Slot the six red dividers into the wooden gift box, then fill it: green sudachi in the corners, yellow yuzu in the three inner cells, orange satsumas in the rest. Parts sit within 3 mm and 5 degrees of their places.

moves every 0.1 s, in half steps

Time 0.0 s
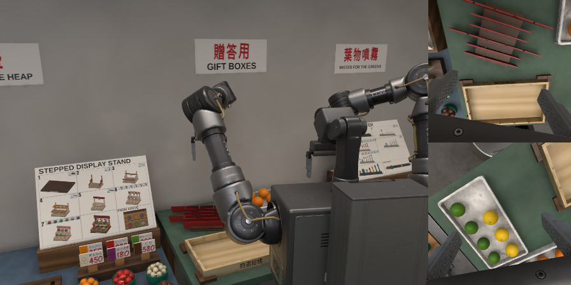C513 R598601536500600500400500493110e655516499 L492593570500600500600500508110e489530507

hold
R500498500 L500498500
R500492500e500492500 L500490500e500492500
R500482500e500480500 L500482500e500480500
R501470498e500470500 L500470500e498470499
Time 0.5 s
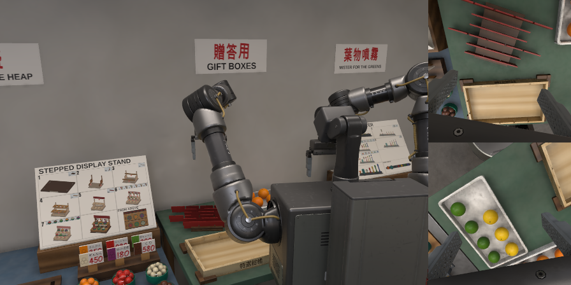C513 R598599536500600500400500493110e655514499 L492591570500600500600500508110e489529507

R501462498e500460500 L501462498e498462499
R501452498e500456500 L501452498e502456501
R500444500e500452496 L500444500e509450500
R500442500e500450496 L500442500e511450501
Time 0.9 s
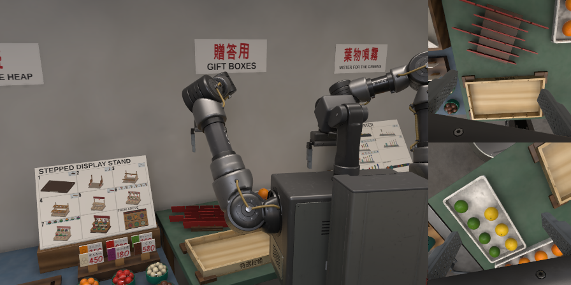C513 R598591536500600500400500493110e655506498 L492582570500600500600500508110e490521507

R500446500e500450496 L500444500e509450500
R500450500e500452500 L500450500e502452501
R500452500e500452500 L500452500e500452500
R500452500e500452500 L500452500e500452500
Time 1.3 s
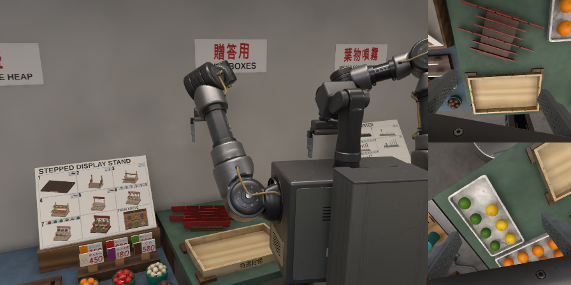C513 R598581536500600500400500493110e655497498 L492572570500600500600500508110e491512507

R500454500e500452500 L500454500e498452499
R500452500e500452500 L500454500e498452499
R500454500e499452502 L500454500e496452500
R500452500e499452502 L500452500e498452499
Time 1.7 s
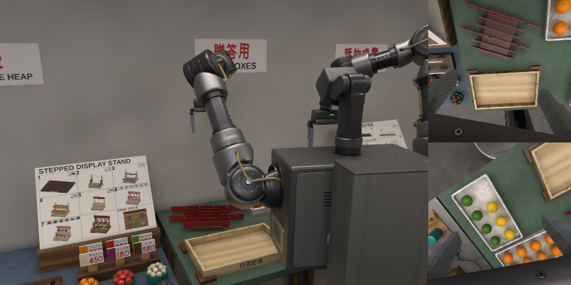C513 R598571536500600500400500493110e655488498 L492563570500600500600500508110e491502507

R500454500e499454502 L500454500e498454499
R500452500e501454498 L500452500e502452501
R500452500e500452500 L500452500e500452500
R500450500e500452500 L500450500e500452500
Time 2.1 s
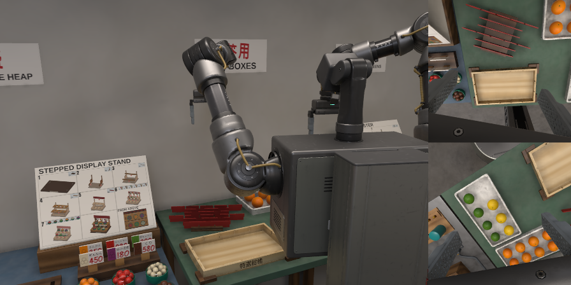C513 R598563536500600500400500493110e655479498 L492554570500600500600500508110e491493507

R500454500e500452500 L501452498e498452499
R500452500e500452500 L500452500e500452500
R500452500e500452500 L500452500e500452500
R500450500e500452500 L500450500e500452500
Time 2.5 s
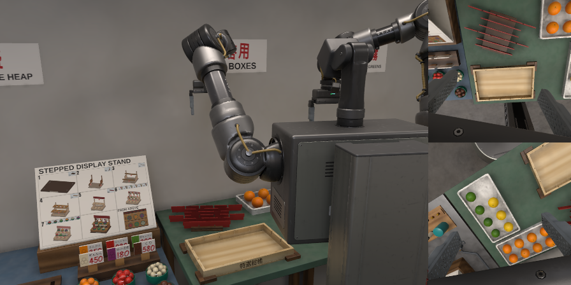C513 R598555536500600500400500493110e655470498 L492547570500600500600500508110e491484507

R501454498e500452500 L500454500e500454500
R501454498e500452500 L500452500e500454500
R500452500e500452500 L500452500e500452500
R500450500e500452500 L500452500e500452500
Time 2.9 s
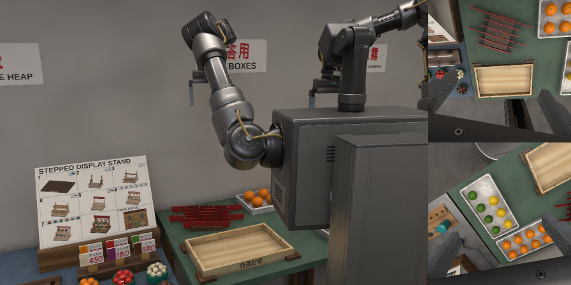C513 R598545536500600500400500493110e655461498 L492536570500600500600500508110e491475507

R500452500e500452500 L501454498e498452499
R500454500e500452500 L501454498e498452499
R500458500e501454503 L500456500e496454500
R500464500e501456507 L500462500e489456499
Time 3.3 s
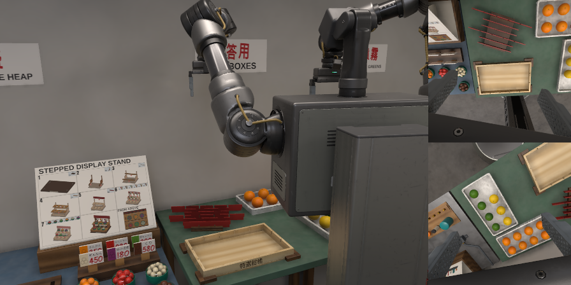C513 R598536536500600500400500493110e655452498 L492528570500600500600500508110e490466506

R500472500e501464507 L500472500e488466501
R500484500e500478504 L500484500e491478500
L500494500
hold
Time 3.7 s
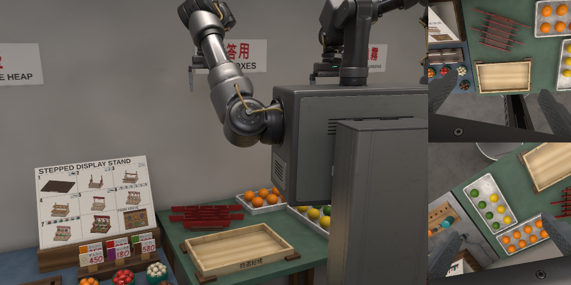C513 R598532536500600500400500493110e655447499 L492524570500600500600500508110e489462507

hold
hold
hold
B500500504
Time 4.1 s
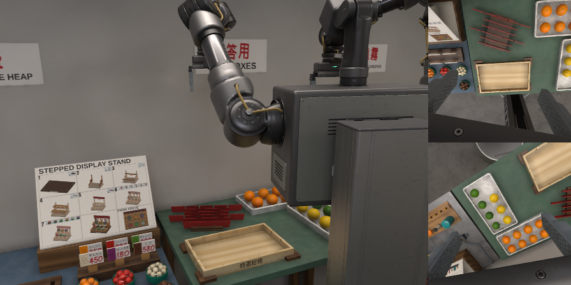C513 R598532536500600500400500493110e655447499 L492524570500600500600500508110e489462506

B500500512
R500498500 B500500523
L496500498 B500500533
R496498498 L495500497 B500500543
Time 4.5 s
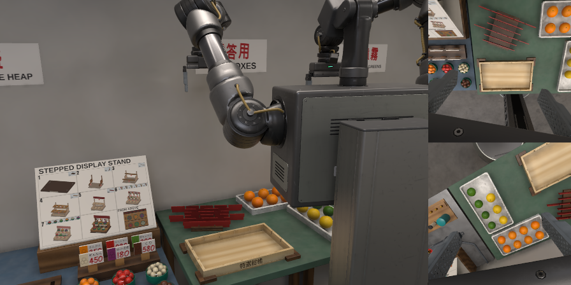C513 R593532537500600500401500487110e652447503 L485524565500600500599500514110e485462501

B500500552
B500500559
R498500499 L497498496 B500500567
B500500573
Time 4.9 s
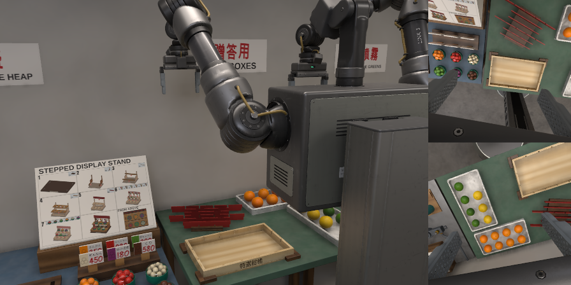C513 R576532537500600500404500471110e640447513 L465524546500600500595500530110e476462484

B500500577
R499498497 B500500583
B500500584
R499498497 B500500585
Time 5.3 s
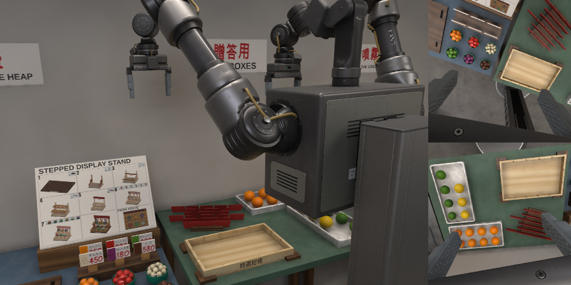C513 R557532534500600500412500452110e622447524 L446524520500600500588500548110e469462458

B500500585
B500500583
B500500580
B500500576
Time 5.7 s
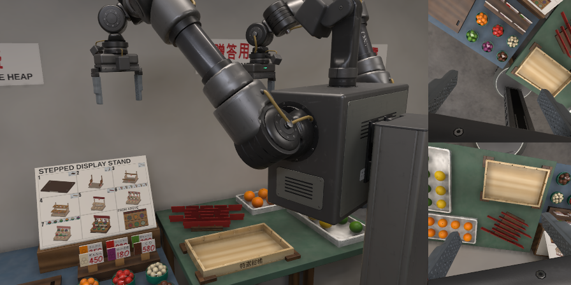C513 R533532523500600500428500430110e601447531 L430524481500600500571500570110e468462430

B500500570
B500500563
B500500556
B500500548
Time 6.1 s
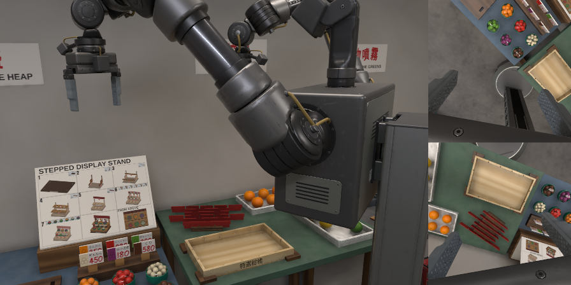C513 R518532512500600500442500418110e583447533 L425524451500600500557500582110e472462409

L503500504 B500500538
B500500527
R503500504 L500500504 B500500517
L502498505 B500500508
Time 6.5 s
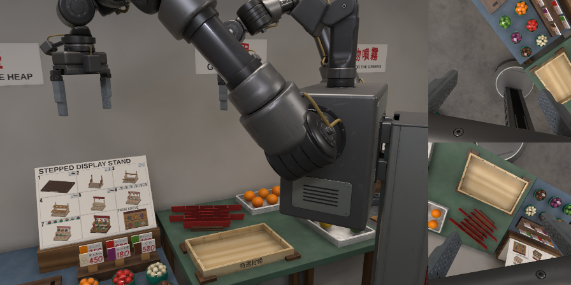C513 R512532506500600500450500414110e575447532 L425524438500600500550500587110e475462399

L502498505
hold
hold
hold
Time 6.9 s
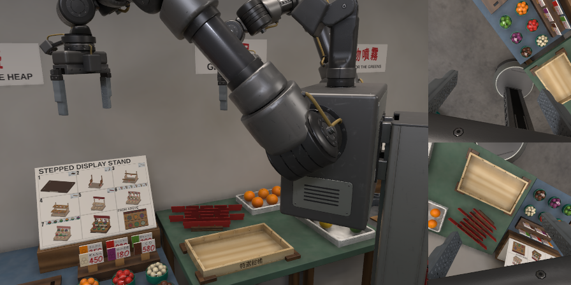C513 R512532507500600500450500413110e575447533 L425524438500600500549500587110e476462399

hold
R497510505500508500500
R498522513500516500497e484512523
R495536522500526500500e472524542
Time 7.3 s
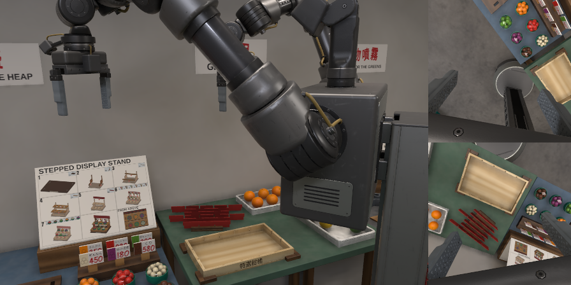C513 R512533507500600500447500415110e574448534 L425524437500600500549500587110e476462399

R493544528500534500495e465530552
R490552533500540500500
R492558534500542500500
R492560534500544500500
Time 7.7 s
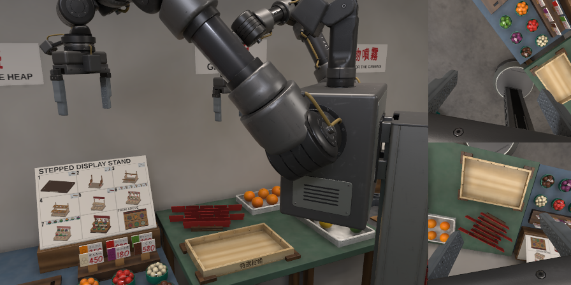C513 R511543513500600500428500431105e567453543 L425524438500600500549500587110e475462399

R492560534500546500495
R492558534500546500500
R493558537500546500500
R491560536502544501500
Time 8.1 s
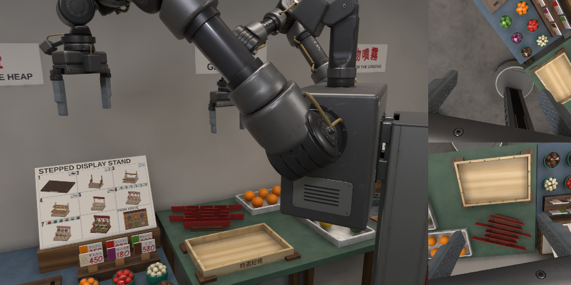C513 R509555519501600500410500456100e562460549 L425524438500600500549500587110e475462399

R491560536502544501496
R492560534500544500500
R492558534499546502497
R492558534499544502500e475548541
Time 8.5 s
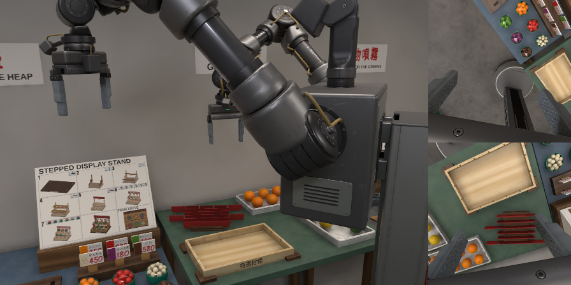C513 R508564525501600500402501480093e557467556 L425524438500600500549500587110e475462399

R493560537500544500500e475552541
R491560536500544500500e474552538
R491560536500546500496e477550533
R491558536502546501500e479558541
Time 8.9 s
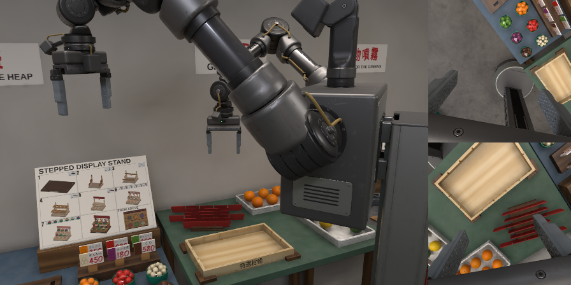C513 R506577533500600500401500513089e552476563 L425524438500600500549500587110e475462399

R492560534502546501500e481564542
R492558534500544500500
R491560536500544500495
R491558536500544500500e488558532
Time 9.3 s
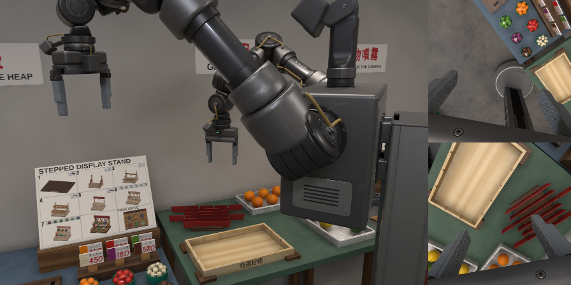C513 R504588539500600500409500541084e549487570 L425524438500600500549500587110e476462399

R492560534500544500500e491566536
R492558534500544500500
R491560536502544501496
R491560536502546501500
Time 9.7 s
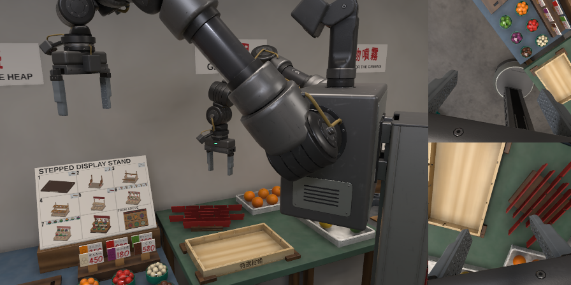C513 R502600546501600500425500566080e547499575 L425524438500600500549500587110e476462400

R492560534499546502500
R492558534499544502500
R491558536500544500495
R491560536502544501500
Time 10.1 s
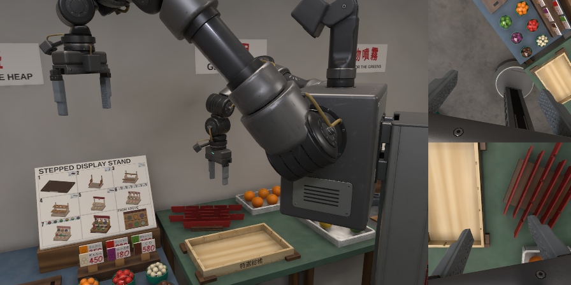C513 R501610552500600500444500583075e546508579 L425524438500600500549500587110e476462400

R491560536502546501500
R492558534500544500500
R492558534500544500496
R493556532500542500500
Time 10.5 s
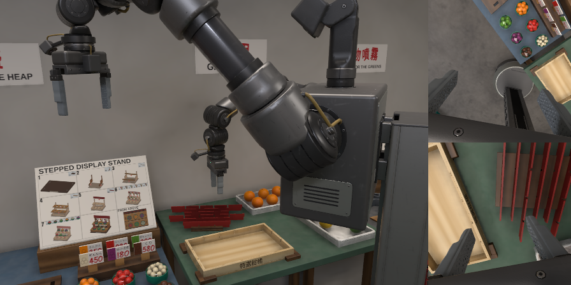C513 R499621559501600500471500596071e545518581 L425524438500600500549500587110e476462400

R492552530502538501500
R495542524500532500500
R495530518499524502500
R497516510499514502500
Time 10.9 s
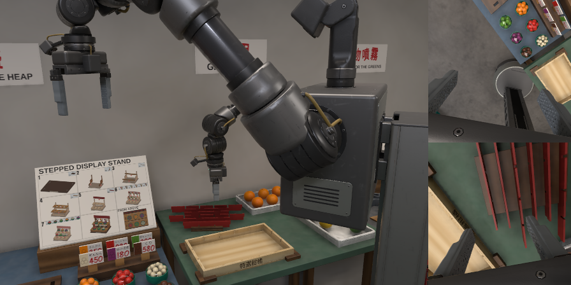C513 R498631564501600500496500600071e545526582 L425524438500600500549500587110e476462400

R500506504502506501500
hold
R500500500
hold
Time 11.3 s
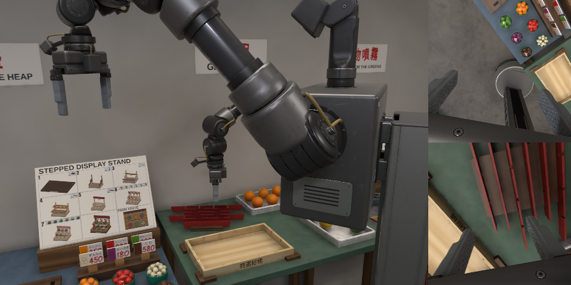C513 R498632565500600500499500600071e545526582 L425524438500600500549500587110e476462400

hold
R495508506500500500491
R487518513500500500470
R473536527
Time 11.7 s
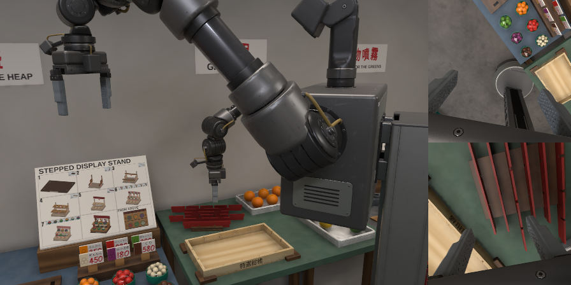C513 R497633566500600500499500600070e544528582 L425524438500600500549500587110e476462400

R461552537500498500460e475550487
R457568541500498500468
R463570537500500500481
R476560526
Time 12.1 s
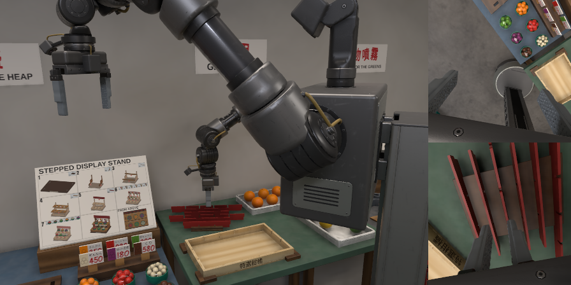C513 R490645573501600500498500600022e539538578 L425524438500600500549500587110e476462399

R488542514
R498522504
hold
R500500500
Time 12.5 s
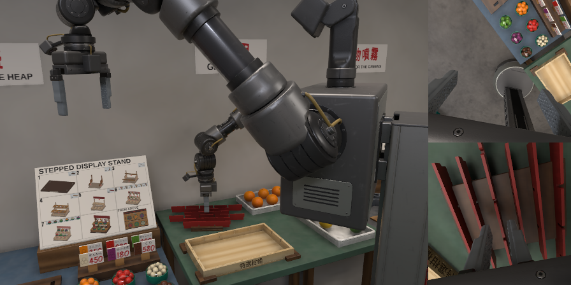C513 R488650575501600500499500600022e537543576 L425524438500600500549500587110e476462400

hold
hold
R500508500
R501516498e503520499
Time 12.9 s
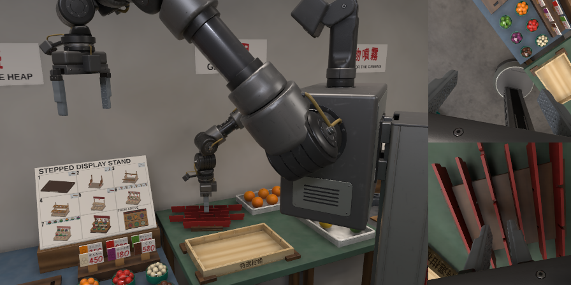C513 R488650575500600500499500600022e537543576 L425524438500600500549500587110e476462400

R501532498e506536496
R500540500499500502500
R500540500
R498528499500500500478
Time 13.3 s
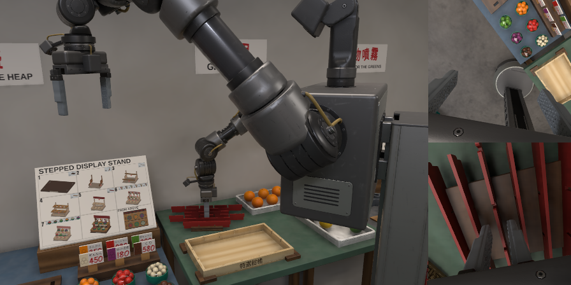C513 R488656575500600500499500600022e537549575 L425524438500600500549500587110e475462399

R498516499
hold
hold
R500500500
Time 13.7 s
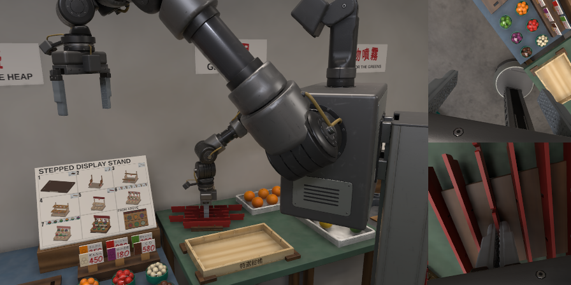C513 R488659575500600500499500600003e536551574 L425524438500600500549500587110e475462399

hold
hold
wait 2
R500484500
R502464501
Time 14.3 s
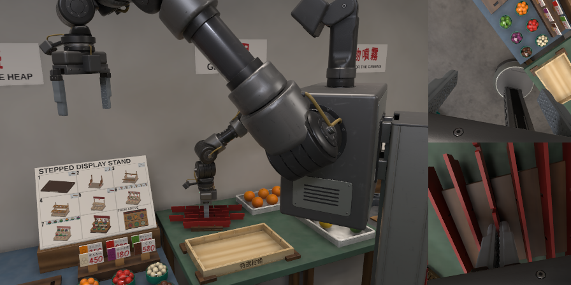C513 R488658575500600500499500600003e536551574 L425524438500600500549500587110e475462399

R502438496
R510428485500496500500
R524434452500492500500
R541452418500488500500
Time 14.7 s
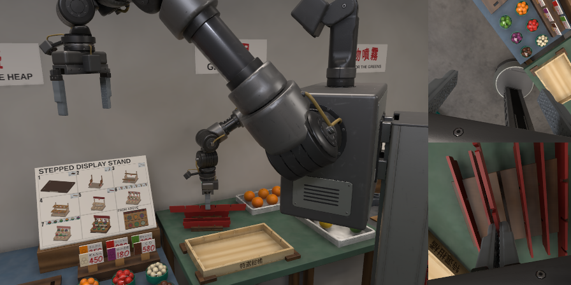C513 R490646569499600500495500600003e540542578 L425524438500600500549500587110e475462399

R552476392498484499500
R556492385498482499500
R555500382498482499500
R557500381500482500500e479504483
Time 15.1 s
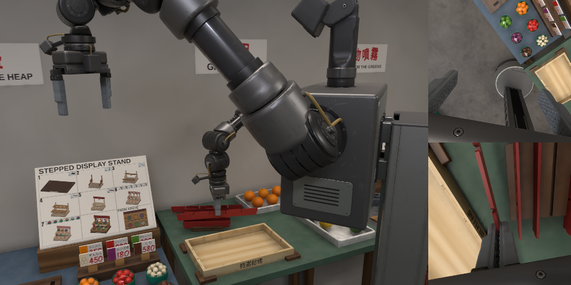C513 R501644548499600500484500599003e541540580 L425524438500600500549500587110e475462399

R556500380500482500500e469506473
R557500383498482499500e462506465
R557500383499482497500
R557502386499482497500
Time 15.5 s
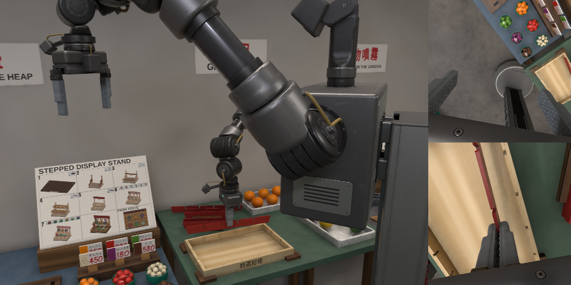C513 R511644526500600500473500596003e534541574 L425524438500600500549500587110e475462399

R555510387500484500500
R549520397500486500500
R533532429500490500500
R518538464
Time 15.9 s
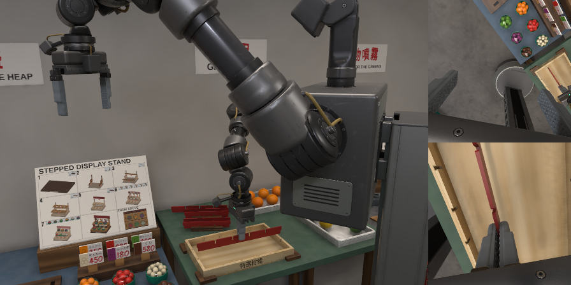C513 R519647509500600500465500594003e525547562 L425524438500600500549500587110e475462399

R506528492
hold
R499502502
hold
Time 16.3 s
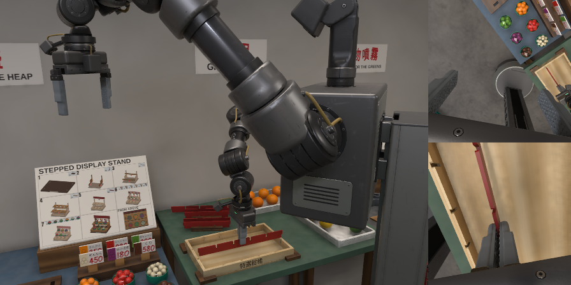C513 R520651509500600500465500593003e525551561 L425524438500600500549500587110e475462399

hold
hold
R500504500499498502500
R497508501498498504500
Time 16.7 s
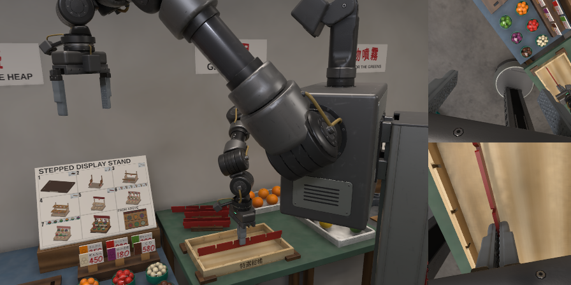C513 R520651508500600500464500593003e525551561 L425524438500600500549500587110e475462399

R499516502497500505500
R498518499
R500522500498500504500
R500520500
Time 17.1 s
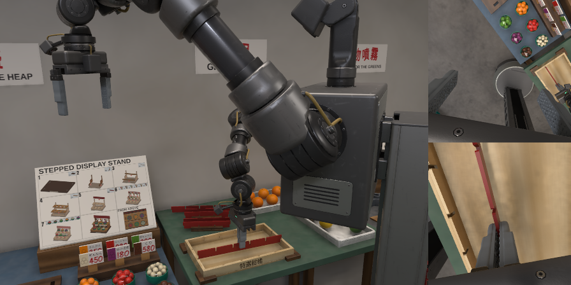C513 R519654508497600499464500593003e526554562 L425524438500600500549500587110e475462399

R502516501
R503510499501500498500
R503510499502500496500
R502510501503500495500
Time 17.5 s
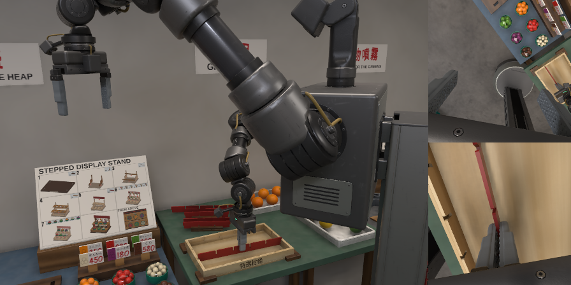C513 R520657508498600499464500593003e527556562 L425524438500600500549500587110e475462399

R500514500
R498514499
R498514499501500498500
R500510500
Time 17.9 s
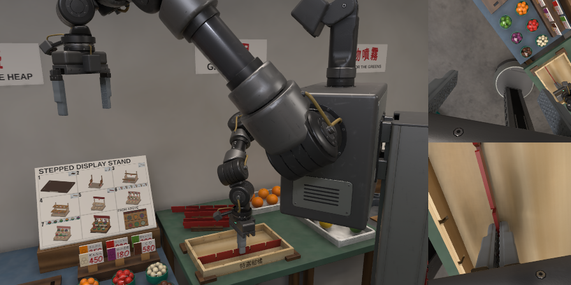C513 R519660508500600500464500593003e526558560 L425524438500600500549500587110e475462399

R500506500
hold
hold
R500502500499500502519
hold
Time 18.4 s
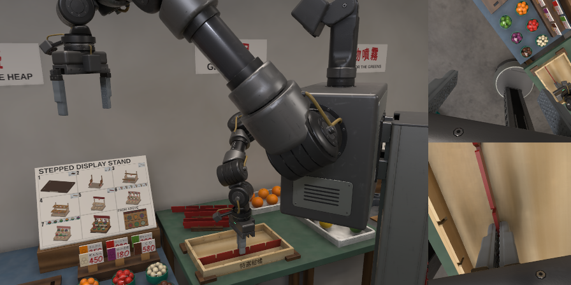C513 R519660508500600501464500593003e526558560 L425524438500600500549500587110e475462399

hold
hold
hold
hold
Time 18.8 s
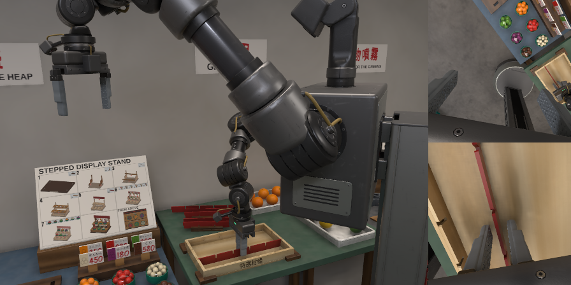C513 R519660508500600500464500593022e526558560 L425524438500600500549500587110e475462399

R501492498
R500478500
R497454510e495456511
R492430525500502500500
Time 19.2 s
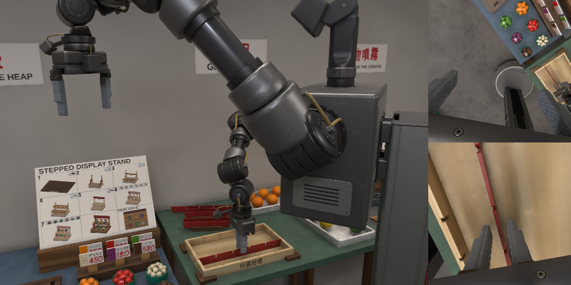C513 R519656509500600500464500593022e526555561 L425524438500600500549500587110e475462399

R481428551500506500500
R471446580500510500500
R465472601500512500500
R461490613498512499500
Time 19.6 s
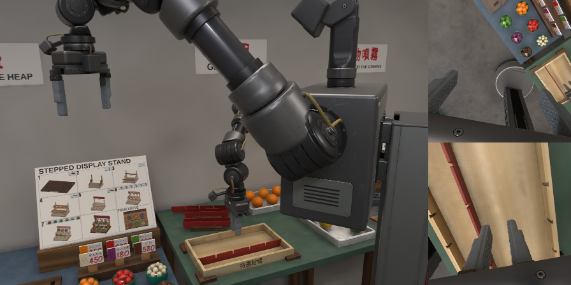C513 R515646522499600500469500595022e532544571 L425524437500600500549500587110e476462400

R460498614498512499500
R459500614500512500500
R459498614502512501500e536482531
R460500612502514501500
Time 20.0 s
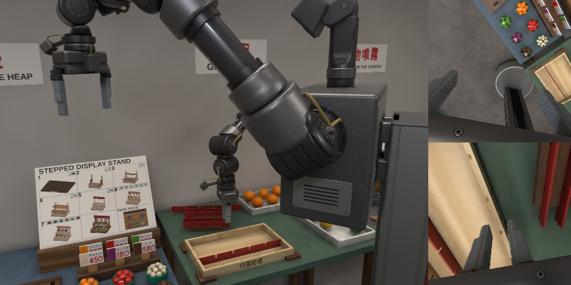C513 R507645543500600500477500597022e541541580 L425524438500600500549500587110e476462400

R460500612500514500500
R461500613500512500500
R460500614500512500500
R461500613502512501500
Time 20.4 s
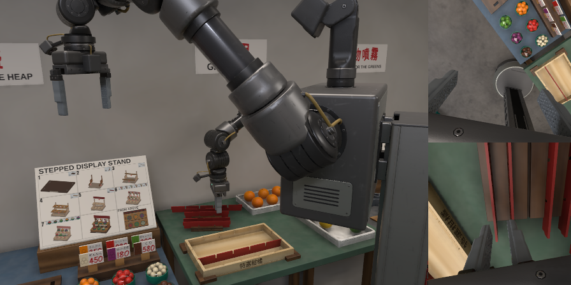C513 R499645565500600499485501599022e545540583 L425524438500600500549500587110e476462399

R460500612502514501500
R459498614502514501500
R460502610500512500500
R460508607502512501500
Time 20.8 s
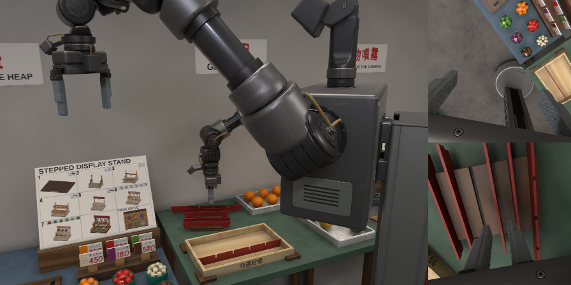C513 R492645586500600499494501600022e543541581 L425524438500600500549500587110e476462400

R469520588502510501500
R479528555
R493528523
hold
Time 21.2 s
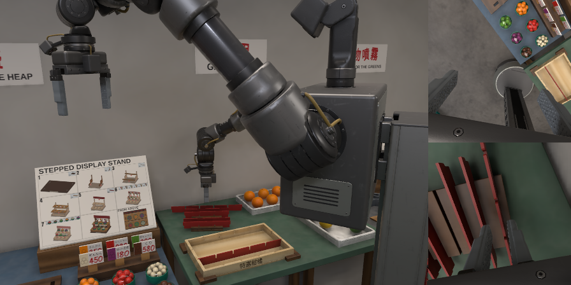C513 R487650598500600499498501600022e537548575 L425524438500600500549500587110e476462400

hold
hold
hold
R500508500
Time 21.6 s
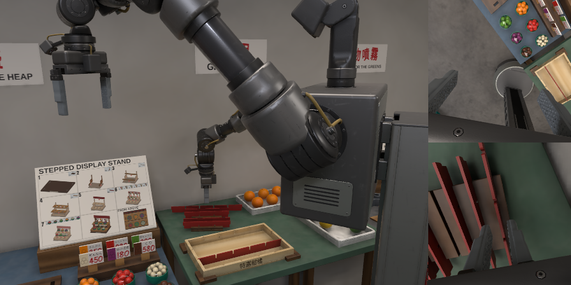C513 R488650598500600500498500600022e537549575 L425524438500600500549500587110e476462400

R500516500
R500532500
R498540499
R500538500
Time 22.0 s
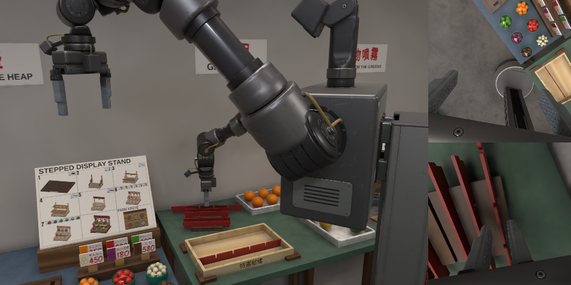C513 R488655598500600500498500600022e536553573 L425524438500600500549500587110e476462400

R500526500500502500478
R500514500
R500508500
hold
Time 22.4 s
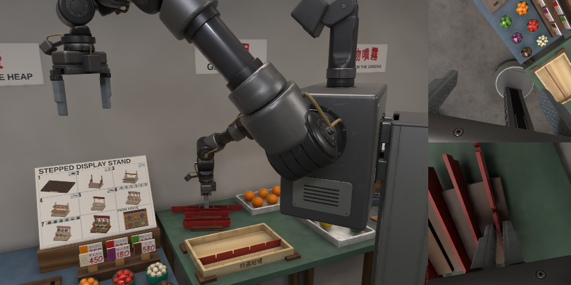C513 R487659598500600500499500600004e535557571 L425524438500600500549500587110e476462400

hold
hold
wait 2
R500486500
R500468500
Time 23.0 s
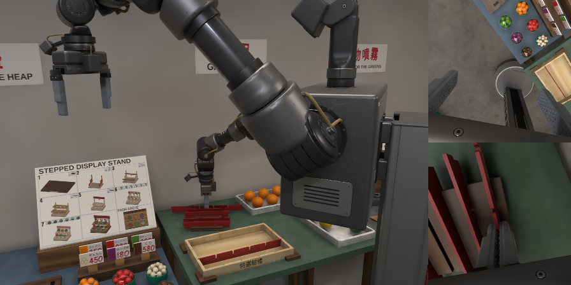C513 R487659598500600500499500600003e535556571 L425524438500600500549500587110e476462400

R501444498
R505432489500498500500
R516434459500494500500
R527448424498490499500
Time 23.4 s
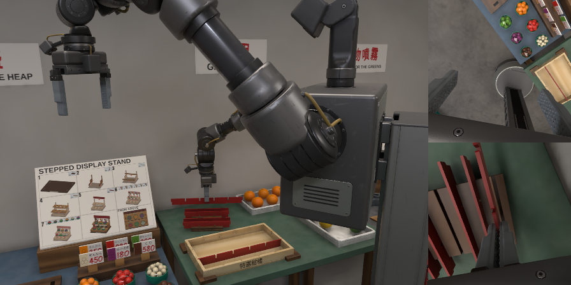C513 R488648595500600500497500600003e539546577 L425524438500600500549500587110e476462400

R536470397498486499500e546466539
R540486388498484499500
R540498384500484500500
R541500382498484499500
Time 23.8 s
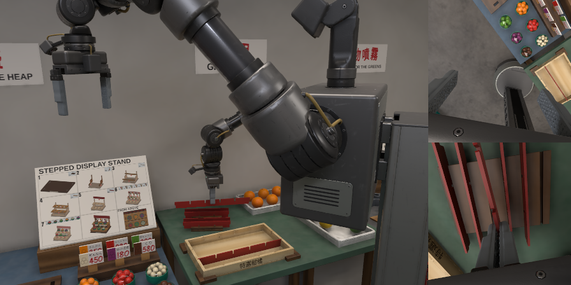C513 R495644575500600500488500599003e546541584 L425524438500600500549500587110e476462400

R541502382498484499500
R543500383498484499500
R541500382500484500500
R541500382500484500500
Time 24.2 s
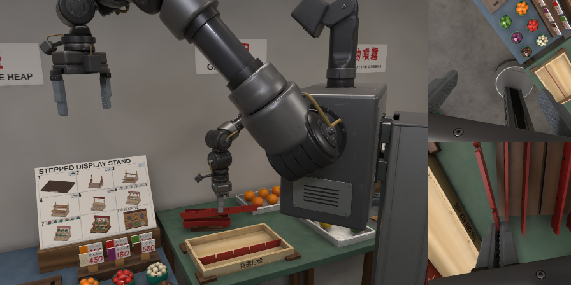C513 R503644553499600500478500597003e545542583 L425524438500600500549500587110e476462400

R541500382499484497500
R540502384499486497500e455510464
R537512391498486499500e454518459
R535526403500488500500
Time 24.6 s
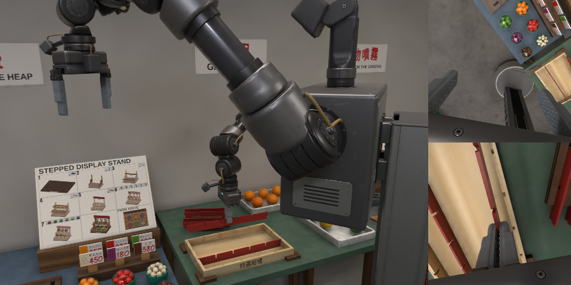C513 R510644532500600500468500595003e538544576 L425524438500600500549500587110e476462400

R525536437500490500500
R513538469
R504526493
R500512500
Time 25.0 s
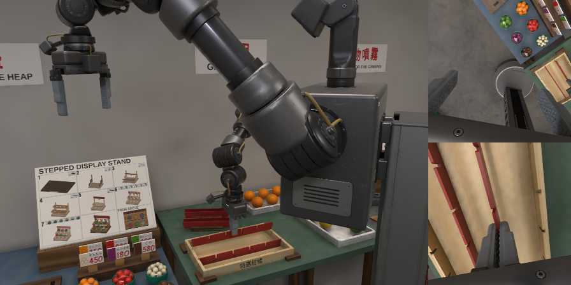C513 R514651523500600500464500593003e534550572 L425524438500600500549500587110e475462399

hold
hold
hold
hold
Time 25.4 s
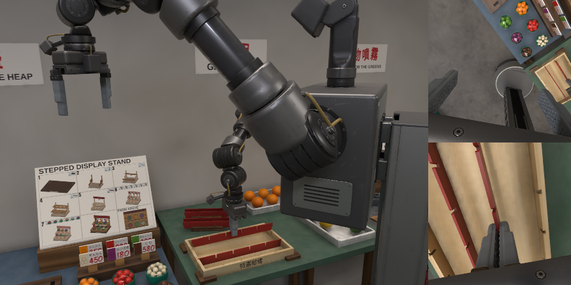C513 R514651523500600500464500593003e534550572 L425524438500600500549500587110e475462399

R500502500499500502500
R500506500498500504500
R500512500497500505500
R500518500
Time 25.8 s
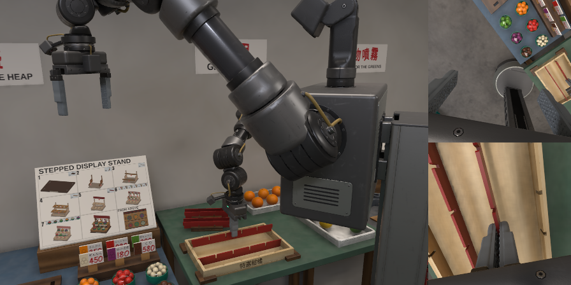C513 R514652523498600499464500593003e535551572 L425524438500600500549500587110e475462399

R500522500
R501522498499500502500
R500516500
R502510501500500500500
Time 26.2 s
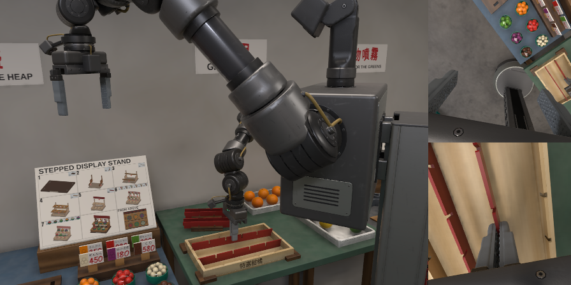C513 R514656523497600498464500593003e536555573 L425524438500600500549500587110e475462399

R504508502502500496500
R503510499
R500514500502500496500
R498516499502500496500
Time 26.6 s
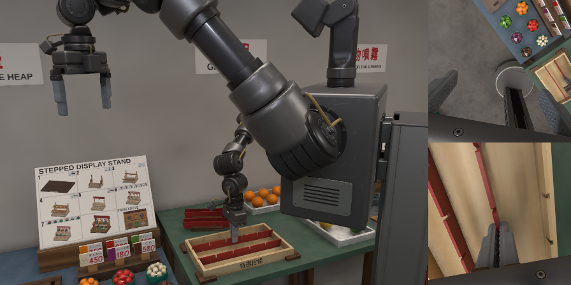C513 R514657523498600499464500593003e535556571 L425524438500600500549500587110e475462399

R498514499
R500510500
hold
hold
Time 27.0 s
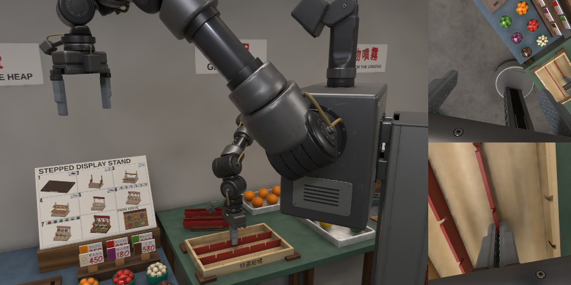C513 R514660523500600500464500593003e535557570 L425524438500600500549500587110e475462399

R500504500500500500519
hold
hold
hold
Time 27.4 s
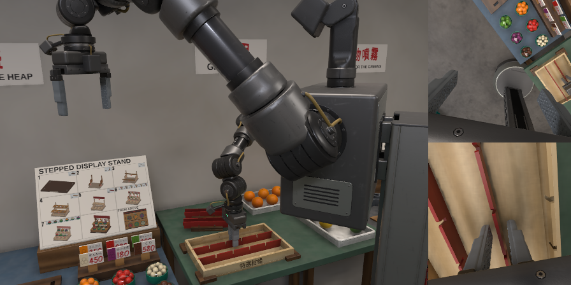C513 R514660523500600500464500593022e535558570 L425524438500600500549500587110e475462399

R503496499
R503482499
R498462504
R486436520500506500500
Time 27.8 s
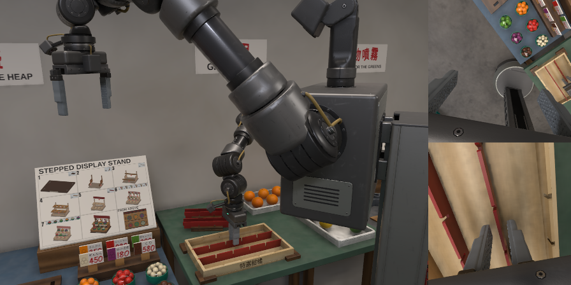C513 R514657523500600500464500593022e534556571 L425524438500600500549500587110e475462399

R470422541500512500500
R450436569500520500500e515436528
R436464591500526500500
R426488604500530500500
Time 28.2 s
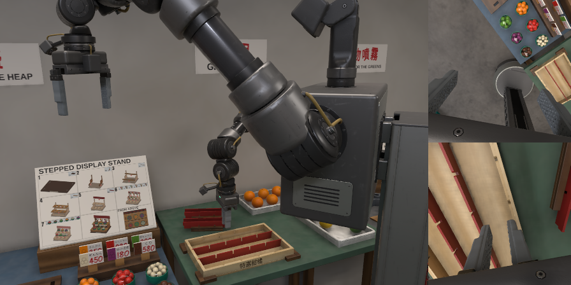C513 R506646534500600500475500597022e537545576 L425524438500600500549500587110e475462399

R424498607500530500500
R426504604500528500500
R432510596500526500500
R452522570500520500500
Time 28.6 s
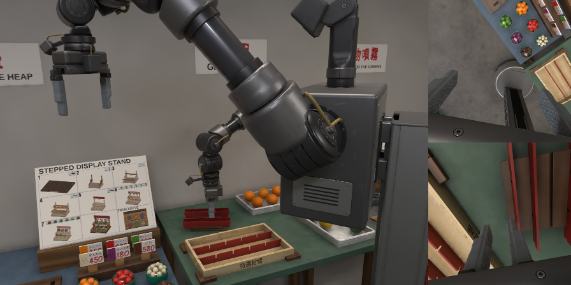C513 R492646554500600499494501600022e538544577 L425524438500600500549500587110e475462399

R471530539502512501500
R490524515
hold
hold
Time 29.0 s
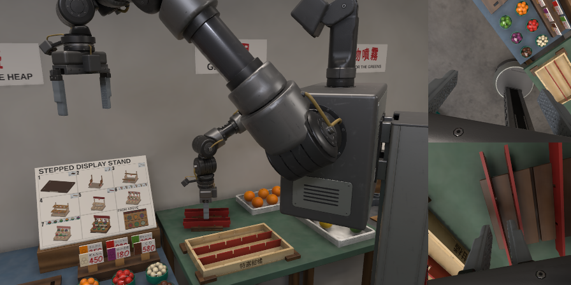C513 R488650559500600500499500600022e537547575 L425524438500600500549500587110e475462399

R501500498
hold
hold
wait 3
R501506498
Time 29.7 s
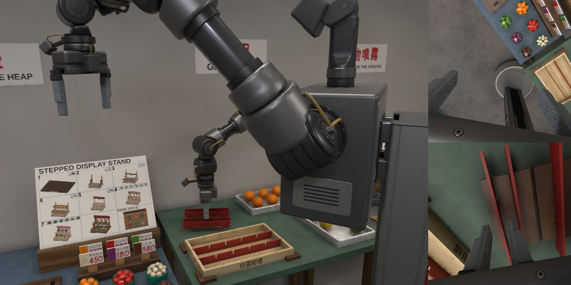C513 R488650559500600500499500600022e537548575 L425524438500600500549500587110e475462399

R501516498
R501532498
R500542500
R501540498
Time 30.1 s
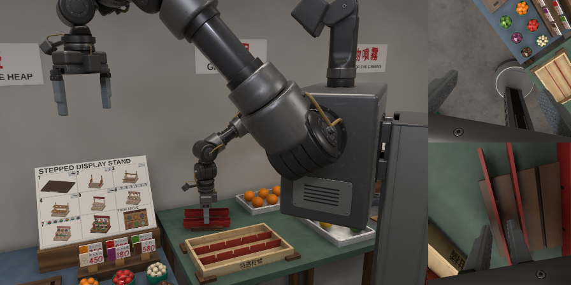C513 R488656559500600500499500600022e536551574 L425524438500600500549500587110e475462399

R500528500500500500478
R502516501
hold
hold
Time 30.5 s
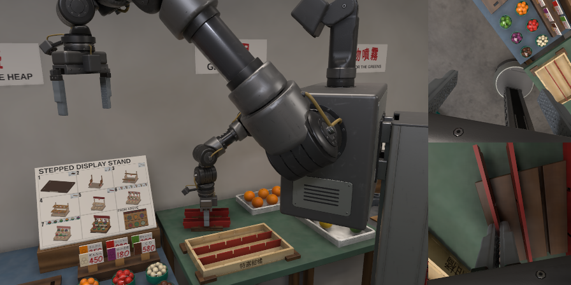C513 R488659559500600500499500600003e536554573 L425524438500600500549500587110e475462399

R501500498
hold
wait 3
R500482500
R501464498
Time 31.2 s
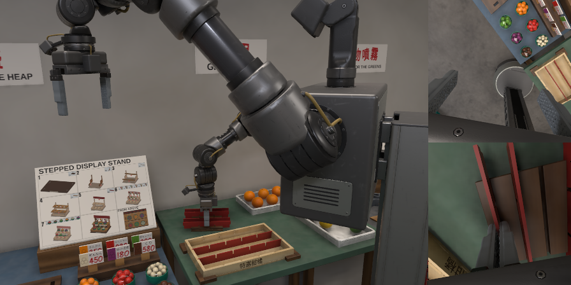C513 R488659559500600500499500600003e536553573 L425524438500600500549500587110e475462399

R504438497500504500500
R513428491498508499500
R530434479500520500500e524456528
R552456468500534500500e529472530
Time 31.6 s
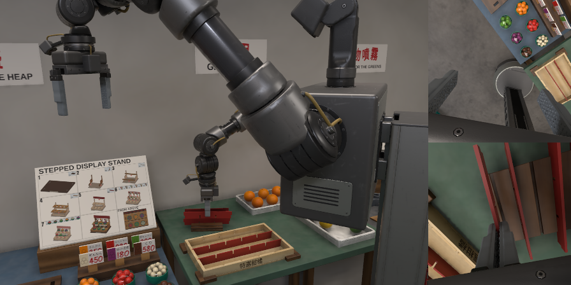C513 R491647557500600500504500600003e539546577 L425524438500600500549500587110e475462399

R564478458500542500500 Le502502501
R567490455498546499500
R564496456498546499500
R565502455498546499500
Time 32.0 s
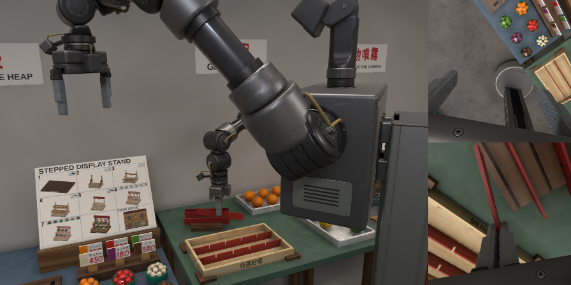C513 R503644549500600500533500595003e545545582 L425524438500600500549500587110e476462400

R565502455498544499500
R567500455498544499500
R564500456501544498500
R565500455501546498500
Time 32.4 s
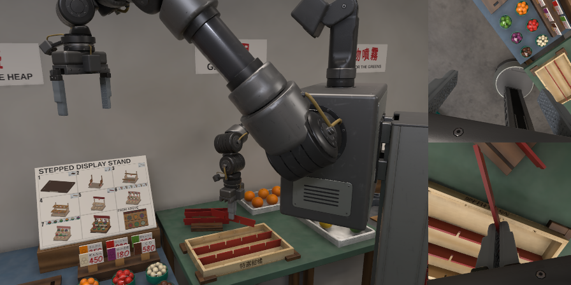C513 R515644541500600500558500581003e548548584 L425524438500600500549500587110e476462400

R565500455500546500500
R565500455498546499500e498502499
R567500455498546499500e487492491
R567502455499546497500e481498488
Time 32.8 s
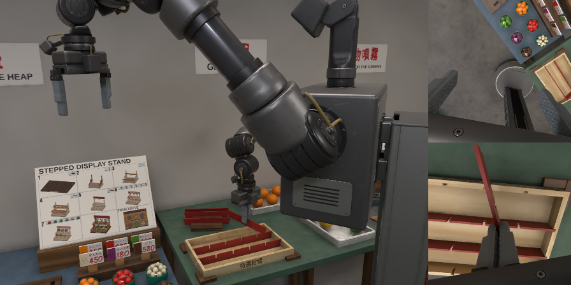C513 R527644532500600500580500561003e548549583 L425524438500600500549500587110e476462400

R564510456500544500500e483518485
R558520460500540500500
R544532471500530500500
R523538485499516497500
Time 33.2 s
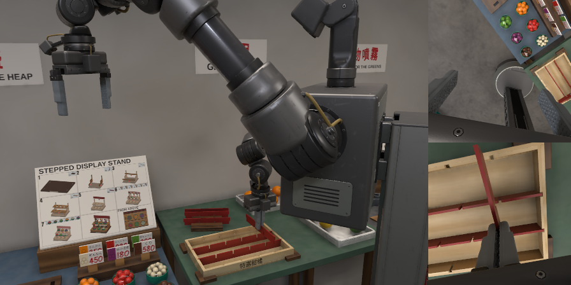C513 R538647525499600500592501538003e545554581 L425524438500600500549500587110e476462400

R509530496
R501514498500502500500
hold
hold
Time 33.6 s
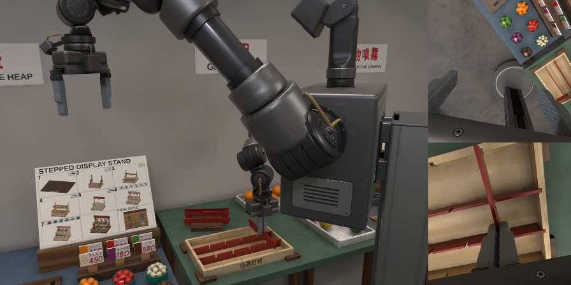C513 R539651524500600500593500536003e546558580 L425524438500600500549500587110e476462400

hold
R499504502504500502500
R498508504505500503500
R499514502507500504500
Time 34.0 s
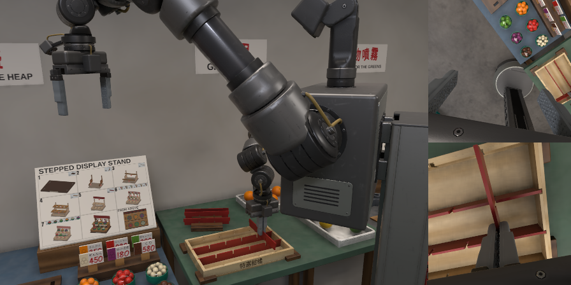C513 R539652525499600502593500536003e545559579 L425524438500600500549500587110e476462400

R497518501507500504500
R500522500
R500522500
R503516499
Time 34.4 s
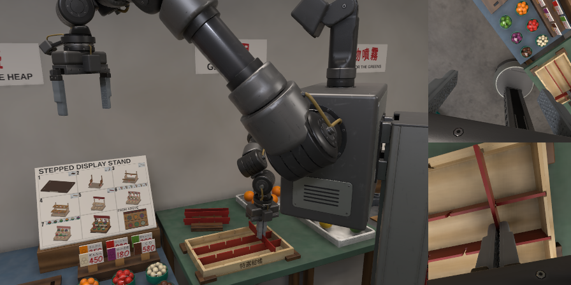C513 R539655525498600505593500536003e544562577 L425524438500600500549500587110e476462400

R501512498498500499500
R501512498498500499500
R498512499495500497500
R500512500
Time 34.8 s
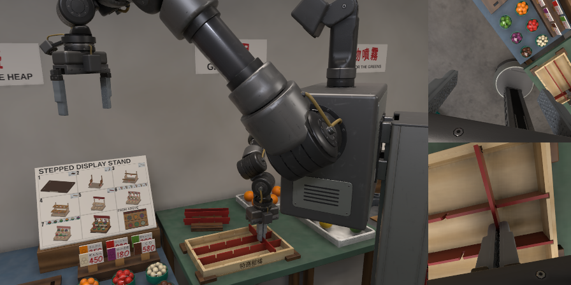C513 R539657524499600504593500536003e546563578 L425524438500600500549500587110e476462400

R499514502494500499500
R500514500496500500500
R500512500
hold
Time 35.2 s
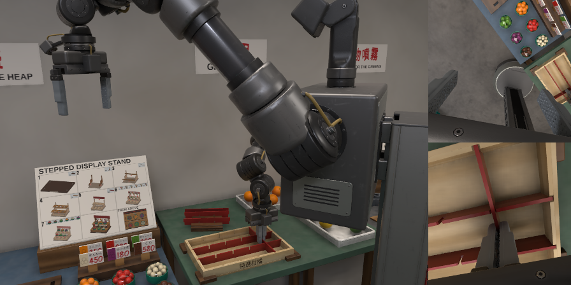C513 R539660525499600500593500536003e549565579 L425524438500600500549500587110e476462400

R500504500
hold
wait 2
R500504500498500499519
hold
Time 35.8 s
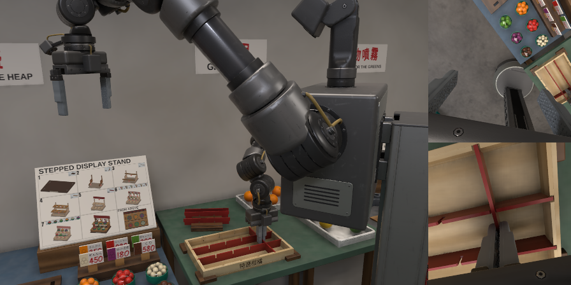C513 R539660525499600500593500536003e549565579 L425524438500600500549500587110e475462399

hold
hold
hold
hold
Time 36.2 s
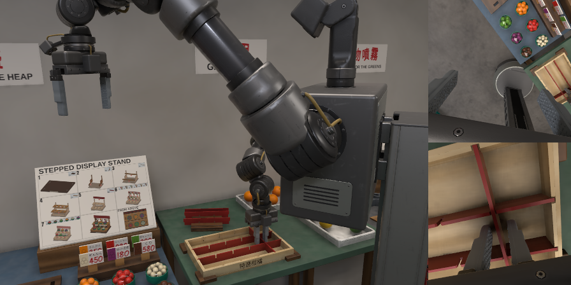C513 R539661525500600500593500536022e549565579 L425524438500600500549500587110e476462400

R501490498
R500474500
R493452505500496500500
R480432517500486500500
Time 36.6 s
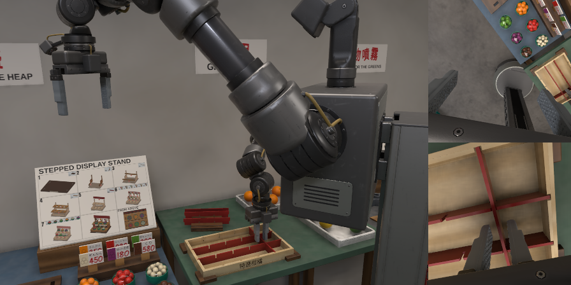C513 R539658525500600500593500536022e548562580 L425524438500600500549500587110e476462400

R464428531500476500500
R451446540500466500500e501434516
R443472547500460500500
R438488552501458498500
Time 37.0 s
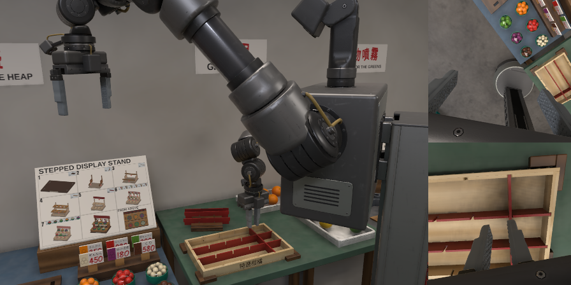C513 R530646531500600500584500554022e548551583 L425524438500600500549500587110e476462399

R437496554500458500500
R437498554500456500500
R438500552500456500500
R439500550502456501500
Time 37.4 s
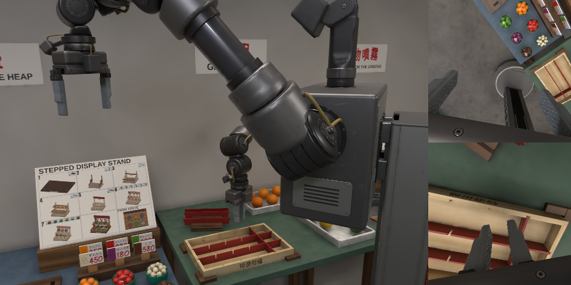C513 R520645540500600500569500573022e550547585 L425524438500600500549500587110e475462399

R439500550501458503500
R438500552501458503500
R438500552500458500500e484480492
R439500550500458500500
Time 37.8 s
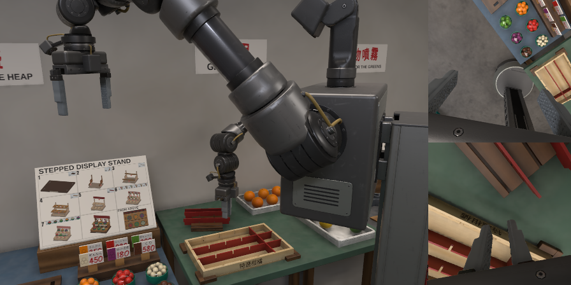C513 R507646551500600500543500590022e548545584 L425524438500600500549500587110e476462399

R438498552500456500500
R439498550502456501500
R439502550502458501500
R442508549502460501500
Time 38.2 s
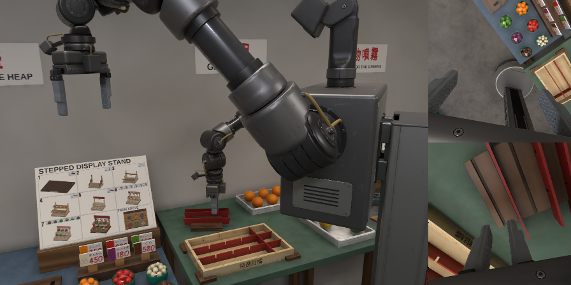C513 R497645559500600500519500598022e542542580 L425524438500600500549500587110e476462400

R450518542500466500500
R468528529500476500500
R482528513
R496516504501496503500
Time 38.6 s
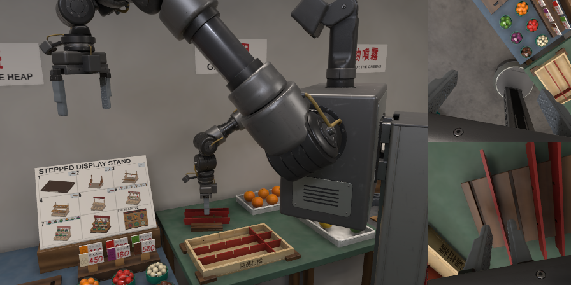C513 R488650567501600500499500600022e537545576 L425524438500600500549500587110e476462400

R500504500501498503500
hold
hold
R500508500
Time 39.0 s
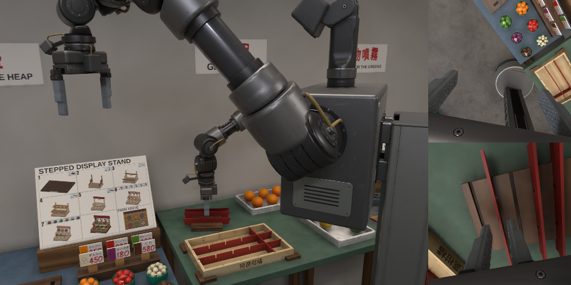C513 R488650567500600500498500600022e538545576 L425524438500600500549500587110e476462400

R500518500
R500532500
R501540498
R501538498
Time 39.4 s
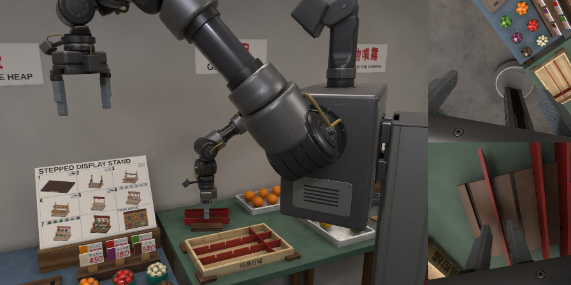C513 R488655567500600500498500600022e537549575 L425524438500600500549500587110e476462400

R501528498500500500478
R500516500
hold
R500502500
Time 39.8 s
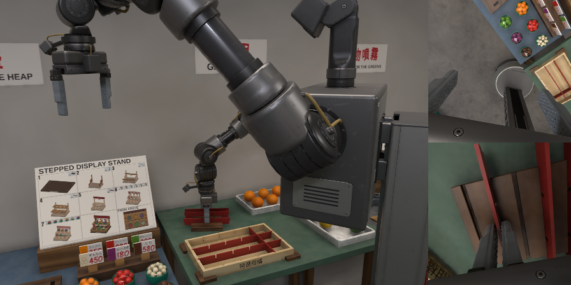C513 R488659567500600500498500600004e536552574 L425524438500600500549500587110e476462400

hold
hold
hold
hold
R500482500
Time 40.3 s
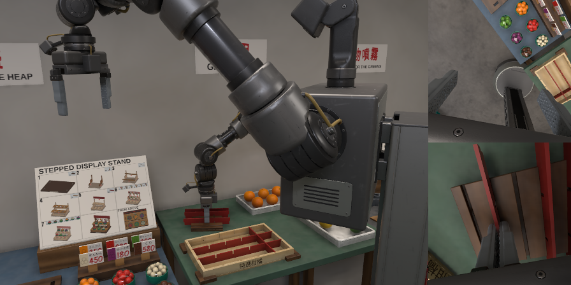C513 R488659567500600500498500600003e536552574 L425524438500600500549500587110e476462400

R501464498
R503436495500502500500
R511428487500508500500
R523434471500522500500e518452522
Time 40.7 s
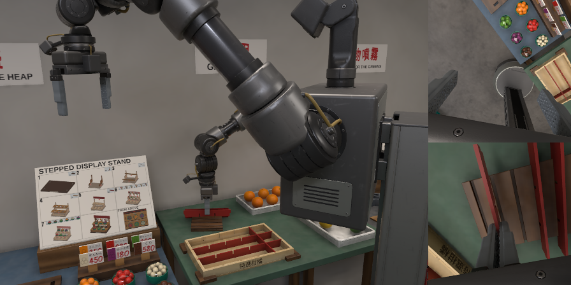C513 R489648565499600500502500600003e538545577 L425524438500600500549500587110e476462400

R537456454498534499500
R545478442499542497500
R544492439498544499500
R545498437500546500500
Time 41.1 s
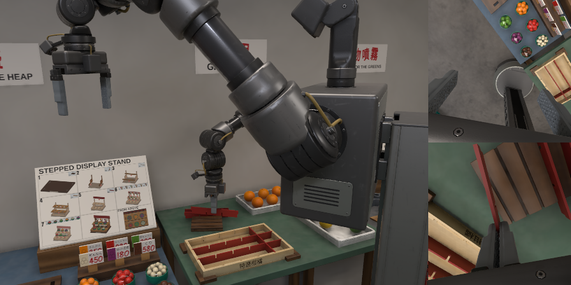C513 R497644555500600500528500596003e542542580 L425524438500600500549500587110e476462400

R547500438500546500500
R548500437500546500500
R547500438498544499500
R547500438498546499500
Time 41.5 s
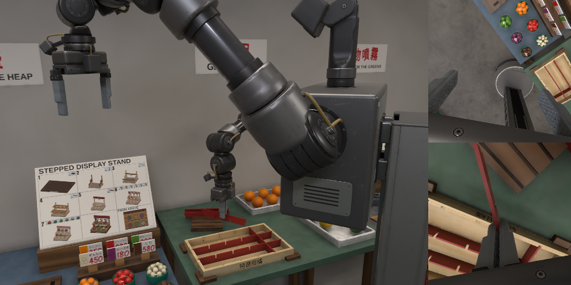C513 R506644543500600500555500583003e543545581 L425524438500600500549500587110e476462400

R546500440498546499500
R547502438500546500500
R544500439501544498500
R545500437499544497500e477510479
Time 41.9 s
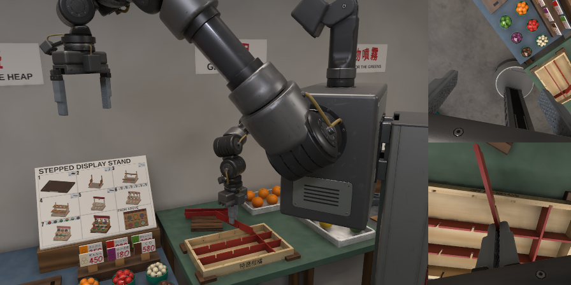C513 R515644531500600500577500564003e542549579 L425524438500600500549500587110e476462400

R545500437498546499500e471500474
R546510440500546500500e465498471
R542520443500542500500
R531534460500530500500
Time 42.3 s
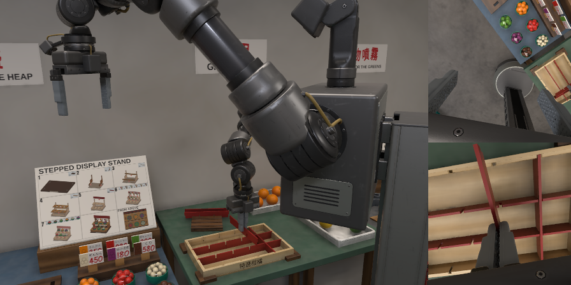C513 R523646520500600500592500540003e536550574 L425524438500600500549500587110e475462400

R518538478498516499500
R507530495
hold
hold
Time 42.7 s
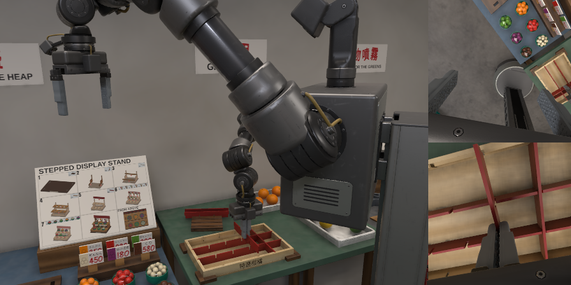C513 R524651519500600499593500536003e536555572 L425524438500600500549500587110e476462400

hold
hold
R499502497498500499500
R499508497495500497500
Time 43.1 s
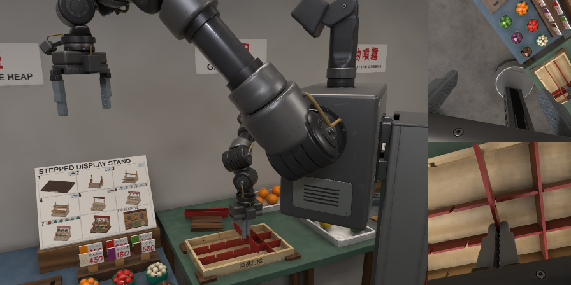C513 R524651518500600499593500536003e536556572 L425524438500600500549500587110e476462400

R500514500493500496500
R502518501493500496500
R502520501
R501522498
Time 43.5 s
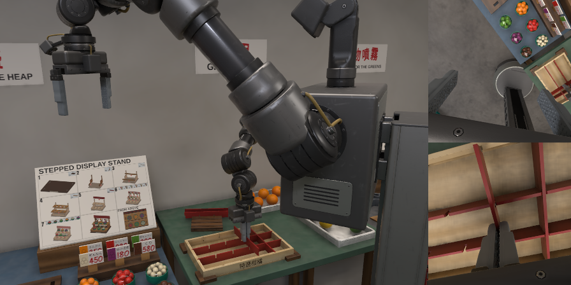C513 R524655518502600495593500536003e539558574 L425524438500600500549500587110e476462400

R500516500
R499510502502500501500
R499508502505500503500
R500512500507500504500
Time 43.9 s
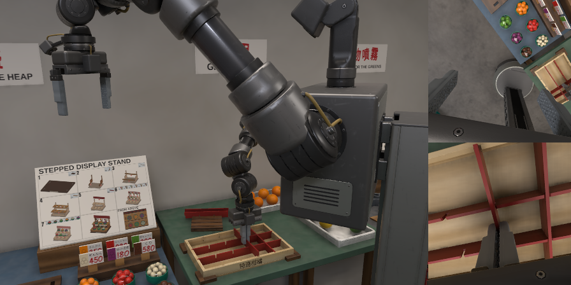C513 R524657519502600496593500536003e539560573 L425524438500600500549500587110e476462400

R500514500507500504500
R501514498
R500514500504500502500
R500512500
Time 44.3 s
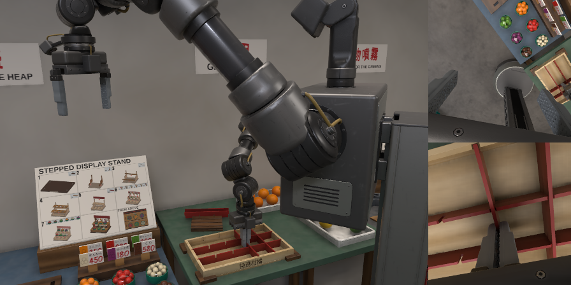C513 R524659519500600500593500536003e537562571 L425524438500600500549500587110e476462400

hold
hold
hold
R500502500500500500519
hold
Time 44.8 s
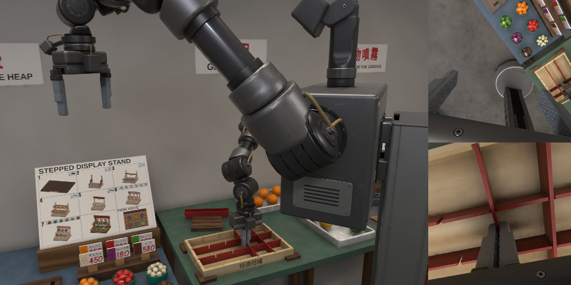C513 R524660519500600500593500536003e537563571 L425524438500600500549500587110e476462400

hold
hold
R501498498
R501484498
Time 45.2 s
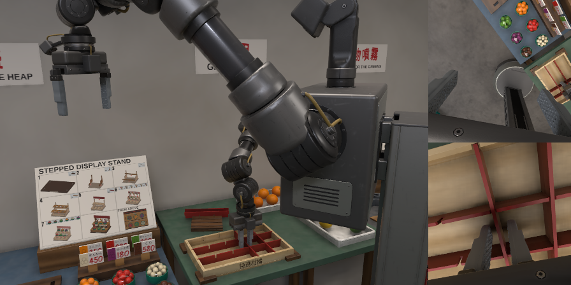C513 R524660519500600501593500536022e537563571 L425524438500600500549500587110e476462400

R499466502
R492440516500492500500e495444515
R481426533500482500500
R469434554500470500500
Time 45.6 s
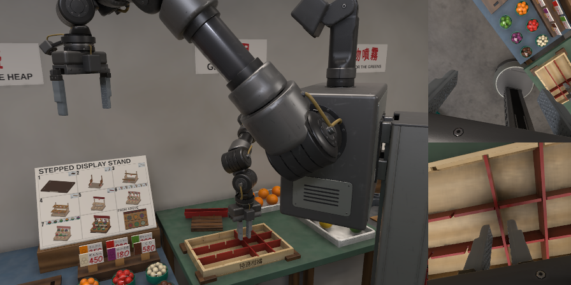C513 R522651521500600501591500540022e537554573 L425524438500600500549500587110e475462399

R461460568500462500500
R460482576500458500500
R456494579500458500500
R456498579500458500500
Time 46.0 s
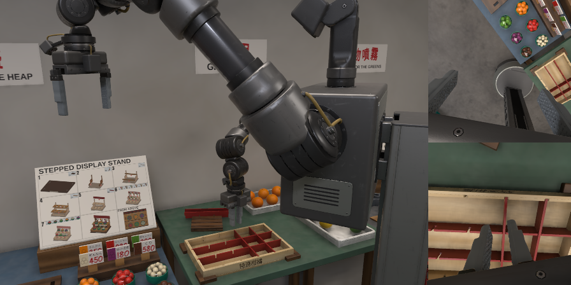C513 R516645533500600500580500560022e542547580 L425524438500600500549500587110e475462399

R456500579500456500500
R457500577500456500500
R457500577500456500500e507476508
R457500577502458501500e499480502
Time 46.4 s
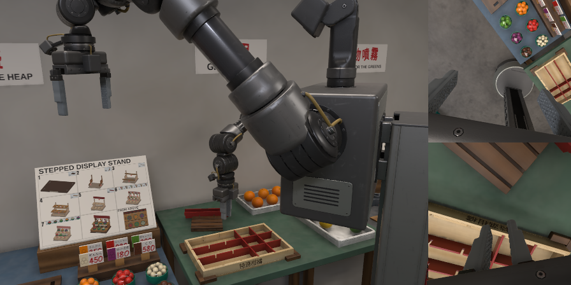C513 R507645549500600500558500582022e546543583 L425524438500600500549500587110e475462399

R457498577502458501500
R455498576500456500500
R457498577500456500500
R455500576500456500500
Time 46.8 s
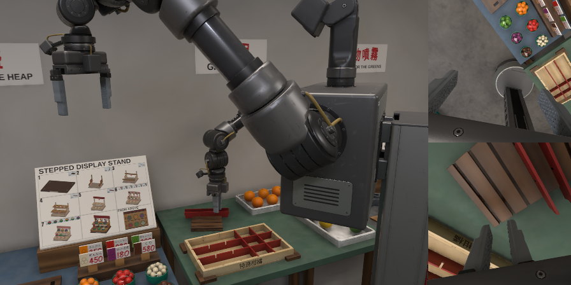C513 R498645564500600500533500594022e545540582 L425524438500600500549500587110e475462399

R457502577502458501500
R458506575502458501500
R460510571502460501500
R469522552500470500500e481526479
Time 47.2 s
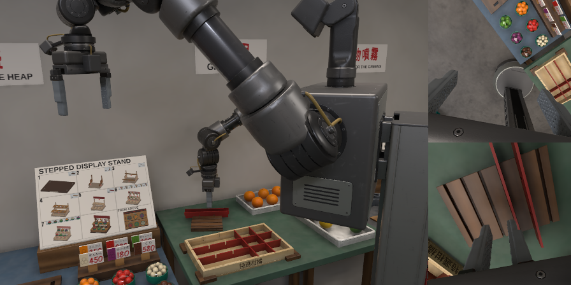C513 R491646576500600500509500600022e540541579 L425524438500600500549500587110e475462399

R482528531500482500500e488534485
R496524513e495528493
Re499508497
hold
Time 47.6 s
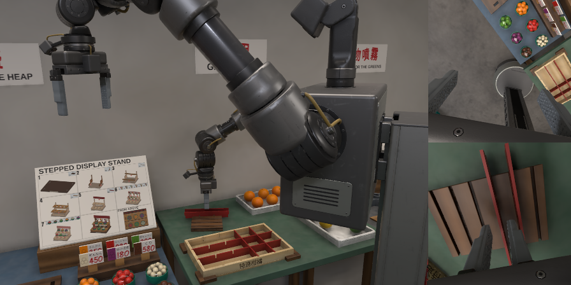C513 R488650582501600500498500600022e539545577 L425524438500600500549500587110e476462400

hold
hold
R498508499
R498518499
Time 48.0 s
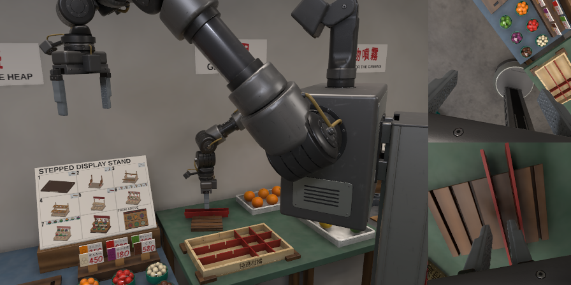C513 R488650582500600500498500600022e539545577 L425524438500600500549500587110e476462400

R501534498
R501540498
R501538498
R498528499501502503478
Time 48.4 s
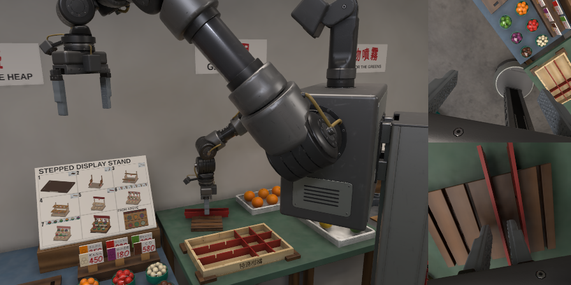C513 R488657582500600500498500600022e537550575 L425524438500600500549500587110e476462400

R500516500
R500508500500500500500
R500502500
hold
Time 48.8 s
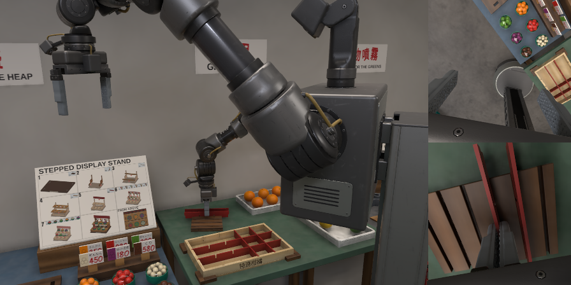C513 R488659582500600500499500600003e537552574 L425524438500600500549500587110e476462400

R500502500500500500500
hold
hold
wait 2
R500484500
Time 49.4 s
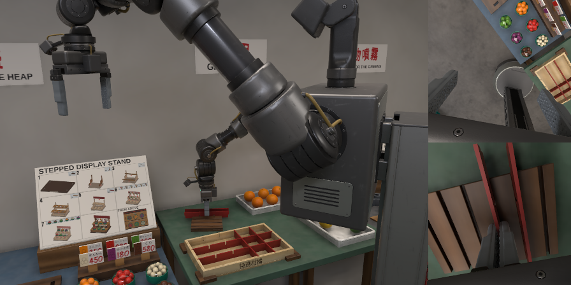C513 R488659582500600500499500600003e537552574 L425524438500600500549500587110e476462400

R501464498
R499438493500502500500
R502426483500508500500
R505434455500522500500
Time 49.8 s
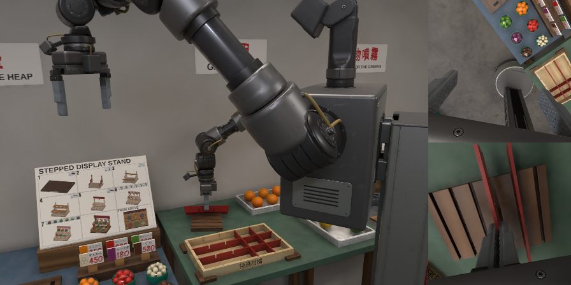C513 R488650581500600500500500600003e539545577 L425524438500600500549500587110e476462400

R508454426500534500500
R509478406500542500500
R507490405498544499500
R508500403498546499500
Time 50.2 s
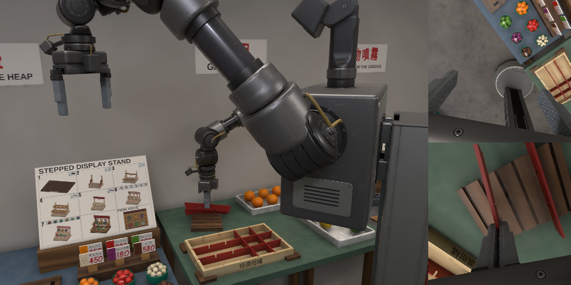C513 R489644565499600500525500597003e540543579 L425524438500600500549500587110e476462400

R508502403498546499500
R509502402500546500500e474514476
R508500403500546500500
R507498401500546500500
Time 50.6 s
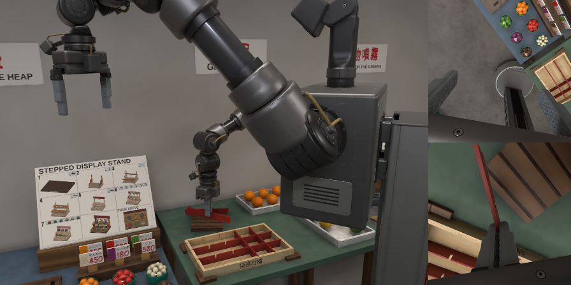C513 R491644547500600500552500585003e536545575 L425524438500600500550500587110e475461399

R508502403498546499500
R508500403498544499500
R508500403498546499500
R508500403500546500500e461510453
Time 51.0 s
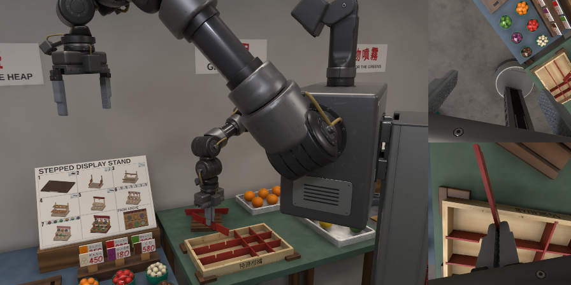C513 R492644529500600500575500566003e530550568 L425524438500600500549500587110e475461399

R508502403500546500500e455500446
R508510403500544500500e455502442
R508518412500542500500e463520441
R506530438498530499500
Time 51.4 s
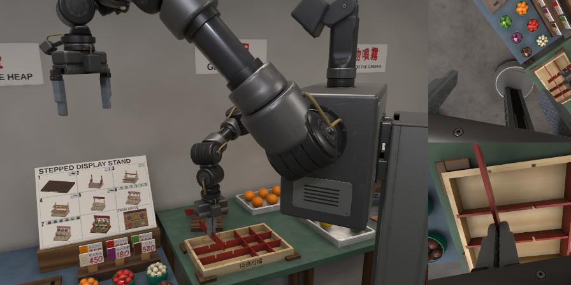C513 R494646511500600500591500542003e522551558 L425524438500600500549500587110e476462400

R503538468498516499500
R500528491
R501514498
hold
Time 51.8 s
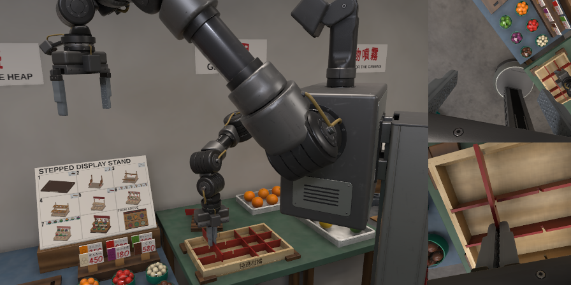C513 R494651507500600500593500536003e521556554 L425524438500600500549500587110e475462399

hold
hold
R500504500498500499500
R502508501496500498500
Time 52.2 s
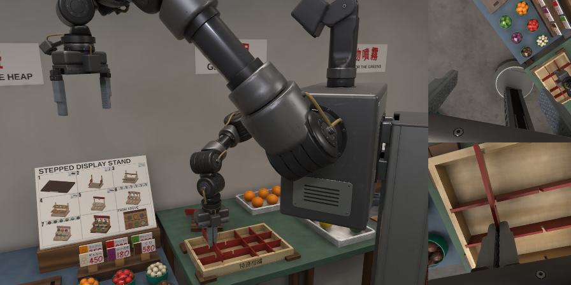C513 R494651507500600499593500536003e522556554 L425524438500600500549500587110e475462399

R502514501495500497500
R502518501492500498500
R501522498
R501522498
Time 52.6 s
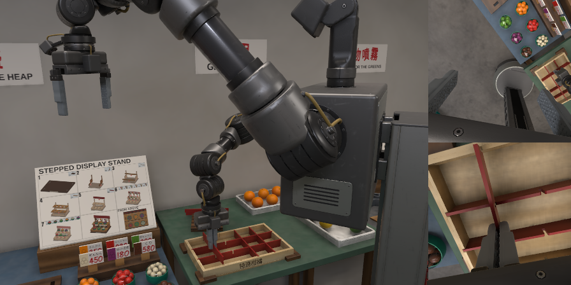C513 R494654507502600495593500536003e523559556 L425524438500600500549500587110e475462399

R499516502
R499510502502500501500
R499508502506500501500
R502510501508500502500
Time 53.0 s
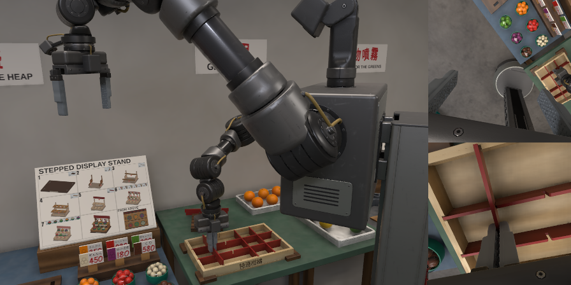C513 R494657507501600496593500536003e523560555 L425524438500600500549500587110e475462399

R502514501508500502500
R500516500
R500514500504500502500
R501510498
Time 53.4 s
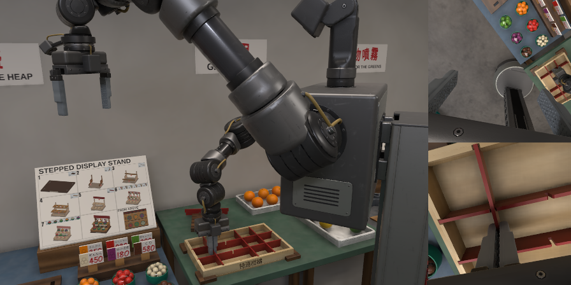C513 R494660507500600500593500536003e522562552 L425524438500600500549500587110e475462399

R501506498
hold
hold
hold
R500504500500500500519
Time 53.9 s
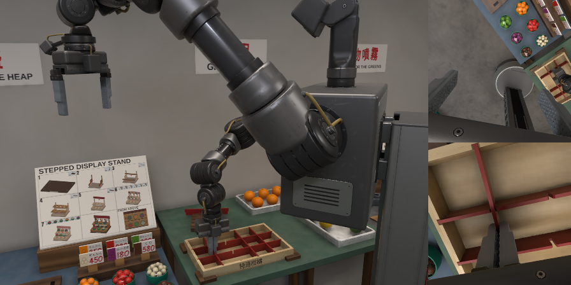C513 R494660507500600501593500536003e522562552 L425524438500600500549500587110e475462399

hold
hold
hold
hold
hold
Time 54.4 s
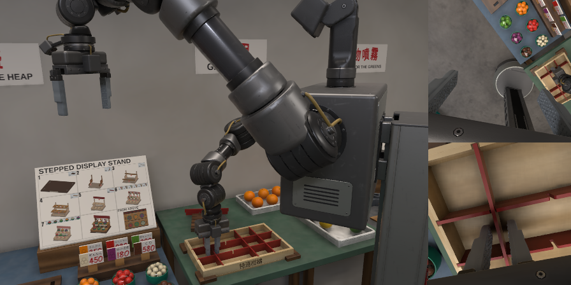C513 R494660507500600501593500536022e522563552 L425524438500600500549500587110e475462399

R501490498
R501476498
R499452511500496500500
R498428530500488500500
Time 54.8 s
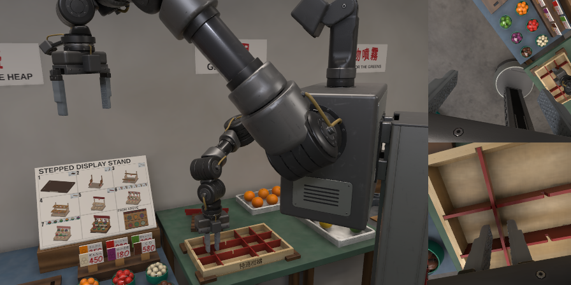C513 R494655508500600501593500537022e522560553 L425524438500600500549500587110e475462399

R496426556500476500500
R495448580500466500500
R494474596500460500500
R494490602500458500500
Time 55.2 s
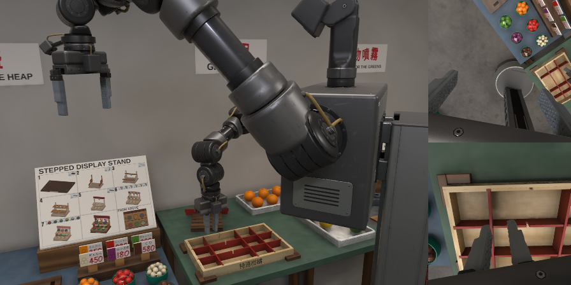C513 R493645523499600501582500557022e526550563 L425524438500600500549500587110e475462399

R493498604501458498500e533472546
R492500601501458498500e533474541
R492500601500456500500e532474539
R492498601500456500500
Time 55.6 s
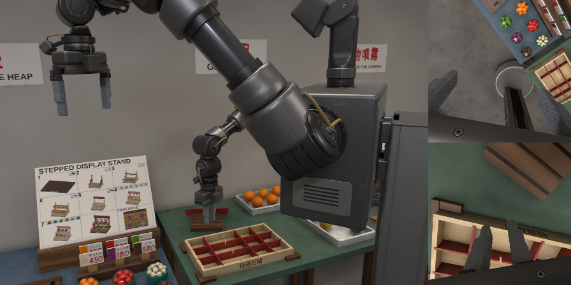C513 R492645540500600501566500575022e533545572 L425524438500600500549500587110e475462399

R494500602500456500500
R491498603500456500500
R494500602500458500500
R493500599500458500500
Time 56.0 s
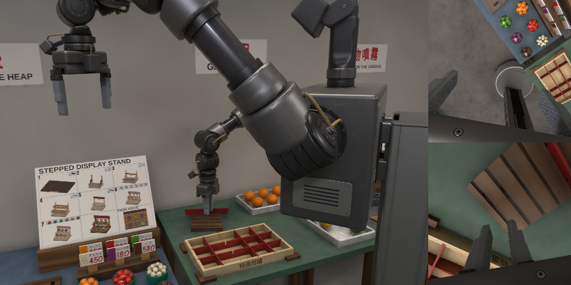C513 R490645561500600500540500592022e538542577 L425524438500600500549500587110e476462400

R493500599502458501500
R492500601502456501500
R492502601502456501500
R493506599500458500500e498512499
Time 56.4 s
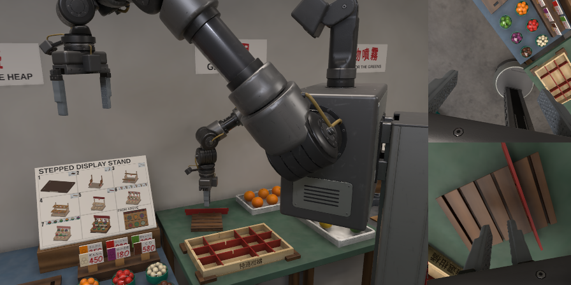C513 R489646580500600500513500599022e540541579 L425524438500600500549500587110e476462400

R494516580500466500500e496526494
R497528555500476500500e497538492
R499528524e495534493
R498516508502496501500e497520496
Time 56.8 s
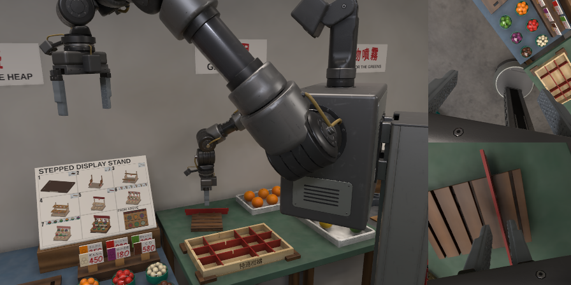C513 R488650590500600500499500600022e539546577 L425524438500600500549500587110e475462399

hold
hold
hold
R501508498
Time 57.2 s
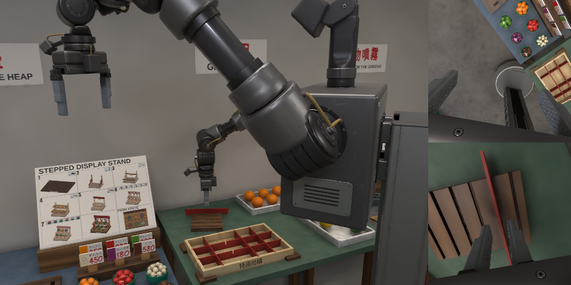C513 R488650590500600500499500600022e539547577 L425524438500600500549500587110e476462400

R500518500
R501534498
R501540498
R501538498
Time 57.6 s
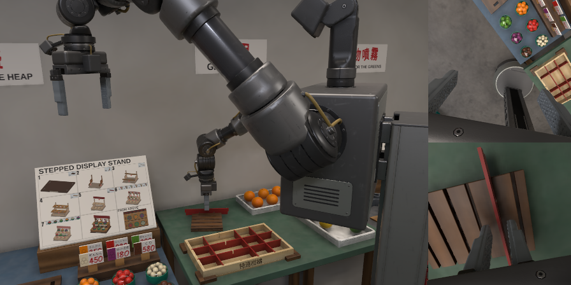C513 R488656589500600500499500600022e538551575 L425524438500600500549500587110e476462400

R500528500500500500478
R498516499
R500510500
hold
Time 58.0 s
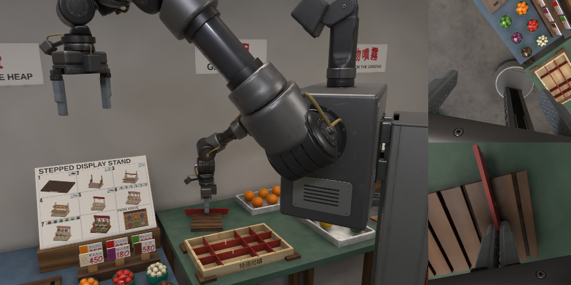C513 R488659589500600500499500600004e537554574 L425524438500600500549500587110e476462400

hold
hold
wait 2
R500482500
R501464498
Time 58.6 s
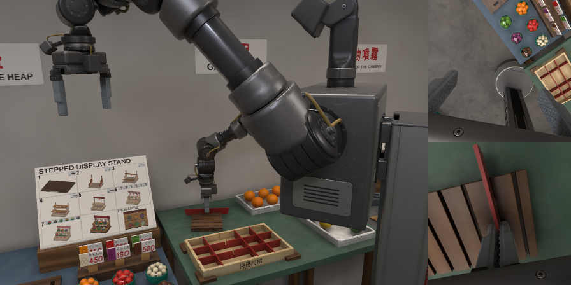C513 R488658589500600500499500600003e537554574 L425524438500600500549500587110e475462399

R501436494500502500500
R506428483500508500500
R513432455500522500500
R523454424498534499500
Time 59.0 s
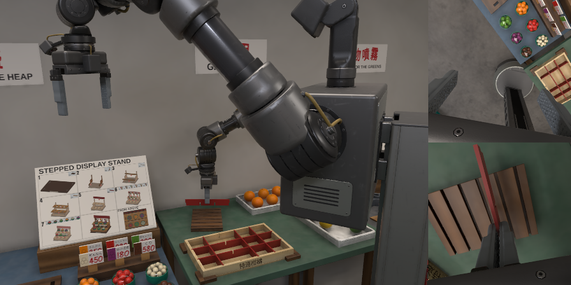C513 R489647586499600501505499600003e541544579 L425524438500600500549500587110e475462400

R526478403498542499500
R528492400498546499500
R528500400498546499500
R528502400498546499500
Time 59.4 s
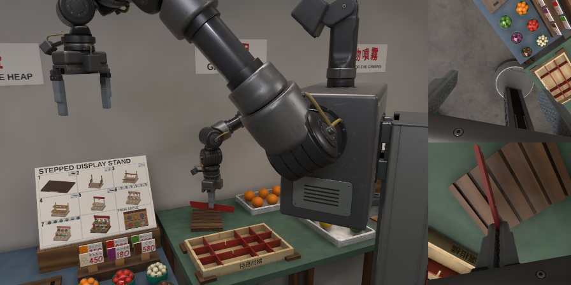C513 R495644566500600500536500593003e545544582 L425524438500600500549500587110e475462400

R529500398500546500500
R528500400500544500500
R528500400500544500500e481512484
R527500402498546499500
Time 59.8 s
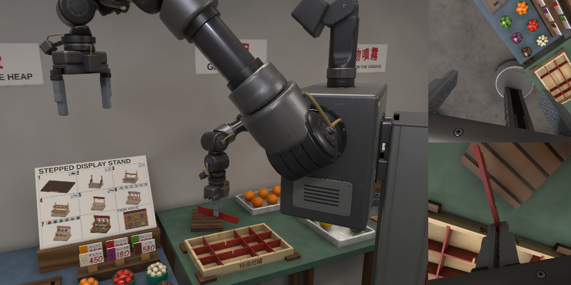C513 R500644547499600501561500579003e543548580 L425524438500600500549500587110e475462400

R528502400498546499500
R528502400498546499500e460506464
R528500400500546500500e454500459
R527500402500546500500e448494452
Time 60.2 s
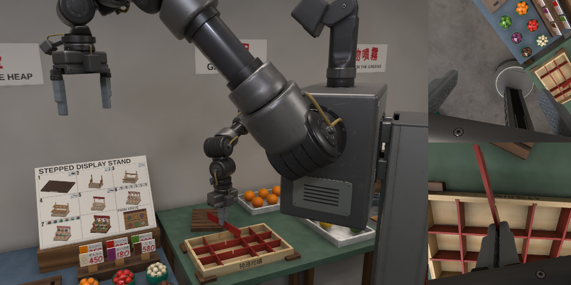C513 R505644528499600501582500557003e536549574 L425524438500600500549500587110e475462400

R528510400498546499500e447504444
R525520410498542499500
R518532437498530499500
R510538467500516500500
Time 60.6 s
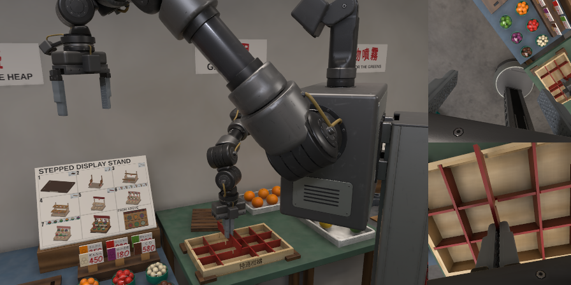C513 R509648513500600500593500537003e528552565 L425524437500600500549500587110e475462399

R504528493
hold
hold
hold
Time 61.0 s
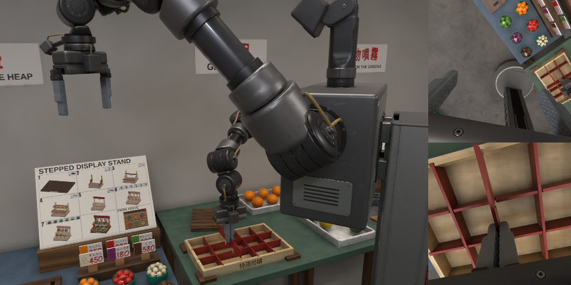C513 R509651513500600500594500535003e528555563 L425524438500600500549500587110e475462399

R501500498
R500502500498500499500
R500506500495500497500
R501512503493500496500
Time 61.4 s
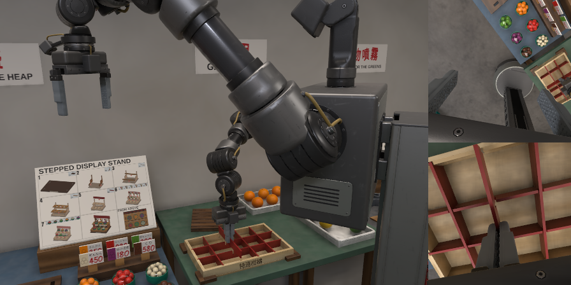C513 R509651513500600499593500536003e528555564 L425524438500600500549500587110e475462399

R501518503492500498500
R499520502494500499500
R500520500
R501518498
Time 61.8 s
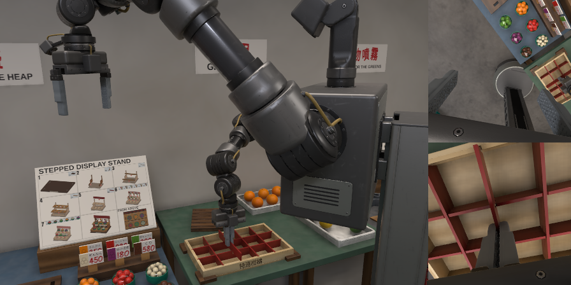C513 R509655513502600495593500536003e530558566 L425524438500600500549500587110e475462399

R500514500502500501500
R499510502504500500500
R500510500506500501500
R500512500505500503500
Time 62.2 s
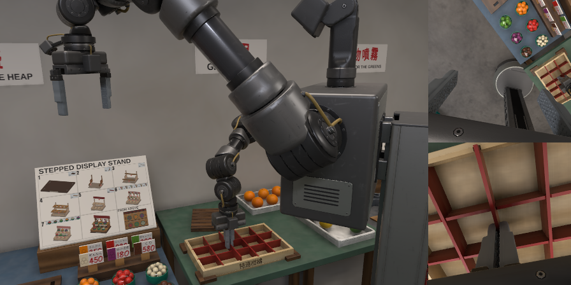C513 R509657513501600497593500535003e530560564 L425524438500600500549500587110e475462399

R501514498505500503500
R500514500504500502500
R502514501504500502500
hold
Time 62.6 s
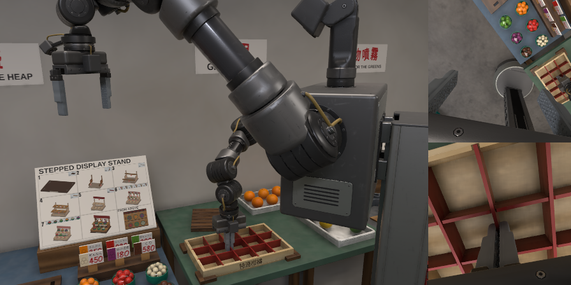C513 R509660513500600500593500536003e529562562 L425524438500600500549500587110e475462399

hold
R500504500
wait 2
R500504500500500500519
hold
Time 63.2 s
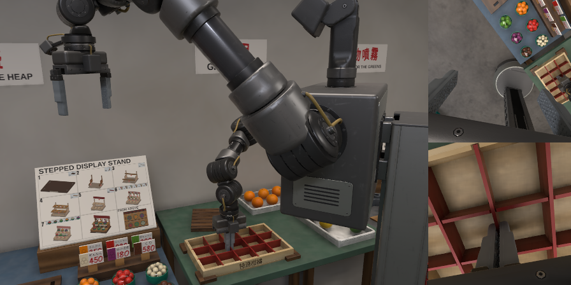C513 R509660513500600500593500536006e529562562 L425524438500600500549500587110e475462399

hold
R500502500
hold
hold
hold
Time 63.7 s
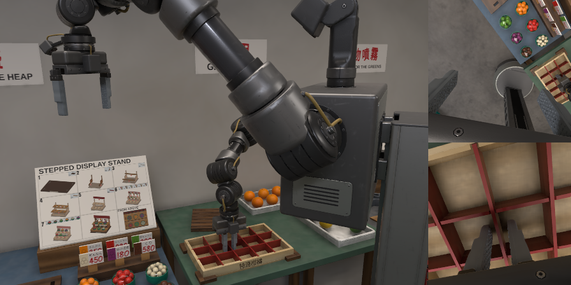C513 R509661513500600500593500536022e529562562 L425524438500600500549500587110e475462399

R500498500 L500498500
R500490500e496486498 L500490500e500490500
R500474500e496470498 L500474500e500474500
R500456500e496454498 L502456501e502458501
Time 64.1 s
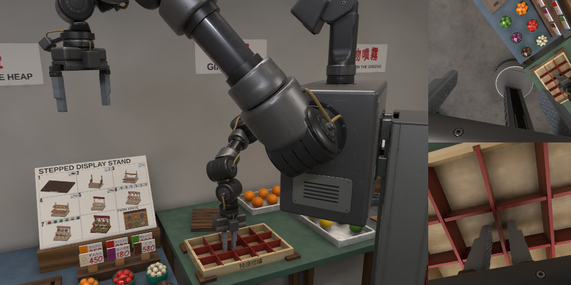C513 R509659513500600500593500536022e529560562 L425522438500600500549500587110e476460400

R501442498e497446501 L503442499e505448507
R503442499e497446501 L503442499e505448507
R500448500e500450500 L502446501e502452505
R502454501e500454500 L499452502e499452502
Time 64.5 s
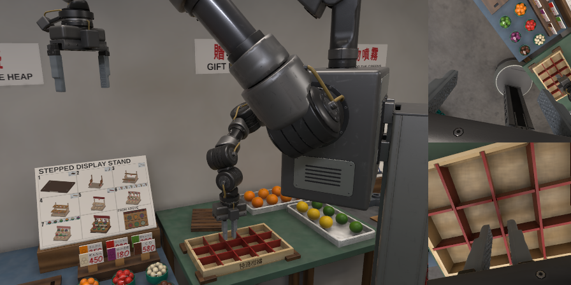C513 R509647513499600501593500536022e528550562 L425510438500600500549500587110e476450401

R500460500e501458498 L497460501e495454493
R500474500e502470496 L498476499e492466489
R500490500
hold
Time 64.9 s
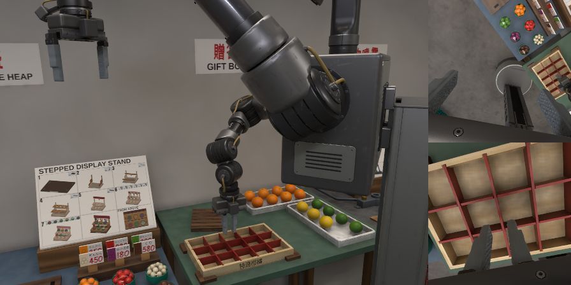C513 R509643513500600501593500536022e529544562 L425506438500600500550500587110e475444399

hold
hold
hold
B500500498
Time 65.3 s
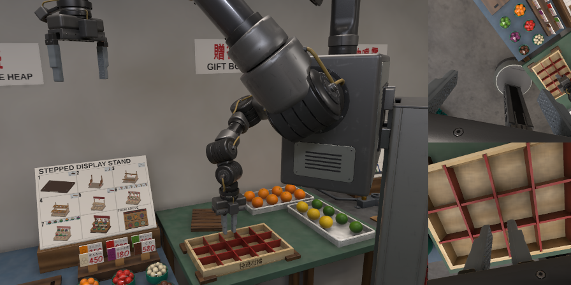C513 R509643513500600500593500536022e529544562 L425506438500600500549500587110e475444399

B500500487
B500500468
R501500503 L502500505 B500500450
B500500443
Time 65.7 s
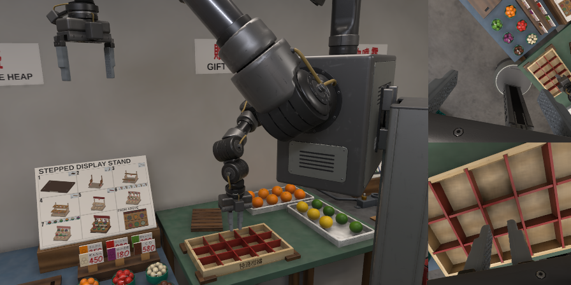C513 R516643519500600501597500526022e538544566 L425506453500600500558500582110e473444408

R504502506 B500500443
R504500502 B500500454
B500500471
hold
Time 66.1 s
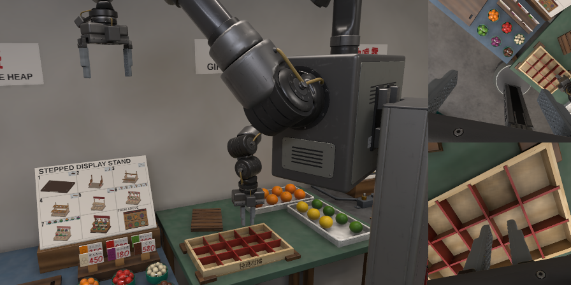C513 R527643528499600500599500515022e556544571 L429506473500600499567500574110e469444423

R495498493 L493500487
hold
L498500499
hold
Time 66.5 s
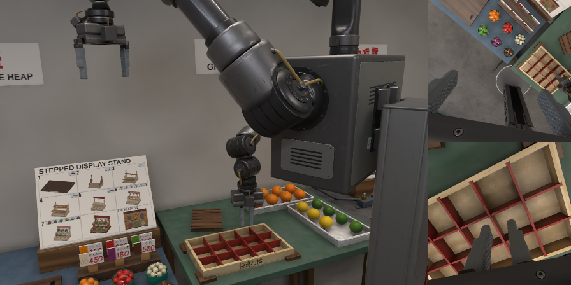C513 R526643527500600501599500515022e556544571 L427506471500600500567500575110e469444423

hold
hold
hold
hold
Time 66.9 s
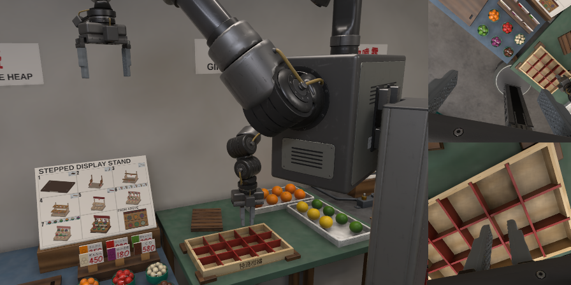C513 R526643527500600501599500515022e556544571 L428506471500600500567500575110e469444423

hold
hold
R519500507500502500500
R540502513500506500506
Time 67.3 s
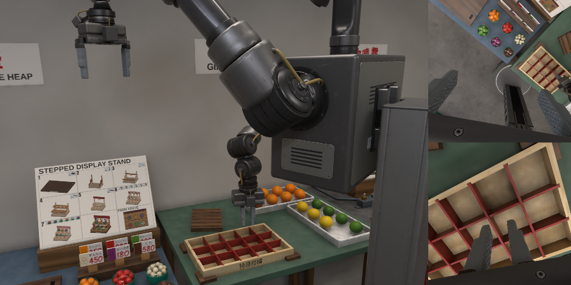C513 R528643527500600501599500514022e556544571 L428506471500600500567500575110e469444423

R572504525500512500500
R597504533500516500508
R616504540500520500500
R625504540500520500504
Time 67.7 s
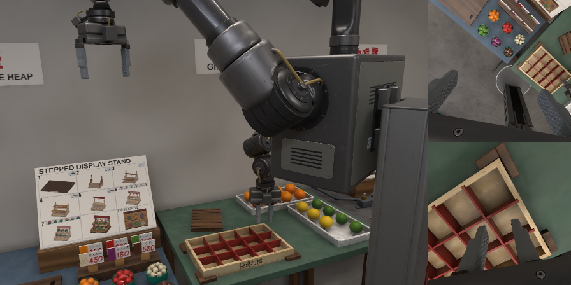C513 R546644534500600501600500504036e569545580 L428506471500600500567500575110e469444423

R629506542498520499500e615500551
R627506541498520499504
R622504541500520500500
R624504542500520500505
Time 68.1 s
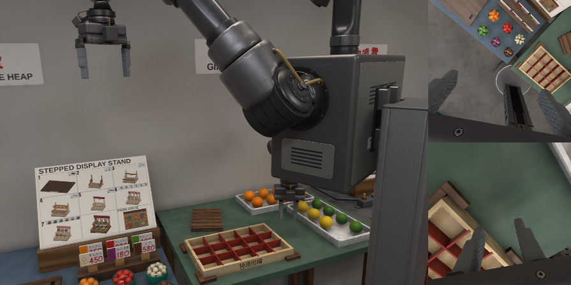C513 R567644541500600500600500492041e593545589 L428506471500600500567500575110e469444423

R624504542500520500500
R626506543500520500504
R625506540500520500500e664474499
R624506542500520500505
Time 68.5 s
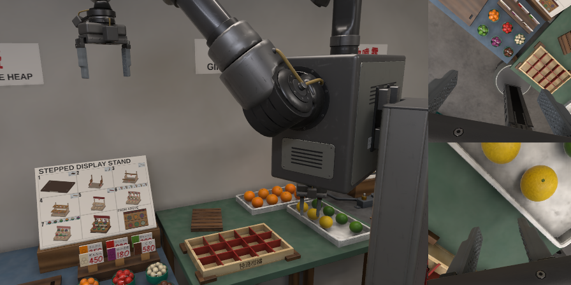C513 R590645549500600500598500479050e623543591 L428506471500600500567500575110e469444423

R624504542500520500500
R622504541500520500504
R622504541500520500500
R614504540500518500500
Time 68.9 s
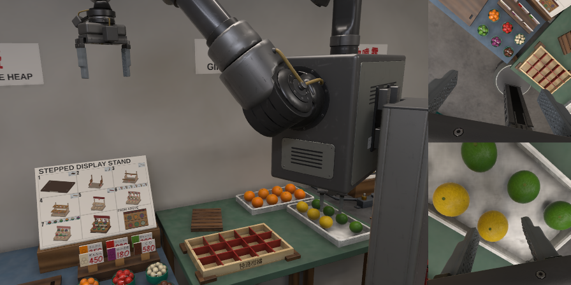C513 R616646557500600500594500465059e653535585 L428506471500600500567500575110e469444423

R591502532500514500500
R563502522500510500500
R532502512
hold
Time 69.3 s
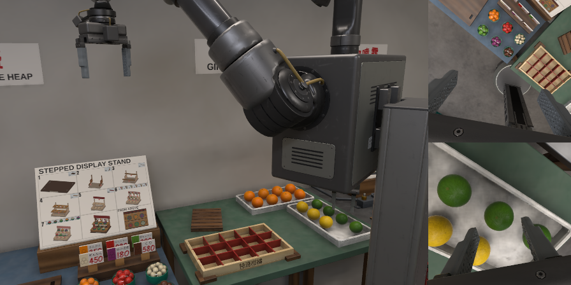C513 R627647561500600500591500460059e666529579 L428506471500600500567500575110e469444423

hold
hold
hold
R500506500
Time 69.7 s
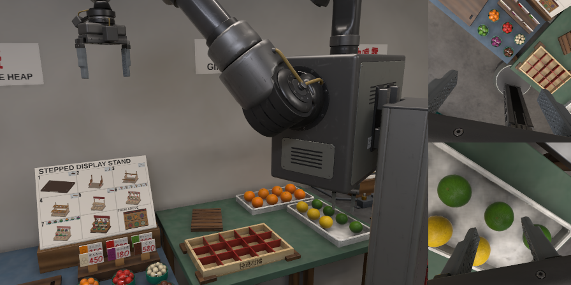C513 R627647561500600500591500460059e666529579 L428506471500600500567500575110e469444423

R500516500
R500532500
R499542502
R499538502500502500500
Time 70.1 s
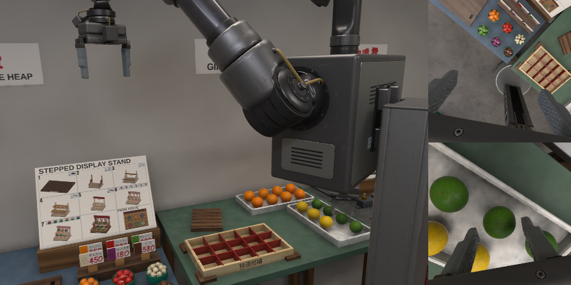C513 R627653561500600500591500460059e663532580 L428506471500600500567500575110e469444423

R499528502
R500514500
hold
hold
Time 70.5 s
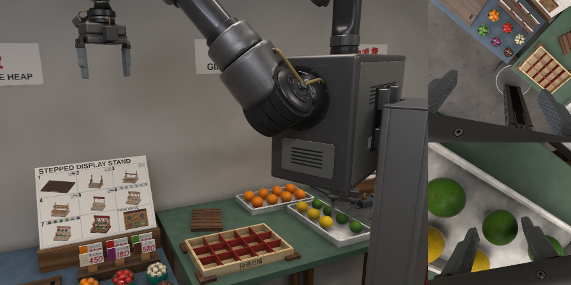C513 R627656562500600500591500459059e661535581 L428506471500600500567500575110e469444423

R500500500500500500485
R500500500
hold
hold
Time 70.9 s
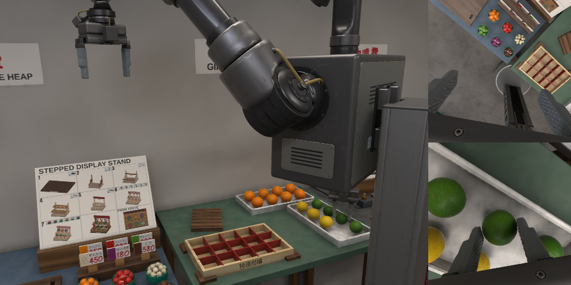C513 R627656562500600500591500459046e661535581 L428506471500600500567500575110e469444423

hold
hold
R500482500
R496460498
R480430490
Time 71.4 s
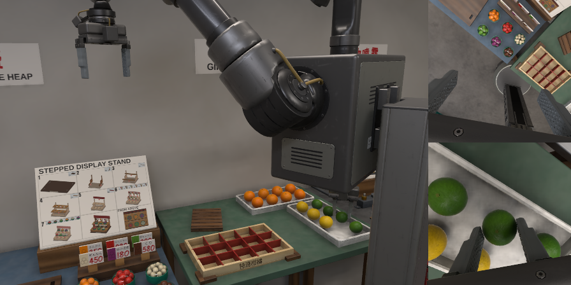C513 R627653562500600500591500459046e662533580 L428506471500600500567500575110e469444423

R460416478
R429428462
R405456448
R387482439
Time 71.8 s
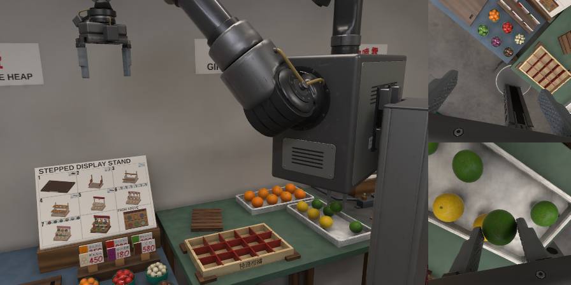C513 R616640555500600500591500459046e659532582 L428506471500600500567500575110e469444423

R379494437
R381498438e312558544
R381500438e299550531
R386500438500500500500e298540510
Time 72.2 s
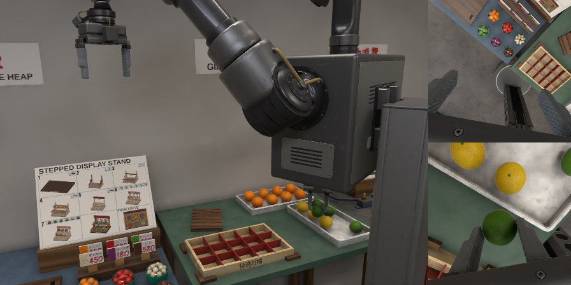C513 R594639544500600500591500459046e626543591 L428506471500600500567500575110e469444423

R385500435e302536492
R383498434499500502500e313524476
R382500436e327516462
R384500437497500501500e347508452
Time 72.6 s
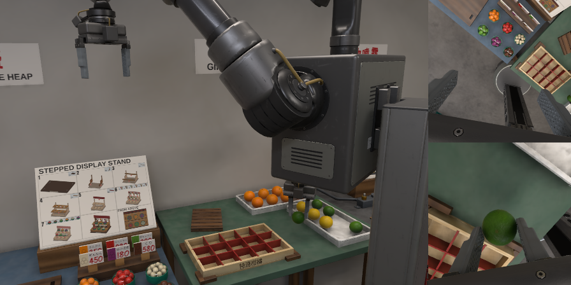C513 R572639532499600500591501459046e590548587 L428506471500600500567500575110e469444423

R386500438497500501500e365504448
R385498435
R383498434498500504500
R384498437
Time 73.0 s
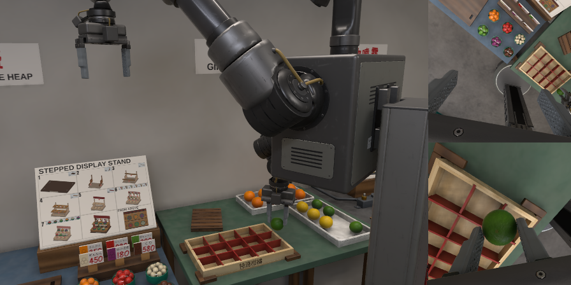C513 R550639520498600498591501459046e566549576 L428506471500600500567500575110e469444423

R386498438498500504500
R386498438
R384500437
R384500437498500504500e424494424
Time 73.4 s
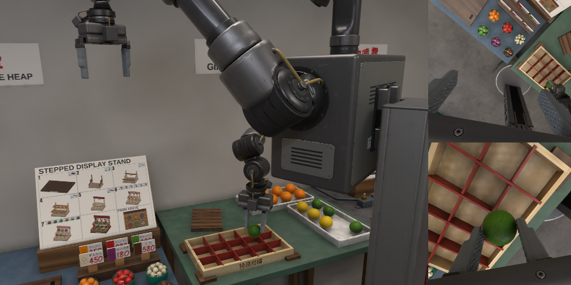C513 R528639509497600498591502459046e550549563 L428506471500600500567500575110e469444423

R384500437e429492422
R384498437498500504500e435490420
R387502439
R390516443500500500500
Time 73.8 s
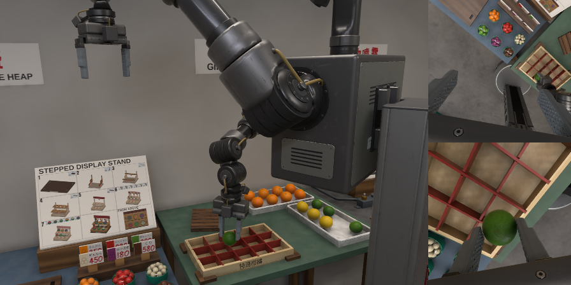C513 R506640497496600497591502459046e537548548 L428506471500600500567500575110e469444423

R403532449504500497500
R437542466504500496500
R469542482505500494500
R493530496
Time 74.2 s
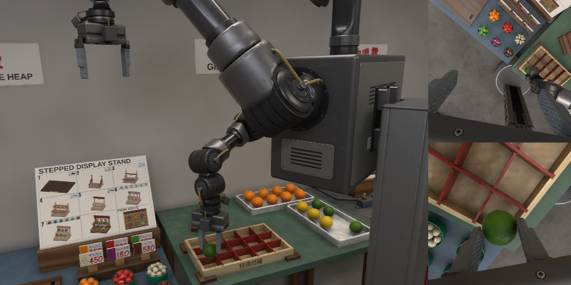C513 R493645490499600498591500459046e530551530 L428506471500600500567500575110e469444423

R499512502503500499500
hold
hold
hold
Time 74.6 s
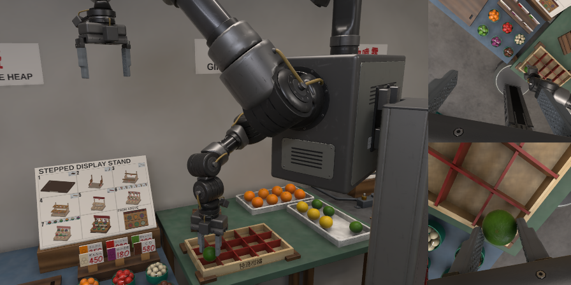C513 R492648490500600500591500459046e530551528 L428506471500600500567500575110e469444423

hold
R500506500
R500516500
R503528499
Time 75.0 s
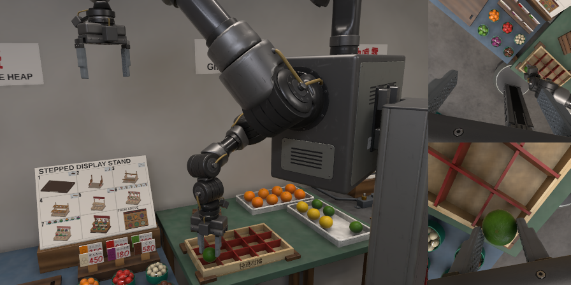C513 R492649489500600500591500459046e530552528 L428506471500600500567500575110e469444423

R503534499
R503532499
R501524498
R501514498
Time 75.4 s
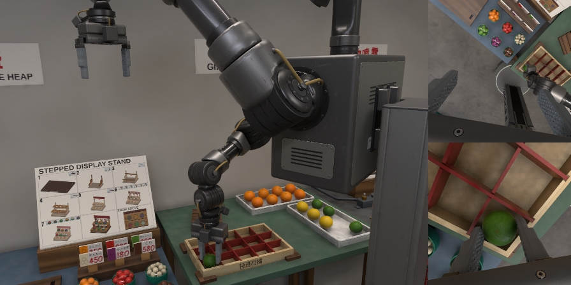C513 R493655489500600500591500459046e531556526 L428506471500600500567500575110e469444423

R500506500500500500514
hold
hold
hold
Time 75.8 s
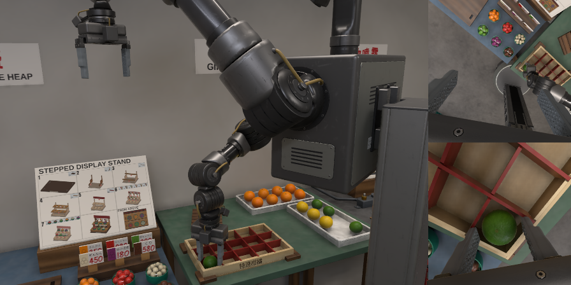C513 R493656489500600500591500459058e531556525 L428506471500600500567500575110e469444423

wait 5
R502500501
hold
hold
hold
R500482500
R504464502
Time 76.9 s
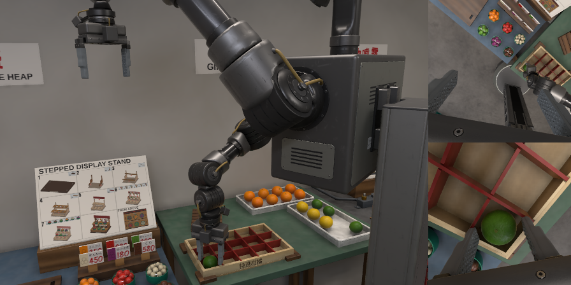C513 R493654489500600500591500459060e531556526 L428506471500600500567500575110e469444423

R522442509497500505500e506466559
R547432517493500510500e524466595
R581446530492500507500e541478610
R605472540e551498599
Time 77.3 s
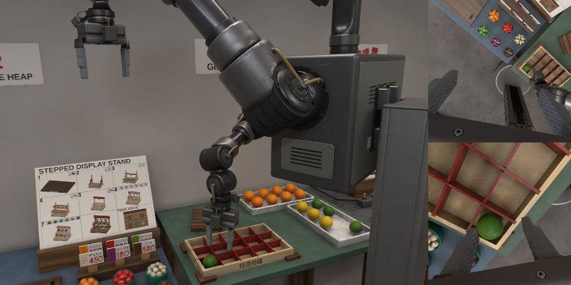C513 R503644493496600496591503459060e534550540 L428506471500600500567500575110e469444423

R619494544e554508588
R621500545497500496500e558510581
R622502543498500495500
R619500544
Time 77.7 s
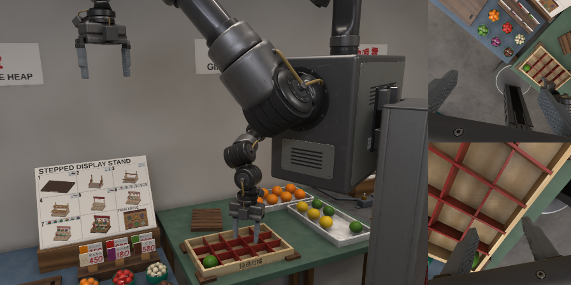C513 R525643501497600495591501459060e545552556 L428506471500600500567500575110e469444423

R621502545500500496500
R621500545500500496500
R621500545498500495500
R621500545e579504557
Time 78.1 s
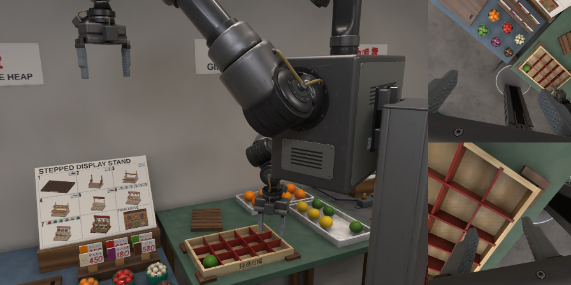C513 R548643510499600495591499459060e558554568 L428506471500600500567500575110e469444423

R619502544500500496500
R619502544500500496500
R619500544500500496500
R619500544
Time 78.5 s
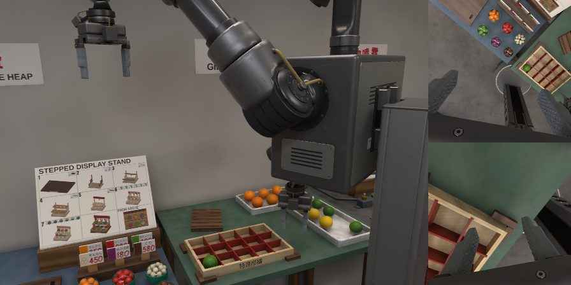C513 R567643517501600495591497459060e576555579 L428506471500600500567500575110e469444423

R621500545501500498500
R621500545
R618500546503500499500
R618500546
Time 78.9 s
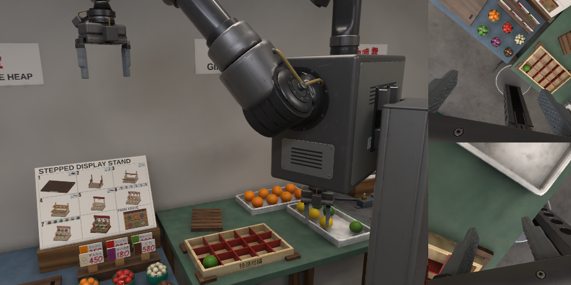C513 R593643527502600496591496459060e604555587 L428506471500600500567500575110e469444423

R619500544503500499500e707462508
R617500543e715446487
R619500544504500502500e713430464
R620500547e703416448
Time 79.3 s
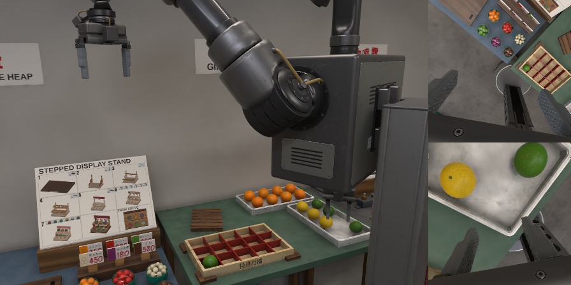C513 R615643535502600497591497459060e643546586 L428506471500600500567500575110e469444423

R618500546505500503500e670408442
R607504545505498503500
R578512532505498503500
R544520520
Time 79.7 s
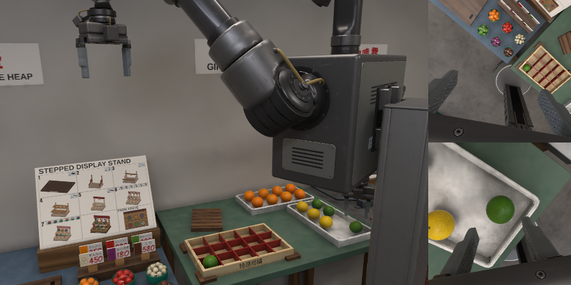C513 R634645542501600500591499459060e669532576 L428506471500600500567500575110e469444423

R516518508
R504510504
hold
hold
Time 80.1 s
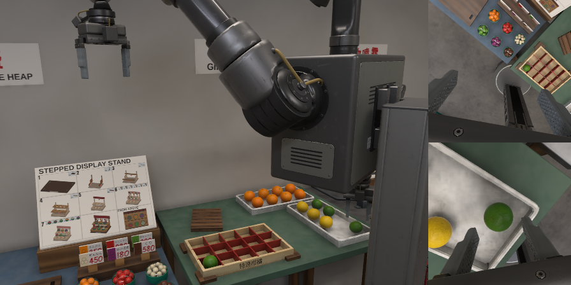C513 R635647543501600500591500459060e670531575 L428506471500600500567500575110e469444423

hold
hold
R498508499
R498518499
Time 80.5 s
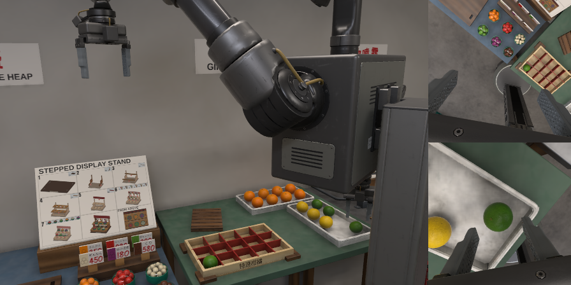C513 R635648543500600500591500459060e670532576 L428506471500600500567500575110e469444423

R497532501
R499542502
R497538501499500502500
R500528500
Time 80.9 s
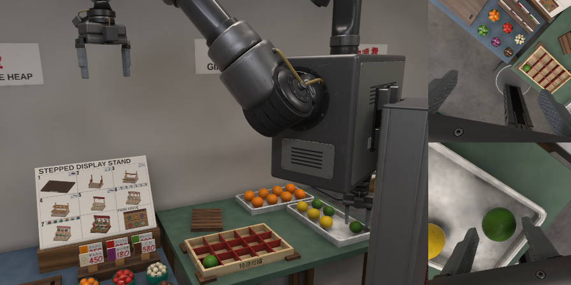C513 R634655543500600500591500459060e666537577 L428506471500600500567500575110e469444423

R500514500
hold
hold
R500500500500500500484
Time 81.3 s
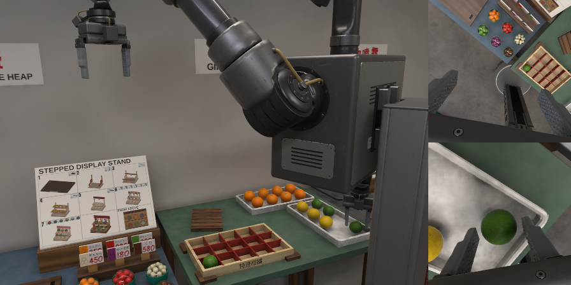C513 R634656543500600500591500459060e666538577 L428506471500600500567500575110e469444423

hold
hold
hold
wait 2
R498484499
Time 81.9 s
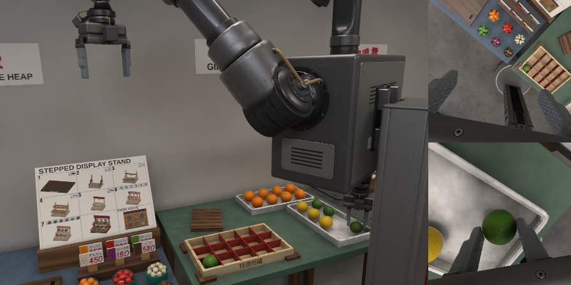C513 R635656543500600500591500459046e666538577 L428506471500600500567500575110e469444423

R496464500
R482434500
R463418497
R428426497
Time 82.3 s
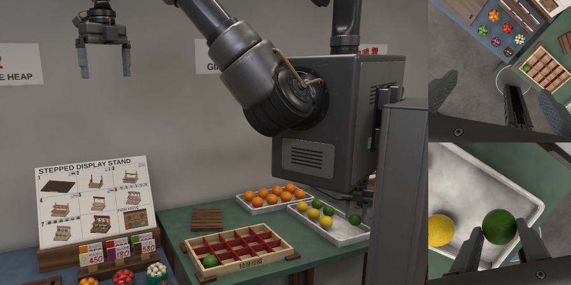C513 R631646543500600500591500459046e669532576 L428506471500600500567500575110e469444423

R399452496e425532543
R380478498
R375490500
R372498496
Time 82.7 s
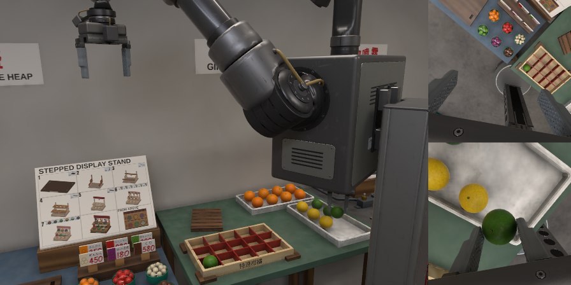C513 R611639543499600500591500459046e651540585 L428506471500600500567500575110e469444423

R372500492
R374500488
R376498485e326518513
R377498483
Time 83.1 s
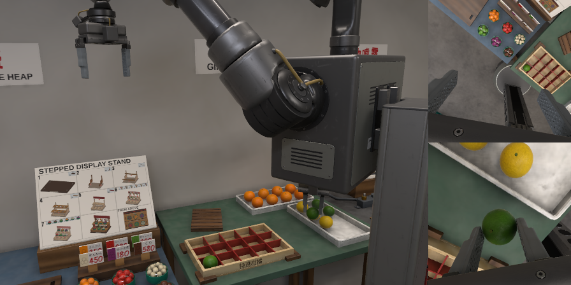C513 R588639541500600500591500459046e618547590 L428506471500600500567500575110e469444423

R377500483
R377500481
R377500478
R380498476
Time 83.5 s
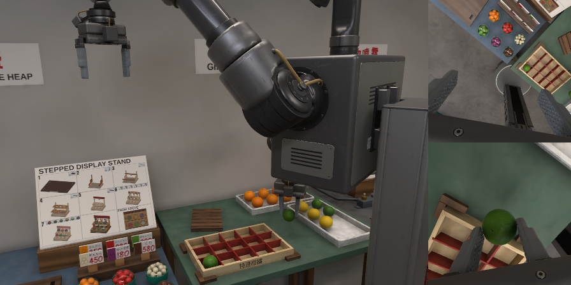C513 R564639537500600500591500459046e591548587 L428506471500600500567500575110e469444423

R378498475e388490464
R379498473e382474459
R379500473e388472455
R379500473e400482450
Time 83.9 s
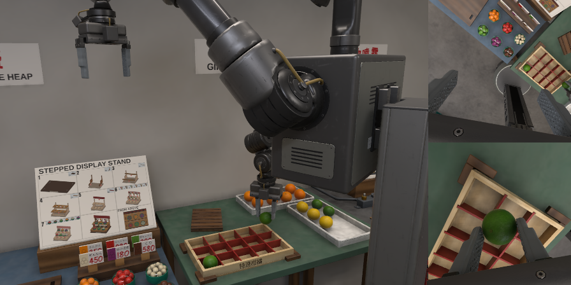C513 R544639533500600500591500459046e569545580 L428506471500600500567500575110e469444423

R377498474e413494445
R378498472e418494441
R379498473
R381498474
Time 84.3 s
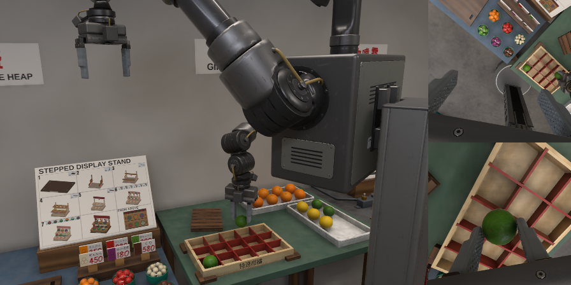C513 R521639528500600500591499459046e553543569 L428506471500600500567500575110e469444423

R379498473
R379500473
R379504473
R386518474
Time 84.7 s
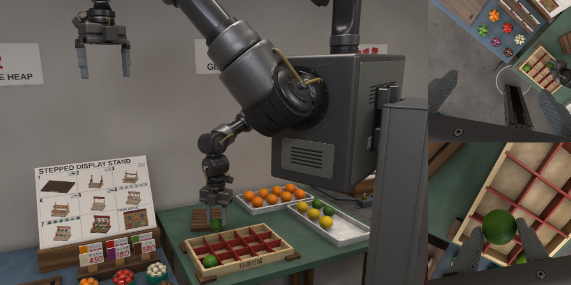C513 R496639522501600500591499459046e539543554 L428506471500600500567500575110e469444423

R400534477
R434542485
R467542495
R491528500
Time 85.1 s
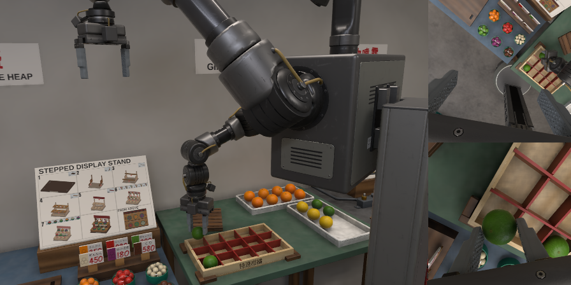C513 R481646519500600500591499459046e531547537 L428506471500600500567500575110e469444423

hold
hold
hold
hold
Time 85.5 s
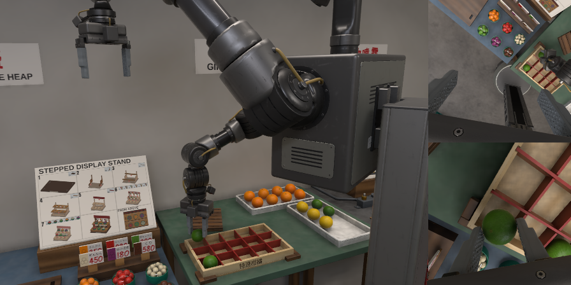C513 R481648519500600500591500459046e531548536 L428506471500600500567500575110e469444423

R500506500
R500514500
R500526500
R500534500
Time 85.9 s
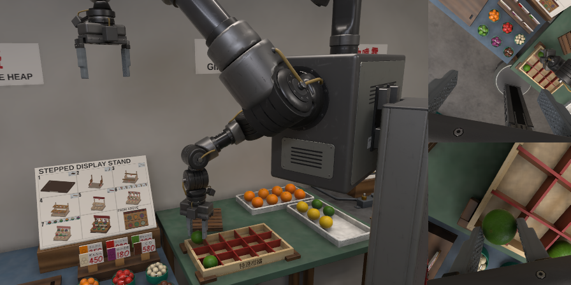C513 R481650519500600500591500459046e531550534 L428506471500600500567500575110e469444423

R501534498
R501524498
R500512500
R500506500500500500514
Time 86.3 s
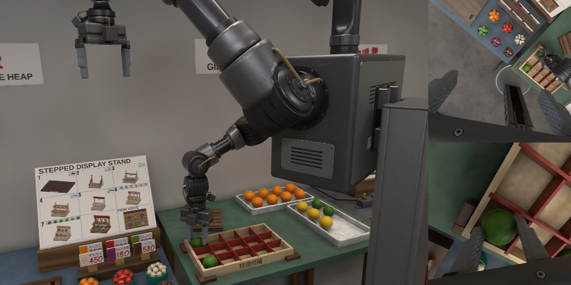C513 R481655519500600500591500459046e531553531 L428506471500600500567500575110e469444423

hold
hold
hold
hold
hold
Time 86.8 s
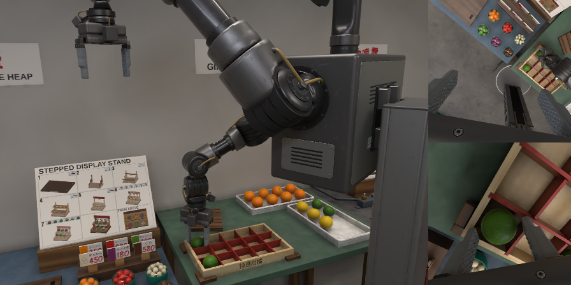C513 R481656519500600500591500459060e531554530 L428506471500600500567500575110e469444423

R502482501
R505464503
R523442512
R550434521
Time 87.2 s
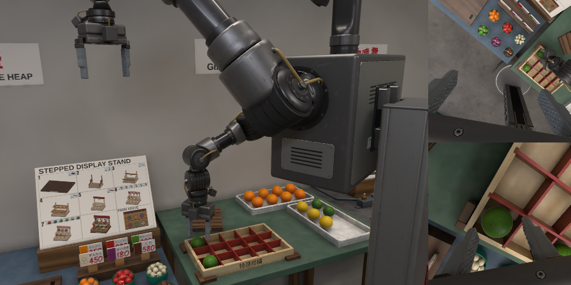C513 R483649520500600500591500459060e532550536 L428506471500600500567500575110e469444423

R581448539
R605472546
R618494550
R620498551e581500597
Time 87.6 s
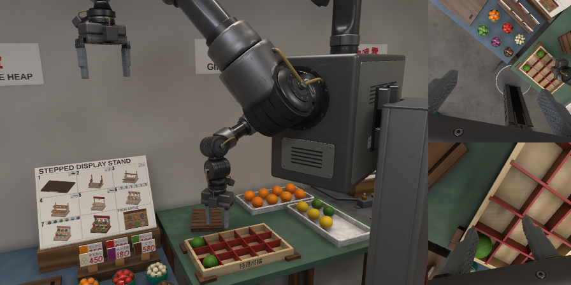C513 R502643528499600500591501459060e544547558 L428506471500600500567500575110e469444423

R620500551e585496590
R618500550e587494582
R616500549
R618500550
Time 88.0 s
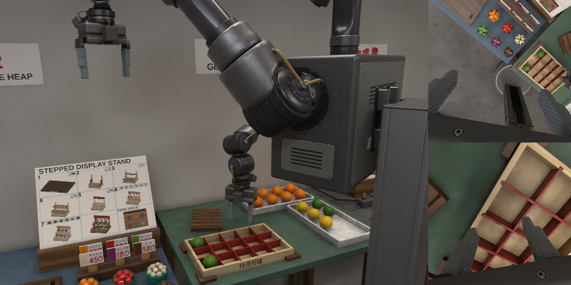C513 R524643538500600500591500459060e561546574 L428506471500600500567500575110e469444423

R618502550
R616502549
R616500549
R618500550e614486546
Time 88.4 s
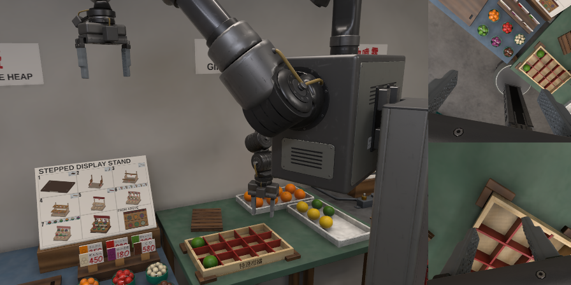C513 R546643547500600500591500459060e581545585 L428506471500600500567500575110e469444423

R616500549
R618500550
R617500552
R616502549
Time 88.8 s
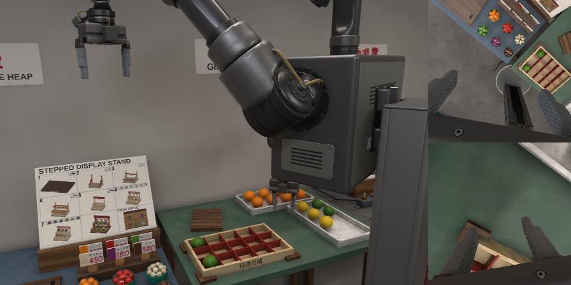C513 R566643556500600500591500459060e605542592 L428506471500600500567500575110e469444423

R615500551
R616500549e635470498
R618500550e633466489
R616500549
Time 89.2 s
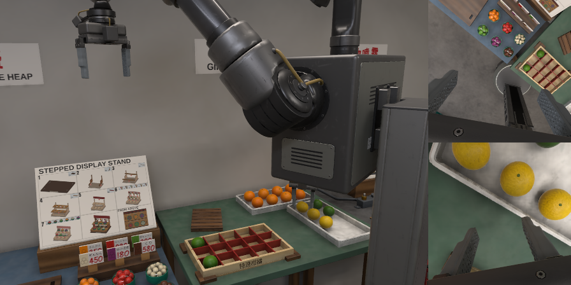C513 R587643565500600500591500459060e630537592 L428506471500600500567500575110e469444423

R617500552
R616500549
R616502549
R606504547
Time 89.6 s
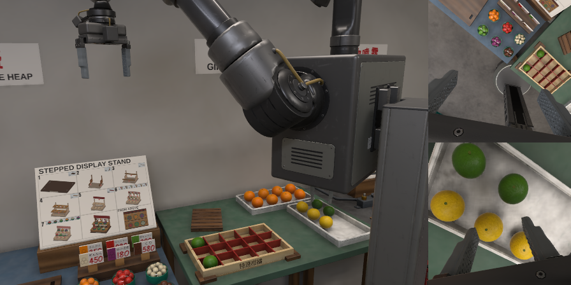C513 R612644576500600499591500459060e654531585 L428506471500600500567500575110e469444423

R579514535
R546522521
R519518507
R503508504
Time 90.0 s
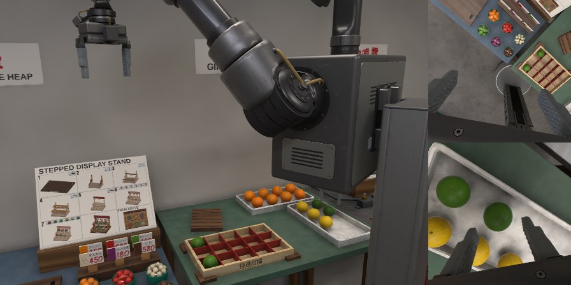C513 R621647579500600499591500459060e661529582 L428506471500600500567500575110e469444423

hold
R498500499
hold
hold
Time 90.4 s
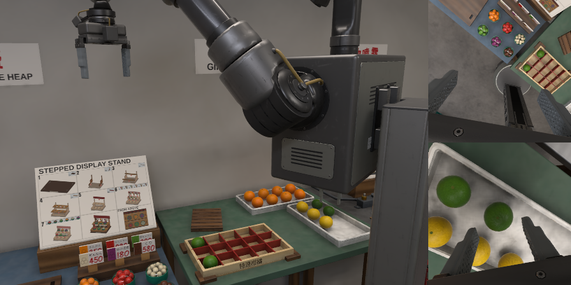C513 R621647579500600500591500459060e661530582 L428506471500600500567500575110e469444423

R500508500
R498518499
R497532501
R497540501502500501500
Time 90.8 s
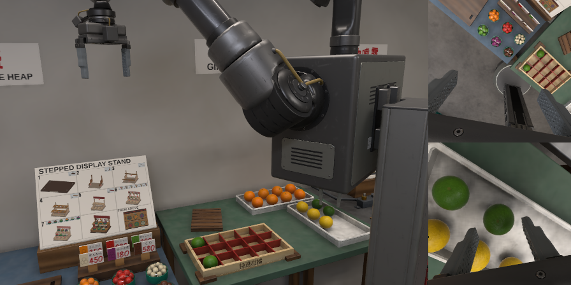C513 R620651579500600500591500459060e659531582 L428506471500600500567500575110e469444423

R499538502
R502528501
R500514500
Re488500505
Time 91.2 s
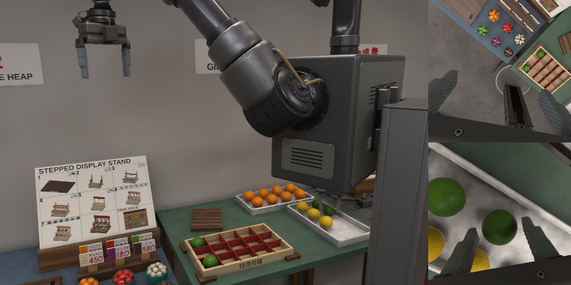C513 R620656580500600500591500459060e656535583 L428506471500600500567500575110e469444423

hold
R500500500500500500484
hold
hold
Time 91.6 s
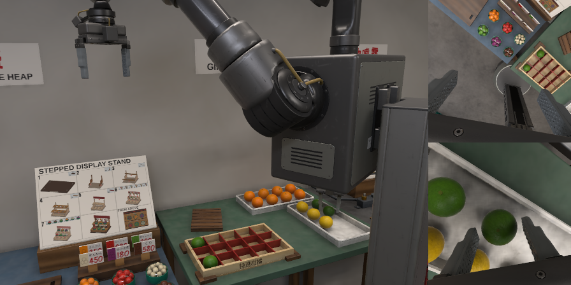C513 R620656580500600500591500459053e655534584 L428506471500600500567500575110e469444423

hold
hold
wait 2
R498498499500500500497
hold
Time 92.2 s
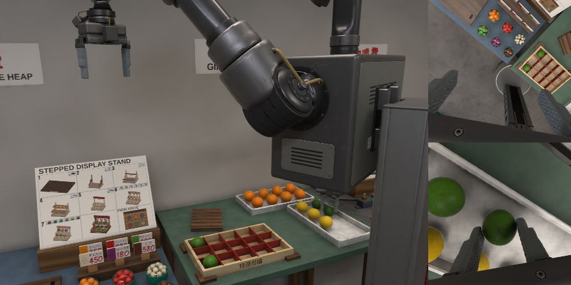C513 R620656580500600500591500459045e655534584 L428506471500600500567500575110e469444423

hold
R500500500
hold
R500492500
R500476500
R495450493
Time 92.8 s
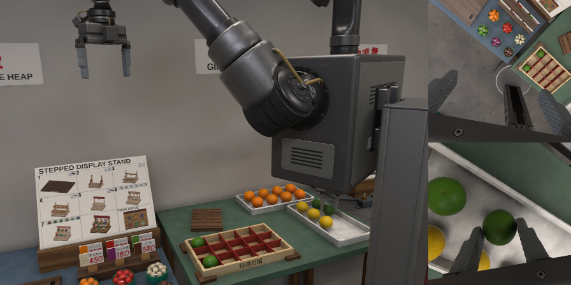C513 R620654580500600500591500459045e656533584 L428506471500600500567500575110e469444423

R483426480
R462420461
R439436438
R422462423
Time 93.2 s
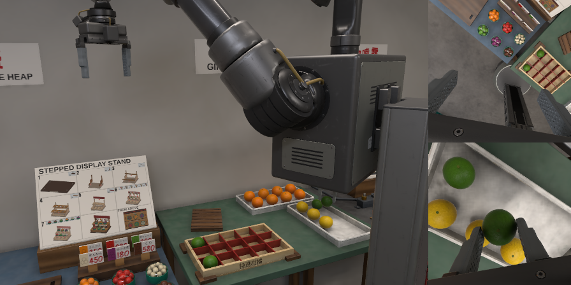C513 R616642575499600500591501459045e659529583 L428506471500600500567500575110e469444423

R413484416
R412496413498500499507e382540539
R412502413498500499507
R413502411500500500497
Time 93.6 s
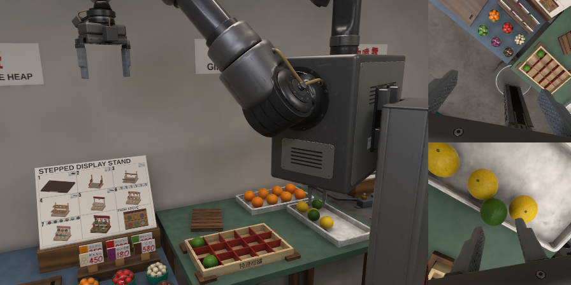C513 R598639557500600500591500459044e639536590 L428506471500600500567500575110e469444423

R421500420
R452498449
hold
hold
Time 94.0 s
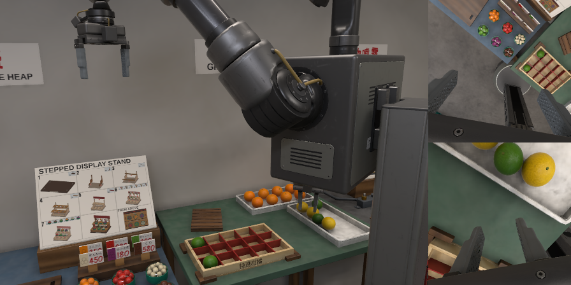C513 R587639547500600501591500459044e620542592 L427506471500600500567500575110e469444423

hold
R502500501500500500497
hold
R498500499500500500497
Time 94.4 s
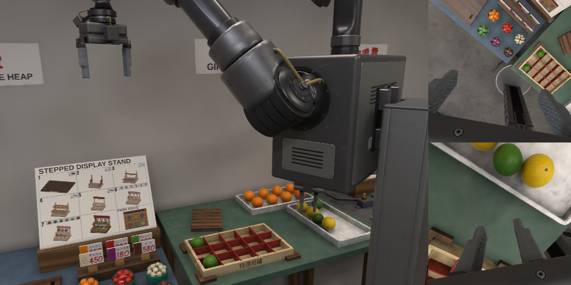C513 R588639547500600500591500459037e620542592 L428506471500600500567500575110e469444423

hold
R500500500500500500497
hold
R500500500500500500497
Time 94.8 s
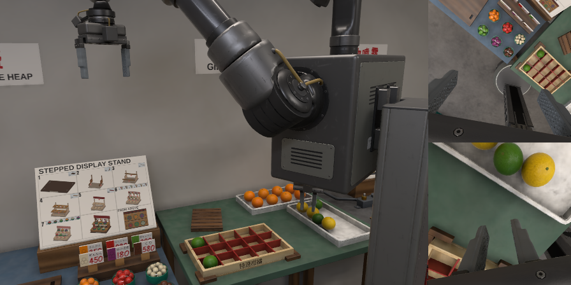C513 R587639547500600500591500459031e620542592 L428506471500600500567500575110e469444423

R500500500
R502500501500496500500
R506502505500490500500
R512508513500478500500
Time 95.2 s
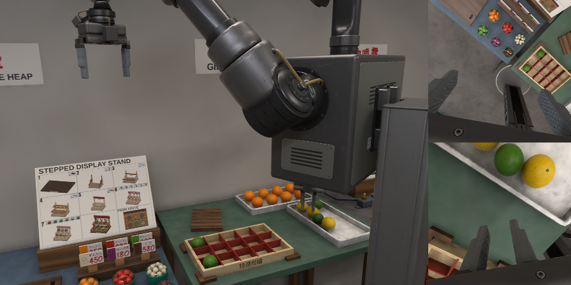C513 R587639547500600500592500460028e621542592 L428506471500600500567500575110e469444423

R519512521500468500500
R521514524500460500500
R523514525500458500507
R523514525500458500500
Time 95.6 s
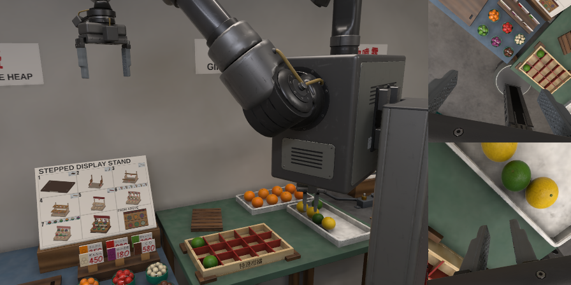C513 R591641551500600500598500480028e628541591 L428506471500600500567500575110e469444423

R522514527500458500518
R522514527500458500500
R522516527500456500510
R523514525500458500500
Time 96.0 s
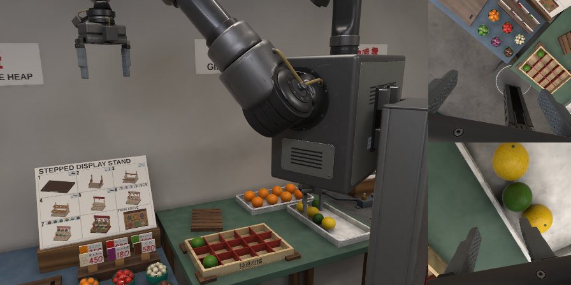C513 R596645556500600500599500511056e636540590 L428506471500600500567500575110e469444423

R521514524500458500503
R519510521500466500500
R512508515500476500500
R507504508500488500500
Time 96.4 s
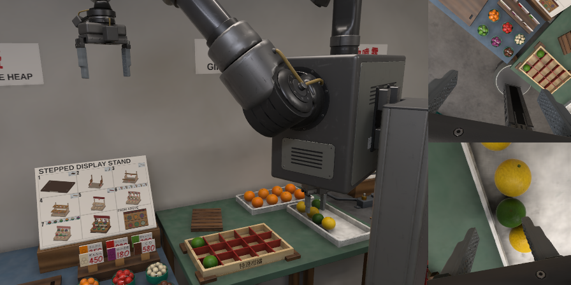C513 R599647560500600500594500534059e640539589 L428506471500600500567500575110e469444423

hold
hold
hold
R502500501500506500500e499496502
R504500502500514500500e502496501
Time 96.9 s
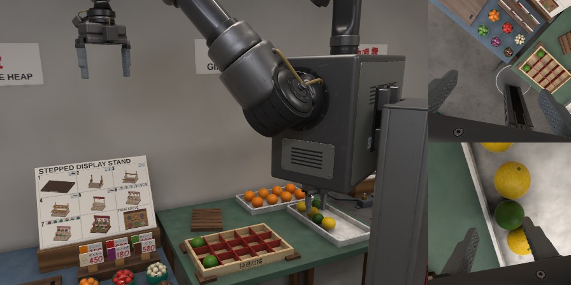C513 R599647561500600500594500535059e641539589 L428506471500600500567500575110e469444423

R508498502502526501500
R512498504502536501500
R515498505500540500500
R515500505500540500500
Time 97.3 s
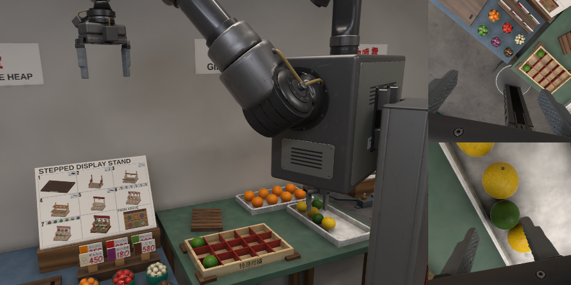C513 R601647561500600500599500515059e643538588 L428506471500600500567500575110e469444423

R512500504500534500500
R508500502500524500500
R504498502500512500500
hold
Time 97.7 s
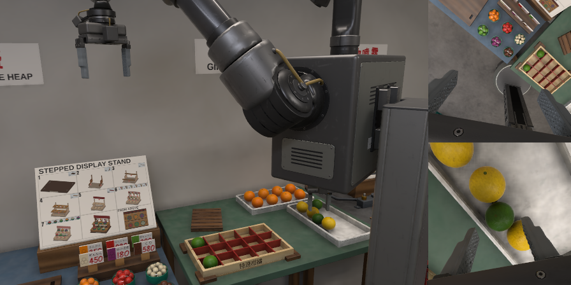C513 R603647562500600500600500498059e645538588 L428506471500600500567500575110e469444423

hold
hold
R500508500
R500518500
R500534500
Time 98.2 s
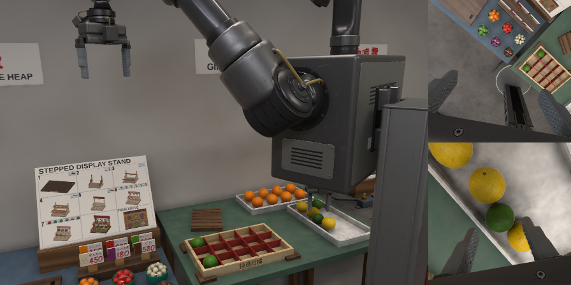C513 R603648562500600500600500497059e645539587 L428506471500600500567500575110e469444423

R500542500e484520501
R498538499e484518501
R500528500e488512501
R498514499
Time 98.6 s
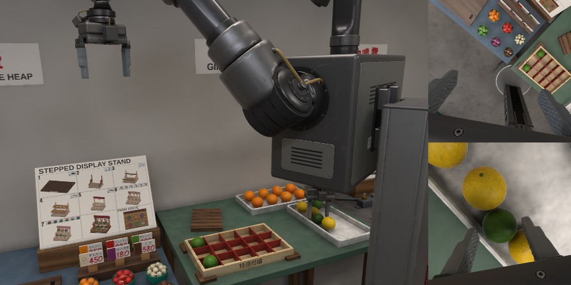C513 R603655562500600500600500497059e642542587 L428506471500600500567500575110e469444423

hold
hold
R501500498499500502484
hold
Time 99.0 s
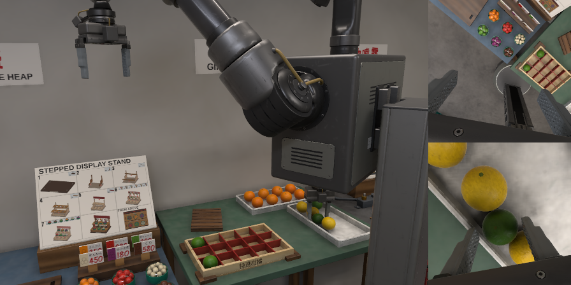C513 R603656562500600500600500497059e642543587 L428506471500600500567500575110e469444423

hold
R500500500
hold
hold
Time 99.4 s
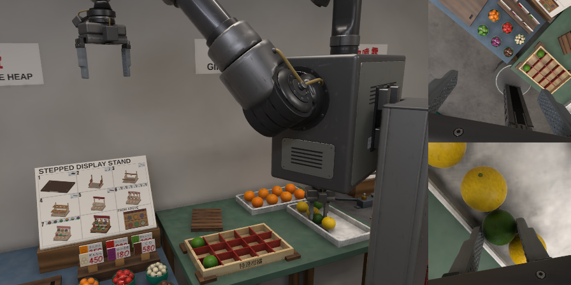C513 R603656562499600500600501497046e642542587 L428506471500600500567500575110e469444423

R500484500
R499466497
R488436487500504500500
R473420473500506500500
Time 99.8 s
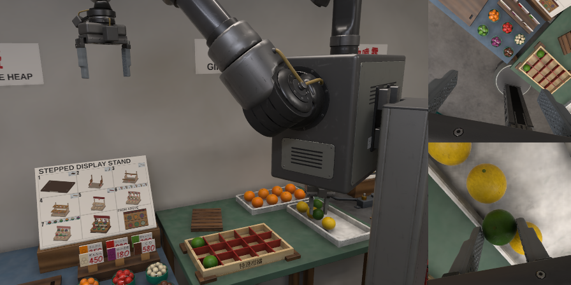C513 R602648561499600500600501496046e644540588 L428506471500600500567500575110e469444423

R450426453500512500500
R431450432501514498500e394512525
R416476418501518498500e349532525
R411490415500518500500e329540510
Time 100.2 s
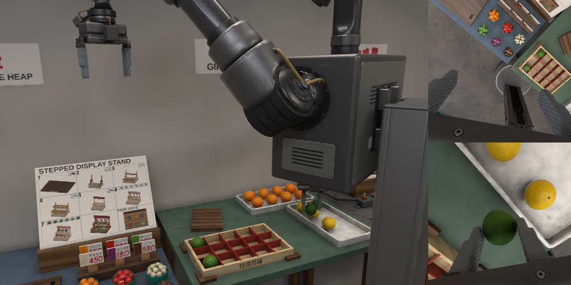C513 R589639548499600500599501487046e628540591 L428506471500600500567500575110e469444423

R412498413498520499500
R413498411498520499500
R414498412498520499500
R413498411500520500500
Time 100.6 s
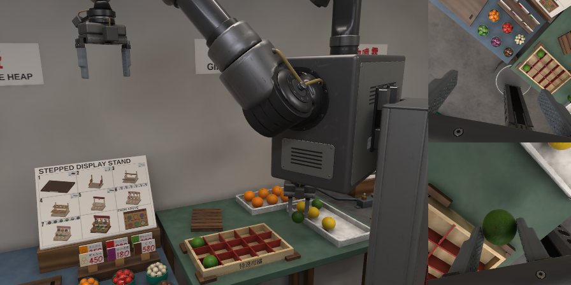C513 R573639532500600500597500474046e595548588 L428506471500600500567500575110e469444423

R413500414500520500500e334516434
R413504414500520500500e336498425
R420520419500518500500e364502423
R430536429500516500500
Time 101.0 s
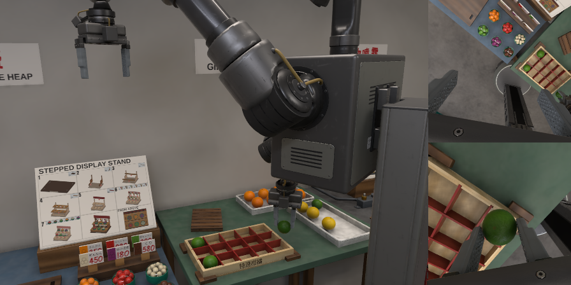C513 R557642517500600500593500463046e564550575 L428506471500600500567500575110e469444423

R454544453500512500500
R479540476
R496526496
hold
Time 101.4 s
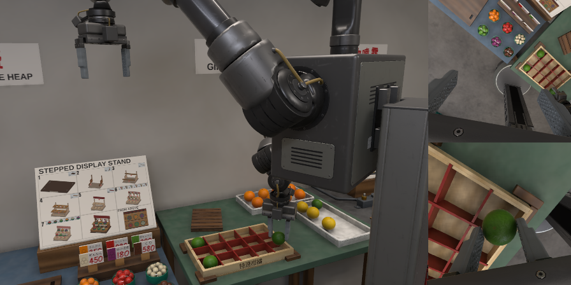C513 R552648512500600500591500459046e559556568 L428506471500600500567500575110e469444423

hold
hold
hold
hold
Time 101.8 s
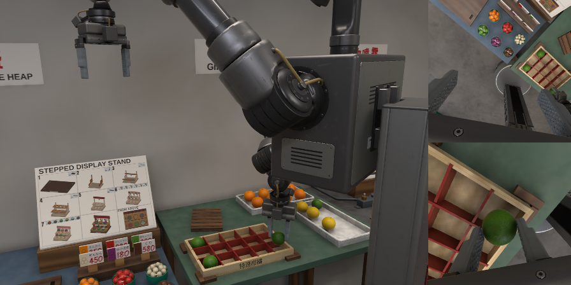C513 R552648512500600500591500459046e560556568 L428506471500600500567500575110e469444423

R500506500
R500514500
R500526500
R500534500
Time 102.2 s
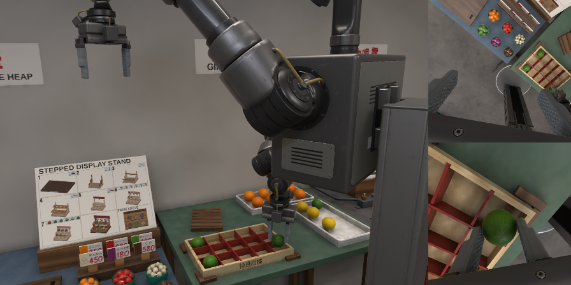C513 R552651512500600500591500459046e560557568 L428506471500600500567500575110e469444423

R500532500
R498524499
R500512500
R500506500500500500514
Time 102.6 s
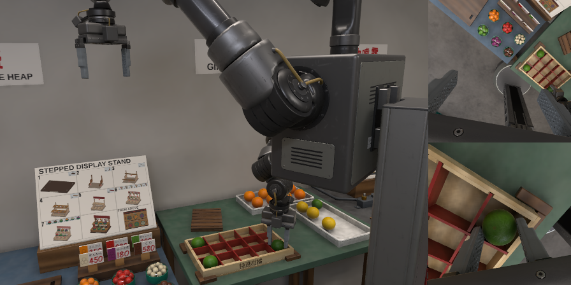C513 R552656512500600500591500459046e562561567 L428506471500600500567500575110e469444423

hold
hold
hold
hold
hold
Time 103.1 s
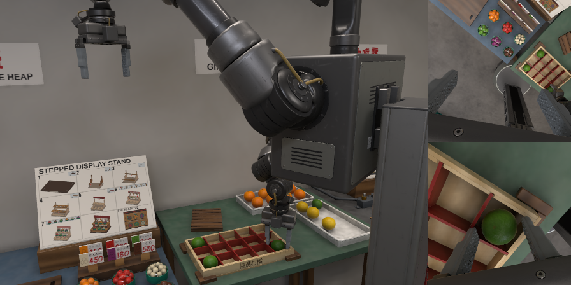C513 R552656512500600500591500459060e563561567 L428506471500600500567500575110e469444423

R500482500
R503464504
R514442521
R534434544e520442548
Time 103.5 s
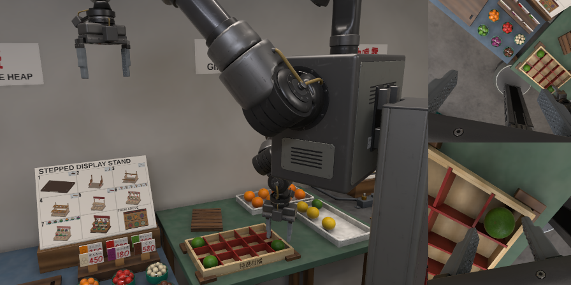C513 R553648514500600500591500459060e562557569 L428506471500600500567500575110e469444423

R553448573e562444572
R567474594e606456582
R576494603e640470582
R577500606e655470571
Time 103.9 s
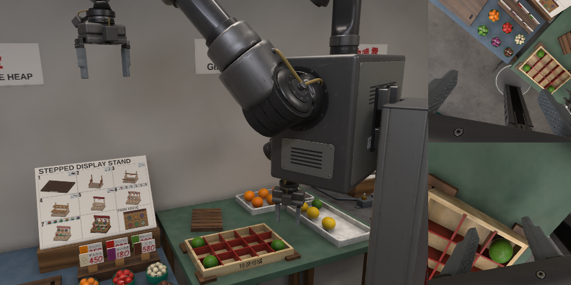C513 R566643531500600500591500459060e578548583 L428506471500600500567500575110e469444423

R577500606e663466559
R575500605e664462544
R576500603e660458529
R574500602
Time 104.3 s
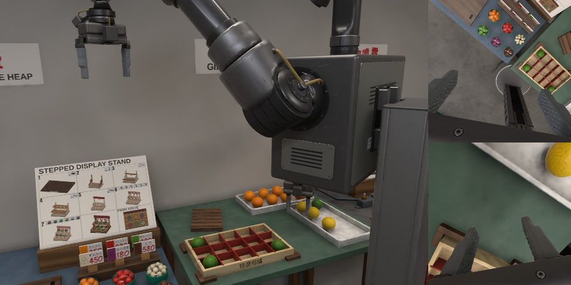C513 R580643551500600500591500459060e609541592 L428506471500600500567500575110e469444423

R574500602
R573500604
R575500605
R575498605
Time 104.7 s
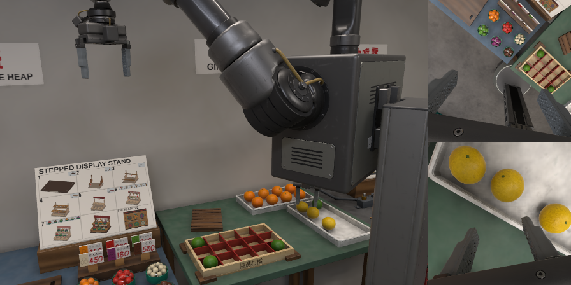C513 R592643568500600500591500459060e634534591 L428506471500600500567500575110e469444423

R575498605
R572500601e570470481
R572502601
R569504595
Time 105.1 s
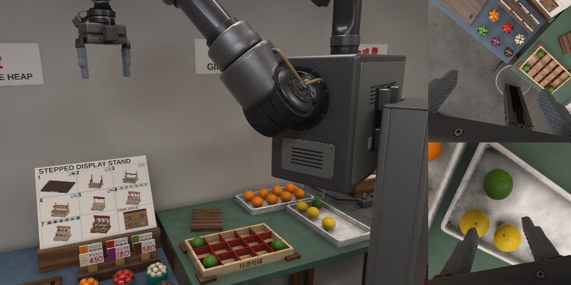C513 R606643587500600500591500459060e649529588 L428506471500600500567500575110e469444423

R552514571
R530522542
R512520517
hold
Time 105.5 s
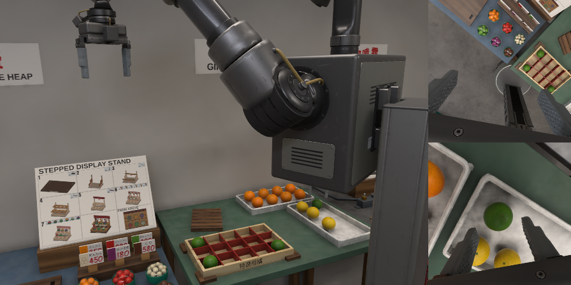C513 R613647597500600500591500459060e652529587 L428506471500600500567500575110e469444423

hold
hold
hold
R500508500
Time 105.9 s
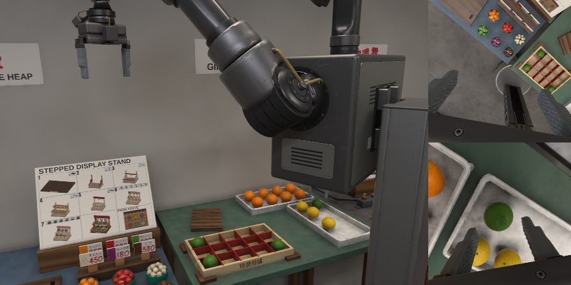C513 R613647597500600500591500459060e651529587 L428506471500600500567500575110e469444423

R500518500
R498532499
R496540500
R496538500
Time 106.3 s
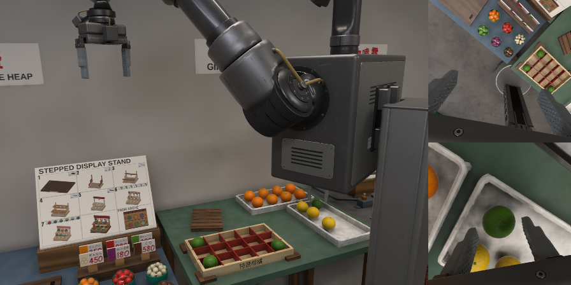C513 R613653598500600500591500459060e648532587 L428506471500600500567500575110e469444423

R497528501
R500514500
hold
R500500500
R500500500500500500484
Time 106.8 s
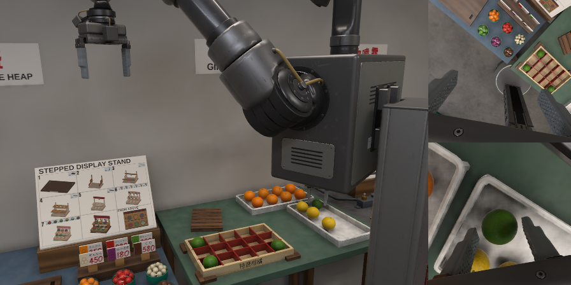C513 R613656598500600500591500459060e646534588 L428506471500600500567500575110e469444423

hold
hold
hold
hold
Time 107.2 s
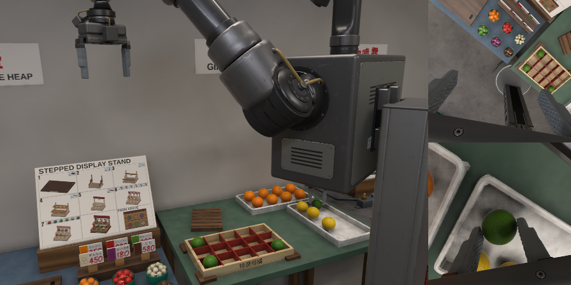C513 R613656598500600500591500459046e646534588 L428506471500600500567500575110e469444423

hold
hold
R500500500500500500497
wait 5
R500482500
R497460496
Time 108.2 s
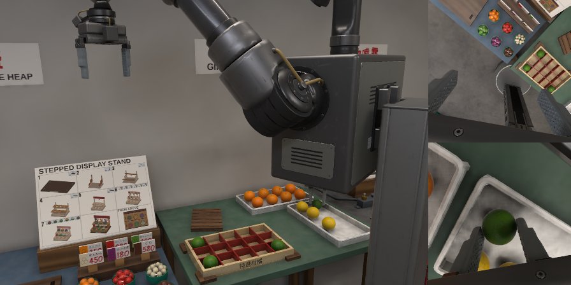C513 R613655598500600500591500459045e647534588 L428506471500600500567500575110e469444423

R482430487
R462416470
R434428449
R413454432
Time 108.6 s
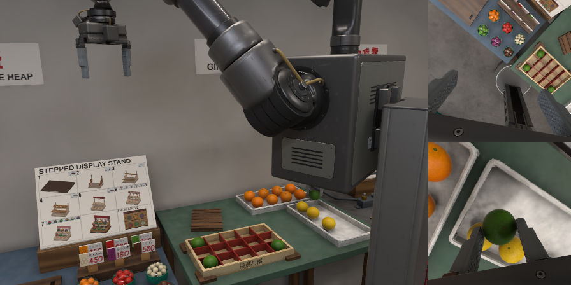C513 R607642593500600500591500459045e650528587 L428506471500600500567500575110e469444423

R398480422
R395492420
R396500421
R397500419
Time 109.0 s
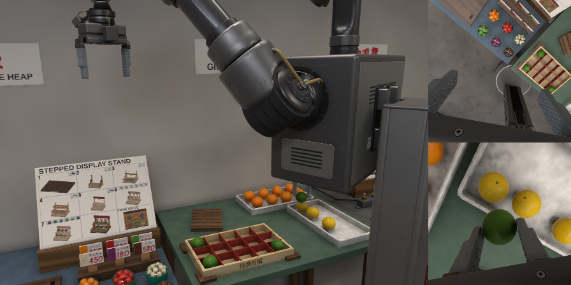C513 R588639578500600500591500459045e635532592 L428506471500600500567500575110e469444423

R396500417e370526513
R396500417
R396498418
R396498421
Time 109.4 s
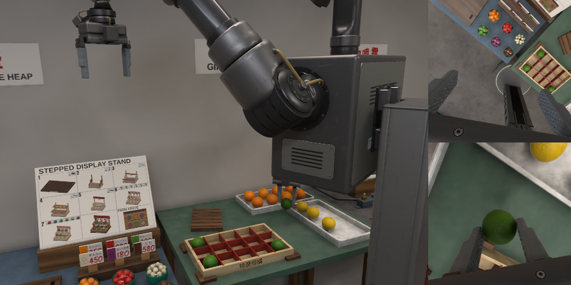C513 R571639565500600500591500459045e610537593 L428506471500600500567500575110e469444423

R395500420
R397504419e362522467
R403516422e371526458
R413532432e390534451
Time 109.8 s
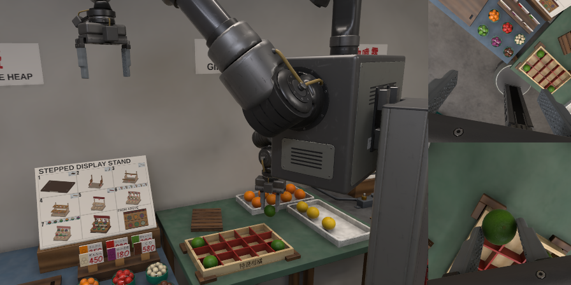C513 R549640548500600500591500459045e585542588 L428506471500600500567500575110e469444423

R440542454
R470544476
R492528494
R501514498
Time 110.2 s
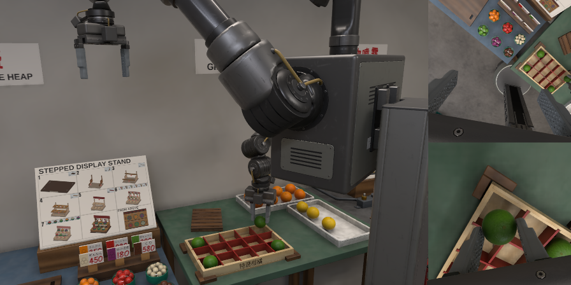C513 R541648542500600500591500459045e576548582 L428506471500600500567500575110e469444423

hold
hold
hold
R500504500
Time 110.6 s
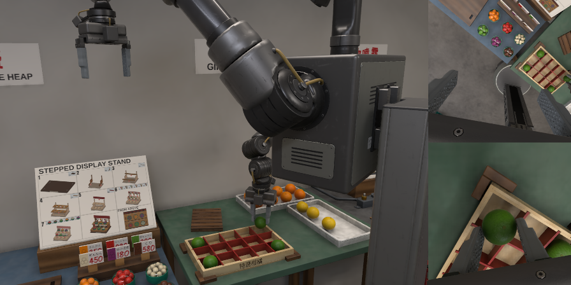C513 R541648542500600500591500459045e576549582 L428506471500600500567500575110e469444423

R500514500
R502526501
R503534499
R503532499
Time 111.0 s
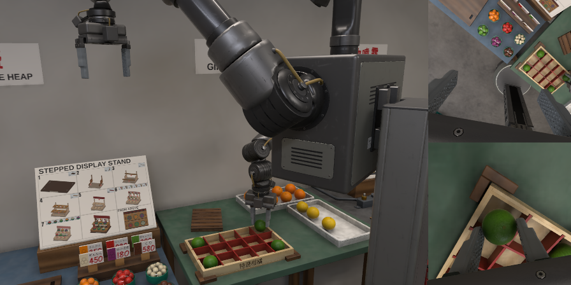C513 R541652542500600500591500459045e576551581 L428506471500600500567500575110e469444423

R500524500
R500514500
R500506500500500500515
hold
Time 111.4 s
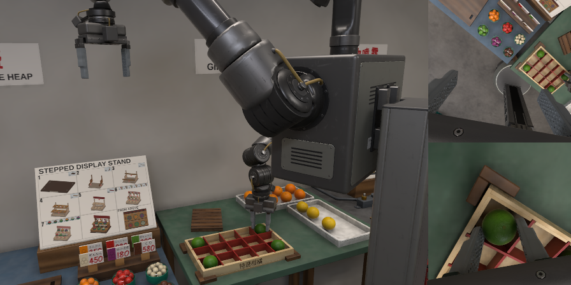C513 R541656542500600500591500459045e576554580 L428506471500600500567500575110e469444423

hold
hold
hold
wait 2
R500482500
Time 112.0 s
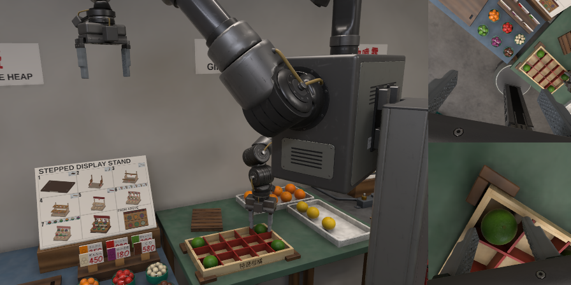C513 R541656542500600500591500459060e576554580 L428506471500600500567500575110e469444423

R504462500
R527440505
R558434509e540452536
R592450513
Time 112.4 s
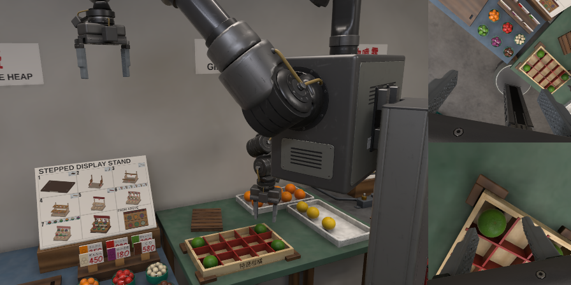C513 R545647542500600500591500459060e580548584 L428506471500600500567500575110e469444423

R615474515
R629494515
R632500517500500500503
R630502518
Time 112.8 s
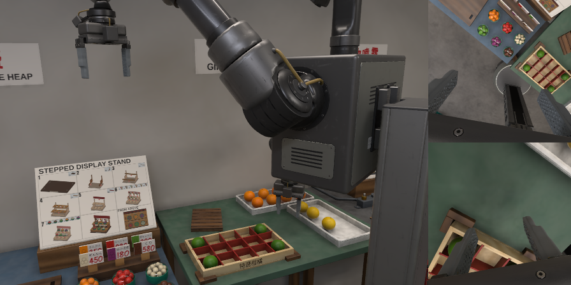C513 R571643546499600500591501459063e600545590 L428506471500600500567500575110e469444423

R628500517
R628500517
R629500515e648476490
R628502517
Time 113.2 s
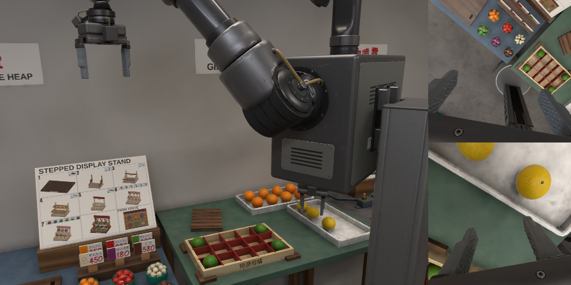C513 R595643549500600500591500459063e628543591 L428506471500600500567500575110e469444423

R619504517
R589514514
R553522506
R521520502
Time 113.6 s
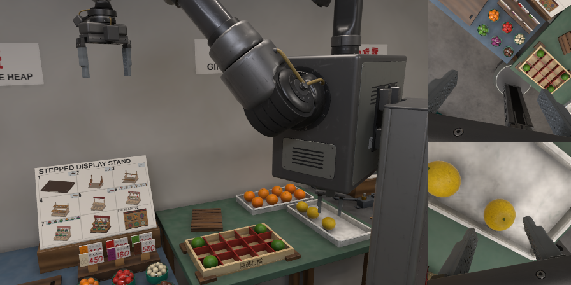C513 R611646551499600500591500459063e649538586 L429506471500600500567500575110e469444423

hold
R499500502
hold
hold
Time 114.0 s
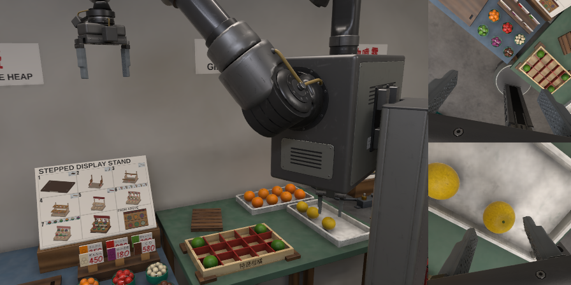C513 R611647551500600500591500459063e650539585 L428506471500600500567500575110e469444423

R500508500
R498518499
R496534500
R495542502
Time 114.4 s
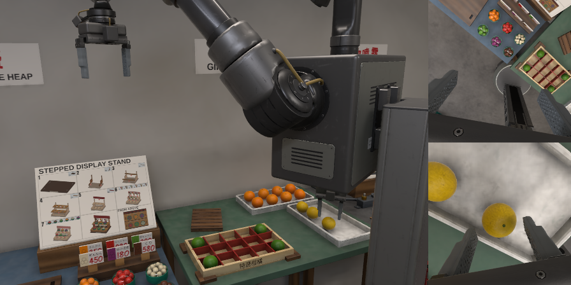C513 R610651551500600500591500459063e649540585 L428506471500600500567500575110e469444423

R497538501
R499528502
hold
R500506500
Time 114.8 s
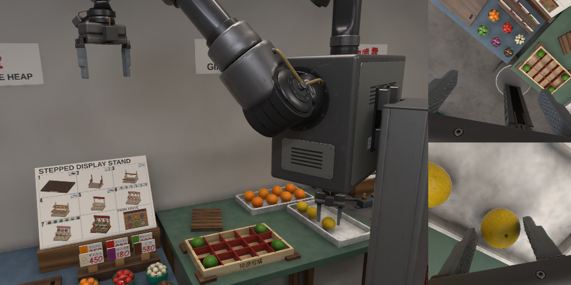C513 R610656552500600500591500459063e647544585 L428506471500600500567500575110e469444423

hold
R498500499501500498485
hold
hold
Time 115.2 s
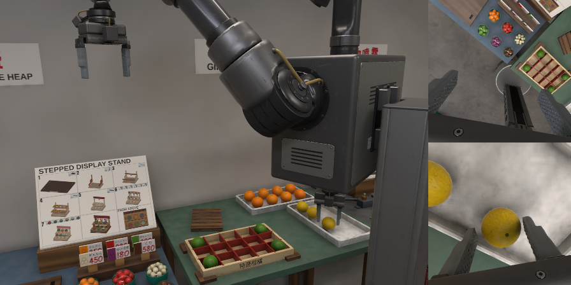C513 R610656552500600500591500459055e646544585 L428506471500600500567500575110e469444423

hold
hold
hold
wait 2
R500482500
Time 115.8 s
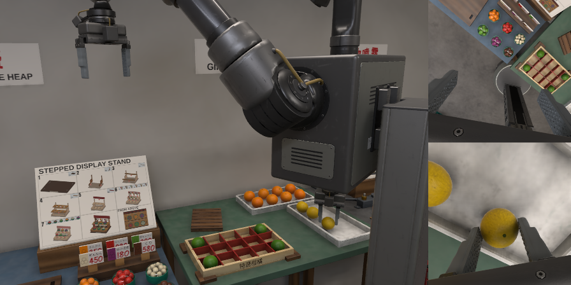C513 R610656552500600500591500459050e646544585 L428506471500600500567500575110e469444423

R498460499
R479432492e491468513
R456418480
R421428469
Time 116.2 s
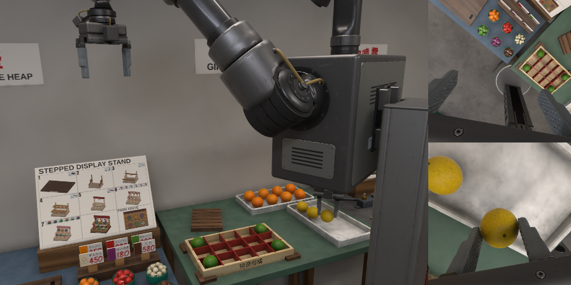C513 R607645550500600500591500459050e645540587 L428506471500600500567500575110e469444423

R396454461
R378478454
R374492452e305528509
R377498451e311520492
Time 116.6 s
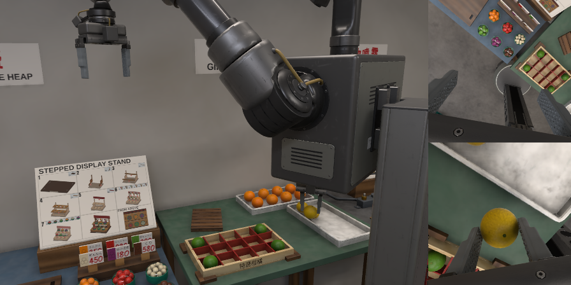C513 R586639543500600500591500459050e614544591 L428506471500600500567500575110e469444423

R378500452e323510478
R379500451e342508468
R378500450e355504459
R378500450e371502453
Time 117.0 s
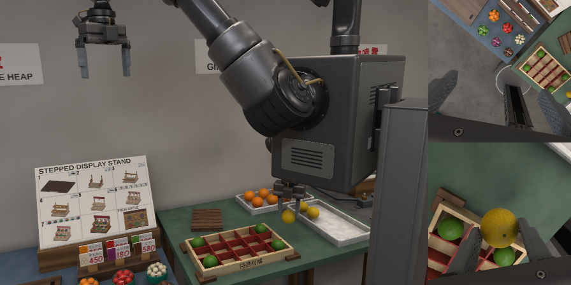C513 R563639534501600501591500459050e583546586 L428506471500600500567500575110e469444423

R377498451e383498448
R378498452e392496443
R377498451499500502500e404496443
R377500451e409496436
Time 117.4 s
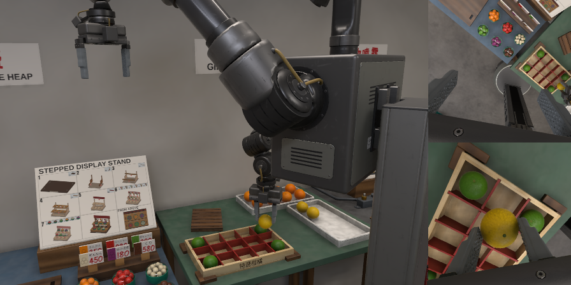C513 R540639525501600500591500459050e562546575 L428506471500600500567500575110e469444423

R378500452e415496433
R378500452
R378502452
R384516455
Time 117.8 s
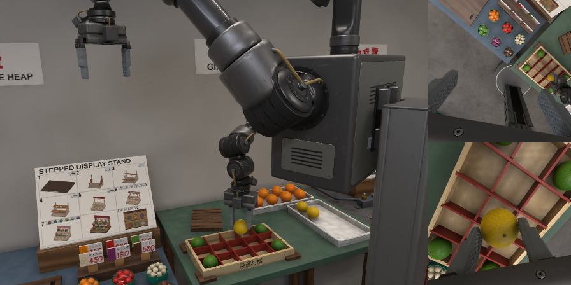C513 R517640516500600500591500459050e546545561 L428506471500600500567500575110e469444423

R399532460
R430544474
R465542489
R489528499
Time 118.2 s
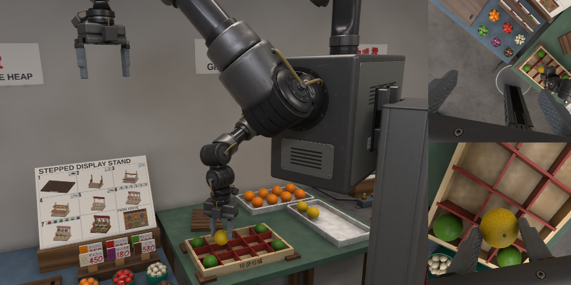C513 R502647510501600500591500459050e539549549 L428506471500600500567500575110e469444423

hold
R502502501
hold
hold
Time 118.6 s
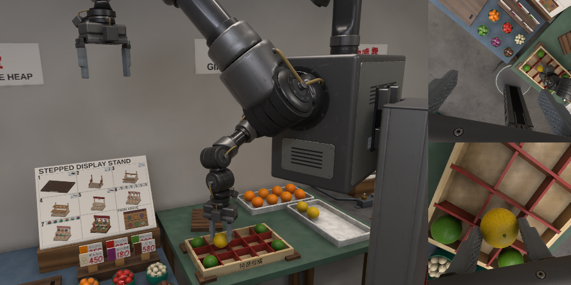C513 R502648510500600500591500459050e539550548 L428506471500600500567500575110e469444423

R500506500
R500514500
R502526501
R503534499
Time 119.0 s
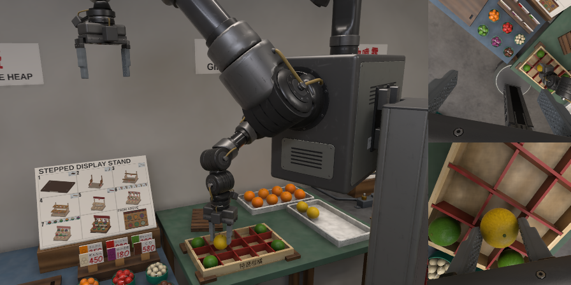C513 R502651510500600500591500459050e539552548 L428506471500600500567500575110e469444423

R502532501
R500524500500502500500
R500512500
R501506498500500500514
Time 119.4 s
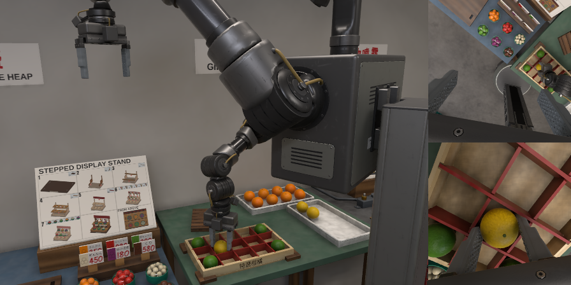C513 R502656510500600500591500459050e540555546 L428506471500600500567500575110e469444423

hold
hold
hold
hold
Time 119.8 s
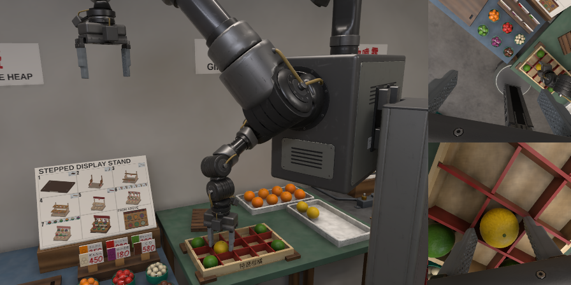C513 R502656510500600500591500459064e539555546 L428506471500600500567500575110e469444423

hold
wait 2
R502482501e495484506
R504464504
R523440516
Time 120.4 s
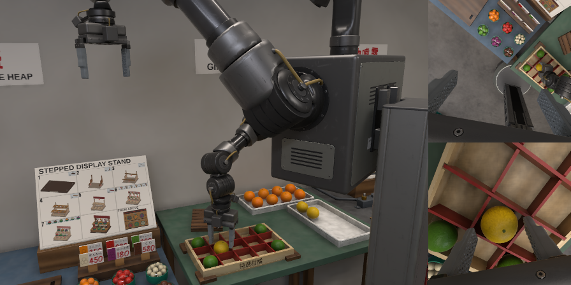C513 R502653510500600500591500459064e539553547 L428506471500600500567500575110e469444423

R549434531
R578448550
R599474565
R610494571e579490587
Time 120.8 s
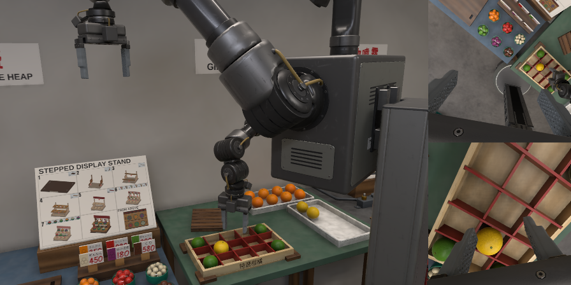C513 R514643518500600500591500459064e547547561 L428506471500600500567500575110e469444423

R611500574
R608500570
R610502571
R608500570
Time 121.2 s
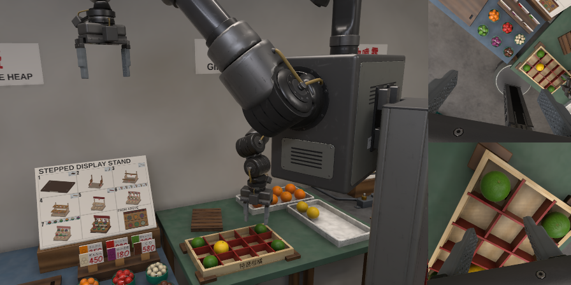C513 R538643533500600500591500459064e565546577 L428506471500600500567500575110e469444423

R610500571e612486563
R610500571e617482557
R610500571
R610500571
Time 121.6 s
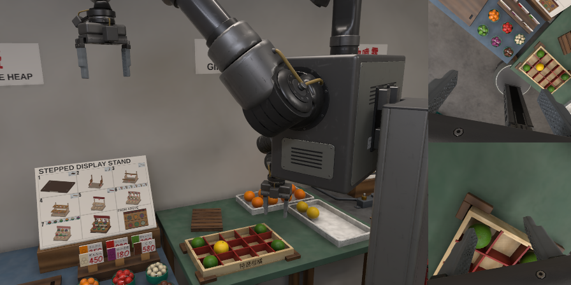C513 R558643547500600500591500459064e587543588 L428506471500600500567500575110e469444423

R610500571
R610500571
R608500570e641470513
R609500573
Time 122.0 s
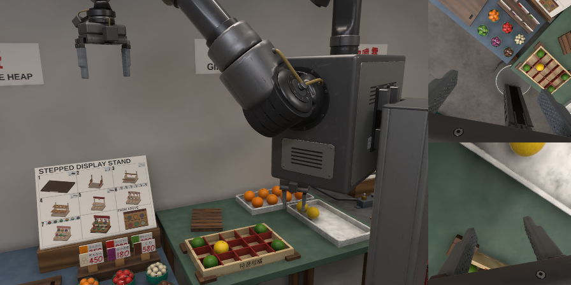C513 R577643558500600500591500459064e615539593 L428506471500600500567500575110e469444423

R607500572
R606500569
R600504564
R576514549
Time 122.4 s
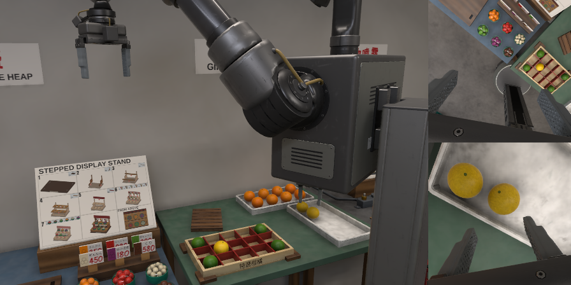C513 R599644573500600500591500459064e640534590 L428506471500600500567500575110e469444423

R547522530
R518518513
hold
R498502499
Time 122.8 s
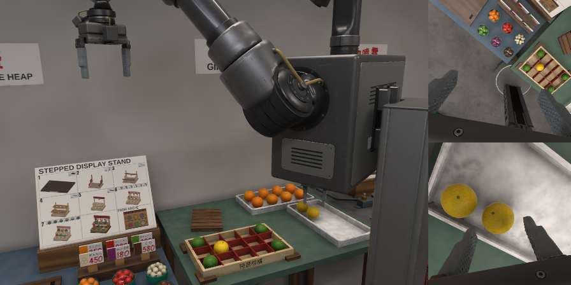C513 R602647576500600500591500459064e645533588 L428506471500600500567500575110e469444423

hold
hold
hold
R500508500
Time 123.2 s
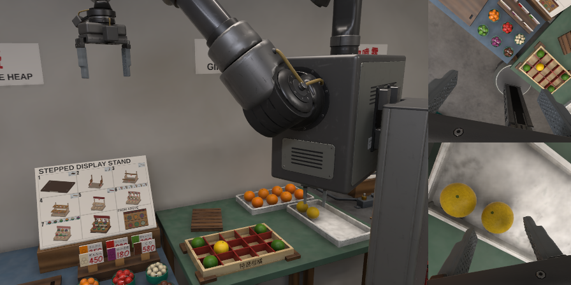C513 R603647575500600500591500459064e645534588 L428506471500600500567500575110e469444423

R497518501
R497532501
R497540501e473520504
R498538499
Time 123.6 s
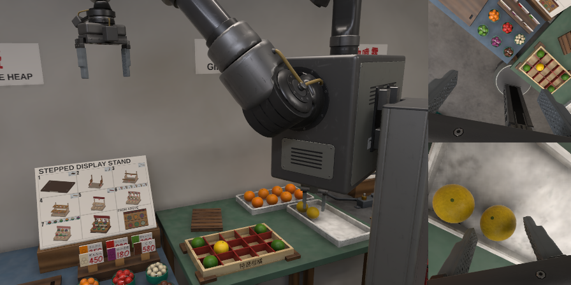C513 R602653575500600500591500459064e643536589 L428506471500600500567500575110e469444423

R497528501
hold
R500506500
hold
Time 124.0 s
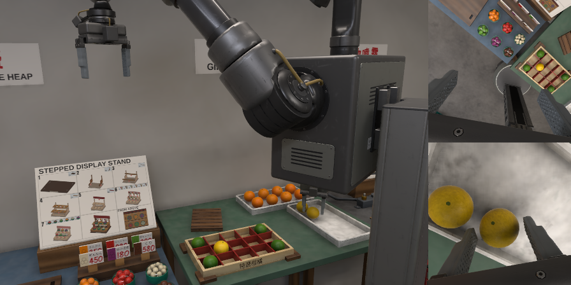C513 R602656576500600500591500459064e640538589 L428506471500600500567500575110e469444423

R500500500500500500484
hold
hold
hold
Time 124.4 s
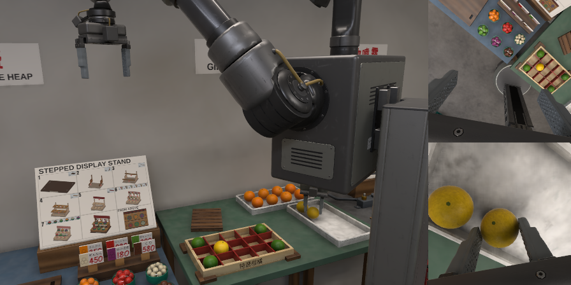C513 R602656576500600500591500459050e640538589 L428506471500600500567500575110e469444423

hold
hold
R501482498
R497462496
R480432486
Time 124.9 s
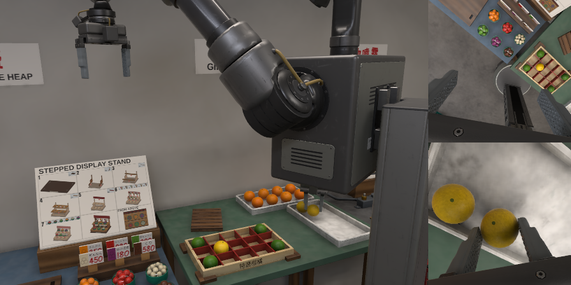C513 R602651575500600500591500459050e642537589 L428506471500600500567500575110e469444423

R460416473
R432428452
R411454437e402502522
R395480427e364518521
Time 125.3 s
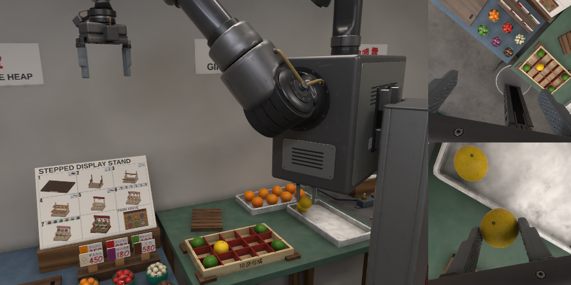C513 R589640566500600500591500459050e635533592 L428506471500600500567500575110e469444423

R390492425e348524513
R391500423e345530501
R392500421e344528489
R394500422e344522477
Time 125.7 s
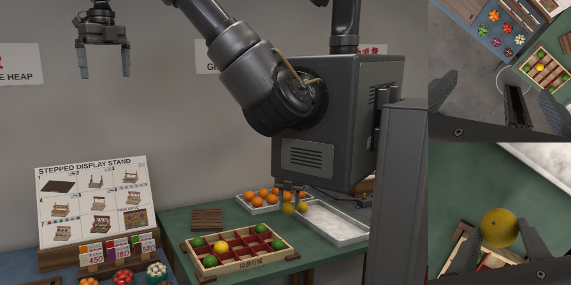C513 R568639552500600500591500459050e606538593 L428506471500600500567500575110e469444423

R395498425e351518468
R393500424
R393500424
R393500424
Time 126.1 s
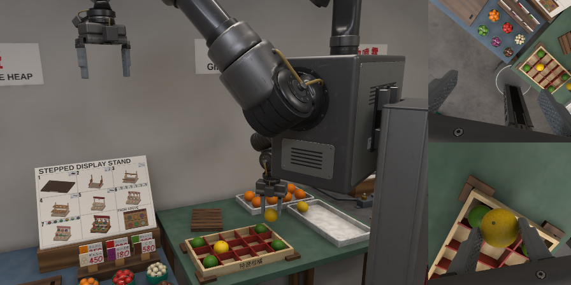C513 R548639537500600500591500459050e579542585 L428506471500600500567500575110e469444423

R395498425
R395500425
R395502425e394506422
R399516429e408512420
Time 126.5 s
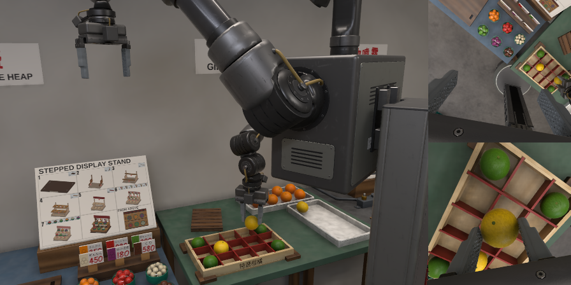C513 R528640523500600500591500459050e557544572 L428506471500600500567500575110e469444423

R409530436e422522418
R437544455
R467544477
R491530496
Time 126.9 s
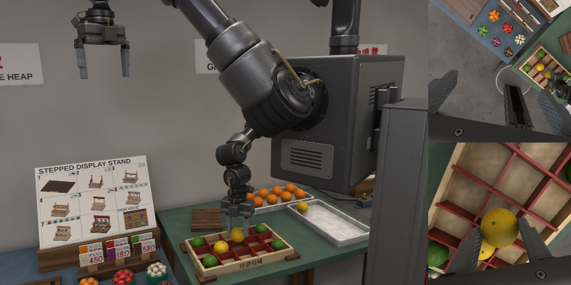C513 R517647516501600500591499459050e547549560 L428506471500600500567500575110e469444423

hold
hold
hold
hold
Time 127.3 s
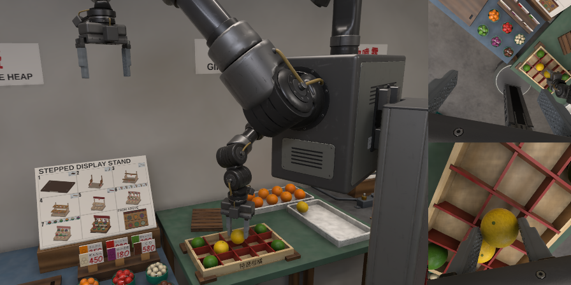C513 R517648516500600500591500459050e547550560 L428506471500600500567500575110e469444423

R500506500
R500514500
R502526501
R500532500
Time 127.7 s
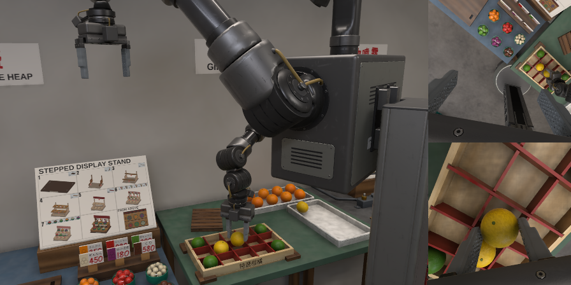C513 R517651516500600500591500459050e547552559 L428506471500600500567500575110e469444423

R500530500
R498522499
R500512500
R500506500500502500514
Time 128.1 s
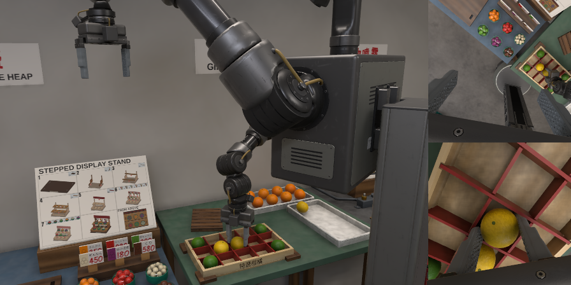C513 R517655516500600500591500459050e548555558 L428506471500600500567500575110e469444423

R500502500
R500500500500500500500
hold
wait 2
R500482500
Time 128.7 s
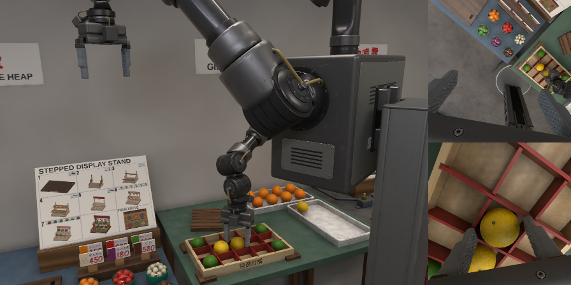C513 R517656516500600500591500459064e548555558 L428506471500600500567500575110e469444423

R505462503
R521440520
R545434540e529450557
R568452565e554456574
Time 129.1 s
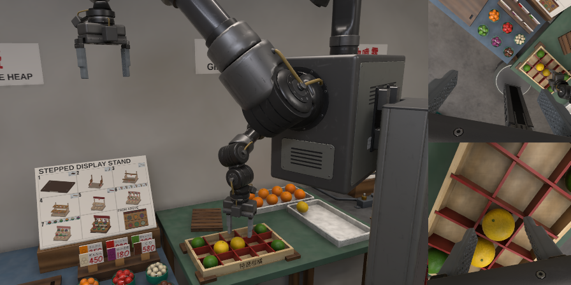C513 R520646519500600500591500459064e550549564 L428506471500600500567500575110e469444423

R585476581
R596496591
R597498591
R597500591
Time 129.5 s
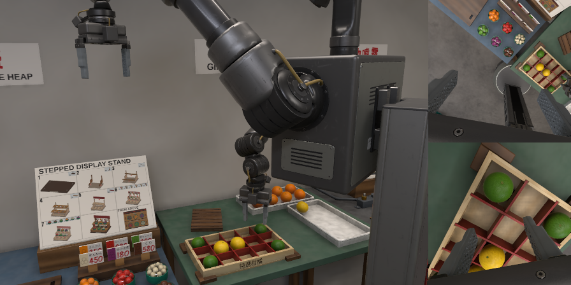C513 R534643533500600500591500459064e567545579 L428506471500600500567500575110e469444423

R594500590e615478560
R596500591
R596498591
R595500588
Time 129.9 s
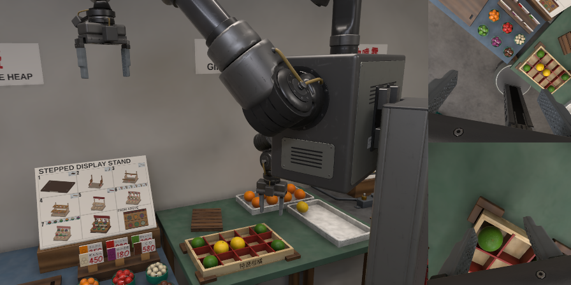C513 R555643552500600500591500459064e590541589 L428506471500600500567500575110e469444423

R594500590
R596500591e623470519
R596500591
R594498590
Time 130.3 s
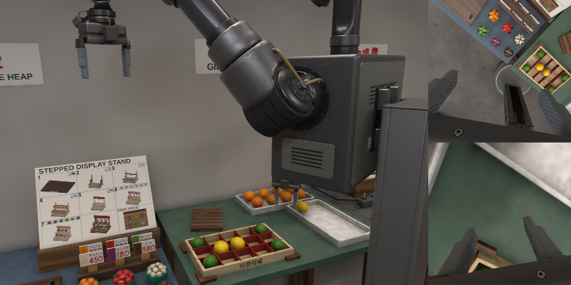C513 R573643569500600500591500459064e614535594 L428506471500600500567500575110e469444423

R594498590
R592500589
R588504582
R565514562
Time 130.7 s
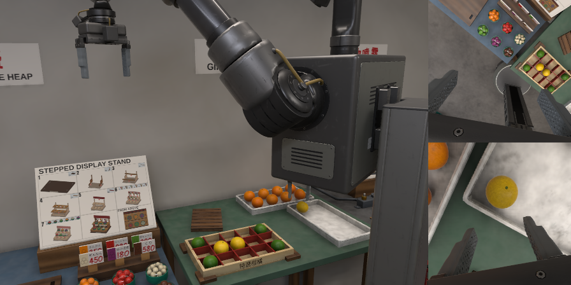C513 R590643585500600500591500459064e634532592 L428506471500600500567500575110e469444423

R541522539
R514520516
hold
hold
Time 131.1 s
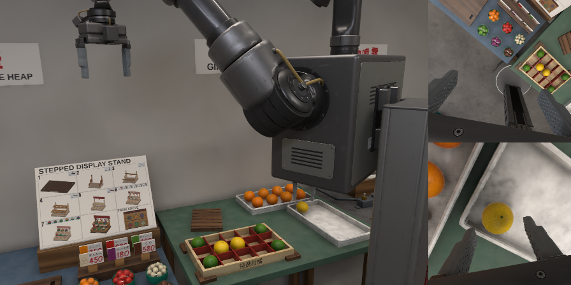C513 R595647590500600500591500459064e638532591 L428506471500600500567500575110e469444423

hold
hold
R500508500
R498518499e487504503
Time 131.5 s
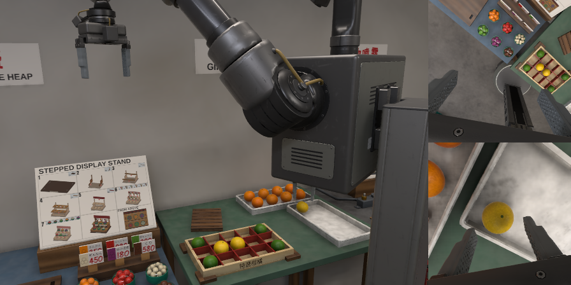C513 R595647590500600500591500459064e638532591 L428506471500600500567500575110e469444423

R496534500
R496542500
R496540500
R497528501502500501500
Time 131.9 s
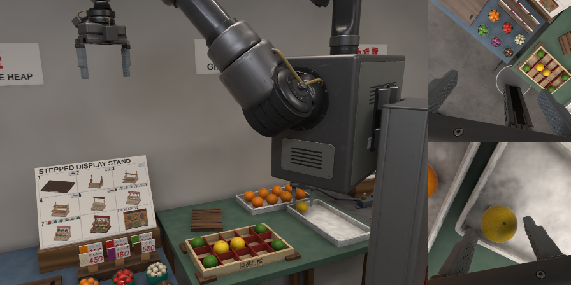C513 R594653590500600500591500459064e634536591 L428506471500600500567500575110e469444423

hold
R500504500
hold
R501500498500500500484
hold
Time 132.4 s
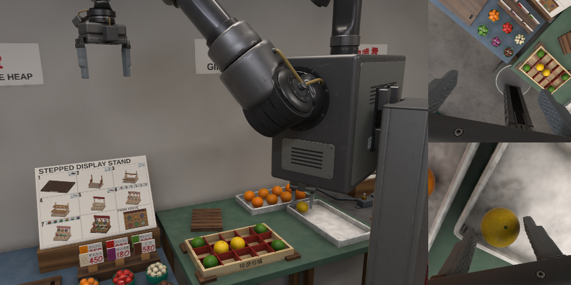C513 R594656591500600500591500459064e633537591 L428506471500600500567500575110e469444423

hold
hold
hold
R500500500
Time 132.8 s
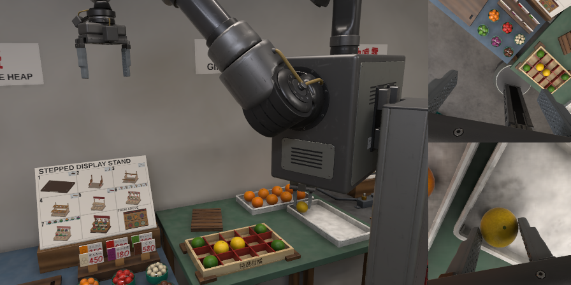C513 R594656590500600500591500459050e633537591 L428506471500600500567500575110e469444423

hold
hold
R500484500
R499466497
R490438488
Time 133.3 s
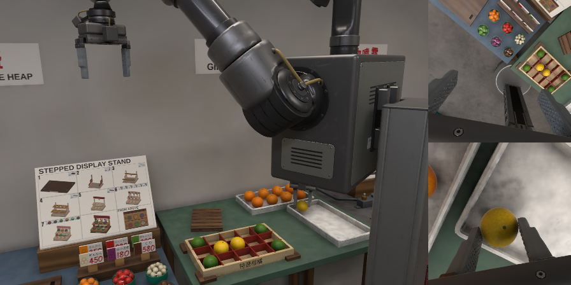C513 R594653590500600500591500459050e634536591 L428506471500600500567500575110e469444423

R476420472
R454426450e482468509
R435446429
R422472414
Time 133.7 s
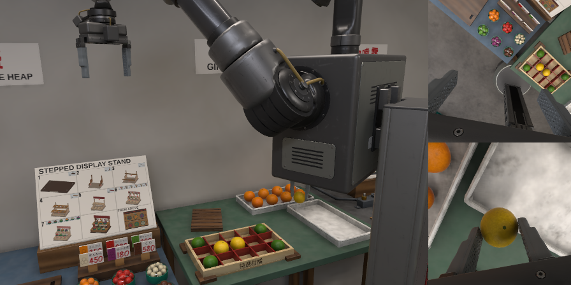C513 R587640582500600501591501459050e632530593 L428506471500600500567500575110e469444423

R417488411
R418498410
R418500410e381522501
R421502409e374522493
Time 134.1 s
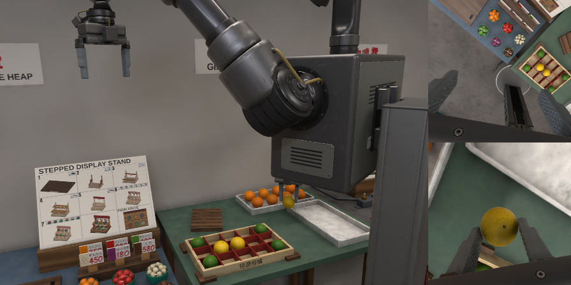C513 R573639568500600501591500459050e613534594 L428506471500600500567500575110e469444423

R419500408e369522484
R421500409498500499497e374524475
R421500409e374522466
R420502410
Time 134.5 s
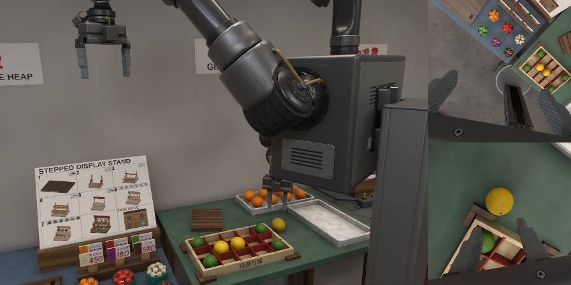C513 R556639548500600500591500459045e589539590 L428506471500600500567500575110e469444423

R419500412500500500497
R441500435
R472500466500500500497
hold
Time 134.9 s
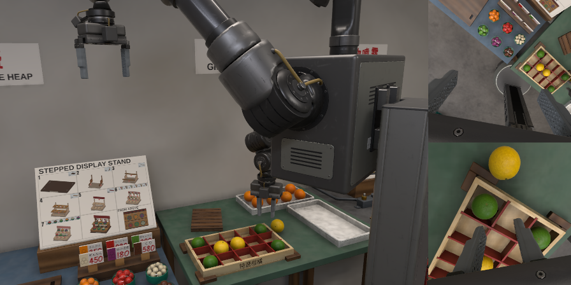C513 R545639536501600500591500459039e572542582 L428506471500600500567500575110e469444423

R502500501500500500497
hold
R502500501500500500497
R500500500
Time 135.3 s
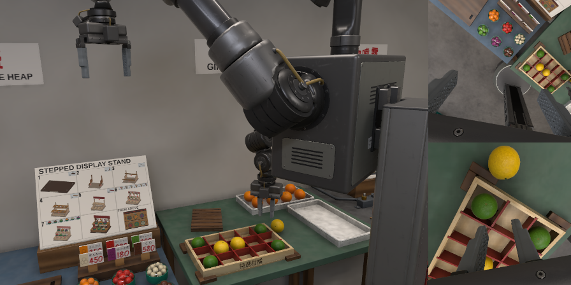C513 R545639536501600500591500459033e572542582 L428506471500600500567500575110e469444423

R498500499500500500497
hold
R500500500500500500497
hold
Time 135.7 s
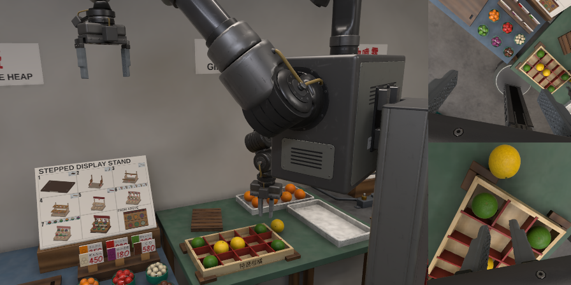C513 R545639536501600500591500459027e572542582 L428506471500600500567500575110e469444423

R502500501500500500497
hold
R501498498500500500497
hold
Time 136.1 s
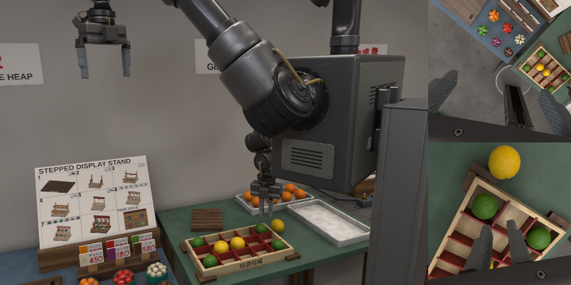C513 R545639536501600500591500459021e572542582 L428506471500600500567500575110e469444423

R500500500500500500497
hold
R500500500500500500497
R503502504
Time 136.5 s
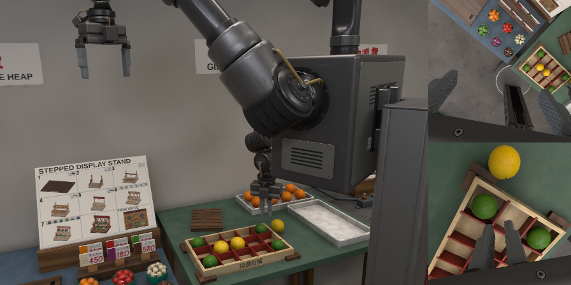C513 R545639536501600500591500459015e572542582 L428506471500600500567500575110e469444423

R515508514500504500500
R532516534500508500535
R555528559500514500500
R569536573499518502540
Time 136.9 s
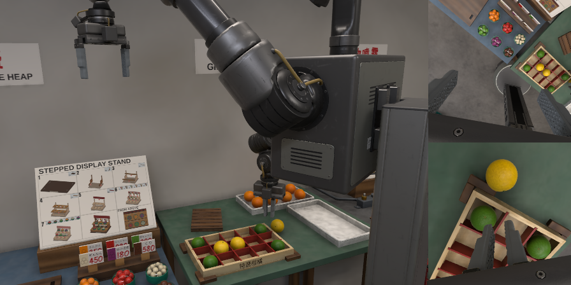C513 R550642541501600500589499455022e580543585 L428506471500600500567500575110e469444423

R564534568499516502540
R545522545499512502528
R520510523
hold
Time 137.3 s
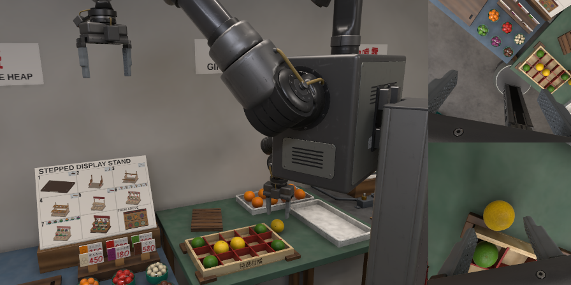C513 R559647551500600500585500447064e595544589 L429506472500600500567500575110e469444423

hold
hold
R500508500
R502518501e491506496
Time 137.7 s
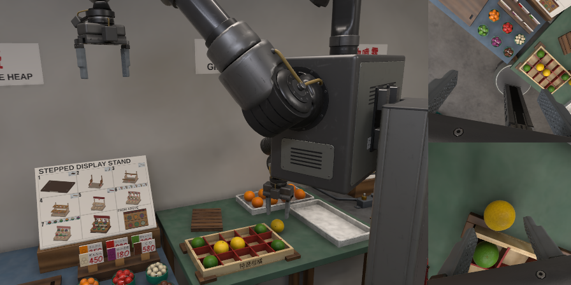C513 R559647551500600500585500447064e595545589 L428506471500600500567500575110e469444423

R500534500
R496542498
R496542498
R496530498
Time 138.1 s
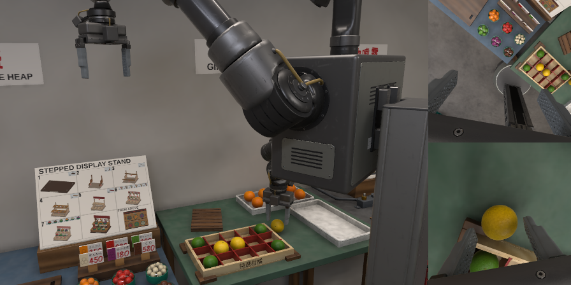C513 R559654551500600500585500447064e594549588 L428506471500600500567500575110e469444423

R497516501
hold
R502500501
R502498501501500498483
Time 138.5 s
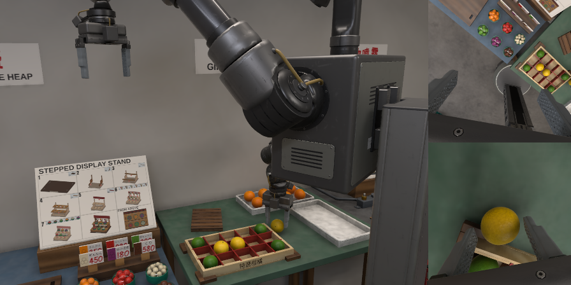C513 R559657551500600500585500447064e593550587 L428506471500600500567500575110e469444423

hold
R500500500
hold
hold
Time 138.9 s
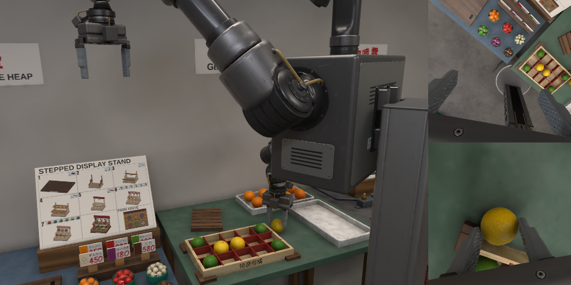C513 R559657551501600500585499447049e593550587 L428506471500600500567500575110e469444423

hold
R501482498
R497462496
R485432486500498500500
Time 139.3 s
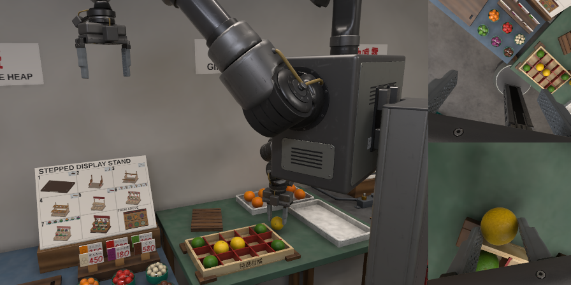C513 R559654551501600500585500447049e593548588 L428506471500600500567500575110e469444423

R471416470500496500500
R450422444500492500500e420460489
R432444421500490500500e390476469
R419472408500488500500e374496448
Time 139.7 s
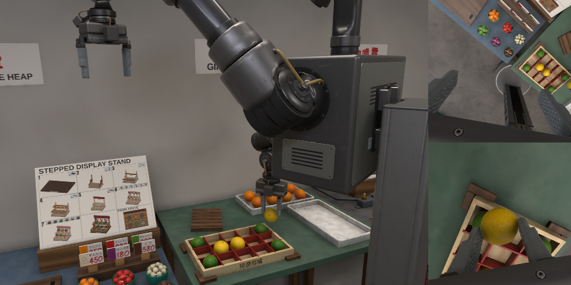C513 R549639540500600500588500452049e580541586 L428506471500600500567500575110e469444423

R413490405500488500500e378508436
R420514410500488500500e391524427
R429534418500490500500e411536428
R454544445500494500500
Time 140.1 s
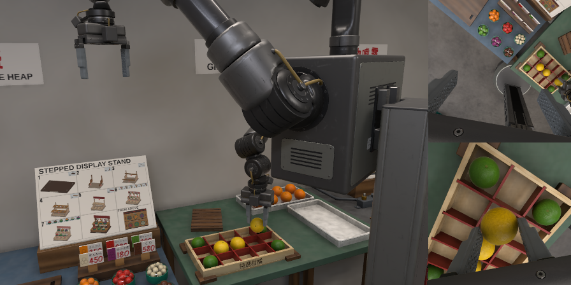C513 R534643523500600500591500458049e560545573 L428506471500600500567500575110e469444423

R474542471500496500500
R492528494
hold
R502502501
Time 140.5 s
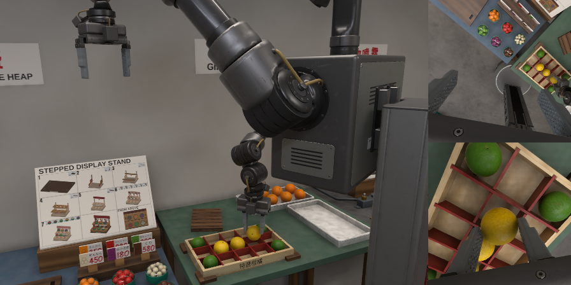C513 R532647522501600500591500459049e556550569 L428506471500600500567500575110e469444423

hold
hold
R500506500
R500514500
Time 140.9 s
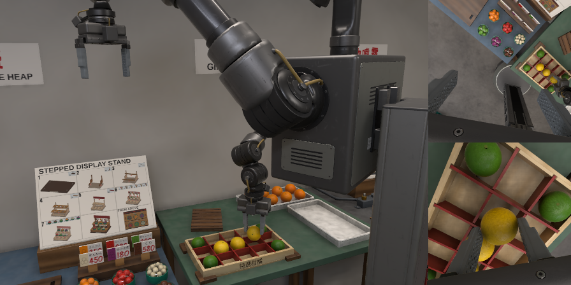C513 R532648521501600500591500459049e557550569 L428506471500600500567500575110e469444423

R500526500
R498534499
R499532497
R499522497
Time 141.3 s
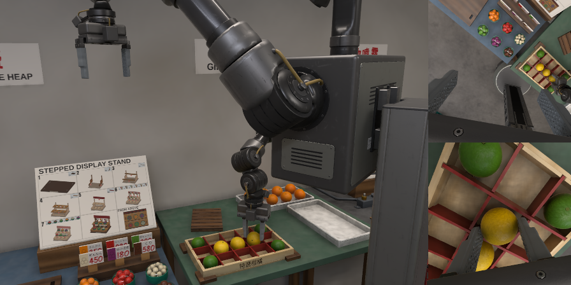C513 R532654521501600500591500459049e557554568 L428506471500600500567500575110e469444423

R500512500
R500506500499500502515
hold
R500500500
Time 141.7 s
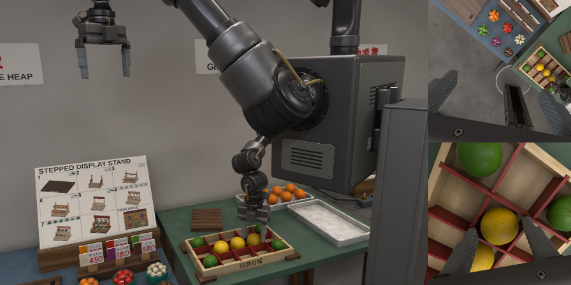C513 R532655521500600500591500459064e558555567 L428506471500600500567500575110e469444423

hold
hold
hold
R500484500
R501468503
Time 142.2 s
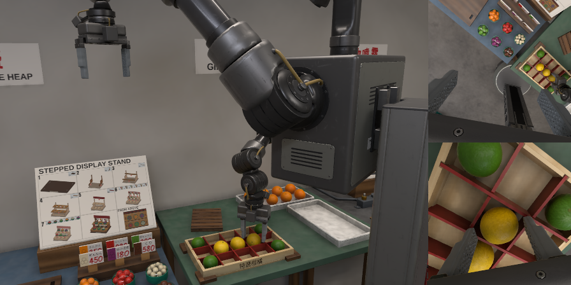C513 R532653521500600500591500459064e558555568 L428506471500600500567500575110e469444423

R503446521
R509438545
R514450579e540442554
R520474602
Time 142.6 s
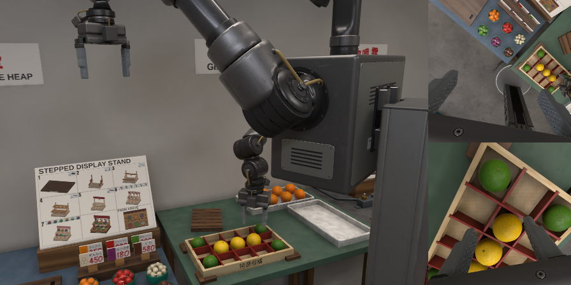C513 R533644528500600500591500459064e561546574 L428506471500600500567500575110e469444423

R522492616
R522498616
R522500616
R520500615
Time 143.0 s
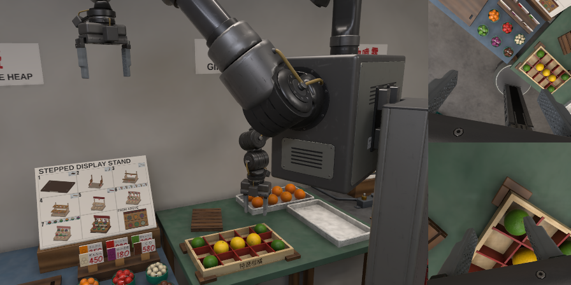C513 R538643553500600500591500459064e576541584 L428506471500600500567500575110e469444423

R520500615
R520498615e555476525
R522500616e546476521
R521500618
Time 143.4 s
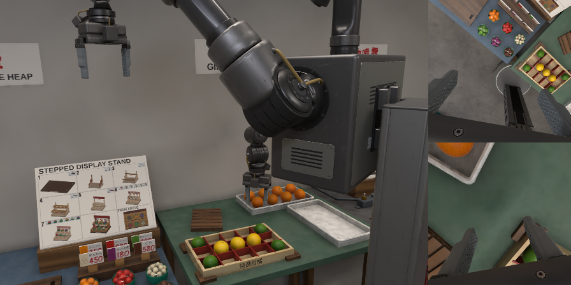C513 R541643572500600500591500459064e586537589 L428506471500600500567500575110e469444423

R521500618
R520498615502500501503
R520502611
R519506601
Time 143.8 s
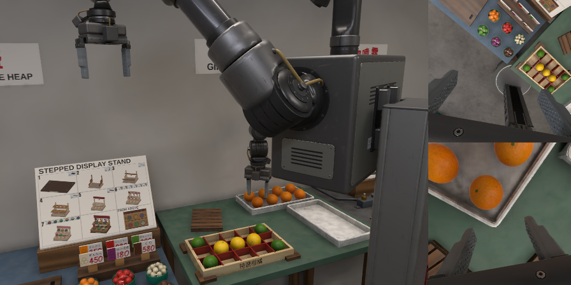C513 R545643597500600500591500459067e592535591 L428506471500600500567500575110e469444423

R513514576
R509520545
R504518518
hold
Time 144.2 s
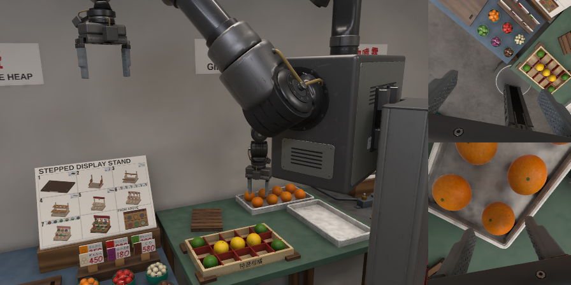C513 R547646605500600500591500459067e592537591 L428506471500600500567500575110e469444423

hold
hold
hold
R498508499
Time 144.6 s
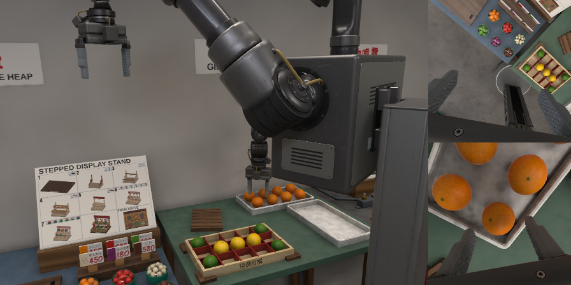C513 R547647605500600500591500459067e592537591 L428506471500600500567500575110e469444423

R498518499
R496534498
R496542498
R496538498
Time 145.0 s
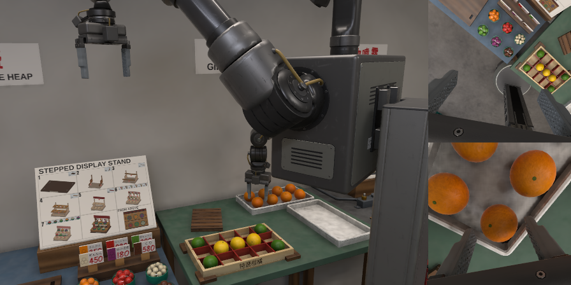C513 R546653605500600500591500459067e590541589 L428506471500600500567500575110e469444423

R498528499
R498514499
R500506500
hold
R500500500500500500483
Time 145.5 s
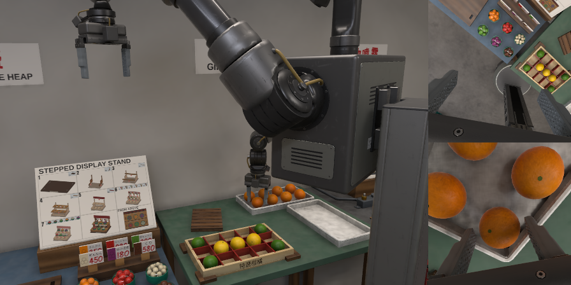C513 R546656604500600500591500459067e588544588 L428506471500600500567500575110e469444423

R500500500
hold
hold
hold
hold
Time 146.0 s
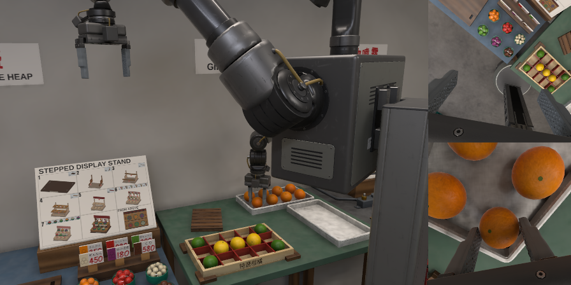C513 R546656605500600500591500459052e588544588 L428506471500600500567500575110e469444423

R500498500500500500497
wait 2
R500482500e502480505
R497460496
R488432480
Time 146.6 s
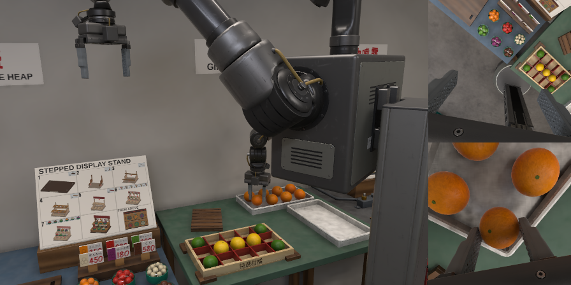C513 R546651604500600500591500459052e588541589 L428506471500600500567500575110e469444423

R477418457
R458428427
R445452405
R437480390
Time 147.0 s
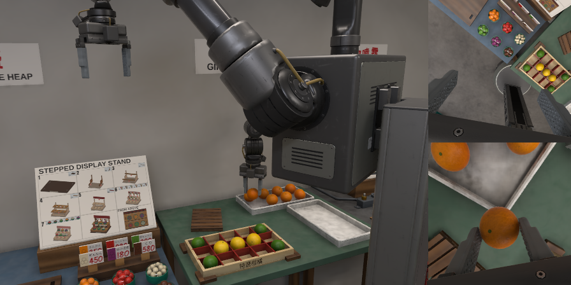C513 R539640593500600500591501459052e588533590 L428506471500600500567500575110e469444423

R433492388e431504477
R432500385
R433500388
R434500386
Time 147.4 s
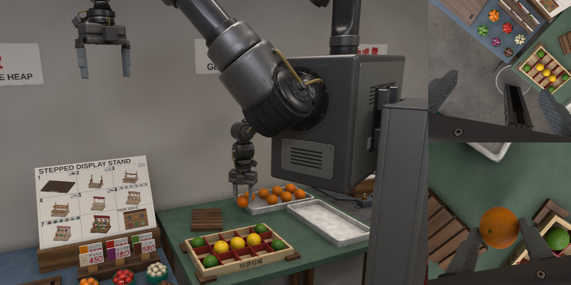C513 R525639569500600500591500459052e575535585 L428506471500600500567500575110e469444423

R432500385
R434500386e413512445
R433500384
R432498385
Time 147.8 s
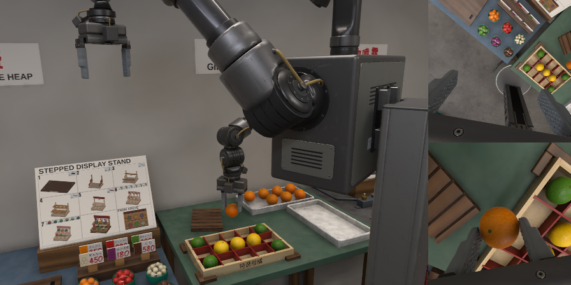C513 R512639548500600500591500459052e559538575 L428506471500600500567500575110e469444423

R434500386
R435500389
R434500386
R434500386
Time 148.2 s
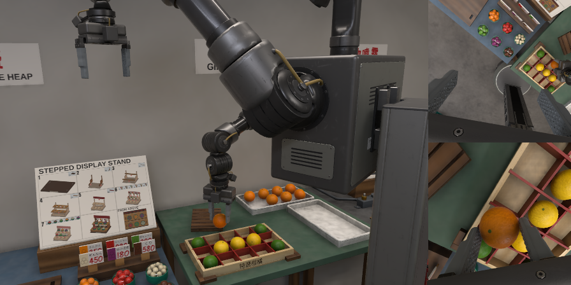C513 R500640527500600500591500459052e544541561 L428506471500600500567500575110e469444423

R432502385e429508397
R436516392
R445532405
R463542435
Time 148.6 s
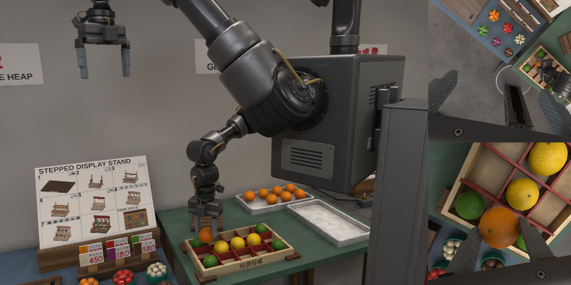C513 R488644507500600500591500459052e532545540 L428506471500600500567500575110e469444423

R480542468
R495528493
hold
hold
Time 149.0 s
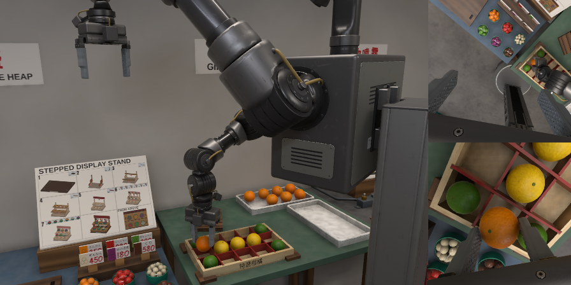C513 R487648505500600500591500459052e530549534 L428506471500600500567500575110e469444423

hold
hold
R500504496
R500512496
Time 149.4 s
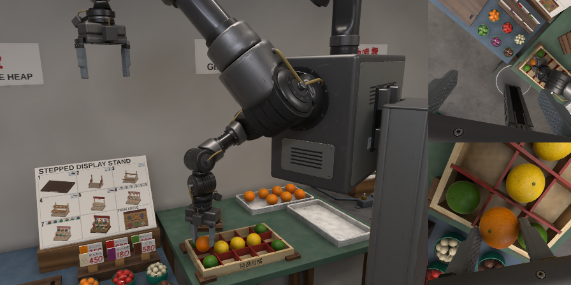C513 R487649504500600500591500459052e530549534 L428506471500600500567500575110e469444423

R502526496
R501534498
R503534499
R500524500
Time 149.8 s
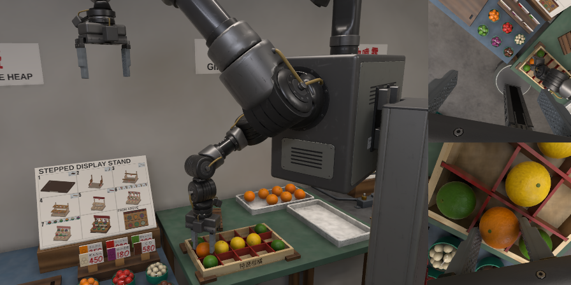C513 R487655504500600500591500459052e531553531 L428506471500600500567500575110e469444423

R500514500
R500506500500500500514
hold
hold
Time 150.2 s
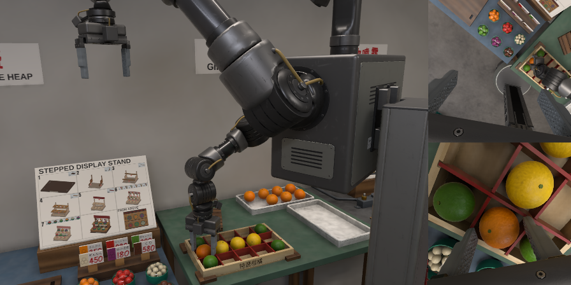C513 R487656504500600500591500459066e531554530 L428506471500600500567500575110e469444423

hold
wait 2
R500482500
R503462504
R515440523
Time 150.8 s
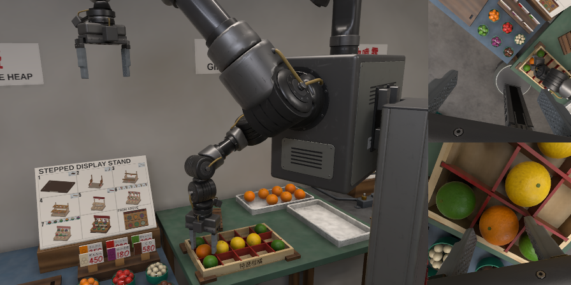C513 R487653504500600500591500459066e531552531 L428506471500600500567500575110e469444423

R536432549
R554448579e536458606
R570474596e551472608
R577494606e565484607
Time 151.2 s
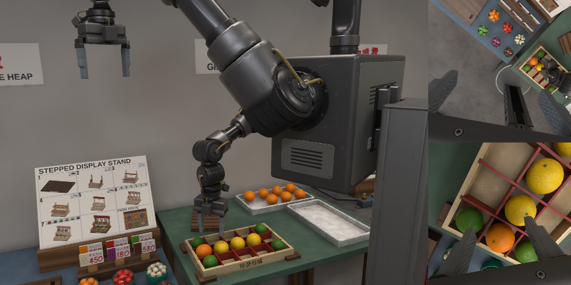C513 R494644514500600501591500459066e537545549 L428506471500600500567500575110e469444423

R579500607e574490602
R579500607e578488595
R578500604e581484588
R579500607
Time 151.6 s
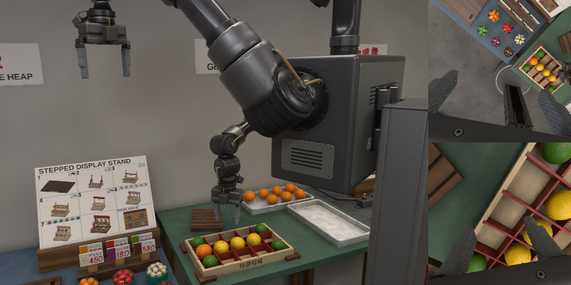C513 R510643536500600500591500459066e552542568 L428506471500600500567500575110e469444423

R577500606
R579500607
R577500606
R579500607
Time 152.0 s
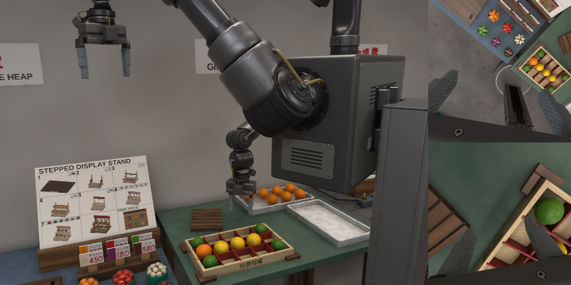C513 R523643554500600500591500459066e569540581 L428506471500600500567500575110e469444423

R577500606e587478546
R577498606
R577498606
R577498606
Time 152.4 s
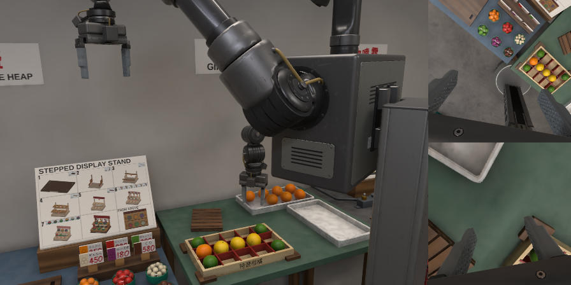C513 R539643576500600500591500459066e586536589 L428506471500600500567500575110e469444423

R579500607
R577500606e569480519
R575500605e563484514
R573500604e555488510
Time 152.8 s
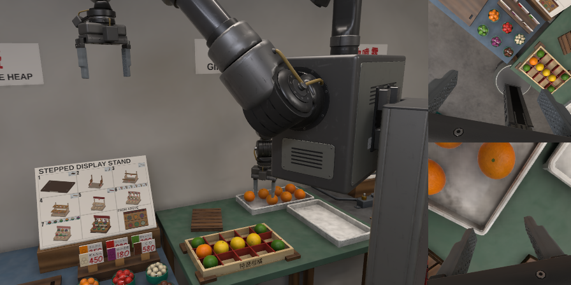C513 R552643594500600500591500459066e600533593 L428506471500600500567500575110e469444423

R570502596e548496506
R555514573e528506503
R532522543e507512499
R511520519e496514498
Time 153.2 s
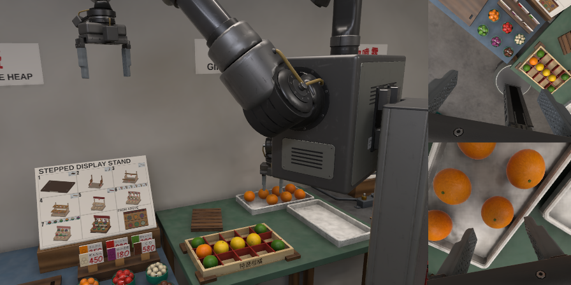C513 R565645611500600500591500459066e606533594 L428506471500600500567500575110e469444423

hold
R500502500
hold
hold
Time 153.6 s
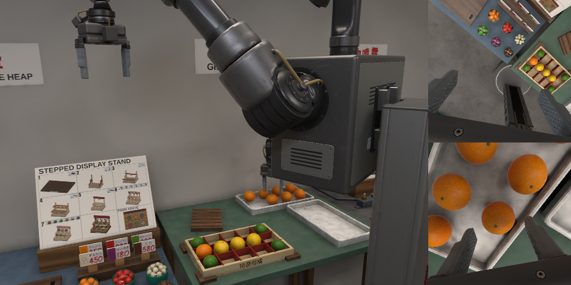C513 R565647612500600500591500459066e606534594 L428506471500600500567500575110e469444423

hold
R498508499
R498518499
R496532500
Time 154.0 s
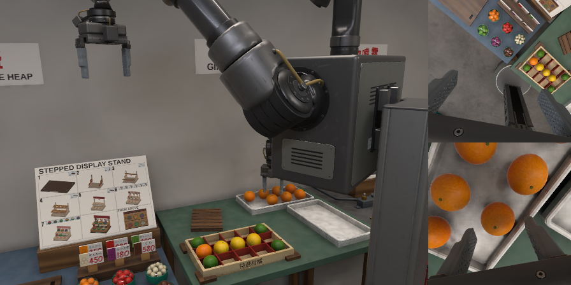C513 R565648612500600500591500459066e605535593 L428506471500600500567500575110e469444423

R496542500
R498540499
R498528499
R500514500
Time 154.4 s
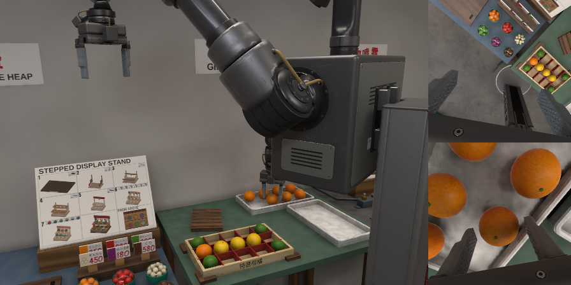C513 R564655612500600500591500459066e602541592 L428506471500600500567500575110e469444423

hold
hold
R500500500500502500484
hold
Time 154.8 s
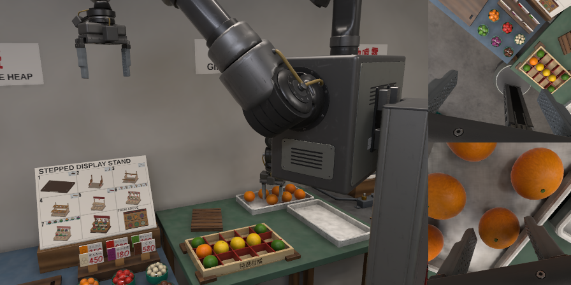C513 R564656612500600500591500459065e602541592 L428506471500600500567500575110e469444423

hold
hold
hold
hold
R500482500
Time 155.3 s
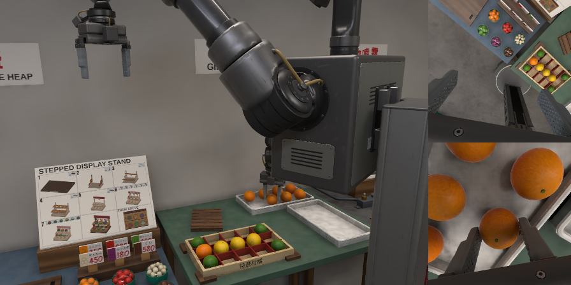C513 R564656612500600500591500458052e602541592 L428506471500600500567500575110e469444423

R499464497
R492436485
R484420465
R468426435e506448510
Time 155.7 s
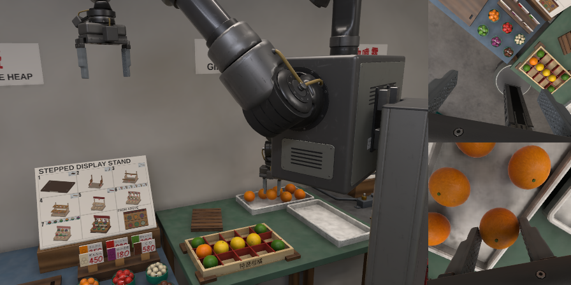C513 R563646609500600500591500458052e606534594 L428506471500600500567500575110e469444423

R457448411
R448476393
R446490390
R447498388
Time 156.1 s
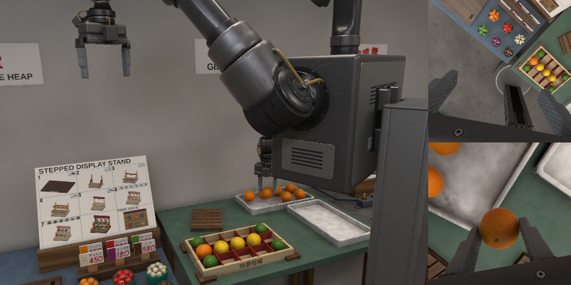C513 R554639591500600500591500458052e602531594 L428506471500600500567500575110e469444423

R447500391
R447502388e426512483
R447500388
R446498390
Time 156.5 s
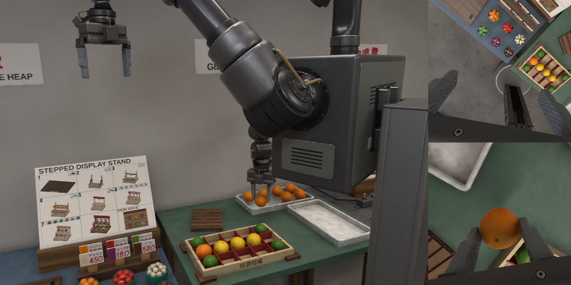C513 R545640573500600500591500458052e589534591 L428506471500600500567500575110e469444423

R446500390
R447500388
R447500388
R447500388e406520446
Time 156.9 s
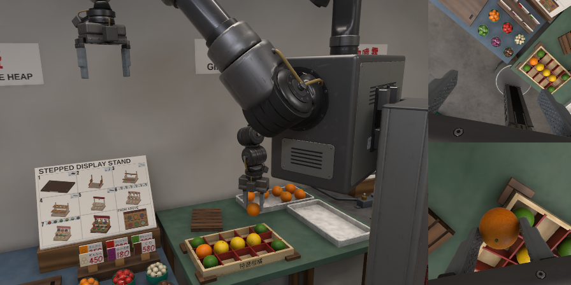C513 R534639549500600500591500458052e573538584 L428506471500600500567500575110e469444423

R447500391e405516439
R446500390
R447498388
R447500388
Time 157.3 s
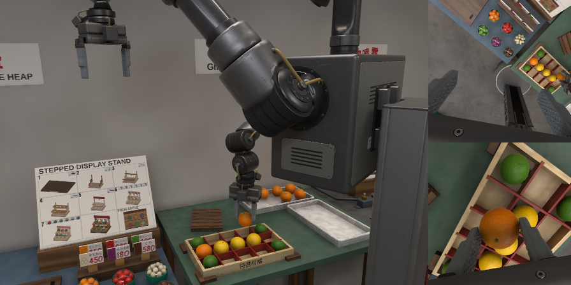C513 R524640529500600500591500458052e555542571 L428506471500600500567500575110e469444423

R448500389
R446500390
R447502391e427512405
R450518399e438516406
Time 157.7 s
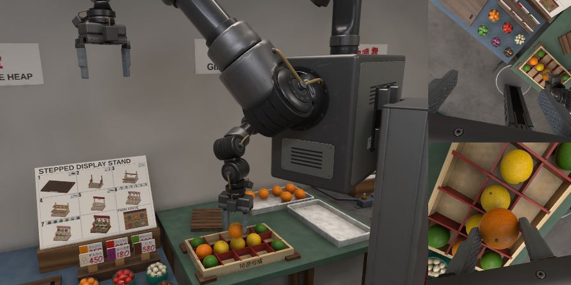C513 R514640508500600500591500458052e541545555 L428506471500600500567500575110e469444423

R456536409
R471544441
R486540470
R498526495
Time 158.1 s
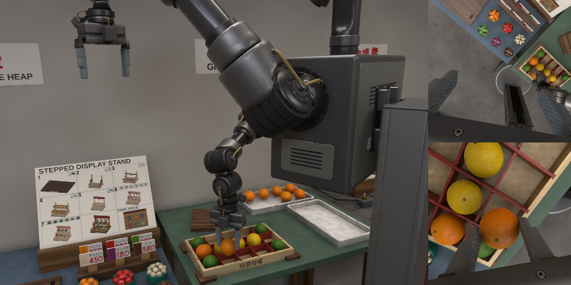C513 R507647495501600500591500458052e535550542 L428506471500600500567500575110e469444423

hold
R502500501
hold
hold
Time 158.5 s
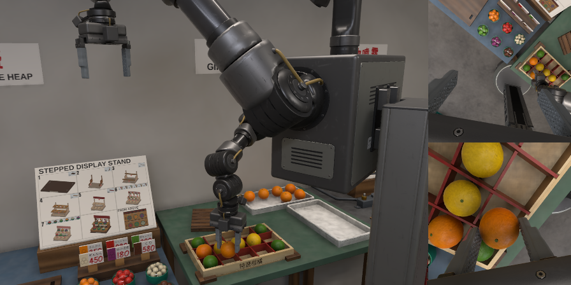C513 R508648495500600500591500458052e535552541 L428506471500600500567500575110e469444423

hold
R500506500
R500514500
R500526500
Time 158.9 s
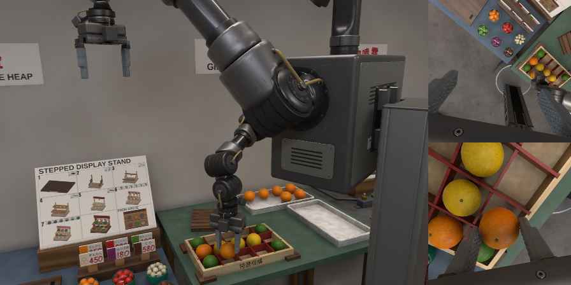C513 R507650495500600500591500458052e535552541 L428506471500600500567500575110e469444423

R500532500500498500500
R501530498
R501522498
R500512500
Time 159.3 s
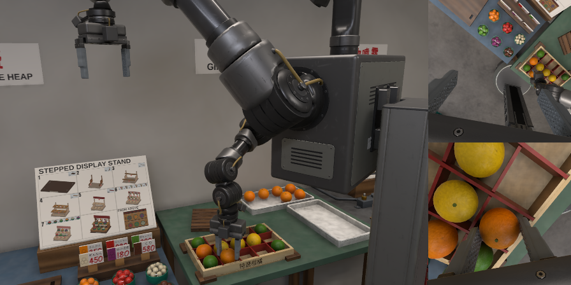C513 R507655495500600500591500459052e536556539 L428506471500600500567500575110e469444423

R500506500500500500514
hold
hold
hold
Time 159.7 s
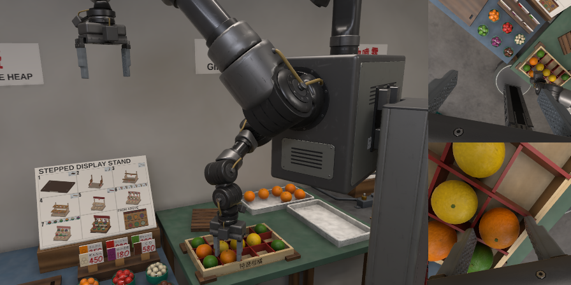C513 R507656495500600500591500459066e536556539 L428506471500600500567500575110e469444423

hold
hold
R500482500
R502464505
R506440528
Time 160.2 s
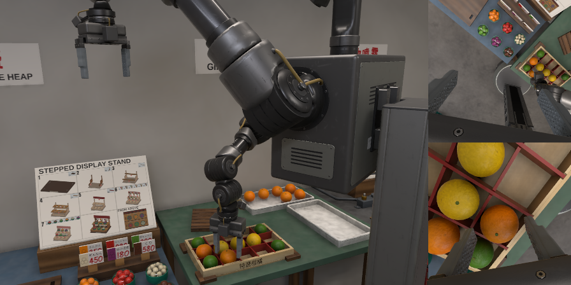C513 R507653495500600500591500459066e536554540 L428506471500600500567500575110e469444423

R515434559
R522450589e531452585
R530476614e548466591
R533494626e561472593
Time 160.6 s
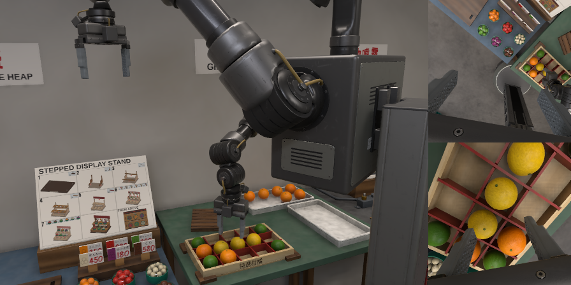C513 R511644509500600500591500459066e541546554 L428506471500600500567500575110e469444423

R533498631
R532500628
R533500626
R531500625
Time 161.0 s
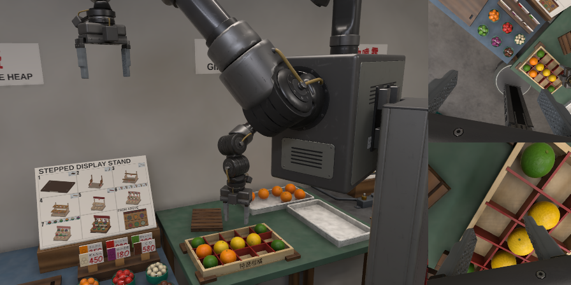C513 R518643536500600500591500459066e554542570 L428506471500600500567500575110e469444423

R533500626
R532498628e565474553
R532498628
R532498628
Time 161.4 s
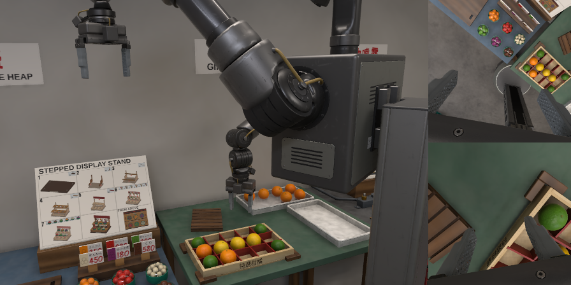C513 R523643557501600500591500459066e567538580 L428506471500600500567500575110e469444423

R531500625
R531500625
R532500628
R532500628e532486516
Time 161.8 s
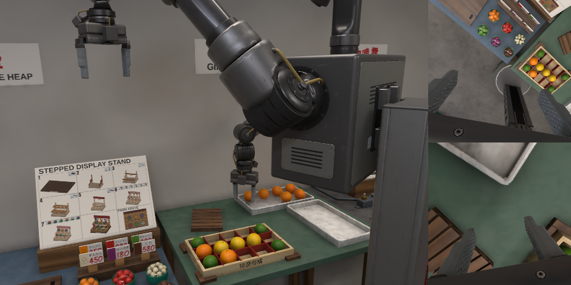C513 R530643584501600500591499459066e577536586 L428506471500600500567500575110e469444423

R533500626
R533498626
R531498625
R530500623
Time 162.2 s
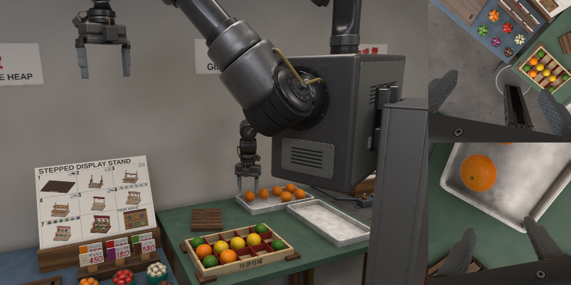C513 R536643608500600500591499459066e580535587 L428506471500600500567500575110e469444423

R527504616
R521514587
R513524554
R505520521
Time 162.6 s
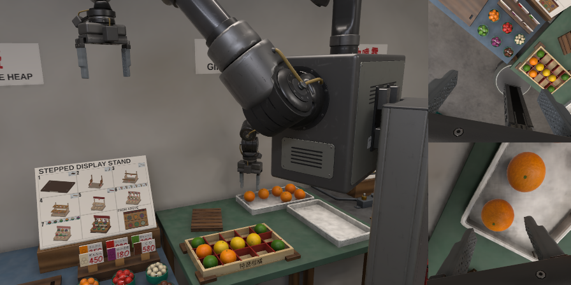C513 R539646623500600499591499459066e575541584 L428506471500600500567500575110e469444423

hold
R499500502
hold
hold
hold
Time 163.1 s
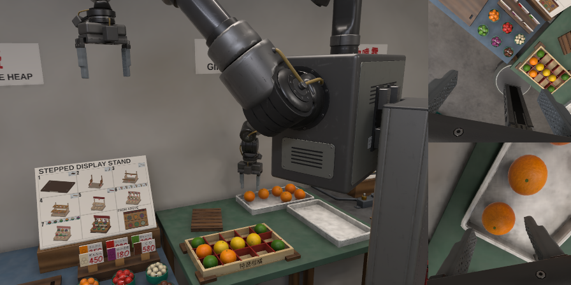C513 R540647624500600500591500459066e574543583 L428506471500600500567500575110e469444423

R500508500
R498518499
R498534499
R497542501
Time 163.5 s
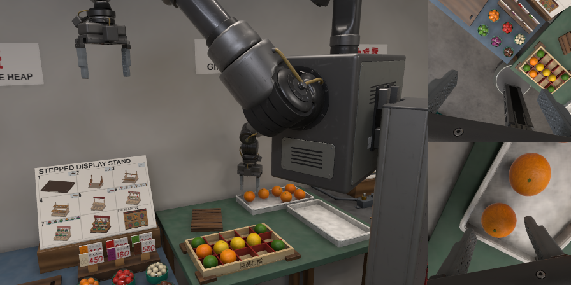C513 R539650624500600500591500459066e572546581 L428506471500600500567500575110e469444423

R498540499
R497528501
R497514501
hold
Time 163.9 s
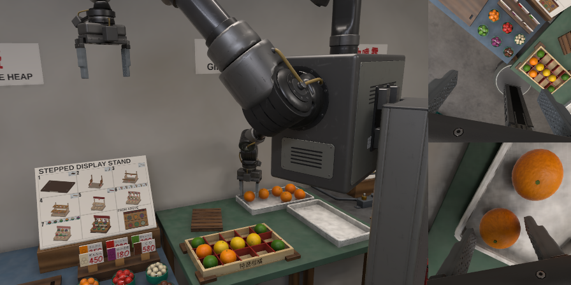C513 R539656623500600500591500459066e568554575 L428506471500600500567500575110e469444423

hold
R502500501500500500484
hold
hold
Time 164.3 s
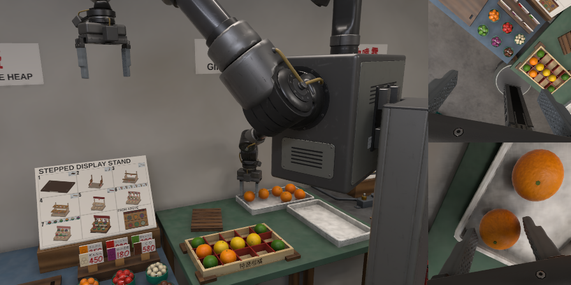C513 R539656624500600500591500459055e567554574 L428506471500600500567500575110e469444423

hold
hold
hold
R501482498
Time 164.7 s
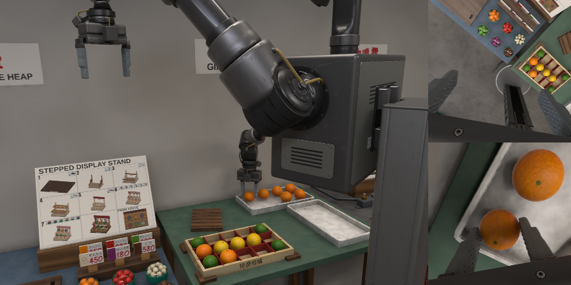C513 R539656624500600500591500459052e567555574 L428506471500600500567500575110e469444423

R500464496
R498434481500502500500e554426561
R496418455e576420567
R489422423500500500500e582428559
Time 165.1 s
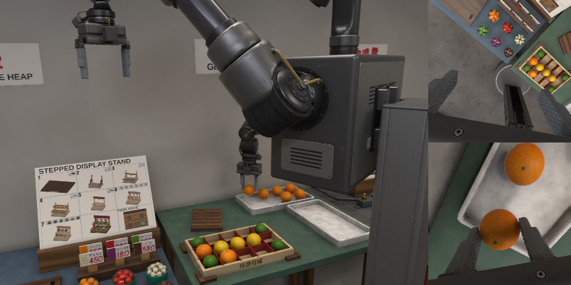C513 R538644619500600500591500458052e576543584 L428506471500600500567500575110e469444423

R485446396500498500500
R483476377
R481490372
R484500371
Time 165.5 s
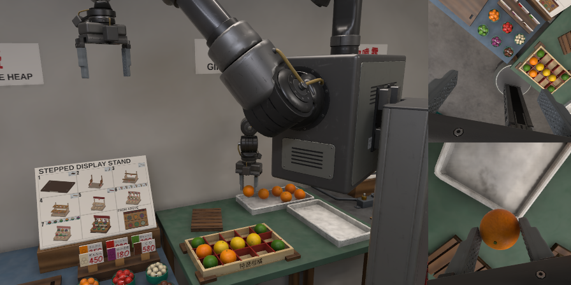C513 R535639596500600501591500459052e586537589 L428506471500600500567500575110e469444423

R484500371
R485500374
R483500373e469510487
R484502371e455506482
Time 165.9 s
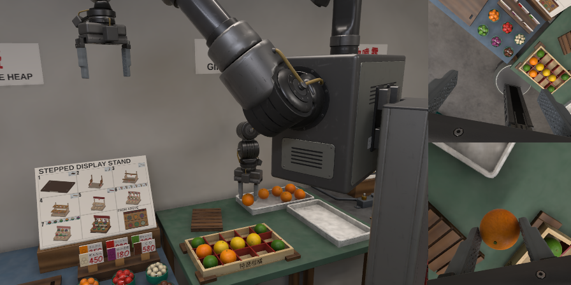C513 R532639576500600500591500459052e583540588 L428506471500600500567500575110e469444423

R482500370e448506478
R483500373
R484500371
R485500374
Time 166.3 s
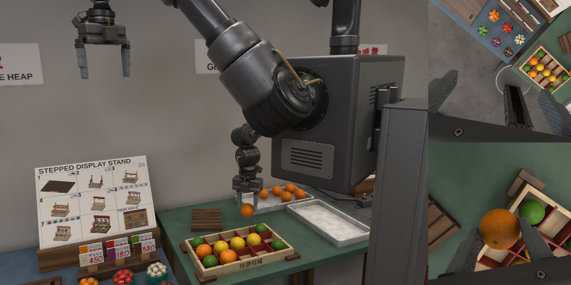C513 R529639552500600500591500459052e573542582 L428506471500600500567500575110e469444423

R483500373
R483500373e419514444
R481498372e409498436
R483498373e404492425
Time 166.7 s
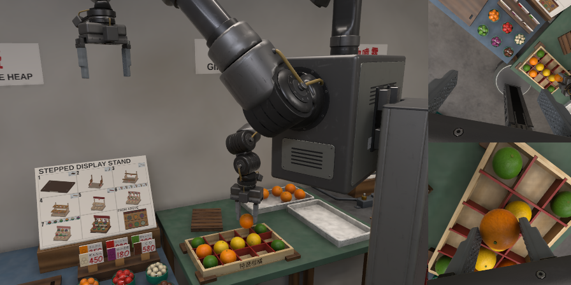C513 R526639528500600500591500459052e558545572 L428506471500600500567500575110e469444423

R484502376e413504418
R486518381e429524415
R487534393e446540417
R492544427e471544438
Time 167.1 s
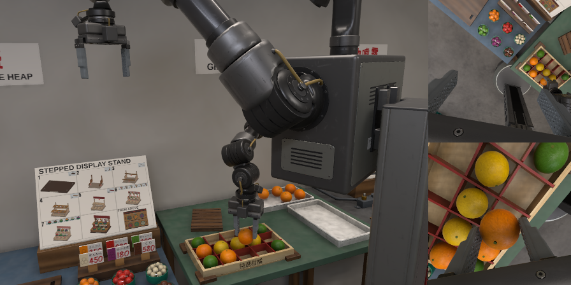C513 R523644503501600500591500459052e544549556 L428506471500600500567500575110e469444423

R496542464e489534463
R500528491
hold
hold
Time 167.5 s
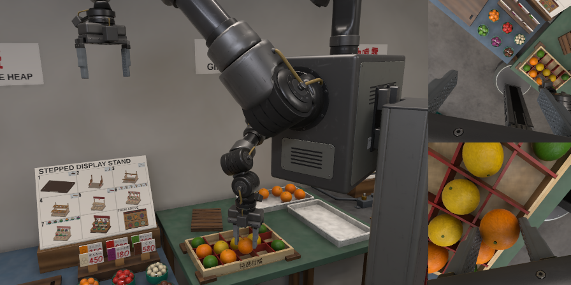C513 R523648501501600500591500459052e542553551 L428506471500600500567500575110e469444423

hold
hold
R500506500
R499514502
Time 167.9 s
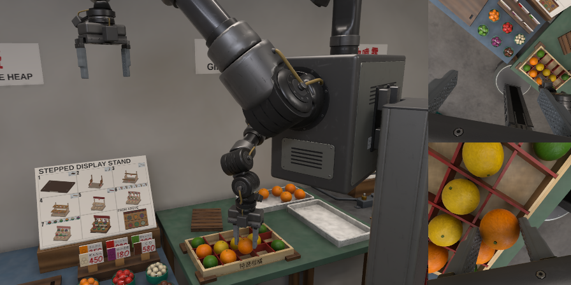C513 R523649501501600500591500459052e542554552 L428506471500600500567500575110e469444423

R501528503
R501534503
R502532501
R499522502
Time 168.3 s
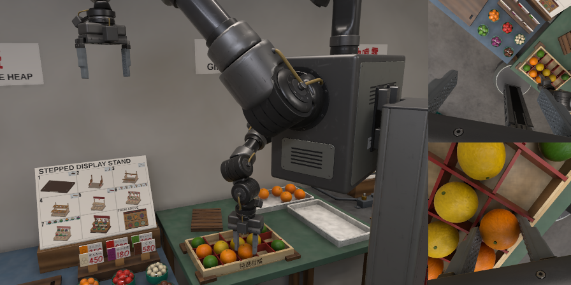C513 R523655501501600500591500459052e544557551 L428506471500600500567500575110e469444423

R500512500
R500506500499500502514
hold
hold
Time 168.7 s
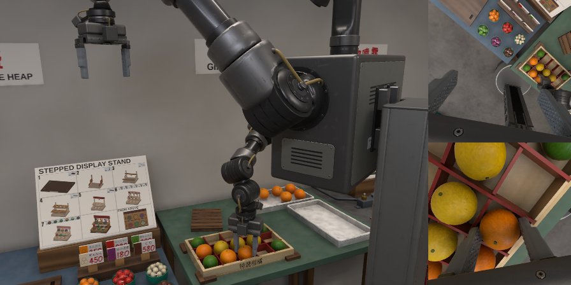C513 R522656501500600500591500459052e544558551 L428506471500600500567500575110e469444423

hold
hold
hold
hold
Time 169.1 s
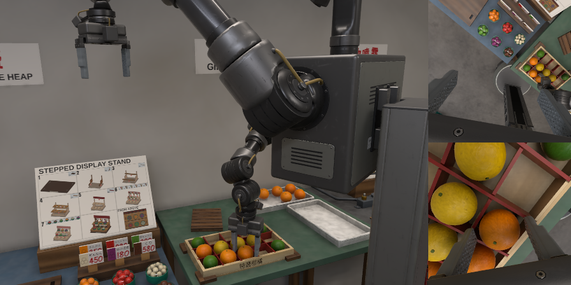C513 R523656501500600500591500459066e544558551 L428506471500600500567500575110e469444423

hold
hold
hold
R500484500
R501466503
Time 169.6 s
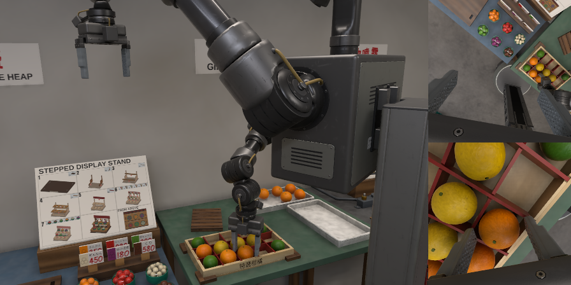C513 R523654501500600500591500459066e544558551 L428506471500600500567500575110e469444423

R505442521
R513434545
R523448579
R528472604e554458581
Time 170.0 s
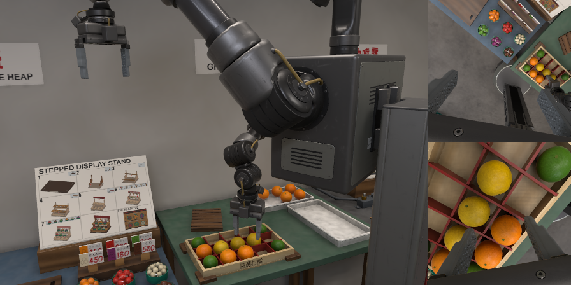C513 R525644511500600500591500459066e547550559 L428506471500600500567500575110e469444423

R533492617
R532498619
R533500617
R533500617
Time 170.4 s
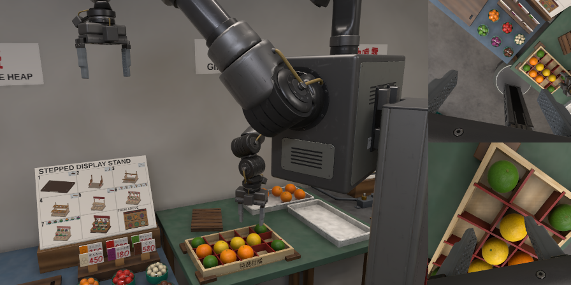C513 R531643533500600500591500459066e561545575 L428506471500600500567500575110e469444423

R533500617
R532500619e578472550
R532500619
R532500619
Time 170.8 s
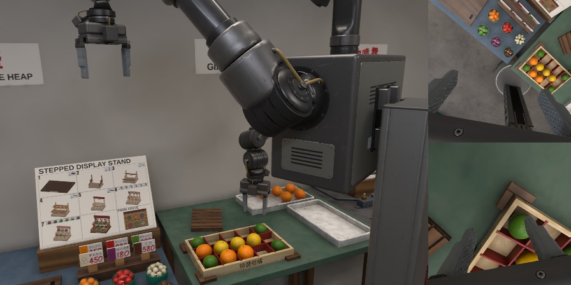C513 R537643556500600499591500459066e576540585 L428506471500600500567500575110e469444423

R533500617
R533498617
R533500617
R532500619e541480516
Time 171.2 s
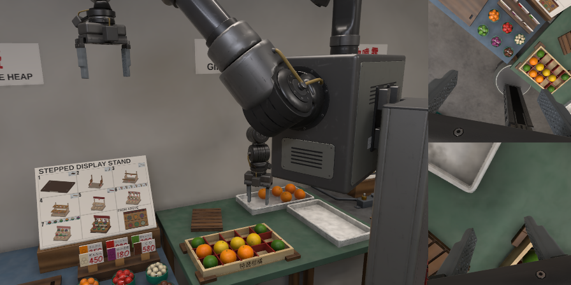C513 R544643578500600499591500459066e589537590 L428506471500600500567500575110e469444423

R532500619
R531498616
R533500617
R531500616
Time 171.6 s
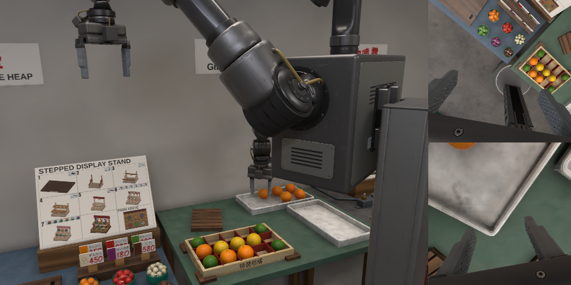C513 R550643600500600499591500459066e595534592 L428506471500600500567500575110e469444423

R534500620503500499500
R531500616
R530500614
R528504606
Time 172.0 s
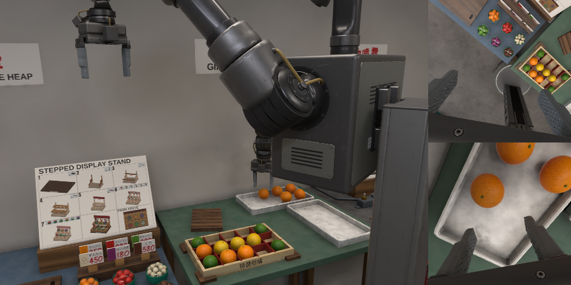C513 R556643622500600500591500459066e594535592 L428506471500600500567500575110e469444423

R521514578
R512522547
R506518519
R502508505
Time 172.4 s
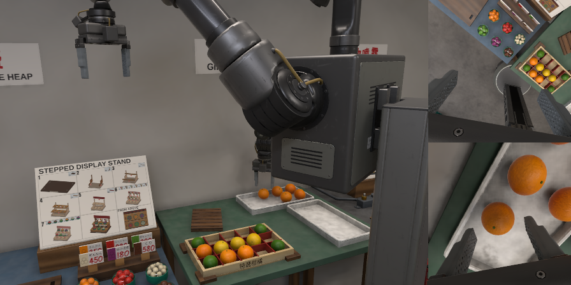C513 R558647630500600500591500459066e589541589 L428506471500600500567500575110e469444423

hold
hold
R500500500
hold
R498508499
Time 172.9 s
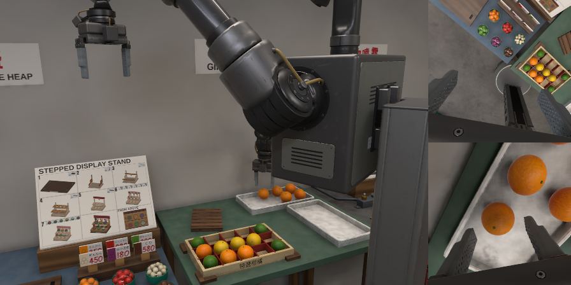C513 R558647630500600500591500459066e589541589 L428506471500600500567500575110e469444423

R498518499
R498532499
R497542501
R496540500
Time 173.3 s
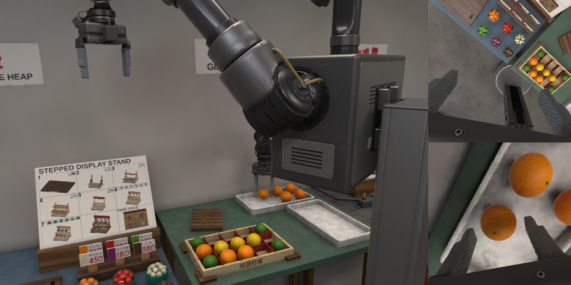C513 R558652630500600500591500459066e586546586 L428506471500600500567500575110e469444423

R496528500
R497514501
hold
hold
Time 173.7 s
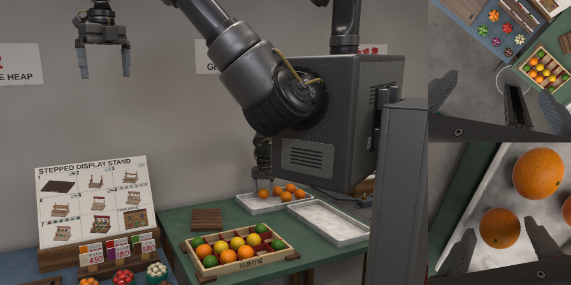C513 R557656630500600500591500459066e582550584 L428506471500600500567500575110e469444423

R502500501500500500484
hold
hold
hold
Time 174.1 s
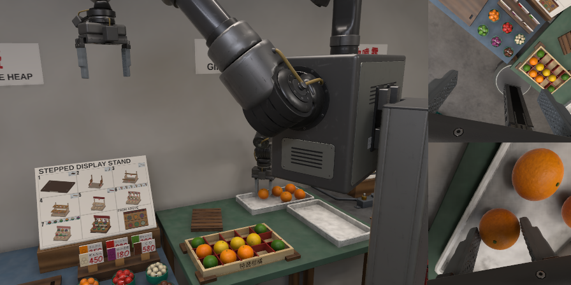C513 R557656631500600500591500459055e582551584 L428506471500600500567500575110e469444423

hold
hold
R501482498
R500462496
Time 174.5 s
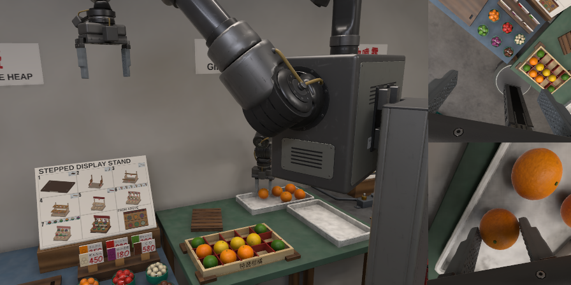C513 R557654630500600500591500459052e583550584 L428506471500600500567500575110e469444423

R496432480e552418544
R494418454
R489426420
R484450394
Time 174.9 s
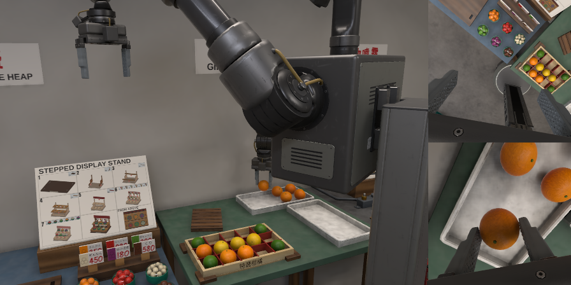C513 R556641621500600501591500459052e594535592 L428506471500600500567500575110e469444423

R480476376
R479490373
R480500371e502498501
R480500371
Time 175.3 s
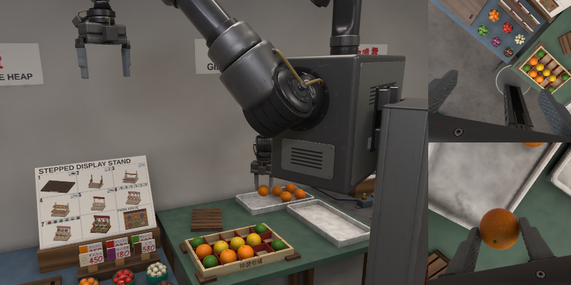C513 R552639597500600501591500459052e600532593 L428506471500600500567500575110e469444423

R480500371
R480500371
R480500371
R480500371
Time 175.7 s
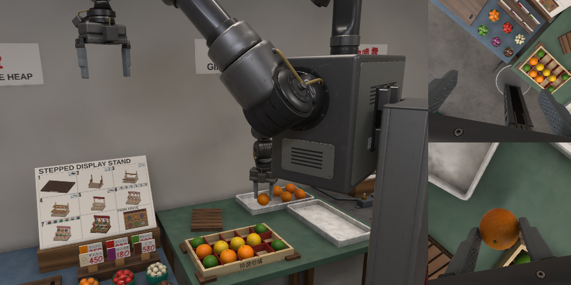C513 R548639573500600501591500459052e595534592 L428506471500600500567500575110e469444423

R480500371e440520481
R480500371e429520476
R481498374e421522469
R481500374e416526462
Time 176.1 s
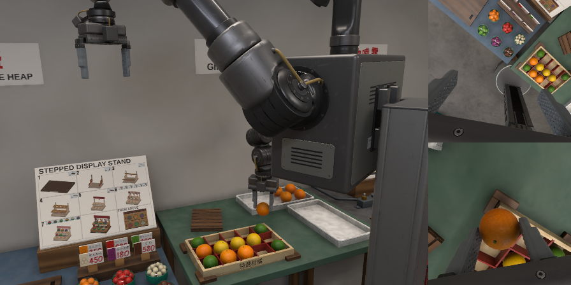C513 R544639549500600501591500459052e582538588 L428506471500600500567500575110e469444423

R481500372e406528451
R481500374
R479500373
R479502373
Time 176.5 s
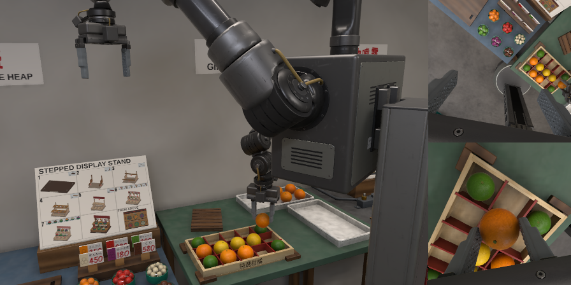C513 R540640525500600500591500459052e564544577 L428506471500600500567500575110e469444423

R482518379
R485534392
R489544428
R494542463e486536466
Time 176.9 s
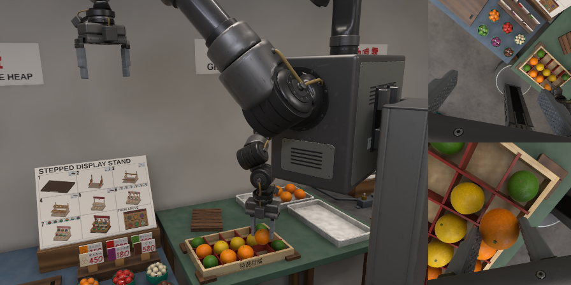C513 R537646507501600501591500459052e551553562 L428506471500600500567500575110e469444423

R500528491e499518488
Re501504498
hold
hold
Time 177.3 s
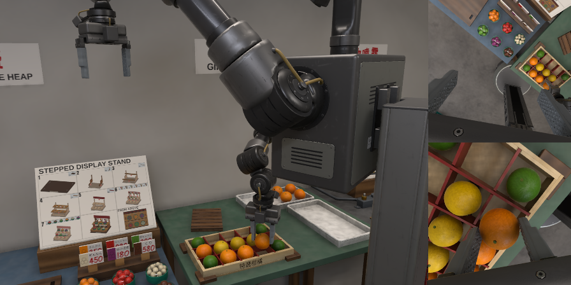C513 R538648507500600500591500459052e551555561 L428506471500600500567500575110e469444423

hold
R499506497
R500514500
R501526498
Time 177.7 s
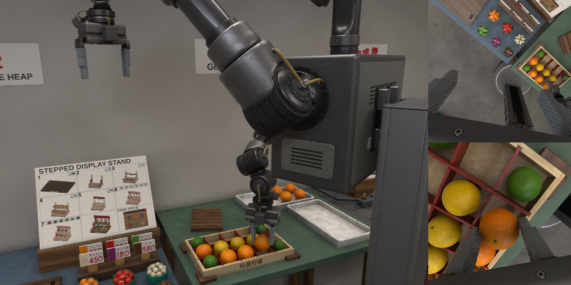C513 R537650507500600500591500459052e551556560 L428506471500600500567500575110e469444423

R500534500
R501532498499502502500
R501524498
hold
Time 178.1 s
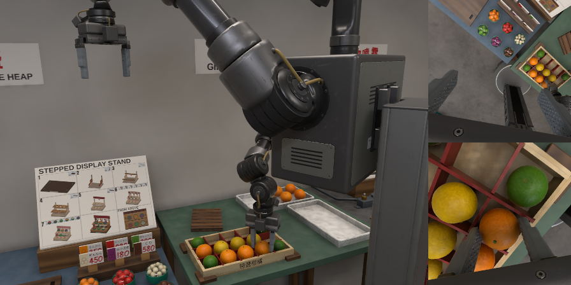C513 R537656506500600500591500459052e553560560 L428506471500600500567500575110e469444423

R500506500500500500514
hold
hold
hold
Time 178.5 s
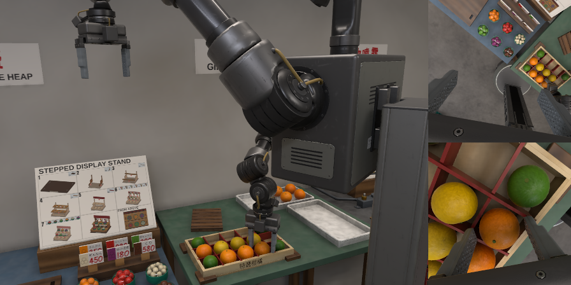C513 R537656506500600500591500459066e553560560 L428506471500600500567500575110e469444423

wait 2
R502482501
R503462504
R509438527
R521432555
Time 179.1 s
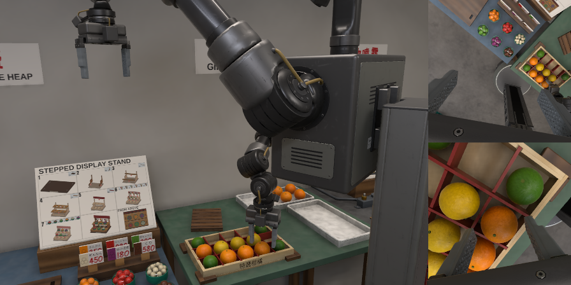C513 R538650508500600500591500459066e553556562 L428506471500600500567500575110e469444423

R537450588e554444579
R546476608e584456587
R550496619e604466586
R551500622
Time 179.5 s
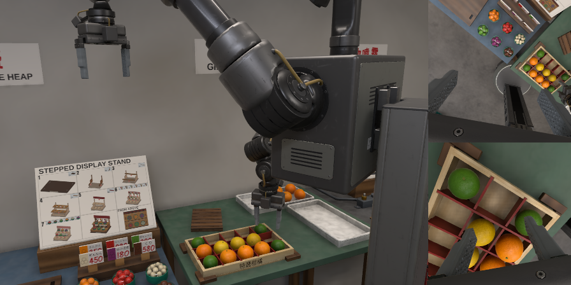C513 R544643523500600500591500459066e566547577 L428506471500600500567500575110e469444423

R551500622
R549498621
R549500621
R550500624e611464538
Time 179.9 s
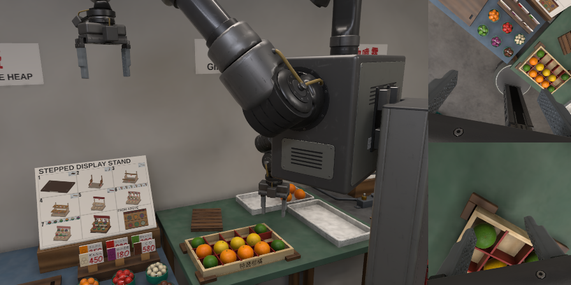C513 R555643549500600500591500459066e589542589 L428506471500600500567500575110e469444423

R550500624
R549498621
R551500622
R549500621
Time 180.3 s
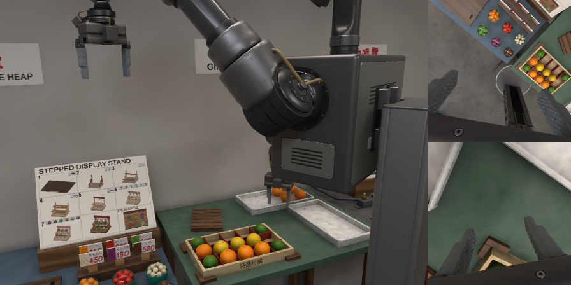C513 R564643572500600500591500459066e608536593 L428506471500600500567500575110e469444423

R549500621e560476505
R549500621
R551500622
R551498622
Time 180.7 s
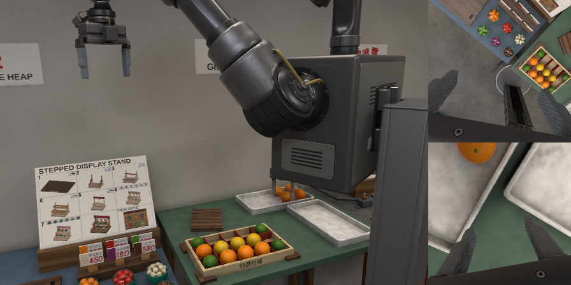C513 R574643596500600499591500459066e619532594 L428506471500600500567500575110e469444423

R549500616
R545504610
R535514582
R521522551
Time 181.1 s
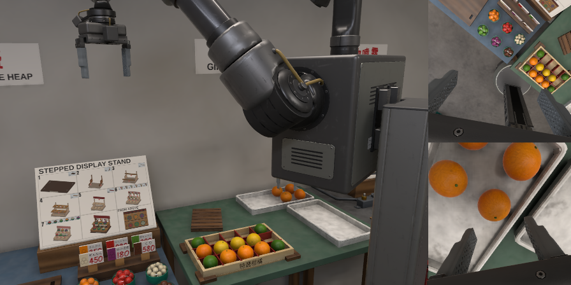C513 R582644614500600499591500459066e622532594 L428506471500600500567500575110e469444423

R507520521
hold
hold
hold
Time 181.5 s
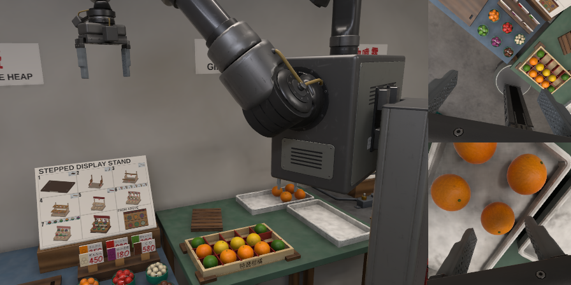C513 R583647619500600500591500459066e620534594 L428506471500600500567500575110e469444423

hold
R500506500
R498516499
R497532501e479516498
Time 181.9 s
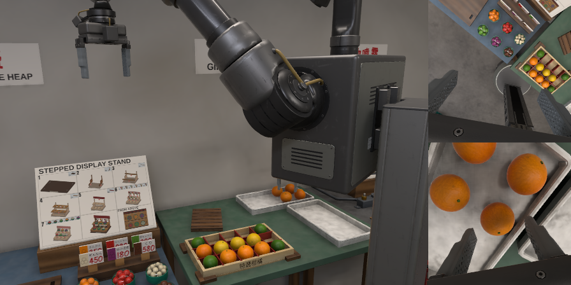C513 R583648619500600500591500458066e620535594 L428506471500600500567500575110e469444423

R496542500
R496540500
R498528499
R497514501
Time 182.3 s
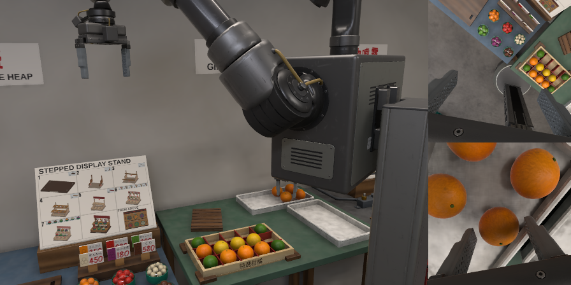C513 R583655619500600500591500458066e615539593 L428506471500600500567500575110e469444423

R500504500
hold
R502498501501498498484
R500500500
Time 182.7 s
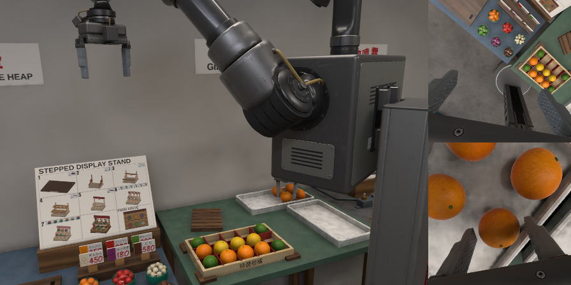C513 R583656619500600500591500459066e615540593 L428506471500600500567500575110e469444423

hold
hold
hold
hold
R500500500500500500497
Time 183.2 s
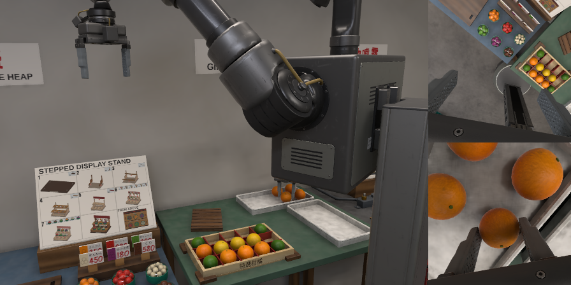C513 R583656619501600500591499459052e615540593 L428506471500600500567500575110e469444423

hold
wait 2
R500480500
R497460496
R486430484
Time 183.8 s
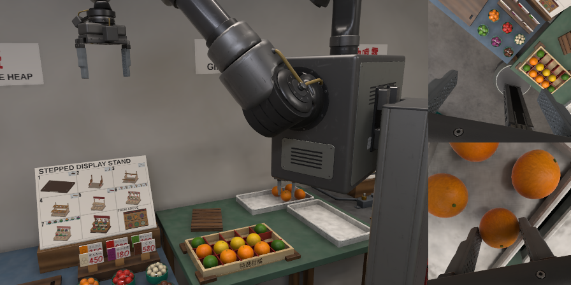C513 R582654619501600500591499459052e616538593 L428506471500600500567500575110e469444423

R470418462
R444426438
R425452418500500500500
R414480408e450496502
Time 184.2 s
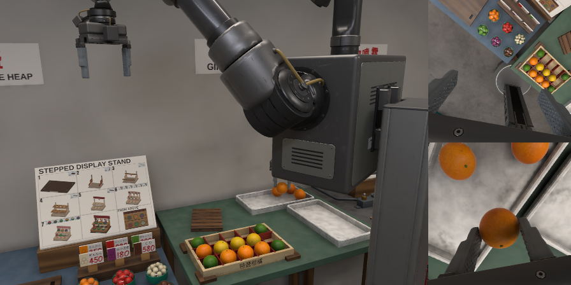C513 R574640609500600500591500459052e617530594 L428506471500600500567500575110e469444423

R411494406e440502499
R412500404e426508496
R414500403e423512493
R413500402e414514488
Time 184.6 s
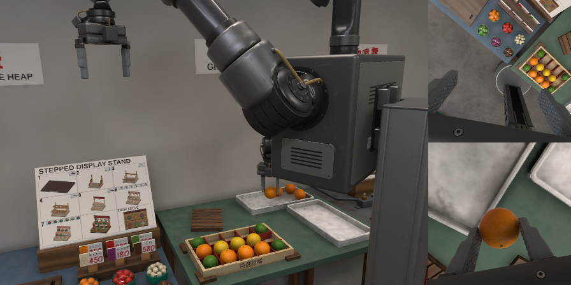C513 R557639591501600500591500459052e604531594 L428506471500600500567500575110e469444423

R413500402e408516483
R413500402e406516477
R410498403e404516472
R412498404e403520465
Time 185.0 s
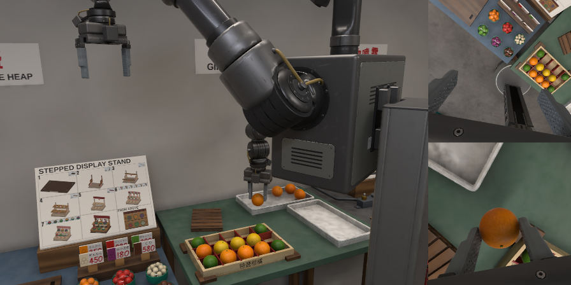C513 R540639573501600500591500459052e587534590 L428506471500600500567500575110e469444423

R412500404e400516459
R413500405e401514452
R413500402499500502500e400514445
R413498402
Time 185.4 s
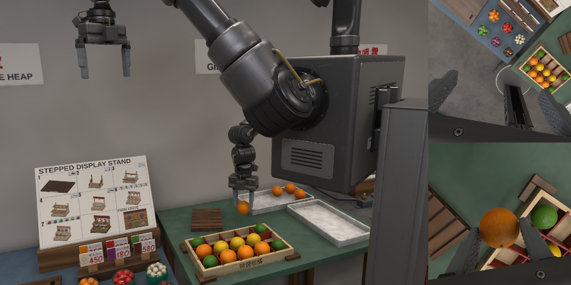C513 R524639555500600500591500459052e568538581 L428506471500600500567500575110e469444423

R413498405
R412498404
R415504406
R417518407
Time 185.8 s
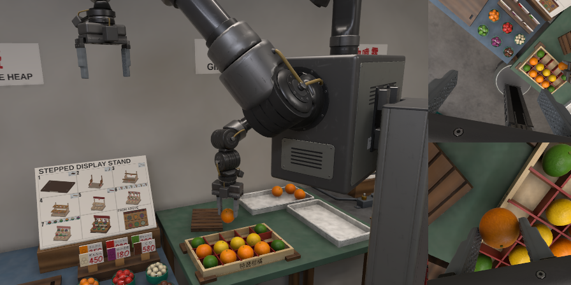C513 R509639539500600500591500459052e550541567 L428506471500600500567500575110e469444423

R425532418
R449542445
R474542471e472526453
R494528495
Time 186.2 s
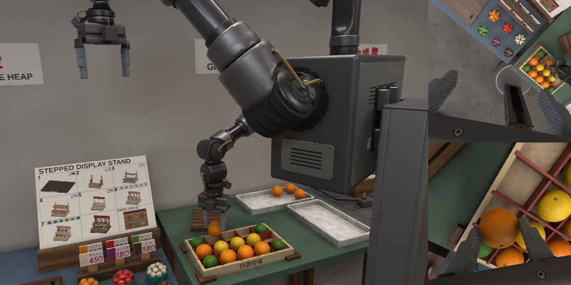C513 R496647525501600500591500459052e541547553 L428506471500600500567500575110e469444423

R500512500
hold
hold
hold
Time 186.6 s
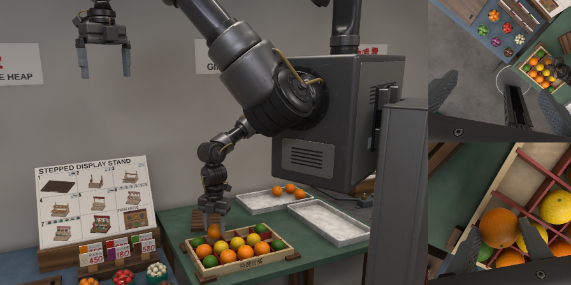C513 R496648525500600500591500459052e540547553 L428506471500600500567500575110e469444423

R498506499
R500514500
R501526498
R501534498
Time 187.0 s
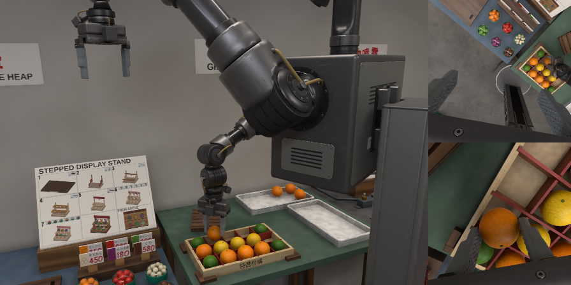C513 R496650525500600500591500459052e540549552 L428506471500600500567500575110e469444423

R500532496
R501522498
R501512498
R500506500500502500514
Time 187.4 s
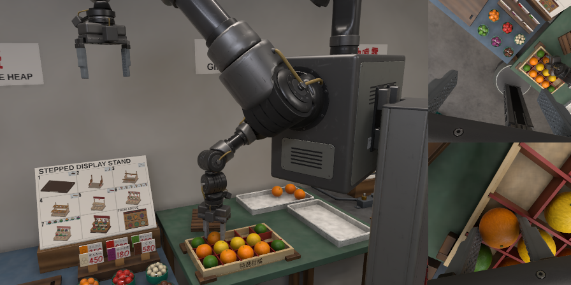C513 R496656524500600500591500459052e540552550 L428506471500600500567500575110e469444423

hold
hold
hold
hold
hold
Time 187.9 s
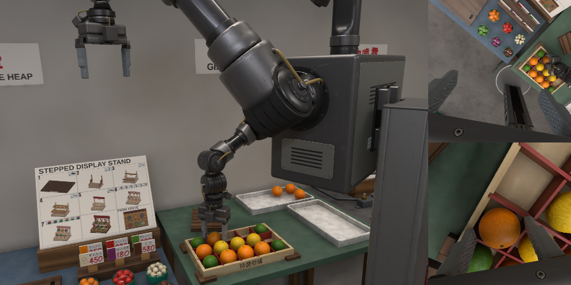C513 R496656524500600500591500458066e540553549 L428506471500600500567500575110e469444423

R500484500
R503466504
R514442521
R532432543
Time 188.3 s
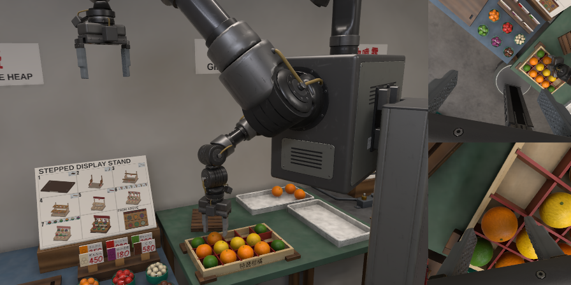C513 R498649527500600500591500458066e541549553 L428506471500600500567500575110e469444423

R550446570
R564472590e560468582
R573494599e570476580
R573498604
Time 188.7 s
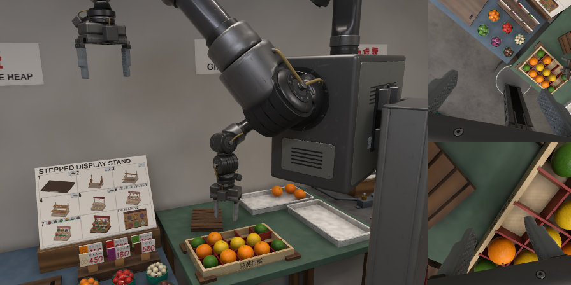C513 R509643543500600500591500458066e552542568 L428506471500600500567500575110e469444423

R576500603
R573498604
R572500601
R574500602
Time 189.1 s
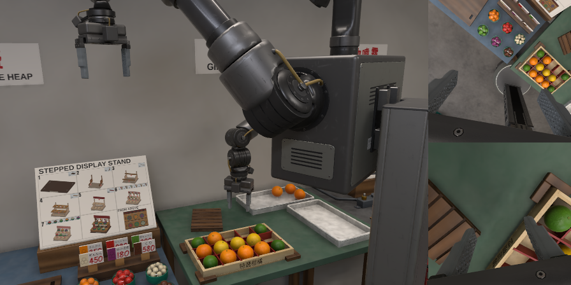C513 R523643562500600500591500459066e568540581 L428506471500600500567500575110e469444423

R573500604e579480544
R571500603
R571500603
R572500601
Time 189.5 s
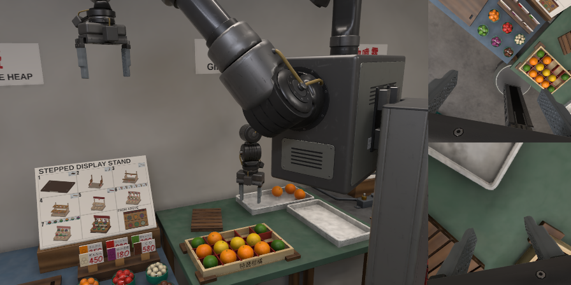C513 R537643582500600500591500459066e583536588 L428506471500600500567500575110e469444423

R574498602
R572500601
R572500601e555486514
R572500601e546486512
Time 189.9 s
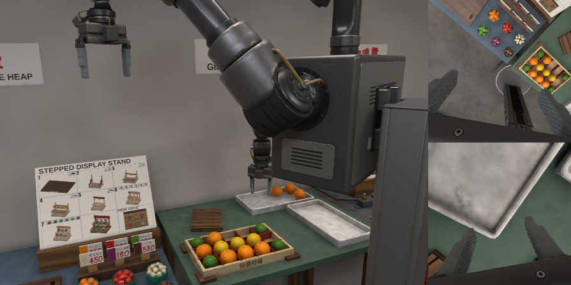C513 R551643601500600499591500458066e596534592 L428506471500600500567500575110e469444423

R571498603
R571498603
R572498601
R572500601
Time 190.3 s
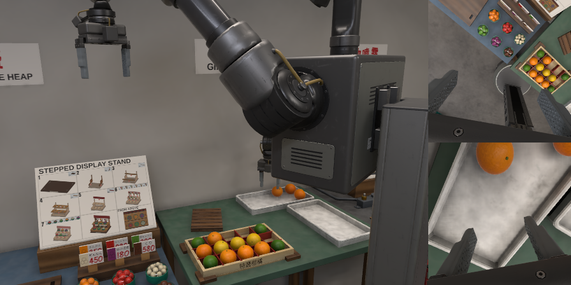C513 R564643620500600499591500458066e603533593 L428506471500600500567500575110e469444423

R572502601
R565504593503498499500
R547514566
R528522539
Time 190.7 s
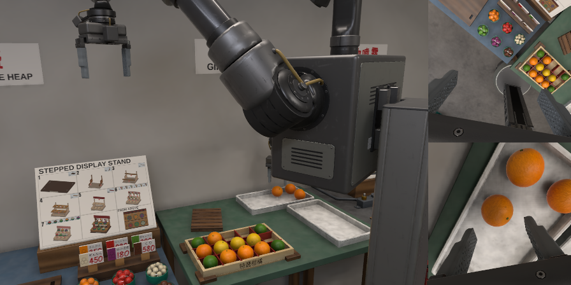C513 R575645636500600500591500459066e602537593 L428506471500600500567500575110e469444423

R511520514
hold
hold
hold
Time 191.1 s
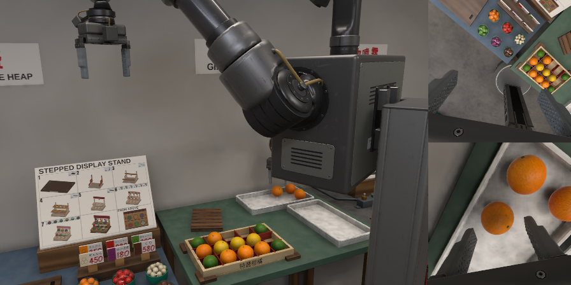C513 R576647637500600500591500459066e601540592 L428506471500600500567500575110e469444423

hold
R499508502
R497518501
R496532500
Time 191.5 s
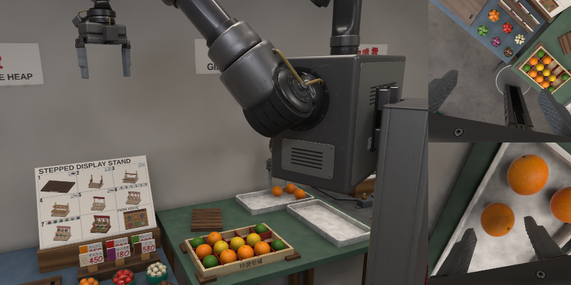C513 R576649637500600500591500459066e600541591 L428506471500600500567500575110e469444423

R495542502
R497540501
R497528501
R499514502
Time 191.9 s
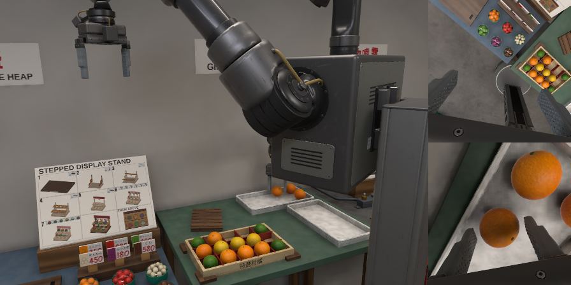C513 R575655638500600500591500459066e595549588 L428506471500600500567500575110e469444423

R498506499
hold
R500498500500500500484
R500500500
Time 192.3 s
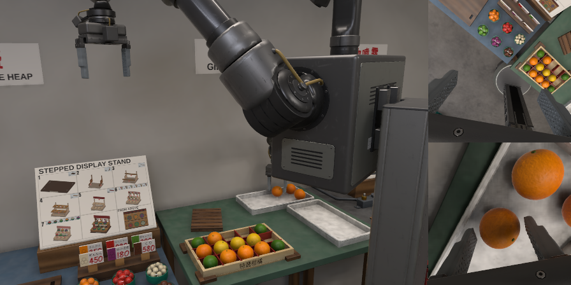C513 R575655638500600500591500459066e594550588 L428506471500600500567500575110e469444423

hold
hold
hold
hold
R500482500
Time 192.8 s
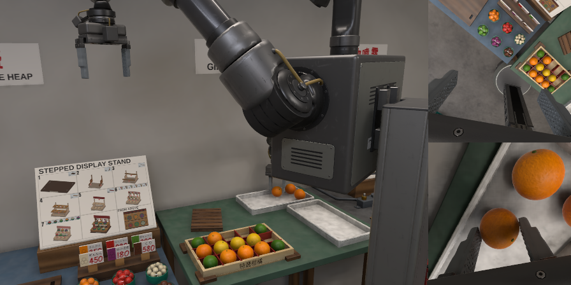C513 R575656638500600500591500459052e594550587 L428506471500600500567500575110e469444423

R499462497
R490432484500502500500
R480416461
R460424433
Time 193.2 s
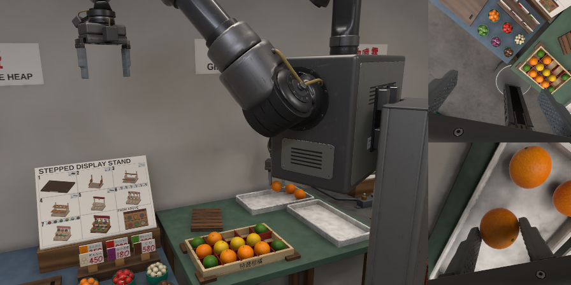C513 R574648636500600500591500459052e601538592 L428506471500600500567500575110e469444423

R447450409
R436476392
R433490388
R430498389
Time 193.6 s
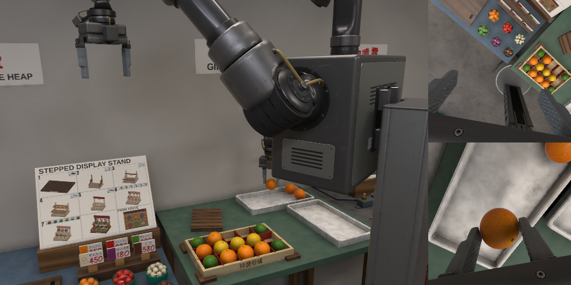C513 R563639617500600501591500459052e606532594 L428506471500600500567500575110e469444423

R433500388
R435500389
R437500390e453506492
R435500389
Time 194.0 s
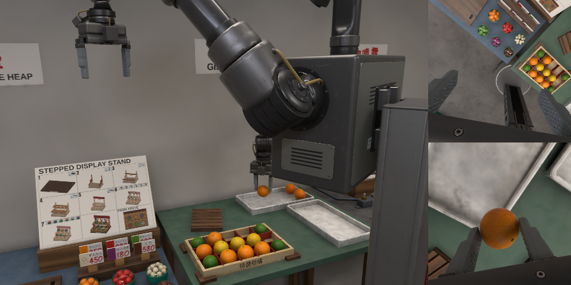C513 R552639598500600501591500458052e599534593 L428506471500600500567500575110e469444423

R435500389
R435500389
R434500391
R432500390e419514470
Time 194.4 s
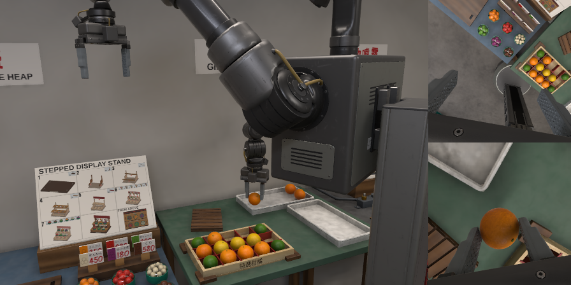C513 R539639578501600501591500458052e586537589 L428506471500600500567500575110e469444423

R435500389e415514464
R435498389e413514459
R435498389497500501500e414518452
R433500388e412516447
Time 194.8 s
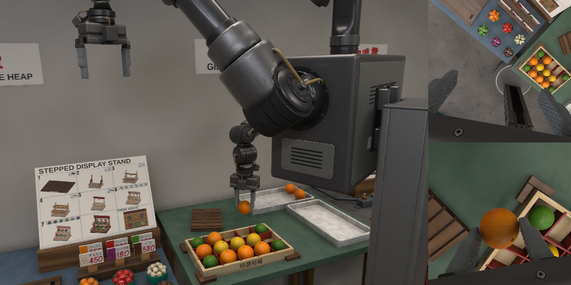C513 R525639554500600500591500459052e570540582 L428506471500600500567500575110e469444423

R434504391
R439518398
R447532409
R464542437
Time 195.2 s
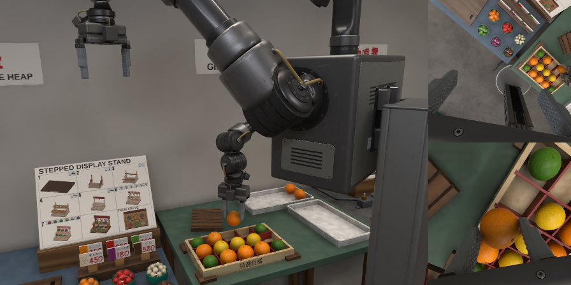C513 R514642535500600500591499459052e555545570 L428506471500600500567500575110e469444423

R480540468
R496528491
hold
hold
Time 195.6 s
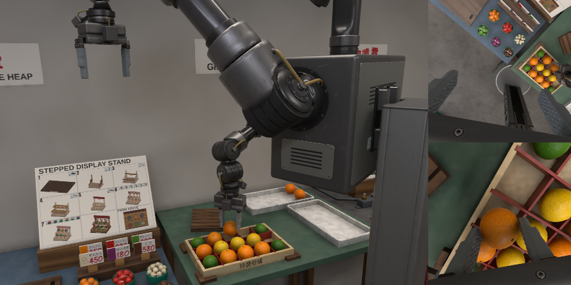C513 R511648530500600499591500459052e552549565 L428506471500600500567500575110e469444423

hold
hold
R498506499
R500514500
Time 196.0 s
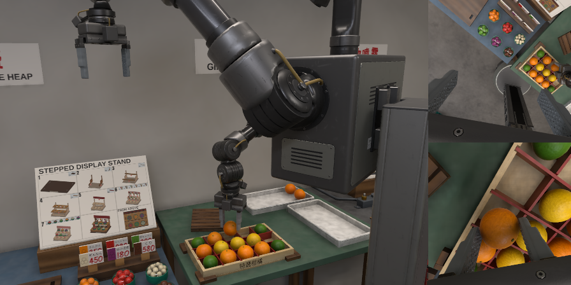C513 R511648530500600499591500459052e552549565 L428506471500600500567500575110e469444423

R500526500
R502534501502500501500
R500532500
R500524500
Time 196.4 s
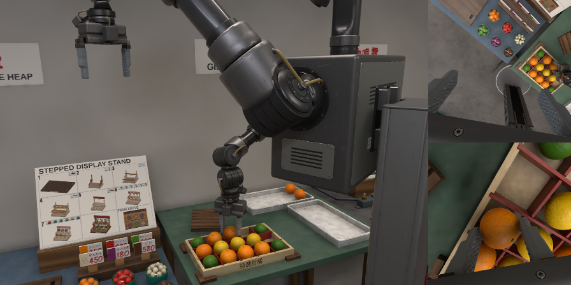C513 R511654531500600500591500459052e552553563 L428506471500600500567500575110e469444423

R498512499
R501506498500500500514
hold
hold
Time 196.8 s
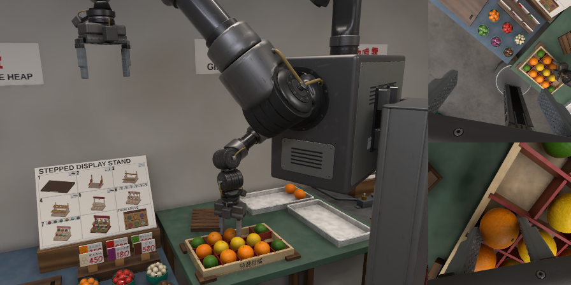C513 R511656530500600500591500459052e552554562 L428506471500600500567500575110e469444423

hold
R500500500
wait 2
R500482500
R504464504
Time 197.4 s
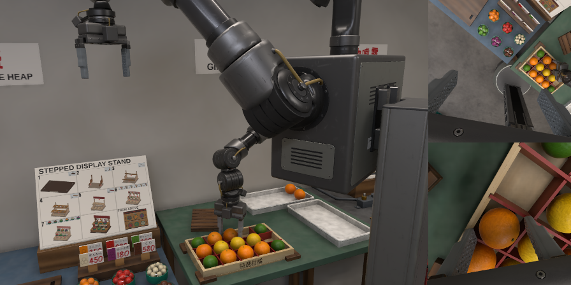C513 R511656530500600500591500459066e552554563 L428506471500600500567500575110e469444423

R519440521
R541434543e535448556
R562450567
R580474585
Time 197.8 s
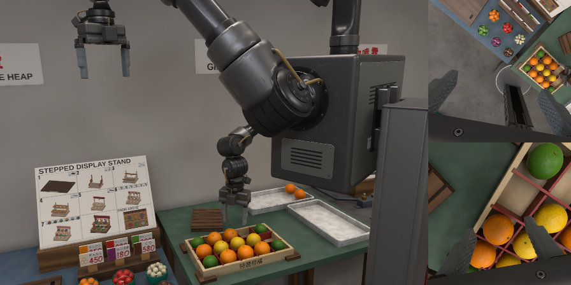C513 R516645535500600501591501459066e558546572 L428506471500600500567500575110e469444423

R590494592
R591498595
R590500592
R589500594e603478549
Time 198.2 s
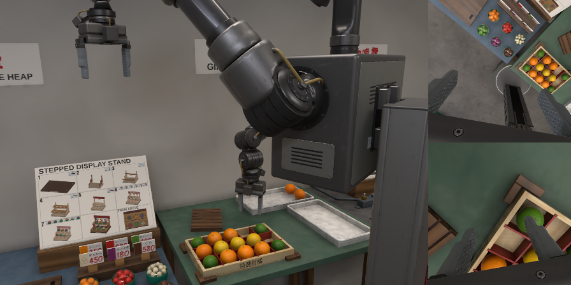C513 R534643555500600500591500458066e577543584 L428506471500600500567500575110e469444423

R588500591e602476542
R587500593e601476535
R587500593
R589500594
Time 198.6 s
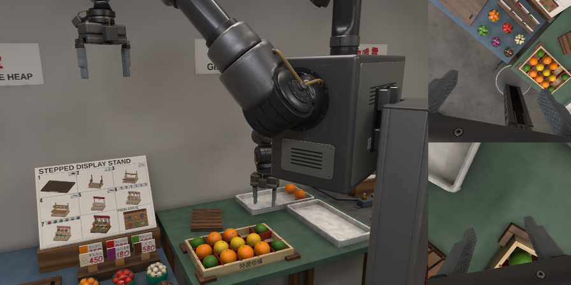C513 R551643572500600500591500459066e597538592 L428506471500600500567500575110e469444423

R589498594
R589498594
R587498593e582478506
R587500593e575478502
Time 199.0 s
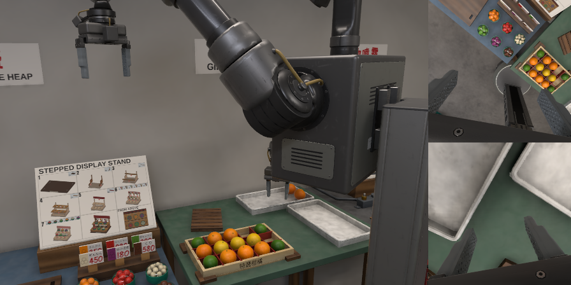C513 R568643590500600500591500459066e615535594 L428506471500600500567500575110e469444423

R587500593
R589500594
R589500594
R591500595
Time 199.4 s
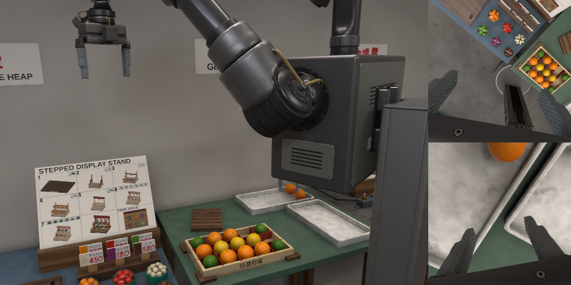C513 R584643608500600500591500459066e627532593 L428506471500600500567500575110e469444423

R588502591
R580504585
R560512564e503504499
R537520539
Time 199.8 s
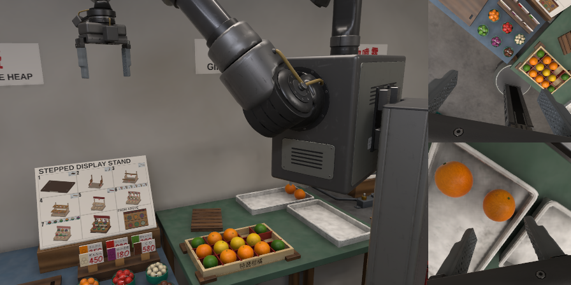C513 R600644624500600500591500458066e632532592 L428506471500600500567500575110e469444423

R512518515
R504510504
hold
hold
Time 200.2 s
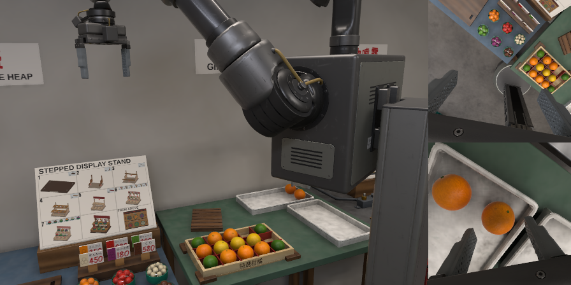C513 R601646626500600500591500459066e631533592 L428506471500600500567500575110e469444423

hold
R500508500
R498518499
R496532500
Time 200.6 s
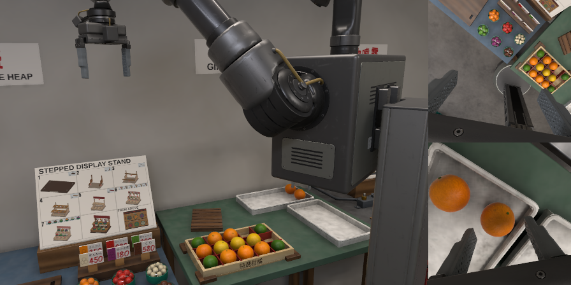C513 R601649626500600500591500458066e630534592 L428506471500600500567500575110e469444423

R496542500
R496540500
R498530499
R497514501
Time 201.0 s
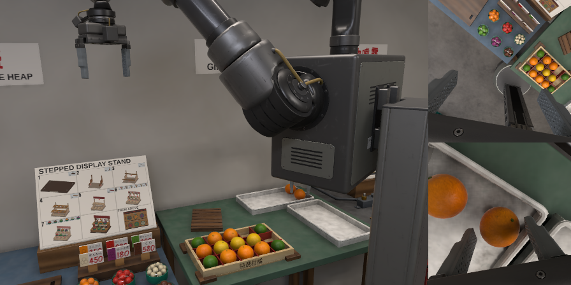C513 R601655626500600500591500458066e627539592 L428506471500600500567500575110e469444423

hold
hold
R498500499501500498484
hold
hold
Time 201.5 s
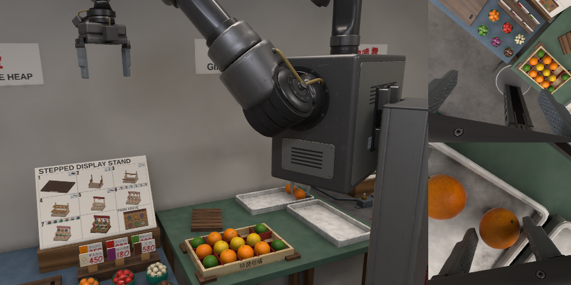C513 R601656626501600500591500458055e626540592 L428506471500600500567500575110e469444423

hold
hold
hold
R501480498
R497460496
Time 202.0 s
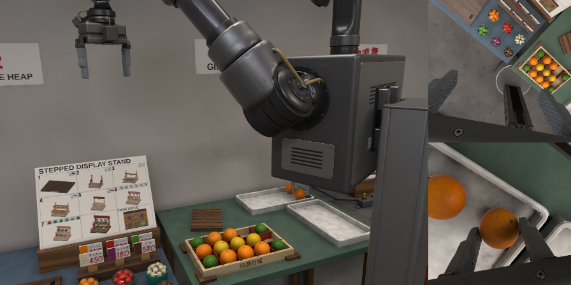C513 R601656626501600500591499458052e626540592 L428506471500600500567500575110e469444423

R486432484
R470416462
R447426436
R430452413e500470504
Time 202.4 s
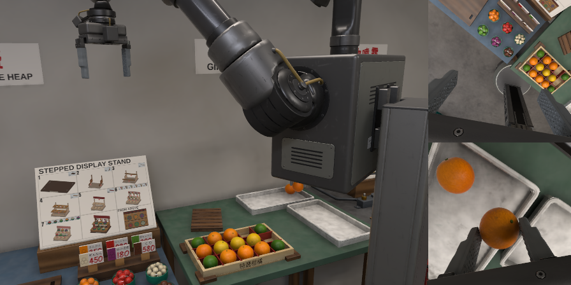C513 R597643622500600501591500458052e632531593 L428506471500600500567500575110e469444423

R418480401e477488506
R416494400e463500506
R416500400e450510506
R417500398e439512505
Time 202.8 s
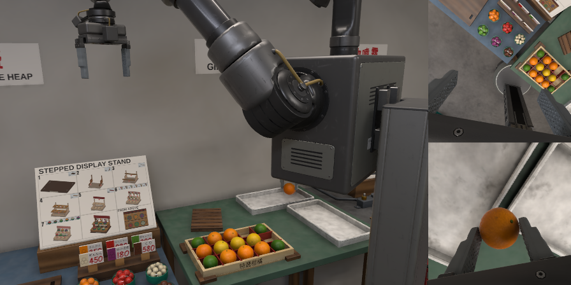C513 R580639601501600501591500458052e626530594 L428506471500600500567500575110e469444423

R417500398e431516503
R417500398e421518501
R415500397e416520498
R417500398e407520494
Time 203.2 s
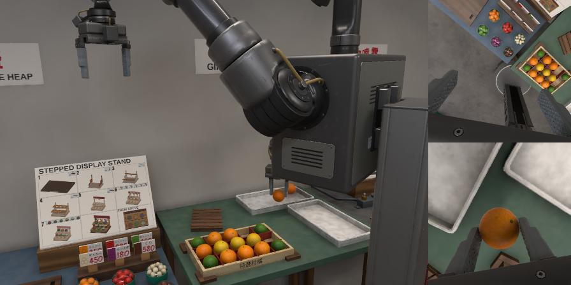C513 R564639582501600501591500458052e611534594 L428506471500600500567500575110e469444423

R416500400e401520488
R416500400e393518482
R417500398e390520474
R417500398e387520466
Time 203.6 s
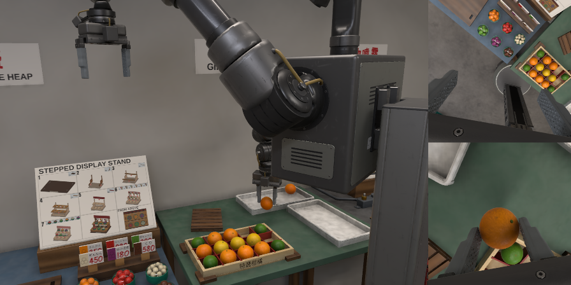C513 R550639566501600501591500458052e591537591 L428506471500600500567500575110e469444423

R415500397499498502500e387522457
R415502397e389524449
R421516402e395530441
R430532413
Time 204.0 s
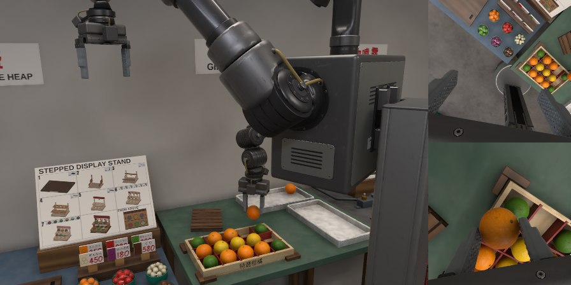C513 R533640544500600500591500459052e571542581 L428506471500600500567500575110e469444423

R454544441
R475542470
R495530493
hold
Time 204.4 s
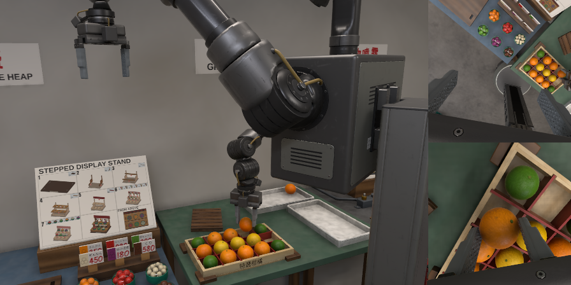C513 R526648536500600500591500459052e563549574 L428506471500600500567500575110e469444423

hold
hold
hold
hold
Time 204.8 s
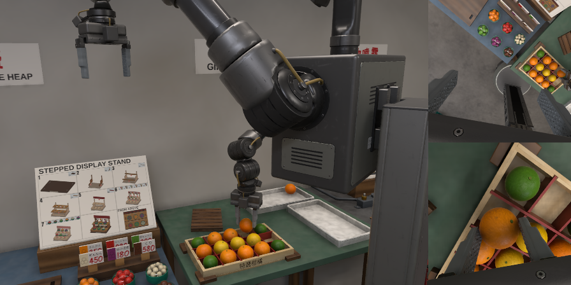C513 R526648536500600500591500459052e563549574 L428506471500600500567500575110e469444423

R500504500
R500512500
R500526500
R498534499
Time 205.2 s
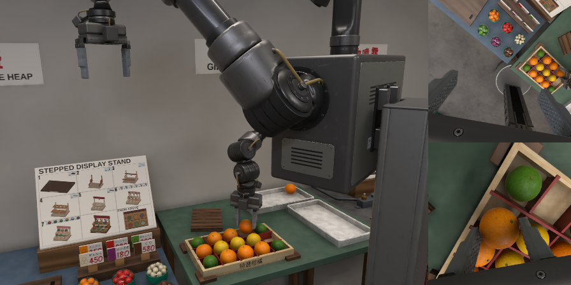C513 R526651536500600500591500459052e563550574 L428506471500600500567500575110e469444423

R498530499
R498522499
R498512499
R501506498500500500514
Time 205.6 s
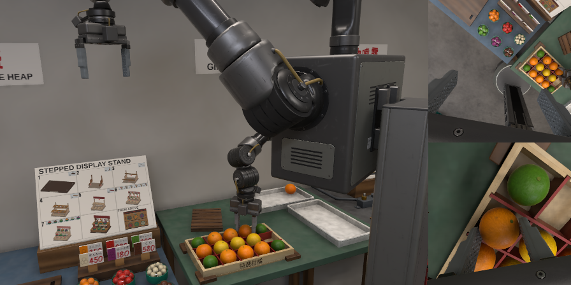C513 R526655536500600500591500459052e563554572 L428506471500600500567500575110e469444423

hold
R500500500
hold
hold
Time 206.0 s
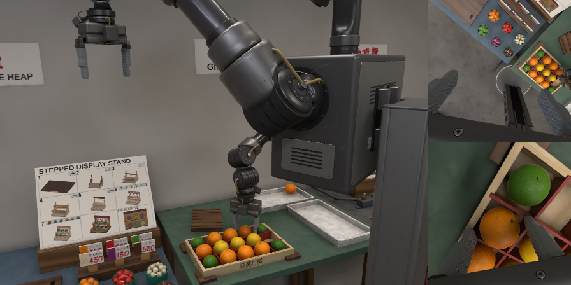C513 R526656536500600500591500459066e563554572 L428506471500600500567500575110e469444423

hold
R501482498
R504464502
R513440522
R530434547e533442546
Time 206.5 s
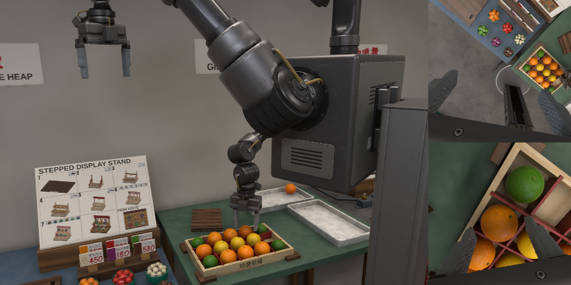C513 R526650537500600500591500459066e564550574 L428506471500600500567500575110e469444423

R547448575e559446556
R562474596
R568494606
R570498611
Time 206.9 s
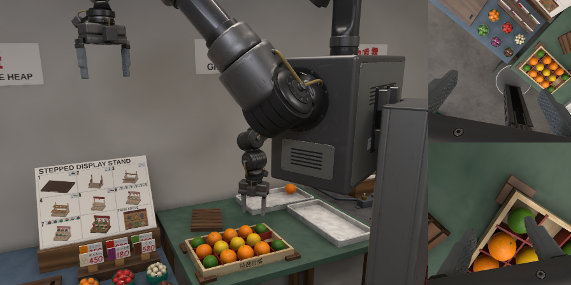C513 R537643553500600500591500459066e578542585 L428506471500600500567500575110e469444423

R568500610
R569500608
R566500605e586476525
R568498606e580474520
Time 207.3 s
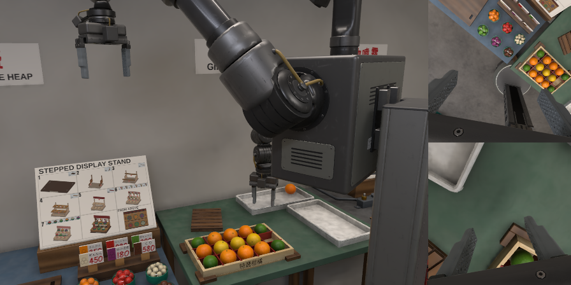C513 R549643574500600500591500459066e596538591 L428506471500600500567500575110e469444423

R568498606e571474515
R569498608
R569500608
R569500608
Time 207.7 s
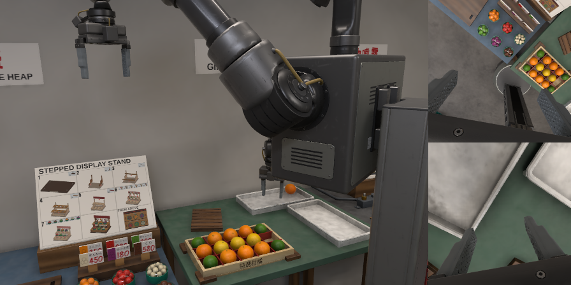C513 R562643594500600500591500459066e609534594 L428506471500600500567500575110e469444423

R568500606
R567498607
R567498607
R567500607
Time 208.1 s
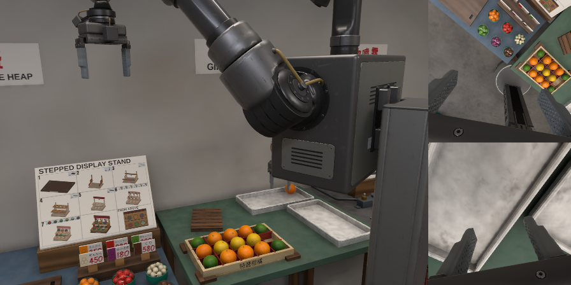C513 R575643614500600500591500459066e617533594 L428506471500600500567500575110e469444423

R570500607e502502501
R568500606e486506502
R566500605
R561504598
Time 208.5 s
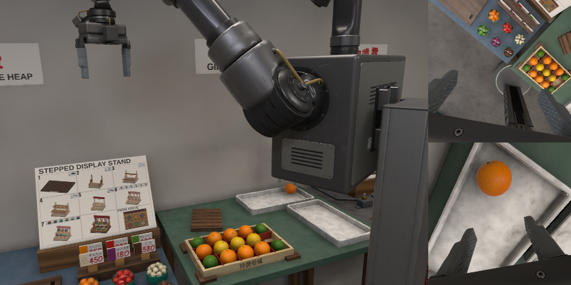C513 R588643634500600499591500459066e616534594 L428506471500600500567500575110e469444423

R546514573
R525522544
R511518519
R504508506
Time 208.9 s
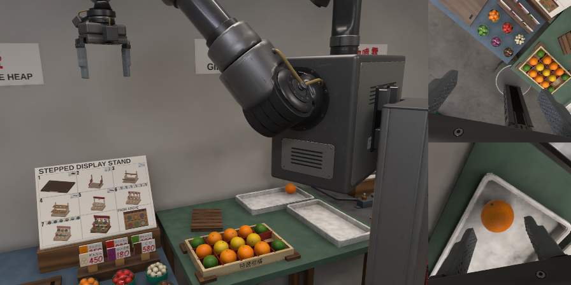C513 R594646644500600500591500459066e608542592 L428506471500600500567500575110e469444423

hold
hold
hold
R498508499
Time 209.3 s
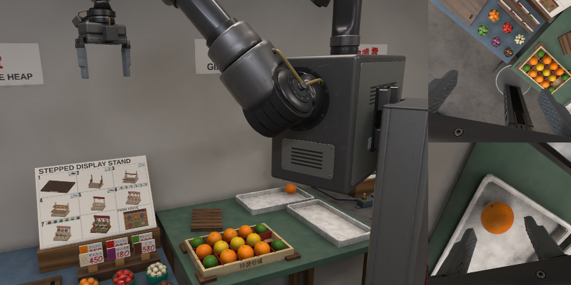C513 R594646644500600500591500459066e608542592 L428506471500600500567500575110e469444423

R497518501
R496536500501500498500
R497544501
R497542501
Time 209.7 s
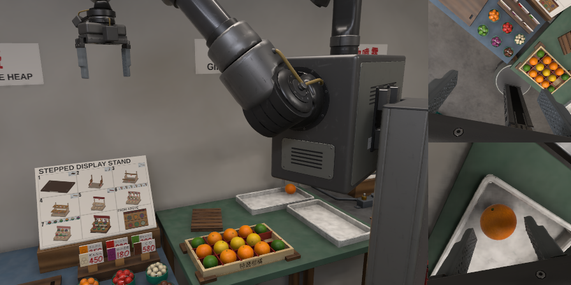C513 R594652644500600500591500459066e604548590 L428506471500600500567500575110e469444423

R499530502
R497516501
hold
hold
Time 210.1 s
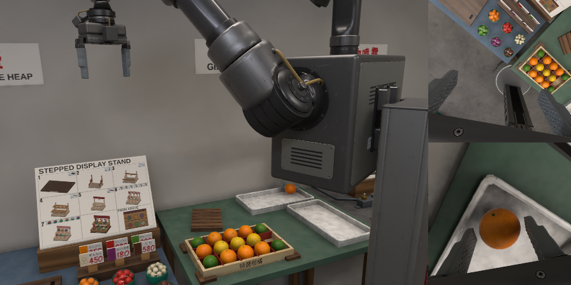C513 R593656645500600500591500459066e600554587 L428506471500600500567500575110e469444423

R501500498500500500484
hold
R500500500
hold
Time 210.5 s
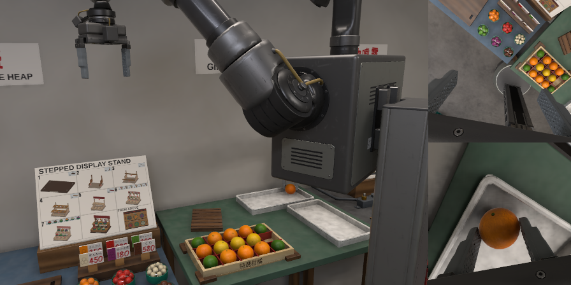C513 R593656645500600500591500459053e600554587 L428506471500600500567500575110e469444423

hold
R500498500500500500497
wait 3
R502482501
R500462496500502500500
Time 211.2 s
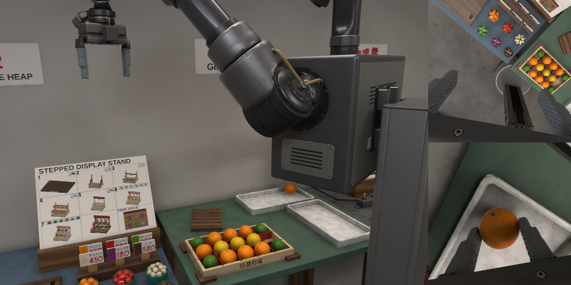C513 R593654645501600500591500459052e601553587 L428506471500600500567500575110e469444423

R493434479
R482416455
R471424425
R459448399
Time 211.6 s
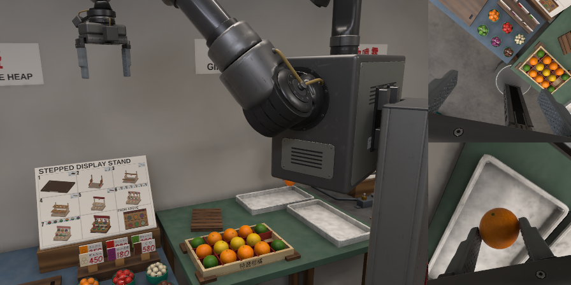C513 R590641635501600501591500458052e616536594 L428506471500600500567500575110e469444423

R454476383
R451490379
R452500377
R452502377
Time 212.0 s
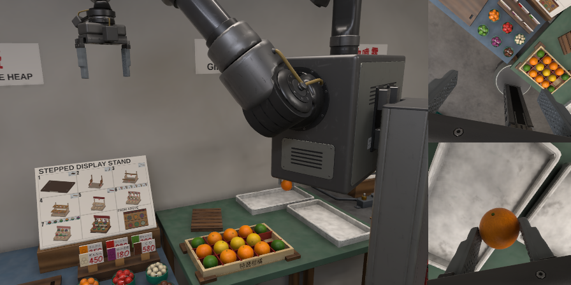C513 R581639613501600501591500459052e625532594 L428506471500600500567500575110e469444423

R452502377
R452500377
R452500377
R452500377
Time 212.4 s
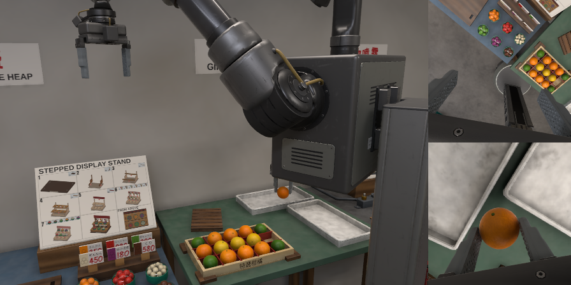C513 R572639590501600501591500458052e622534593 L428506471500600500567500575110e469444423

R452502377
R452500377e432520497
R453500380e420522494
R453500380e411522491
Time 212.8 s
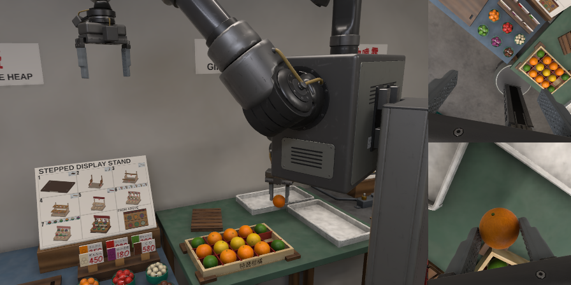C513 R564639570501600501591500458052e610538593 L428506471500600500567500575110e469444423

R452500377e396524484
R453500380e390522478
R451500379e381528465
R453504380e381532456
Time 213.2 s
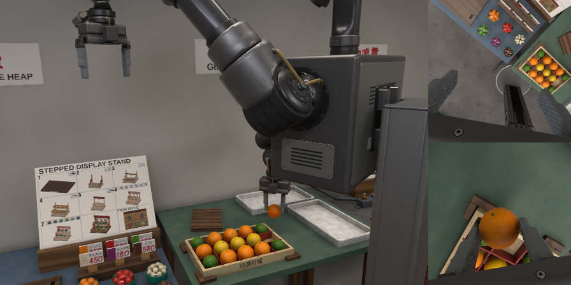C513 R554640544500600501591500459052e590543589 L428506471500600500567500575110e469444423

R456518386e388540446
R462532398
R473544428
R487542464
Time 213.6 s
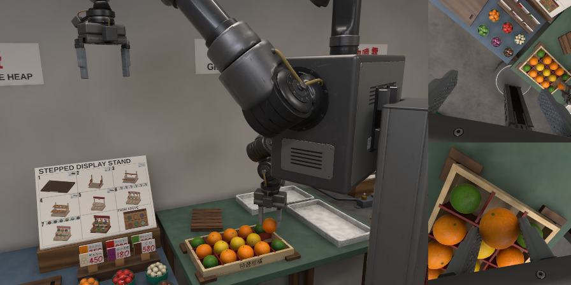C513 R547646527501600501591500459052e571552578 L428506471500600500567500575110e469444423

R496528489
R501512498
hold
hold
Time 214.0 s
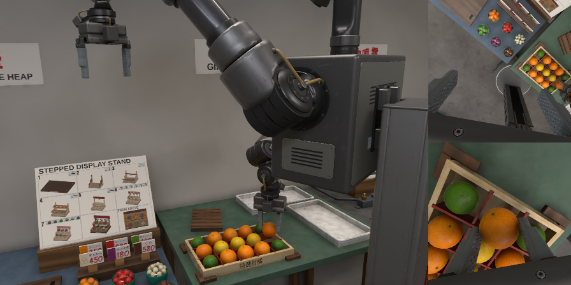C513 R547648527501600501591500458052e571555577 L428506471500600500567500575110e469444423

hold
hold
R500506500
R502514501
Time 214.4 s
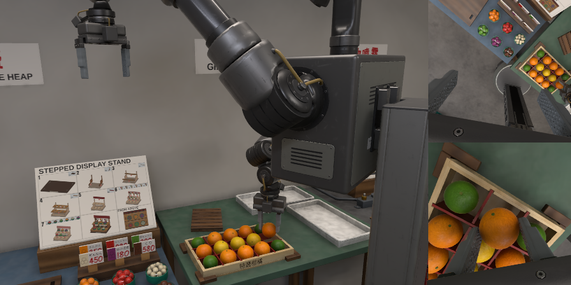C513 R547649527501600501591500459052e571555577 L428506471500600500567500575110e469444423

R502526501
R500532500
R498530499
R498522499
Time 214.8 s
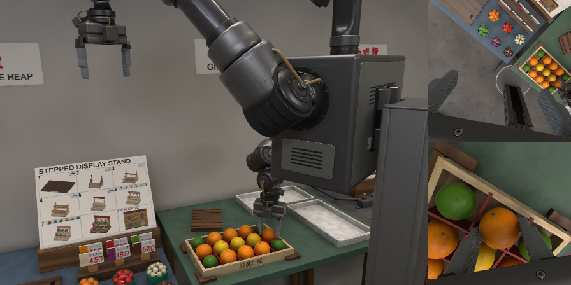C513 R547655527501600500591499459052e572559575 L428506471500600500567500575110e469444423

R500512500499498502500
R500506500499498502514
hold
R500500500
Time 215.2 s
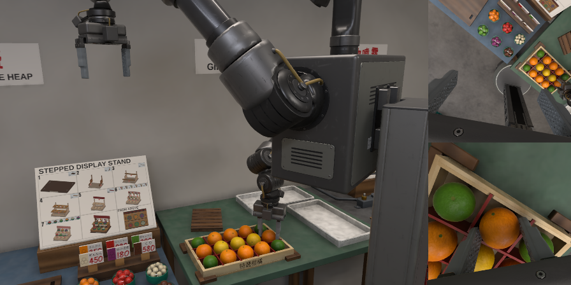C513 R547656527500600500591500459060e573560575 L428506471500600500567500575110e469444423

hold
hold
hold
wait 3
R500482500
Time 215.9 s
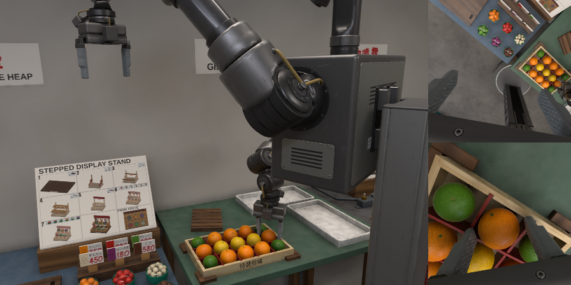C513 R547656527500600500591500459066e574560575 L428506471500600500567500575110e469444423

R500460500
R495426506
R487404513500500500504e471420521
R461406537e470406523
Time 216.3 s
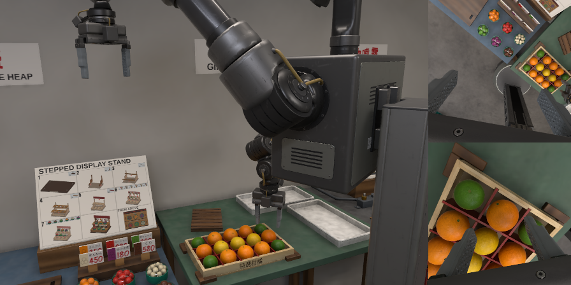C513 R545642529499600500591501459070e571552578 L428506471500600500567500575110e469444423

R440426557501500498508
R421452577
R411470587501500498504
R410482589
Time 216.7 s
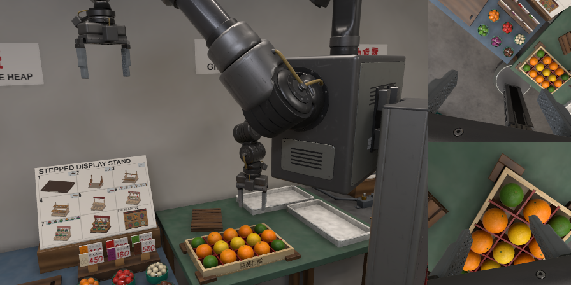C513 R532633541500600500591500459078e568539581 L428506471500600500567500575110e469444423

R416486583500500500500
R434488565e484474496
R454492546
R478494522
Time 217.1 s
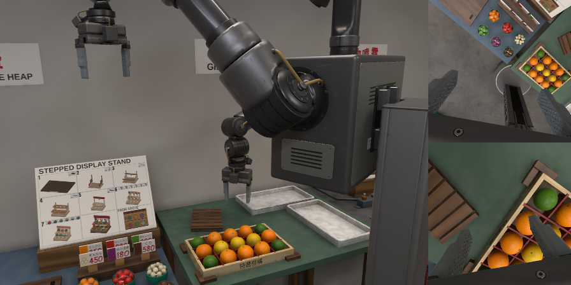C513 R519631555501600500591499459078e565534581 L428506471500600500567500575110e469444423

R491496509501500503503
hold
hold
R501502498
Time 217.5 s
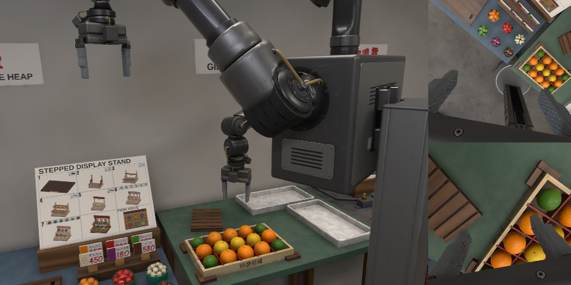C513 R518631555500600500591500459081e565534581 L428506471500600500567500575110e469444423

hold
hold
hold
hold
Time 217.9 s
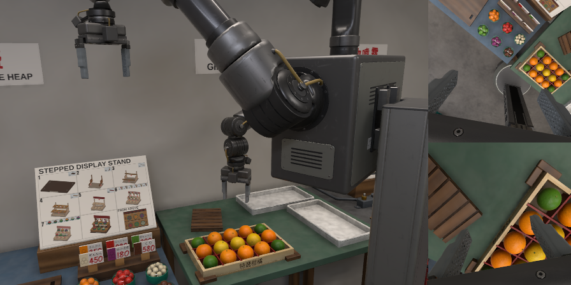C513 R518631555500600500591500459081e565534581 L428506471500600500567500575110e469444423

hold
hold
hold
hold
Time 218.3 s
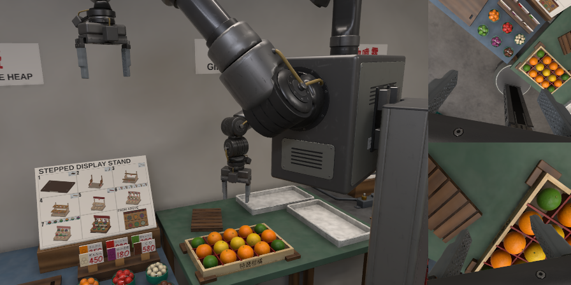C513 R518631555500600500591500459081e565534581 L428506471500600500567500575110e469444423

hold
hold
hold
hold
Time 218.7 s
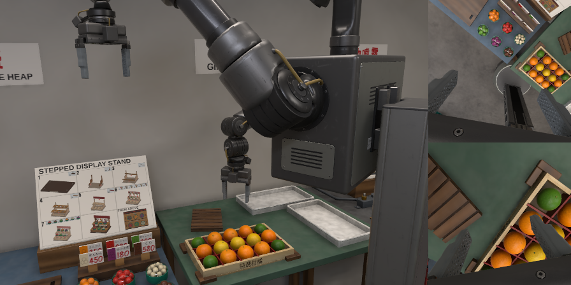C513 R518631555500600500591500459081e565534581 L428506471500600500567500575110e469444423

done
